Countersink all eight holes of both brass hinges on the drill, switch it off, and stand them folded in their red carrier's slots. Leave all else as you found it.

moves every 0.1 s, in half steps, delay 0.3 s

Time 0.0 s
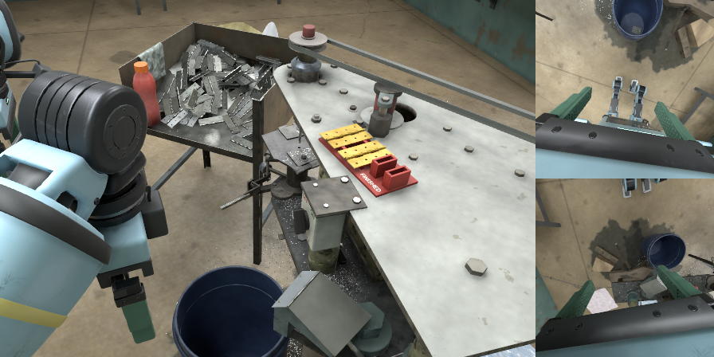C540 R466599321501600500463500593110e433580260 L400608388500600500536500407110e367581451

hold
R500494500 L500494500e508504501
R498480499e500486500 L498480499e520506499
R498464499e497470501 L498464499501500498500e525498497
R498452499501500498500e492458503 L498452499e522486493
R498446499e489452506 L500448500e519480490
R500454500e492456505 L500454500e514478492
R500458500e494458504 L500458500e506472496
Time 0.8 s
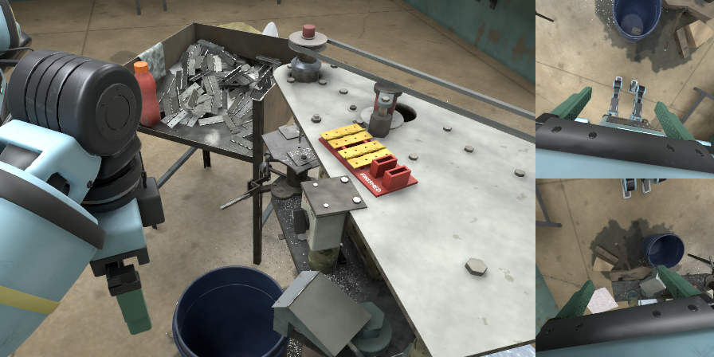C540 R465592321501600500464500593110e432574261 L400601388501600500537500407110e371580451

R502460501e494458504 L500460500e500464496
R502462501e496460505 L500462500e495462496
R502470501e499468502 L502470501e496466500
R502486501499500502500e503478499 L504484501499500502500e497476503
hold
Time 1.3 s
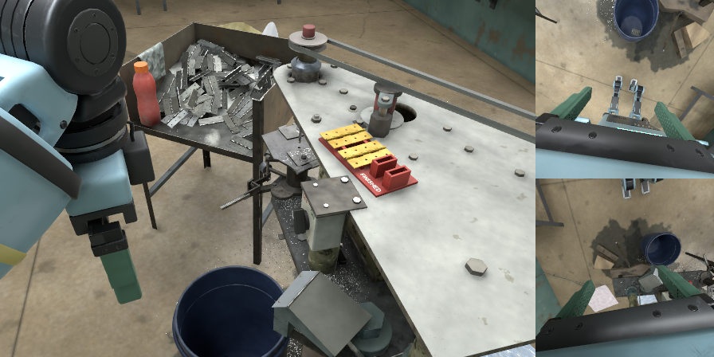C540 R465581321501600500464500593110e430564262 L400590388500600500537500407110e372573449

R502504501
L500500500
hold
hold
B501501501
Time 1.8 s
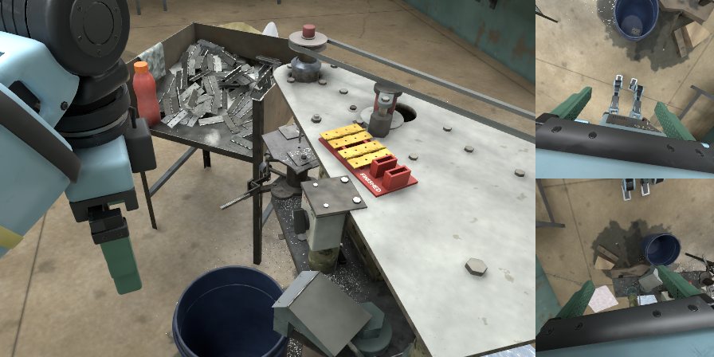C540 R466579321500600500464500593110e431560262 L400587388499600500537500407110e372569449

B505505502
B510509504
B514514506
B518518508
B522522510
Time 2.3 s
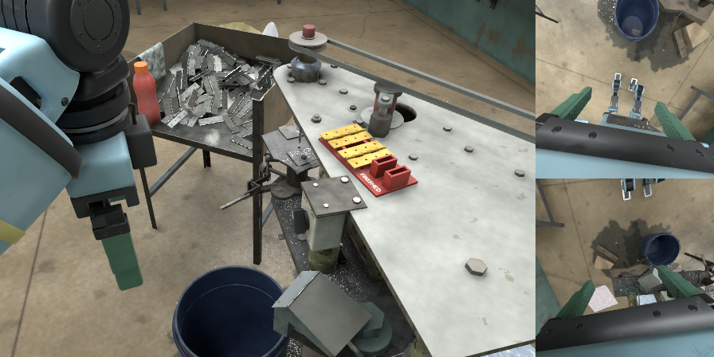C540 R467578323501600500463500593110e432560265 L401587390500600500537500407110e372568452

B526525511
B529528513
B532532514
B534534515
B536536516
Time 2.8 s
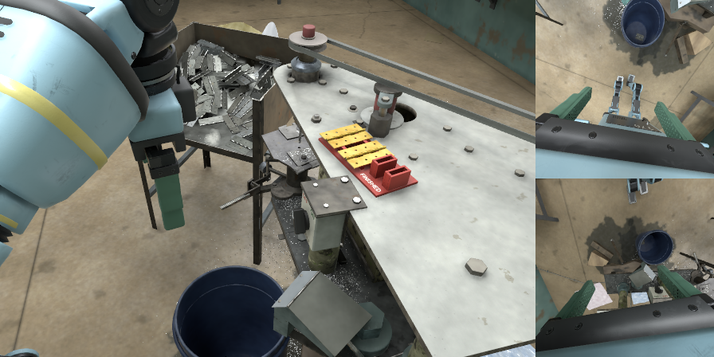C540 R473578342501600500460500592110e439560280 L405587407500600500540500408110e374568465

B537537517
B538538517
B538539517
B538539517
B538538517
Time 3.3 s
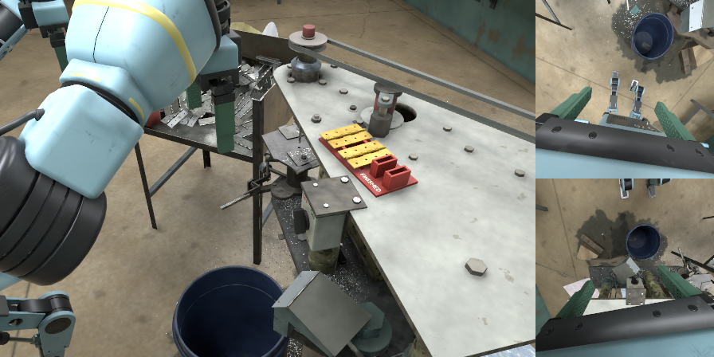C540 R484578380501600500454500589110e455560318 L412587440500600500546500411110e377568498

B537537517
B535535516
B533533515
B531531514
B528527512
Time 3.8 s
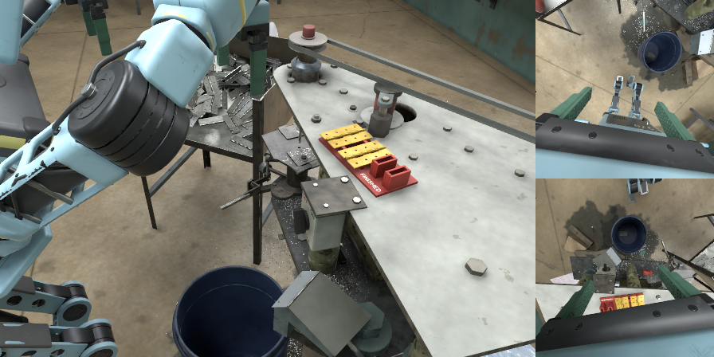C540 R491578413501600500449500586110e465560346 L416587469500600500551500414110e377568522

B525524511
B521521510
L499500497 B517517508
B513512505
B509508503
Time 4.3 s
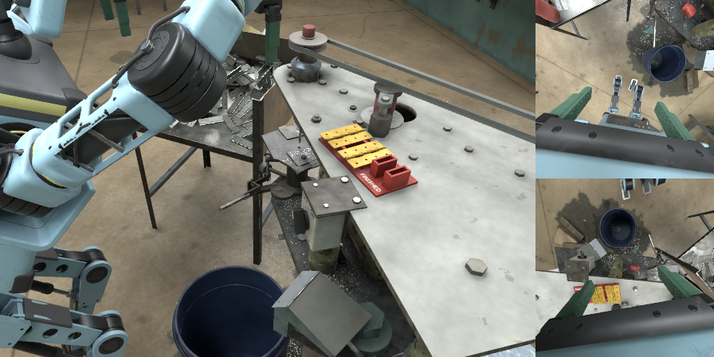C540 R496578443501600500444500583110e474560378 L418587494500600500556500417110e377568548

hold
hold
hold
hold
hold
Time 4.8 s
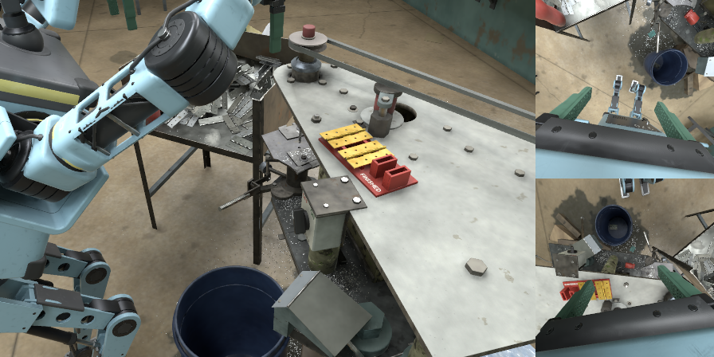C540 R497578450501600500444500583110e476560385 L418587500500600500557500418110e377568554

hold
E490505
E473513
E458520
E460520
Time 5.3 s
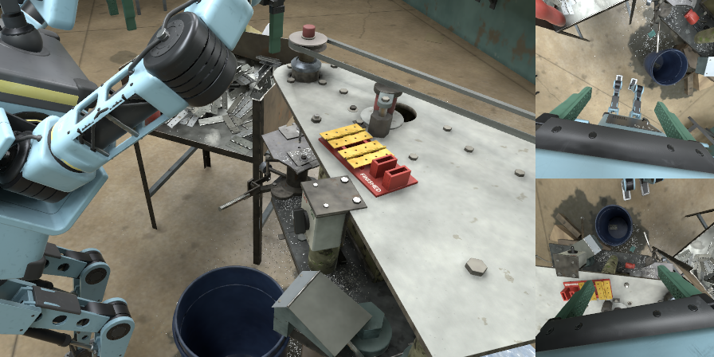C540 R497578449501600500444500583110e476560385 L418587500500600500557500417110e377568554

hold
hold
hold
hold
hold
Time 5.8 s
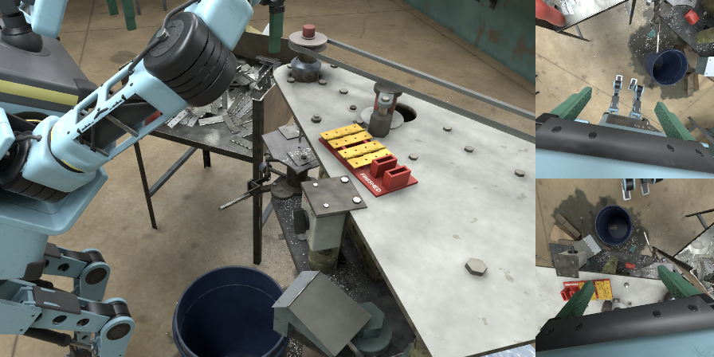C540 R497578449501600500444500583110e476560385 L418587500500600500557500417110e377568554

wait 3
L506504501498500499500
L515512500497500497500
L528520501496502494500
L539528502494502493500
L549536502493502490500
L557546504493502486500
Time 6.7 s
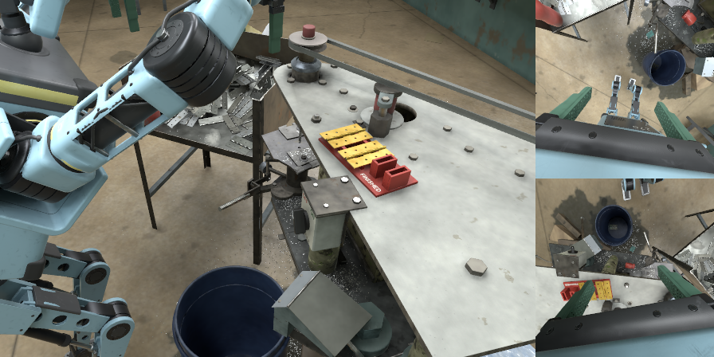C540 R497578449501600500444500583110e476560385 L421589500502600498556497417110e378570554

L565554502492504483500e521552512
L573560504490506483500e523562512
L581568505492506479500e521566512
L584574507493506477500e517570512
L585582505494508475500e517576510
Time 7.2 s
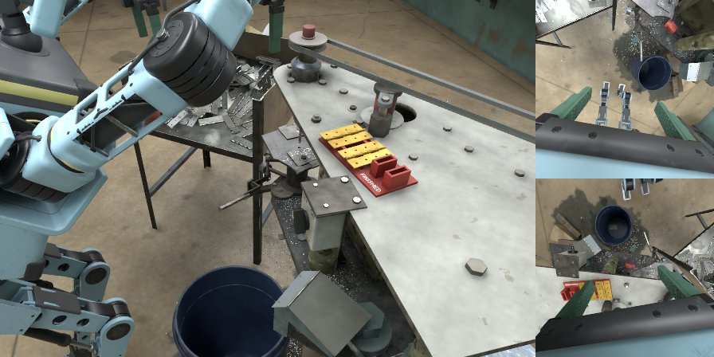C540 R497578449501600500444500583110e476560385 L435601501512599492553486416110e381579556

L585586505495508472500e515584507
L583588504499510469500e512586503
L582594504501512468500e505594502
L575596503501512468500e501598498
L568596500504512467500e496598494
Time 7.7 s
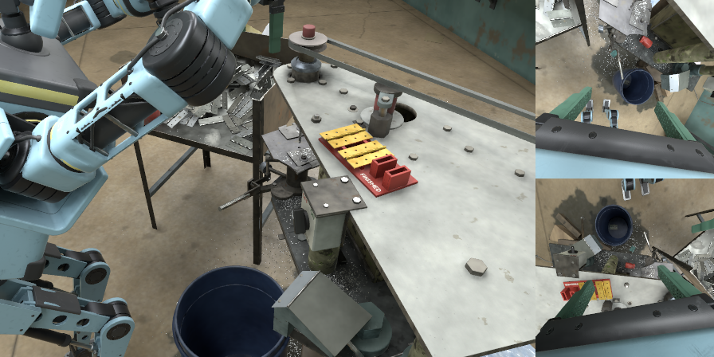C540 R497578449501600500444500583110e476559384 L460625503536592485540470414110e387603559

L559596496507514464500e489600491
L550596492509516465500e484600486
L541590487511516465500e480596482
L532588482514518464500e475596478
L521582477515518465500e469592475
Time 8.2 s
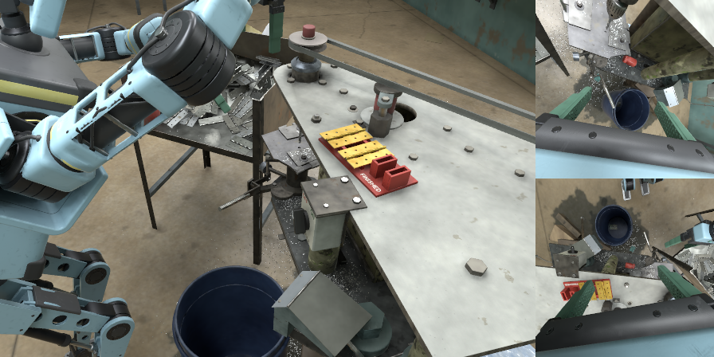C540 R497578449501600500444500583110e476559384 L476649503557580483521465409110e387624557

L510576472516518468500e466586474
L501568468518518469500e465578471
L495562467517516471500e461574470
L489556465517516472500e459568469
L484548462516516474500e461558470
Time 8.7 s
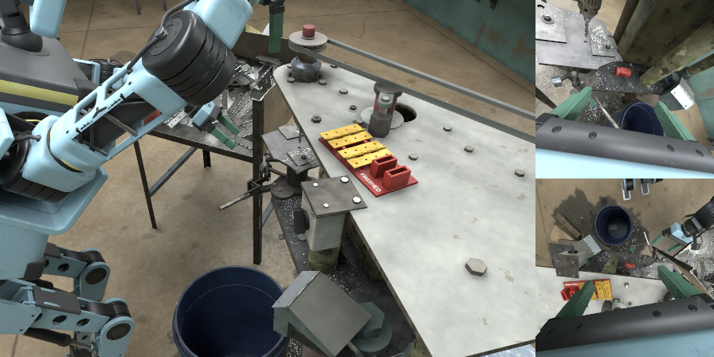C540 R497578449501600500444500583110e476559384 L482673496577561481493478403110e378653550

L480542462515514476500e462550472
L479536464516512479500e464544473
L478530466514512482500e468538475
L481524470511512485500e470532478
L484520473508508486500e476524480
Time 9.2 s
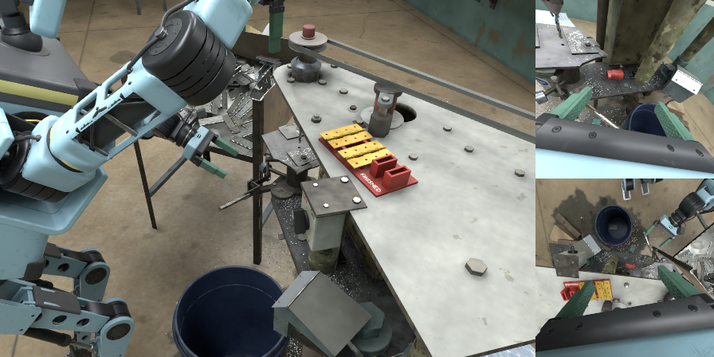C540 R497578449501600500444500583110e476559384 L478686486586545477476497403110e368668542

L486514478507506490500e481518485
L488508484505506494500
L493506490
L497502497501500498500
hold
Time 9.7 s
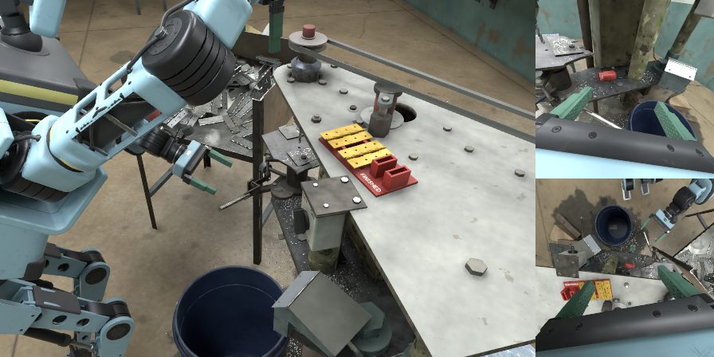C540 R497578449501600500444500583110e476559384 L473691479589538473468508406110e362674537

hold
hold
R501508492505516502497
R502518481510532507492
R504528471516548509500
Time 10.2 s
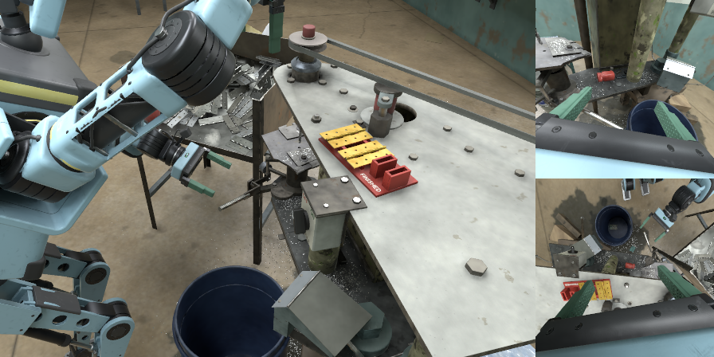C540 R497578449501600500444500583110e476559384 L473691478589537473468509406110e361675537

R504534467519558511495
R504536467520562513500
R505536465520562513495e507548424
R507536466521562512500e508560427
R508536466521562512495e505562430
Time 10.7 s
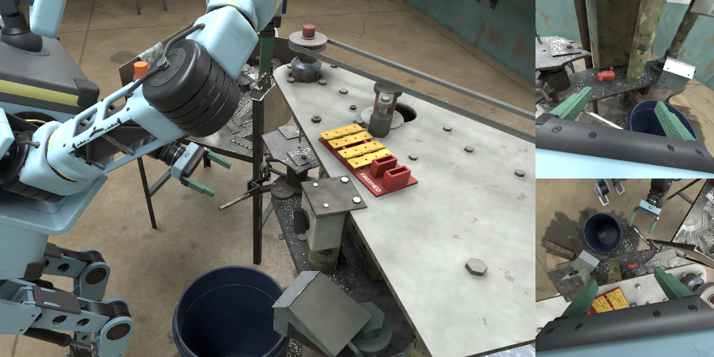C540 R498586442496599516485483598097e478566368 L473691478589537473468508406110e361675537

R507534466520562513500e500562432
R507534464520564513495e493560433
R509536465520564513500e485558434
R510536463521562512495e478554436
R510534463521562512500
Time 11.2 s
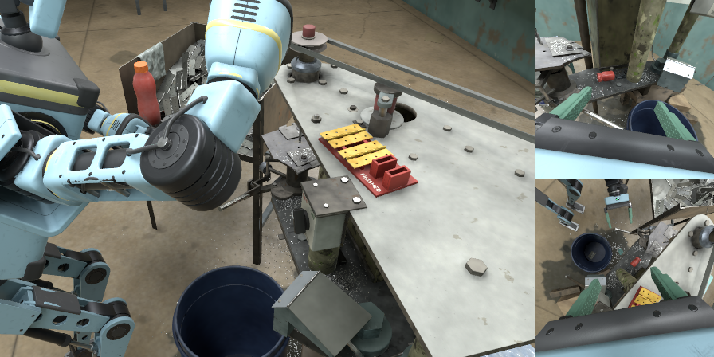C540 R500595433500593537543467584082e478582349 L473691478589537473468508406110e361675537

R510534463520564513495
R510534463520562513500
R511534461520562513495
R511534461518562513500
R511534461518564513495
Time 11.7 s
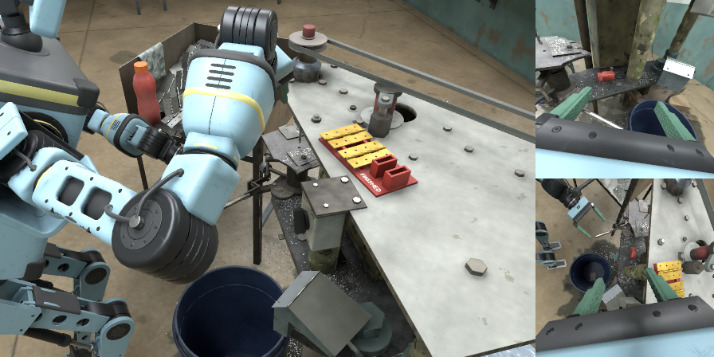C540 R502605423516585550585462537072e470596332 L473691478589537473468508406110e361675537

R512534459521564512500
R512536457521564512495
R511536457521562512500
R511536457520562513494
R511536457520564513500e464526477
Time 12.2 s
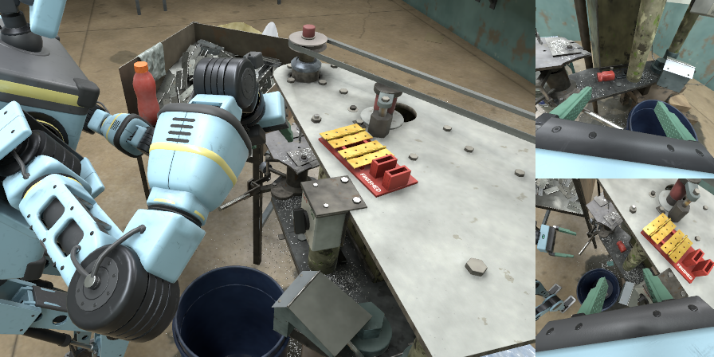C540 R505614412537578551593471477057e459606320 L473691478589537473468508406110e361675537

R511536457520564513496e469526482
R510536454519562511500e472522485 Le502502501
R510536454519562511495e473518488
R509544456521562512500
R507554459519558511500
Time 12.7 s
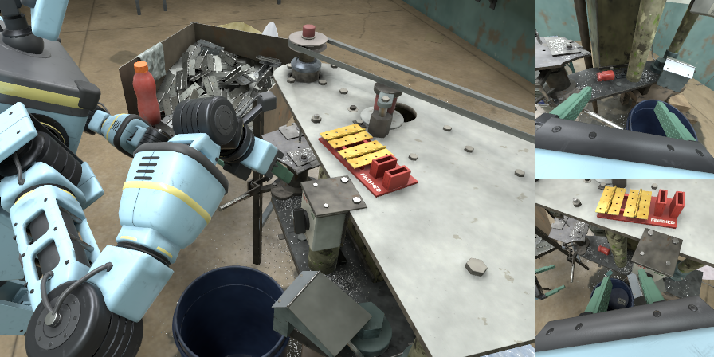C540 R508624400555574538565491425047e449612314 L473691478589537473468508406110e361675537

R504566467513544510500
R503572477508528506500
R500568489504514502500
R499554497502504501497e488508497
R500530500500500500497
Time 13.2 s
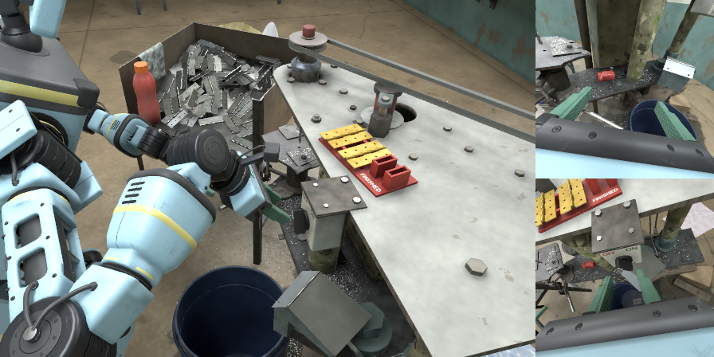C540 R510639391562575523526508404042e442615311 L473691478589538473468508406110e361675537

hold
hold
hold
hold
R500500500
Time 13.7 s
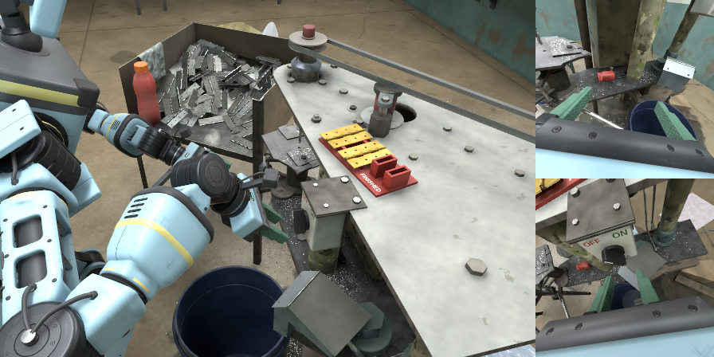C540 R510646390562575522525509403039e440616310 L473691478589537473468508406110e361675537

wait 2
R504500502492500499500
R505500504482500496500
R508500506475502493500
R510502507468502492500
R509502509466500492500
R511500509466500492497
R510498507467500492500
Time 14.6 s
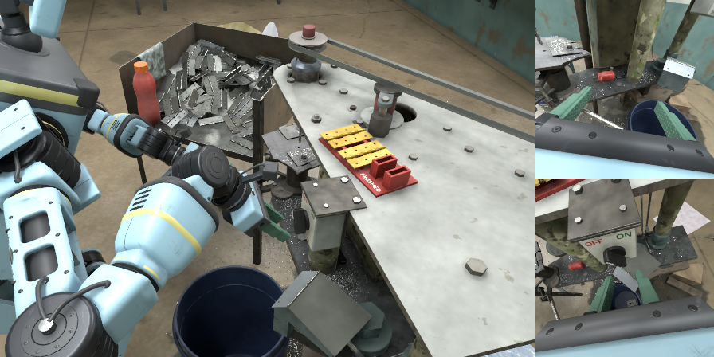C540 R511646391564575514524497403039e446614313 L473691478589537473468508406110e361675537

R510500507465500491500
R512500508466502492500
R516498509470502493494
R520498509480500496500
R523500508490500498500
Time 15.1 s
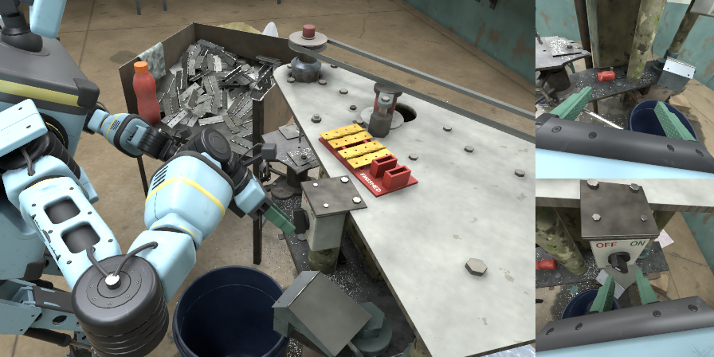C540 R514647393571569488522462410036e464608325 L473691478589537474468508406110e361675537

hold
R504500502
hold
R500500500500500500479
hold
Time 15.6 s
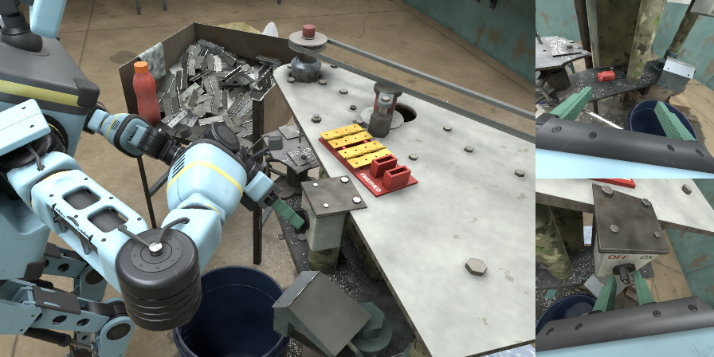C540 R518647395573565479520450416030e470607330 L473691478589538473468508406110e361675537

hold
hold
R499502502507500503500
R501502503520500504500
R501502503530500507500
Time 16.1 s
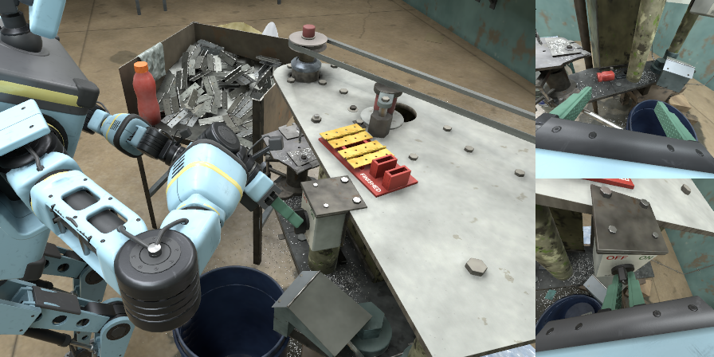C540 R518646395573565479520450416012e469606330 L473691478589537473468509406110e361675537

R500504504536500507500
R500504504538500508500
R500504504540500509500
R500504504540502509500
R500504504540502509500
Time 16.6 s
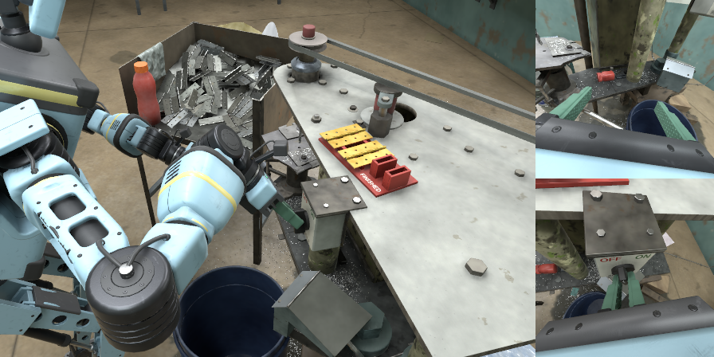C540 R518646395568573497523475406012e461608322 L473691478589537473468508406110e361675537

R500504504540500509500e458522472 Le500500500
R500504504538500508500
R500506504538502508500
R499506506539502511500
R499506506539502511500
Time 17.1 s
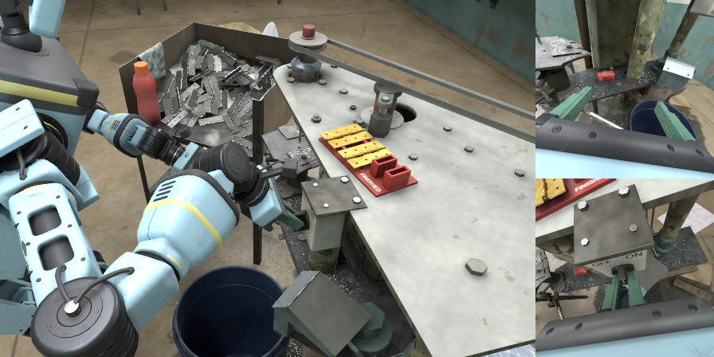C540 R518646395562575522524508403012e451611315 L473691478589537473468508406110e361675537

R499506506539500511500
R499506506535500509500
R499506506527502508500
R499506506517502505500
hold
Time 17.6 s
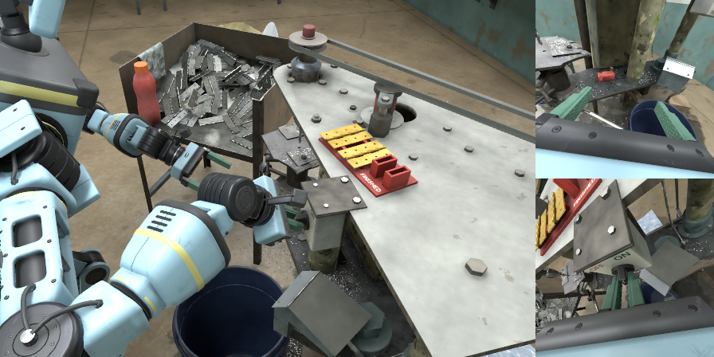C540 R518646396556568548522543413012e440616310 L473691478589537473468509406110e361675537

R499506506503500503505
hold
hold
hold
hold
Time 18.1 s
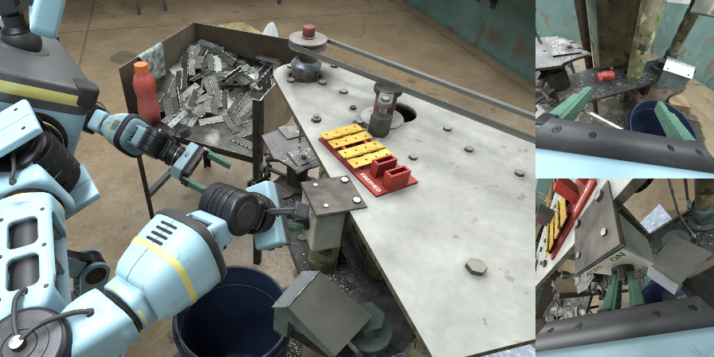C540 R518646396555564553520551417012e437617309 L473691478589537473468509406110e361675537

hold
R502500501500500500500
hold
hold
hold
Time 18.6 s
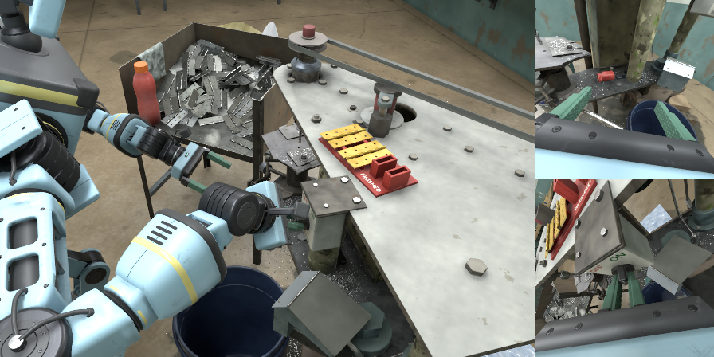C540 R518646396555564553521551416012e437617309 L473691478589537473468508406110e361675537

R500500500500500500500
hold
hold
hold
R500500500500500500516 L500500500500500500484
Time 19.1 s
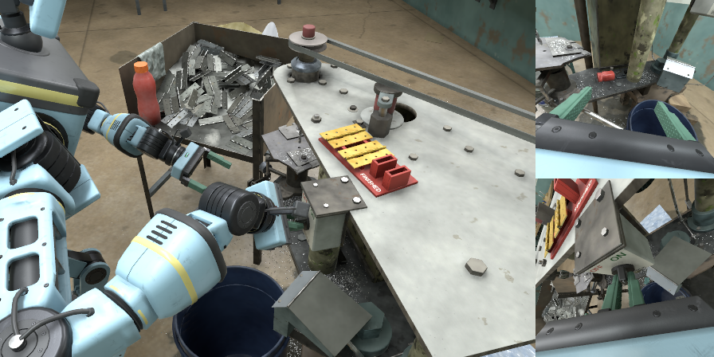C540 R518646396555564553521550416012e437617309 L473691478589537473468508406110e361675537

R499502502501500503500
R497504503 L501500498500502500460
R488492492 L501502498500502500470
R480476482 L500502500500500500460
R478460479496500500500 L498500499500500500469
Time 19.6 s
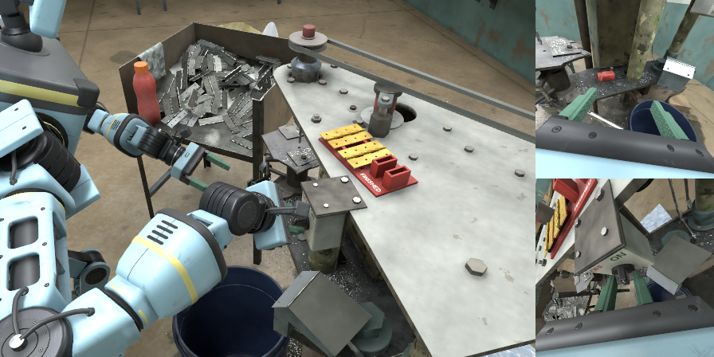C540 R518646396555565553521551417028e437617309 L473691478589537473468508406080e361674537

R482452486490500498500 L501500498500500500460
R496442498478500495500 L504508500500500500471
R507434510470500493497 L508520497500500500477
R514430524466500492500 L518542495
R520432533468498488500 L527558493
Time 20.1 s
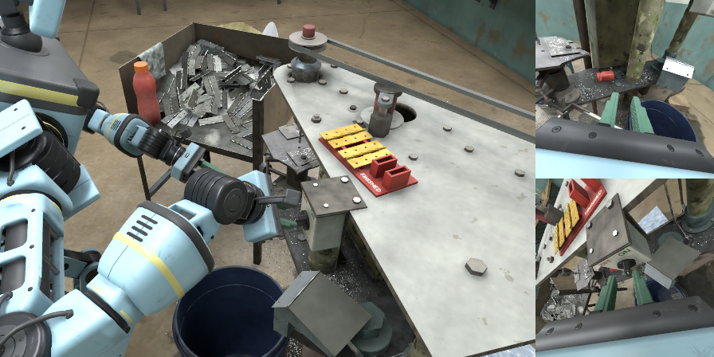C540 R513637392556567549521546414028e433617308 L473691478589537473468508406015e361674537

R533444554472496483500 L526556492
R544460574480494480497 L518542495
R548478589487492479500 L510524498
R548490594493490477500
R548496594496490479500e558478561
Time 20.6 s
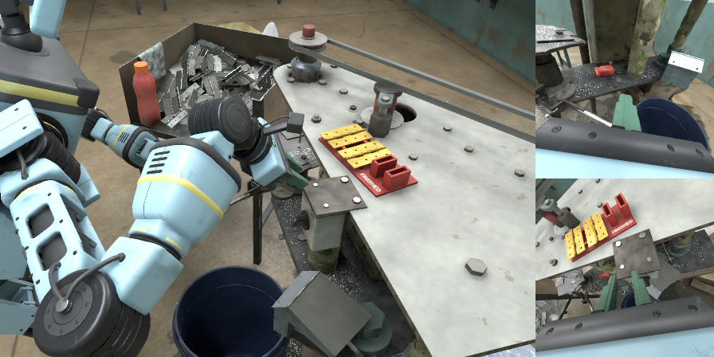C540 R520620402563571531527518405022e453608316 L478703476589537473467509406000e363678531

R551496593498490479497e555476564
R551494593497490477500
R546498588496490479500
R535498573498490484500
R526498551499494488500
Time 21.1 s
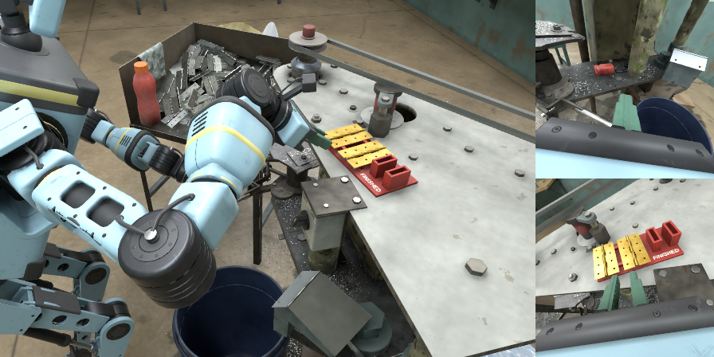C540 R533618427573560533537506407019e472601334 L479705476589537473467508406000e364678529

R513498525501496492500
hold
R501500498500500500500
hold
hold
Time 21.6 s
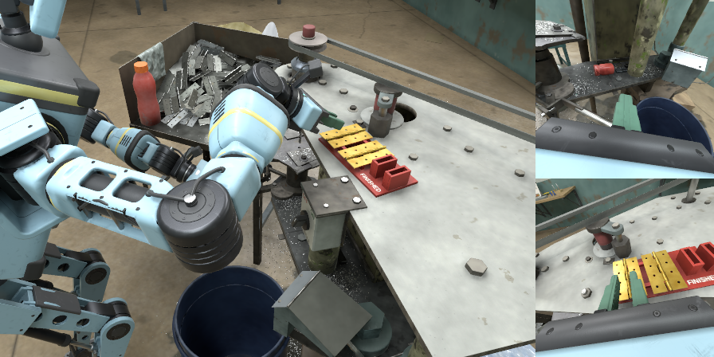C540 R540617441577551537543500410019e481600346 L479705476589537473467508406000e364678529

hold
hold
hold
hold
hold
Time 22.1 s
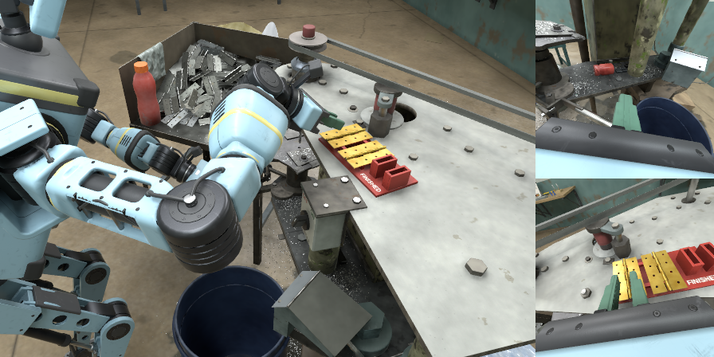C540 R540617441577552537543500410019e481600346 L479705476589537473467508406000e364678529

hold
hold
hold
hold
hold
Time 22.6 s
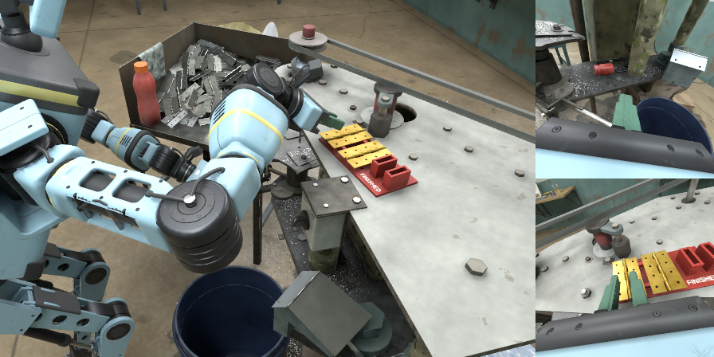C540 R540617441577552537543500410019e481600346 L479705476589537473467509406000e364678529

hold
hold
hold
hold
hold
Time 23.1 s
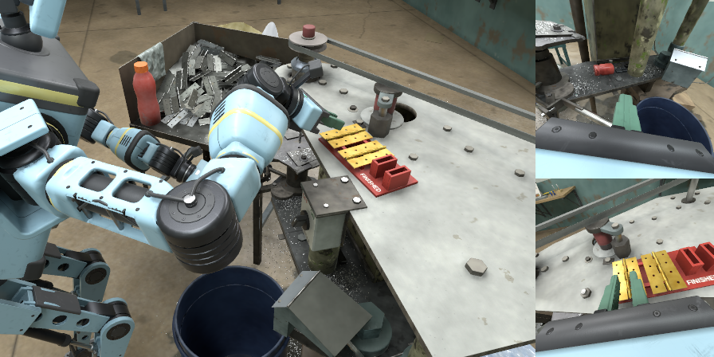C540 R540617441577552537543500410019e481600346 L479705476589537473467509406000e364678529

hold
hold
hold
hold
hold
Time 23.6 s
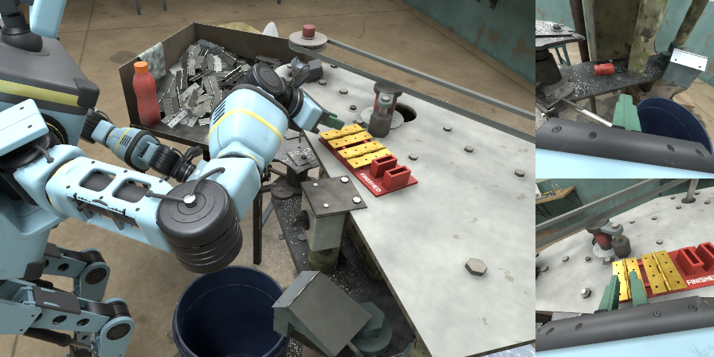C540 R540617441577552537543500410019e481600346 L479705476589537473467508406000e364678529

hold
hold
hold
hold
hold
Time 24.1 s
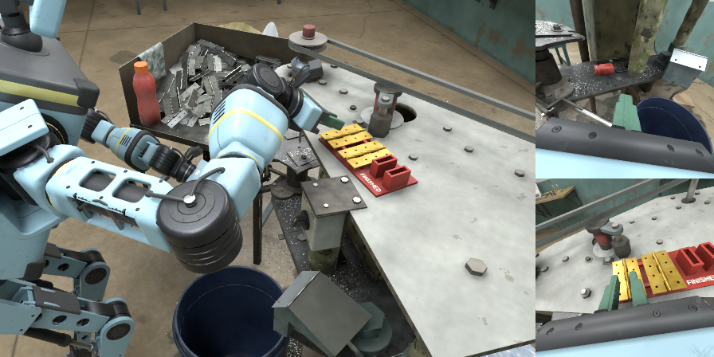C540 R540617441577552537543500410019e481600346 L479705476589537473467508406000e364678529

hold
hold
hold
hold
hold
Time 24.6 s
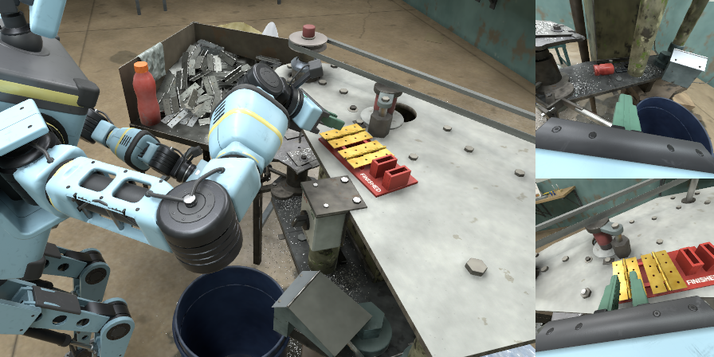C540 R540617441577552537543500410019e481600346 L479705476589537473467508406000e364678529

hold
hold
hold
hold
hold
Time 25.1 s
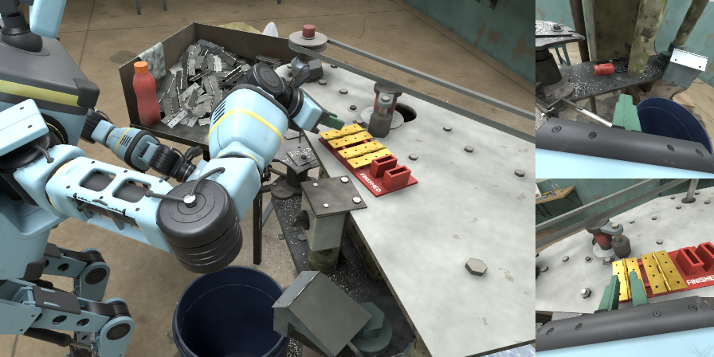C540 R540617441577552537543500410019e481600346 L479705476589537473467508406000e364678529

hold
hold
R511516505500498500497
R520530509
R522534510500498500500
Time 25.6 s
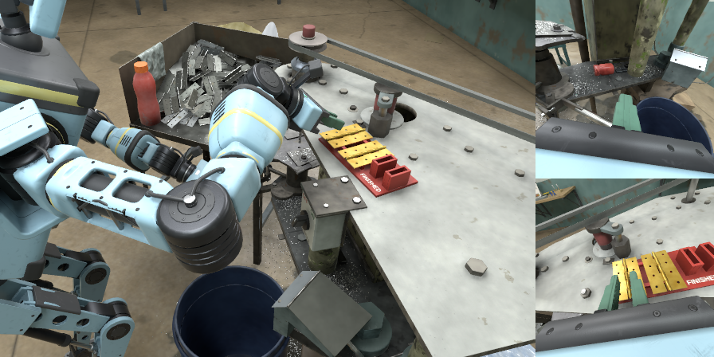C540 R540617441577552537543500410019e481600346 L479705476589537473467508406000e364678529

R516530507500498500497
R509522504
R503516503
hold
R500506500500500500500
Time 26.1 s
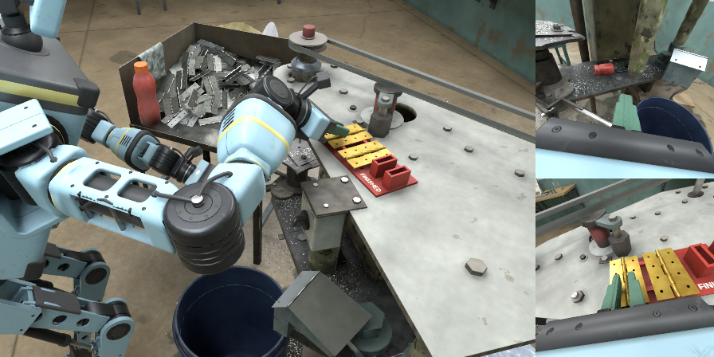C540 R544624443577552538545500411013e482602348 L479705476589537473467508406000e364678529

hold
R501506498500500500487
hold
R498506499499500502500
hold
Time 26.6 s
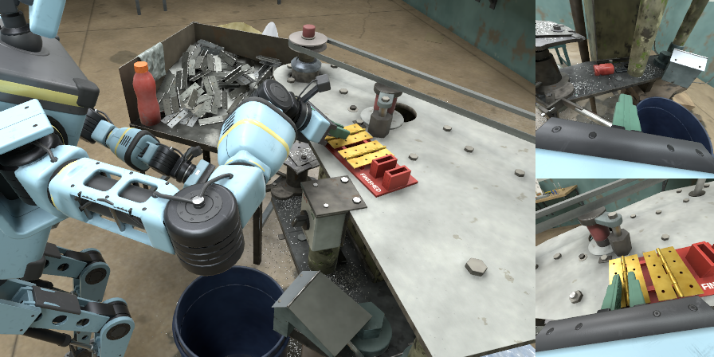C540 R544625443577551539545500411009e482603348 L479705476589537473467509406000e364678529

R500498500
R500486500e502488501
R500474500e497482503
R498468499
R497478501
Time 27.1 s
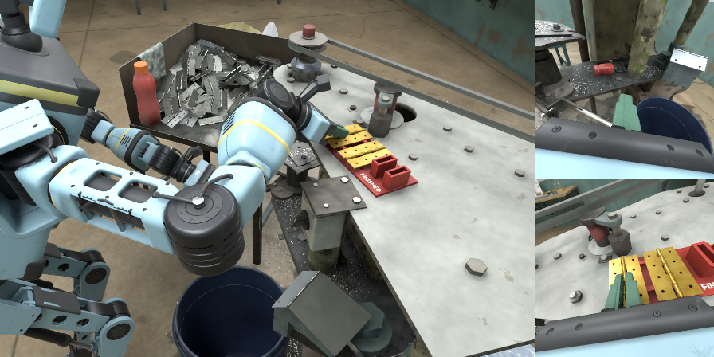C540 R544624443577552538545500411006e482602348 L479705476589537473467508406000e364678529

R499488502
R500496500
hold
hold
hold
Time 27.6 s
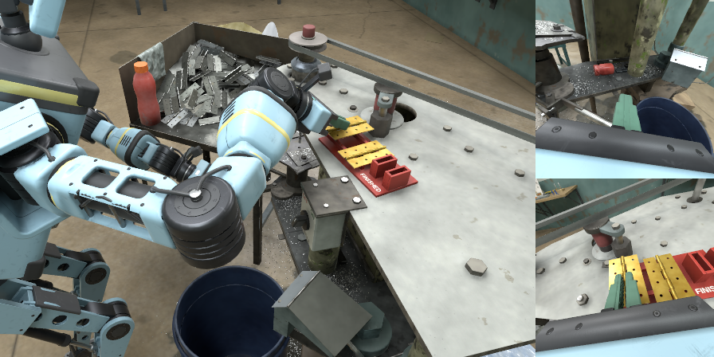C540 R544620443577552538545500411006e482600348 L479705476589537473467508406000e364678529

hold
hold
hold
hold
R481500522 L502504501
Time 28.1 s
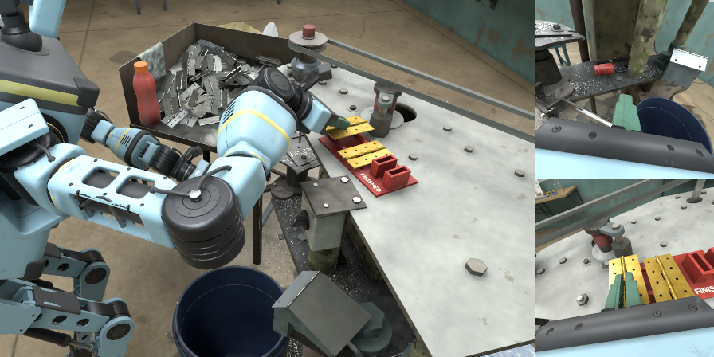C540 R544620443577551538545500411006e482600348 L479705476589537473467508406000e364678529

R460500546 L504510502
R440498565501502498500 L505516504
R429498576e525486568 L505518504
R424498582500502500500e525480577 L505520504
R424498582500502500500e523480587 L505522504
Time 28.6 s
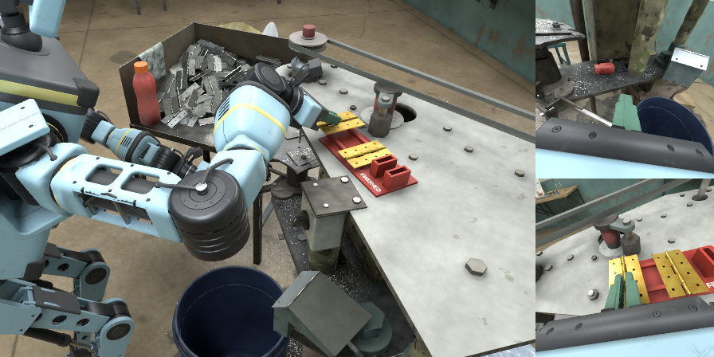C540 R537619451577551538544500410006e485599354 L480707477589537473467509406000e364678529

R424498582e518480593 L506522505
R423498584501502498500 L506520505
R426500583 L505518504
R423498584 L504512502
R423502584501502498500e492486610 L502510501
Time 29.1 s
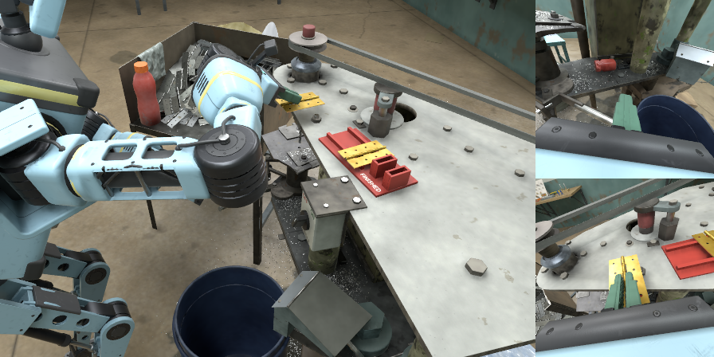C540 R518619471578551537543500410006e490595372 L481712478589537473467509406000e365679527

R427510581e483486611 L502508501
R438532575 L501508503
R452562564 L500508500
R472588549 L500508500
R489602535 L500506500
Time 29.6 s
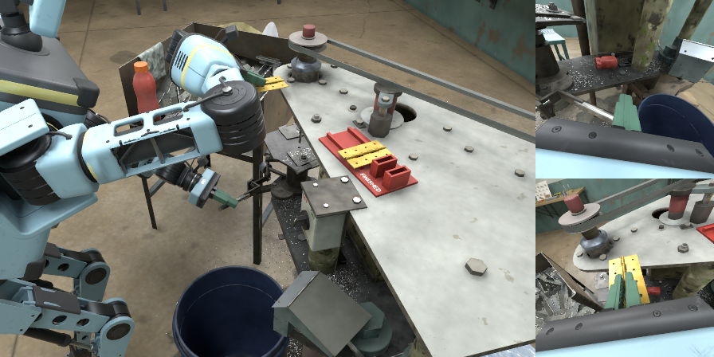C540 R497622495579550536541500409006e488593407 L482716478589537473467508406000e365680526

R497608527e491556535 L500504500
R498608525501500498500e490554533
R498608525e489558530
R498612525e485548535
R498604525e478532540
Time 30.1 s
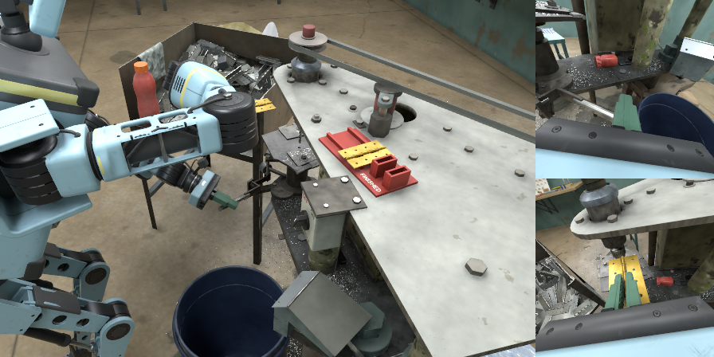C540 R493646505579550536541500409006e486604417 L482717478589537473467508406000e365680525

R499604526e473524547
R513600530e472532542
R531586534
R554554537
R570528535
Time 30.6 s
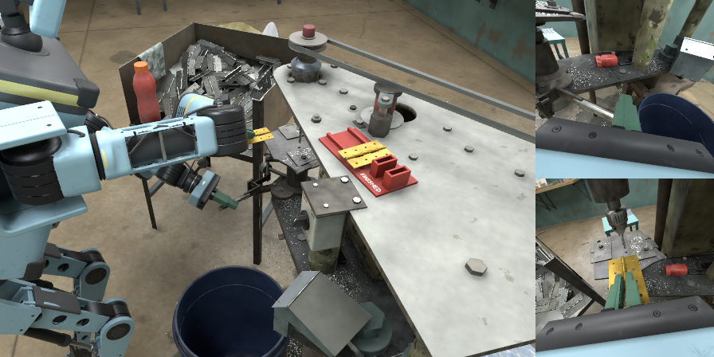C540 R494678513579549536541500409006e479618430 L482717478589537473467508406000e365680525

R568508530
R554502522
R531498514
hold
hold
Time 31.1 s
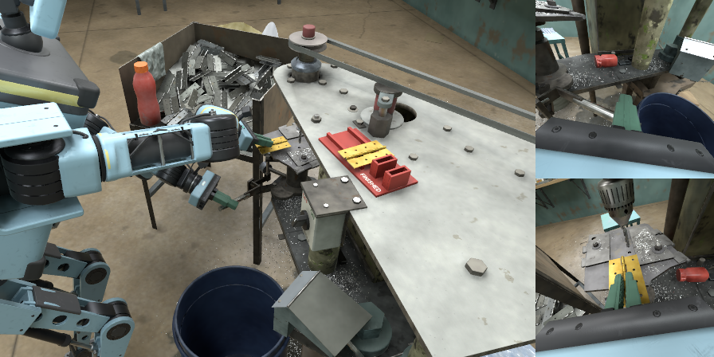C540 R509687521579550536541500409006e476624434 L482717478589538473467508406000e365680525

hold
hold
hold
hold
hold
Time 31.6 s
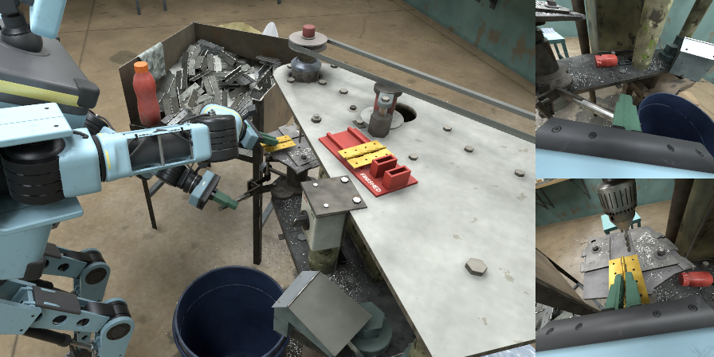C540 R510687522579550536541500409006e475625434 L482717478589538473467508406000e365680525

hold
hold
hold
hold
hold
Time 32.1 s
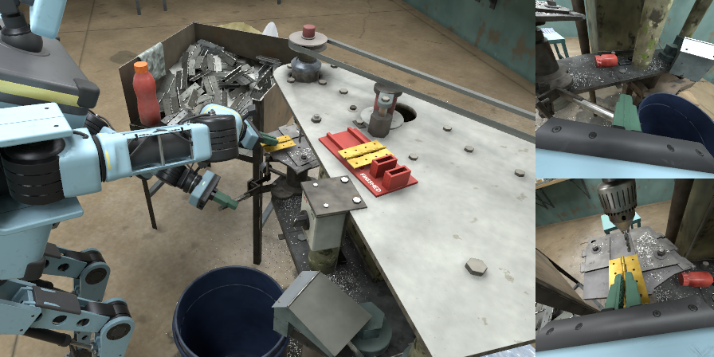C540 R510687522579550536541500409006e475624434 L482717478589538473467508406000e365680525

hold
R501514503 L500512500
R505528504e489512510 L500522500
R506528505 L499530502
R511516505 L499532502
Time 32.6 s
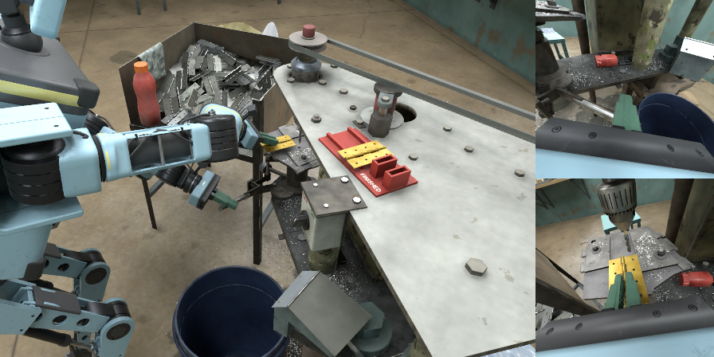C540 R510687522579550536541500409006e475625434 L482717478589537472467508406000e365680525

R520504509500498500500 L499532502
R531498514 L500532504
R537498514 L500534504
R539498515 L500534504
R537496514 L499536506
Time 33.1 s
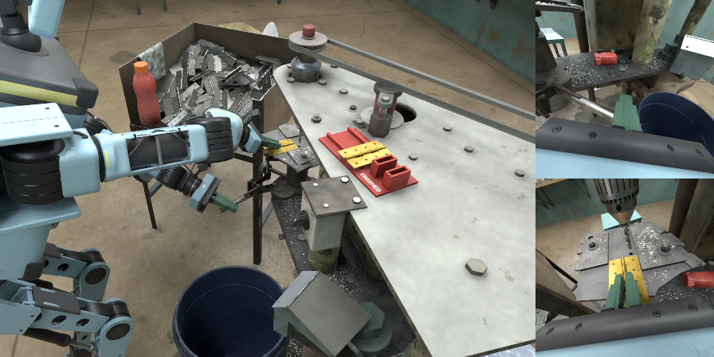C540 R514691524579549536542500409006e473627436 L482720478589537472467508406000e365681523

R533496515 L499536506
R520500509
hold
R504504502
hold
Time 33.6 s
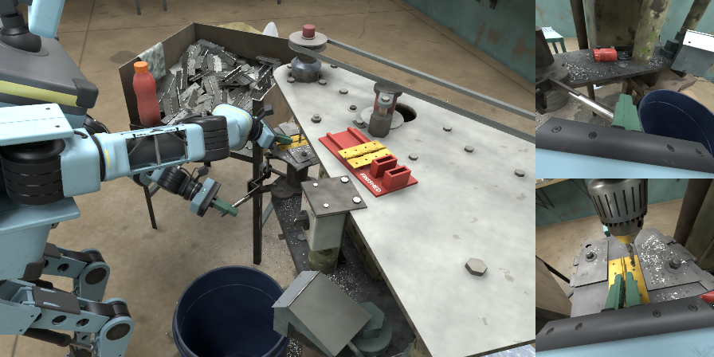C540 R523689528579549537542500409006e470628439 L482724477589536472467509406000e365682520

hold
hold
hold
hold
hold
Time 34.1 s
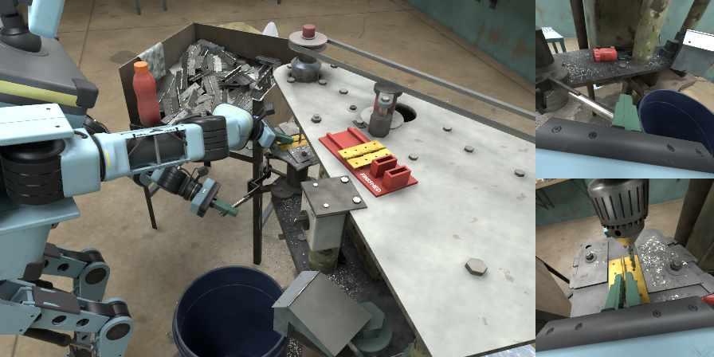C540 R523689528579549537542500409006e470628439 L482724477589536472467509406000e365682520

hold
hold
hold
hold
hold
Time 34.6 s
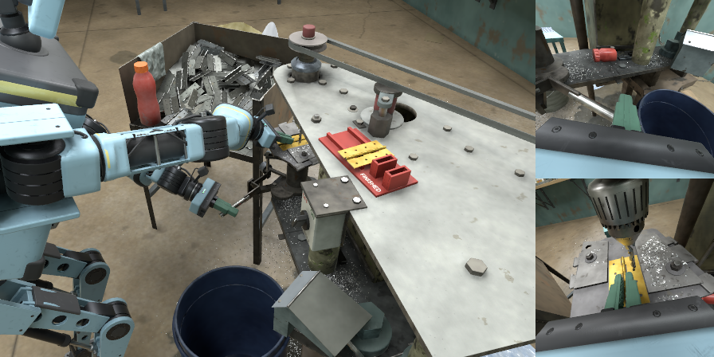C540 R523689528579549537542500409006e470628439 L482724477589536472467509406000e365682521

hold
hold
hold
hold
hold
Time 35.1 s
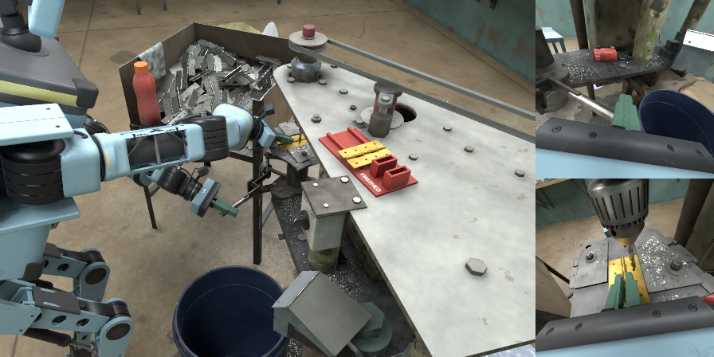C540 R523689528579549537542500409006e470628439 L482724477589536472467509406000e365682521

R504504502500502500500
R505502502 L501522507
R504500502 L501528507
R504498502 L501534507
R502496501 L501538507
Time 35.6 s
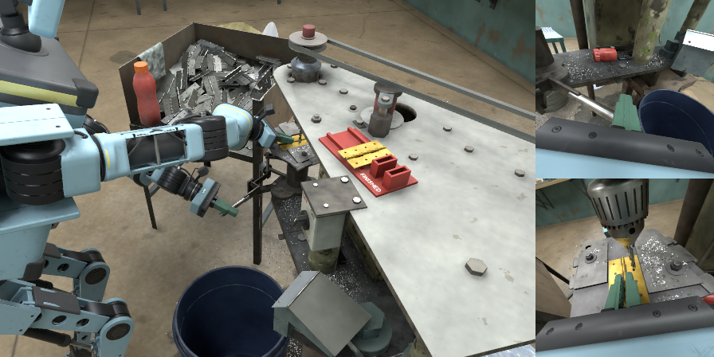C540 R523689528579549536541500409006e470628440 L482724477589536472467509406000e365682521

R502498501 L501538507
R502500501 L501538507
R502500501 L500542509
R502500501 L500544509
R502500501 L500546509
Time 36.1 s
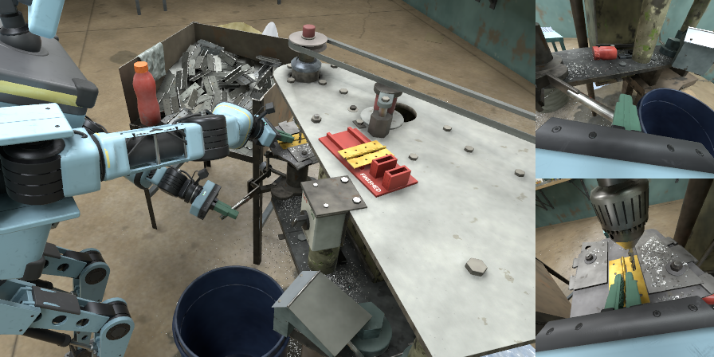C540 R523688528579549536541500409006e470628440 L482726477589536472467509406000e365683519

L500546509
R502502501499500502510
R502502501499500502507
hold
hold
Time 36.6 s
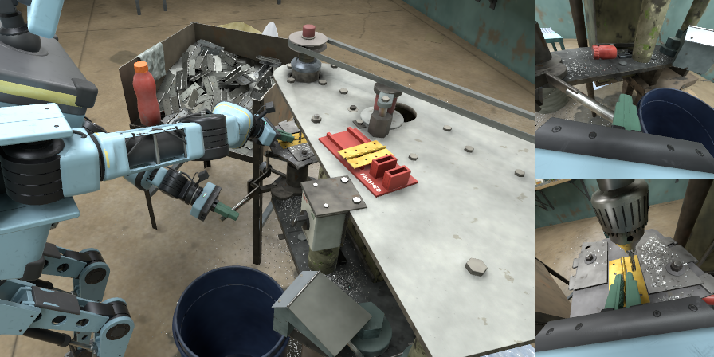C540 R523687528579549536541500409015e471628439 L482727477589535472467509406000e365683517

hold
R496502498
R487500494
R476500489
R471502487
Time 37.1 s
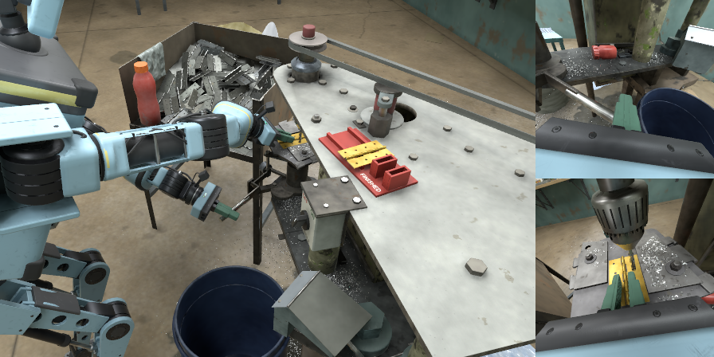C540 R522687528579550536541500409013e471627439 L483727477589535472467509406000e365683517

R480506491
R495508498
R502508501
hold
R504504502500500500487
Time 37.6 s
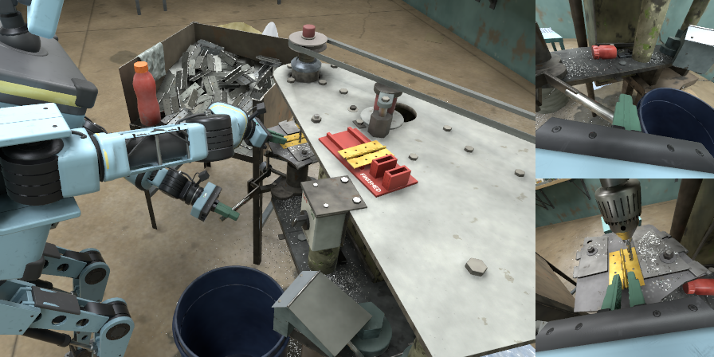C540 R516687525579549536541500409013e473626436 L483727477589535472467509406000e366683517

hold
hold
hold
L496538509
L496528509
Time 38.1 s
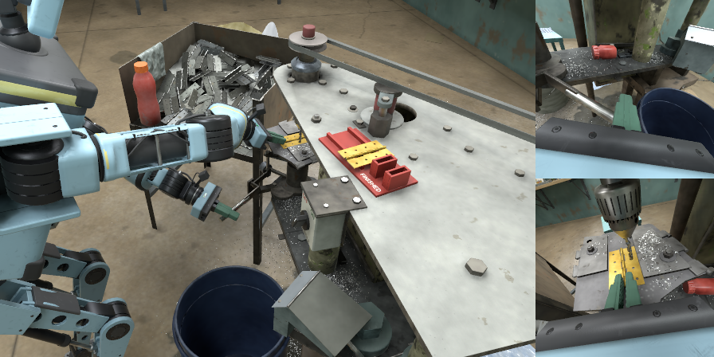C540 R516687525579549536541500409006e473626436 L483727477589535472467509406000e366683517

R504506502 L496518509
R504510502 L496508509
R504514502 L496500509
R507512503 L496504509
R515508507 L496510509
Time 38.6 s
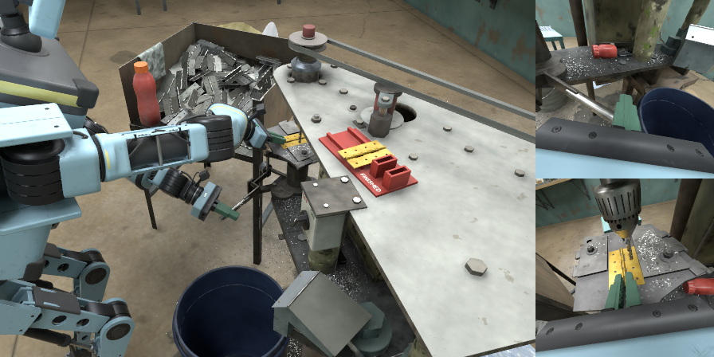C540 R517687525579549536541500409006e473626436 L483727477589536472467509406000e366683518

R522506510
R526504511
R520504509
R514504508
hold
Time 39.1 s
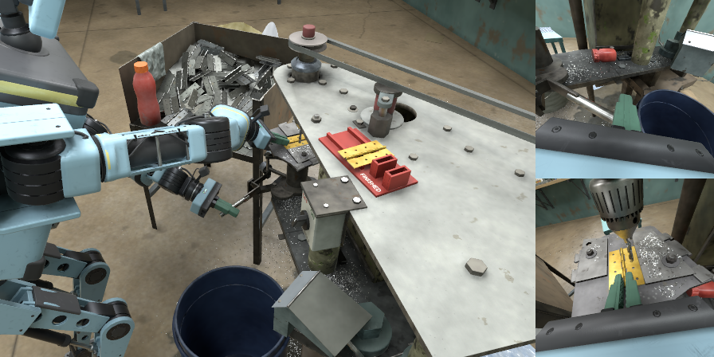C540 R521689527579549536541500409006e471628438 L483724477589536472466509406000e366682520

hold
hold
hold
hold
hold
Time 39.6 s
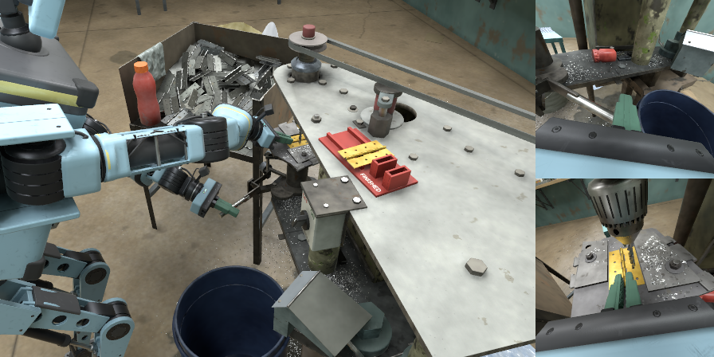C540 R522689528579549536541500409006e470629439 L483723477589536472466509406000e366682520

hold
hold
hold
hold
hold
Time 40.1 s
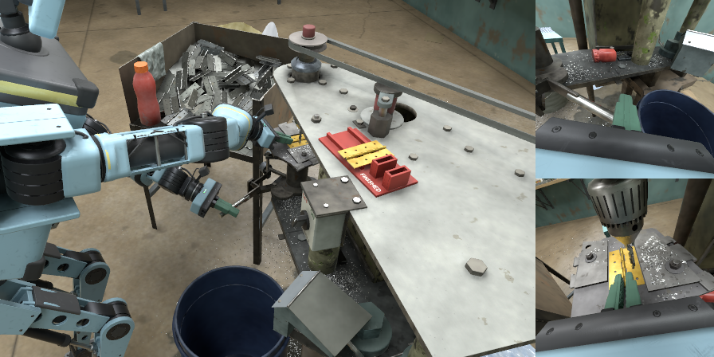C540 R522689528579549536541500409006e470629439 L483723477589536472466509406000e366682520

hold
hold
hold
hold
hold
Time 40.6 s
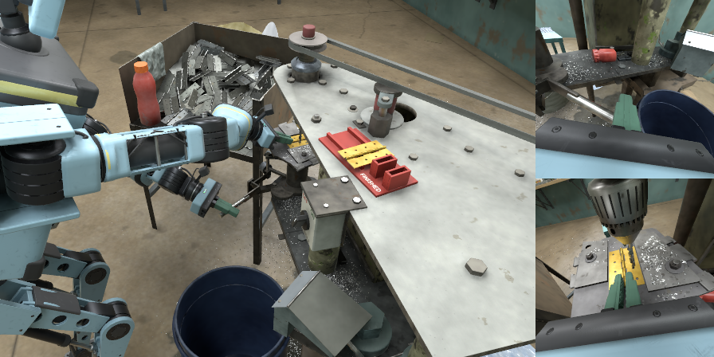C540 R522689528579549536541500409006e470629439 L483723477589536472466509406000e366682520

R503502499
R501502498
R501498498 L496530509
R502496501 L495538511
R502494501 L495540511
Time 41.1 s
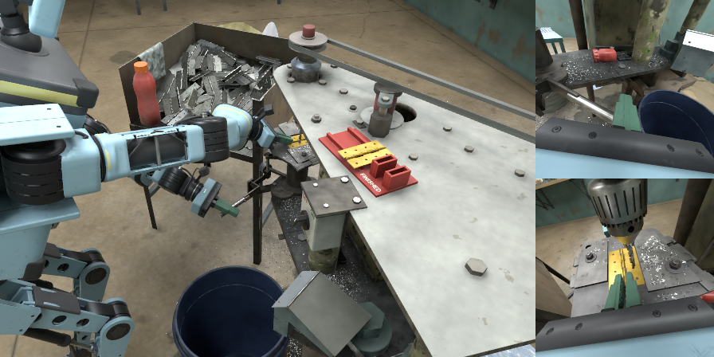C540 R522689528579549536541500409006e471629439 L483723477589536472467509406000e366682520

R502496501e501490507 L495540511
L495540511
R501498503 L495544511
L495546511
L495548511
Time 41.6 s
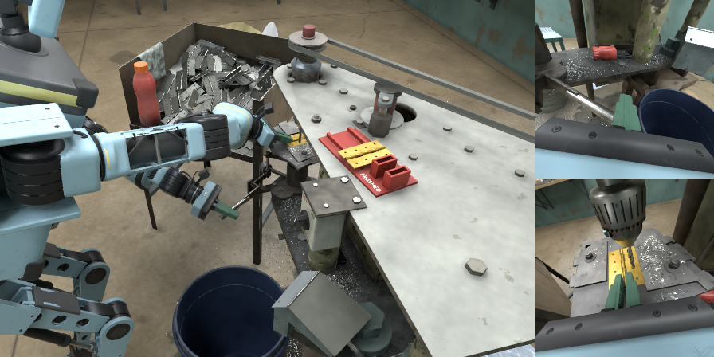C540 R522688527579549536541500409006e471627439 L483726477589535472467509406000e365683518

R501500503
hold
hold
hold
L495532511
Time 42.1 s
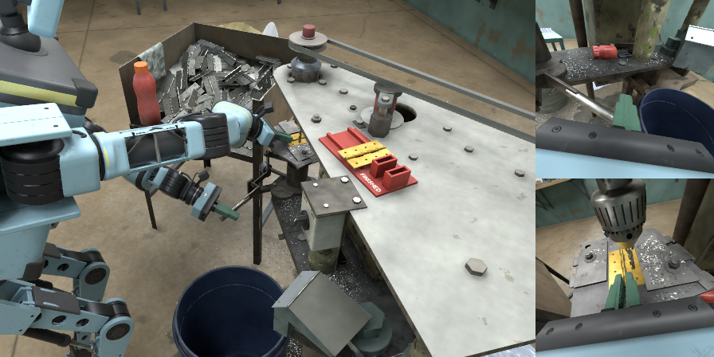C540 R522687527579549536541500409006e471627439 L483727477589535472467509406000e365683517

R502504501 L495520511
R502508501 L496510509500498504500
R504512502 L494502508
R506512505 L496502509
R513508510 L495508511
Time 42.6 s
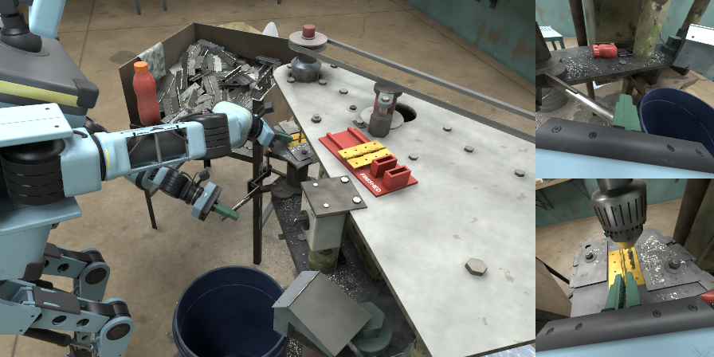C540 R522688527579549536541500409006e471627439 L483727477589536472467509406000e365683518

R518506513
R523504512
R520504509
R514502508500502500500
R507500503 L493528510
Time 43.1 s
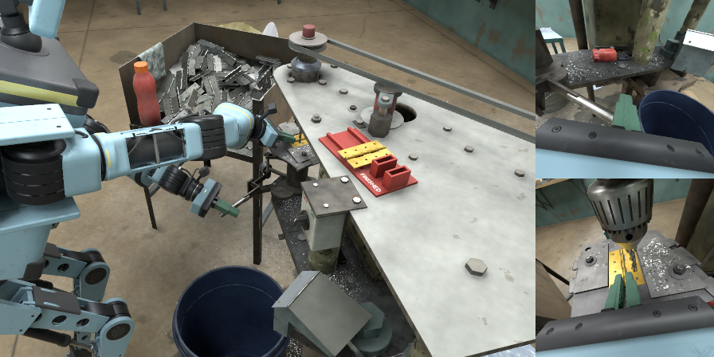C540 R526689530579549536541500409006e468629442 L483724477589536472467509406000e366682520

R504496502 L493536510
R502494501 L495542511
R502496501 L495542511
L495540511
R501500503 L495542511
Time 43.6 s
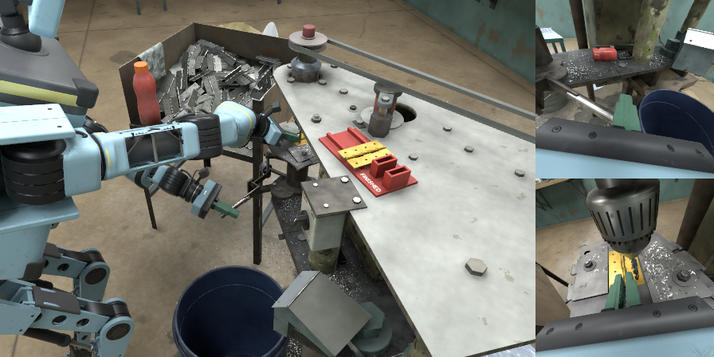C540 R528688531579549535541500409006e466630443 L483725477589536472467509406000e365682519

R501500503 L495546511
R501500503 L495548511
hold
hold
hold
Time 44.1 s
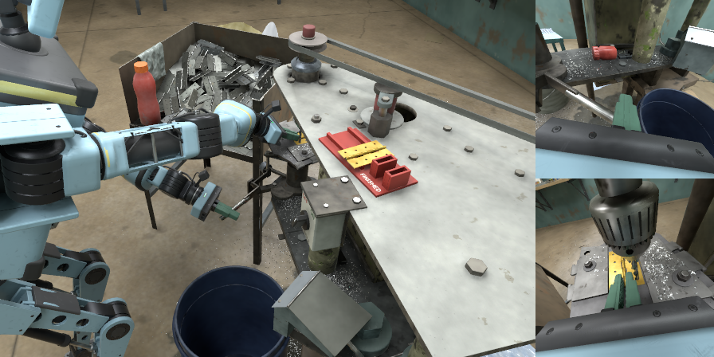C540 R528687531580549535540500409006e467629443 L483727477589535472467509406000e365683517

L495540511
L495532511
R500506500 L495520511
R500508500 L493510510
R500512500499500502500 L494502508
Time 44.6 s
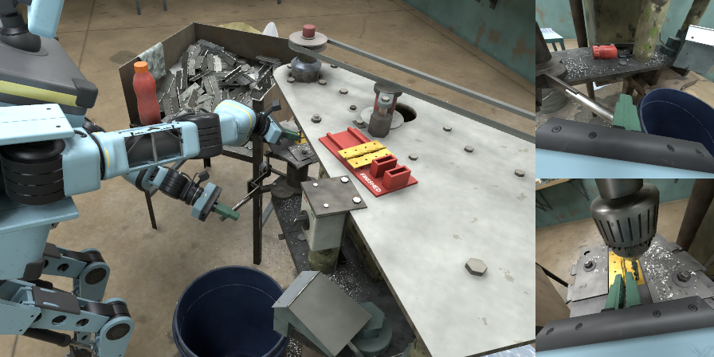C540 R528687531580549535540500409006e467629443 L483727477589536472467510406000e365683517

R495512498 L493504510
R487508494 L493508510
R474506489 L493514510
R463504484
R456502480
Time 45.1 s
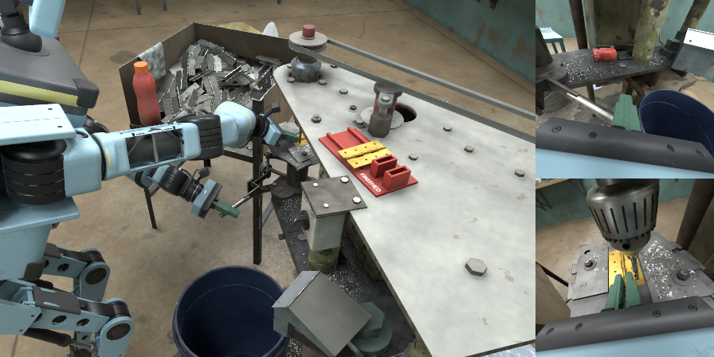C540 R526689530579549535541500409006e467630442 L483724477589536472467509406000e365682520

R454502480
R458502481
R463502486
R476502489
R485502495
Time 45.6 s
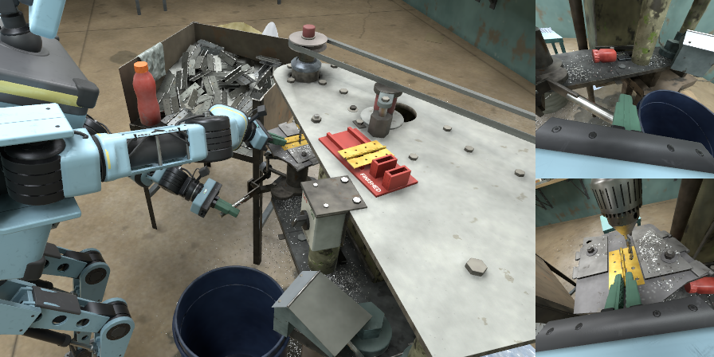C540 R515689525579550535541500409006e473627437 L483724477589536472467509406000e365682520

R494502499
R497502501
hold
hold
hold
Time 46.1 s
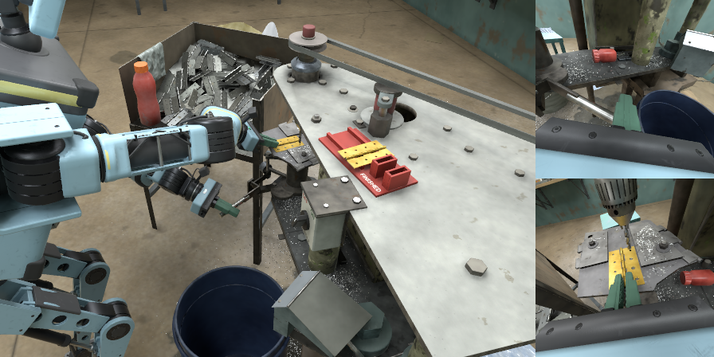C540 R511689523579550535540500409006e474626436 L483724477589536472467509406000e365682520

hold
hold
R501504503
hold
hold
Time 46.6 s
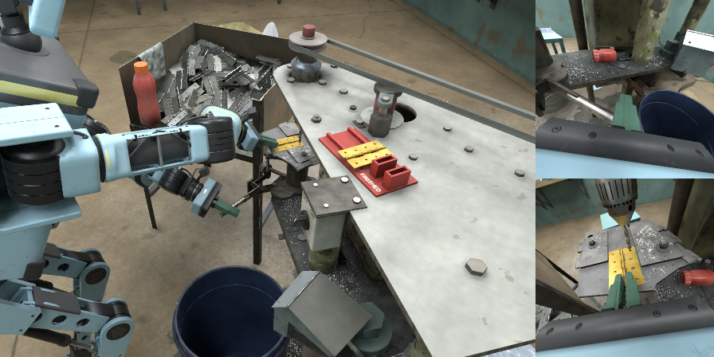C540 R511689523579550535541500409006e474626436 L483724477589536472467509406000e365682520

L493522510
hold
hold
hold
hold
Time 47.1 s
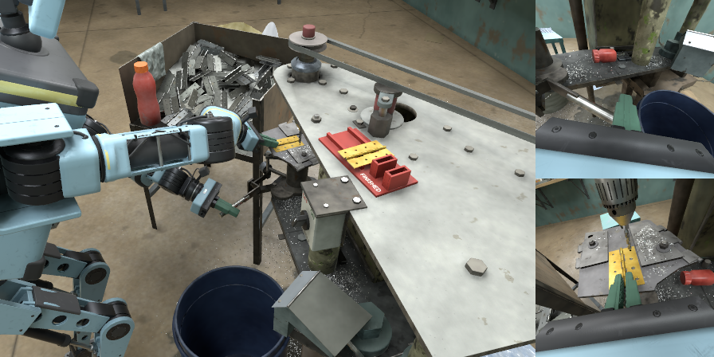C540 R511689523579550535540500409006e474627436 L483723477589536472467509406000e365682520

hold
hold
hold
hold
hold
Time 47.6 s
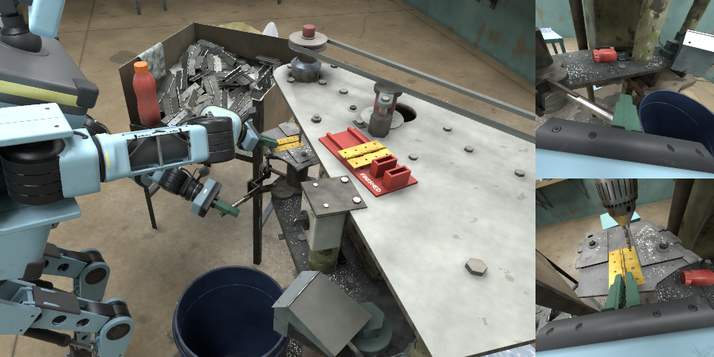C540 R511689523579550535540500409006e474627436 L483723477589536472467509406000e365682520

hold
hold
hold
hold
hold
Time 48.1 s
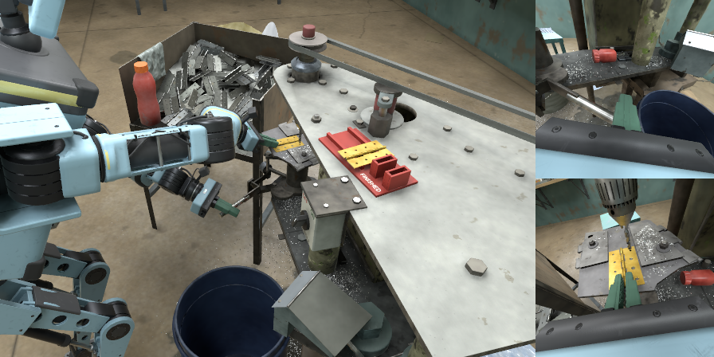C540 R511689523579550535540500409006e474627436 L483723477589536472467509406000e365682520

hold
hold
R499504502500498500500 L493524510
R499500502 L493530510
R499496502e501488503 L493538510
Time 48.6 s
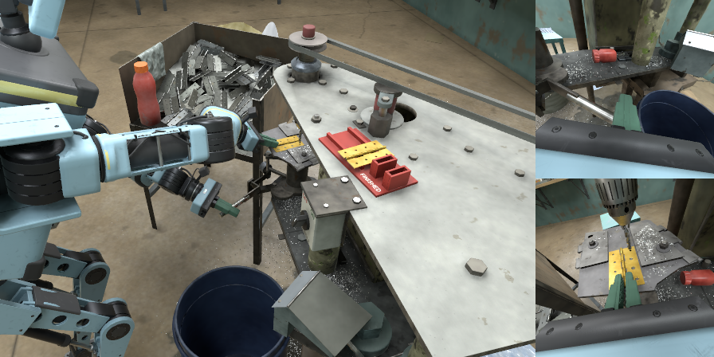C540 R511689523579550535540500409006e474627436 L483723477589536472467509406000e365682520

R501496503 L493542510
R501498503 L493542510
R502500501 L495542511
R502502501 L495542511
R501502503 L495546511
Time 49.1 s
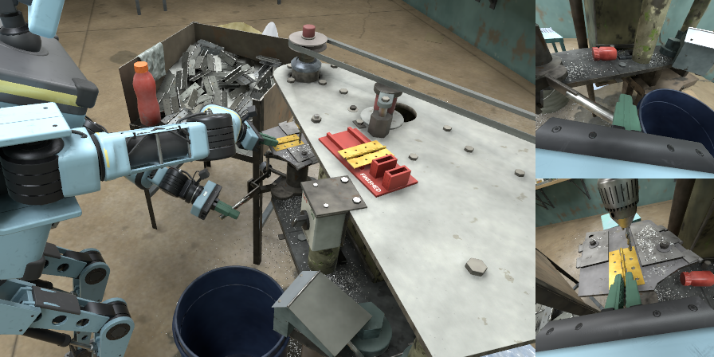C540 R510688523579549536541500409006e474625436 L483726477589536472467509406000e365683517

R501502503 L495548511
R501502503
R501502503499500502510
R501504503499500502507
hold
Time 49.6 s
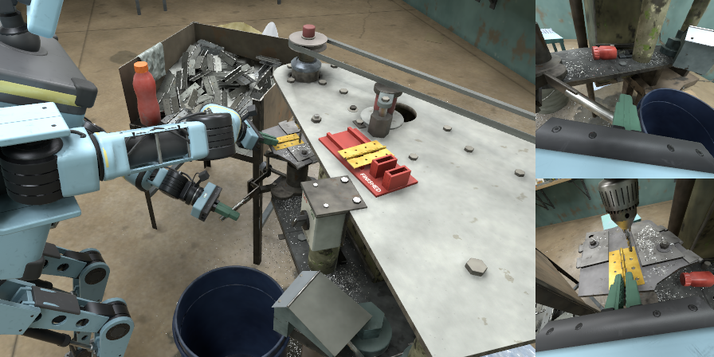C540 R510687523579549536541500409006e474625436 L483727477589535472467510406000e365683517

hold
R506502501
R512500503
R520498509
R531500514
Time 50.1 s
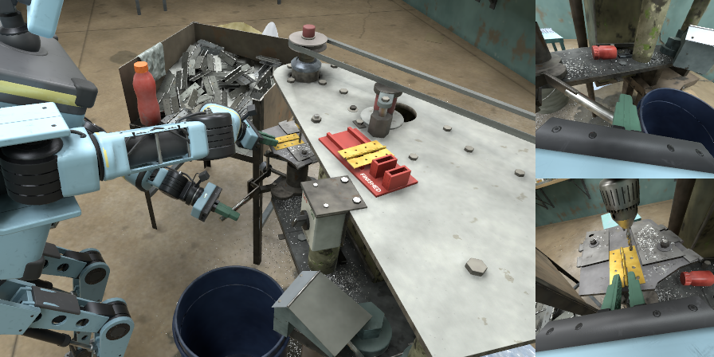C540 R510687523579550536541500409013e474624436 L483727477589535472467510406000e365683517

R535504515
R527506512
R513508506
R505506502
hold
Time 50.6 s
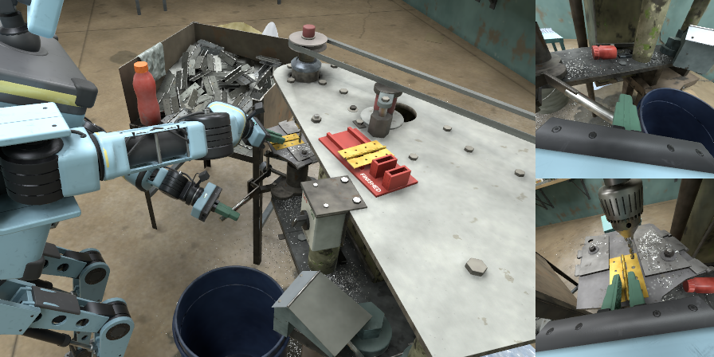C540 R516687526579550536541500409013e473625437 L483727477589535472467510406000e365683517

R504504502
R504504502500500500487
hold
hold
hold
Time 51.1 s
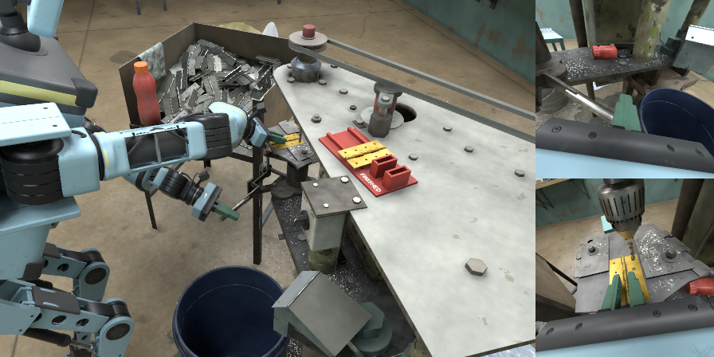C540 R517687526579549536541500409007e472626438 L483727477589535472467510406000e366683517

hold
L495532511
R504506502 L493520510
R504510502 L493510510
R504514502 L493502510
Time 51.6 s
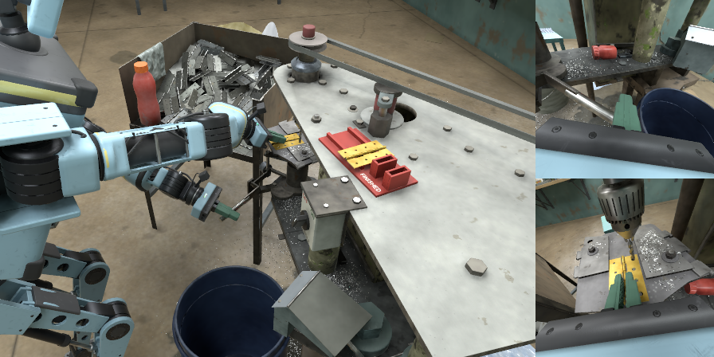C540 R517687526579549536541500409006e472626438 L483727477589535472467510406000e366683517

R500514500 L493504510
R500510500 L493510510
R495506498 L493516510
R485504493
R480504491
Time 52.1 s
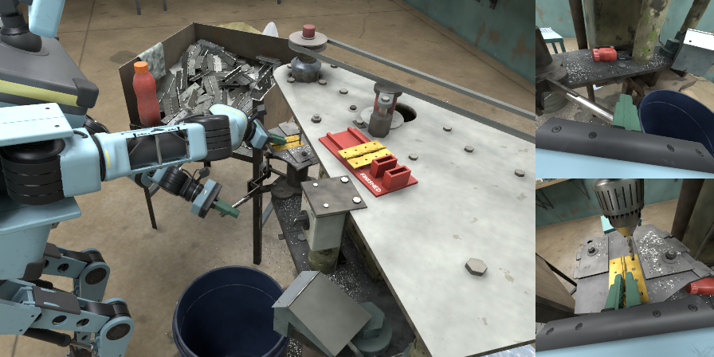C540 R517689526579549536541500409006e472627438 L483724477589536472467509406000e366682520

R481502489
R484498491
R489494495
R494484499
R496476498
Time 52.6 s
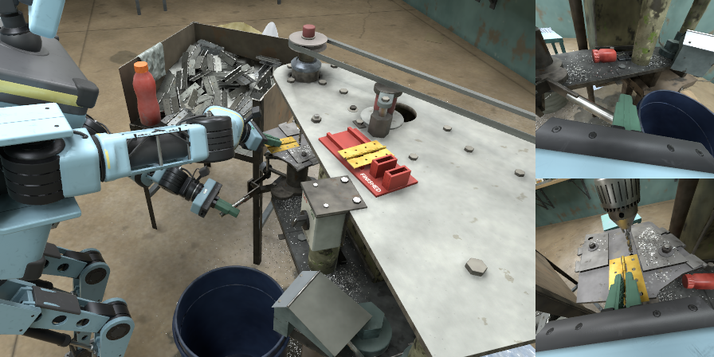C540 R513689524579549536541500409006e473626436 L483724477589536472467509406000e366682520

R498476499
R502480501
R502488501
hold
hold
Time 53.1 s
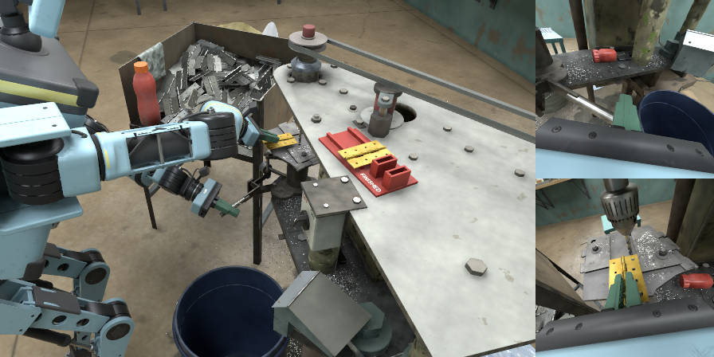C540 R511684523579550536541500409006e475623435 L483724477589536472467509406000e365682520

hold
hold
hold
hold
hold
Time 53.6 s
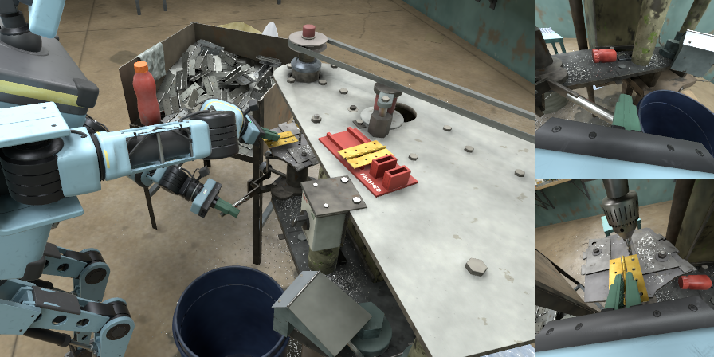C540 R511683523579550536541500409006e476622434 L483724477589536472467509406000e365682520

hold
R475502491e503490497
R450500480
R430492466500498500500
R422482459
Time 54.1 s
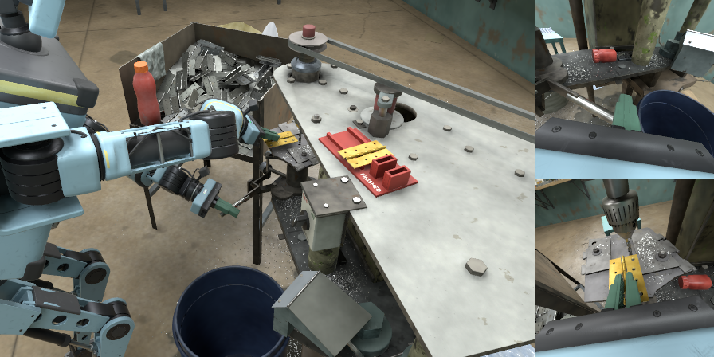C540 R509683522579550536541500409006e476622434 L483724477589536472467509406000e365682520

R439452460e518464480
R465420465e521444477
R488400468e523434469 Le498500505
R500398471e521436463
R504392476e516432463
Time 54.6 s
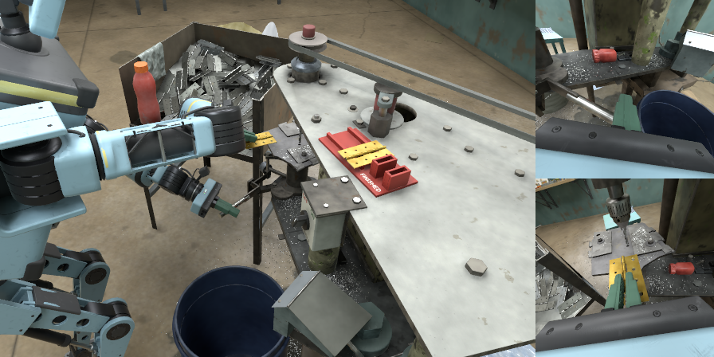C540 R493673512579550537542500409006e481614429 L483724477589536472467509406000e365682520

R502394475e511432465
R502394475e510434463
R504394476e506440463
R506398472e503440460
R509398469
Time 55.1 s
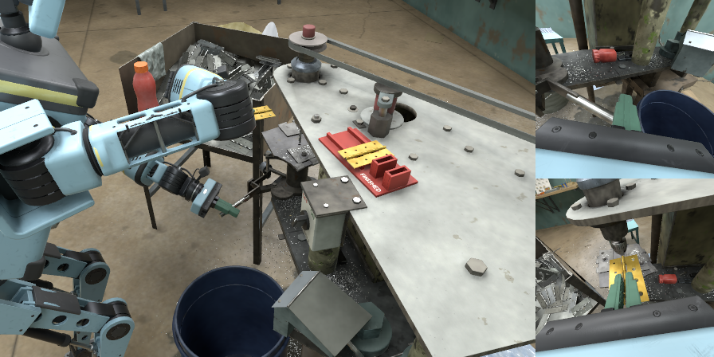C540 R492647505579550537542500409006e484600421 L483724477589536472467509406000e366682520

R526418452
R546438437500502500500
R563468427500504500500
R571492424500504500500e513500407
R577502420500504500500
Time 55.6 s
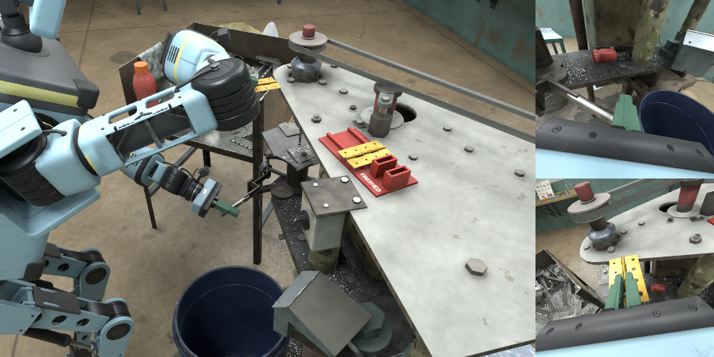C540 R498621493579550536542500409006e486584403 L483724477589536472467509406000e366682521

R575504420500504500500
R575506420498504499500
R574504421498504499500e494516416
R574504421500506500500e489516416
R574504421e485518421
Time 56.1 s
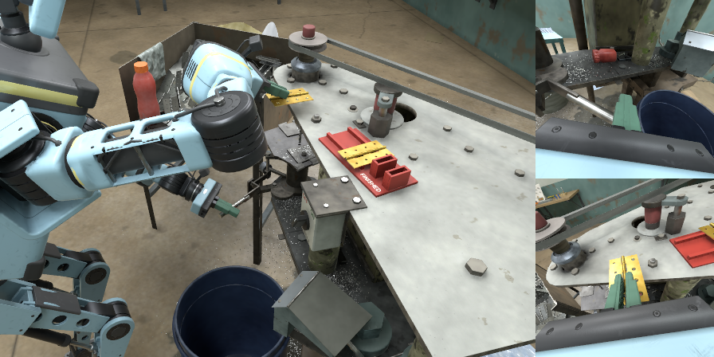C540 R515620473580550534539500408006e489586382 L483724477589536472467509406000e366682520

R574506421500504500500e482518426
R570502426500504500500
R557502440500504500500
R541504457
R522500479
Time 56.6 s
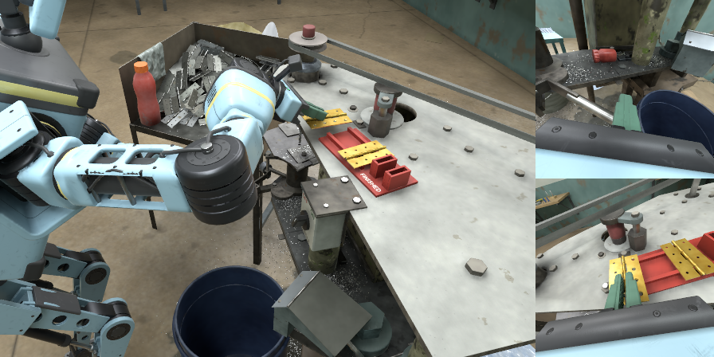C540 R537621450581550530535500406006e485592357 L483724477589536472467509406000e366682520

R507500494
hold
hold
hold
hold
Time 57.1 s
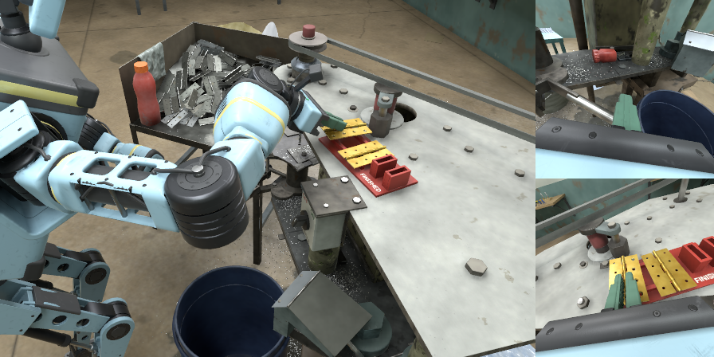C540 R543621444582550529534500406006e483594352 L483724477589536472467509406000e366682520

R501500503
hold
R501500503
hold
R501500503
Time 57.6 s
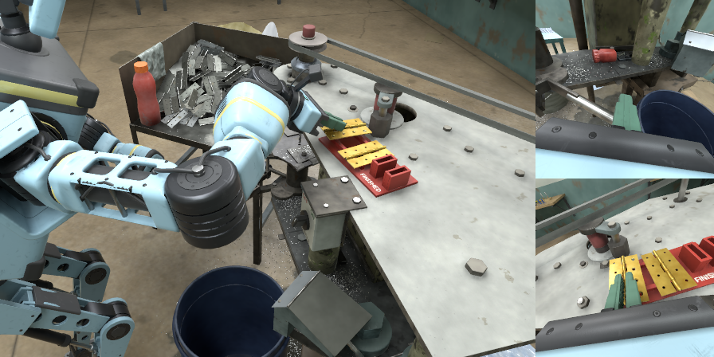C540 R543621444582550529534500406006e483594352 L483724477589536472467509406000e366682520

hold
hold
hold
hold
hold
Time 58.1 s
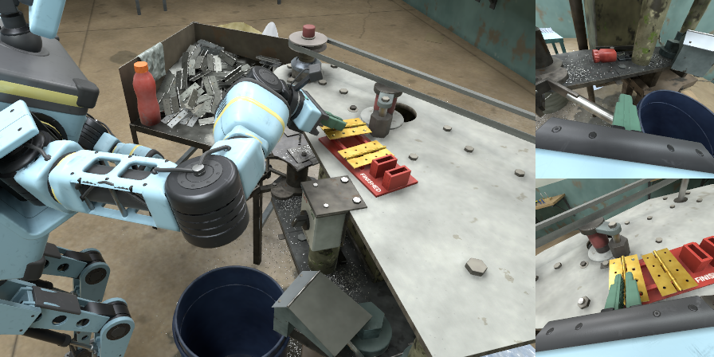C540 R543621444582550529534500406006e483594353 L483724477589536472467509406000e366682520

hold
hold
hold
hold
hold
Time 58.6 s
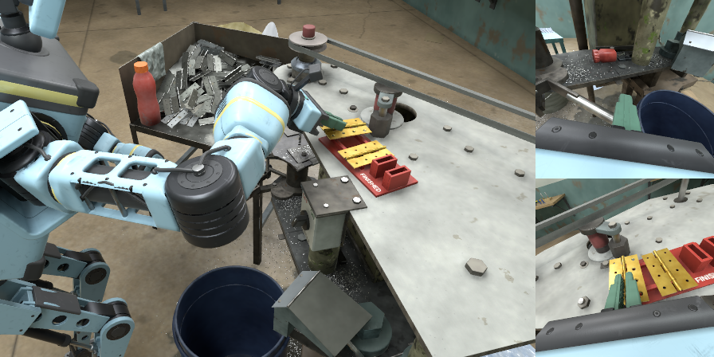C540 R543621444582550529534500406006e483594353 L483724477589536472467509406000e366682520

hold
R504510502
R505518502
R504520502
R502514501
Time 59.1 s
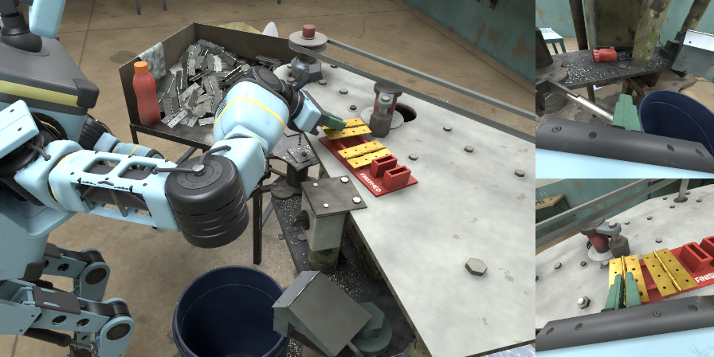C540 R543621444582550529534500406006e483594353 L483724477589536472467509406000e366682520

hold
hold
hold
hold
hold
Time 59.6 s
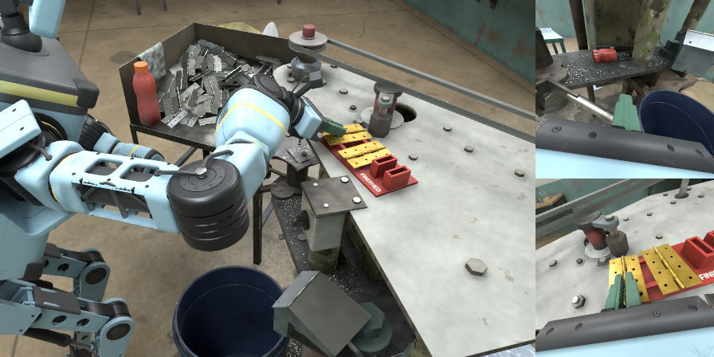C540 R543625444582550529534500406006e483596353 L483724477589536472467509406000e366682520

R501502503
hold
R501500503499500497511
R502500501
R500502500500500500500
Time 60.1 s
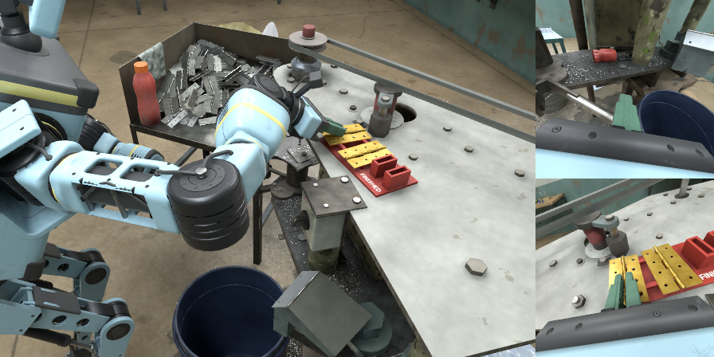C540 R543625444582550529534500406006e483596353 L483724477589536472467509406000e366682520

hold
hold
R502492501
R502474501
R505468485499498502500e489484484
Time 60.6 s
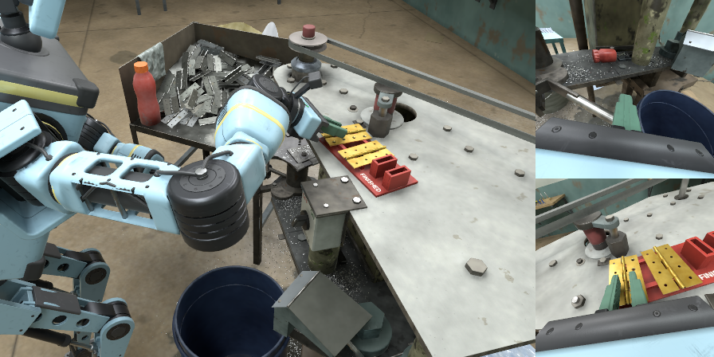C540 R543625444582549529534499406017e483596353 L483724477589536472467509406000e366682520

R511476461499494502500
R517486437499490502500
R520492426498488504500
R518494431500490504500
R514496449501492503500
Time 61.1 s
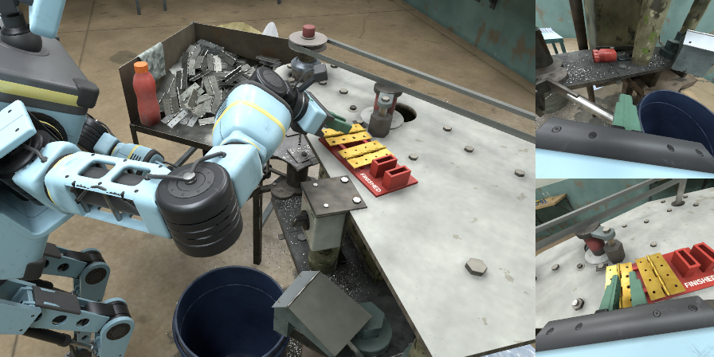C540 R545619436580550532538499407017e479595345 L483724477589536472467509406000e366682520

R509498471
R505500489500498500500
hold
hold
hold
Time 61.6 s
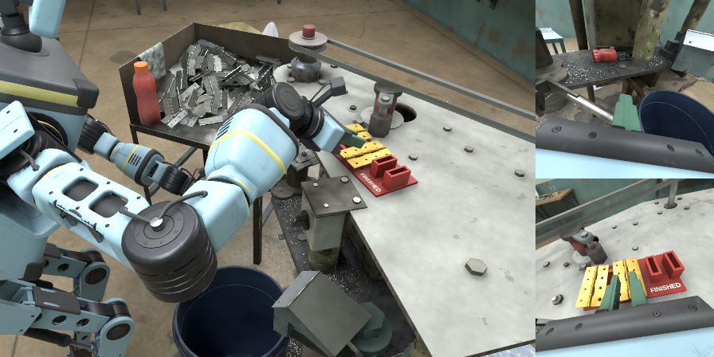C540 R548617424577551537543500410017e473599335 L483724477589536472467509406000e366682520

hold
hold
hold
hold
hold
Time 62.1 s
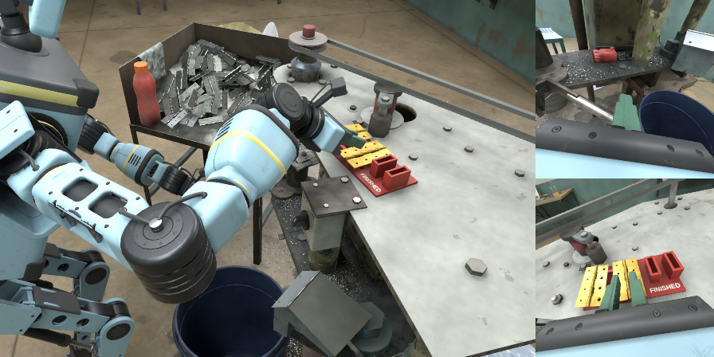C540 R548617424577551537543500410017e473599335 L483724477589536472467509406000e366682520

R510516507
R520530513498498499497
R522534514
R517528510500498500497
R508522506
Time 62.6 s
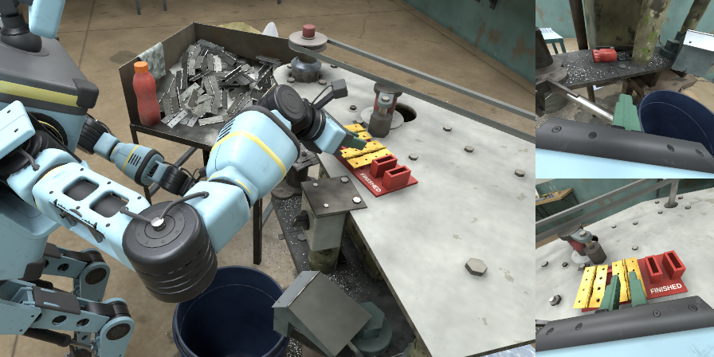C540 R549620425577551537543500410017e473599335 L483724477589536472467509406000e366682520

R503518503
hold
hold
R502506501499500502500
R502506501499500502487
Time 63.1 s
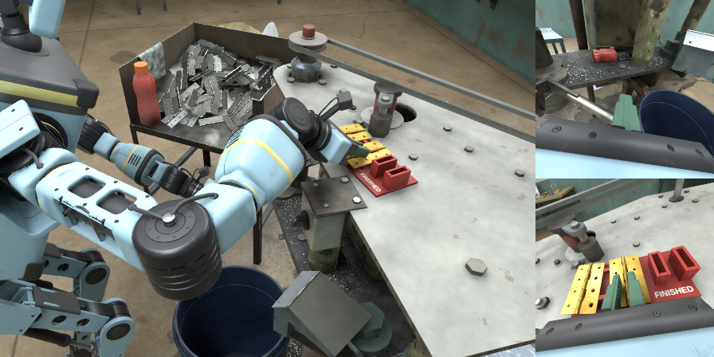C540 R552625427577551538545500411013e475601337 L483724477589536472467509406000e366682520

hold
hold
hold
R502498501
R502486501
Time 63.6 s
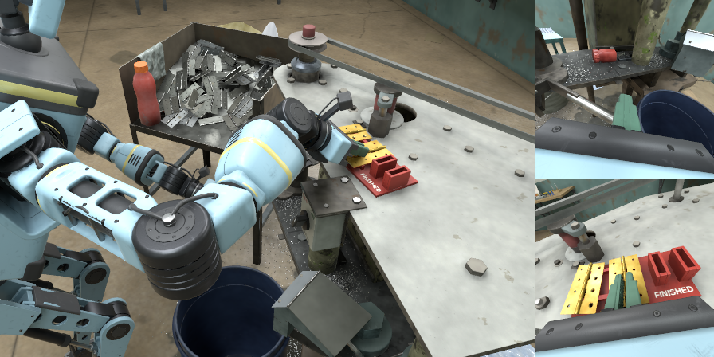C540 R552625427577551538545500411006e475601337 L483724477589536472467509406000e366682520

R501474503e499486502
R499470502
R499476502
hold
hold
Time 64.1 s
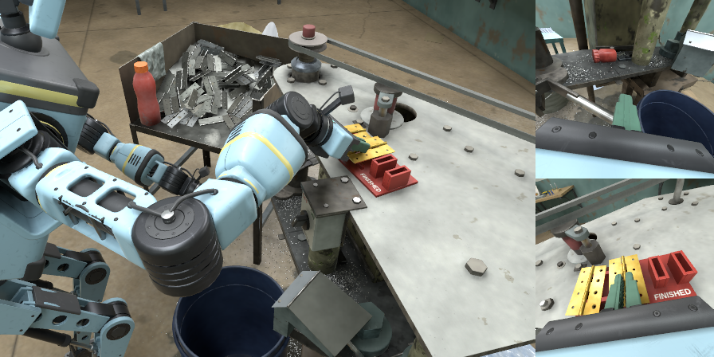C540 R552621427577551538545500411006e475599338 L483724477589536472467509406000e366682520

R502500501
hold
hold
hold
R502500501
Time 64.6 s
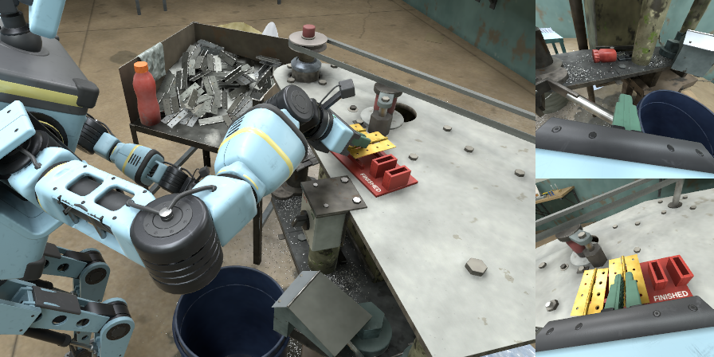C540 R552619427577552538545500410006e475598338 L483724477589536472467509406000e366682520

hold
hold
R502500501
hold
hold
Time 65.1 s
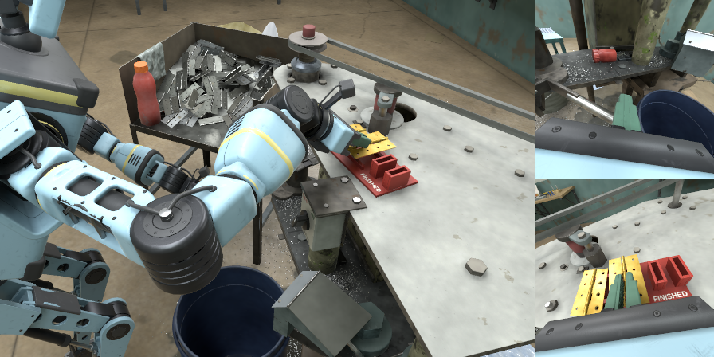C540 R552619427577552538545500411006e475598338 L483724477589536472467509406000e366682520

hold
hold
hold
hold
hold
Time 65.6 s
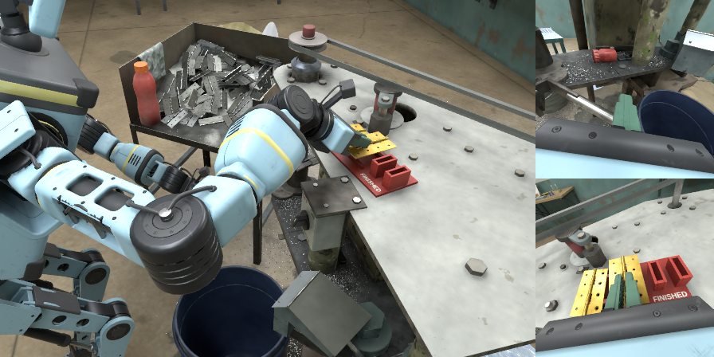C540 R552619427577552538545500410006e475598338 L483724477589536472467509406000e366682520

R484500521
R466500546
R450498568
R439500578e525480546
R434500584500502500500e528472556
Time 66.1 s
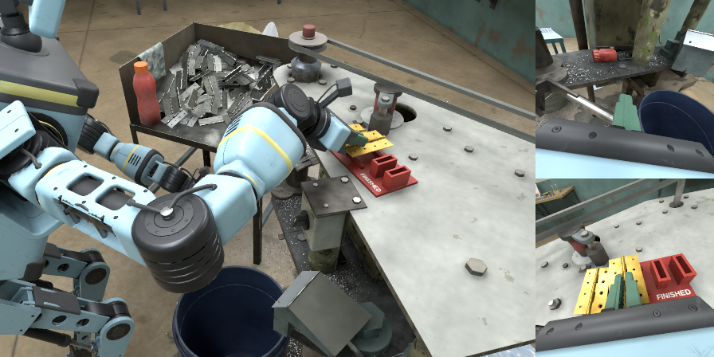C540 R549619431577551538545500411006e476598340 L483724477589536472467509406000e366682520

R433500586e529472563
R433500586e528476569
R431498585501500498500e526476579
R431500585e522474582
R432500588e518472591
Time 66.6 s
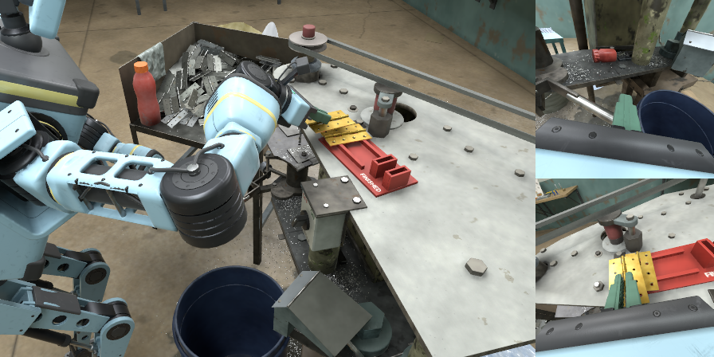C540 R533619450577552537544500410006e482593351 L483724477589536472467509406000e366682520

R433500586e513476598
R433502586e508480600
R434500584e500480603
R431500585500502500500e495482605
R434506584e490492607
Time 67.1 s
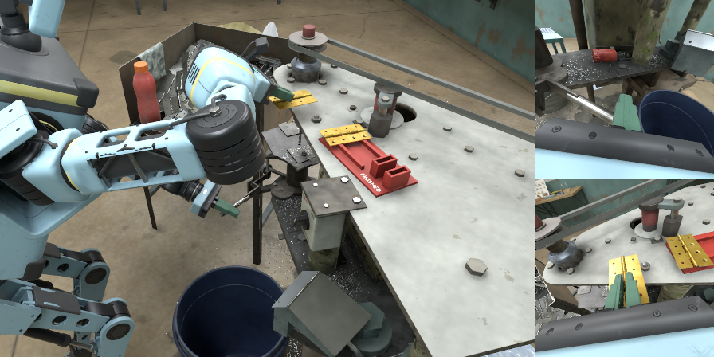C540 R514619473578551537544500410006e488586375 L483724477589536472467509406000e366682520

R437520583e484500605
R452546573501500498500e486516590
R467572560e490536577
R485592544e494546558
R496602533
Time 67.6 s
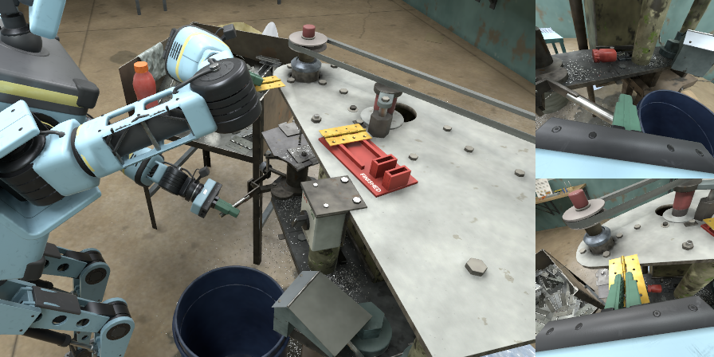C540 R496622495578551536543500410006e486583403 L483724477589536472467509406000e366682520

R500604529
R499606528
R499606528e490562537
R500604529e486560537
R500604529e482562536
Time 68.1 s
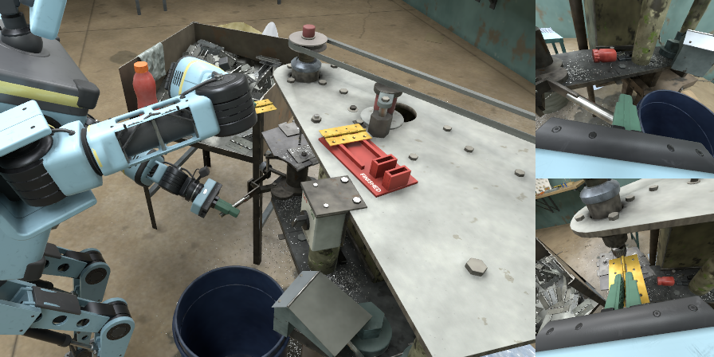C540 R493648506578551536542500409006e484596419 L483724477589536472467509406000e366682521

R503604528e481566533
R517592530e481560529
R536580533e480552524
R558552537e483534519
R570530535
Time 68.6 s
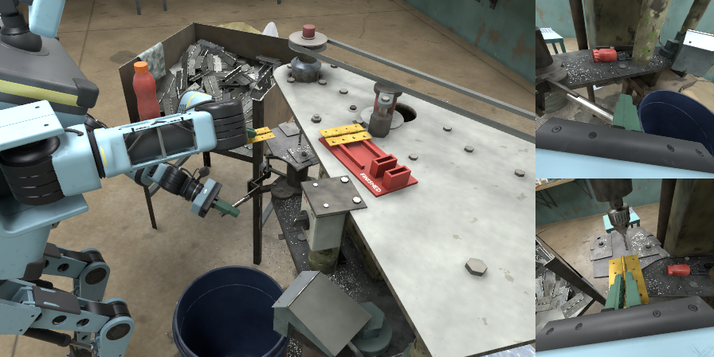C540 R495678514578551536542500409006e479616431 L483724477589536472467509406000e366682521

R565514531
R551508523
R529502513
hold
R502498501
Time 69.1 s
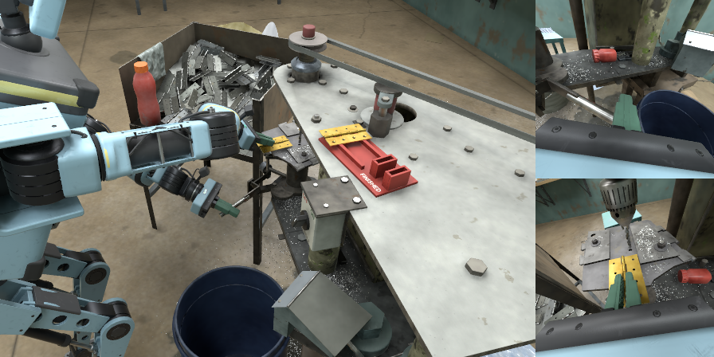C540 R509687522578551536542500409006e476623434 L483724477589536472467509406000e366682520

hold
hold
hold
hold
hold
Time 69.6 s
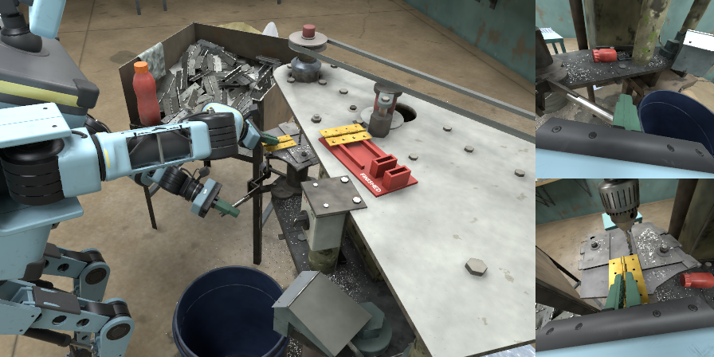C540 R511687523578551537543500410006e475623435 L483724477589536472467509406000e366682520

hold
hold
hold
hold
hold
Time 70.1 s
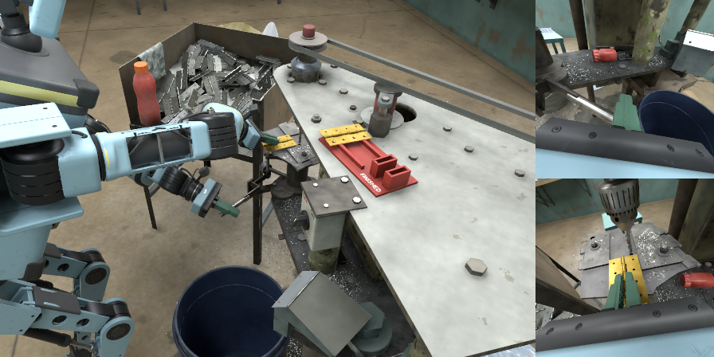C540 R511687523578551537543500410006e475623435 L483724477589536472467509406000e366682520

hold
hold
hold
hold
hold
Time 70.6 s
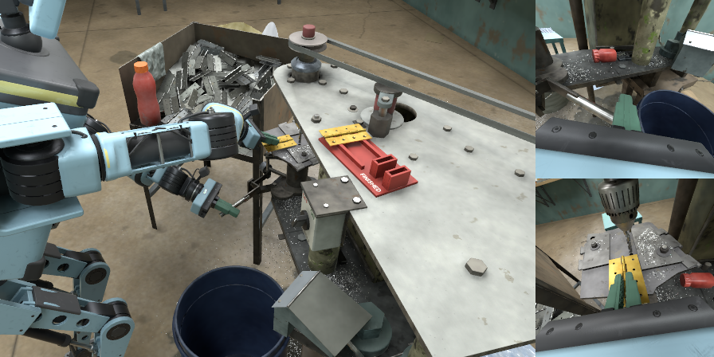C540 R511687523578551537543500410006e475623435 L483724477589536472467509406000e366682520

hold
R501510503
R505518504
R516516507
R529506513
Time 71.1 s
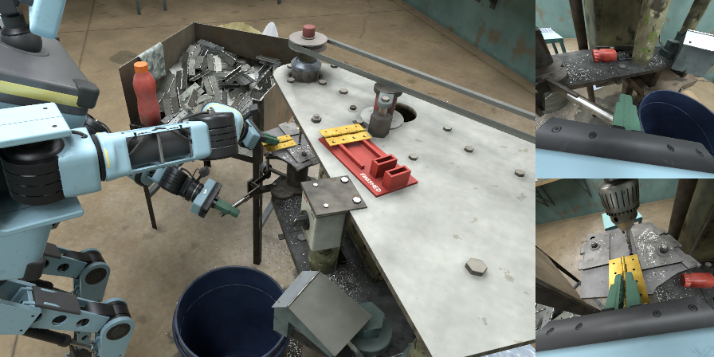C540 R511687523578551537543500410006e475624435 L483724477589536472467509406000e366682520

R535504515
R537504516
R538504517
R535504515
R520504509
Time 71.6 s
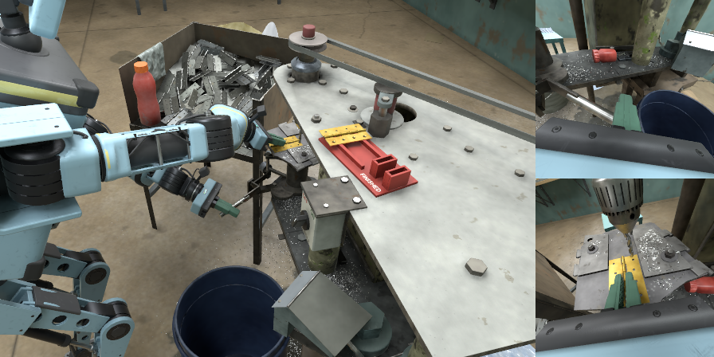C540 R517689526578551537543500410006e473626437 L483724477589536472467509406000e366682520

hold
hold
hold
hold
hold
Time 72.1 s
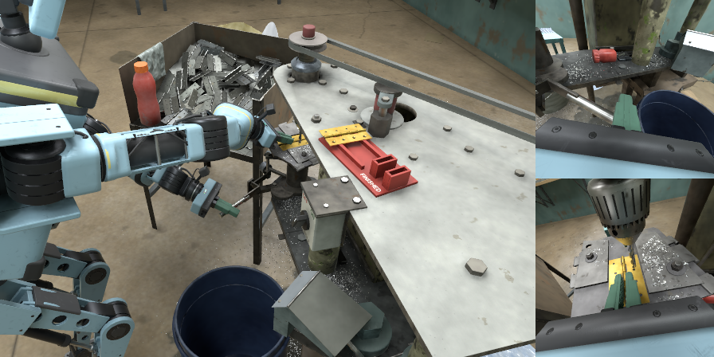C540 R523689528578551537543500410006e471628439 L483723477589536472467509406000e366682521

hold
hold
hold
hold
hold
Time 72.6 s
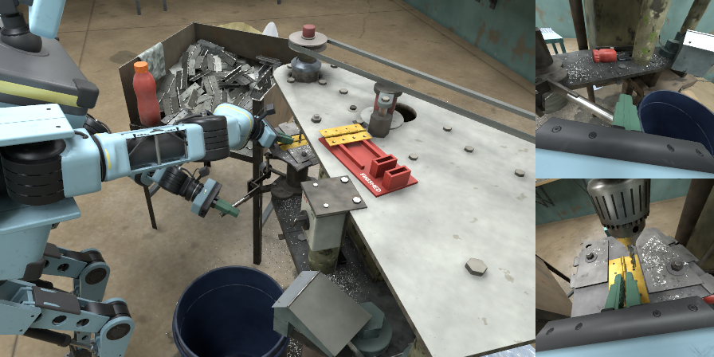C540 R523689528578550537543500410006e471628439 L483723477589536472467509406000e366682521

hold
hold
hold
hold
hold
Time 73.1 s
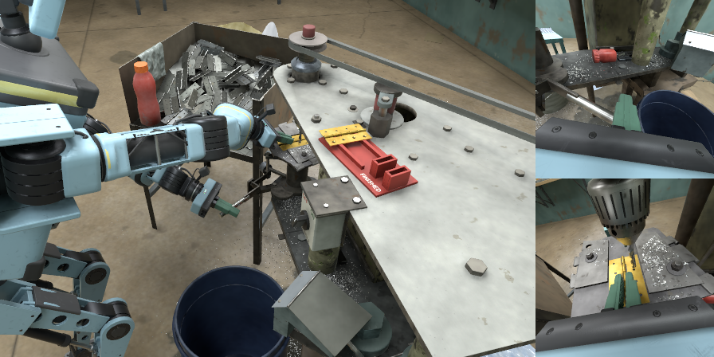C540 R523689528578550537543500410006e471628439 L483723477589536472467509406000e366682521

R504502500499502502500
hold
R504498500 L493530510
R502496501 L493538510
R502494501 L493542510
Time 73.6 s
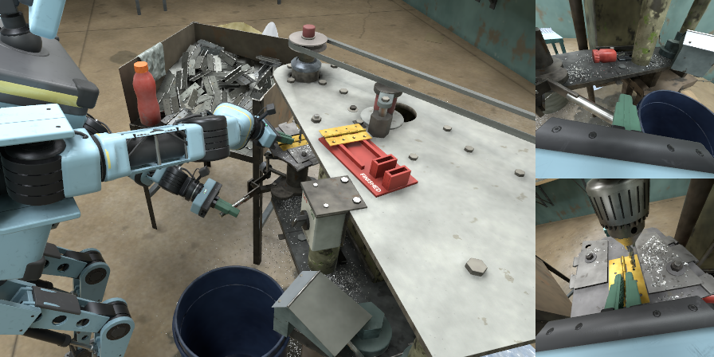C540 R523689528578551536542500409006e470628439 L483723477589536472467509406000e366682521

R502496501 L493540510
L493540510
R502500501 L493542510
L493546510
R501500503 L493548510
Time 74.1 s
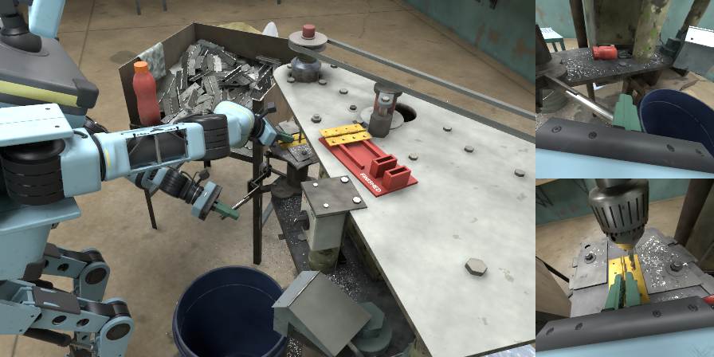C540 R523688528578551536542500409006e471627439 L483726477589535472467509406000e366683518

hold
R501502503500500500510
R502502501500500500507
hold
hold
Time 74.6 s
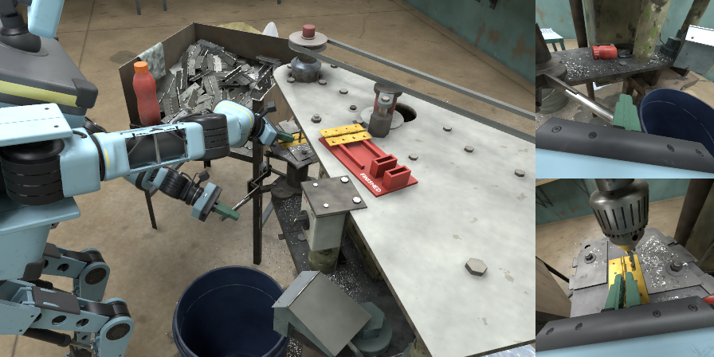C540 R523687528578551536542500409006e471627439 L483727477589535472467510406000e366683517

hold
R496500498
R487498494e508486497
R476500489
R471504487
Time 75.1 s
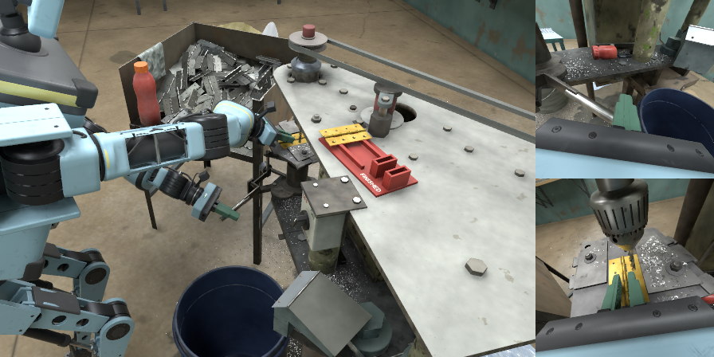C540 R522687528578551536542500409013e472627439 L483727477589535472467510406000e366683517

R480508491
R495506498
hold
R501506503
R503504503500500500487
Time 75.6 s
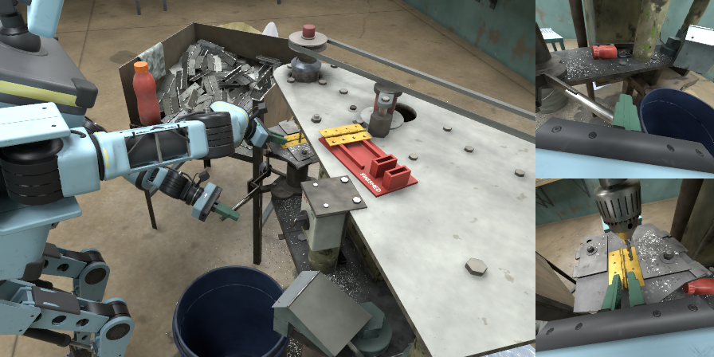C540 R517687525578551536542500409013e474624436 L483727477589535472467510406000e366683517

hold
hold
hold
R504504502 L493540510
L495532511
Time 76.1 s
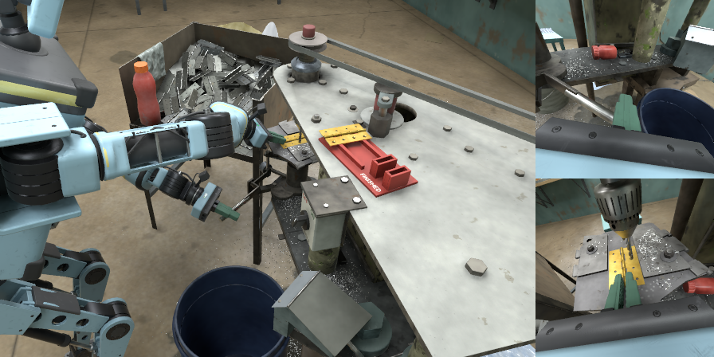C540 R516687525578551536542500409006e473625437 L483727477589535472467510406000e366683517

R504506502 L493520510
R504510502 L493510510
R504514502 L493502510
R507512503 L493504510
R515510507 L493508510
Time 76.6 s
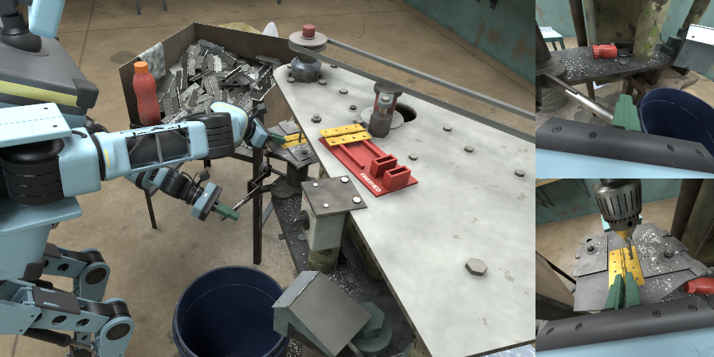C540 R517688525578551536542500409006e473625437 L483726477589536472467509406000e366682519

R522508510 L493514510
R524506511
R520504509
R515504507
hold
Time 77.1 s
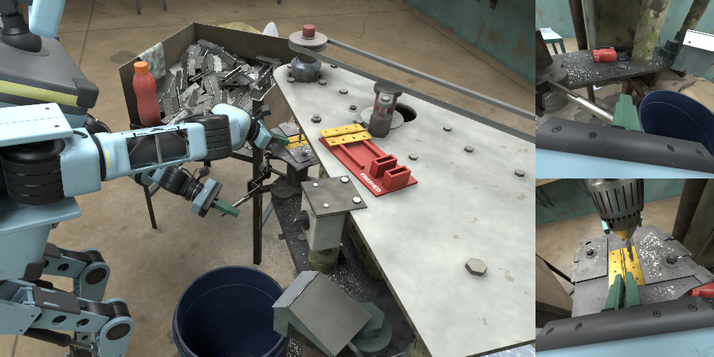C540 R521689527578551536542500409006e471627438 L483723477589536472467509406000e366682521

R504504502
hold
hold
hold
hold
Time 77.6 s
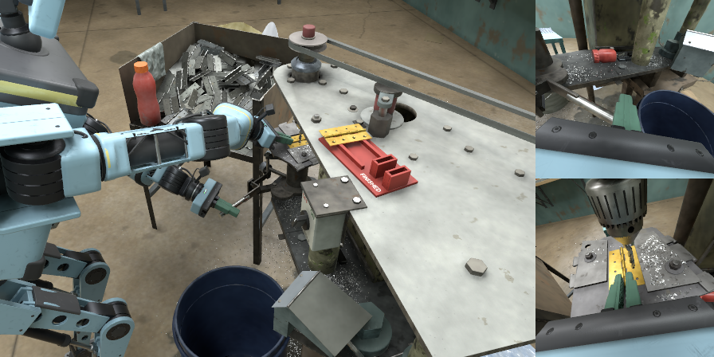C540 R522689528578551536542500409006e471628439 L483723477589536472467509406000e366682521

hold
hold
hold
hold
hold
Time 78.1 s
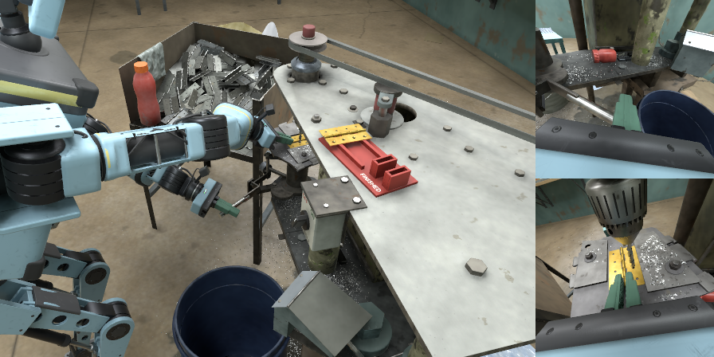C540 R522689528578551536542500409006e471628439 L483723477589536472467509406000e366682521

hold
hold
hold
hold
hold
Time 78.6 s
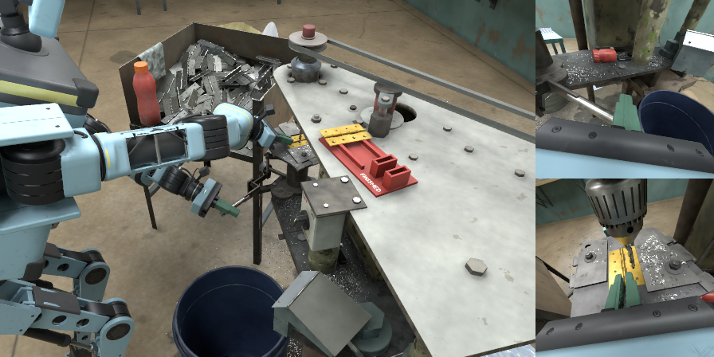C540 R522689528578551536542500409006e471628439 L483723477589536472467509406000e366682521

hold
R501502503
R499502502 L493524510
R499498502 L493532510
R499496502 L493540510
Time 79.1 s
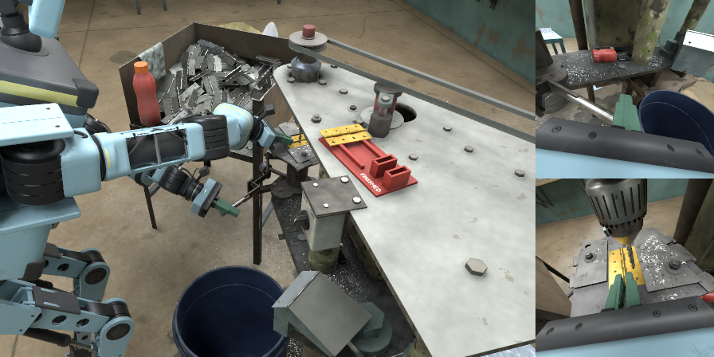C540 R522689528578551536542500409006e471628439 L483723477589536472467509406000e366682521

R501496503499500502500 L493542510
R502498501 L493540510
R502500501 L493540510
R502500501 L493544510
R501500503 L493546510
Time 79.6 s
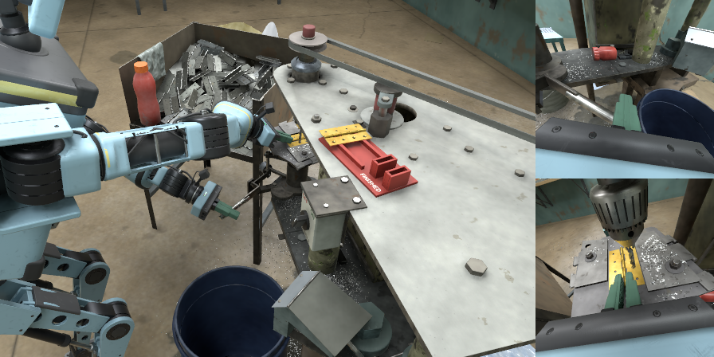C540 R522688528578551536542500409006e471627439 L483726477589536472467509406000e366682519

R501500503 L492548512
L492548512
hold
R502502501
L493542510
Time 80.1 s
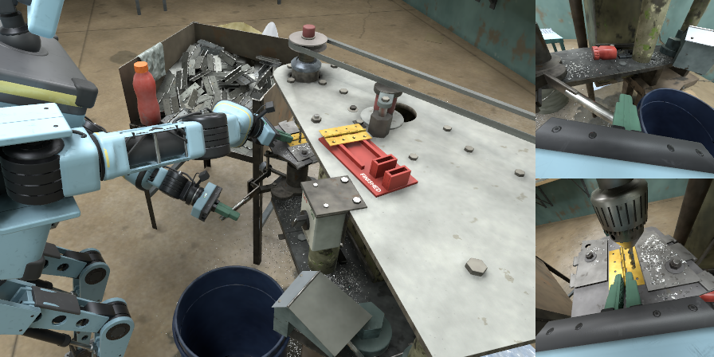C540 R522687528578551536542500409006e471626439 L483727477589535472467510406000e366683517

L493532510
R501506503 L493522510
R502508501 L493510510
R502512501 L493502510
R506512505 L493504510
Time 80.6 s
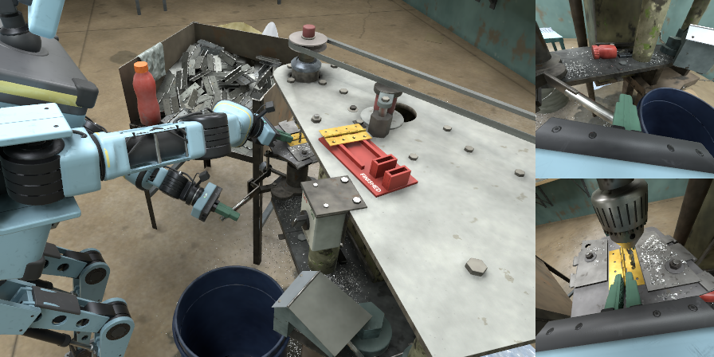C540 R522687528578551536542500409006e471626439 L483727477589536472467510406000e366683518

R513510510 L493508510
R520508513
R522504514 L493518510
R520504509
R514502508
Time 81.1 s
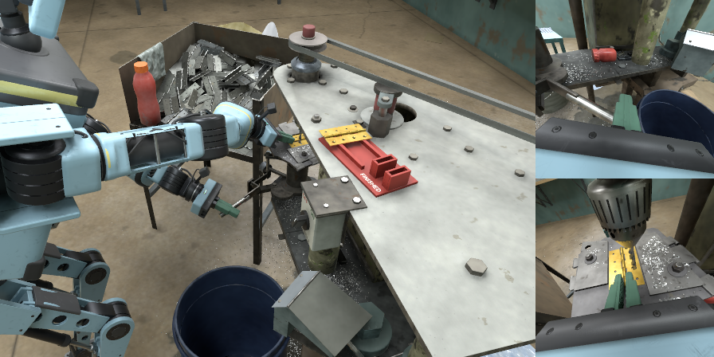C540 R525689529578551536542500409006e469629441 L483724477589536472467509406000e366682520

R506500505 L493530510
R503496503 L493538510
R501494503 L493542510
R501496503 L493542510
L493540510
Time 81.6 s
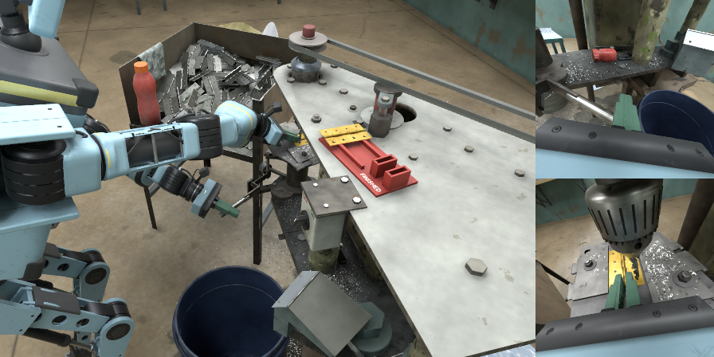C540 R528688531578551536542500409006e467630443 L483725477589536472467509406000e366682519

R501500503 L492544512
R501500503 L492548512
R501500503 L492548512
L492548512
hold
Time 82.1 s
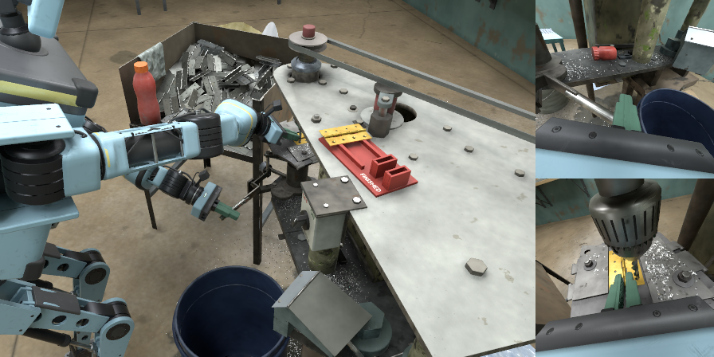C540 R528687531578551536542500409006e467629443 L483727477589535472467510406000e366683517

hold
L492542512
L492532512
R501506503 L492522512
R501510503 L493510510
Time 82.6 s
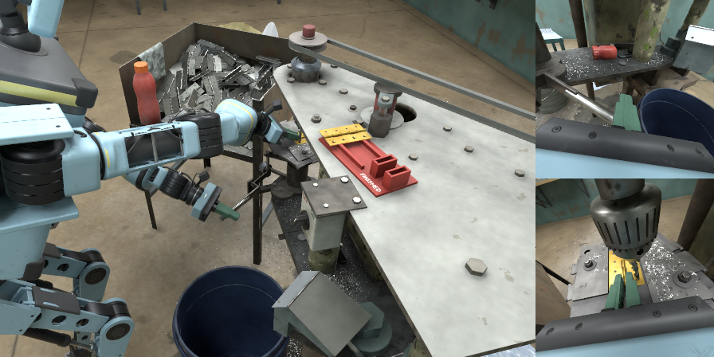C540 R528687531578551536542500409006e467629443 L483727477589535472467510406000e366683517

R499512502 L493502510
R495512498 L493504510
R485510493 L493508510
R472506490
R463504486 L492518512
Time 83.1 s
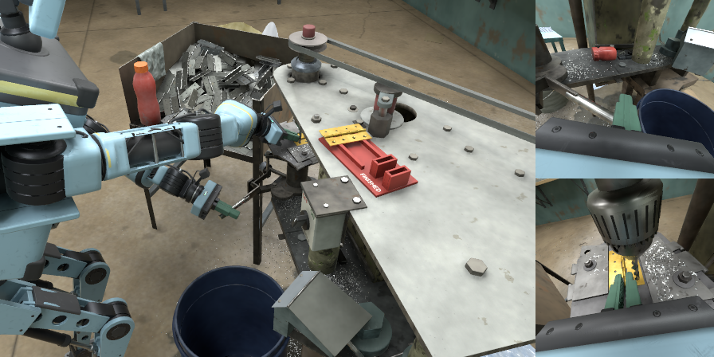C540 R527689531578551536542500409006e467629443 L483725477589536472467509406000e366682520

R455502482e523480484
R454502480
R456502480
R463502484
R474502489
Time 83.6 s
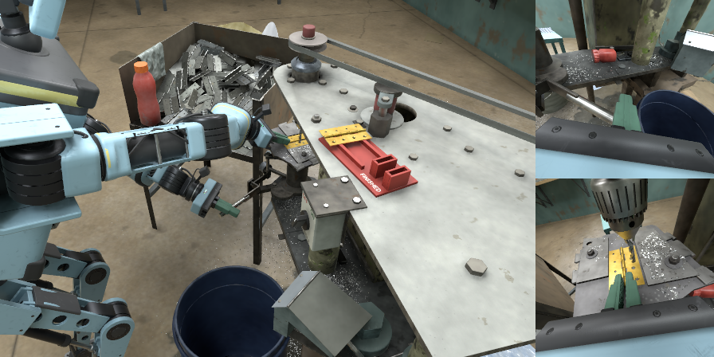C540 R517689526578551536542500409006e472626438 L483724477589536472467509406000e366682520

R485502493
R494502499
R497502501
hold
hold
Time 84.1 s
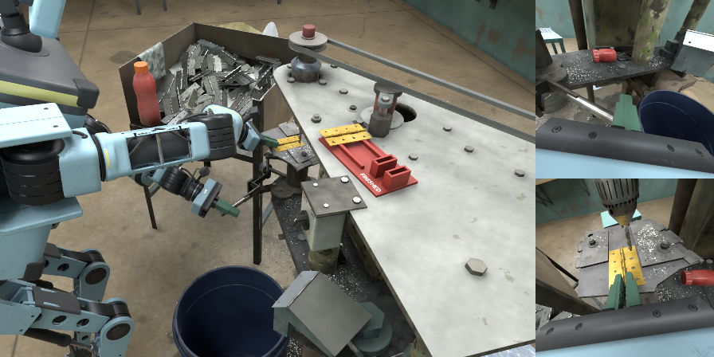C540 R511689523578551536542500409006e474625436 L483724477589536472467509406000e366682520

hold
hold
hold
R500504500
hold
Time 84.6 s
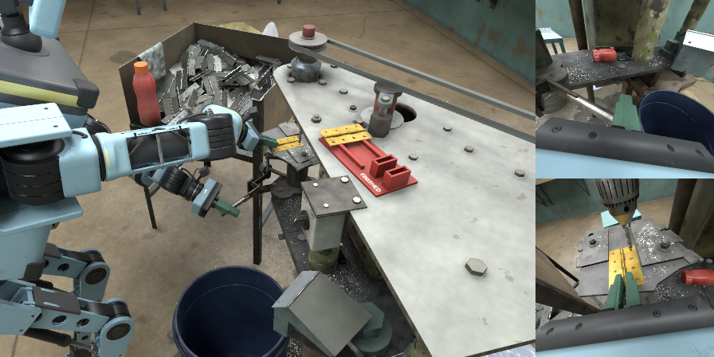C540 R511689523578551536542500409006e474625436 L483724477589536472467509406000e366682520

hold
hold
hold
hold
hold
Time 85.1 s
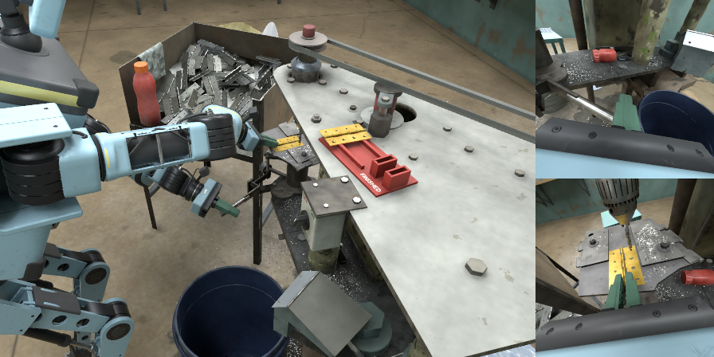C540 R510689523578551536542500409006e474625436 L483724477589536472467509406000e366682520

hold
hold
hold
hold
hold
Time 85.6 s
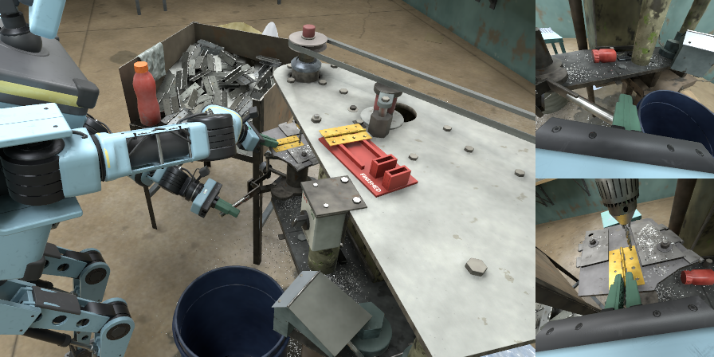C540 R510689523578551536542500409006e474625436 L483723477589536472467509406000e366682520

hold
hold
hold
R502500501 L492530512
R500496500 L492538512
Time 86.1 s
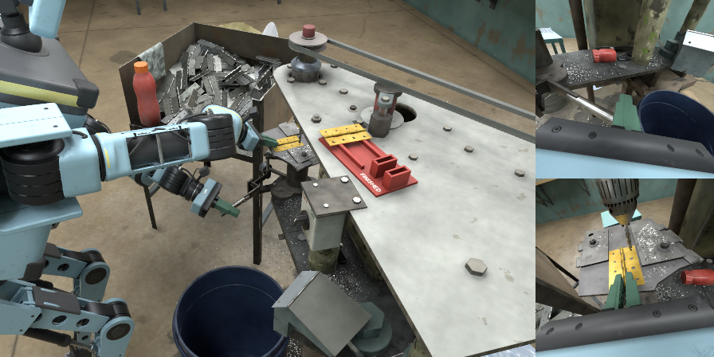C540 R510689523578551536542500409006e474625436 L483723477589536472467509406000e366682520

R500494500 L492544512
R502496501 L492542512
L492540512
R501500503 L492544512
R501500503 L492548512
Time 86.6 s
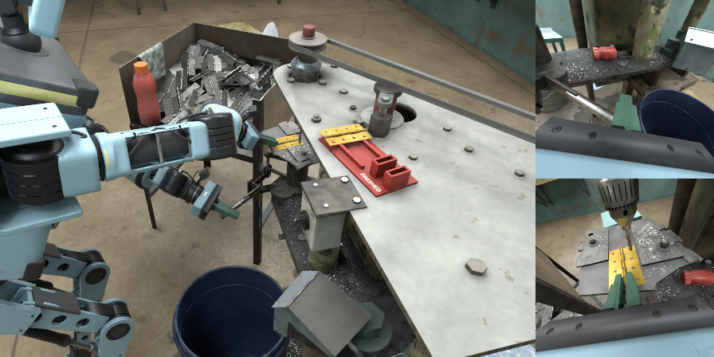C540 R510688523578551536542500409006e475624435 L483726477589536472467509406000e366683519

R501500503 L492548512
L492548512
R502502501500498500510
R502504501500498500507
hold
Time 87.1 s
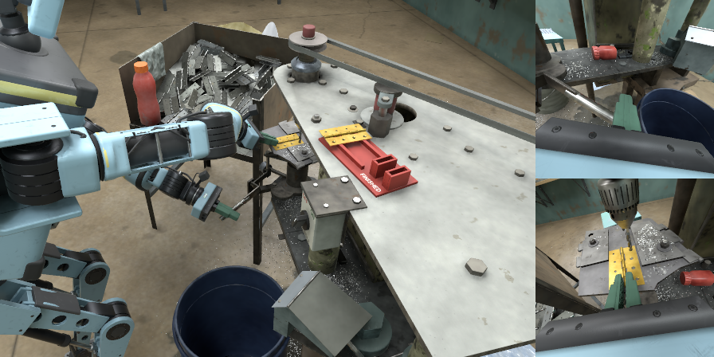C540 R510687523578551536542500409006e475624435 L483727477589535472467510406000e366683517

hold
R505502502
R511500505
R520498509
R529500513
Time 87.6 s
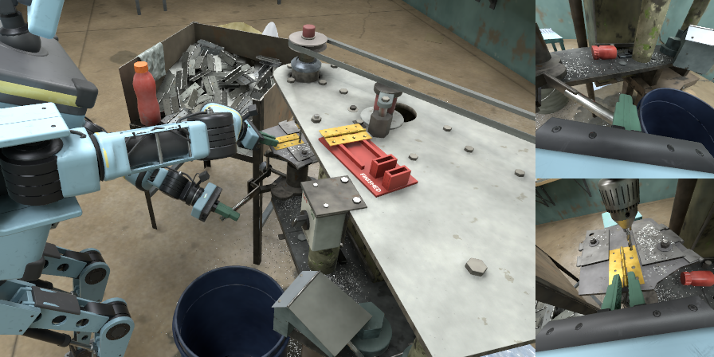C540 R510687523578551537542500409013e475624435 L483727477589535472467510406000e366683517

R535504515
R526506511
R512506508
R505506504
hold
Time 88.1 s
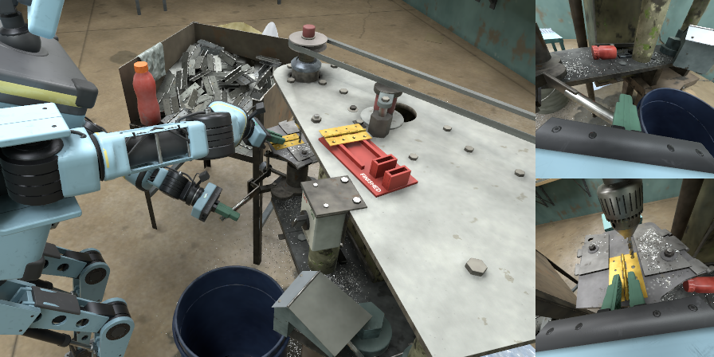C540 R516687525578551536542500409013e474624436 L483727477589535472467510406000e366683517

hold
R504504500500500500487
hold
R504504502
hold
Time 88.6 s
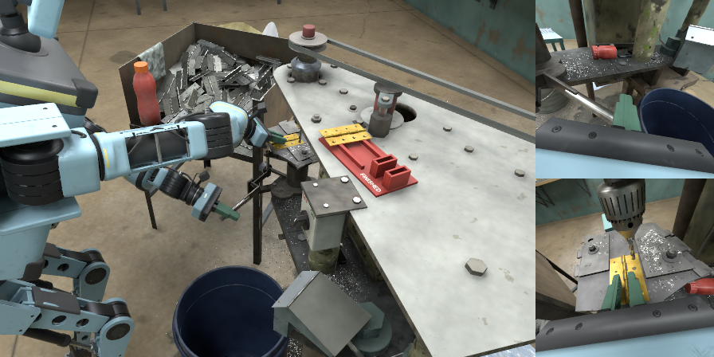C540 R516687526578551537542500409013e473625437 L483727477589535472467510406000e366683517

L492540512
L492532512
R504506502 L492520512
R504510502 L493510510
R504514502 L493502510
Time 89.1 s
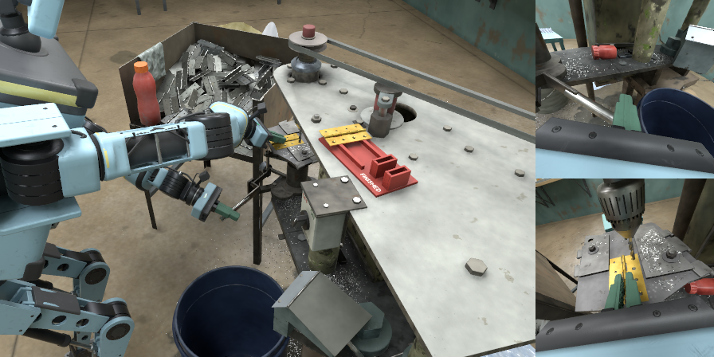C540 R517687526578551537542500409006e473625437 L483727477589536472467510406000e366683517

R502512501 L493504510
R500510500 L492508512
R495508498
R487504494
R480502491
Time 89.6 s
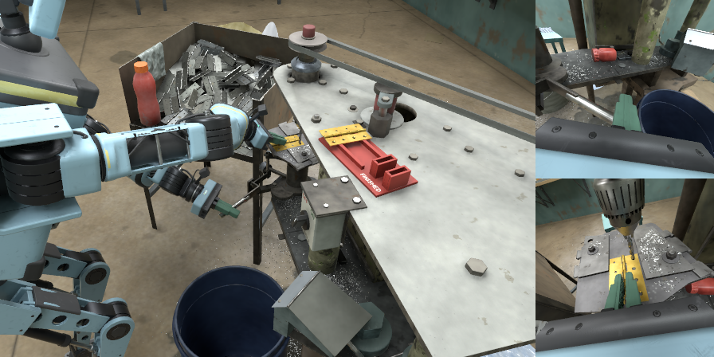C540 R517689526578551537542500409006e473626437 L483724477589536472466509406000e366682520

R478500490
R484498493
R489492495e504486500
R495484498
R496476500
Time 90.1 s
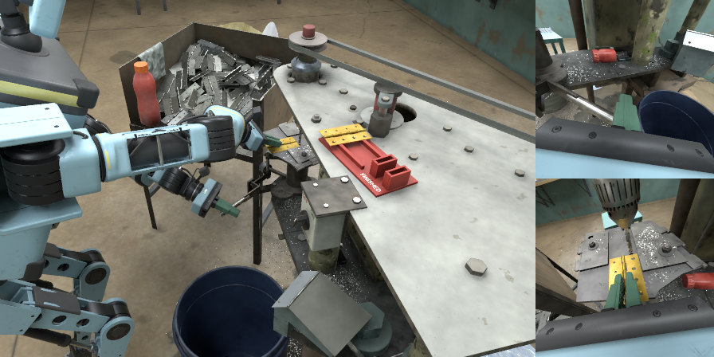C540 R513689524578551537543500409006e474626436 L483723477589536472466509406000e366682520

R498476499
R500480500
R501488503
hold
hold
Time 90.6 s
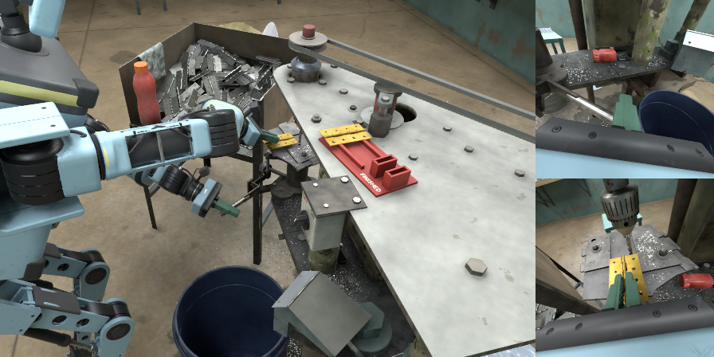C540 R511684523578551537542500409006e476621434 L483723477589536472467509406000e366682520

hold
hold
hold
hold
hold
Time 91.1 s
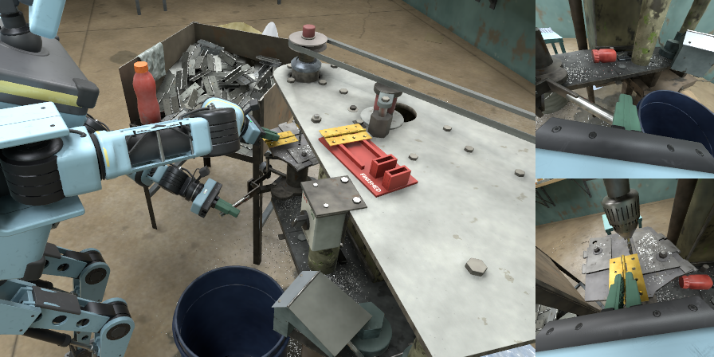C540 R511683523578551537542500409006e476621434 L483723477589536472467509406000e366682520

hold
R476502489
R447500476
R424490464
R418478457500498500500e514476484
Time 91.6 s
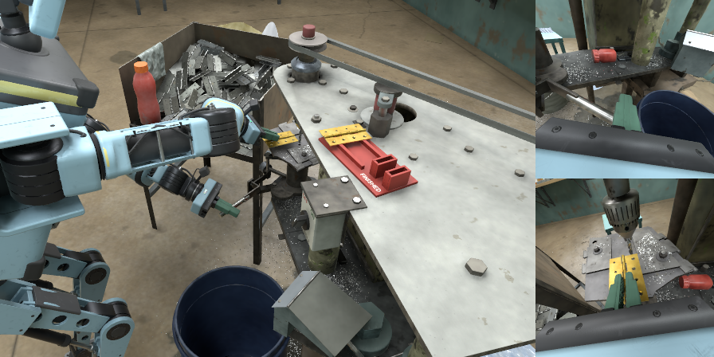C540 R511683523578551537542500409006e476621434 L483724477589536472467509406000e366682520

R439446460e517454481
R471412463
R490396467
R500390471e518430464
R503388473e514428463
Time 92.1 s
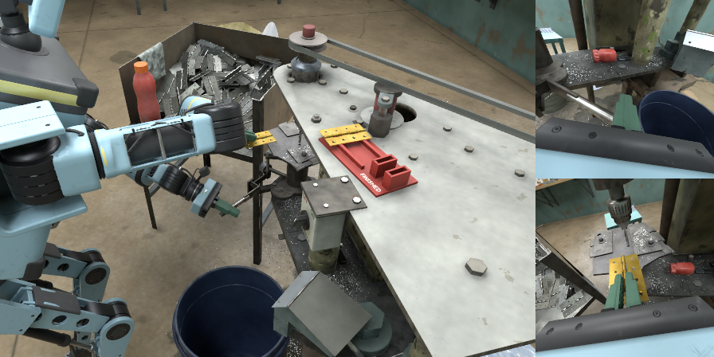C540 R493675513577551538544501410006e480615430 L483724477589536472467509406000e366682520

R503388473e510432463
R503390473e506434461 Le493502501
R503390473e503434458
R508394468e501438452
R516402459
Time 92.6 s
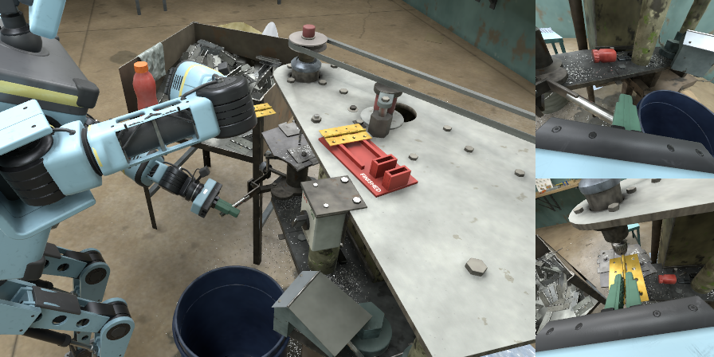C540 R492642504577551538544500410006e485594417 L483724477589536472467509406000e366682520

R537426442500502500500
R555454426500504500500
R568482416500504500500e514498399
R573498414500504500500e511508397
R576504413e504514397
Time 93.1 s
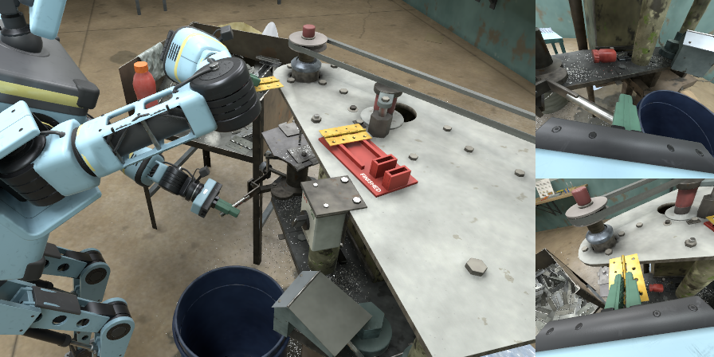C540 R500620490578551537542500409006e487583399 L483724477589536472467509406000e366682521

R573506414498504499500e500518397
R573504414498504499500e494522401
R573502414500504500500e488524405
R574504413500504500500e483526411
R573504414500504500500e478524416
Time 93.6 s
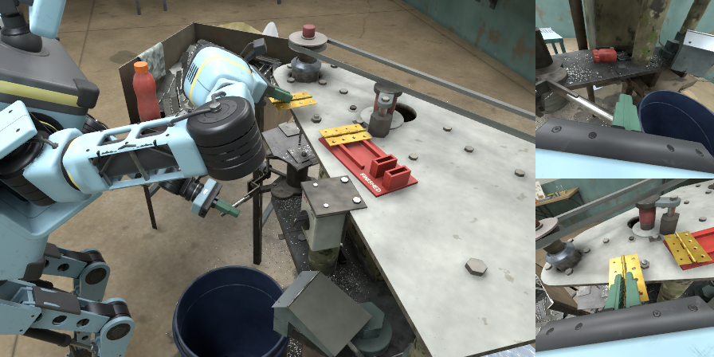C540 R519620466579551534540500408006e487586372 L483724477589536472467509406000e366682520

R573504414500504500500
R571502414500504500500
R571504414
R570504417500504500500
R556502433e478510462
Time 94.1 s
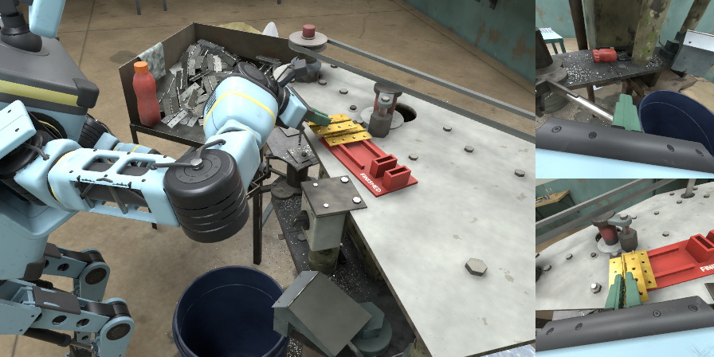C540 R539621443580551532537500407006e482594349 L483724477589536472467509406000e366682520

R540500454
R521500477
hold
hold
R501500503
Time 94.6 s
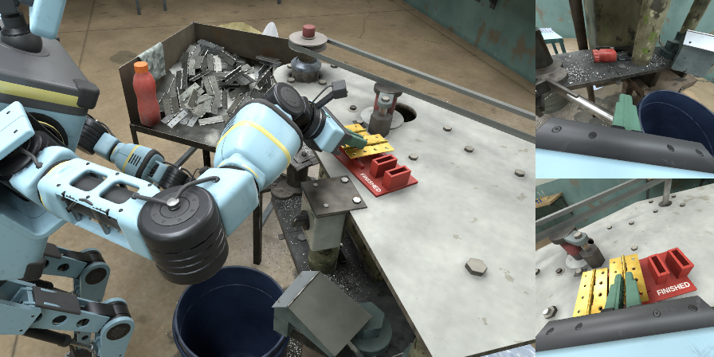C540 R552621427581551530535500406006e476597340 L483724477589536472467509406000e366682520

hold
hold
hold
hold
hold
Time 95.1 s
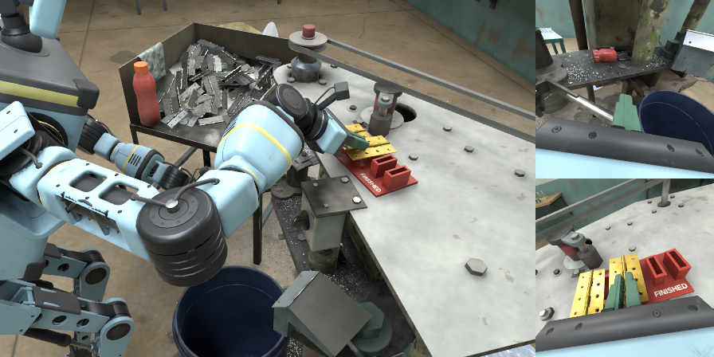C540 R552621427581551530535500406006e476597340 L483724477589536472467509406000e366682520

hold
hold
hold
hold
hold
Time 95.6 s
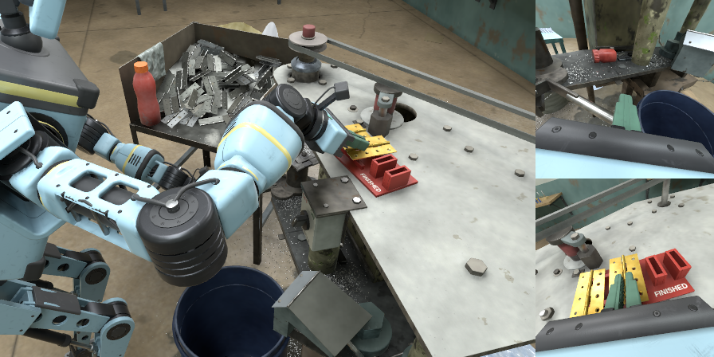C540 R552621427581551530535500406006e476597340 L483724477589536472467509406000e366682520

R499510502
R497518503498500499500
R497520501
R500514500
R502508501
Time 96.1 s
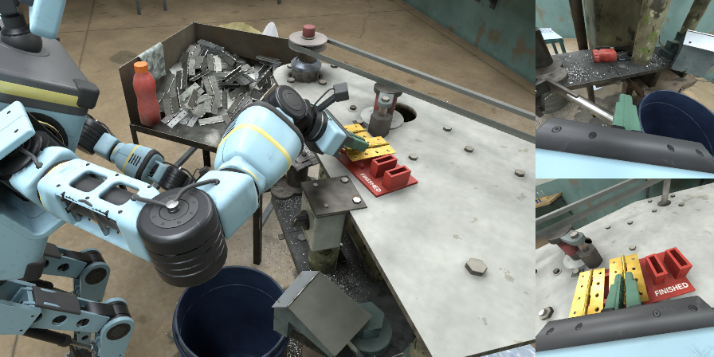C540 R552623427581551530535500406006e476598340 L483724477589536472467509406000e366682520

hold
hold
hold
hold
hold
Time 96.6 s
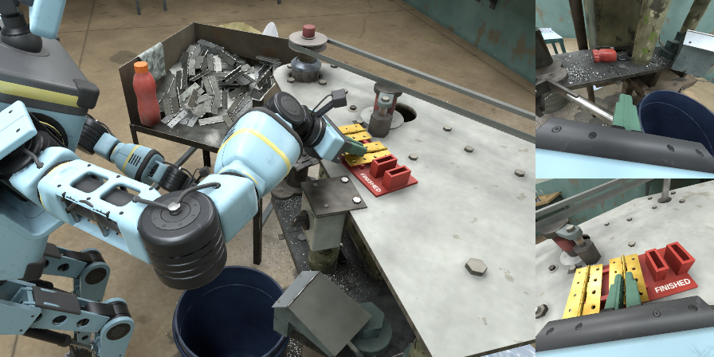C540 R551625427581551530535500406006e476599340 L483724477589536472467509406000e366682520

R501500503
hold
hold
hold
hold
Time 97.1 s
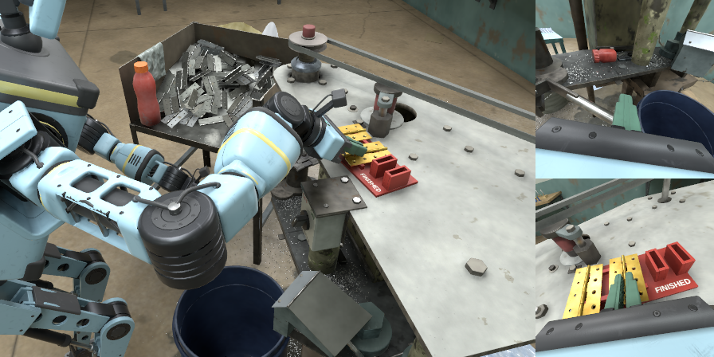C540 R551625427581551530535500406006e477599340 L483724477589536472467509406000e366682520

R501500503500500500510
hold
hold
hold
R502502501499502502500
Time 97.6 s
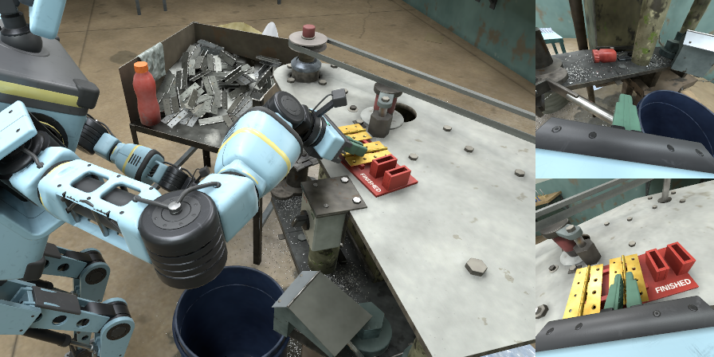C540 R551625427581551530535500406014e477599340 L483724477589536472467509406000e366682520

R505500502497504512500
R509498504493504521500
R508498506490502528500
R505500504489500535500
R500502504488500536500
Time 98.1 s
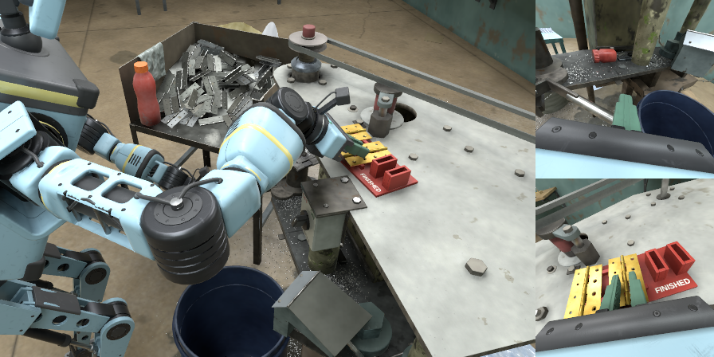C540 R552625427577558527533500406016e478597343 L483724477589536472467509406000e366682520

R501504503487500538500
R501504503487500538500e516472547
R501502503488500536500
R501502503486500536500
R501506503486500536500
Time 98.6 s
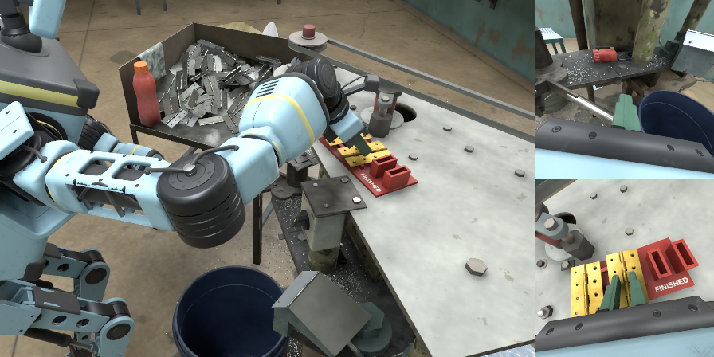C540 R553625427554582519533500405016e482590353 L483724477589536472467509406000e366682520

R502504505488500536500
R501504503488500536500
R501504503488500536500
R501504503487500534500
R501506503489500530500
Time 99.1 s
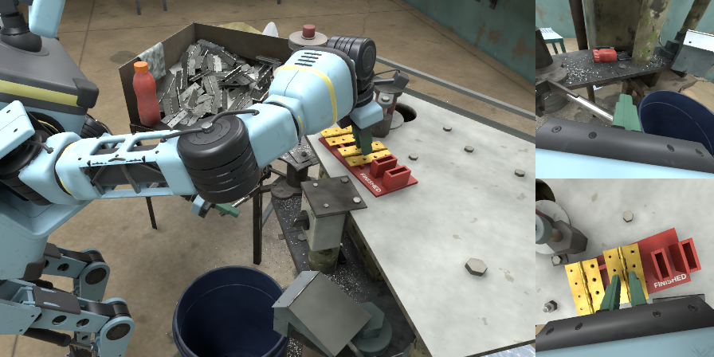C540 R554626428523597508533500405016e487586370 L483724477589536472467509406000e366682520

R502508501492500523497
R502510501
R504510502
hold
hold
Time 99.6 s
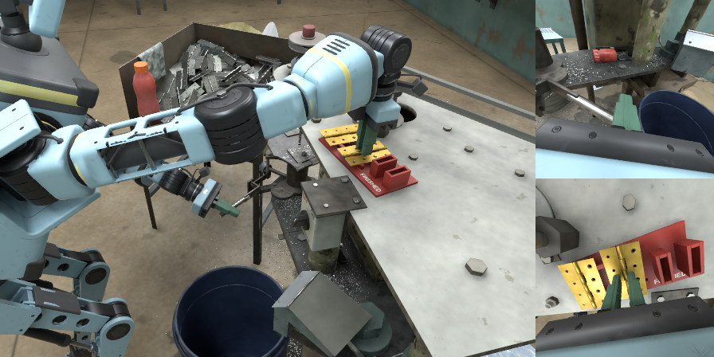C540 R554627428500600500533500406013e489587389 L483724477589536472467509406000e366682520

R504504500500500500487
hold
hold
R502498501
R502490501
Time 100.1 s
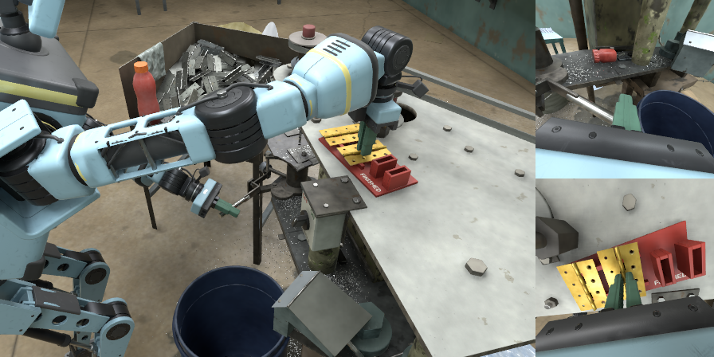C540 R554627428500600500533500406006e489587389 L483724477589536472467509406000e366682520

R502482501
R501480503
R501486503
hold
R502498501
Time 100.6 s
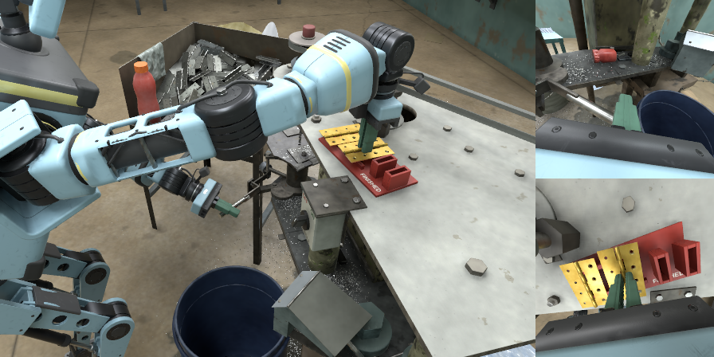C540 R554625428500600500533500406006e489586390 L483724477589536472467509406000e366682520

hold
hold
hold
hold
hold
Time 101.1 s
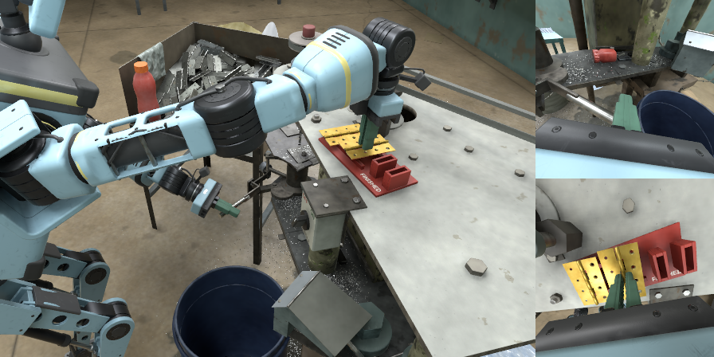C540 R554624428500600500533500406006e489585391 L483724477589536472467509406000e366682520

hold
hold
hold
hold
hold
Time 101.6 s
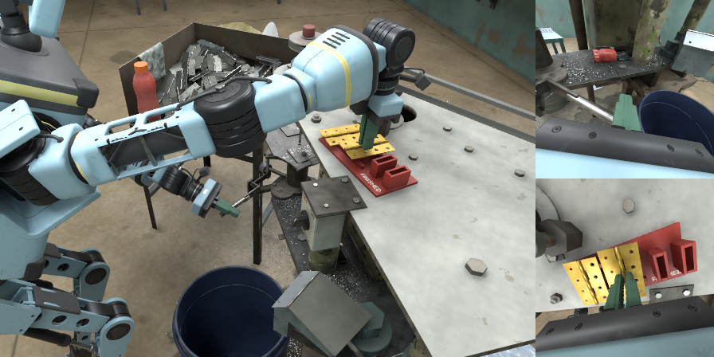C540 R554624428500600500533500406006e489585391 L483724477589536472467509406000e366682520

R498500504500490500500
R498500505500476500500
R495500506500460500500
R491500509500448500500
R491500509500440500500
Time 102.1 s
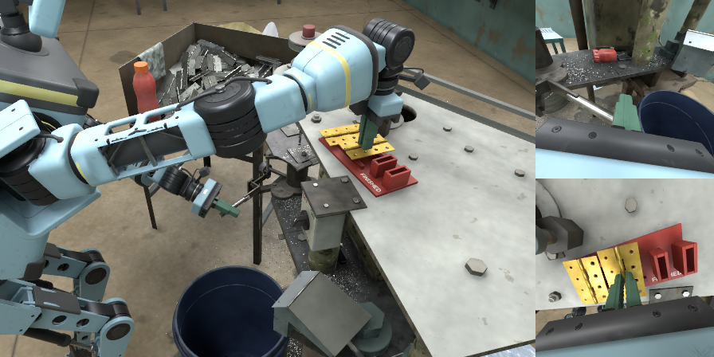C540 R554624428500600500541500409006e489585390 L483724477589536472467509406000e366682520

R491500509500434500500
R491500509499432502500
R491500509499432502500
R497500507500432500500
R501502503500432500500
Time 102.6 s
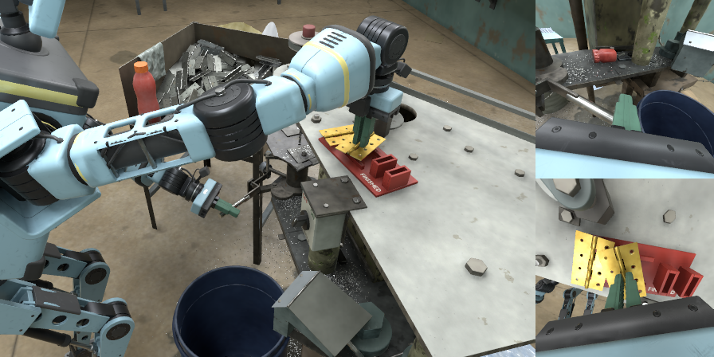C540 R551624430500600500580500440006e489586388 L483724477589536472467509406000e366682520

R502502501502432501500
R501500503502432501500
R502500501500432500500
R503500503500432500500e498494505
R503500503500434500500
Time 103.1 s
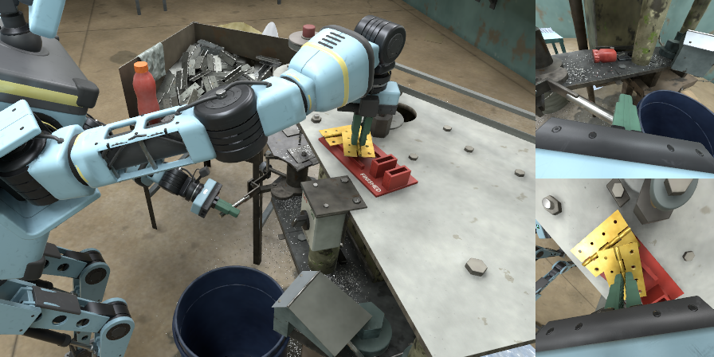C540 R551624431500600500600500499006e489586388 L483724477589536472467509406000e366682520

R503498503500432500500
R501500503500432500500
R501502503500432500500
R501502503500432500500
R504500502500432500500
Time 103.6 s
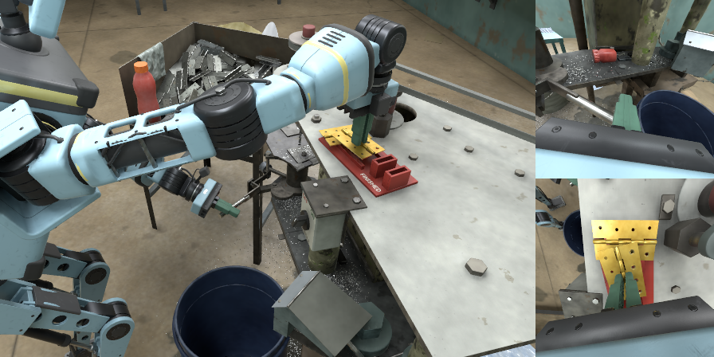C540 R551624431500600500577500564006e489586389 L483724477589536472467509406000e366682520

R507500499500432500500
R509500495501432503500
R510500493499432502500
R511500494500432500500
R511500494500438500500
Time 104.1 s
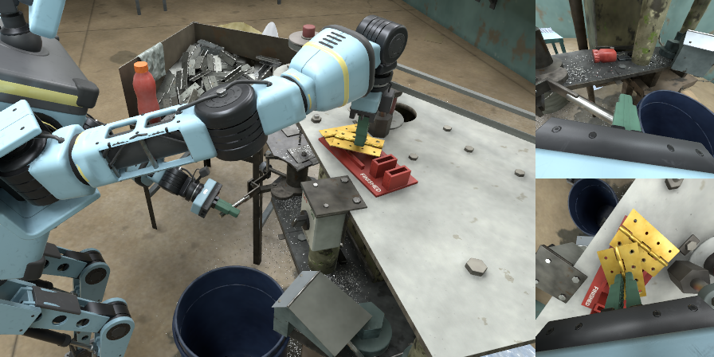C540 R552624430500600500524500597006e489587391 L483724477589536472467509406000e366682520

R509500495500446500500
R505500498500462500500
R505500498500474500500
hold
R502500501500496500500
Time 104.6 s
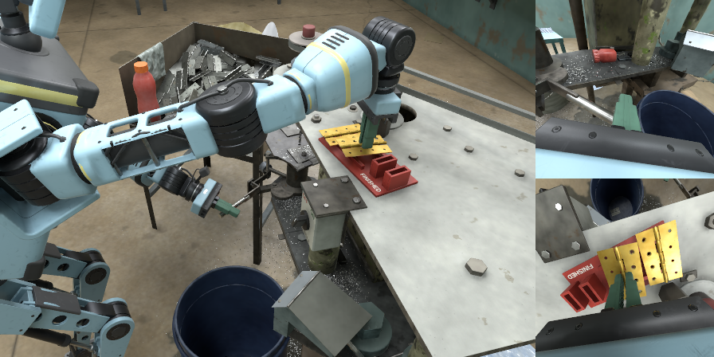C540 R554624429500600500475500597006e489587393 L483724477589536472467509406000e366682520

hold
hold
hold
hold
hold
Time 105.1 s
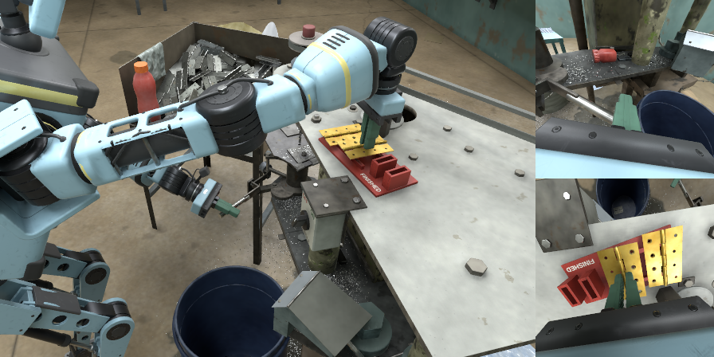C540 R555624428500600500467500594006e489587394 L483724477589536472467509406000e366682520

hold
hold
hold
hold
hold
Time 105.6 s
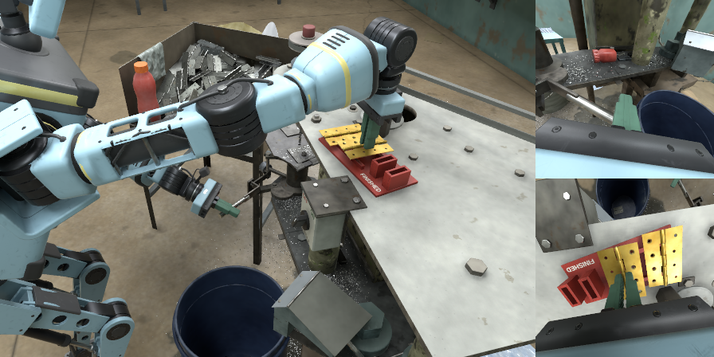C540 R555624428500600500467500594006e489587394 L483724477589536472467509406000e366682520

hold
R503510497
R505518494
R504520495
R502514501
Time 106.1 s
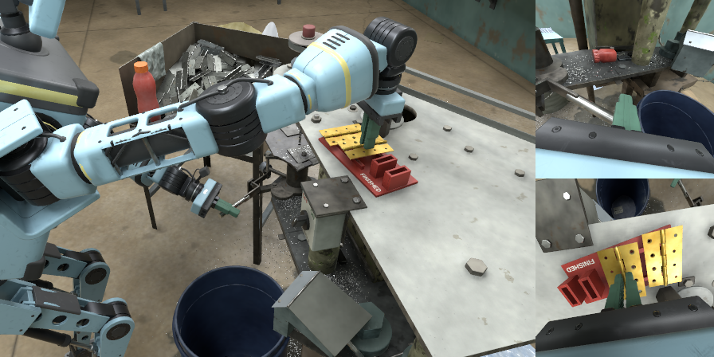C540 R555624428500600500467500594006e489587393 L483724477589536472467509406000e366682520

hold
R501502503
hold
hold
hold
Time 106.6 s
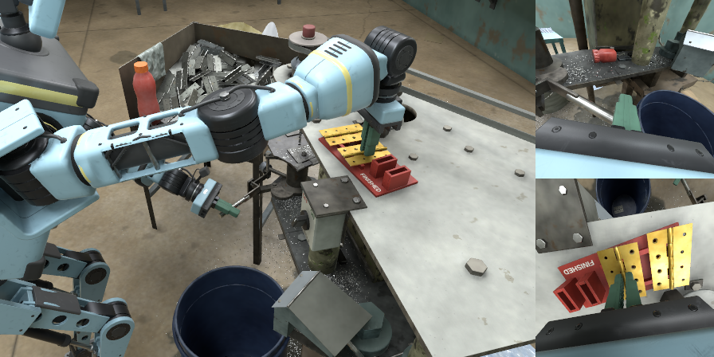C540 R555627427500600500467500594006e489589391 L483724477589536472467509406000e366682520

R502502501499500502511
hold
hold
hold
R499500502
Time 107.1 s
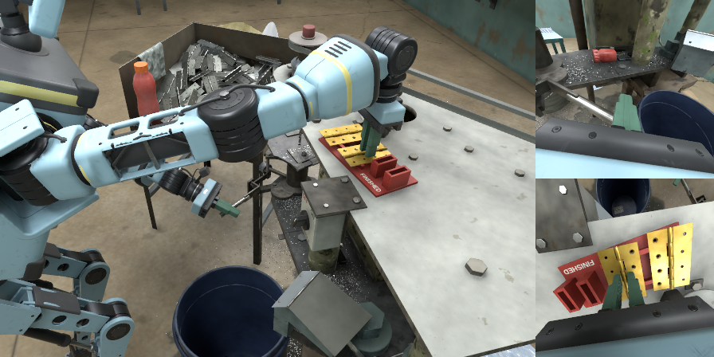C540 R556627427500600500467500594017e489589392 L483724477589536472467509406000e366682520

R498486504
R499472506
R489472524
R478484545
R468494562
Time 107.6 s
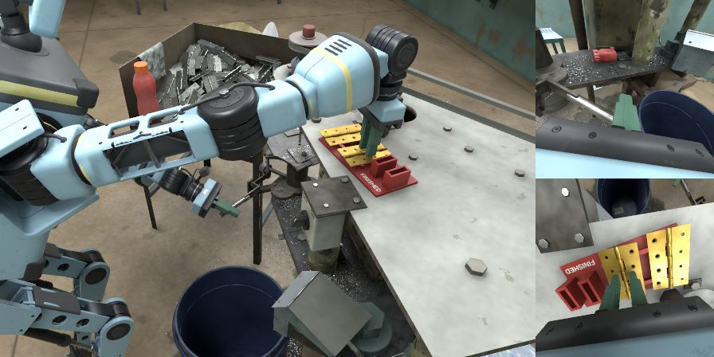C540 R555624428500600500467500594017e489587394 L483724477589536472467509406000e366682520

R465500570
R469502560501500498500
R478502545
R489500524
hold
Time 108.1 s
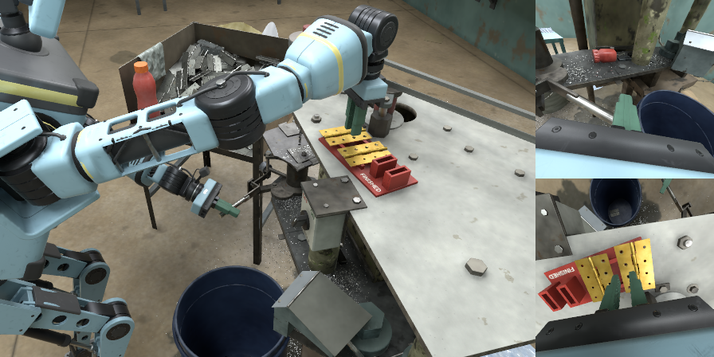C540 R547622442500600500467500594017e488586397 L483724477589536472467509406000e366682520

hold
hold
hold
hold
hold
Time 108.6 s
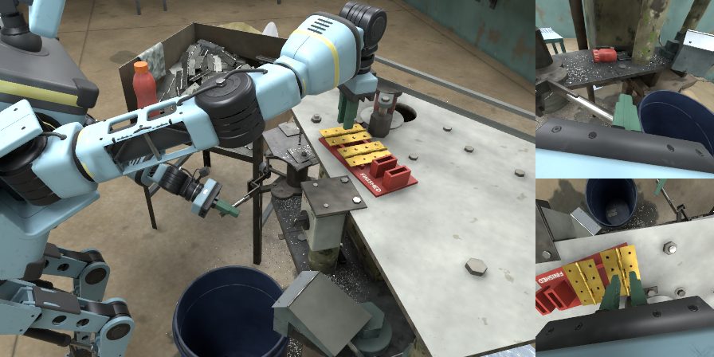C540 R546622445500600500467500594017e488586398 L483724477589536472467509406000e366682520

hold
hold
hold
hold
R504516500500502500497
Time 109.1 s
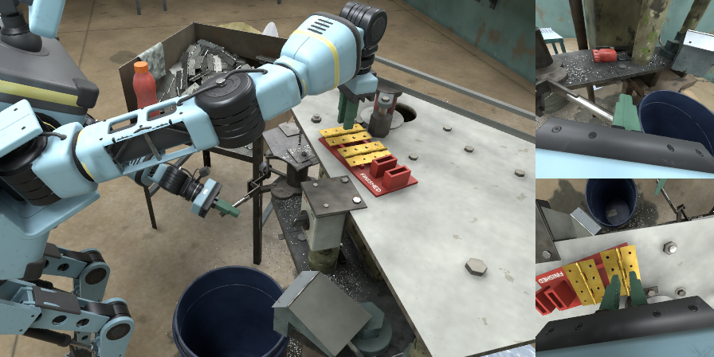C540 R546622445500600500467500594017e488586398 L483724477589536472467509406000e366682520

R509530500500502500496
R509532500
R504522502
hold
hold
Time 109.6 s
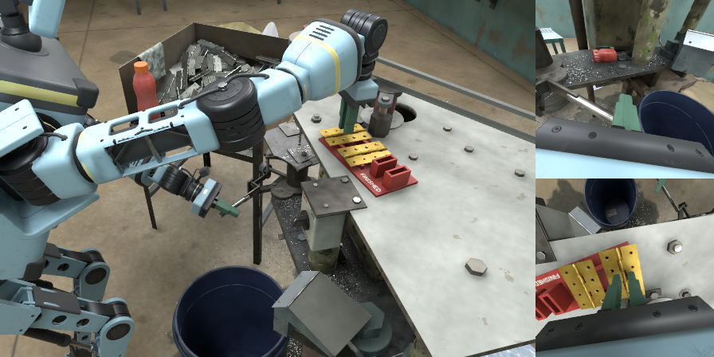C540 R547626445500600500468500595013e489588397 L483724477589536472467509406000e366682520

hold
R501506503499500502487
hold
hold
hold
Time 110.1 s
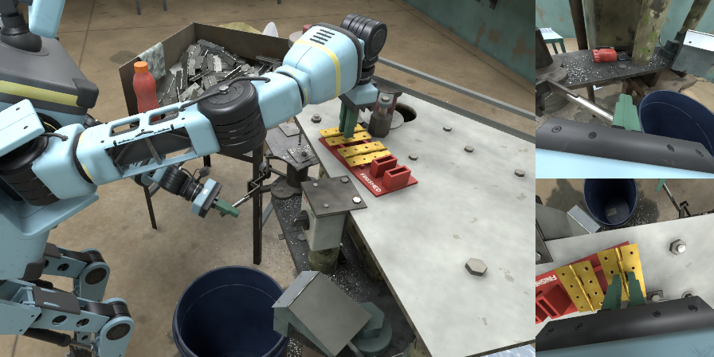C540 R547627445501600500468500595010e489589397 L483724477589536472467509406000e366682520

R502500501
R502492501
R501484503
R498480504
R499484502
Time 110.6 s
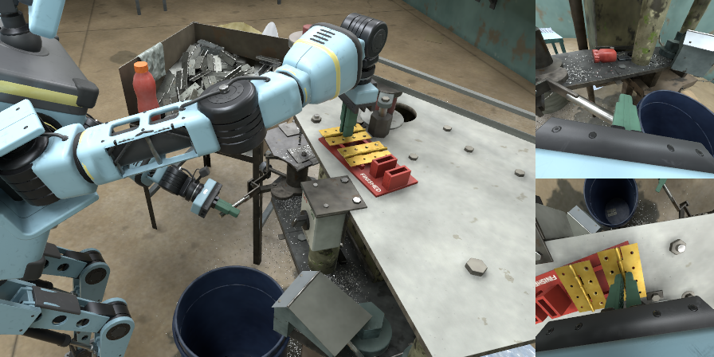C540 R547627445500600500468500595006e489589397 L483724477589536472467509406000e366682520

R502492501
hold
hold
hold
hold
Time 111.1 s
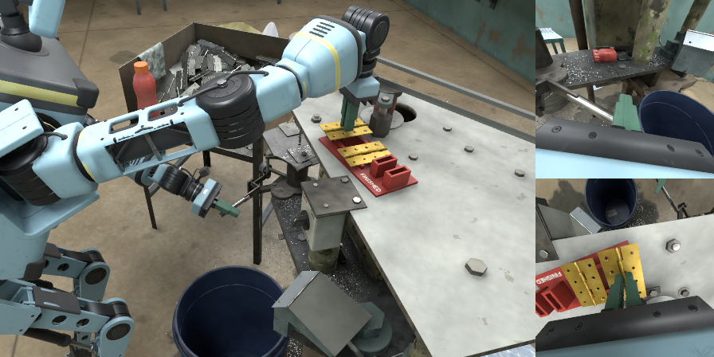C540 R547624445500600500468500595006e488587399 L483724477589536472467509406000e366682520

hold
hold
hold
hold
hold
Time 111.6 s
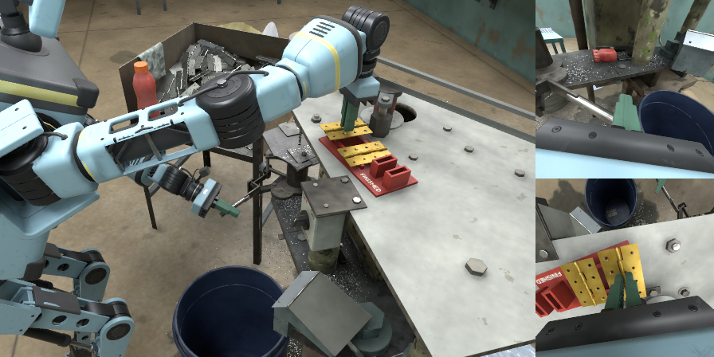C540 R547624445500600500468500595006e488587399 L483724477589536472467509406000e366682520

hold
R500500500500512500500
R498500495500526500500
R497500492500540500500e501492483
R494500489500552500500
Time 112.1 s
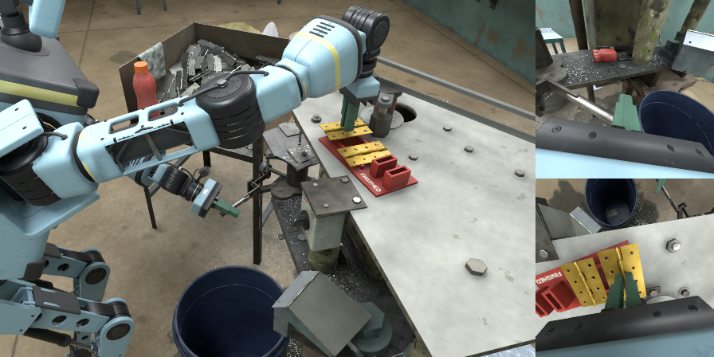C540 R547624445500600500469500595006e488587399 L483724477589536472467509406000e366682520

R492500488500560500500
R493498486500564500500
R495498487499568502500
R496500489497568501500
R496502494498568499500
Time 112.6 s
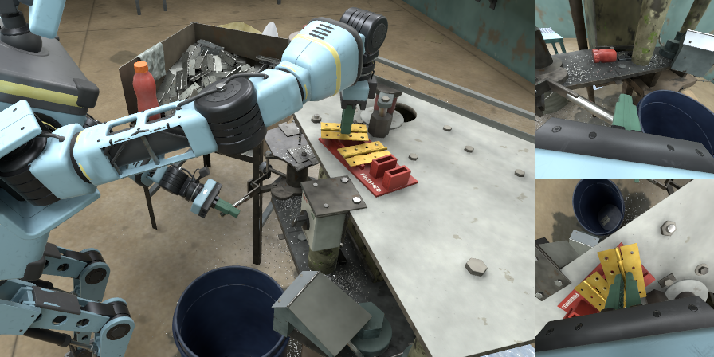C540 R545624441500600500520500598006e489586392 L483724477589536472467509406000e366682520

R499500497500568500500
R500500500500568500500
R501500503500568500500
R501500503498568499500
R499500502498568499500
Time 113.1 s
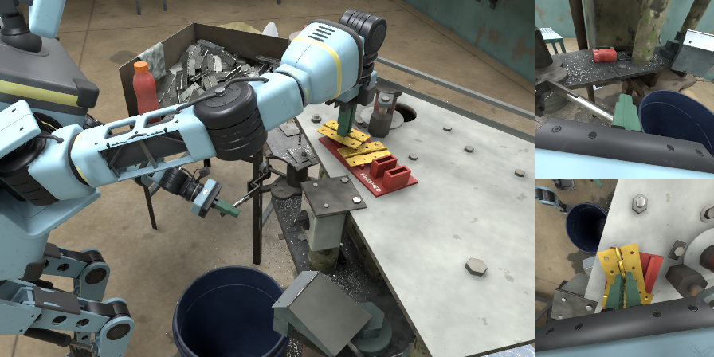C540 R545624439500600500570500571006e489586389 L483724477589536472467509406000e366682520

R499500502500568500500e497492497
R499500502500568500500
R501500503500568500500
R501500503500568500500
R501500503498568499500
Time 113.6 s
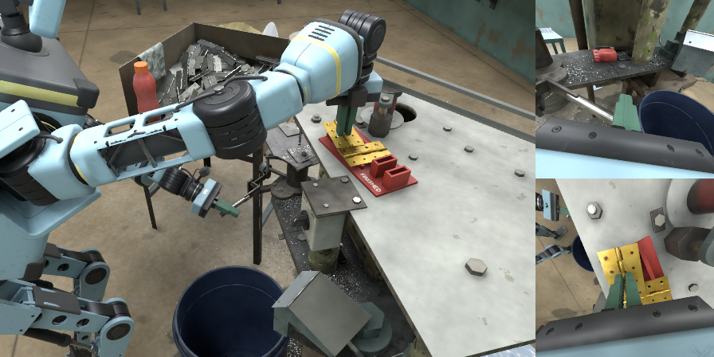C540 R544624439500600500599500516006e488585389 L483724477589536472467509406000e366682520

R502500505498568499500
R504500511500568500500
R505500513500568500500
R506500516498566499500
R508500517498566499500
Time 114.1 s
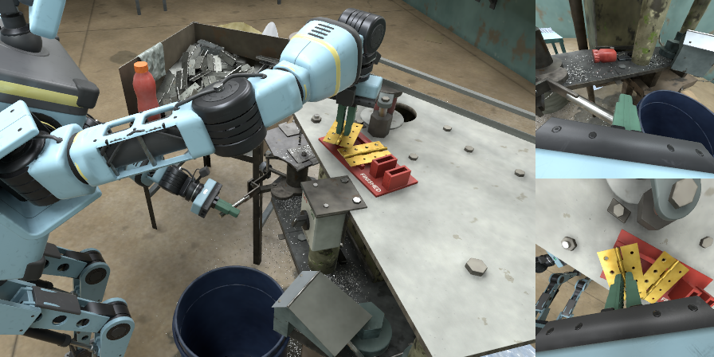C540 R544624440500600500589500454006e488584390 L483724477589536472467509406000e366682520

R508500517500560500500
R507500514500552500500
R504500511500538500500
R503500508500526500500
R502500505500514500500
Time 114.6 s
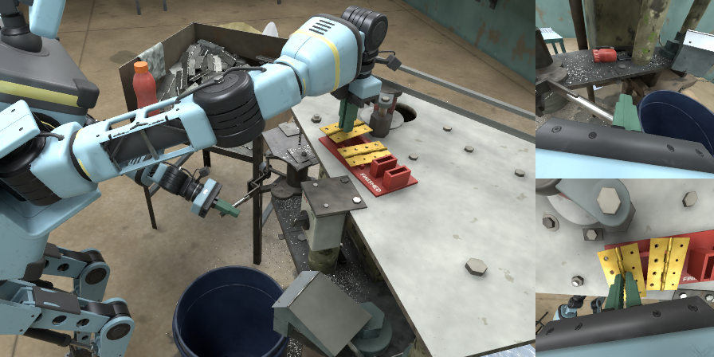C540 R546624444500600500544500410006e488584397 L483724477589536472467509406000e366682520

hold
hold
hold
hold
hold
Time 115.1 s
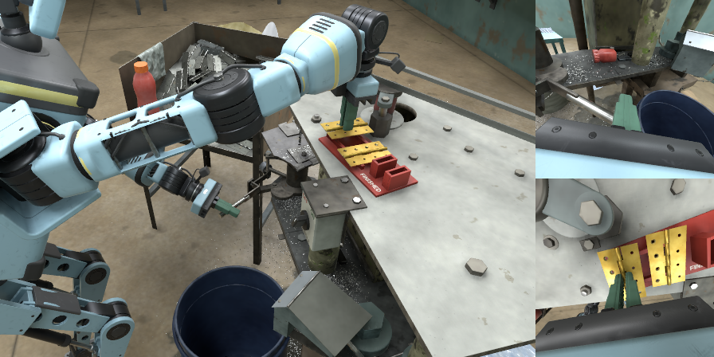C540 R546624445500600500532500405006e488584398 L483724477589536472467509406000e366682520

hold
hold
hold
hold
hold
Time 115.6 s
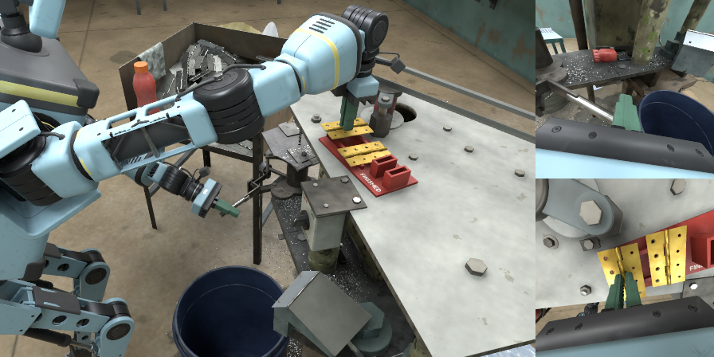C540 R546624445500600500532500405006e488584398 L483724477589536472467509406000e366682520

hold
hold
R498510499
R497518497
R497520497500498500500
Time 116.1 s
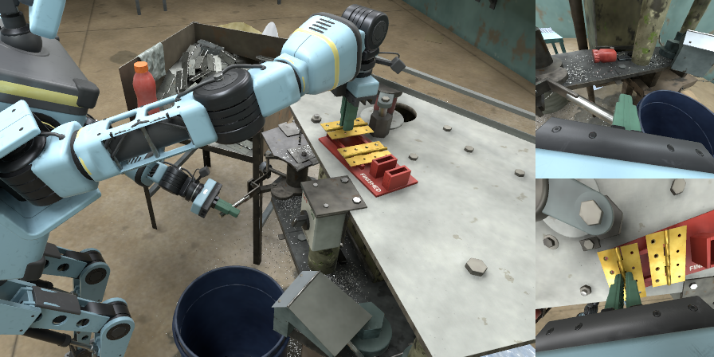C540 R546624445500600500532500405006e488584398 L483724477589536472467509406000e366682520

R499514502e500500491
R501508503e499498497
Re499496502
hold
hold
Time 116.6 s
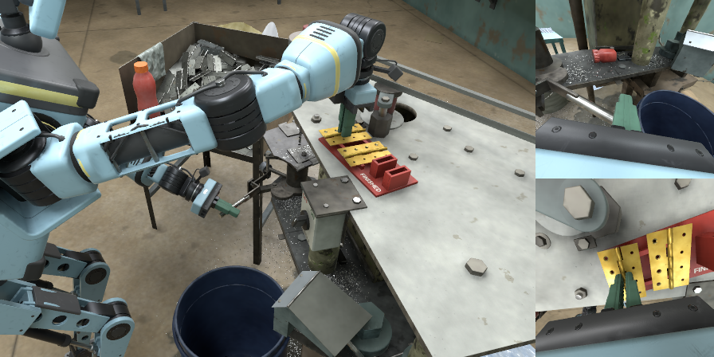C540 R546627444500600500533500406006e488585395 L483724477589536472467509406000e366682520

hold
R499502502500500500510
hold
R502500501
R504496502502500495500
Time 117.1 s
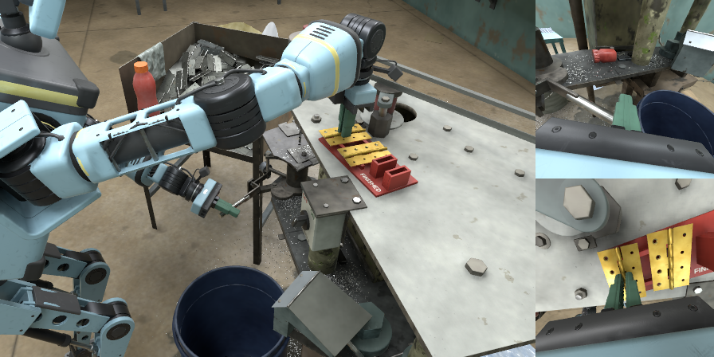C540 R546627444500600500533500406015e488585395 L483724477589536472467509406000e366682520

R502492505504502486500
R501492503507502475500
R502496501510500467500
R503498499512500464500
R502498501512500464500
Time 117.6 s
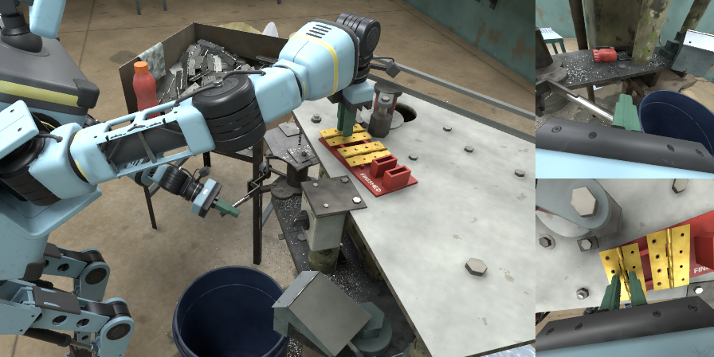C540 R546626445511599503533499405016e488583388 L483724477589536472467509406000e366682520

R499498502514500464500
R500498500514500464500
R500498500512500464500
R501498503512500464500
R501498503511500465500
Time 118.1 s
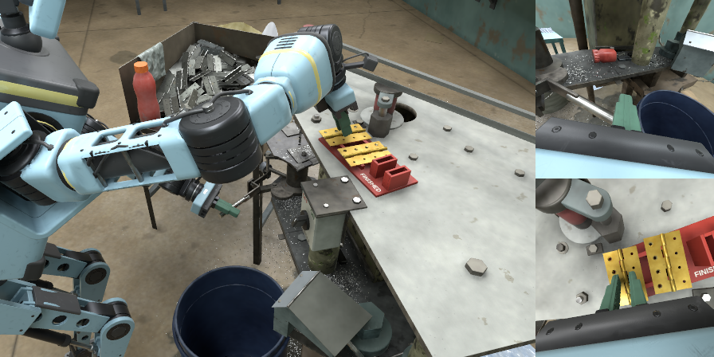C540 R546625444543589515533500405016e486583369 L483724477589536472467509406000e366682520

R500500500511500465500
R500500500512500464500
R500500500512500464500
R500500500512500468500
R499502502510500474497e497514483
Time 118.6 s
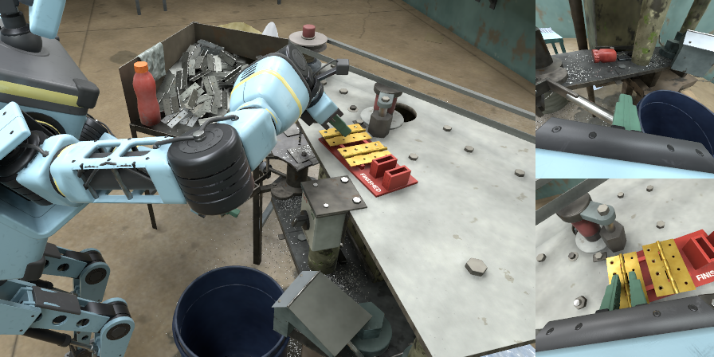C540 R545625444567570523533500405016e484586360 L483724477589536472467509406000e366682520

R499506502505500485500
R497508501
hold
R500504500
R502504501500500500487
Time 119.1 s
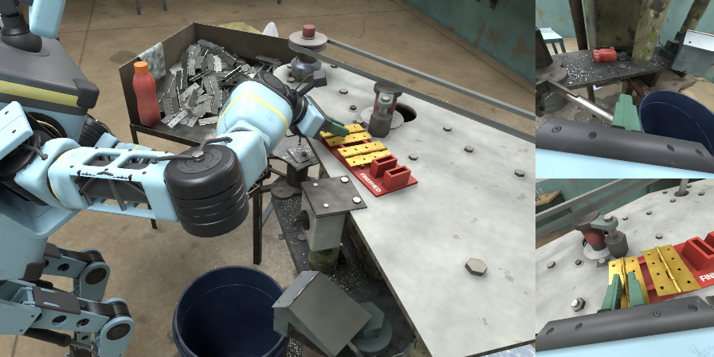C540 R544625444581552528533500406013e483591354 L483724477589536472467509406000e366682520

hold
hold
R502494501
R502482501
R504472502
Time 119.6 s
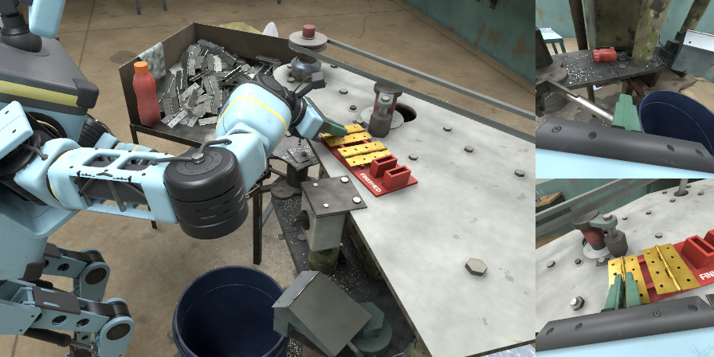C540 R544625444581551528533500406006e483591354 L483724477589536472467509406000e366682520

R501470503
R499480502
R501490503
hold
R501500503
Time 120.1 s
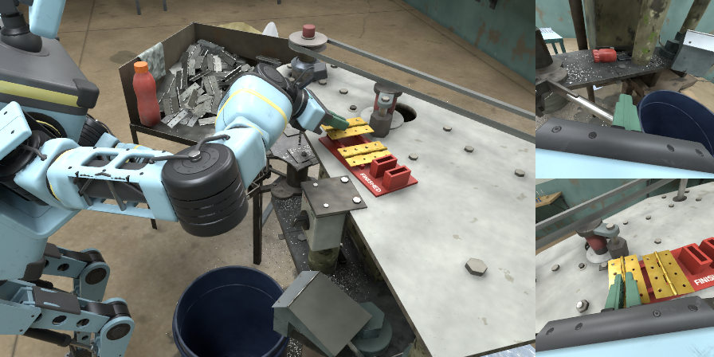C540 R544620444581551528533500406006e482589353 L483724477589536472467509406000e366682520

hold
hold
hold
hold
hold
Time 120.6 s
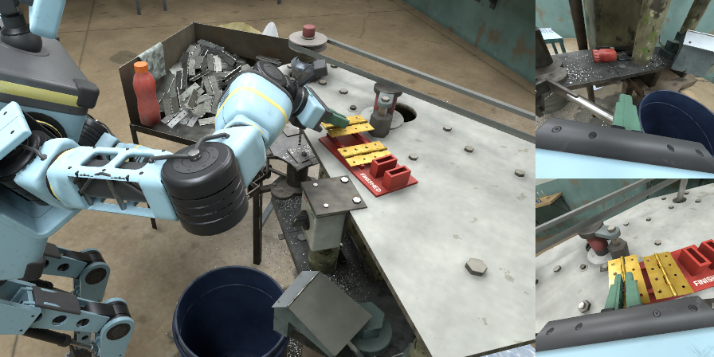C540 R544619444581551528533500406006e483589354 L483724477589536472467509406000e366682520

hold
R481500522e503490512
R461500544500498500500e508480532
R442498566
R433498577501496498500
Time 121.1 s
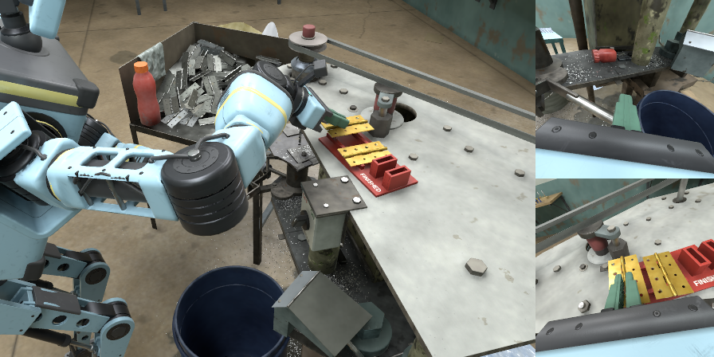C540 R543620445581551528533500406006e483589355 L483724477589536472467509406000e366682520

R425502585e515478575
R425500585500496500500e510472581
R425498585e507474588
R425498585501496498500e503480591
R423500584e498480593
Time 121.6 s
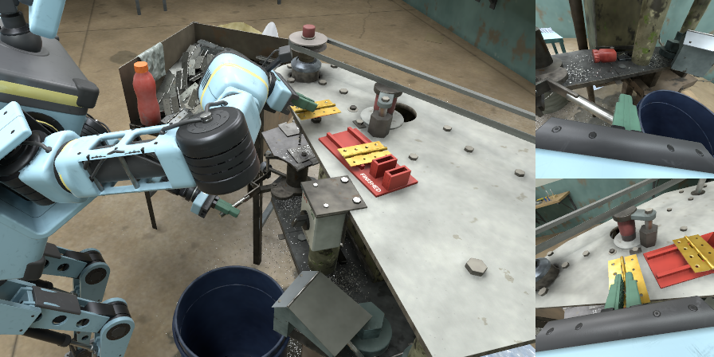C540 R526620463581551531535500406006e486584368 L483724477589536472467509406000e366682520

R424502582500496500500e493486593
R426504583500496500500e487490597
R430510583e483494597
R440534576501498498500e483508593
R455564567e488526582
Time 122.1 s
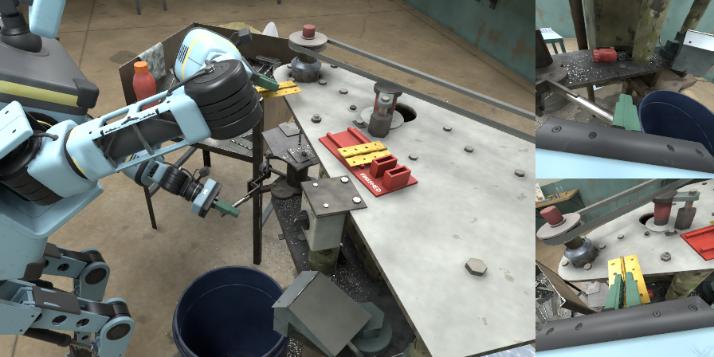C540 R506619485580550533538500408006e486578392 L483724477589536472467509406000e366682520

R475588550500498500500e493548569
R492602538e499556552
R500608530e498560545
R500606529e497562542
R499608528e492566542
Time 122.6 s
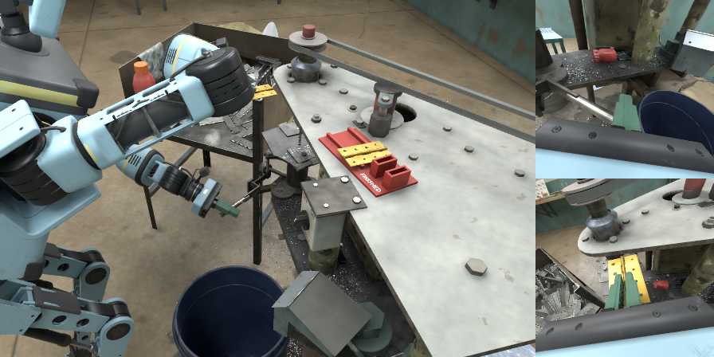C540 R494638503580550534539500408006e482586419 L483724477589536472467509406000e366682520

R499606528
R499610528
R503606528
R517598531e479564532
R535584535e478556530
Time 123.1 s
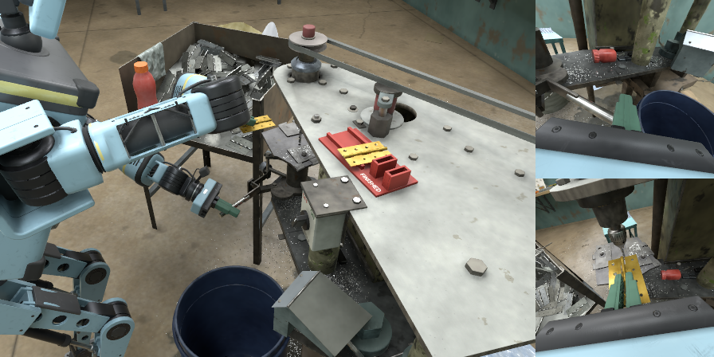C540 R493664510579550534539500408006e481601428 L483724477589536472467509406000e366682520

R555556538501498498500e482542520
R569534537e485530513
R567514532e490516509
R553510524
R532504512
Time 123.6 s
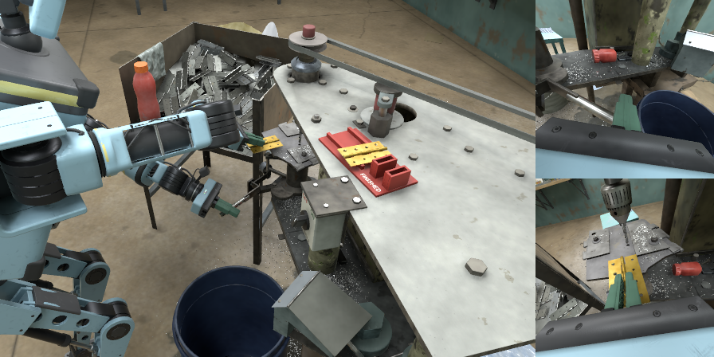C540 R504686520580549535540500408006e475619436 L483724477589536472467509406000e366682520

hold
hold
R502500501
hold
R501500503
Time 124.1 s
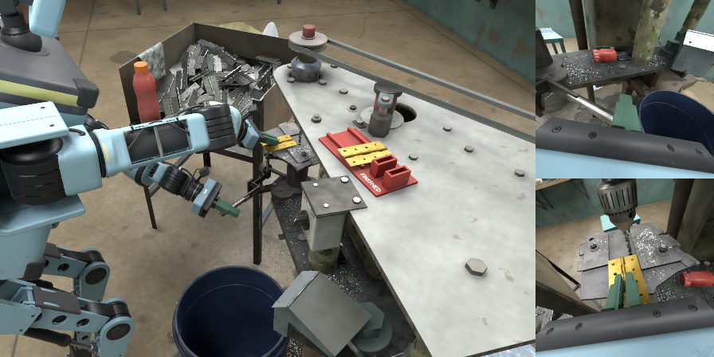C540 R511687523579550535540500408006e474621437 L483724477589536472467509406000e366682520

hold
hold
hold
hold
hold
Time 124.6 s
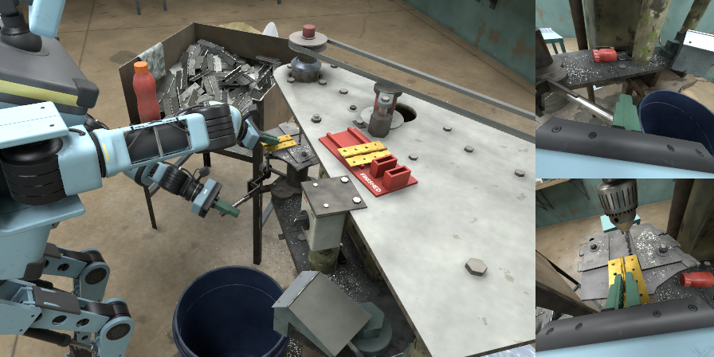C540 R511687523579550535540500408006e474621438 L483724477589536472467509406000e366682520

hold
hold
hold
hold
hold
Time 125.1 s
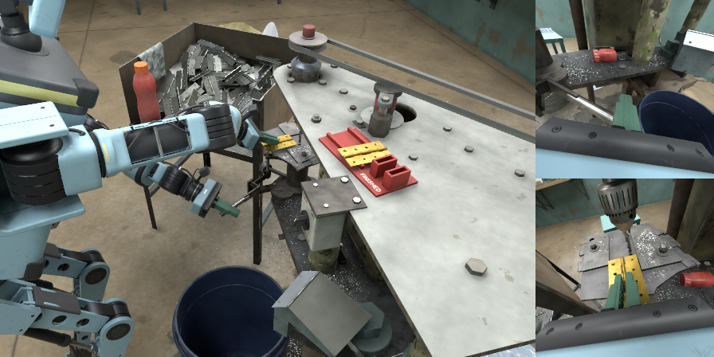C540 R511687523579550535540500408006e474621438 L483724477589536472467509406000e366682520

hold
hold
hold
hold
R502510501499502502500
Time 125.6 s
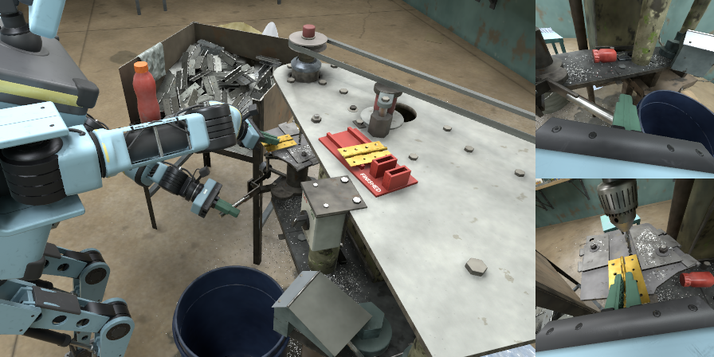C540 R511687523579550535540500408006e474621438 L483724477589536472467509406000e366682520

R504520502
R515518507
R527508512
R535504515
R538504517
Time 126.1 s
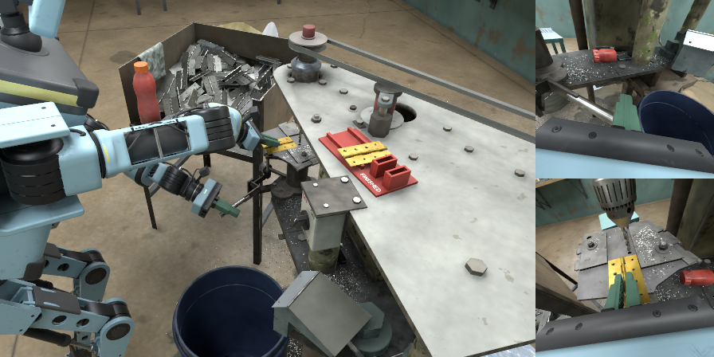C540 R512689523579550534539500408006e473622438 L483724477589536472467509406000e366682520

R538504517
R535504515
R522504510
hold
hold
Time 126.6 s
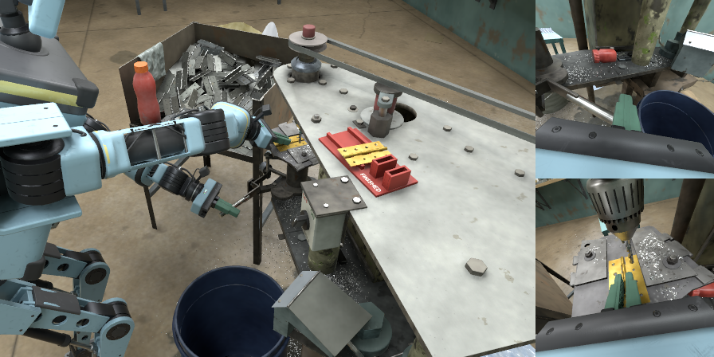C540 R522689528579550534539500408006e469626441 L483723477589536472467509406000e366682520

hold
hold
hold
hold
hold
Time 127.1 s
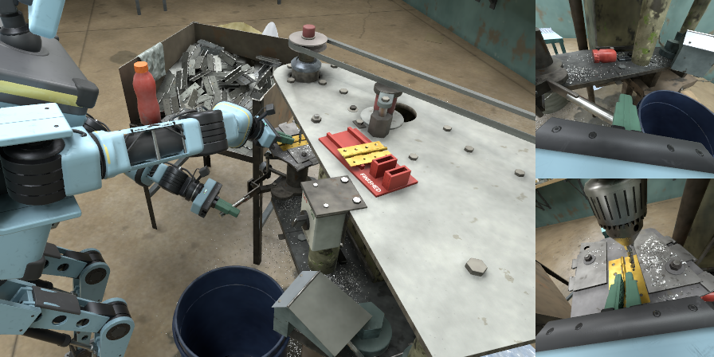C540 R523689528579550534539500408006e469626442 L483723477589536472467509406000e366682520

hold
hold
hold
hold
hold
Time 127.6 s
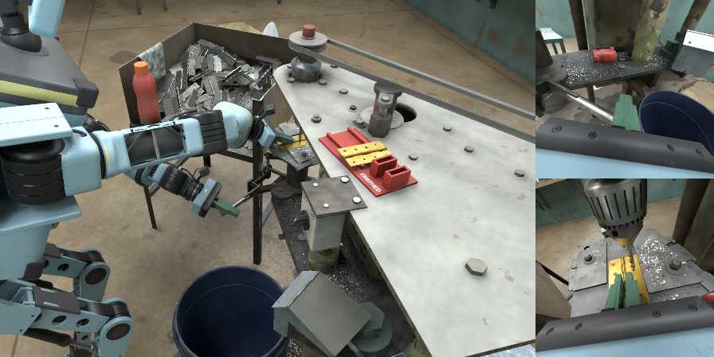C540 R523689528579550534539500408006e469626442 L483723477589536472467509406000e366682520

hold
hold
hold
hold
hold
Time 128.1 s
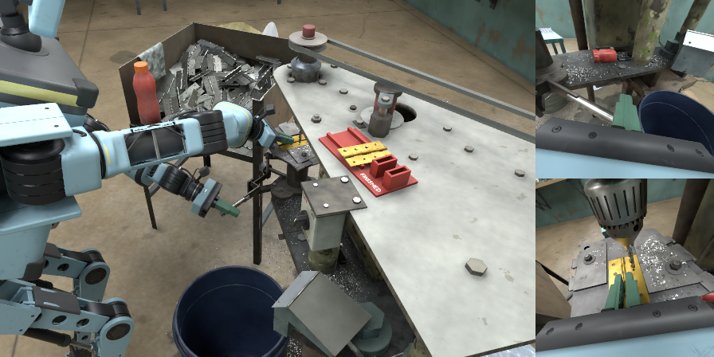C540 R523689528579550534540500408006e469626442 L483723477589536472467509406000e366682520

hold
R503502503500498500500
R503498503 L492530512
R502496501 L491540511
R502494501 L492544512
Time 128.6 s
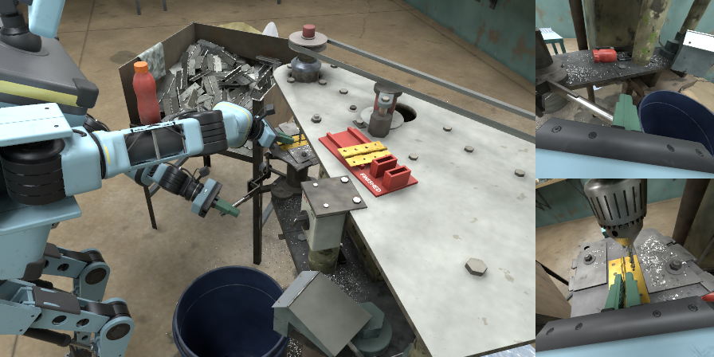C540 R523689528579550535540500408006e469626442 L483723477589536472467509406000e366682520

R502496501 L492542512
L492540512
R502500501 L492542512
L492546512
R501500503 L492548512
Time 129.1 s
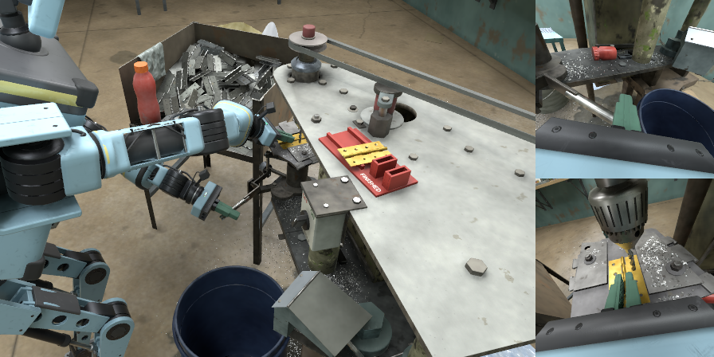C540 R523688528579550535540501409006e470625441 L483726477589535472467509406000e366683518

L492548512
R501502503499500502510
R502502501499500502507
hold
hold
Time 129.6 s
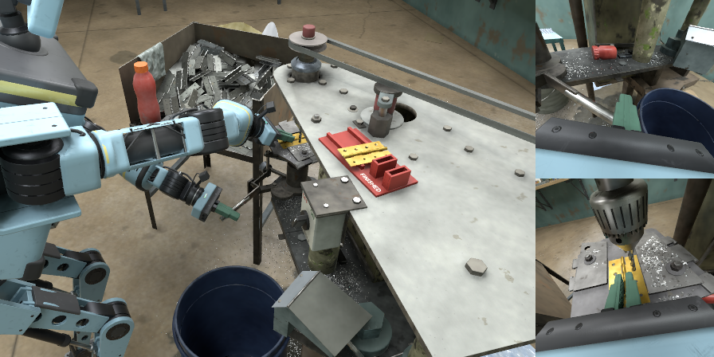C540 R523687528579550535540501408009e470625441 L483727477589535472467510406000e366683517

R502504501
R496502498
R487498494
R476500489
R468502488e512486492
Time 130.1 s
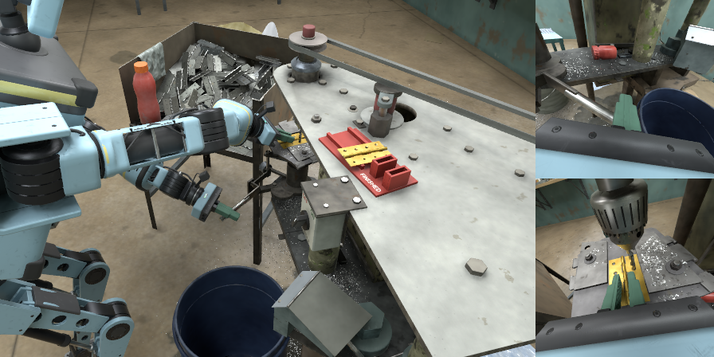C540 R522687528579550535540501409013e470625441 L483727477589535472467510406000e366683517

R478506490e507486494
R495508498
R502506501
hold
hold
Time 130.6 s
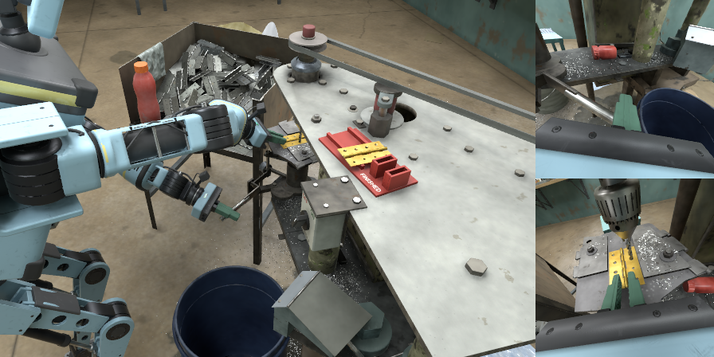C540 R516687525579550535540501408013e473622439 L483727477589535472467510406000e366683517

R504504502500500500487
hold
hold
hold
L492542512
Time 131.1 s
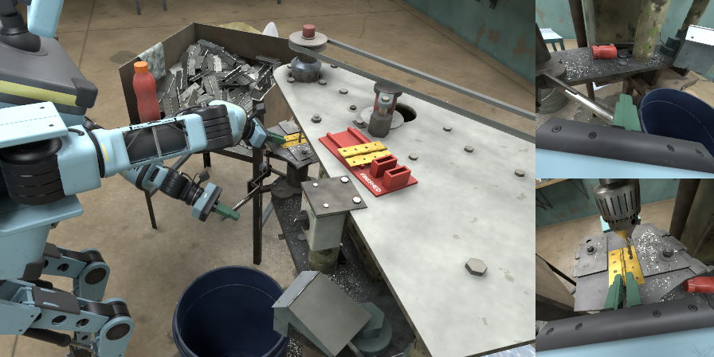C540 R516687525579550535540501408007e472622439 L483727477589535472467510406000e366683517

L492532512
R504506502 L492520512
R504510502 L493510510
R505514502 L493502510
R507514503 L493504510
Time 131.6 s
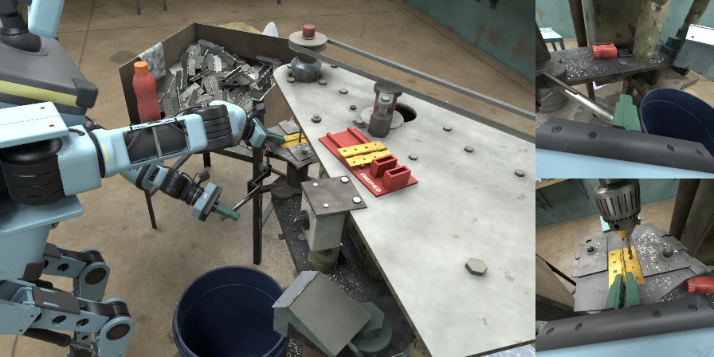C540 R516687525579550535540501408006e472622439 L483727477589536472467510406000e366683517

R515510507 L492508512
R522508510
R526506511
R520504509
R514504508
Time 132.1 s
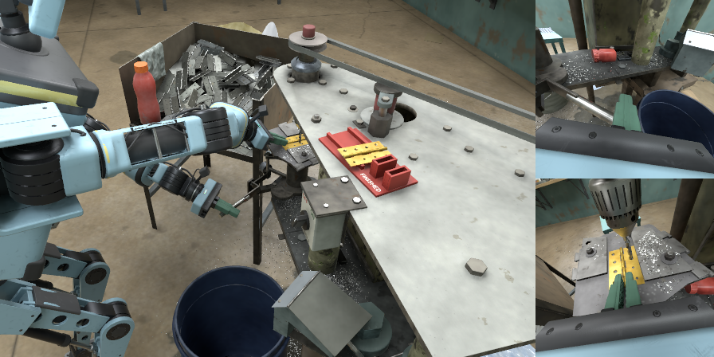C540 R519689526579550535540501408006e471624440 L483723477589536472466509406000e366682520

hold
hold
R502504501
hold
hold
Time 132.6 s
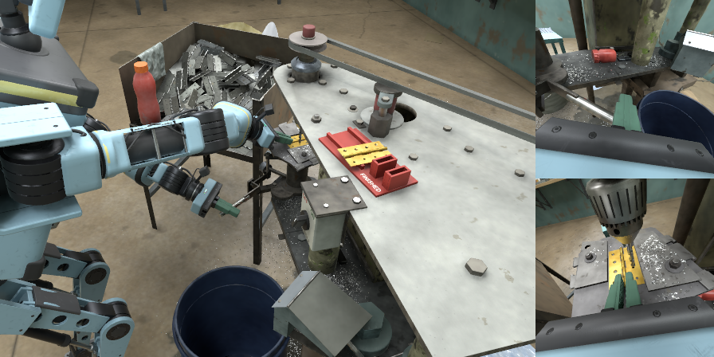C540 R522689528579550535540501408006e470625441 L483723477589536472467509406000e366682520

hold
hold
hold
hold
hold
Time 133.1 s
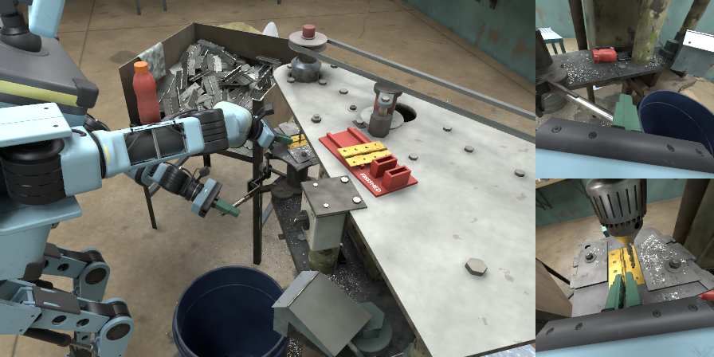C540 R522689528579550535540501408006e470625441 L483723477589536472467509406000e366682520

hold
hold
hold
hold
hold
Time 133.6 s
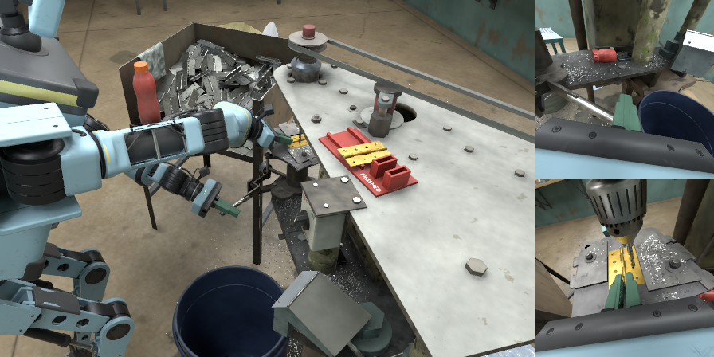C540 R522689528579550535540501408006e470625441 L483723477589536472467509406000e366682520

hold
hold
R500504500
R501502498
R501500498 L491532511
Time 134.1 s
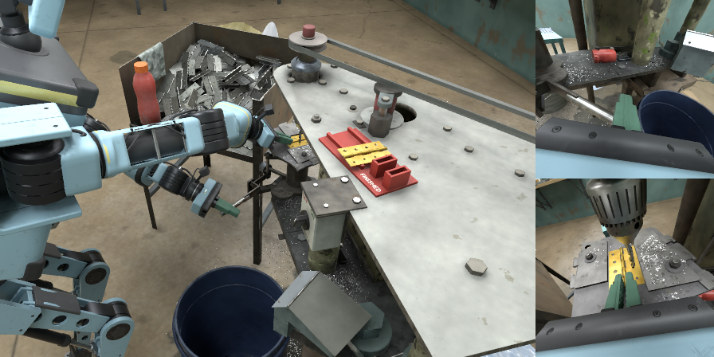C540 R522689528579550535540501408006e470626441 L483723477589536472467509406000e366682520

R500496500 L491540511
R502494501 L492544512
R502496501 L492542512
L492542512
R502500501 L492542512
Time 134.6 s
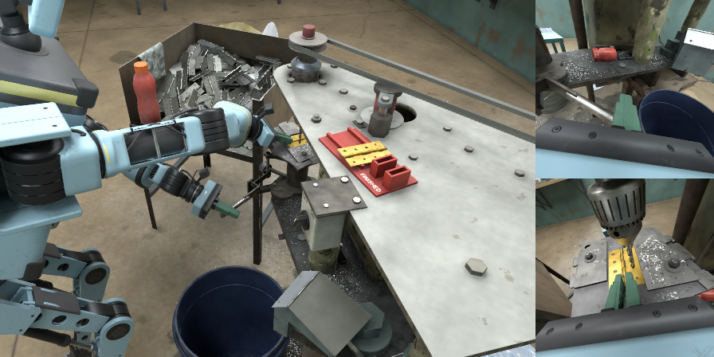C540 R522688527579550535540501409006e470625441 L483725477589536472467509406000e366682519

L492546512
L492548512
L492548512
R502502501
hold
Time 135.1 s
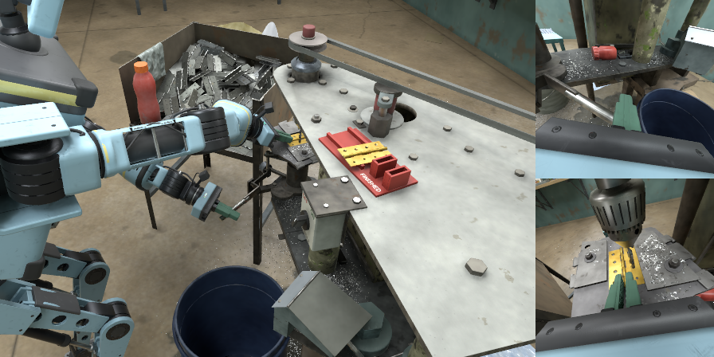C540 R522687527579550535540501409006e471624440 L483727477589535472467510406000e366683517

L492542512
R502504501 L492532512
R502506501 L492522512
R502510501 L492510512
R504514502 L491502509
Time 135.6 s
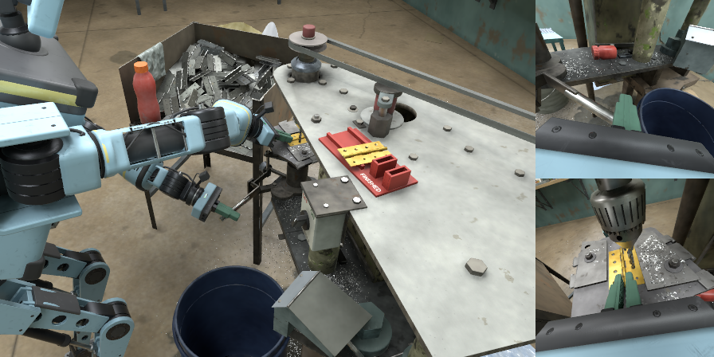C540 R522687527579550535540501409006e471624440 L483727477589536472467510406000e366683517

R506512505 L493504510
R513510510 L493510510
R520508513 L492514512
R523506512
R520504509
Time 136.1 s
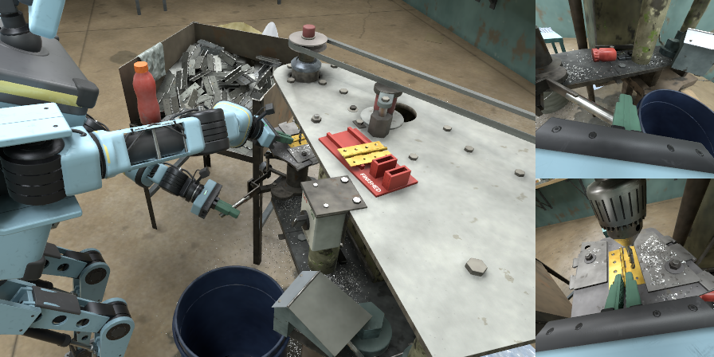C540 R523689528579550535540501408006e470625441 L483724477589536472467509406000e366682520

R515502507 L491524511
R506500505 L491532511
R503496503 L491540511
R501496503 L492544512
R501496503 L492542512
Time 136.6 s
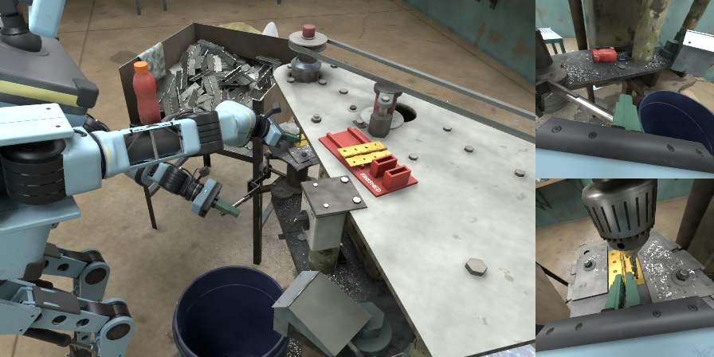C540 R527689530579550535540501408006e466628444 L483724477589536472467509406000e366682520

L492540512
R501500503 L492544512
L492546512
L492548512
R501502503 L492548512
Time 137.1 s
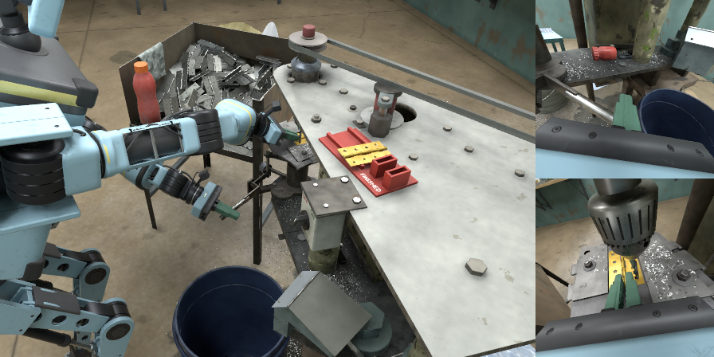C540 R527688530579550535540501408006e466627444 L483727477589535472467509406000e366683518

hold
hold
L492542512
L492532512
R501506503 L492522512
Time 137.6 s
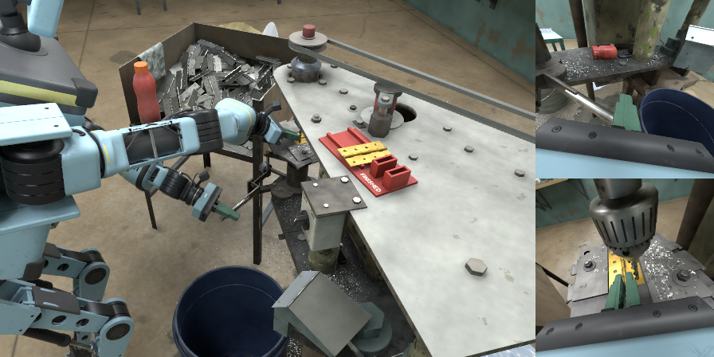C540 R528687530579550535540500408006e466627444 L483727477589535472467510406000e366683517

R502510501 L492510512
R500514500 L491502509
R495512498 L493504510
R485510493 L492508512
R474508489
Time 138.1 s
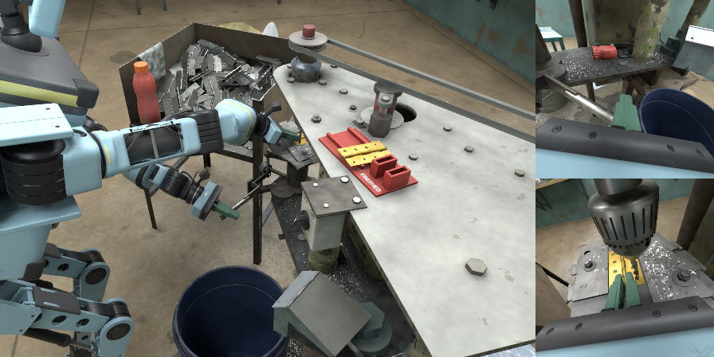C540 R528688531579550535540501409006e466628444 L483726477589536472467509406000e366682518

R463504484
R456504480
R454502480e520478485
R456502480
R463502484
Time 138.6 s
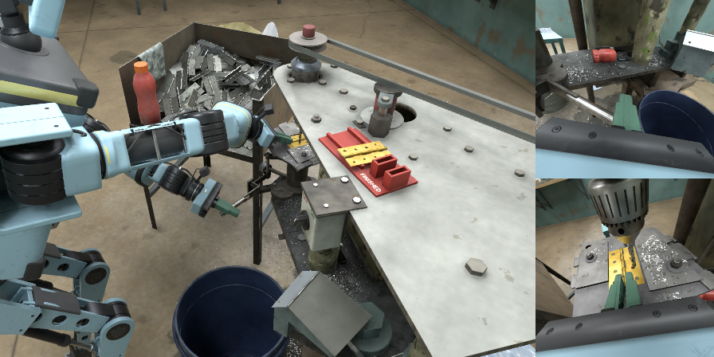C540 R521689528579550535540501409006e469626441 L483723477589536472466509406000e366682520

R474502489
R485502493
hold
hold
hold
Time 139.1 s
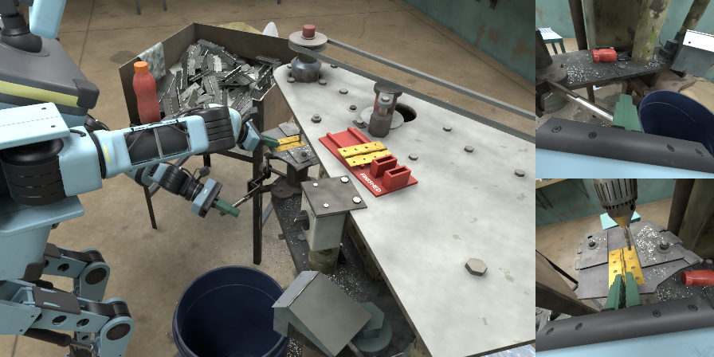C540 R511689523579550535540501408006e473622438 L483723477589536472466509406000e366682520

hold
hold
R499502502
hold
hold
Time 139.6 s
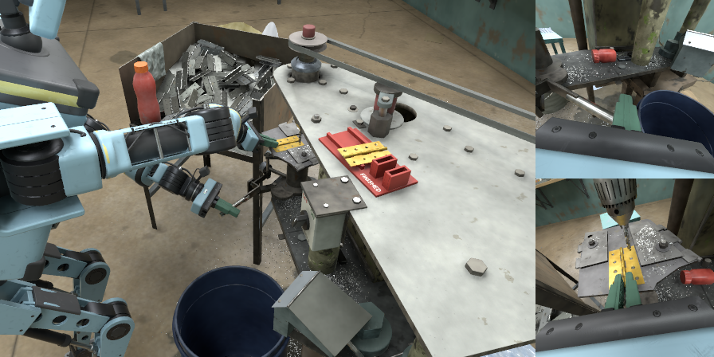C540 R511689523579550535540501408006e473622438 L483723477589536472467509406000e366682520

hold
hold
hold
hold
hold
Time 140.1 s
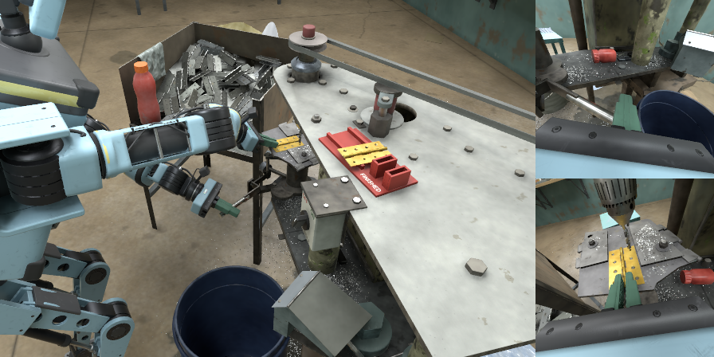C540 R510689523579550535540501408006e473622438 L483723477589536472467509406000e366682520

R502502501
hold
hold
R501504503500498500500
L491524511
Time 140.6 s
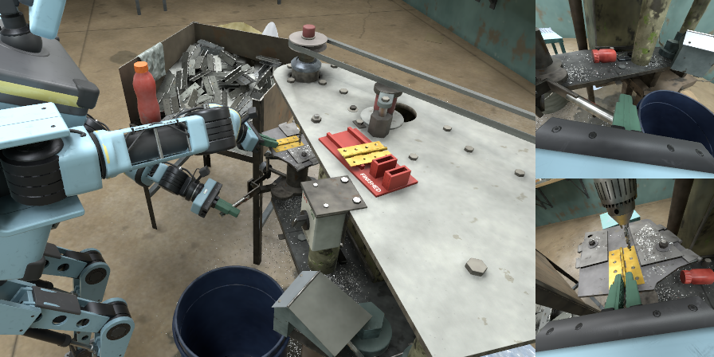C540 R510689523579550535540501408006e473622438 L483723477589536472467509406000e366682520

R499500502 L491530511
R500496500 L491540511
R500494500 L492544512
R502496501 L492542512
L492540512
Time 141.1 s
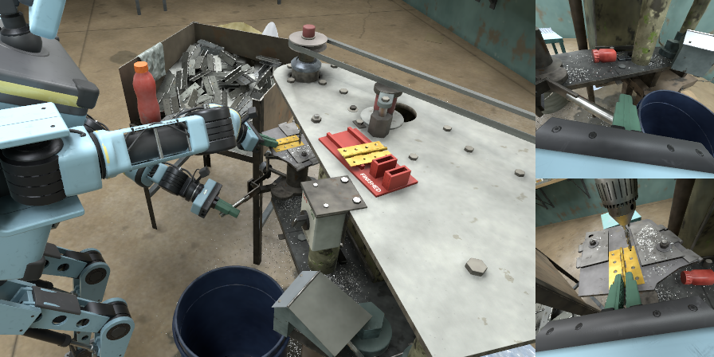C540 R510689523579550536541501409006e474622438 L483724477589536472467509406000e366682520

L492542512
R502500501 L492546512
L492548512
L492548512
R501502503499500502510
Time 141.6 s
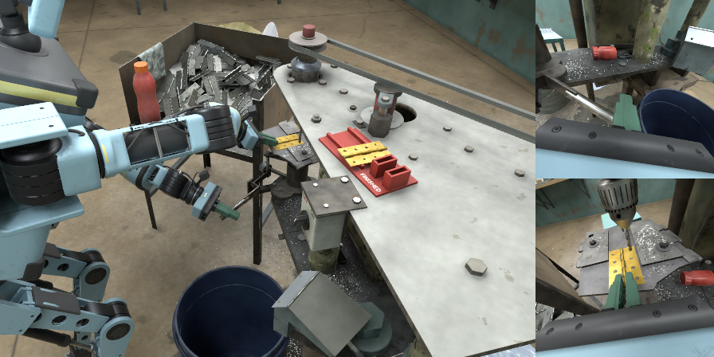C540 R510687523579550536541501409006e474621437 L483727477589535472467509406000e366683517

R501504503499500502507 L492544512
hold
hold
R504502502
R511500505
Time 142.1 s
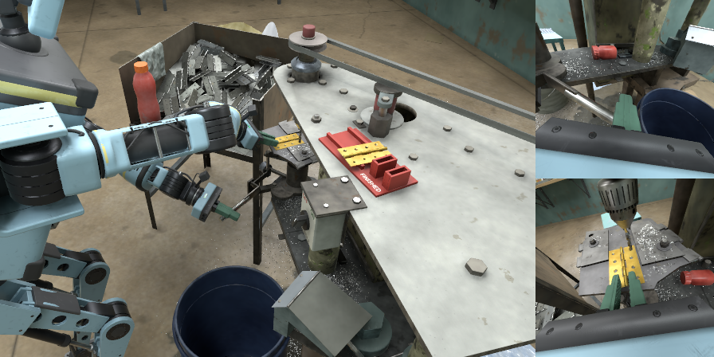C540 R510687523578551536541501409013e474621437 L483727477589535472467510406000e366683517

R521498507
R531500514
R537504516
R527506512
R513506506
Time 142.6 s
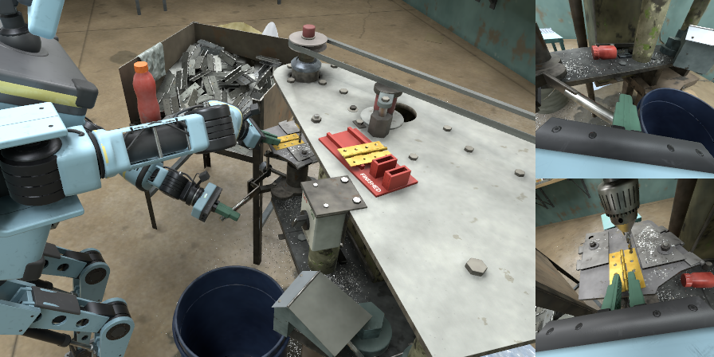C540 R512687524579550536541501409013e474621437 L483727477589535472467510406000e366683517

R505504504
hold
R504504502
R504504502500500500487
hold
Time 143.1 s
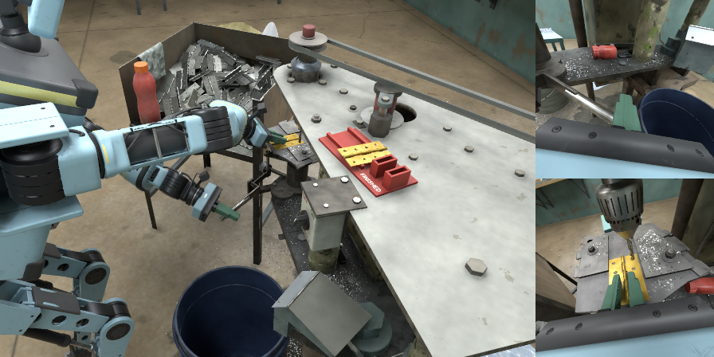C540 R517687526579550536541501409013e473623439 L483727477589535472467510406000e366683517

hold
hold
L492542512
L492532512
R504506502 L492522512
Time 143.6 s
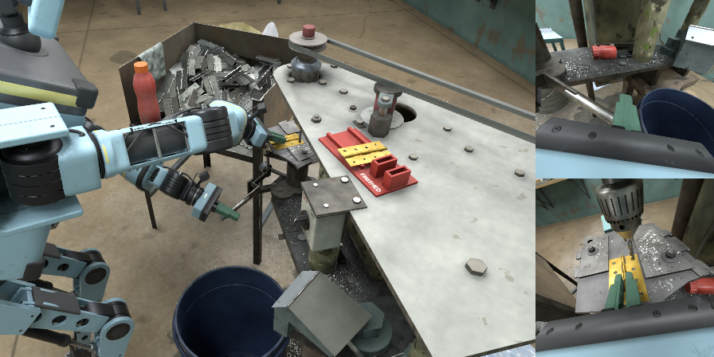C540 R517687526579550536541501409006e472623439 L483727477589535472467510406000e366683517

R504510502 L492510512
R504514502 L491502509
R502514501 L493504510
R498510499 L492508512
R493508497
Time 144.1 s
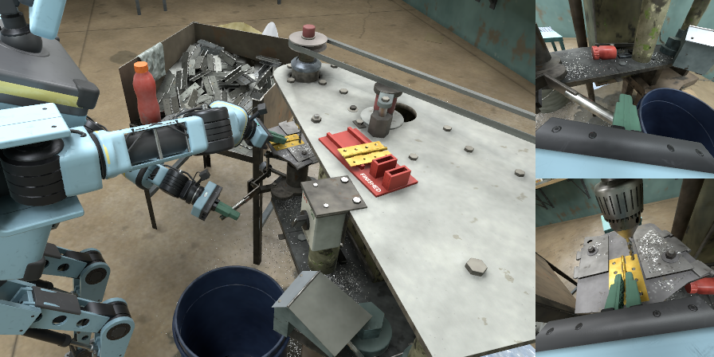C540 R517688526579550536541501409006e472624439 L483725477589536472467509406000e366682519

R487504494
R482502492
R481502489e506488496
R484498493
R487492494
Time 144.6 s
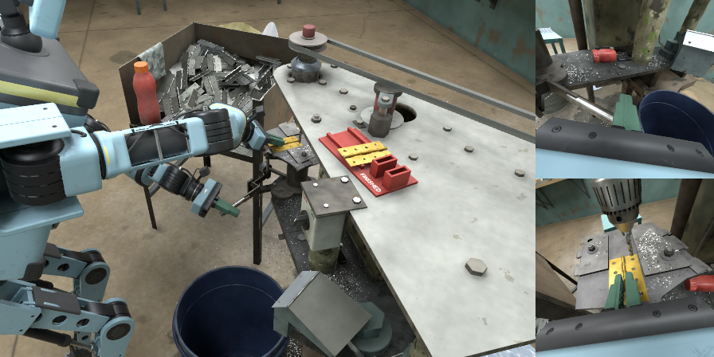C540 R515689525579550536541501409006e473624438 L483723477589536472466509406000e366682520

R493482497
R498478499
R500478500
R499480502
R501488503
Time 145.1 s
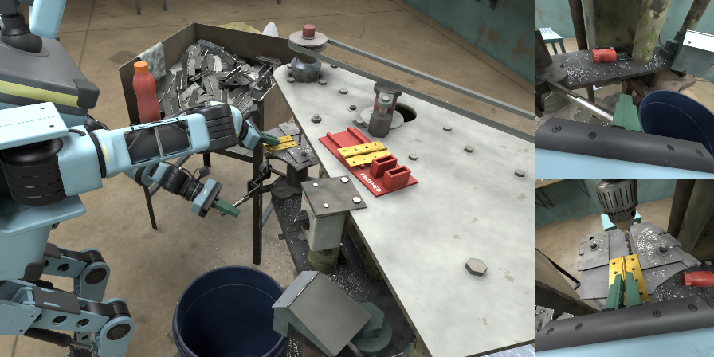C540 R511687523578551536541501409006e474620437 L483723477589536472467509406000e366682520

hold
hold
hold
hold
hold
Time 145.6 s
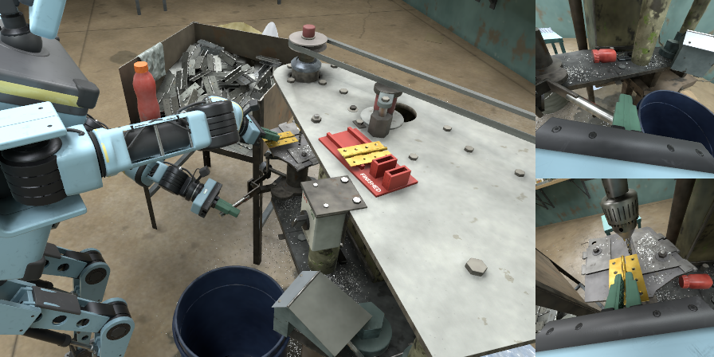C540 R511683523578551536541501409006e475618436 L483723477589536472467509406000e366682520

hold
hold
R500500500
hold
R487500494
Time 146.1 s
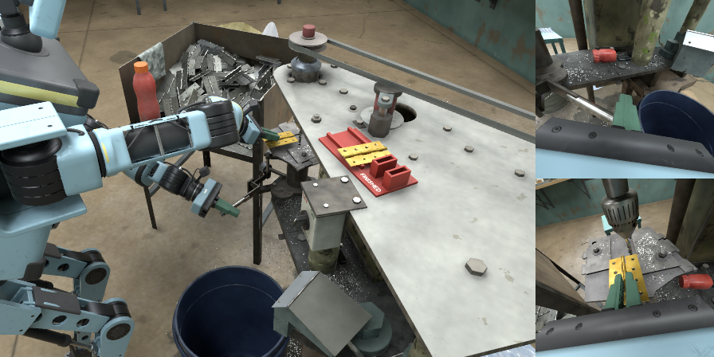C540 R511683523578551536541501409006e475618436 L483723477589536472467509406000e366682520

R463502484
R438496472
R419488462500498500500e509476489
R428462459
R457430463
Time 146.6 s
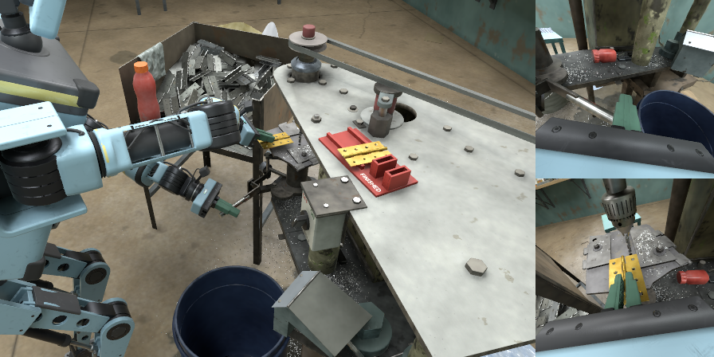C540 R506683520578551536541501409006e476617435 L483724477589536472467509406000e366682520

R482406468
R495396472e517428466
R501396474e514428464
R502394475e510430463
R504394476e506432461 Le496500505
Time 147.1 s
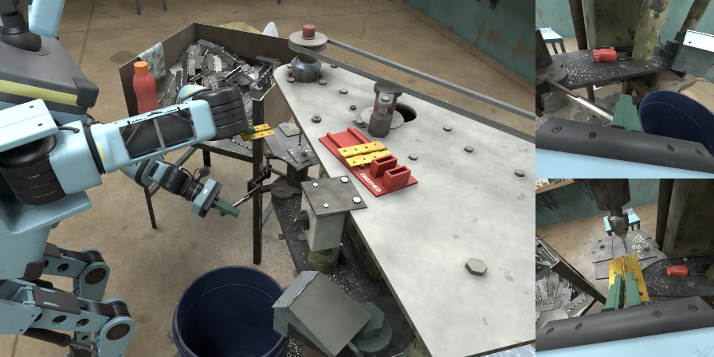C540 R492666510578551537542501409006e480606429 L483724477589536472467509406000e366682520

R503394477e503434458
R503400473e500438456
R506396472
R520410461
R540428445
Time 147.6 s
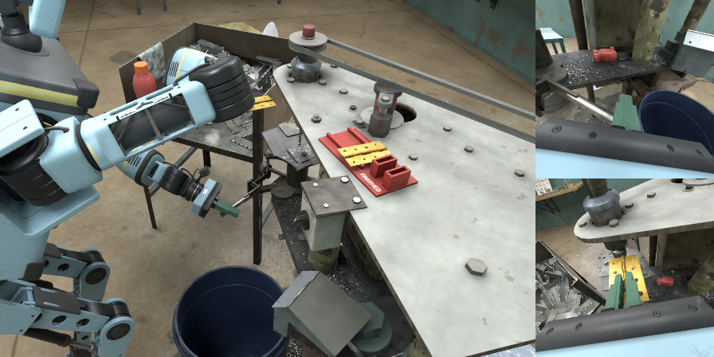C540 R493635502578550537542501409006e483584416 L483724477589536472467509406000e366682520

R557458431e515484406
R571484424e517500398
R576500422500498500500e513512396
R576506422e508520398
R575504424e503524405
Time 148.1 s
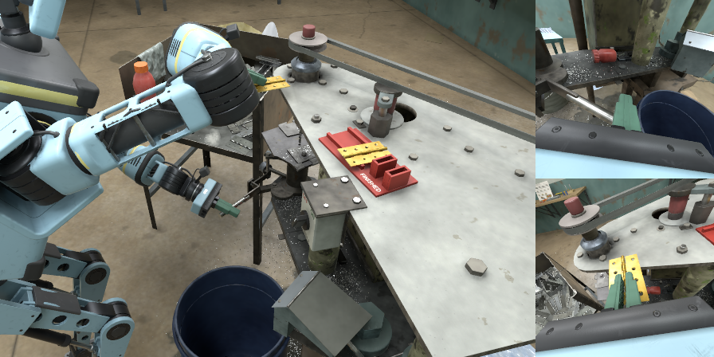C540 R502619488578550537542501409006e485577400 L483724477589536472467509406000e366682521

R575504424498500499500e498524407
R576504422e492526409
R574504421e488530414
R574504423500500500500e484528418
R573504425e481526426
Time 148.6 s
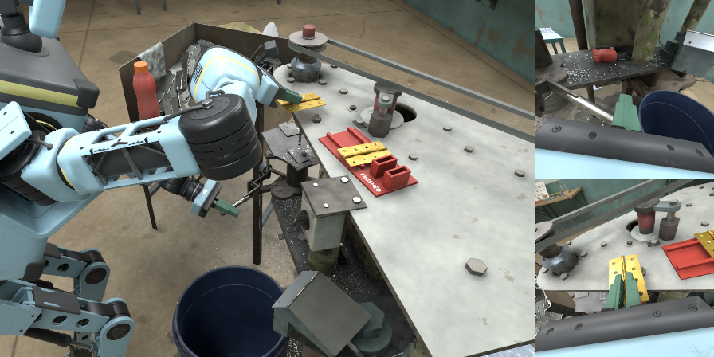C540 R525620465578550538543500410006e486584368 L483723477589536472467509406000e366681521

R563504436500498500500e482524442
R549504449e485514460
R529502469e491510476
R511500490e497504492
hold
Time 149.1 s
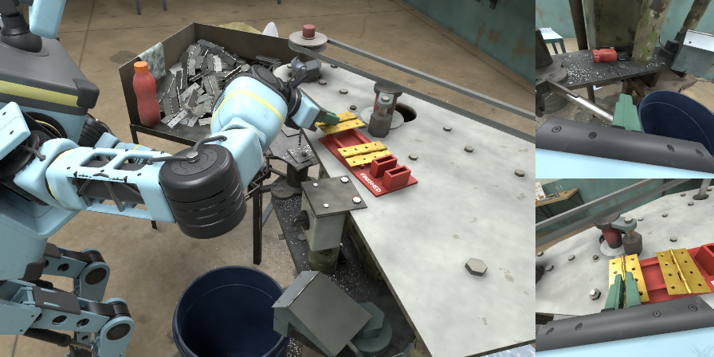C540 R542621446577550539544501410006e481590351 L483724477589536472467509406000e366682521

hold
hold
hold
hold
hold
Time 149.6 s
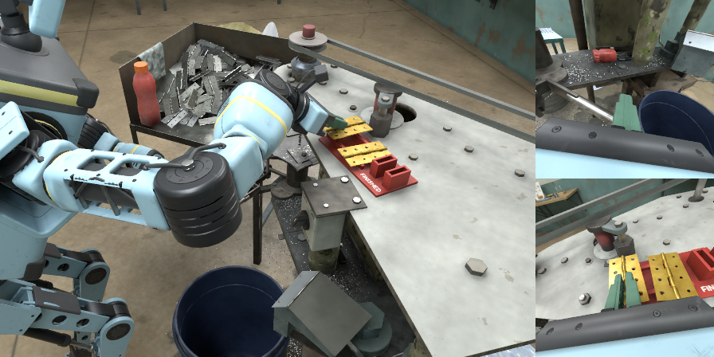C540 R543621445577550538544500410006e481590349 L483724477589536472467509406000e366681520

hold
hold
hold
hold
hold
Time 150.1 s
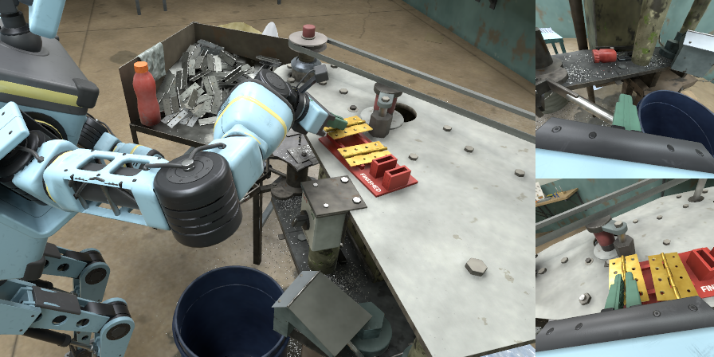C540 R543621445577550538544501410006e481590349 L483724477589536472467509406000e366681520

hold
R502502501
R502510501
R500518500
R499520502
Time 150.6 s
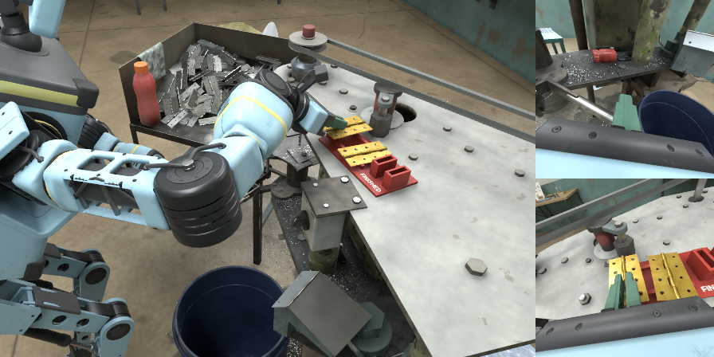C540 R543621445577550538544501410006e481590350 L483724477589536472467509406000e366681520

R499516502
hold
R502502501
hold
hold
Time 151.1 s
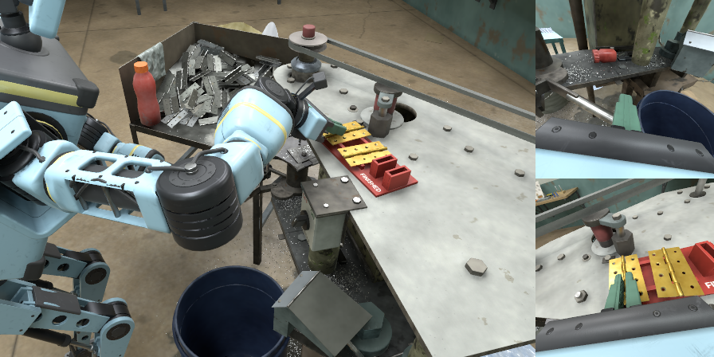C540 R543625445577550539544501410006e481592349 L483724477589536472467509406000e366682520

hold
hold
hold
hold
R499500502500500500511
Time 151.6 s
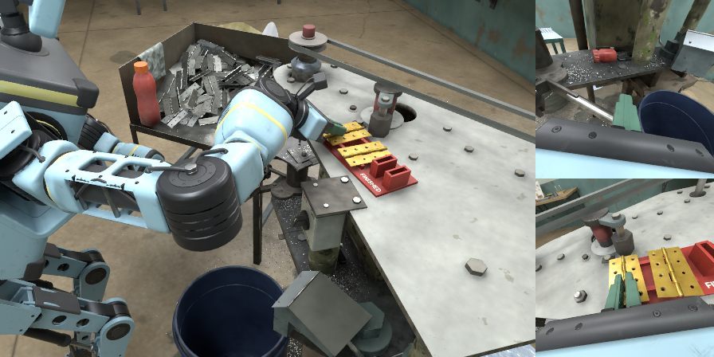C540 R543625445577550539544501410006e481592349 L483724477589536472467509406000e366682520

hold
R502502501
hold
hold
R501490503
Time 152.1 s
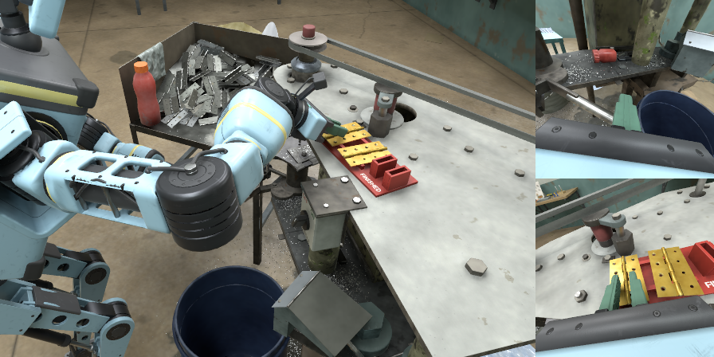C540 R543625445577550539544501410017e481592349 L483724477589536472467509406000e366681520

R500474500
R507470485500504500500
R514478463500508500500
R519488443497510501500
R524494427497512501500
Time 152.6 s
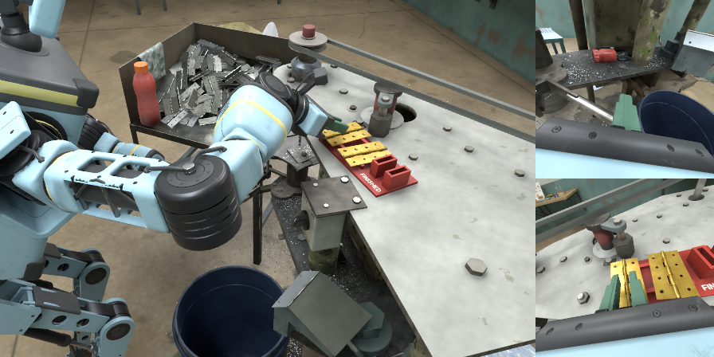C540 R544620443578550538543501410017e480591348 L483724477589536472467509406000e366682520

R523496434499512502500
R518496449499510502500
R510498472499506502500
R505500489
hold
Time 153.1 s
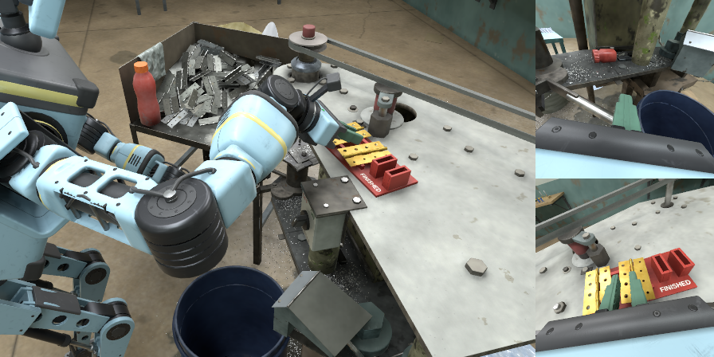C540 R549618428580551530535500406017e477594341 L483724477589536472467509406000e366681521

hold
hold
hold
hold
hold
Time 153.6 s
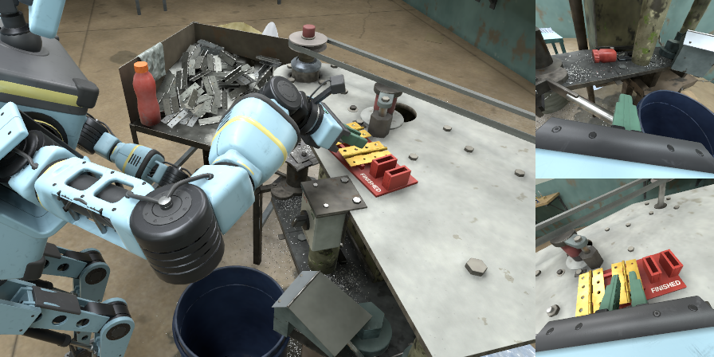C540 R549618425581552528533500406017e475595339 L483724477589536472467509406000e366682520

hold
hold
R508516506
R515530511500500500497
R515534511
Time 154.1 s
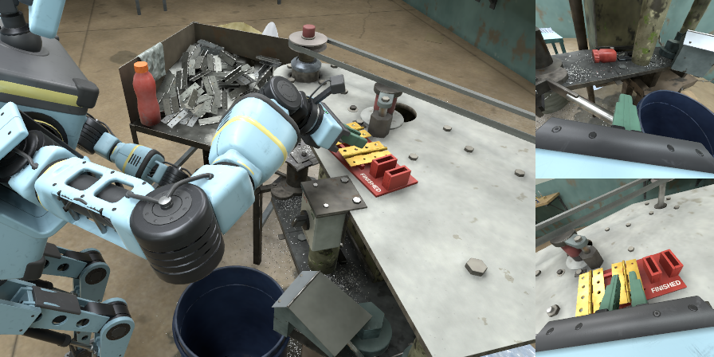C540 R549618425581552528533500406017e475595339 L483724477589536472467509406000e366682520

R509526509
R505520504
R504516502
hold
hold
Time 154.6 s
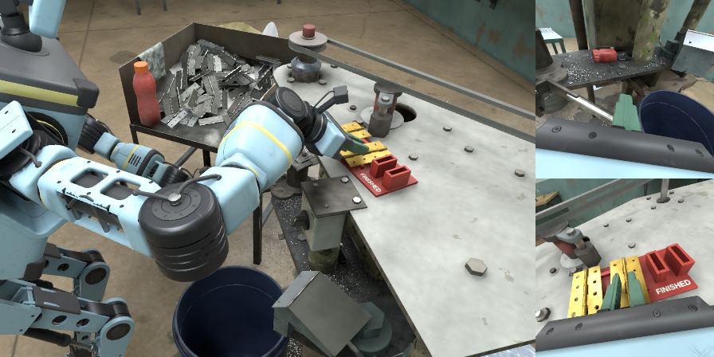C540 R552625427581552529533500406014e477597341 L483724477589536472467509406000e366682520

R502506501500500500486
hold
hold
R499506502
R499504502
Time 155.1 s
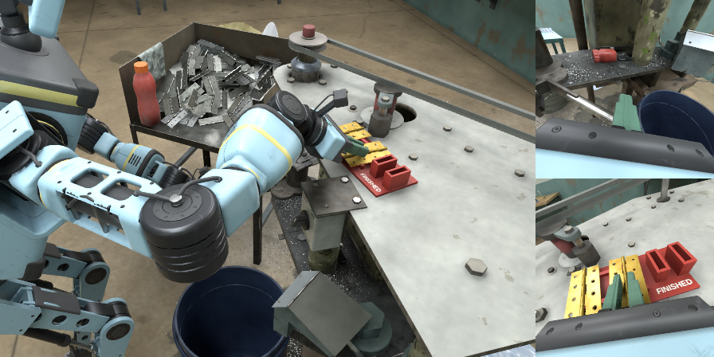C540 R552625427581551529533500406007e477597341 L483724477589536472467509406000e366681520

R499492502
R501480503
R501470503
R499472502
R499482502
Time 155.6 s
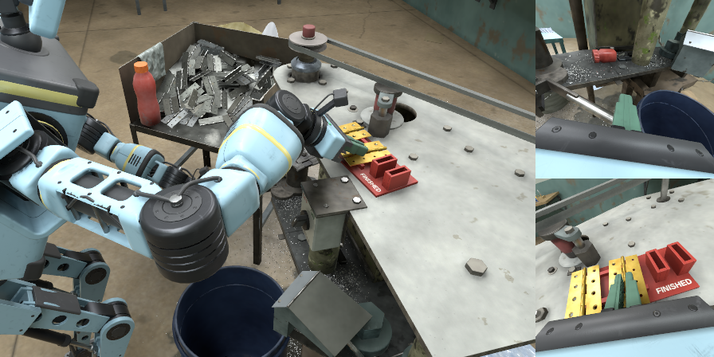C540 R552624427581551529533500406006e477597341 L483724477589536472467509406000e366682520

hold
hold
hold
hold
hold
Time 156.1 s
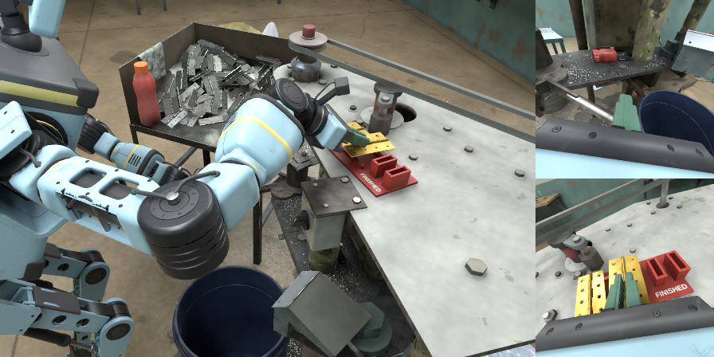C540 R552620427581551529533500406006e477595341 L483724477589536472467509406000e366682520

hold
hold
hold
R486500522500498500500
R467500544
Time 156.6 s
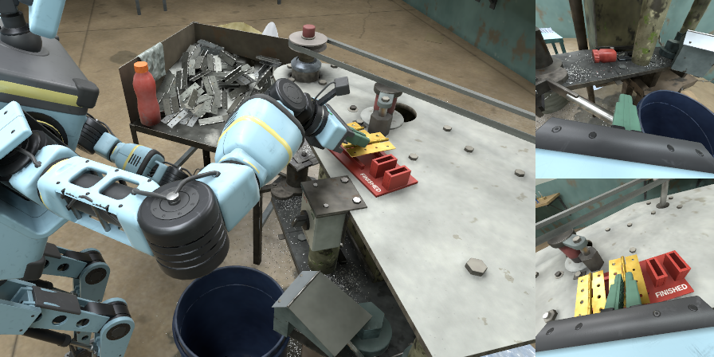C540 R552620427581551529533500406006e477595341 L483724477589536472467509406000e366682520

R448500567498498499500e518476539
R438498580
R434498584500496500500
R433500586
R433500586500496500500e522472569
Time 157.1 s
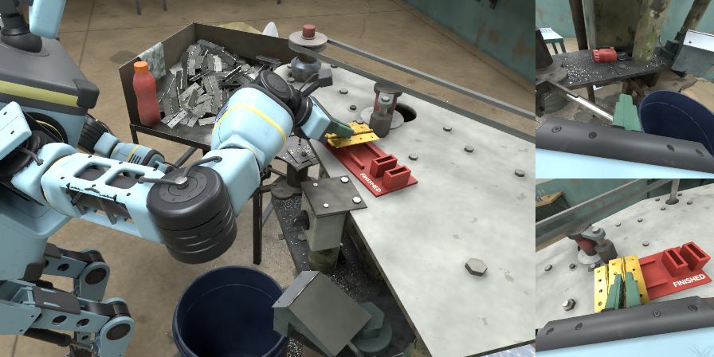C540 R542619440581551530535500406006e480592348 L483724477589536472467509406000e366682521

R432500588e520470579
R433498586501498498500e517474584
R431500585500496500500e512474586
R431500585500496500500e508476591
R433498586e504482594
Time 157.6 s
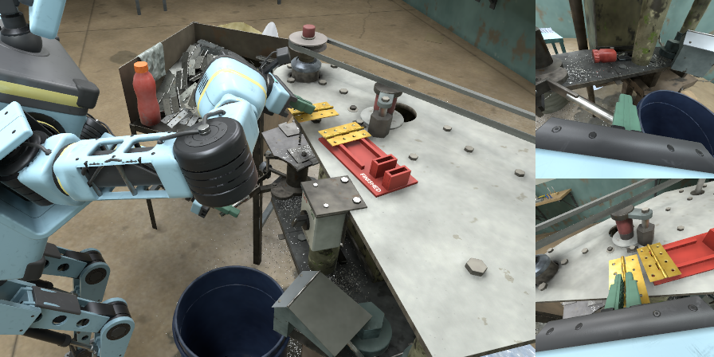C540 R525619460580551532537500407006e485586364 L483724477589536472467509406000e366682521

R433500586500496500500e496482597
R433502586500496500500e492486597
R434506584e487492597
R439520582500498500500e484500596
R452548573501496498500e486518586
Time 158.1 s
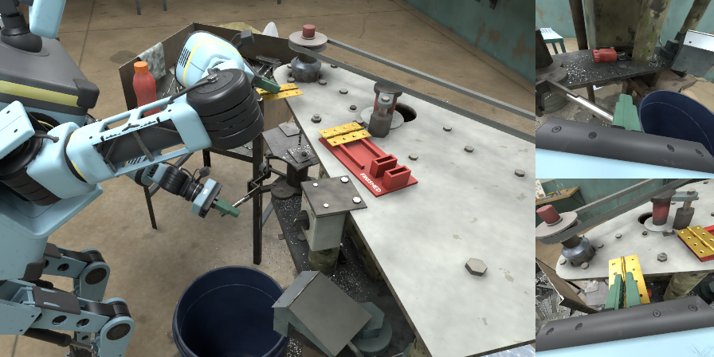C540 R505619485579551535540500408006e486580394 L483724477589536472467509406000e366682520

R469574559e492538571
R486594542e496550557
R497602531e500558544
R501606527e497558540
R501606527
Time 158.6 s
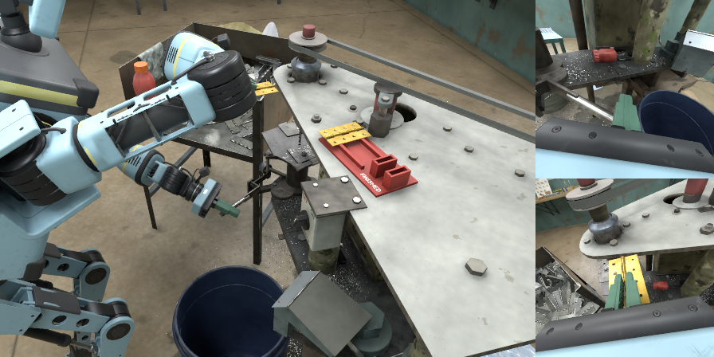C540 R494634502579550536542500409006e483586416 L483724477589536472467509406000e366682520

R499604528
R499602528
R499604526e483566538
R503602528e480562535
R518592532e480560530
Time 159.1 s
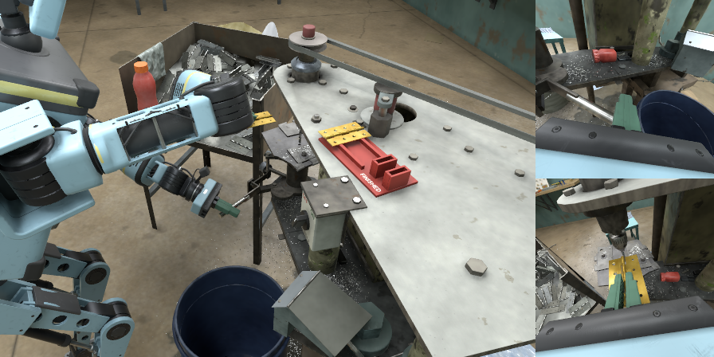C540 R493662509578551536542500409006e482604426 L483724477589536472467509406000e366682521

R537578534e480554524
R558552537e484538517
R570530535e487526514
R564516528e491516511
R551506523
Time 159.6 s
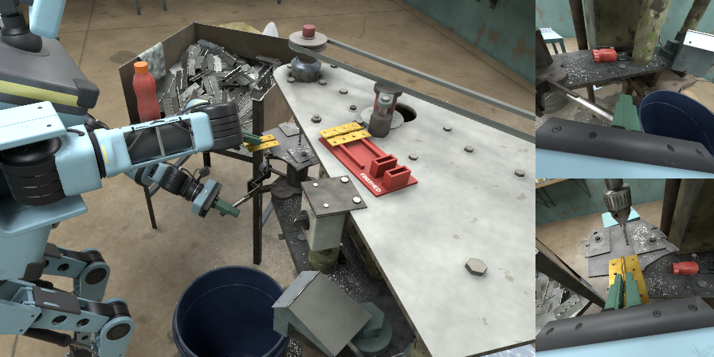C540 R501684518578551536542500409006e476619434 L483724477589536472467509406000e366681520

R529502513
hold
hold
hold
hold
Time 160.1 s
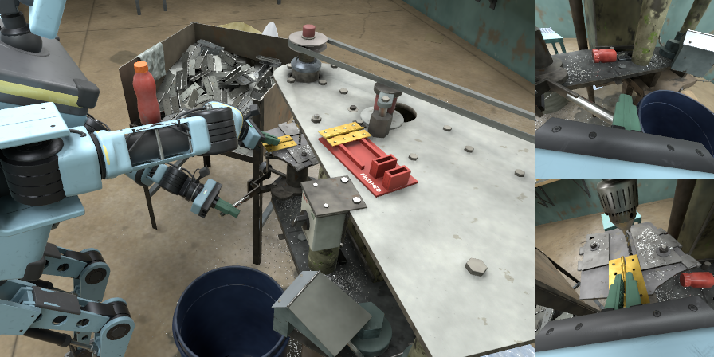C540 R511687523578551536542500409006e475622436 L483724477589536472467509406000e366682521

hold
hold
hold
hold
hold
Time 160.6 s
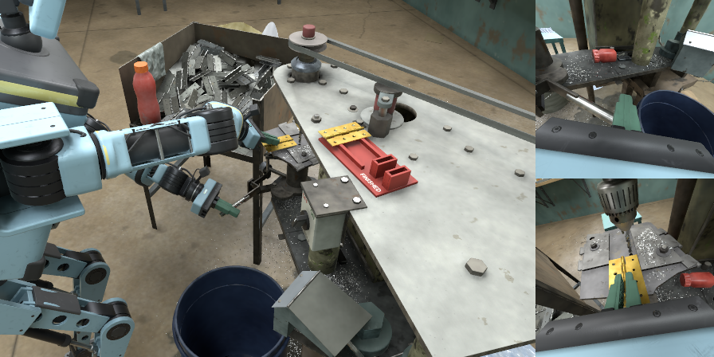C540 R511687523578551536542500409006e475621436 L483724477589536472467509406000e366682521

hold
hold
hold
hold
hold
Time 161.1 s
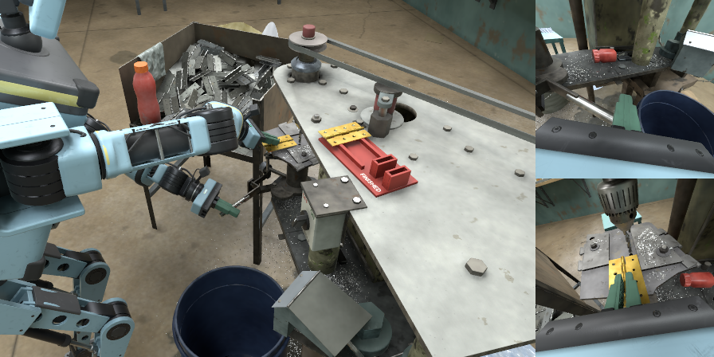C540 R511687523578551536542500409006e475621436 L483724477589536472467509406000e366682521

hold
hold
hold
hold
hold
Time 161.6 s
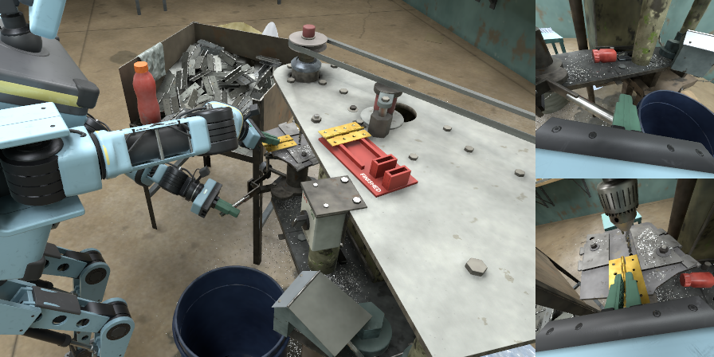C540 R511687523578551536542500409006e475621436 L483724477589536472467509406000e366682521

R501510503
R505518504
R516516509
R527506512
R535504515
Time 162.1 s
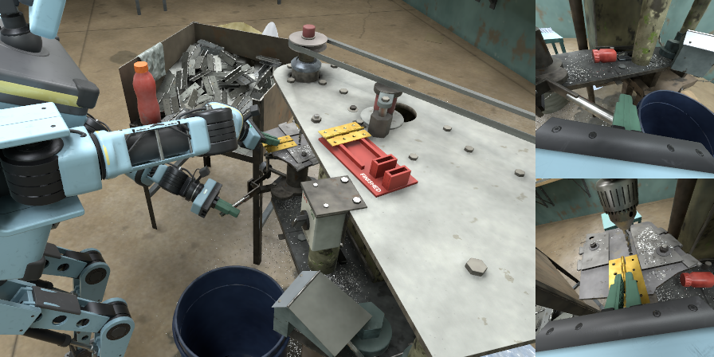C540 R512689523578551536542500409006e474623437 L483724477589536472467509406000e366682521

R539504515
R538504517
R535502515
R522502510
hold
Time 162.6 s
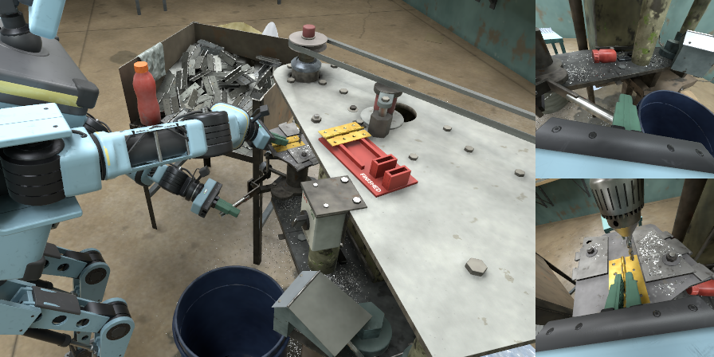C540 R520689526578551536542500409006e472625439 L483723477589536472467509406000e366682521

hold
hold
hold
hold
hold
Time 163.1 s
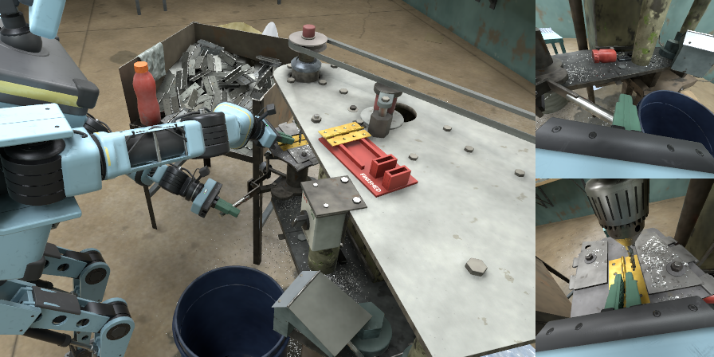C540 R523689528578551536542500409006e470627440 L483723477589536472467509406000e366682521

hold
hold
R500502500499502502500
hold
R501502503500500500500
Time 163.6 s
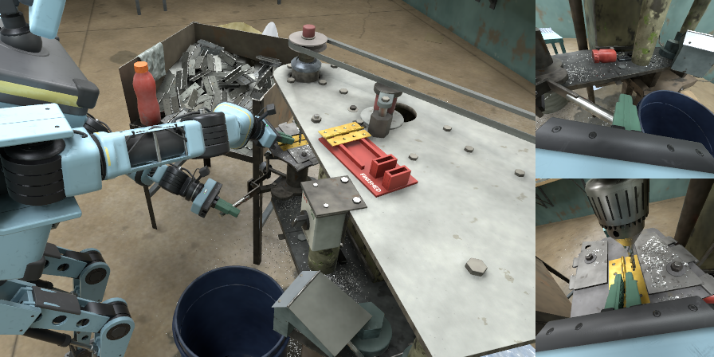C540 R523689528578550536542500409006e470627440 L483723477589536472467509406000e366682521

hold
hold
hold
hold
hold
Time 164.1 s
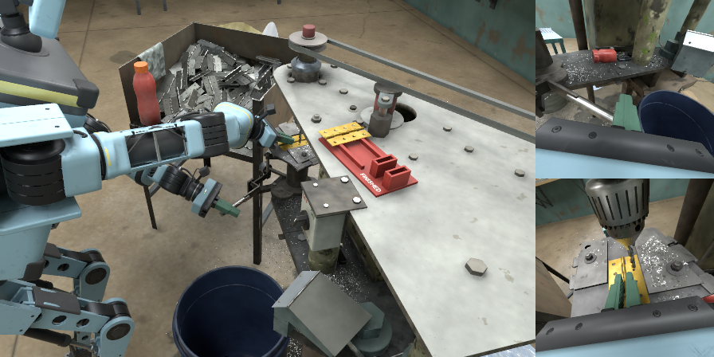C540 R523689528578551536541500409006e470627441 L483723477589536472467509406000e366682521

hold
R504502502 L491524511
R504500502 L491532511
R502496501 L491540511
R502494501 L492544512
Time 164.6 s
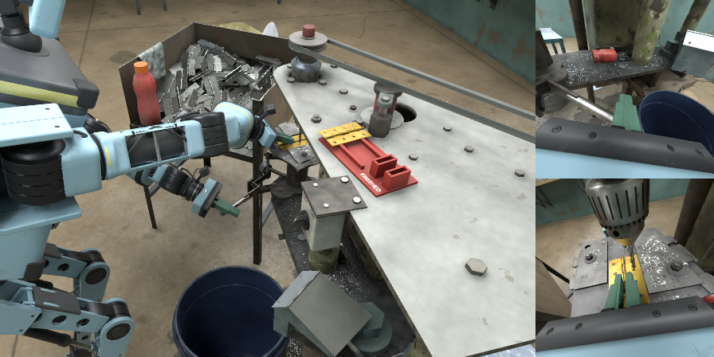C540 R523689528578551536541500409006e470627441 L483723477589536472467509406000e366682521

L492542512
R501500503 L492540512
R501500503 L492544512
R501500503 L492546512
L492548512
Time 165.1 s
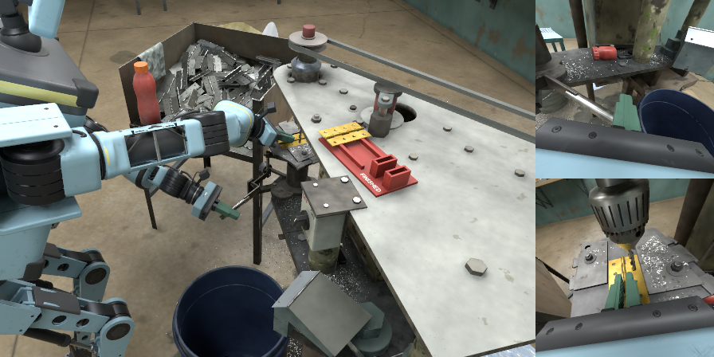C540 R523688528578551536542500409006e470626440 L483726477589535472467509406000e366683518

L492548512
R501502503499500502510
R501504503499500502507
hold
hold
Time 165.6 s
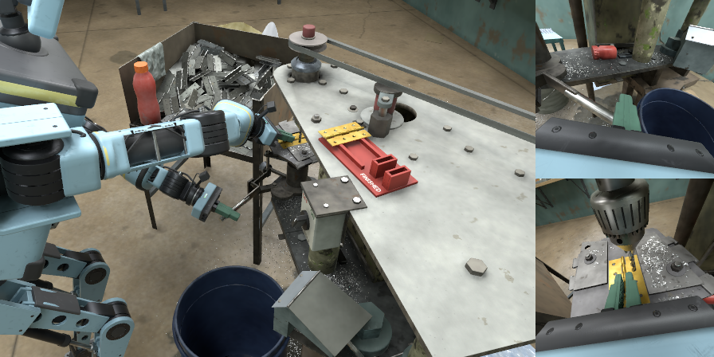C540 R523687528578551536541500409009e470626440 L483727477589535472467510406000e366683517

R503502499
R497500497
R490498493
R476500489
R471502487e511484490
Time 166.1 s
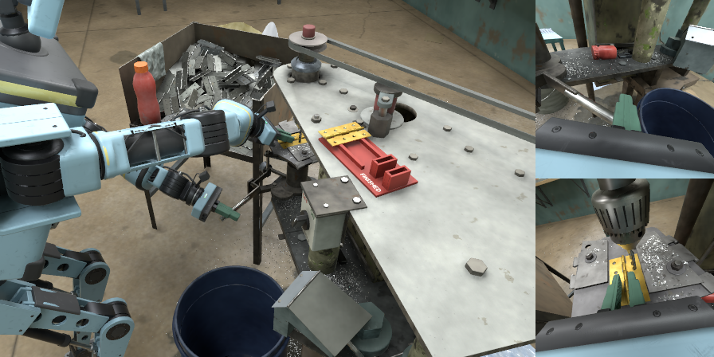C540 R522687528578551536541500409013e471625440 L483727477589535472467510406000e366683517

R480506491
R493508497
hold
hold
R504504502500500500487
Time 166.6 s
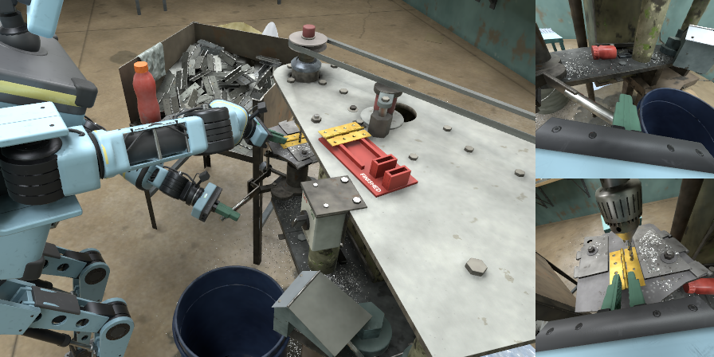C540 R517687525578551536541500409013e473623438 L483727477589535472467510406000e366683517

hold
hold
hold
L492542512
L492532512
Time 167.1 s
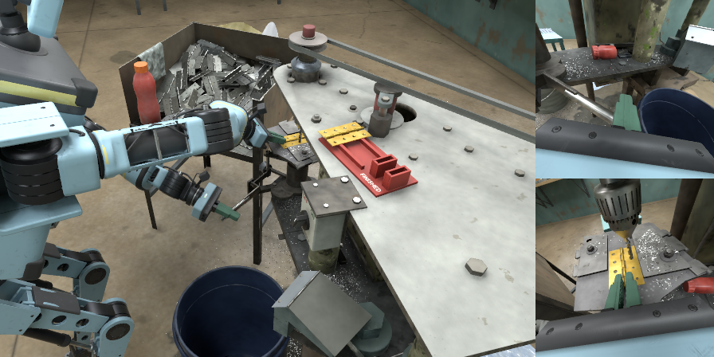C540 R516687525578551536541500409006e473623438 L483727477589535472467510406000e366683517

R503508503 L492522512
R504510502 L492510512
R504514502 L491502509
R509514504 L493504510
R515512507 L492508512
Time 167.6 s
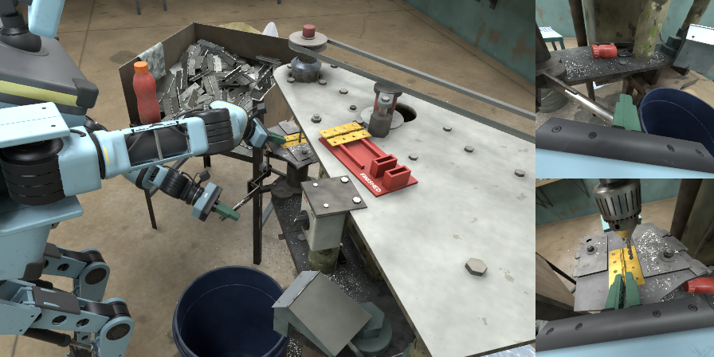C540 R517688525578551536541500409006e473623438 L483726477589536472467509406000e366682519

R522508510
R525506513
R521504512
R513504506
R507504503
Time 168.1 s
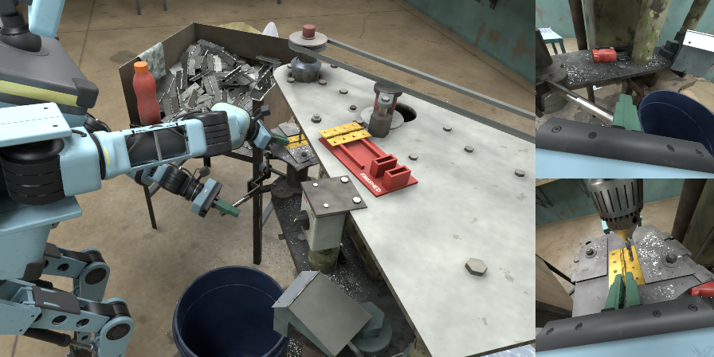C540 R521689527578551536541500409006e471626439 L483723477589536472467509406000e366681521

hold
hold
hold
hold
hold
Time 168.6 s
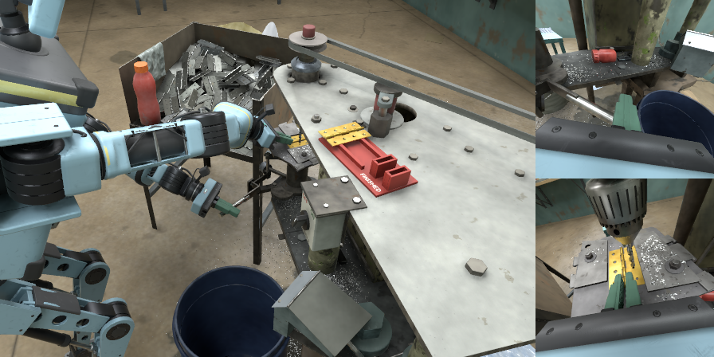C540 R522689528578551536541500409006e470626440 L483723477589536472467509406000e366681521

hold
hold
hold
hold
hold
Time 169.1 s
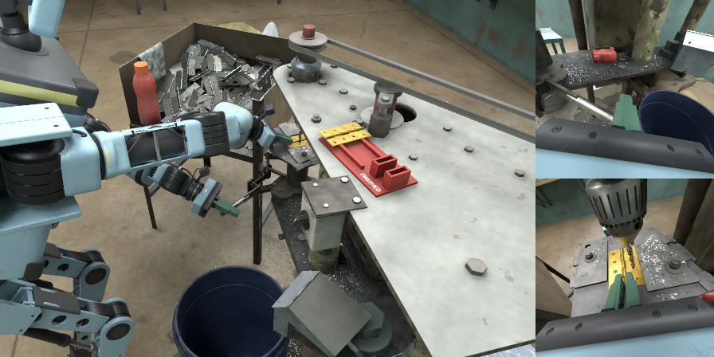C540 R522689528578551536541500409006e470626440 L483723477589536472467509406000e366681521

hold
hold
hold
hold
hold
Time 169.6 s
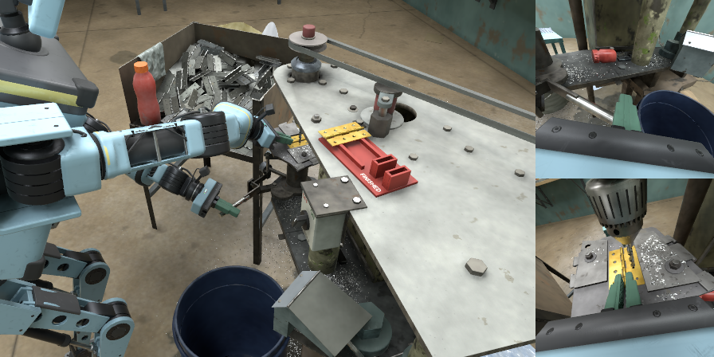C540 R522689528578551536541500409006e470626440 L483723477589536472467509406000e366681521

hold
R501500503 L491532511
R499496502 L491540511
R499494502 L491546511
R499496502 L492544512
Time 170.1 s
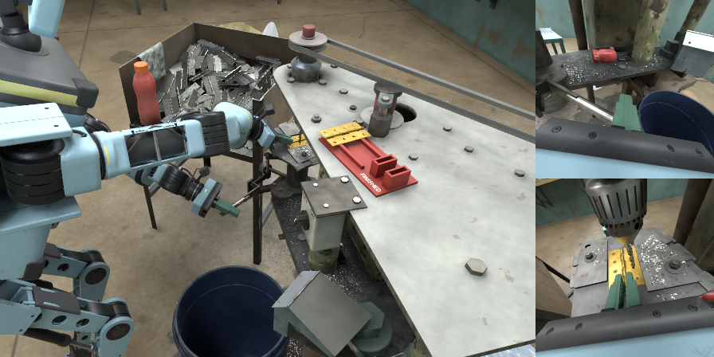C540 R522689528578551536541500409006e470626440 L483724477589536472467509406000e366682520

L492540512
R501500503 L492542512
L492546512
L492548512
L492548512
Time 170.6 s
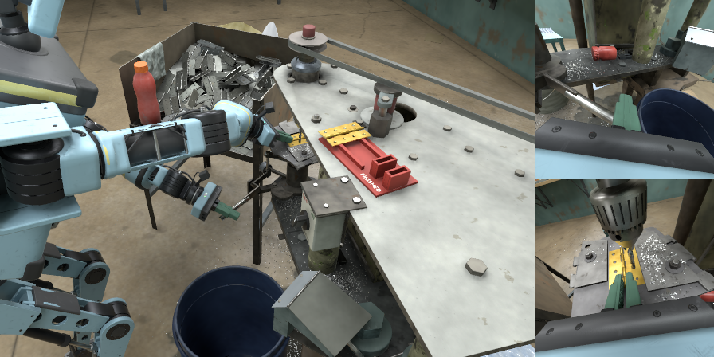C540 R522687528578551536541500409006e471625440 L483727477589535472467509406000e366683517

R499502502
hold
L492542512
L492532512
R501506503 L492522512
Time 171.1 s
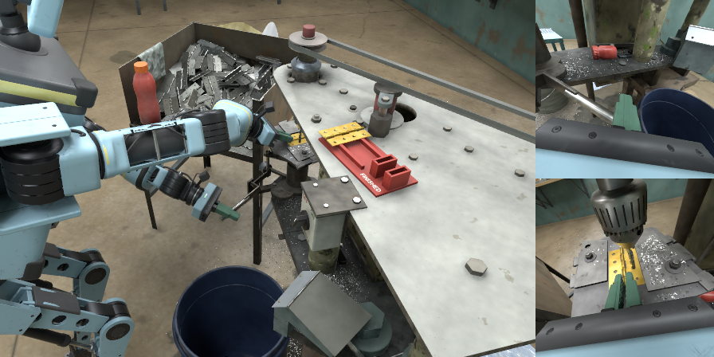C540 R522687528578551536541500409006e471625440 L483727477589535472467510406000e366683517

R501510503 L492512512
R501514503 L491502509
R506512505 L491502511
R513510510 L492508512
R520508513 L492514512
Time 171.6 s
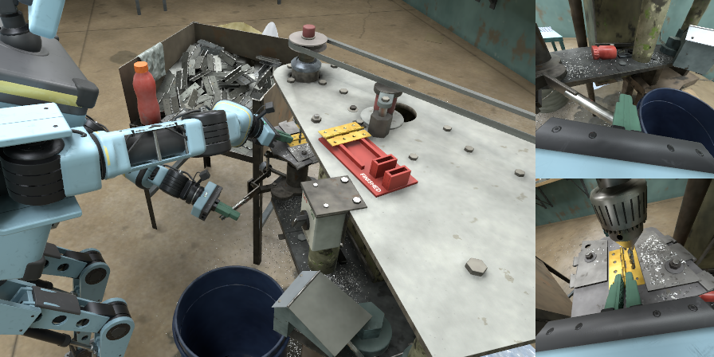C540 R522688528578551536541500409006e471626440 L483725477589536472467509406000e366682519

R523506512
R519504511
R514502508 L491524511
R508498506 L491532511
R503496503 L491540511
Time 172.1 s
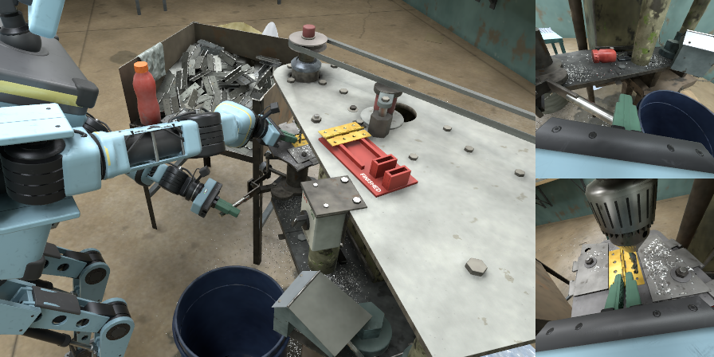C540 R526689530578551536541500409006e467628443 L483723477589536472467509406000e366681521

R501494503 L492544512
R501496503 L492544512
L492542512
R501500503 L492544512
R501500503 L492548512
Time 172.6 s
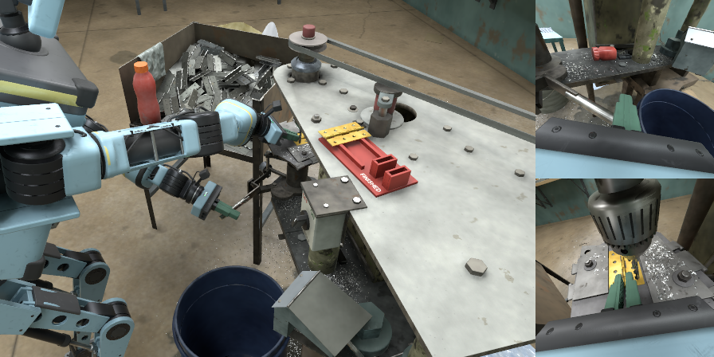C540 R527688531578551536541500409006e467628443 L483726477589535472467509406000e366682518

L492548512
L492548512
hold
hold
L492542512
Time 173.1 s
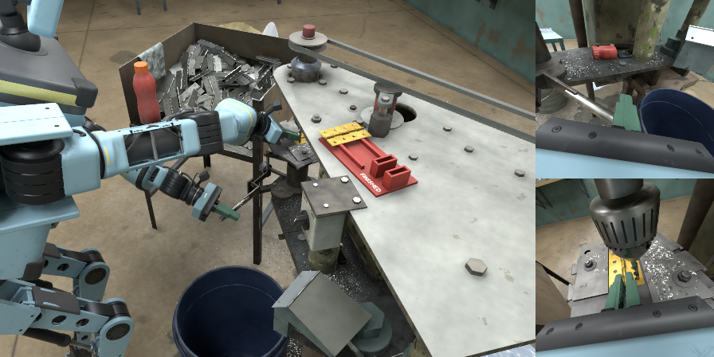C540 R528687531578551536541500409006e467628443 L483727477589535472467510406000e366683517

L492532512
R499506502 L492522512
R499510502 L492512512
R499514502 L491502511
R494514499 L491502511
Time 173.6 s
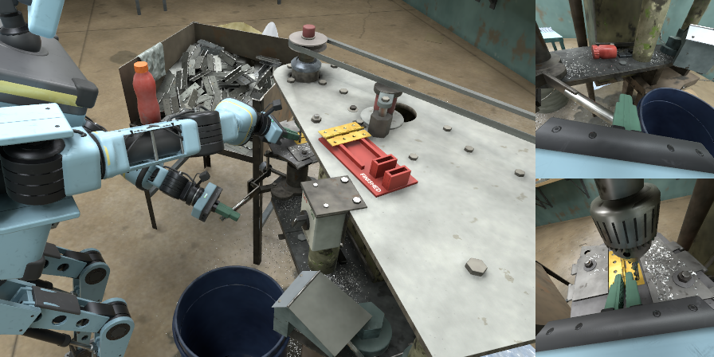C540 R528687531579551536541500409006e467628443 L483728477589536472467510406000e366683517

R485510493 L492508512
R472506490
R463504486
R455504482e523478482 L491520511
R452504481
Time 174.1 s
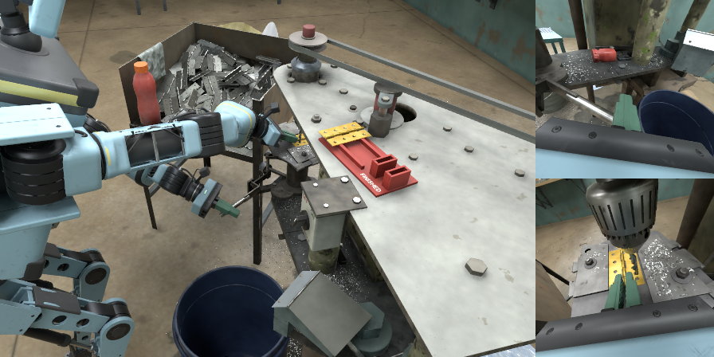C540 R525689530579550536541500409006e467628443 L483724477589536472466509406000e366682520

R456504480
R462502483
R474502489
R485502493
R493502497
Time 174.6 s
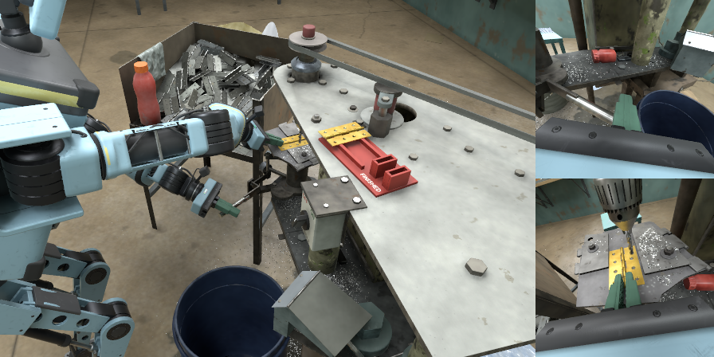C540 R513689524578551536542500409006e473624437 L483723477589536472466509406000e366682521

hold
hold
hold
hold
hold
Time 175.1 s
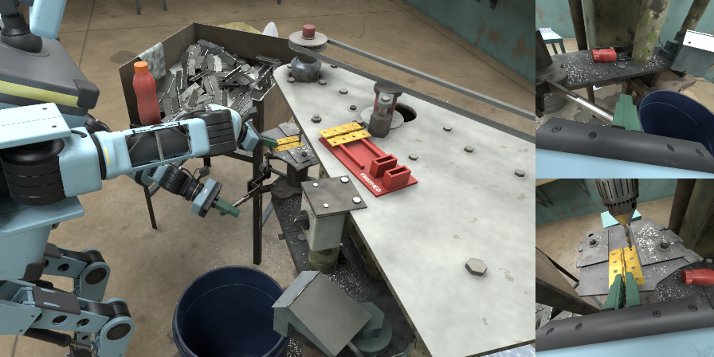C540 R510689523578551536541500409006e474623437 L483723477589536472467509406000e366682521

hold
hold
hold
hold
hold
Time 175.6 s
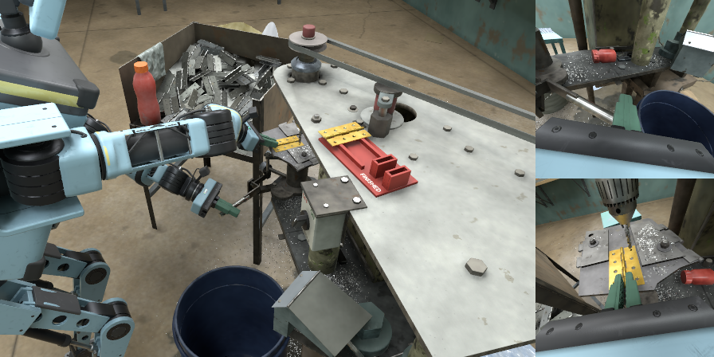C540 R510689523578551536541500409006e474623437 L483723477589536472467509406000e366682521

hold
hold
hold
hold
hold
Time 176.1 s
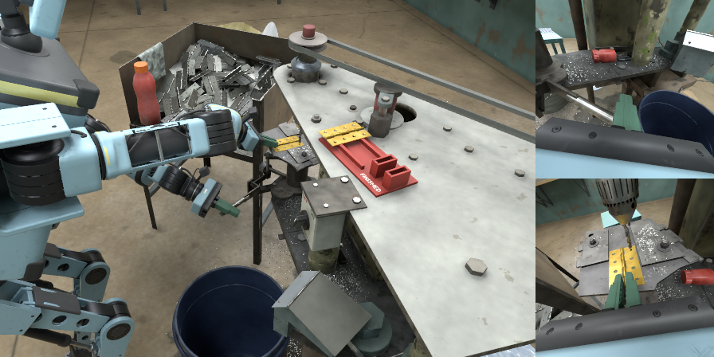C540 R510689523578551536541500409006e474623437 L483723477589536472467509406000e366682521

hold
R502500501 L491532511
R502496501500498500500 L491542511
R502496501 L491544511
R502498501 L492542512
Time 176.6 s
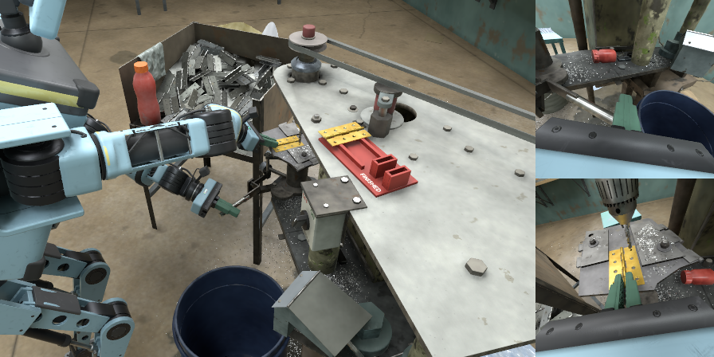C540 R510689523578551536541500409006e474623437 L483724477589536472467509406000e366682520

R502500501 L492542512
L492542512
R502502501 L492546512
R501502503 L492548512
L492548512
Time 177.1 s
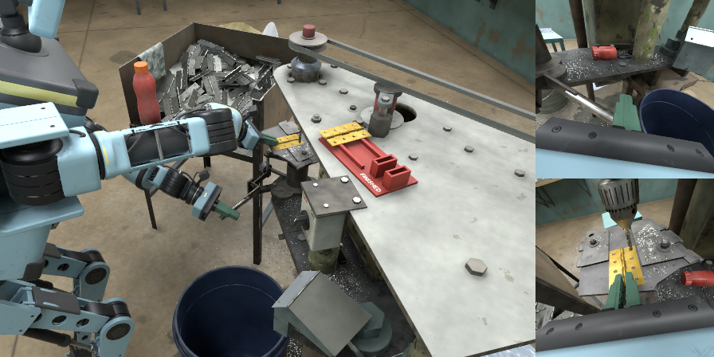C540 R510688523578551537542501409006e475622436 L483727477589535472467509406000e366683518

R501502503499500502510
R502504501499500502507
hold
hold
R505502502
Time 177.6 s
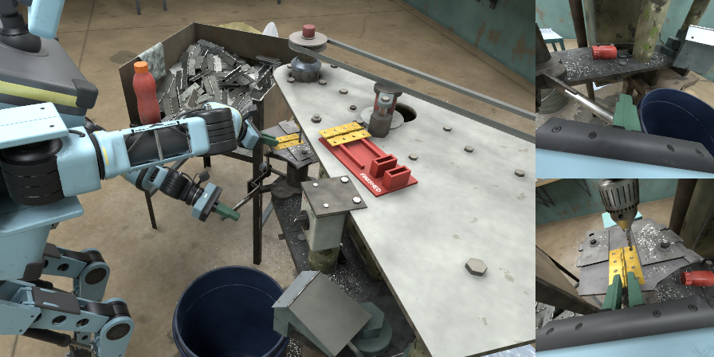C540 R510687523578551537542501409013e475622436 L483727477589535472467510406000e366683517

R511500505
R519498511
R530500516
R535504515
R526506511
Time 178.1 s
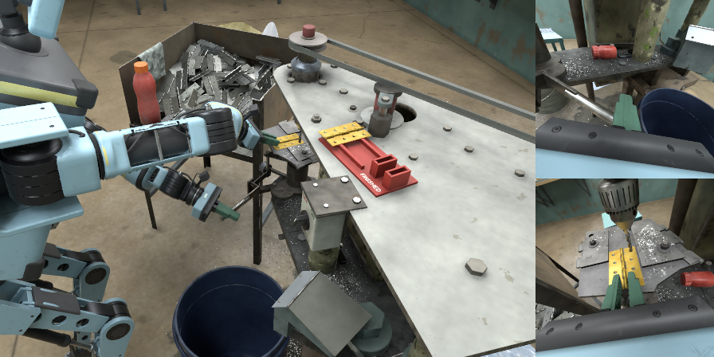C540 R511687523578551537542501409013e475622436 L483727477589535472467510406000e366683517

R513506506
R505506502
hold
hold
R504504502500500500487
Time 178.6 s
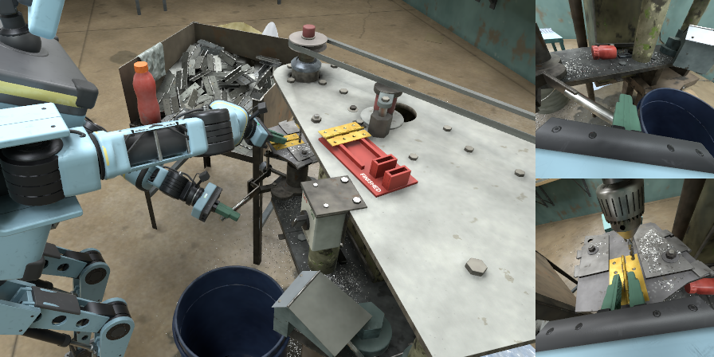C540 R517687526578551537542501409013e473624438 L483727477589535472467510406000e366683517

hold
hold
hold
L492542512
L492532512
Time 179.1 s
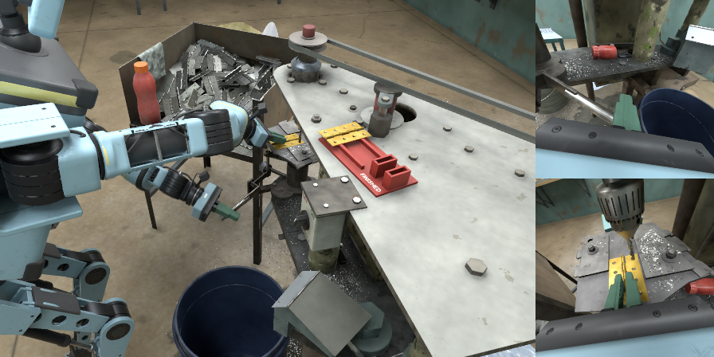C540 R517687526578551537542501409006e473624438 L483727477589535472467510406000e366683517

R504506502 L492522512
R504510502 L492512512
R504514502 L491502511
R502514501 L492502512
R500510500 L492508512
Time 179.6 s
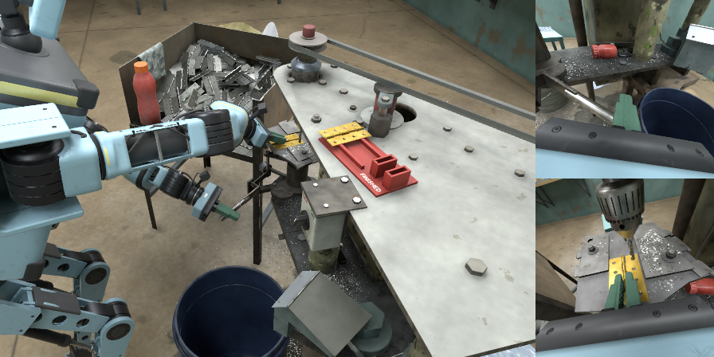C540 R517687526578551537542501409006e473624438 L483727477589536472467509406000e366683518

R495508498
R487504494
R480502491
R480500491e505488498 L491522511
R484498493
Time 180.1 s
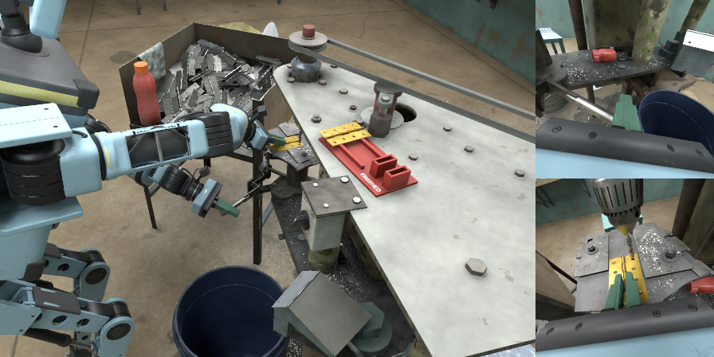C540 R516689525578551537542501409006e473625437 L483723477589536472466509406000e366682521

R487492494
R493484497
R496476498
R500476500
R502480501
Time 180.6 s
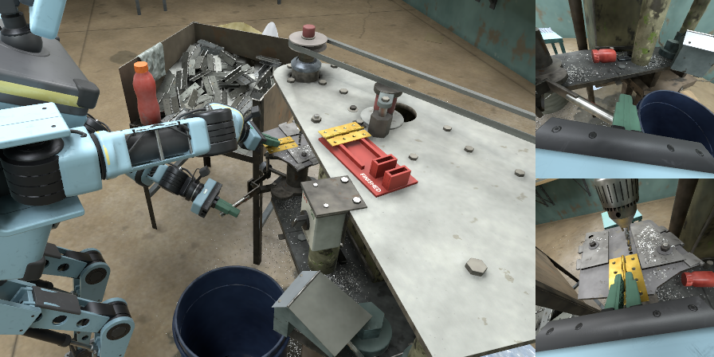C540 R511688523578551537542501409006e474622436 L483723477589536472467509406000e366682521

R501488503
hold
hold
hold
hold
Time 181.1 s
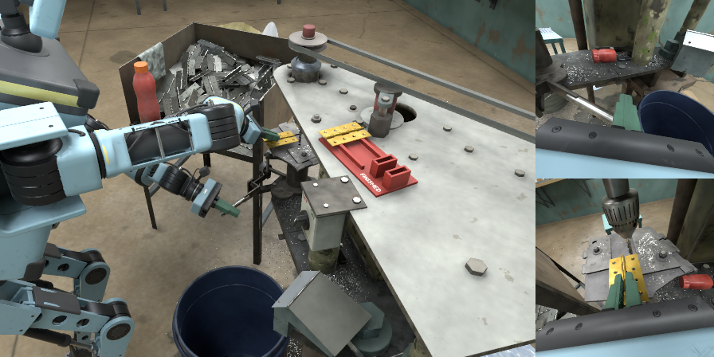C540 R511683523578551537542501409006e476619435 L483723477589536472467509406000e366682520

hold
hold
hold
hold
R476502489
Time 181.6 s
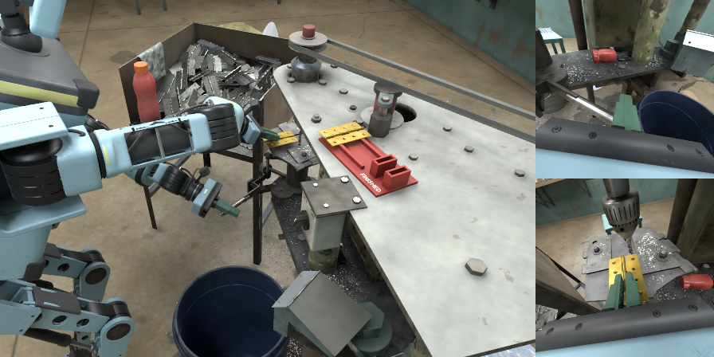C540 R511683523578551537542501409006e476619435 L483723477589536472467509406000e366682520

R451500478
R427494467e509484489
R419482462e509476489
R438452462e514460482
R465422465e521444472
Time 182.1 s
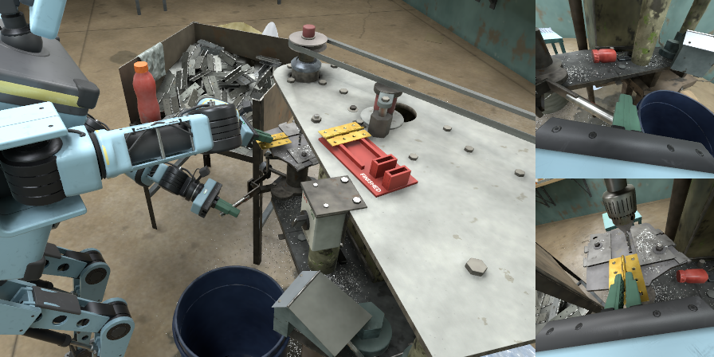C540 R502683519578551537542501409006e477617433 L483723477589536472467509406000e366682520

R488404468e522436466
R497396472e519434462
R502392475e512426464
R502396475 Le496498500
R504394476
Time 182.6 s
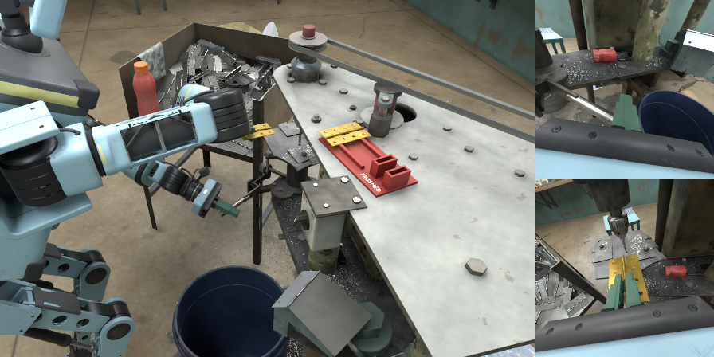C540 R492665510578551537542501409006e481607428 L483724477589536472467509406000e366682521

R501400474e505442459
R502392475500500500500e500432456
R507400470
R524416456
R540436439
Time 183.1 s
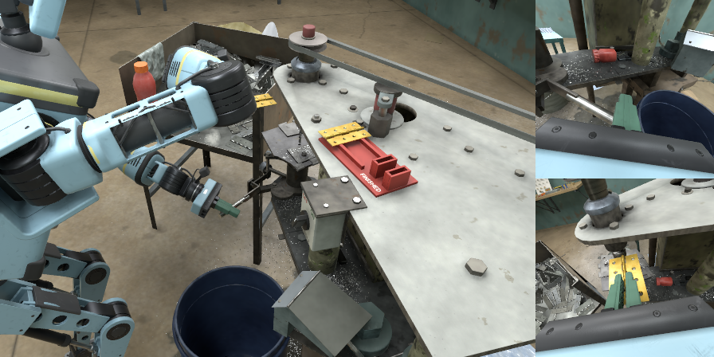C540 R493634502578551537542501409006e484585415 L483724477589536472467509406000e366682521

R555464426500498500500e514486404
R564486419e514500395
R569500419e511514396
R571504420e506520398
R571502420e499522399
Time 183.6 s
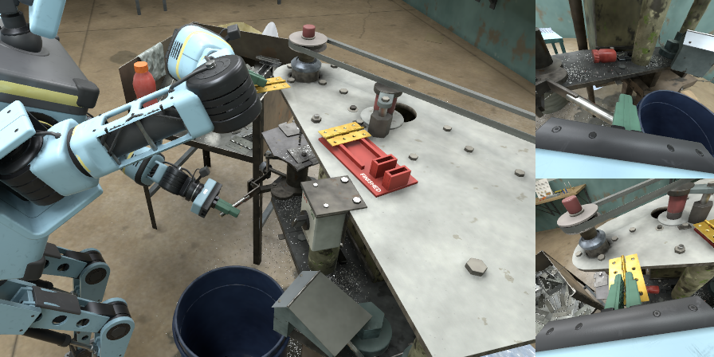C540 R502619487577551537543500410006e486579398 L483723477589536472467509406000e366681521

R570504417e493524398
R568504416e488528405
R567502418e483528411
R569504419498498499500e477528413
R569504419e474528421
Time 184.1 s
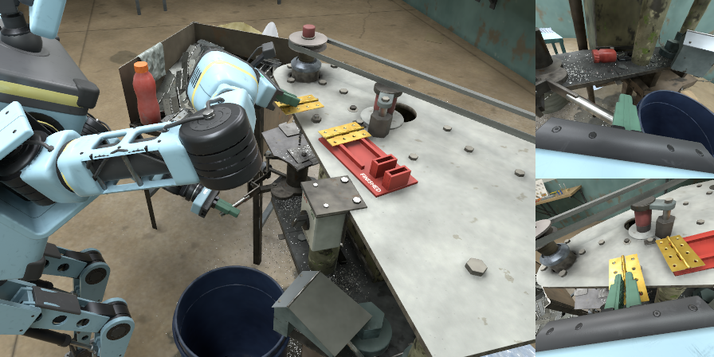C540 R521620464577551538543501410006e486584370 L483723477589536472467509406000e366682521

R569502419e473528429
R569504419e473530438
R566502420500500500500e473528447
R563502423e473520453
R552502438
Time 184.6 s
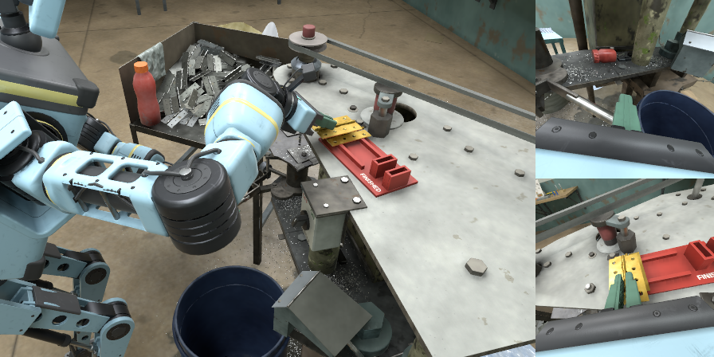C540 R541621440577551538544500410006e479594345 L483723477589536472467509406000e366681521

R537502457
R521500478
hold
hold
R499500502
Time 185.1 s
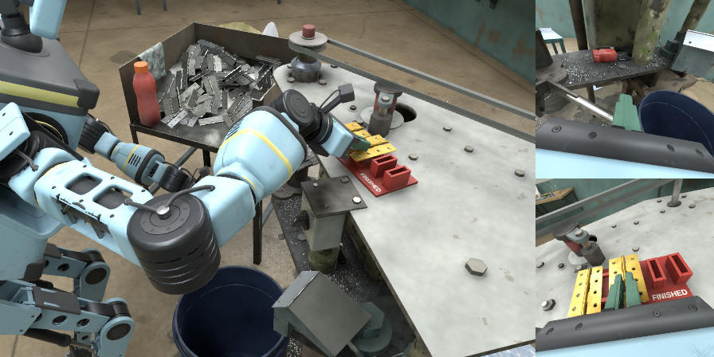C540 R553621425577551538544500410006e474597337 L483723477589536472467509406000e366682521

hold
hold
hold
hold
hold
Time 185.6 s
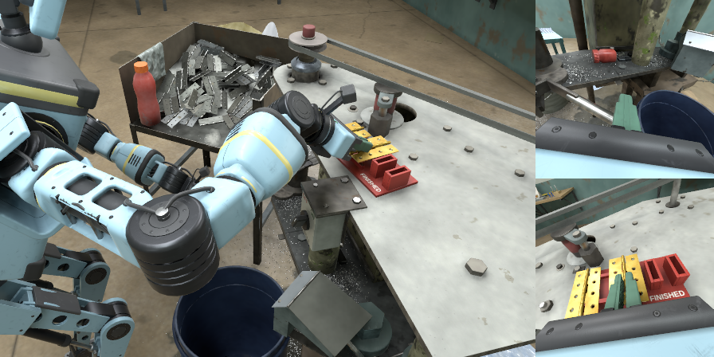C540 R553621425577551538544500410006e474598337 L483723477589536472467509406000e366682521

hold
R502500501500498500500
hold
R501500503500500500500
hold
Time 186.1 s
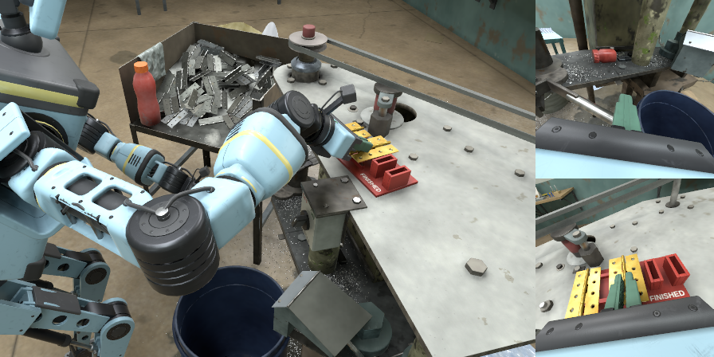C540 R553621425577551538545500411006e474598337 L483723477589536472467509406000e366682521

hold
R497510501500498500500
R494518504
R496520505500498500500
R498516504
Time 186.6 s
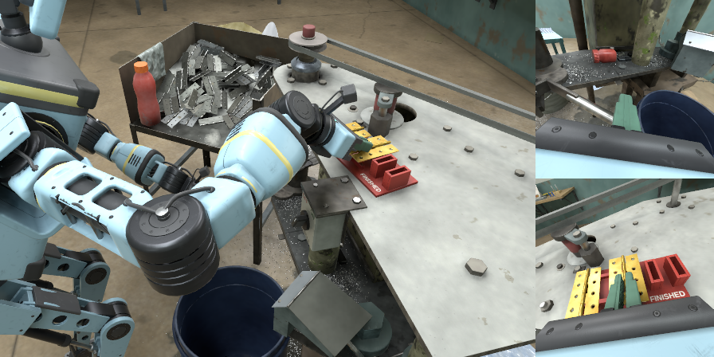C540 R553622425577551539545500411006e474598336 L483723477589536472467509406000e366682521

R502510501
hold
hold
hold
hold
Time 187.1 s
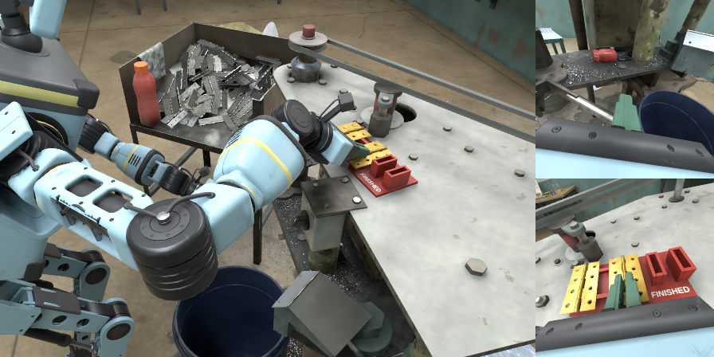C540 R552625426576551540546500411006e474599336 L483723477589536472467509406000e366682521

R499502502500500500511 L491510511
R499498502 L491500511
R496482498499500502500 L491496511
R490466493499502502503 L490498509
R467472476500506509500 L490502509
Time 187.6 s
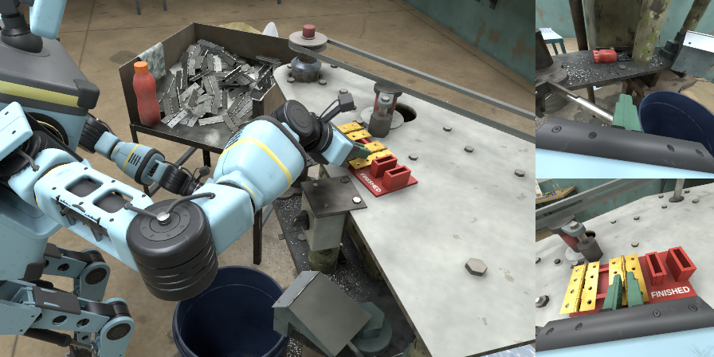C540 R552625425576551540546500411017e474599336 L483722477589536472467509406000e366681522

R440486458502508516503 L490504509
R423496442503510519500 L489504506
R415500436504512521503 L489502506
R411500434503514523500 L487490505
R409500433503514523503 L484472506502500501513
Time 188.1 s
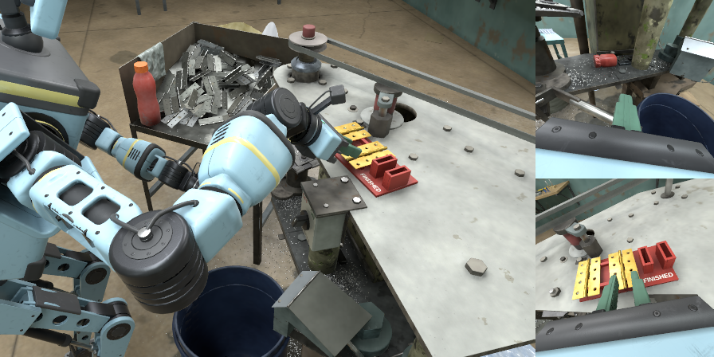C540 R541620417573558536541505409023e468601329 L484718478589537473467509406000e367680524

R409504433503512523500 L474450508
R413514435505512524505 L467434509500502500531
R430544447511510520500e435536460 L455428513
R451574463514506517504e426536460 L450426513500500500513
R472596479517504512500e431538469 L458438512
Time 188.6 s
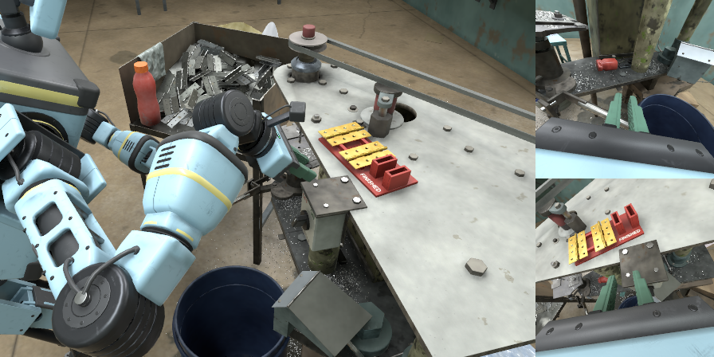C540 R519620401565569531529515405034e457609319 L479710479589538473468509406020e364678529

R488600492516502507500e441532476 L470456509
R496584498514500504500e456524485 L485480504
R499558502510500502500 L497490501
R498534499505500502500
R498512499502500501503
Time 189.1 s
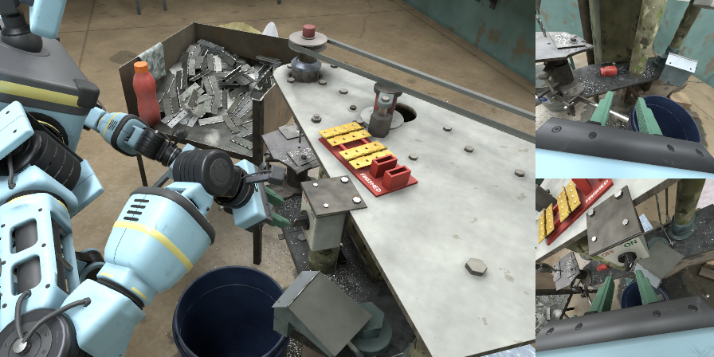C540 R510641394558572538522530407038e439619310 L469694482589538473467509406040e357673541

R500500500
hold
hold
hold
hold
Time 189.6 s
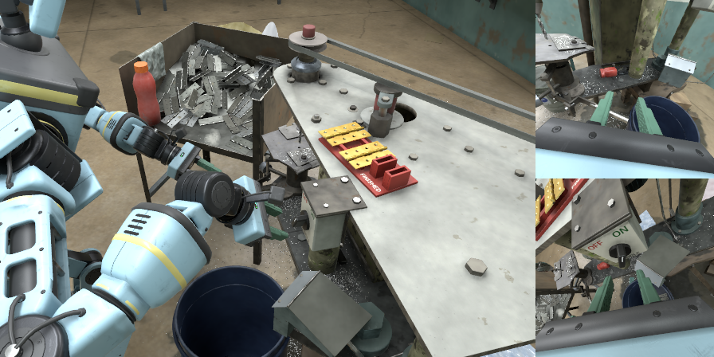C540 R510647394558571540522534409041e435620309 L469694482589538473467509406040e357673541

hold
R501500498
hold
hold
hold
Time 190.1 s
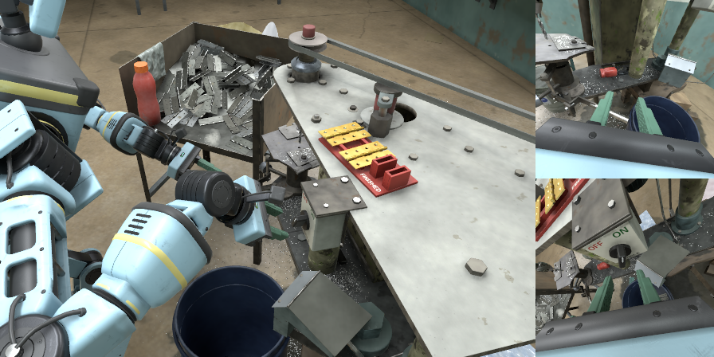C540 R510647394558571540522534409041e436620309 L469694482589538473467509406040e357673541

hold
hold
hold
hold
hold
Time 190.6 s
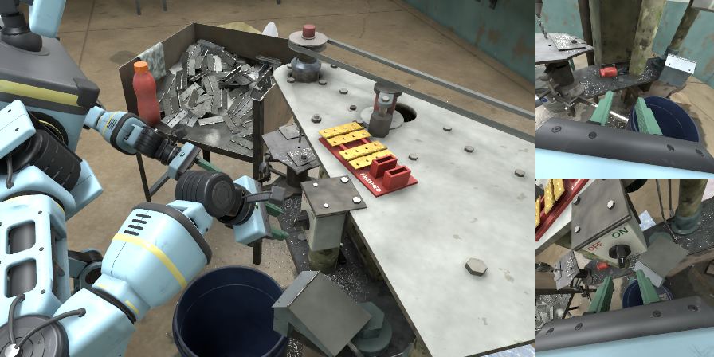C540 R510647394558571540522534409041e435620309 L469694482589538473467509406040e357673541

R508498501508500501497
R515498505516498503494
R524500506520498504500
R528500506522500505495
R530500507515500505500
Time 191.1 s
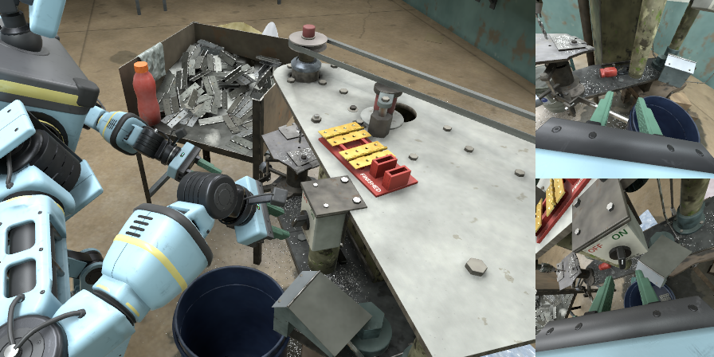C540 R511646394557569545522539411035e435621309 L469694482589538473467509406040e357673541

R527498508
R517500505
hold
hold
R498500499500500500480
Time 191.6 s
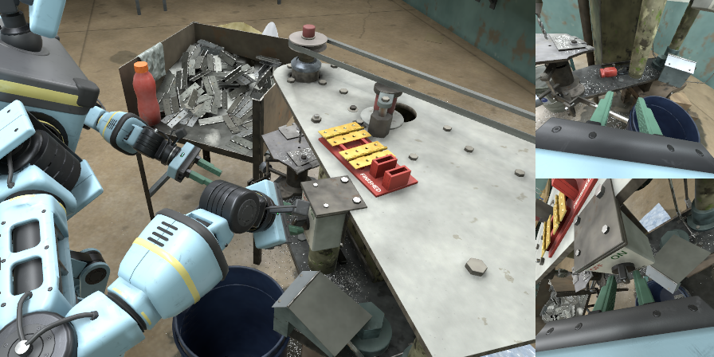C540 R518646396554566552521549416030e438620310 L469694482589538473467509406040e357673541

hold
hold
hold
R499498502498500499497
R499500502488500497500
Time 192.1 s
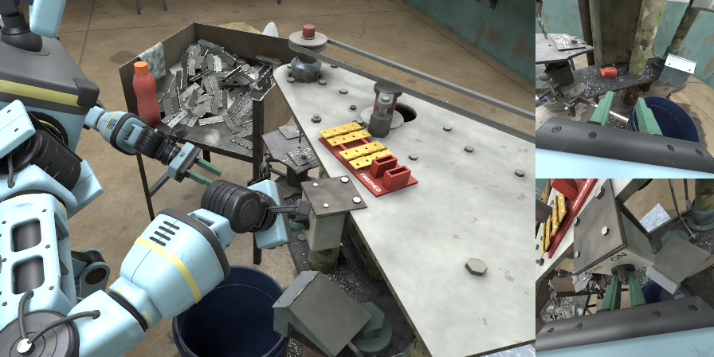C540 R518646396554566552521549416012e438620310 L469694482589538473467509406040e357673541

R500500500476500494500
R500498500466500492500
R500498500463500490500
R500498500463500490500
R500498500462500492500
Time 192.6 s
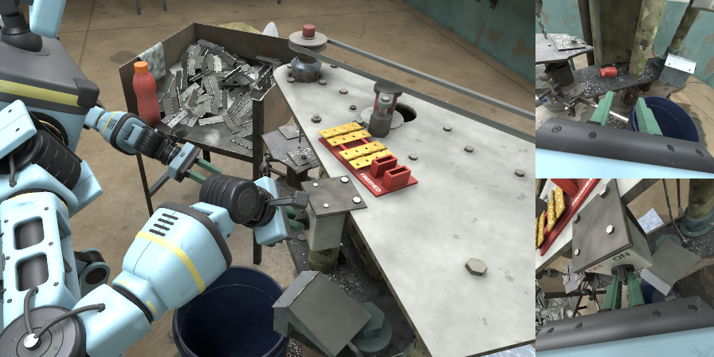C540 R518647396557571542523535409012e442617311 L469694482589538473467509406040e357673541

R500498500462500492500
R500496500462500492500
R500496500462500492500
R500496500463500490500
R500496500461500489500
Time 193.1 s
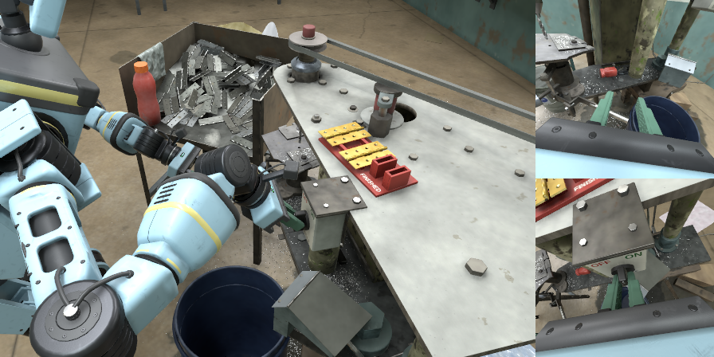C540 R518647395563575518525503403012e450612315 L469694482589538473467509406040e357673541

R500496500461500489500
R500496500463500490500
R499494502465500491500
R499494502468500492500
R499494502476500494500e526486529 Le502500501
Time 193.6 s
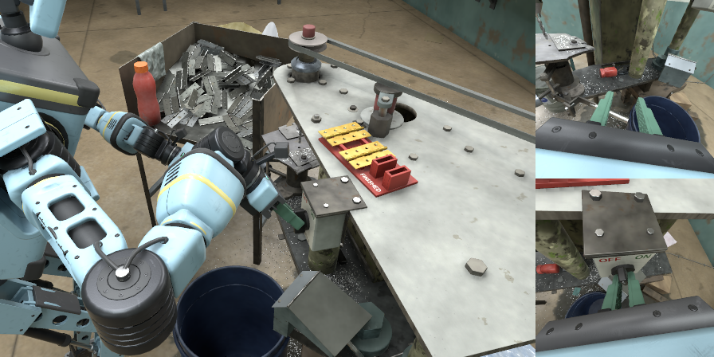C540 R519647395570571492523467409012e462608323 L469694482589538473467509406040e357673541

R499494502488500497500 L497500501
hold
hold
hold
hold
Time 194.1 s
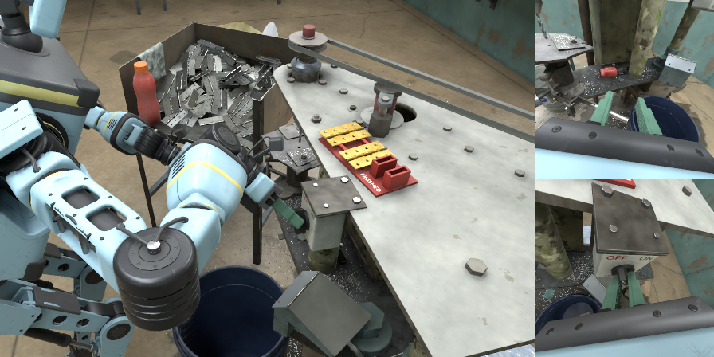C540 R519647394573565479521449417013e469605330 L469694482589538473467509406040e357673541

R499500502500500500500
hold
hold
hold
R499498502496500498516
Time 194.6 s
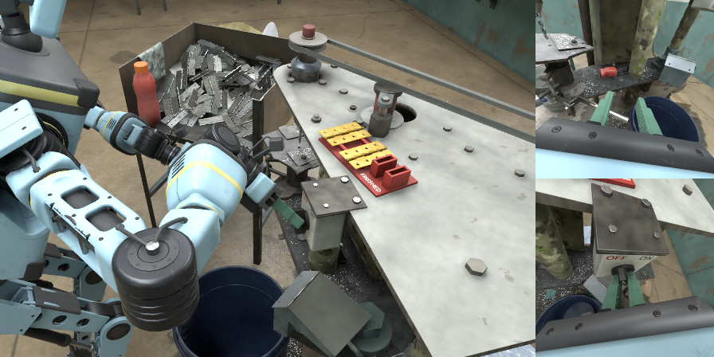C540 R519647395573565480521450416012e469605329 L469694482589538473467509406040e357673541

hold
R497494503
R484484506
R472470509
R473458507505500502500
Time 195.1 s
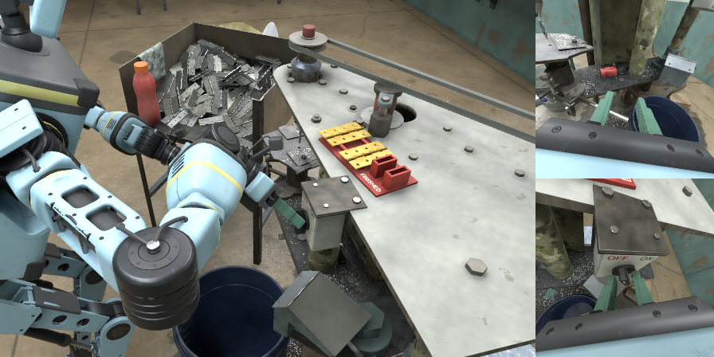C540 R518647395573565479521449417028e469605330 L469694482589538473468509406040e357673541

R481450504514500504500
R496440498524500506500
R511432496532500508500
R523426508535498509500
R530430526534496507503
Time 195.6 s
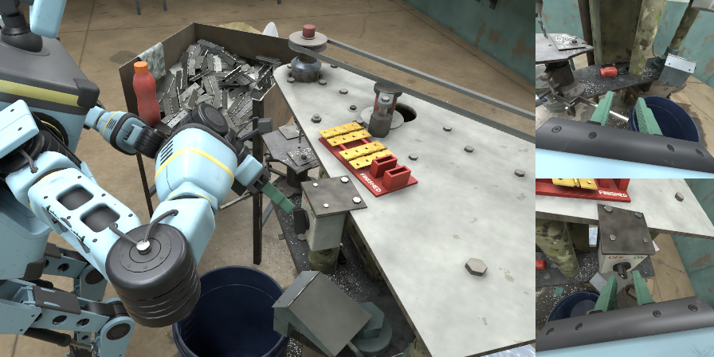C540 R513634396572568485523458412028e467604328 L469694482589538473467509406040e357673541

R540450557528492501500
R548472585517490497503
R550488599510488493500e548464559
R548496603506486492503e545462562
R547498602506486492500
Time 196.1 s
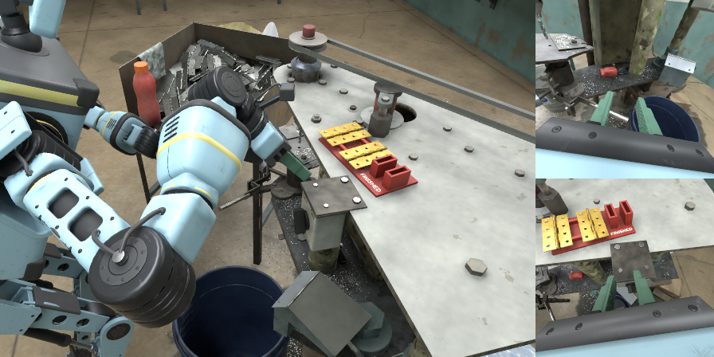C540 R521620405569572507528482406033e466602327 L469694482589538473467509406040e357673541

R547498602506488492503
R547500600504488491500
R543500596504488491500
R536500577503490493500
R526500555502492495500e514488541
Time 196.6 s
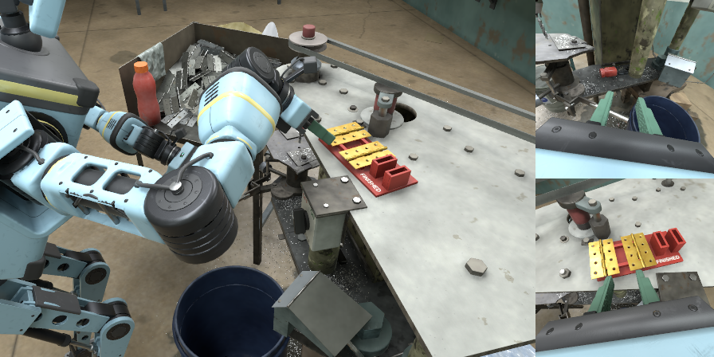C540 R535618435572567520538485409039e481593349 L469694482589538473468509406040e357673541

R514500528e506492520
R503500508
hold
hold
hold
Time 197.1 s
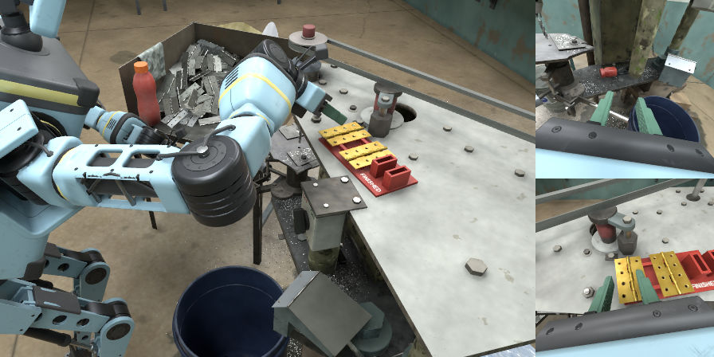C540 R541618447573564525543486411039e485591358 L469694482589538473467509406040e357673541

hold
R508512508493500497500
R514524513487500494500
R516528514487500494500
R512526508491500496500
R506522501495500498500
R503518497
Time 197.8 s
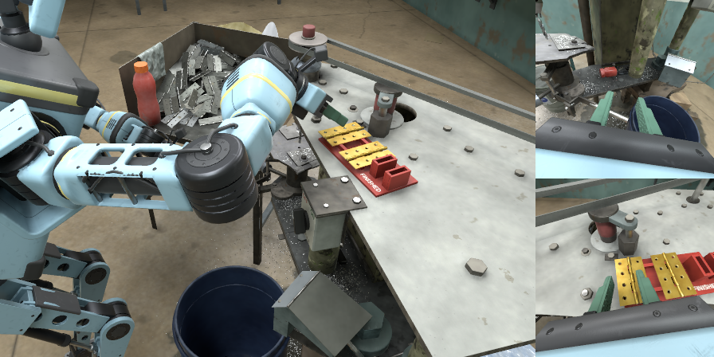C540 R543622449575563521543479412039e486591362 L469694482589538473468509406040e357673541

R501512498
hold
hold
R500498500500500500491
hold
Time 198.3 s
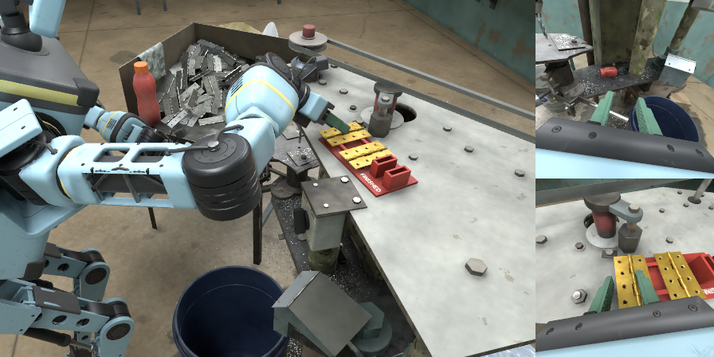C540 R544626449576563519542476413039e487593363 L469694482589538473467509406040e357673541

hold
hold
R500500500502500501500
R500498500509500504495
R501498498518500508500
R501498498526500511500
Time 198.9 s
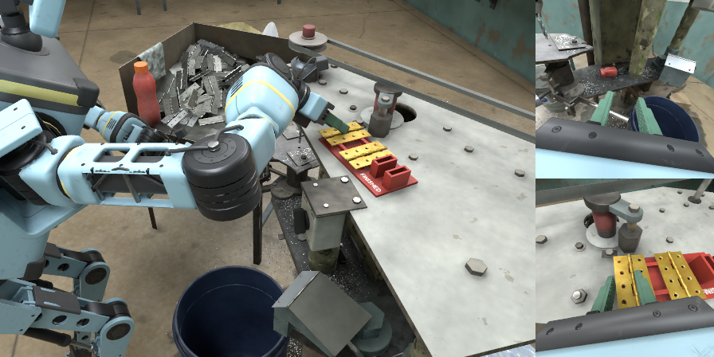C540 R544626449575563519542476413034e487593363 L469694482589538473467509406040e357673541

R501500498531500514500
R502498496534500517500
R502498496534500517500e487508466
R502498496531500514500
R502498496529500513500
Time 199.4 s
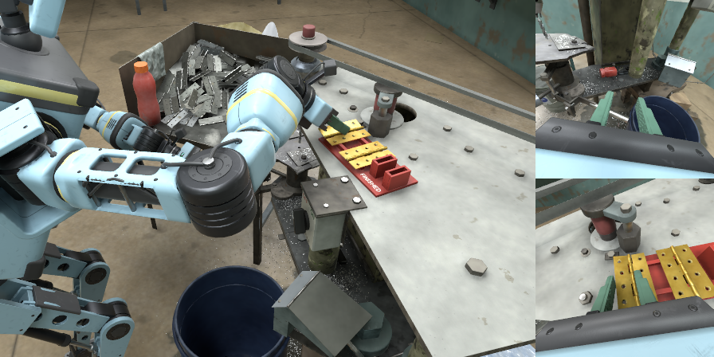C540 R544625449568564535544502410034e485596356 L469694482589538473467509406040e357673541

R503500499525500513500
R503504499517500510500
R503506499510500507500
R502506501503500503510
R500504500499500502505
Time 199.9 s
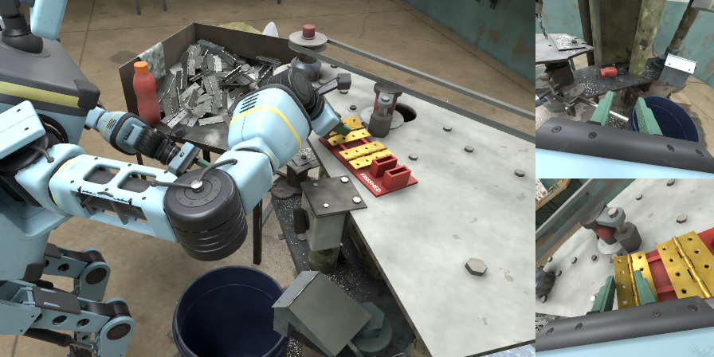C540 R544624448561561550542528414034e483598350 L469694482589538473467509406040e357673542

hold
hold
hold
R503500499
R503494497498500499510
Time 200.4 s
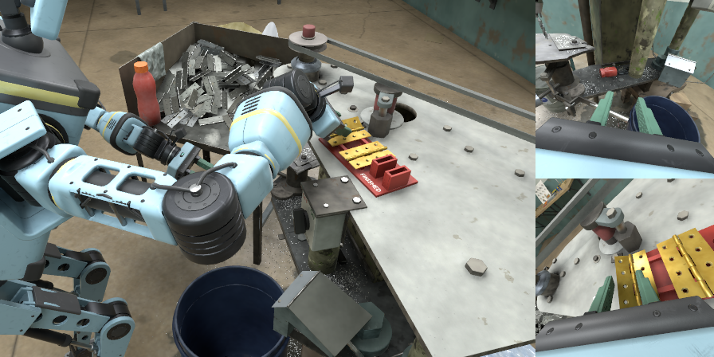C540 R544624448560561552542531415038e482599349 L469694482589538473467509406040e357673541

R506488492496500498500
R506486487493500497521
R507492485491500496500
R506496487489500495506
R505500489491500496500
R503500493493500497500
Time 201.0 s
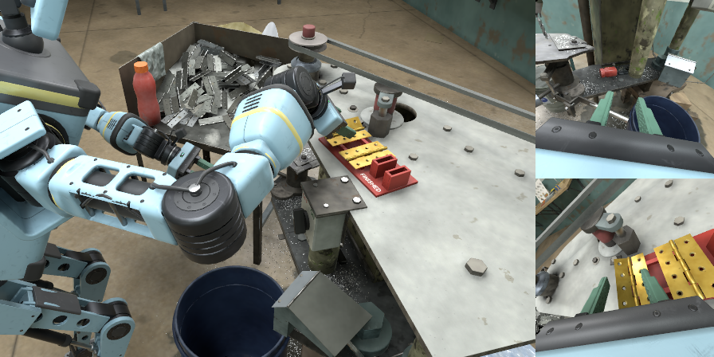C540 R545622447561562550542528414063e482598349 L469694482589538473467509406040e357673541

R502502496
hold
hold
hold
R504510506
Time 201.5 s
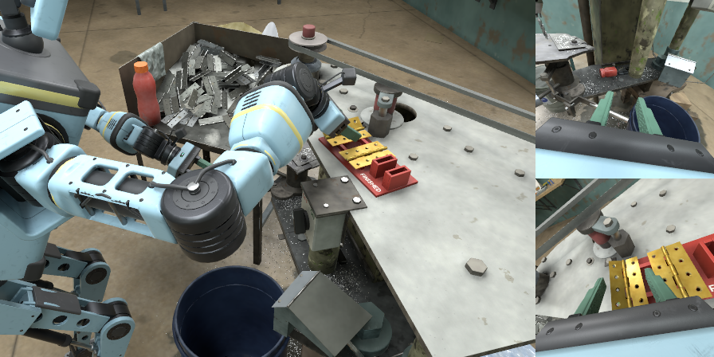C540 R546621444563563545543520412069e482598349 L469694482589538473467509406040e357673541

R508518512500502500500
R506522511
R499520506
R497512501
hold
R500500500
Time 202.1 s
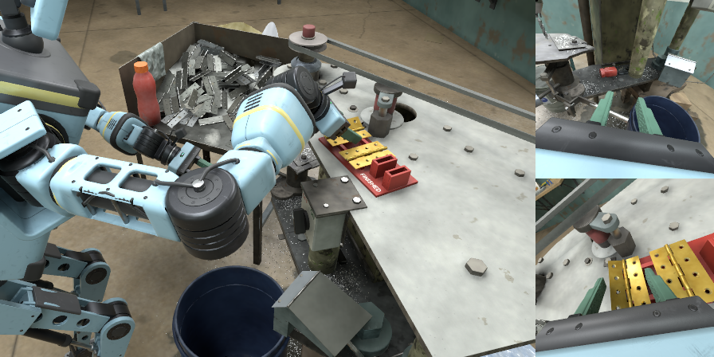C540 R547625446563563545542520412069e483599351 L469694482589538473467509406040e357673541

R500500500500500500490
hold
R500500500
hold
R500500500500500500497
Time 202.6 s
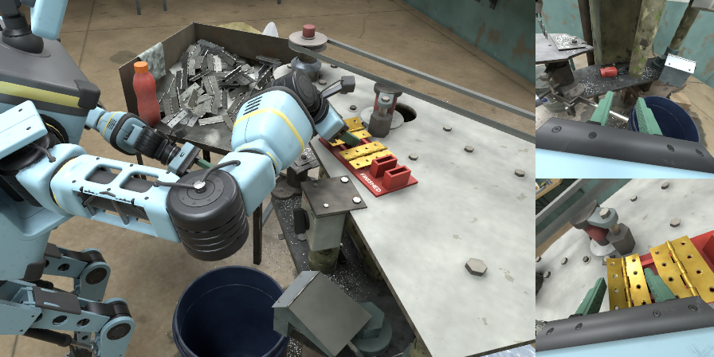C540 R547626446563563545542520412061e483599351 L469694482589538473467509406040e357673541

R500496500498500499500
R501490498496500498500
R501482498491500496500
R500478500484500491500
R499476502481500489500e504474519
R498478504480500491500e505474522
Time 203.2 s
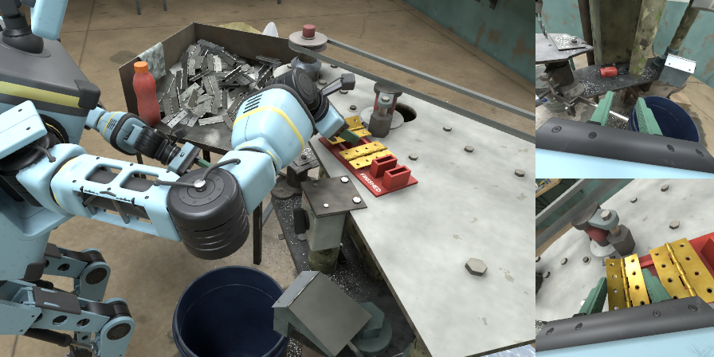C540 R547625446564564543542518411060e483599351 L469694482589538473467509406040e357673541

R499482502484500493500
R499494502491500496500
R500498500
hold
R500498500500500500490
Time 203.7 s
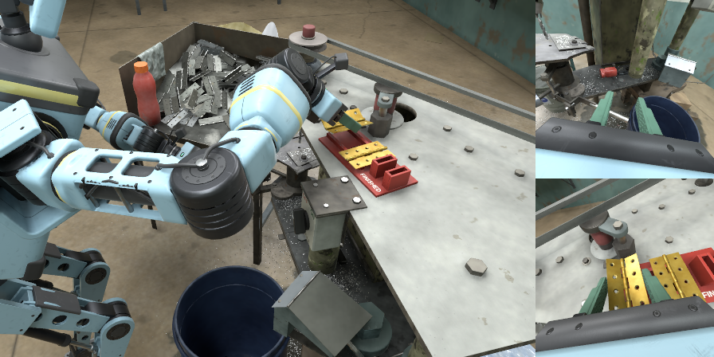C540 R547620447569564533543501410059e484594356 L469694482589538473468509406040e357673541

R500498500500500500490
R500500500500500500490
R500500500500500500490
R500500500500500500490
R500500500500500500490
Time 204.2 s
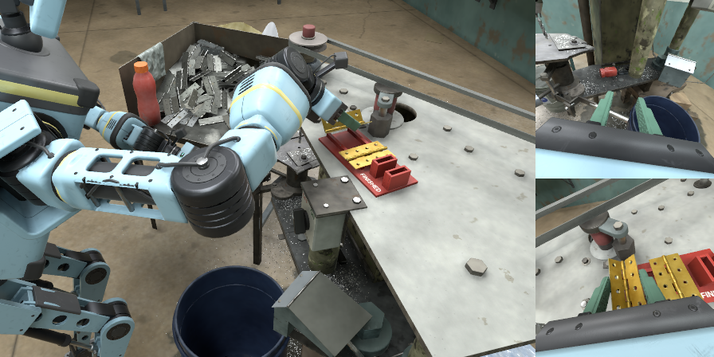C540 R547619447569564533543500410044e484593356 L469694482589538473467509406040e357673541

R498500499500500500490
R498500499500500500490
R500498500500500500490
R500498500500500500490
R500500500500500500492
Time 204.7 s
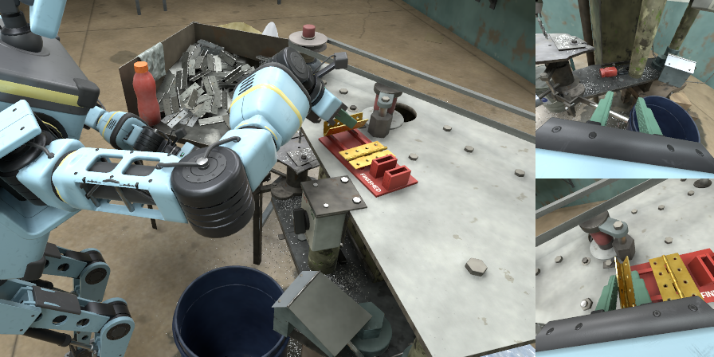C540 R547620447569565533543500410021e484593356 L469694482589538473467509406040e357673541

R500502500500500500494
hold
hold
hold
R500500500500500500490
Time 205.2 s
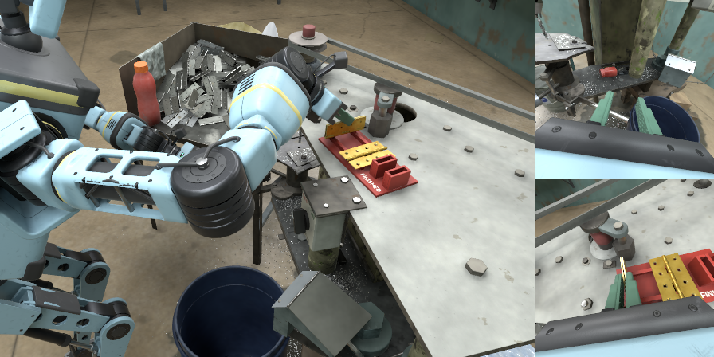C540 R547619447569564533543500410005e484593356 L469694482589538473467509406040e357673541

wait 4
R500492500493492497500
R501484498482482492500
R503476493470470484500
R504476486457460479500
R504478480446450474500
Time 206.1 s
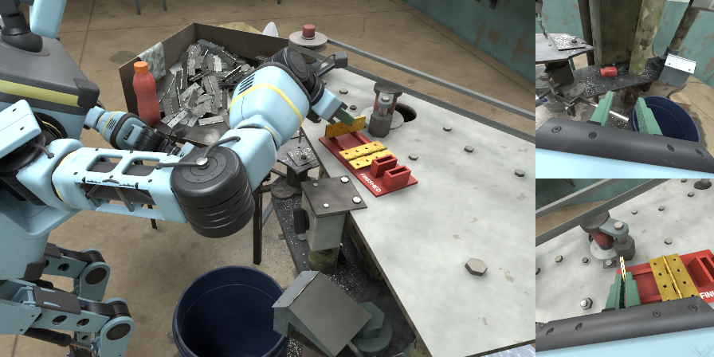C540 R547618447569565533547495412005e484593356 L469694482589538473467509406040e357673541

R507476475441444471500e489484484
R509476471439442471500e486482478
R510474467439442471500
R512476464437440470500
R511476461437440470500
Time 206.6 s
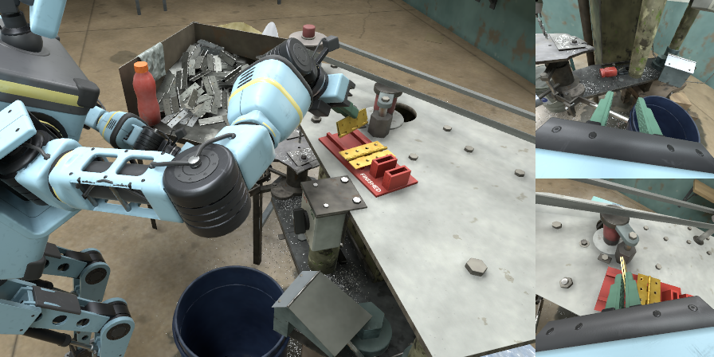C540 R548613442569564533569454444005e483590353 L469694482589538473467509406040e357673541

R512484459437442470500
R513492456437442470500
R514498454437442470500
R514500449436442472500
R515500447436440472500
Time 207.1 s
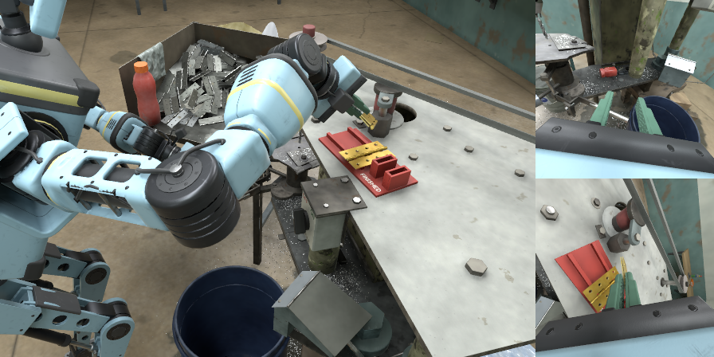C540 R552607431569563534557423528005e478590345 L469694482589538473467509406040e357673541

R516500448439440471500
R517500446439442471500e487522475
R516502444439442471500e485524474
R516506444441446471500
R514508449448452475500
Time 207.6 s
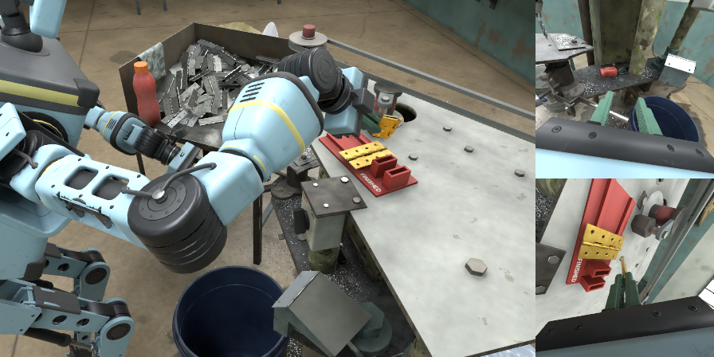C540 R555607419569564535511444582005e475593339 L469694482589538473467509406040e357673541

R511508461459462479500
R508508473472472485500
R504504486485486493500
R502500495495496498500
hold
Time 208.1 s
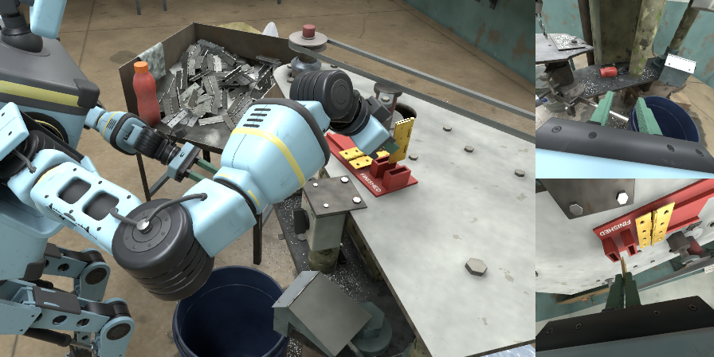C540 R560609405569564534459495591005e471598333 L469694482589538473467509406040e357673541

hold
hold
R499502497
R497506497
R499508497500498500500
R500508500
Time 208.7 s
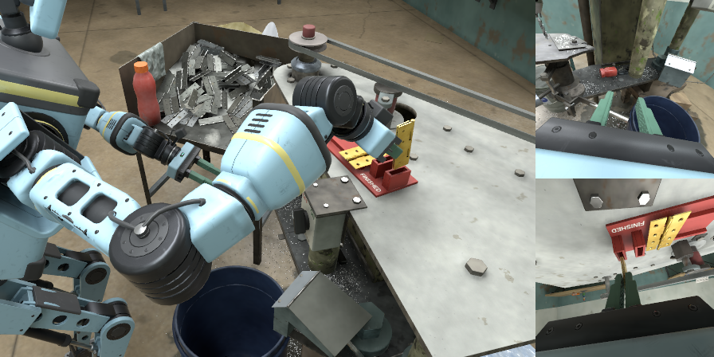C540 R560609404569564534456500590005e471598333 L469694482589538473467509406040e357673541

R500508500
R498508499
R498504499499500502500
R498502499498500505500
R499502502496500509500
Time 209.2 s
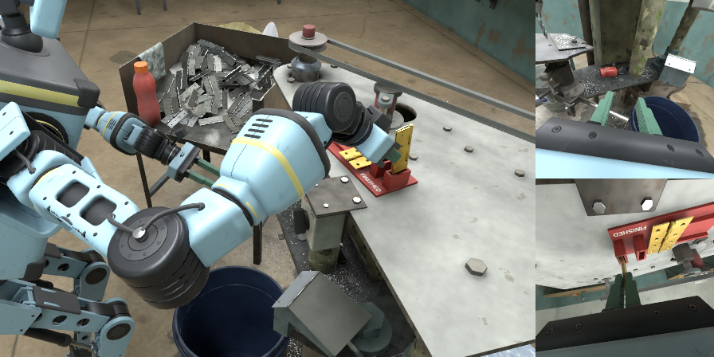C540 R560611403568564535455500589005e470599332 L469694482589538473467509406040e357673541

R501504503494500508500
R504506502493500510500
R505508502494500513500
R505508504495500511500
R504508502496500509500
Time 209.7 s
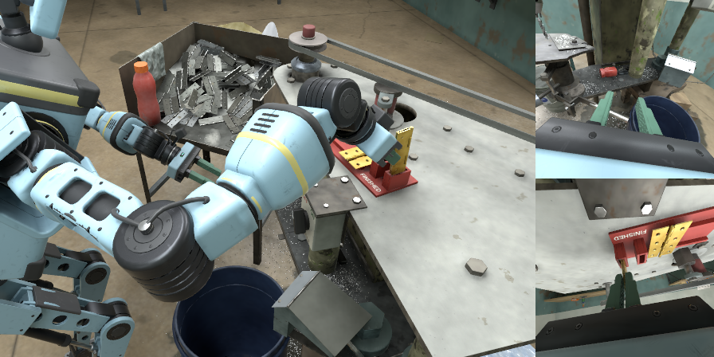C540 R560613403564569532455500589005e472598334 L469694482589538473467509406040e357673541

R502510501497500507500
R502512501
R502512501
R500510500
R498510499
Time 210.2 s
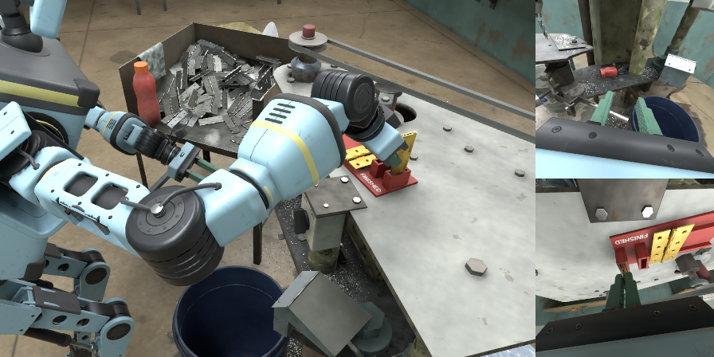C540 R561616404558576529455500589005e475596338 L469694482589538473467509406040e357673541

R500510500
R500510500
R500510500
hold
hold
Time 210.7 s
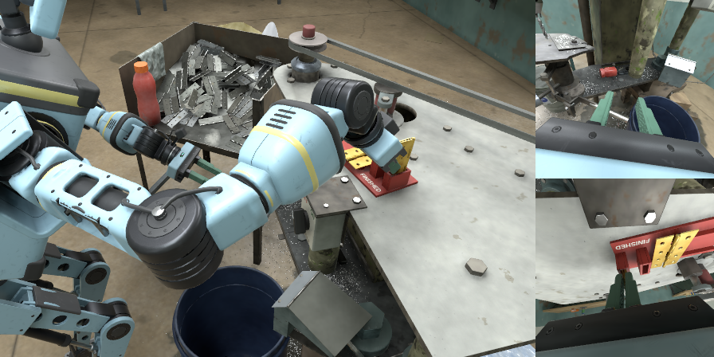C540 R561619404558576529455500589005e475597337 L469694482589538473467509406040e357673541

R500500500
hold
R500500500500500500513
hold
hold
hold
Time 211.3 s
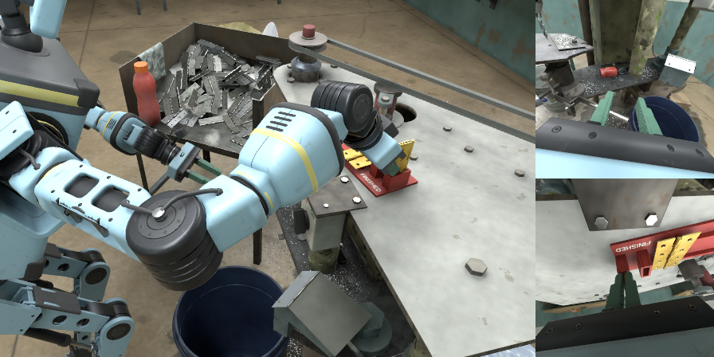C540 R561619404558576529455500589005e474597337 L469694482589538473467509406040e357673541

R498498499
R486484492
R475466487502502501500
R473464492509510504500
R477470503519522506503
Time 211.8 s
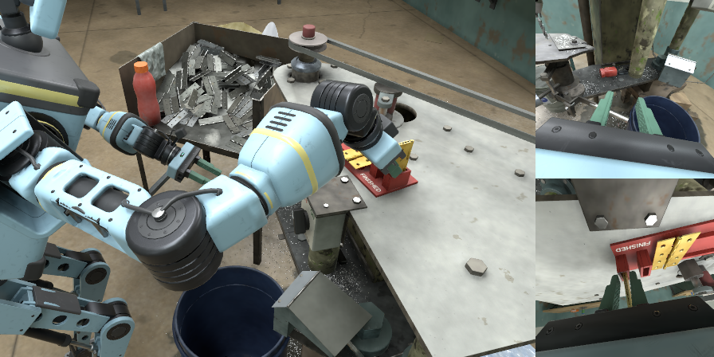C540 R560618403558576529455500589018e474597337 L469694482589538473467509406040e357673541

R484482512535538511500
R490490522548552515504
R494496528555558518500e495496496
R493496530557558519500
R494496528555558518500
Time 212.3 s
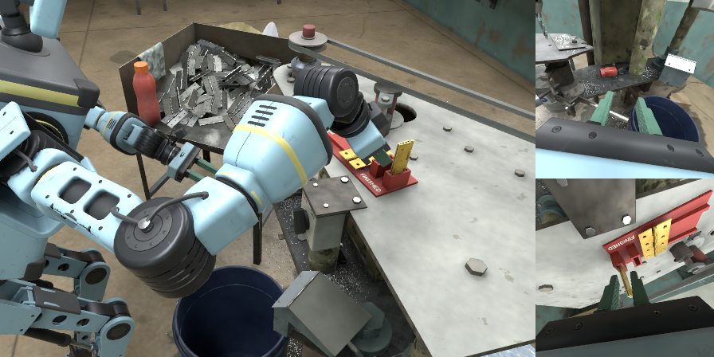C540 R555611405560573532481474595022e472597334 L469694482589538473467509406040e357673541

R495500526555558518504
R497500527555558518500
R495500526557558519500
R495504526556558521500
R496506524556558521505
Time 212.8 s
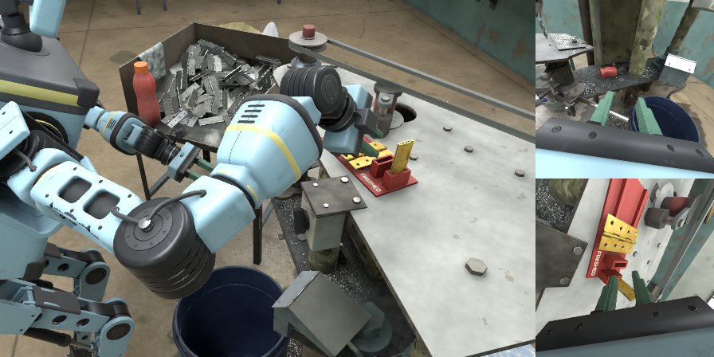C540 R553611412566567535534432565026e472597334 L469694482589538473467509406040e357673541

R496508524556558521500
R495510526556558523503
R496512524557556523500e511496516
R496514524558556522503e508494512
R494514524557556523500
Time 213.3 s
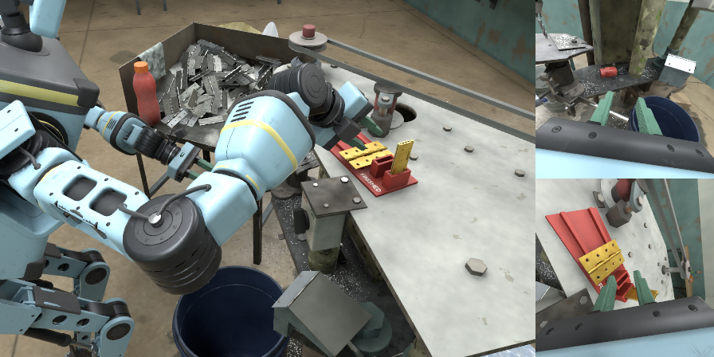C540 R552612418571563532565424504034e474598336 L469694482589538473467509406040e357673541

R494514524557556523503
R495516522556556523500
R495514522554554522500
R496512518545544518500
R499508513531530514500
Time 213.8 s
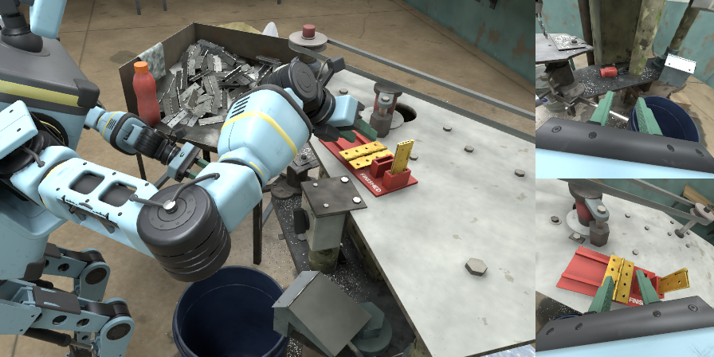C540 R550616425573563528560460431040e478597342 L469694482589538473467509406040e357673541

R499504506516516507500
R499502502
hold
hold
R506512505493500497500
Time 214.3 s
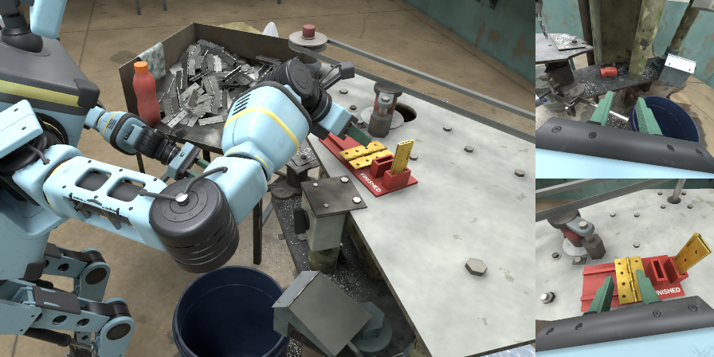C540 R550618428573564526544486411040e479598344 L469694482589538473467509406040e357673541

R514522513487498494500
R516526514487498494500
R512524508489500495500
R506522501
R503518497e499502497
R502512496e496496494
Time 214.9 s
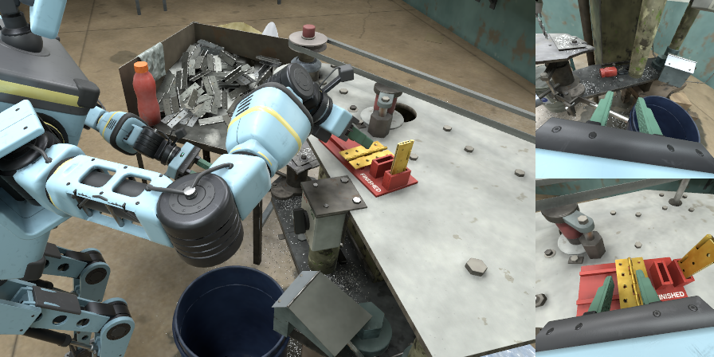C540 R552623430575563522544477413040e482598348 L469694482589538473468509406040e357673541

hold
hold
hold
R500500500500500500491
hold
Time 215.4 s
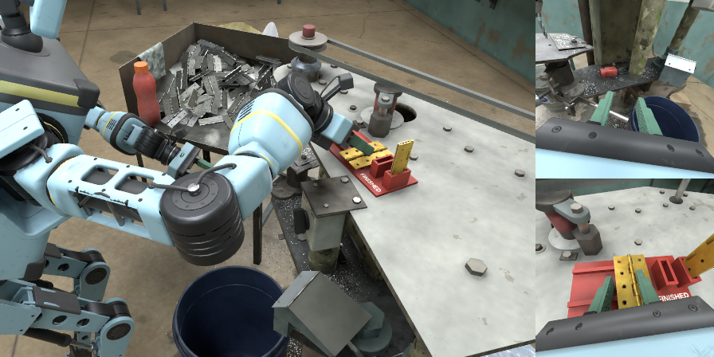C540 R553626430575563521544476413040e482598348 L469694482589538473467509406040e357673541

hold
hold
R494498508500500500495
R487494525
R483494534502500501500
R483500534
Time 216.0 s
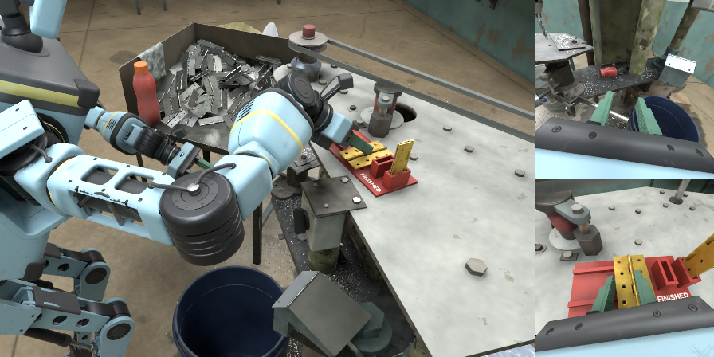C540 R553626430575563520544476413034e482598348 L469694482589538473467509406040e357673541

R488506523505502502500
R496502509514502504500
R500498500520500509500
R501498498527498514500
R502498496532500516500
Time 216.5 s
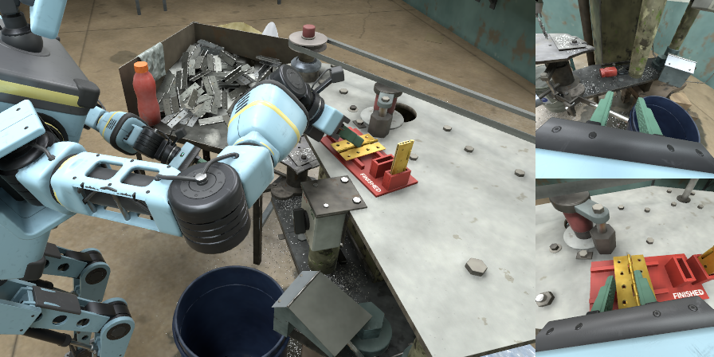C540 R549626437575563521543478413034e484597352 L469694482589538473467509406040e357673541

R503498497534500517500
R503498497532500516500
R502498496530500516500
R501500498527500512500
R501500498522500510500
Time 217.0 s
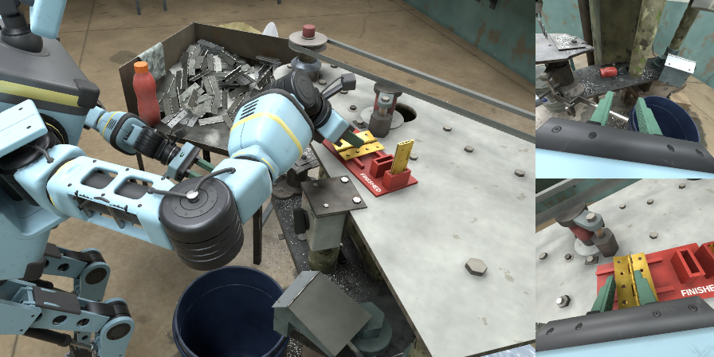C540 R549625437567564537545506411034e481600347 L469694482589538473467509406040e357673541

R501502498514500508500
hold
R502504501501502503510
R502504501499502502505
R501506498499500502500
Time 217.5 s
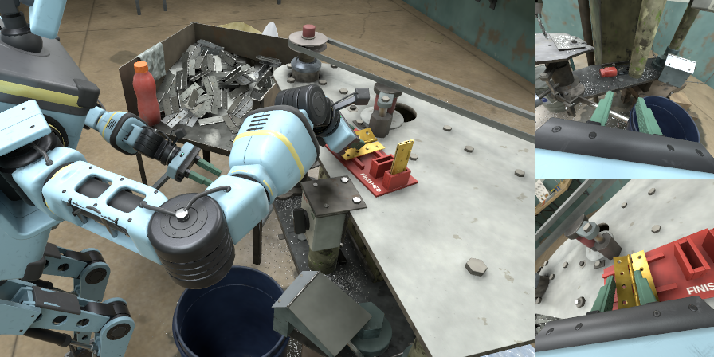C540 R550624436560561552543530415034e478602342 L469694482589538473467509406040e357673541

R501506498
R501502498
R501496498
R502490495496500498510
R506486492495500498500e499490502
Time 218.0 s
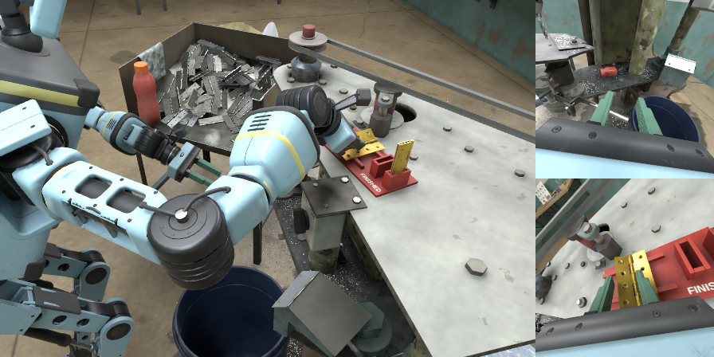C540 R550623436560561552543531415038e478602342 L469694482589538473467509406040e357673541

R508488488491500496516e499486502
R507494485489500495500
R506500487489500495506
R504500491493500497500
R502500495495500498500
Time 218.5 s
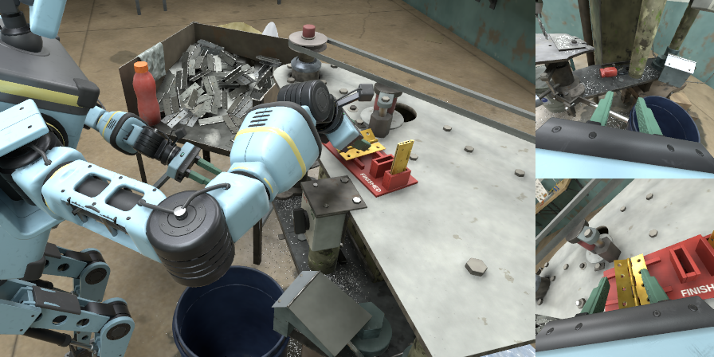C540 R551621434561562549543526414064e478600342 L469694482589538473467509406040e357673541

hold
hold
hold
R504510506498500499500
R506520511495500496500
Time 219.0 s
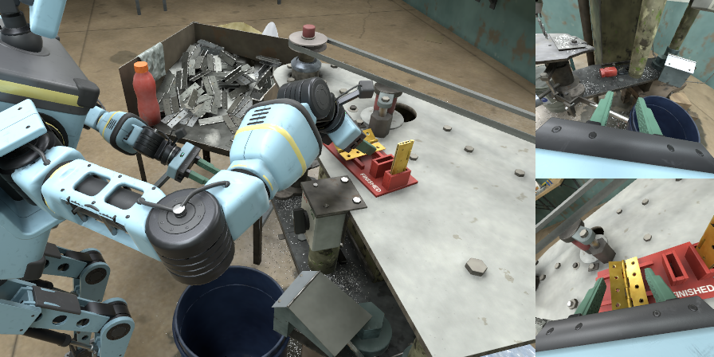C540 R552621432563563546544520412069e478600342 L469694482589538473467509406040e357673541

R504526511
R499522506498500499500
R499514502
hold
hold
R500500500500500500490
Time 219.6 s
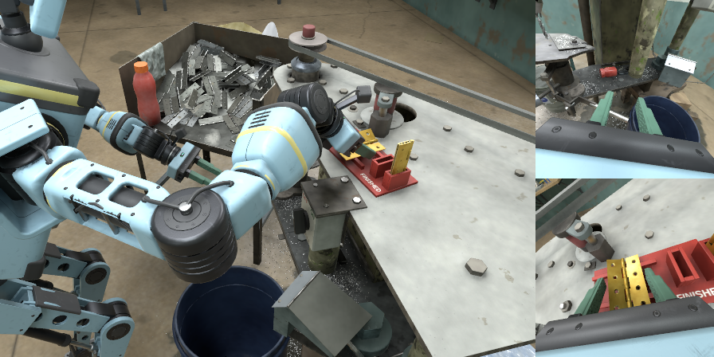C540 R552626434564563544544517412069e479601343 L469694482589538473467509406040e357673541

hold
hold
hold
R500498500500500500497
R500494500
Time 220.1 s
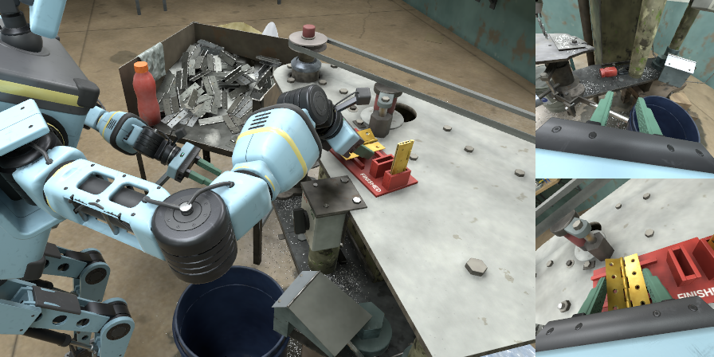C540 R552626434564563544544518412061e479601343 L469694482589538473467509406040e357673541

R500490500498500499500
R501482498491500496500
R501476498485500493500
R499474502483500490500
R499476502483500490500
R498484504487500494500
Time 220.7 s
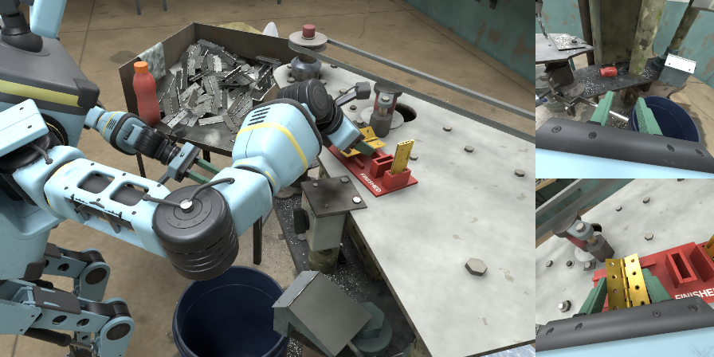C540 R553623434565564541544511411060e480600345 L469694482589538473467509406040e357673541

R499492502493500497500
hold
R498498499
R498498499500500500490
R500498500500500500490
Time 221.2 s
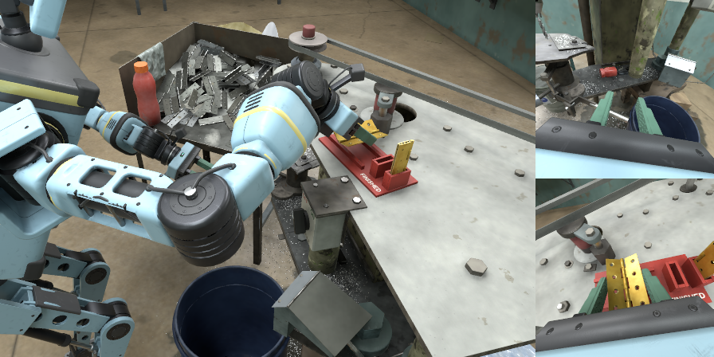C540 R552619434569564534545500411059e481598348 L469694482589538473467509406040e357673541

R500500500500500500490
R500500500500500500490
R500500500500500500490
R500500500500500500490
R500500500500500500490
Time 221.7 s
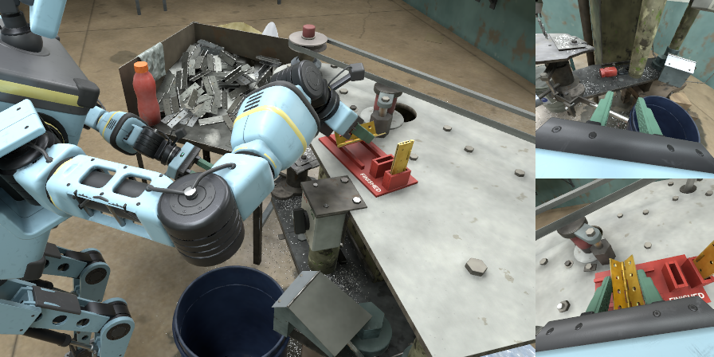C540 R552619434569564534545500411041e481598348 L469694482589538473467509406040e357673541

R500500500500500500490
R500500500500500500490
R500500500500500500490
R500500500500500500485
hold
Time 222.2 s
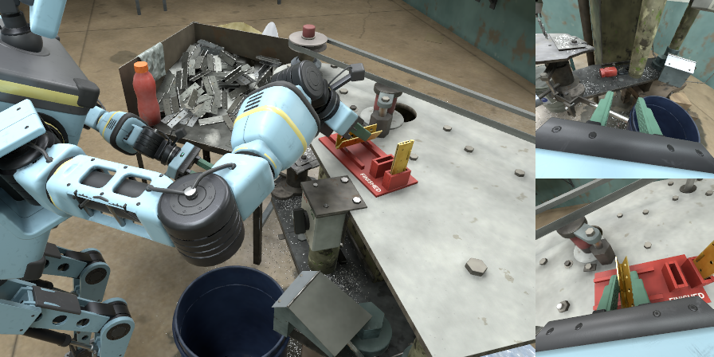C540 R552619434569564534545500411016e481598348 L469694482589538473467509406040e357673541

R500500500
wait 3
R500492500493494497500
R498482499482484492500
R499476497470470484500
R501478494457458479500
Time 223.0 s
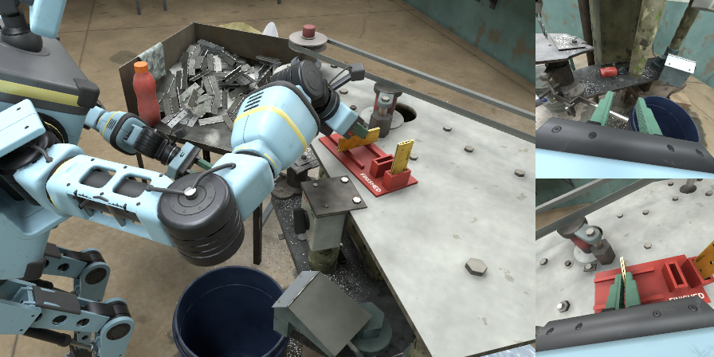C540 R552619434569564534545499411005e481598348 L469694482589538473467509406040e357673541

R502478490446450474500e495486496
R501476487441444471500e492482492
R503474484439442471500e491486490
R504476482439442471500e491488490
R502476481439442471500
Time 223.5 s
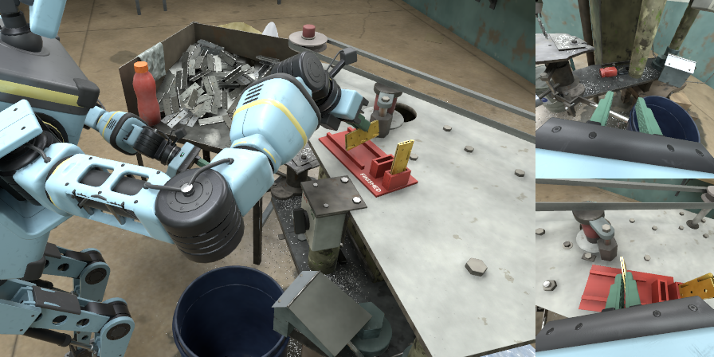C540 R552614433569564534566465434005e481596347 L469694482589538473467509406040e357673541

R502478481439440471500
R503484479439440471500
R503492477438440468500
R504498476438442468500
R502498475437442470500
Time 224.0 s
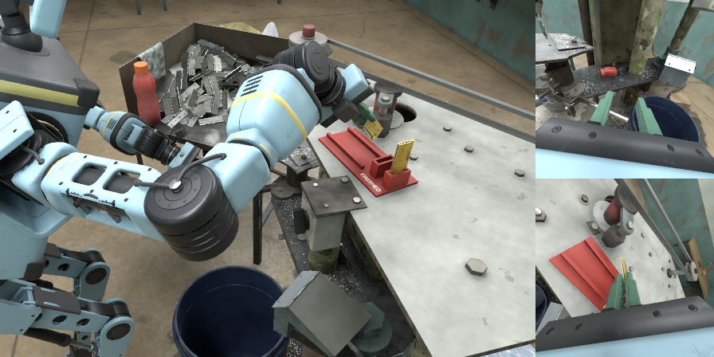C540 R553608428569564534567426505005e479593345 L469694482589538473467509406040e357673541

R503498473437442470500
R503498473437442470500e488496484
R504500471439442471500
R504502471439442471500
R504508471442446472500
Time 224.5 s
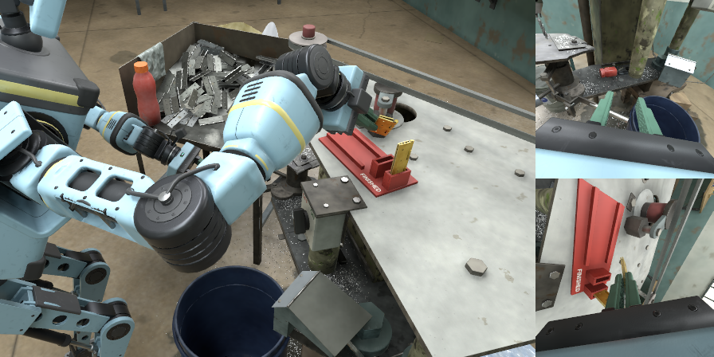C540 R554607421569564534517440578005e476593340 L469694482589538473467509406040e357673541

R502510475450452475500
R502508481461462480500
R502506486472474485500
R501504494484486493500
hold
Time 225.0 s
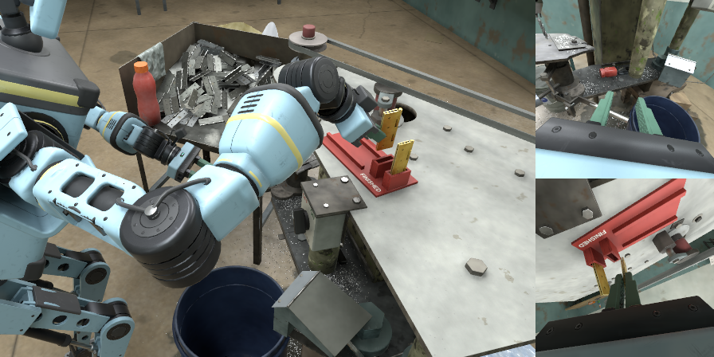C540 R555608414569564534464489593005e473596336 L469694482589538473467509406040e357673541

hold
R500498500
hold
hold
hold
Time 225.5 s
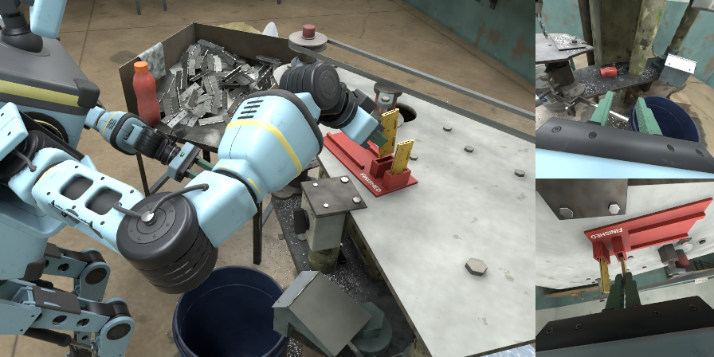C540 R555609413569564534456500590005e473596335 L469694482589538473467509406040e357673541

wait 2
R499500497501498498500
R502504496
R502508496498498499500
R501510498
R501510498
R499508497
R498506499
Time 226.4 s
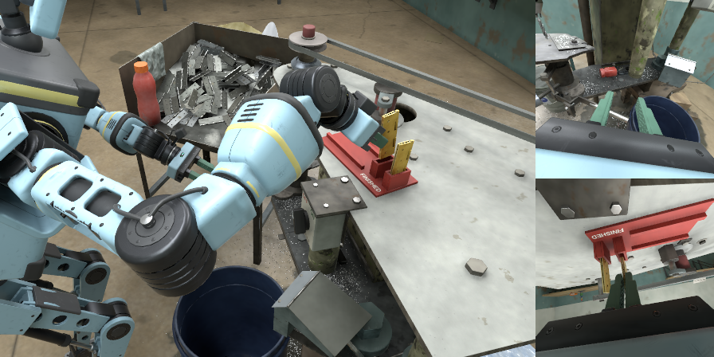C540 R556610412569564535455501589005e472597335 L469694482589538473467509406040e357673541

R496504498498500504500
R498504499497500507500
R501502503496500509500
R503504503496500509500
R505508502495500511500
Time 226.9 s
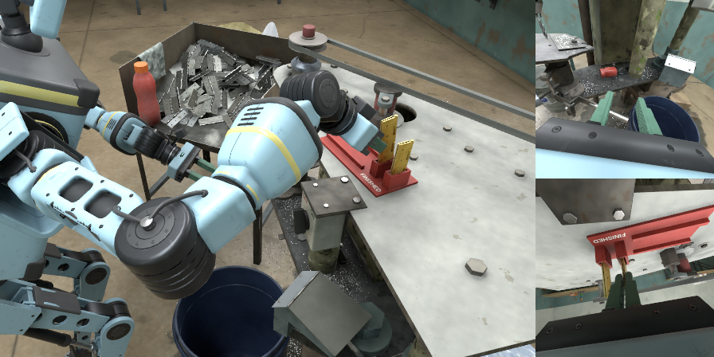C540 R555612412567566534455501589005e473597335 L469694482589538473467509406040e357673541

R505508502495500511500
R503508503495500511500
R503508503494500508500
R502510501
R502512501499500502500
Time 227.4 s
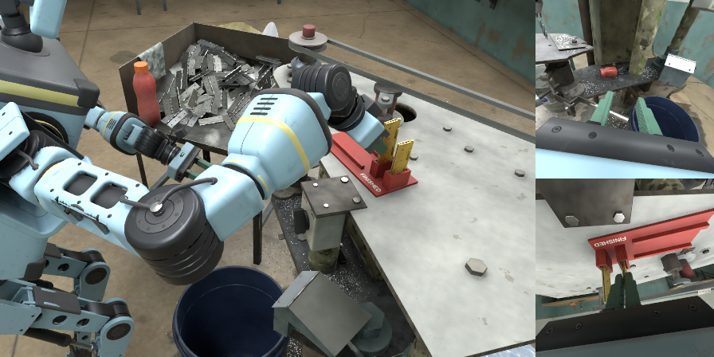C540 R556614412561573531455500589005e475595338 L469694482589538473467509406040e357673541

R501512498
R500510500
R500510500
R500510500e497498497
R500512500e497498497
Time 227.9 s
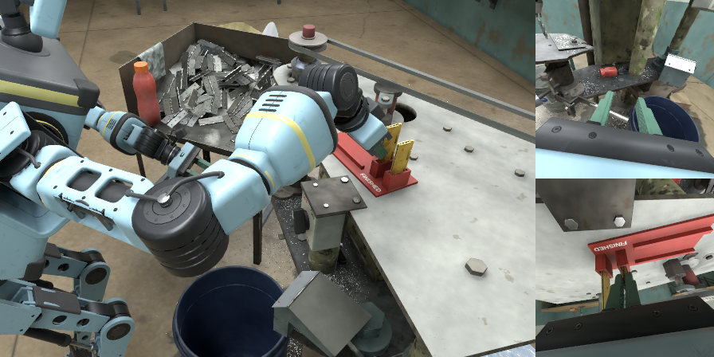C540 R557617412558576529455500589005e476594340 L469694482589538473467509406040e357673541

R500506500
hold
R500500500
hold
hold
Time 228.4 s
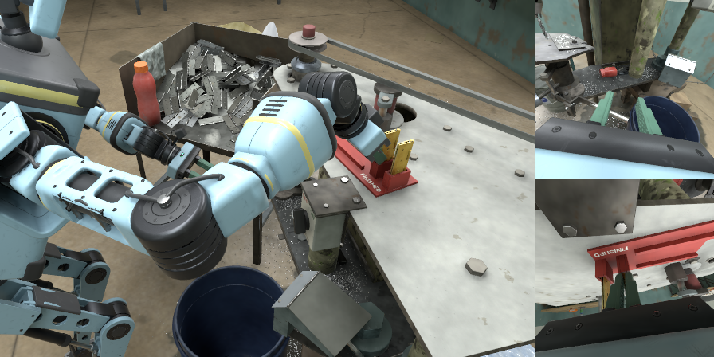C540 R557620412558576529455500589005e476594340 L469694482589538473467509406040e357673541

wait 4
R500502500500500500513
hold
hold
R500500500
R493490497
R478472490
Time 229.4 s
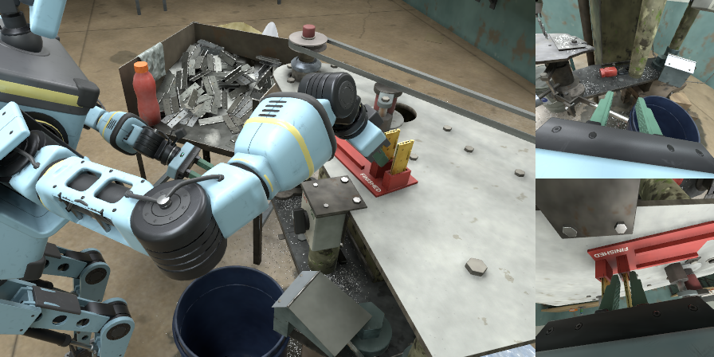C540 R557620413558576529455500589018e476595340 L469694482589538473467509406040e357673541

R461456485500500500508
R447452481
R437452483499500502523e483512475
R428456485e486516478
R429464488499500502510
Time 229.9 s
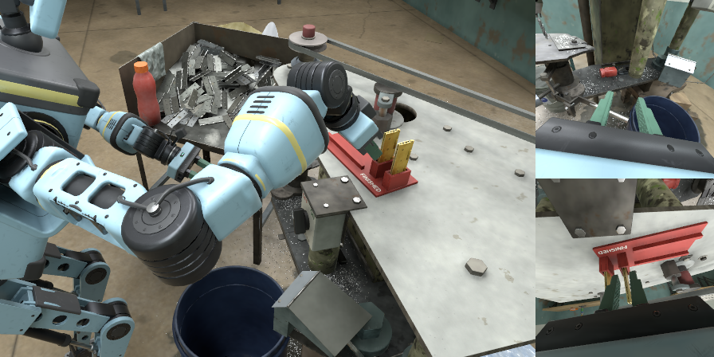C540 R549612410558576529455500589026e473595336 L469694482589538473467509406040e357673541

R441470491
R461480494
R482490496
hold
hold
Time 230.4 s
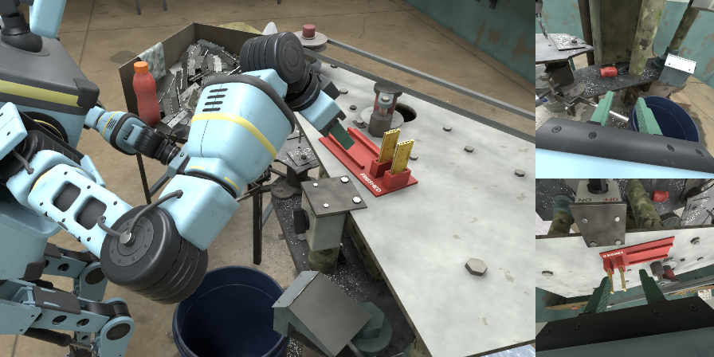C540 R534603407558576529455500589050e469597331 L469694482589538473467509406040e357673541

hold
hold
hold
hold
hold
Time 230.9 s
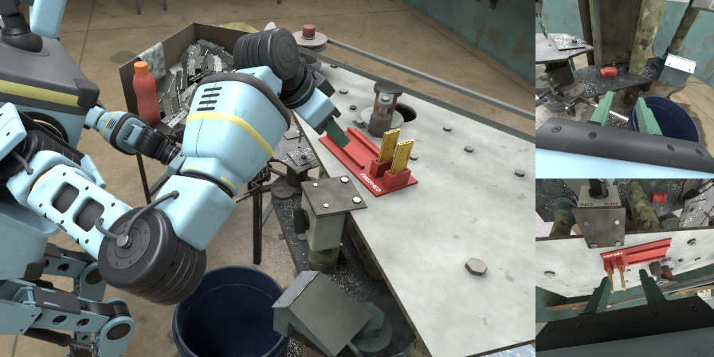C540 R533602406558576529455500589050e469597331 L469694482589538473467509406040e357673541

hold
hold
hold
hold
hold
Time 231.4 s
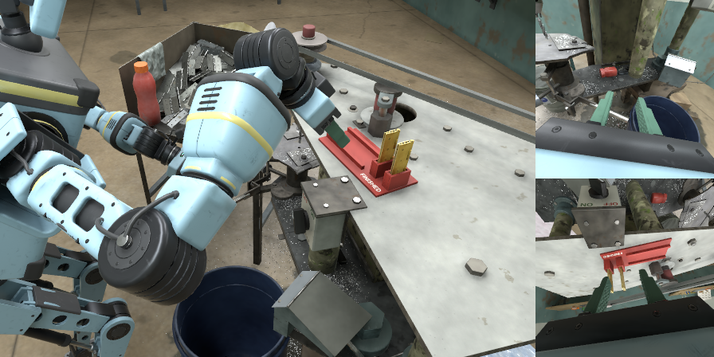C540 R533602406558577529455500589050e469597331 L469694482589538473467509406040e357673541

done
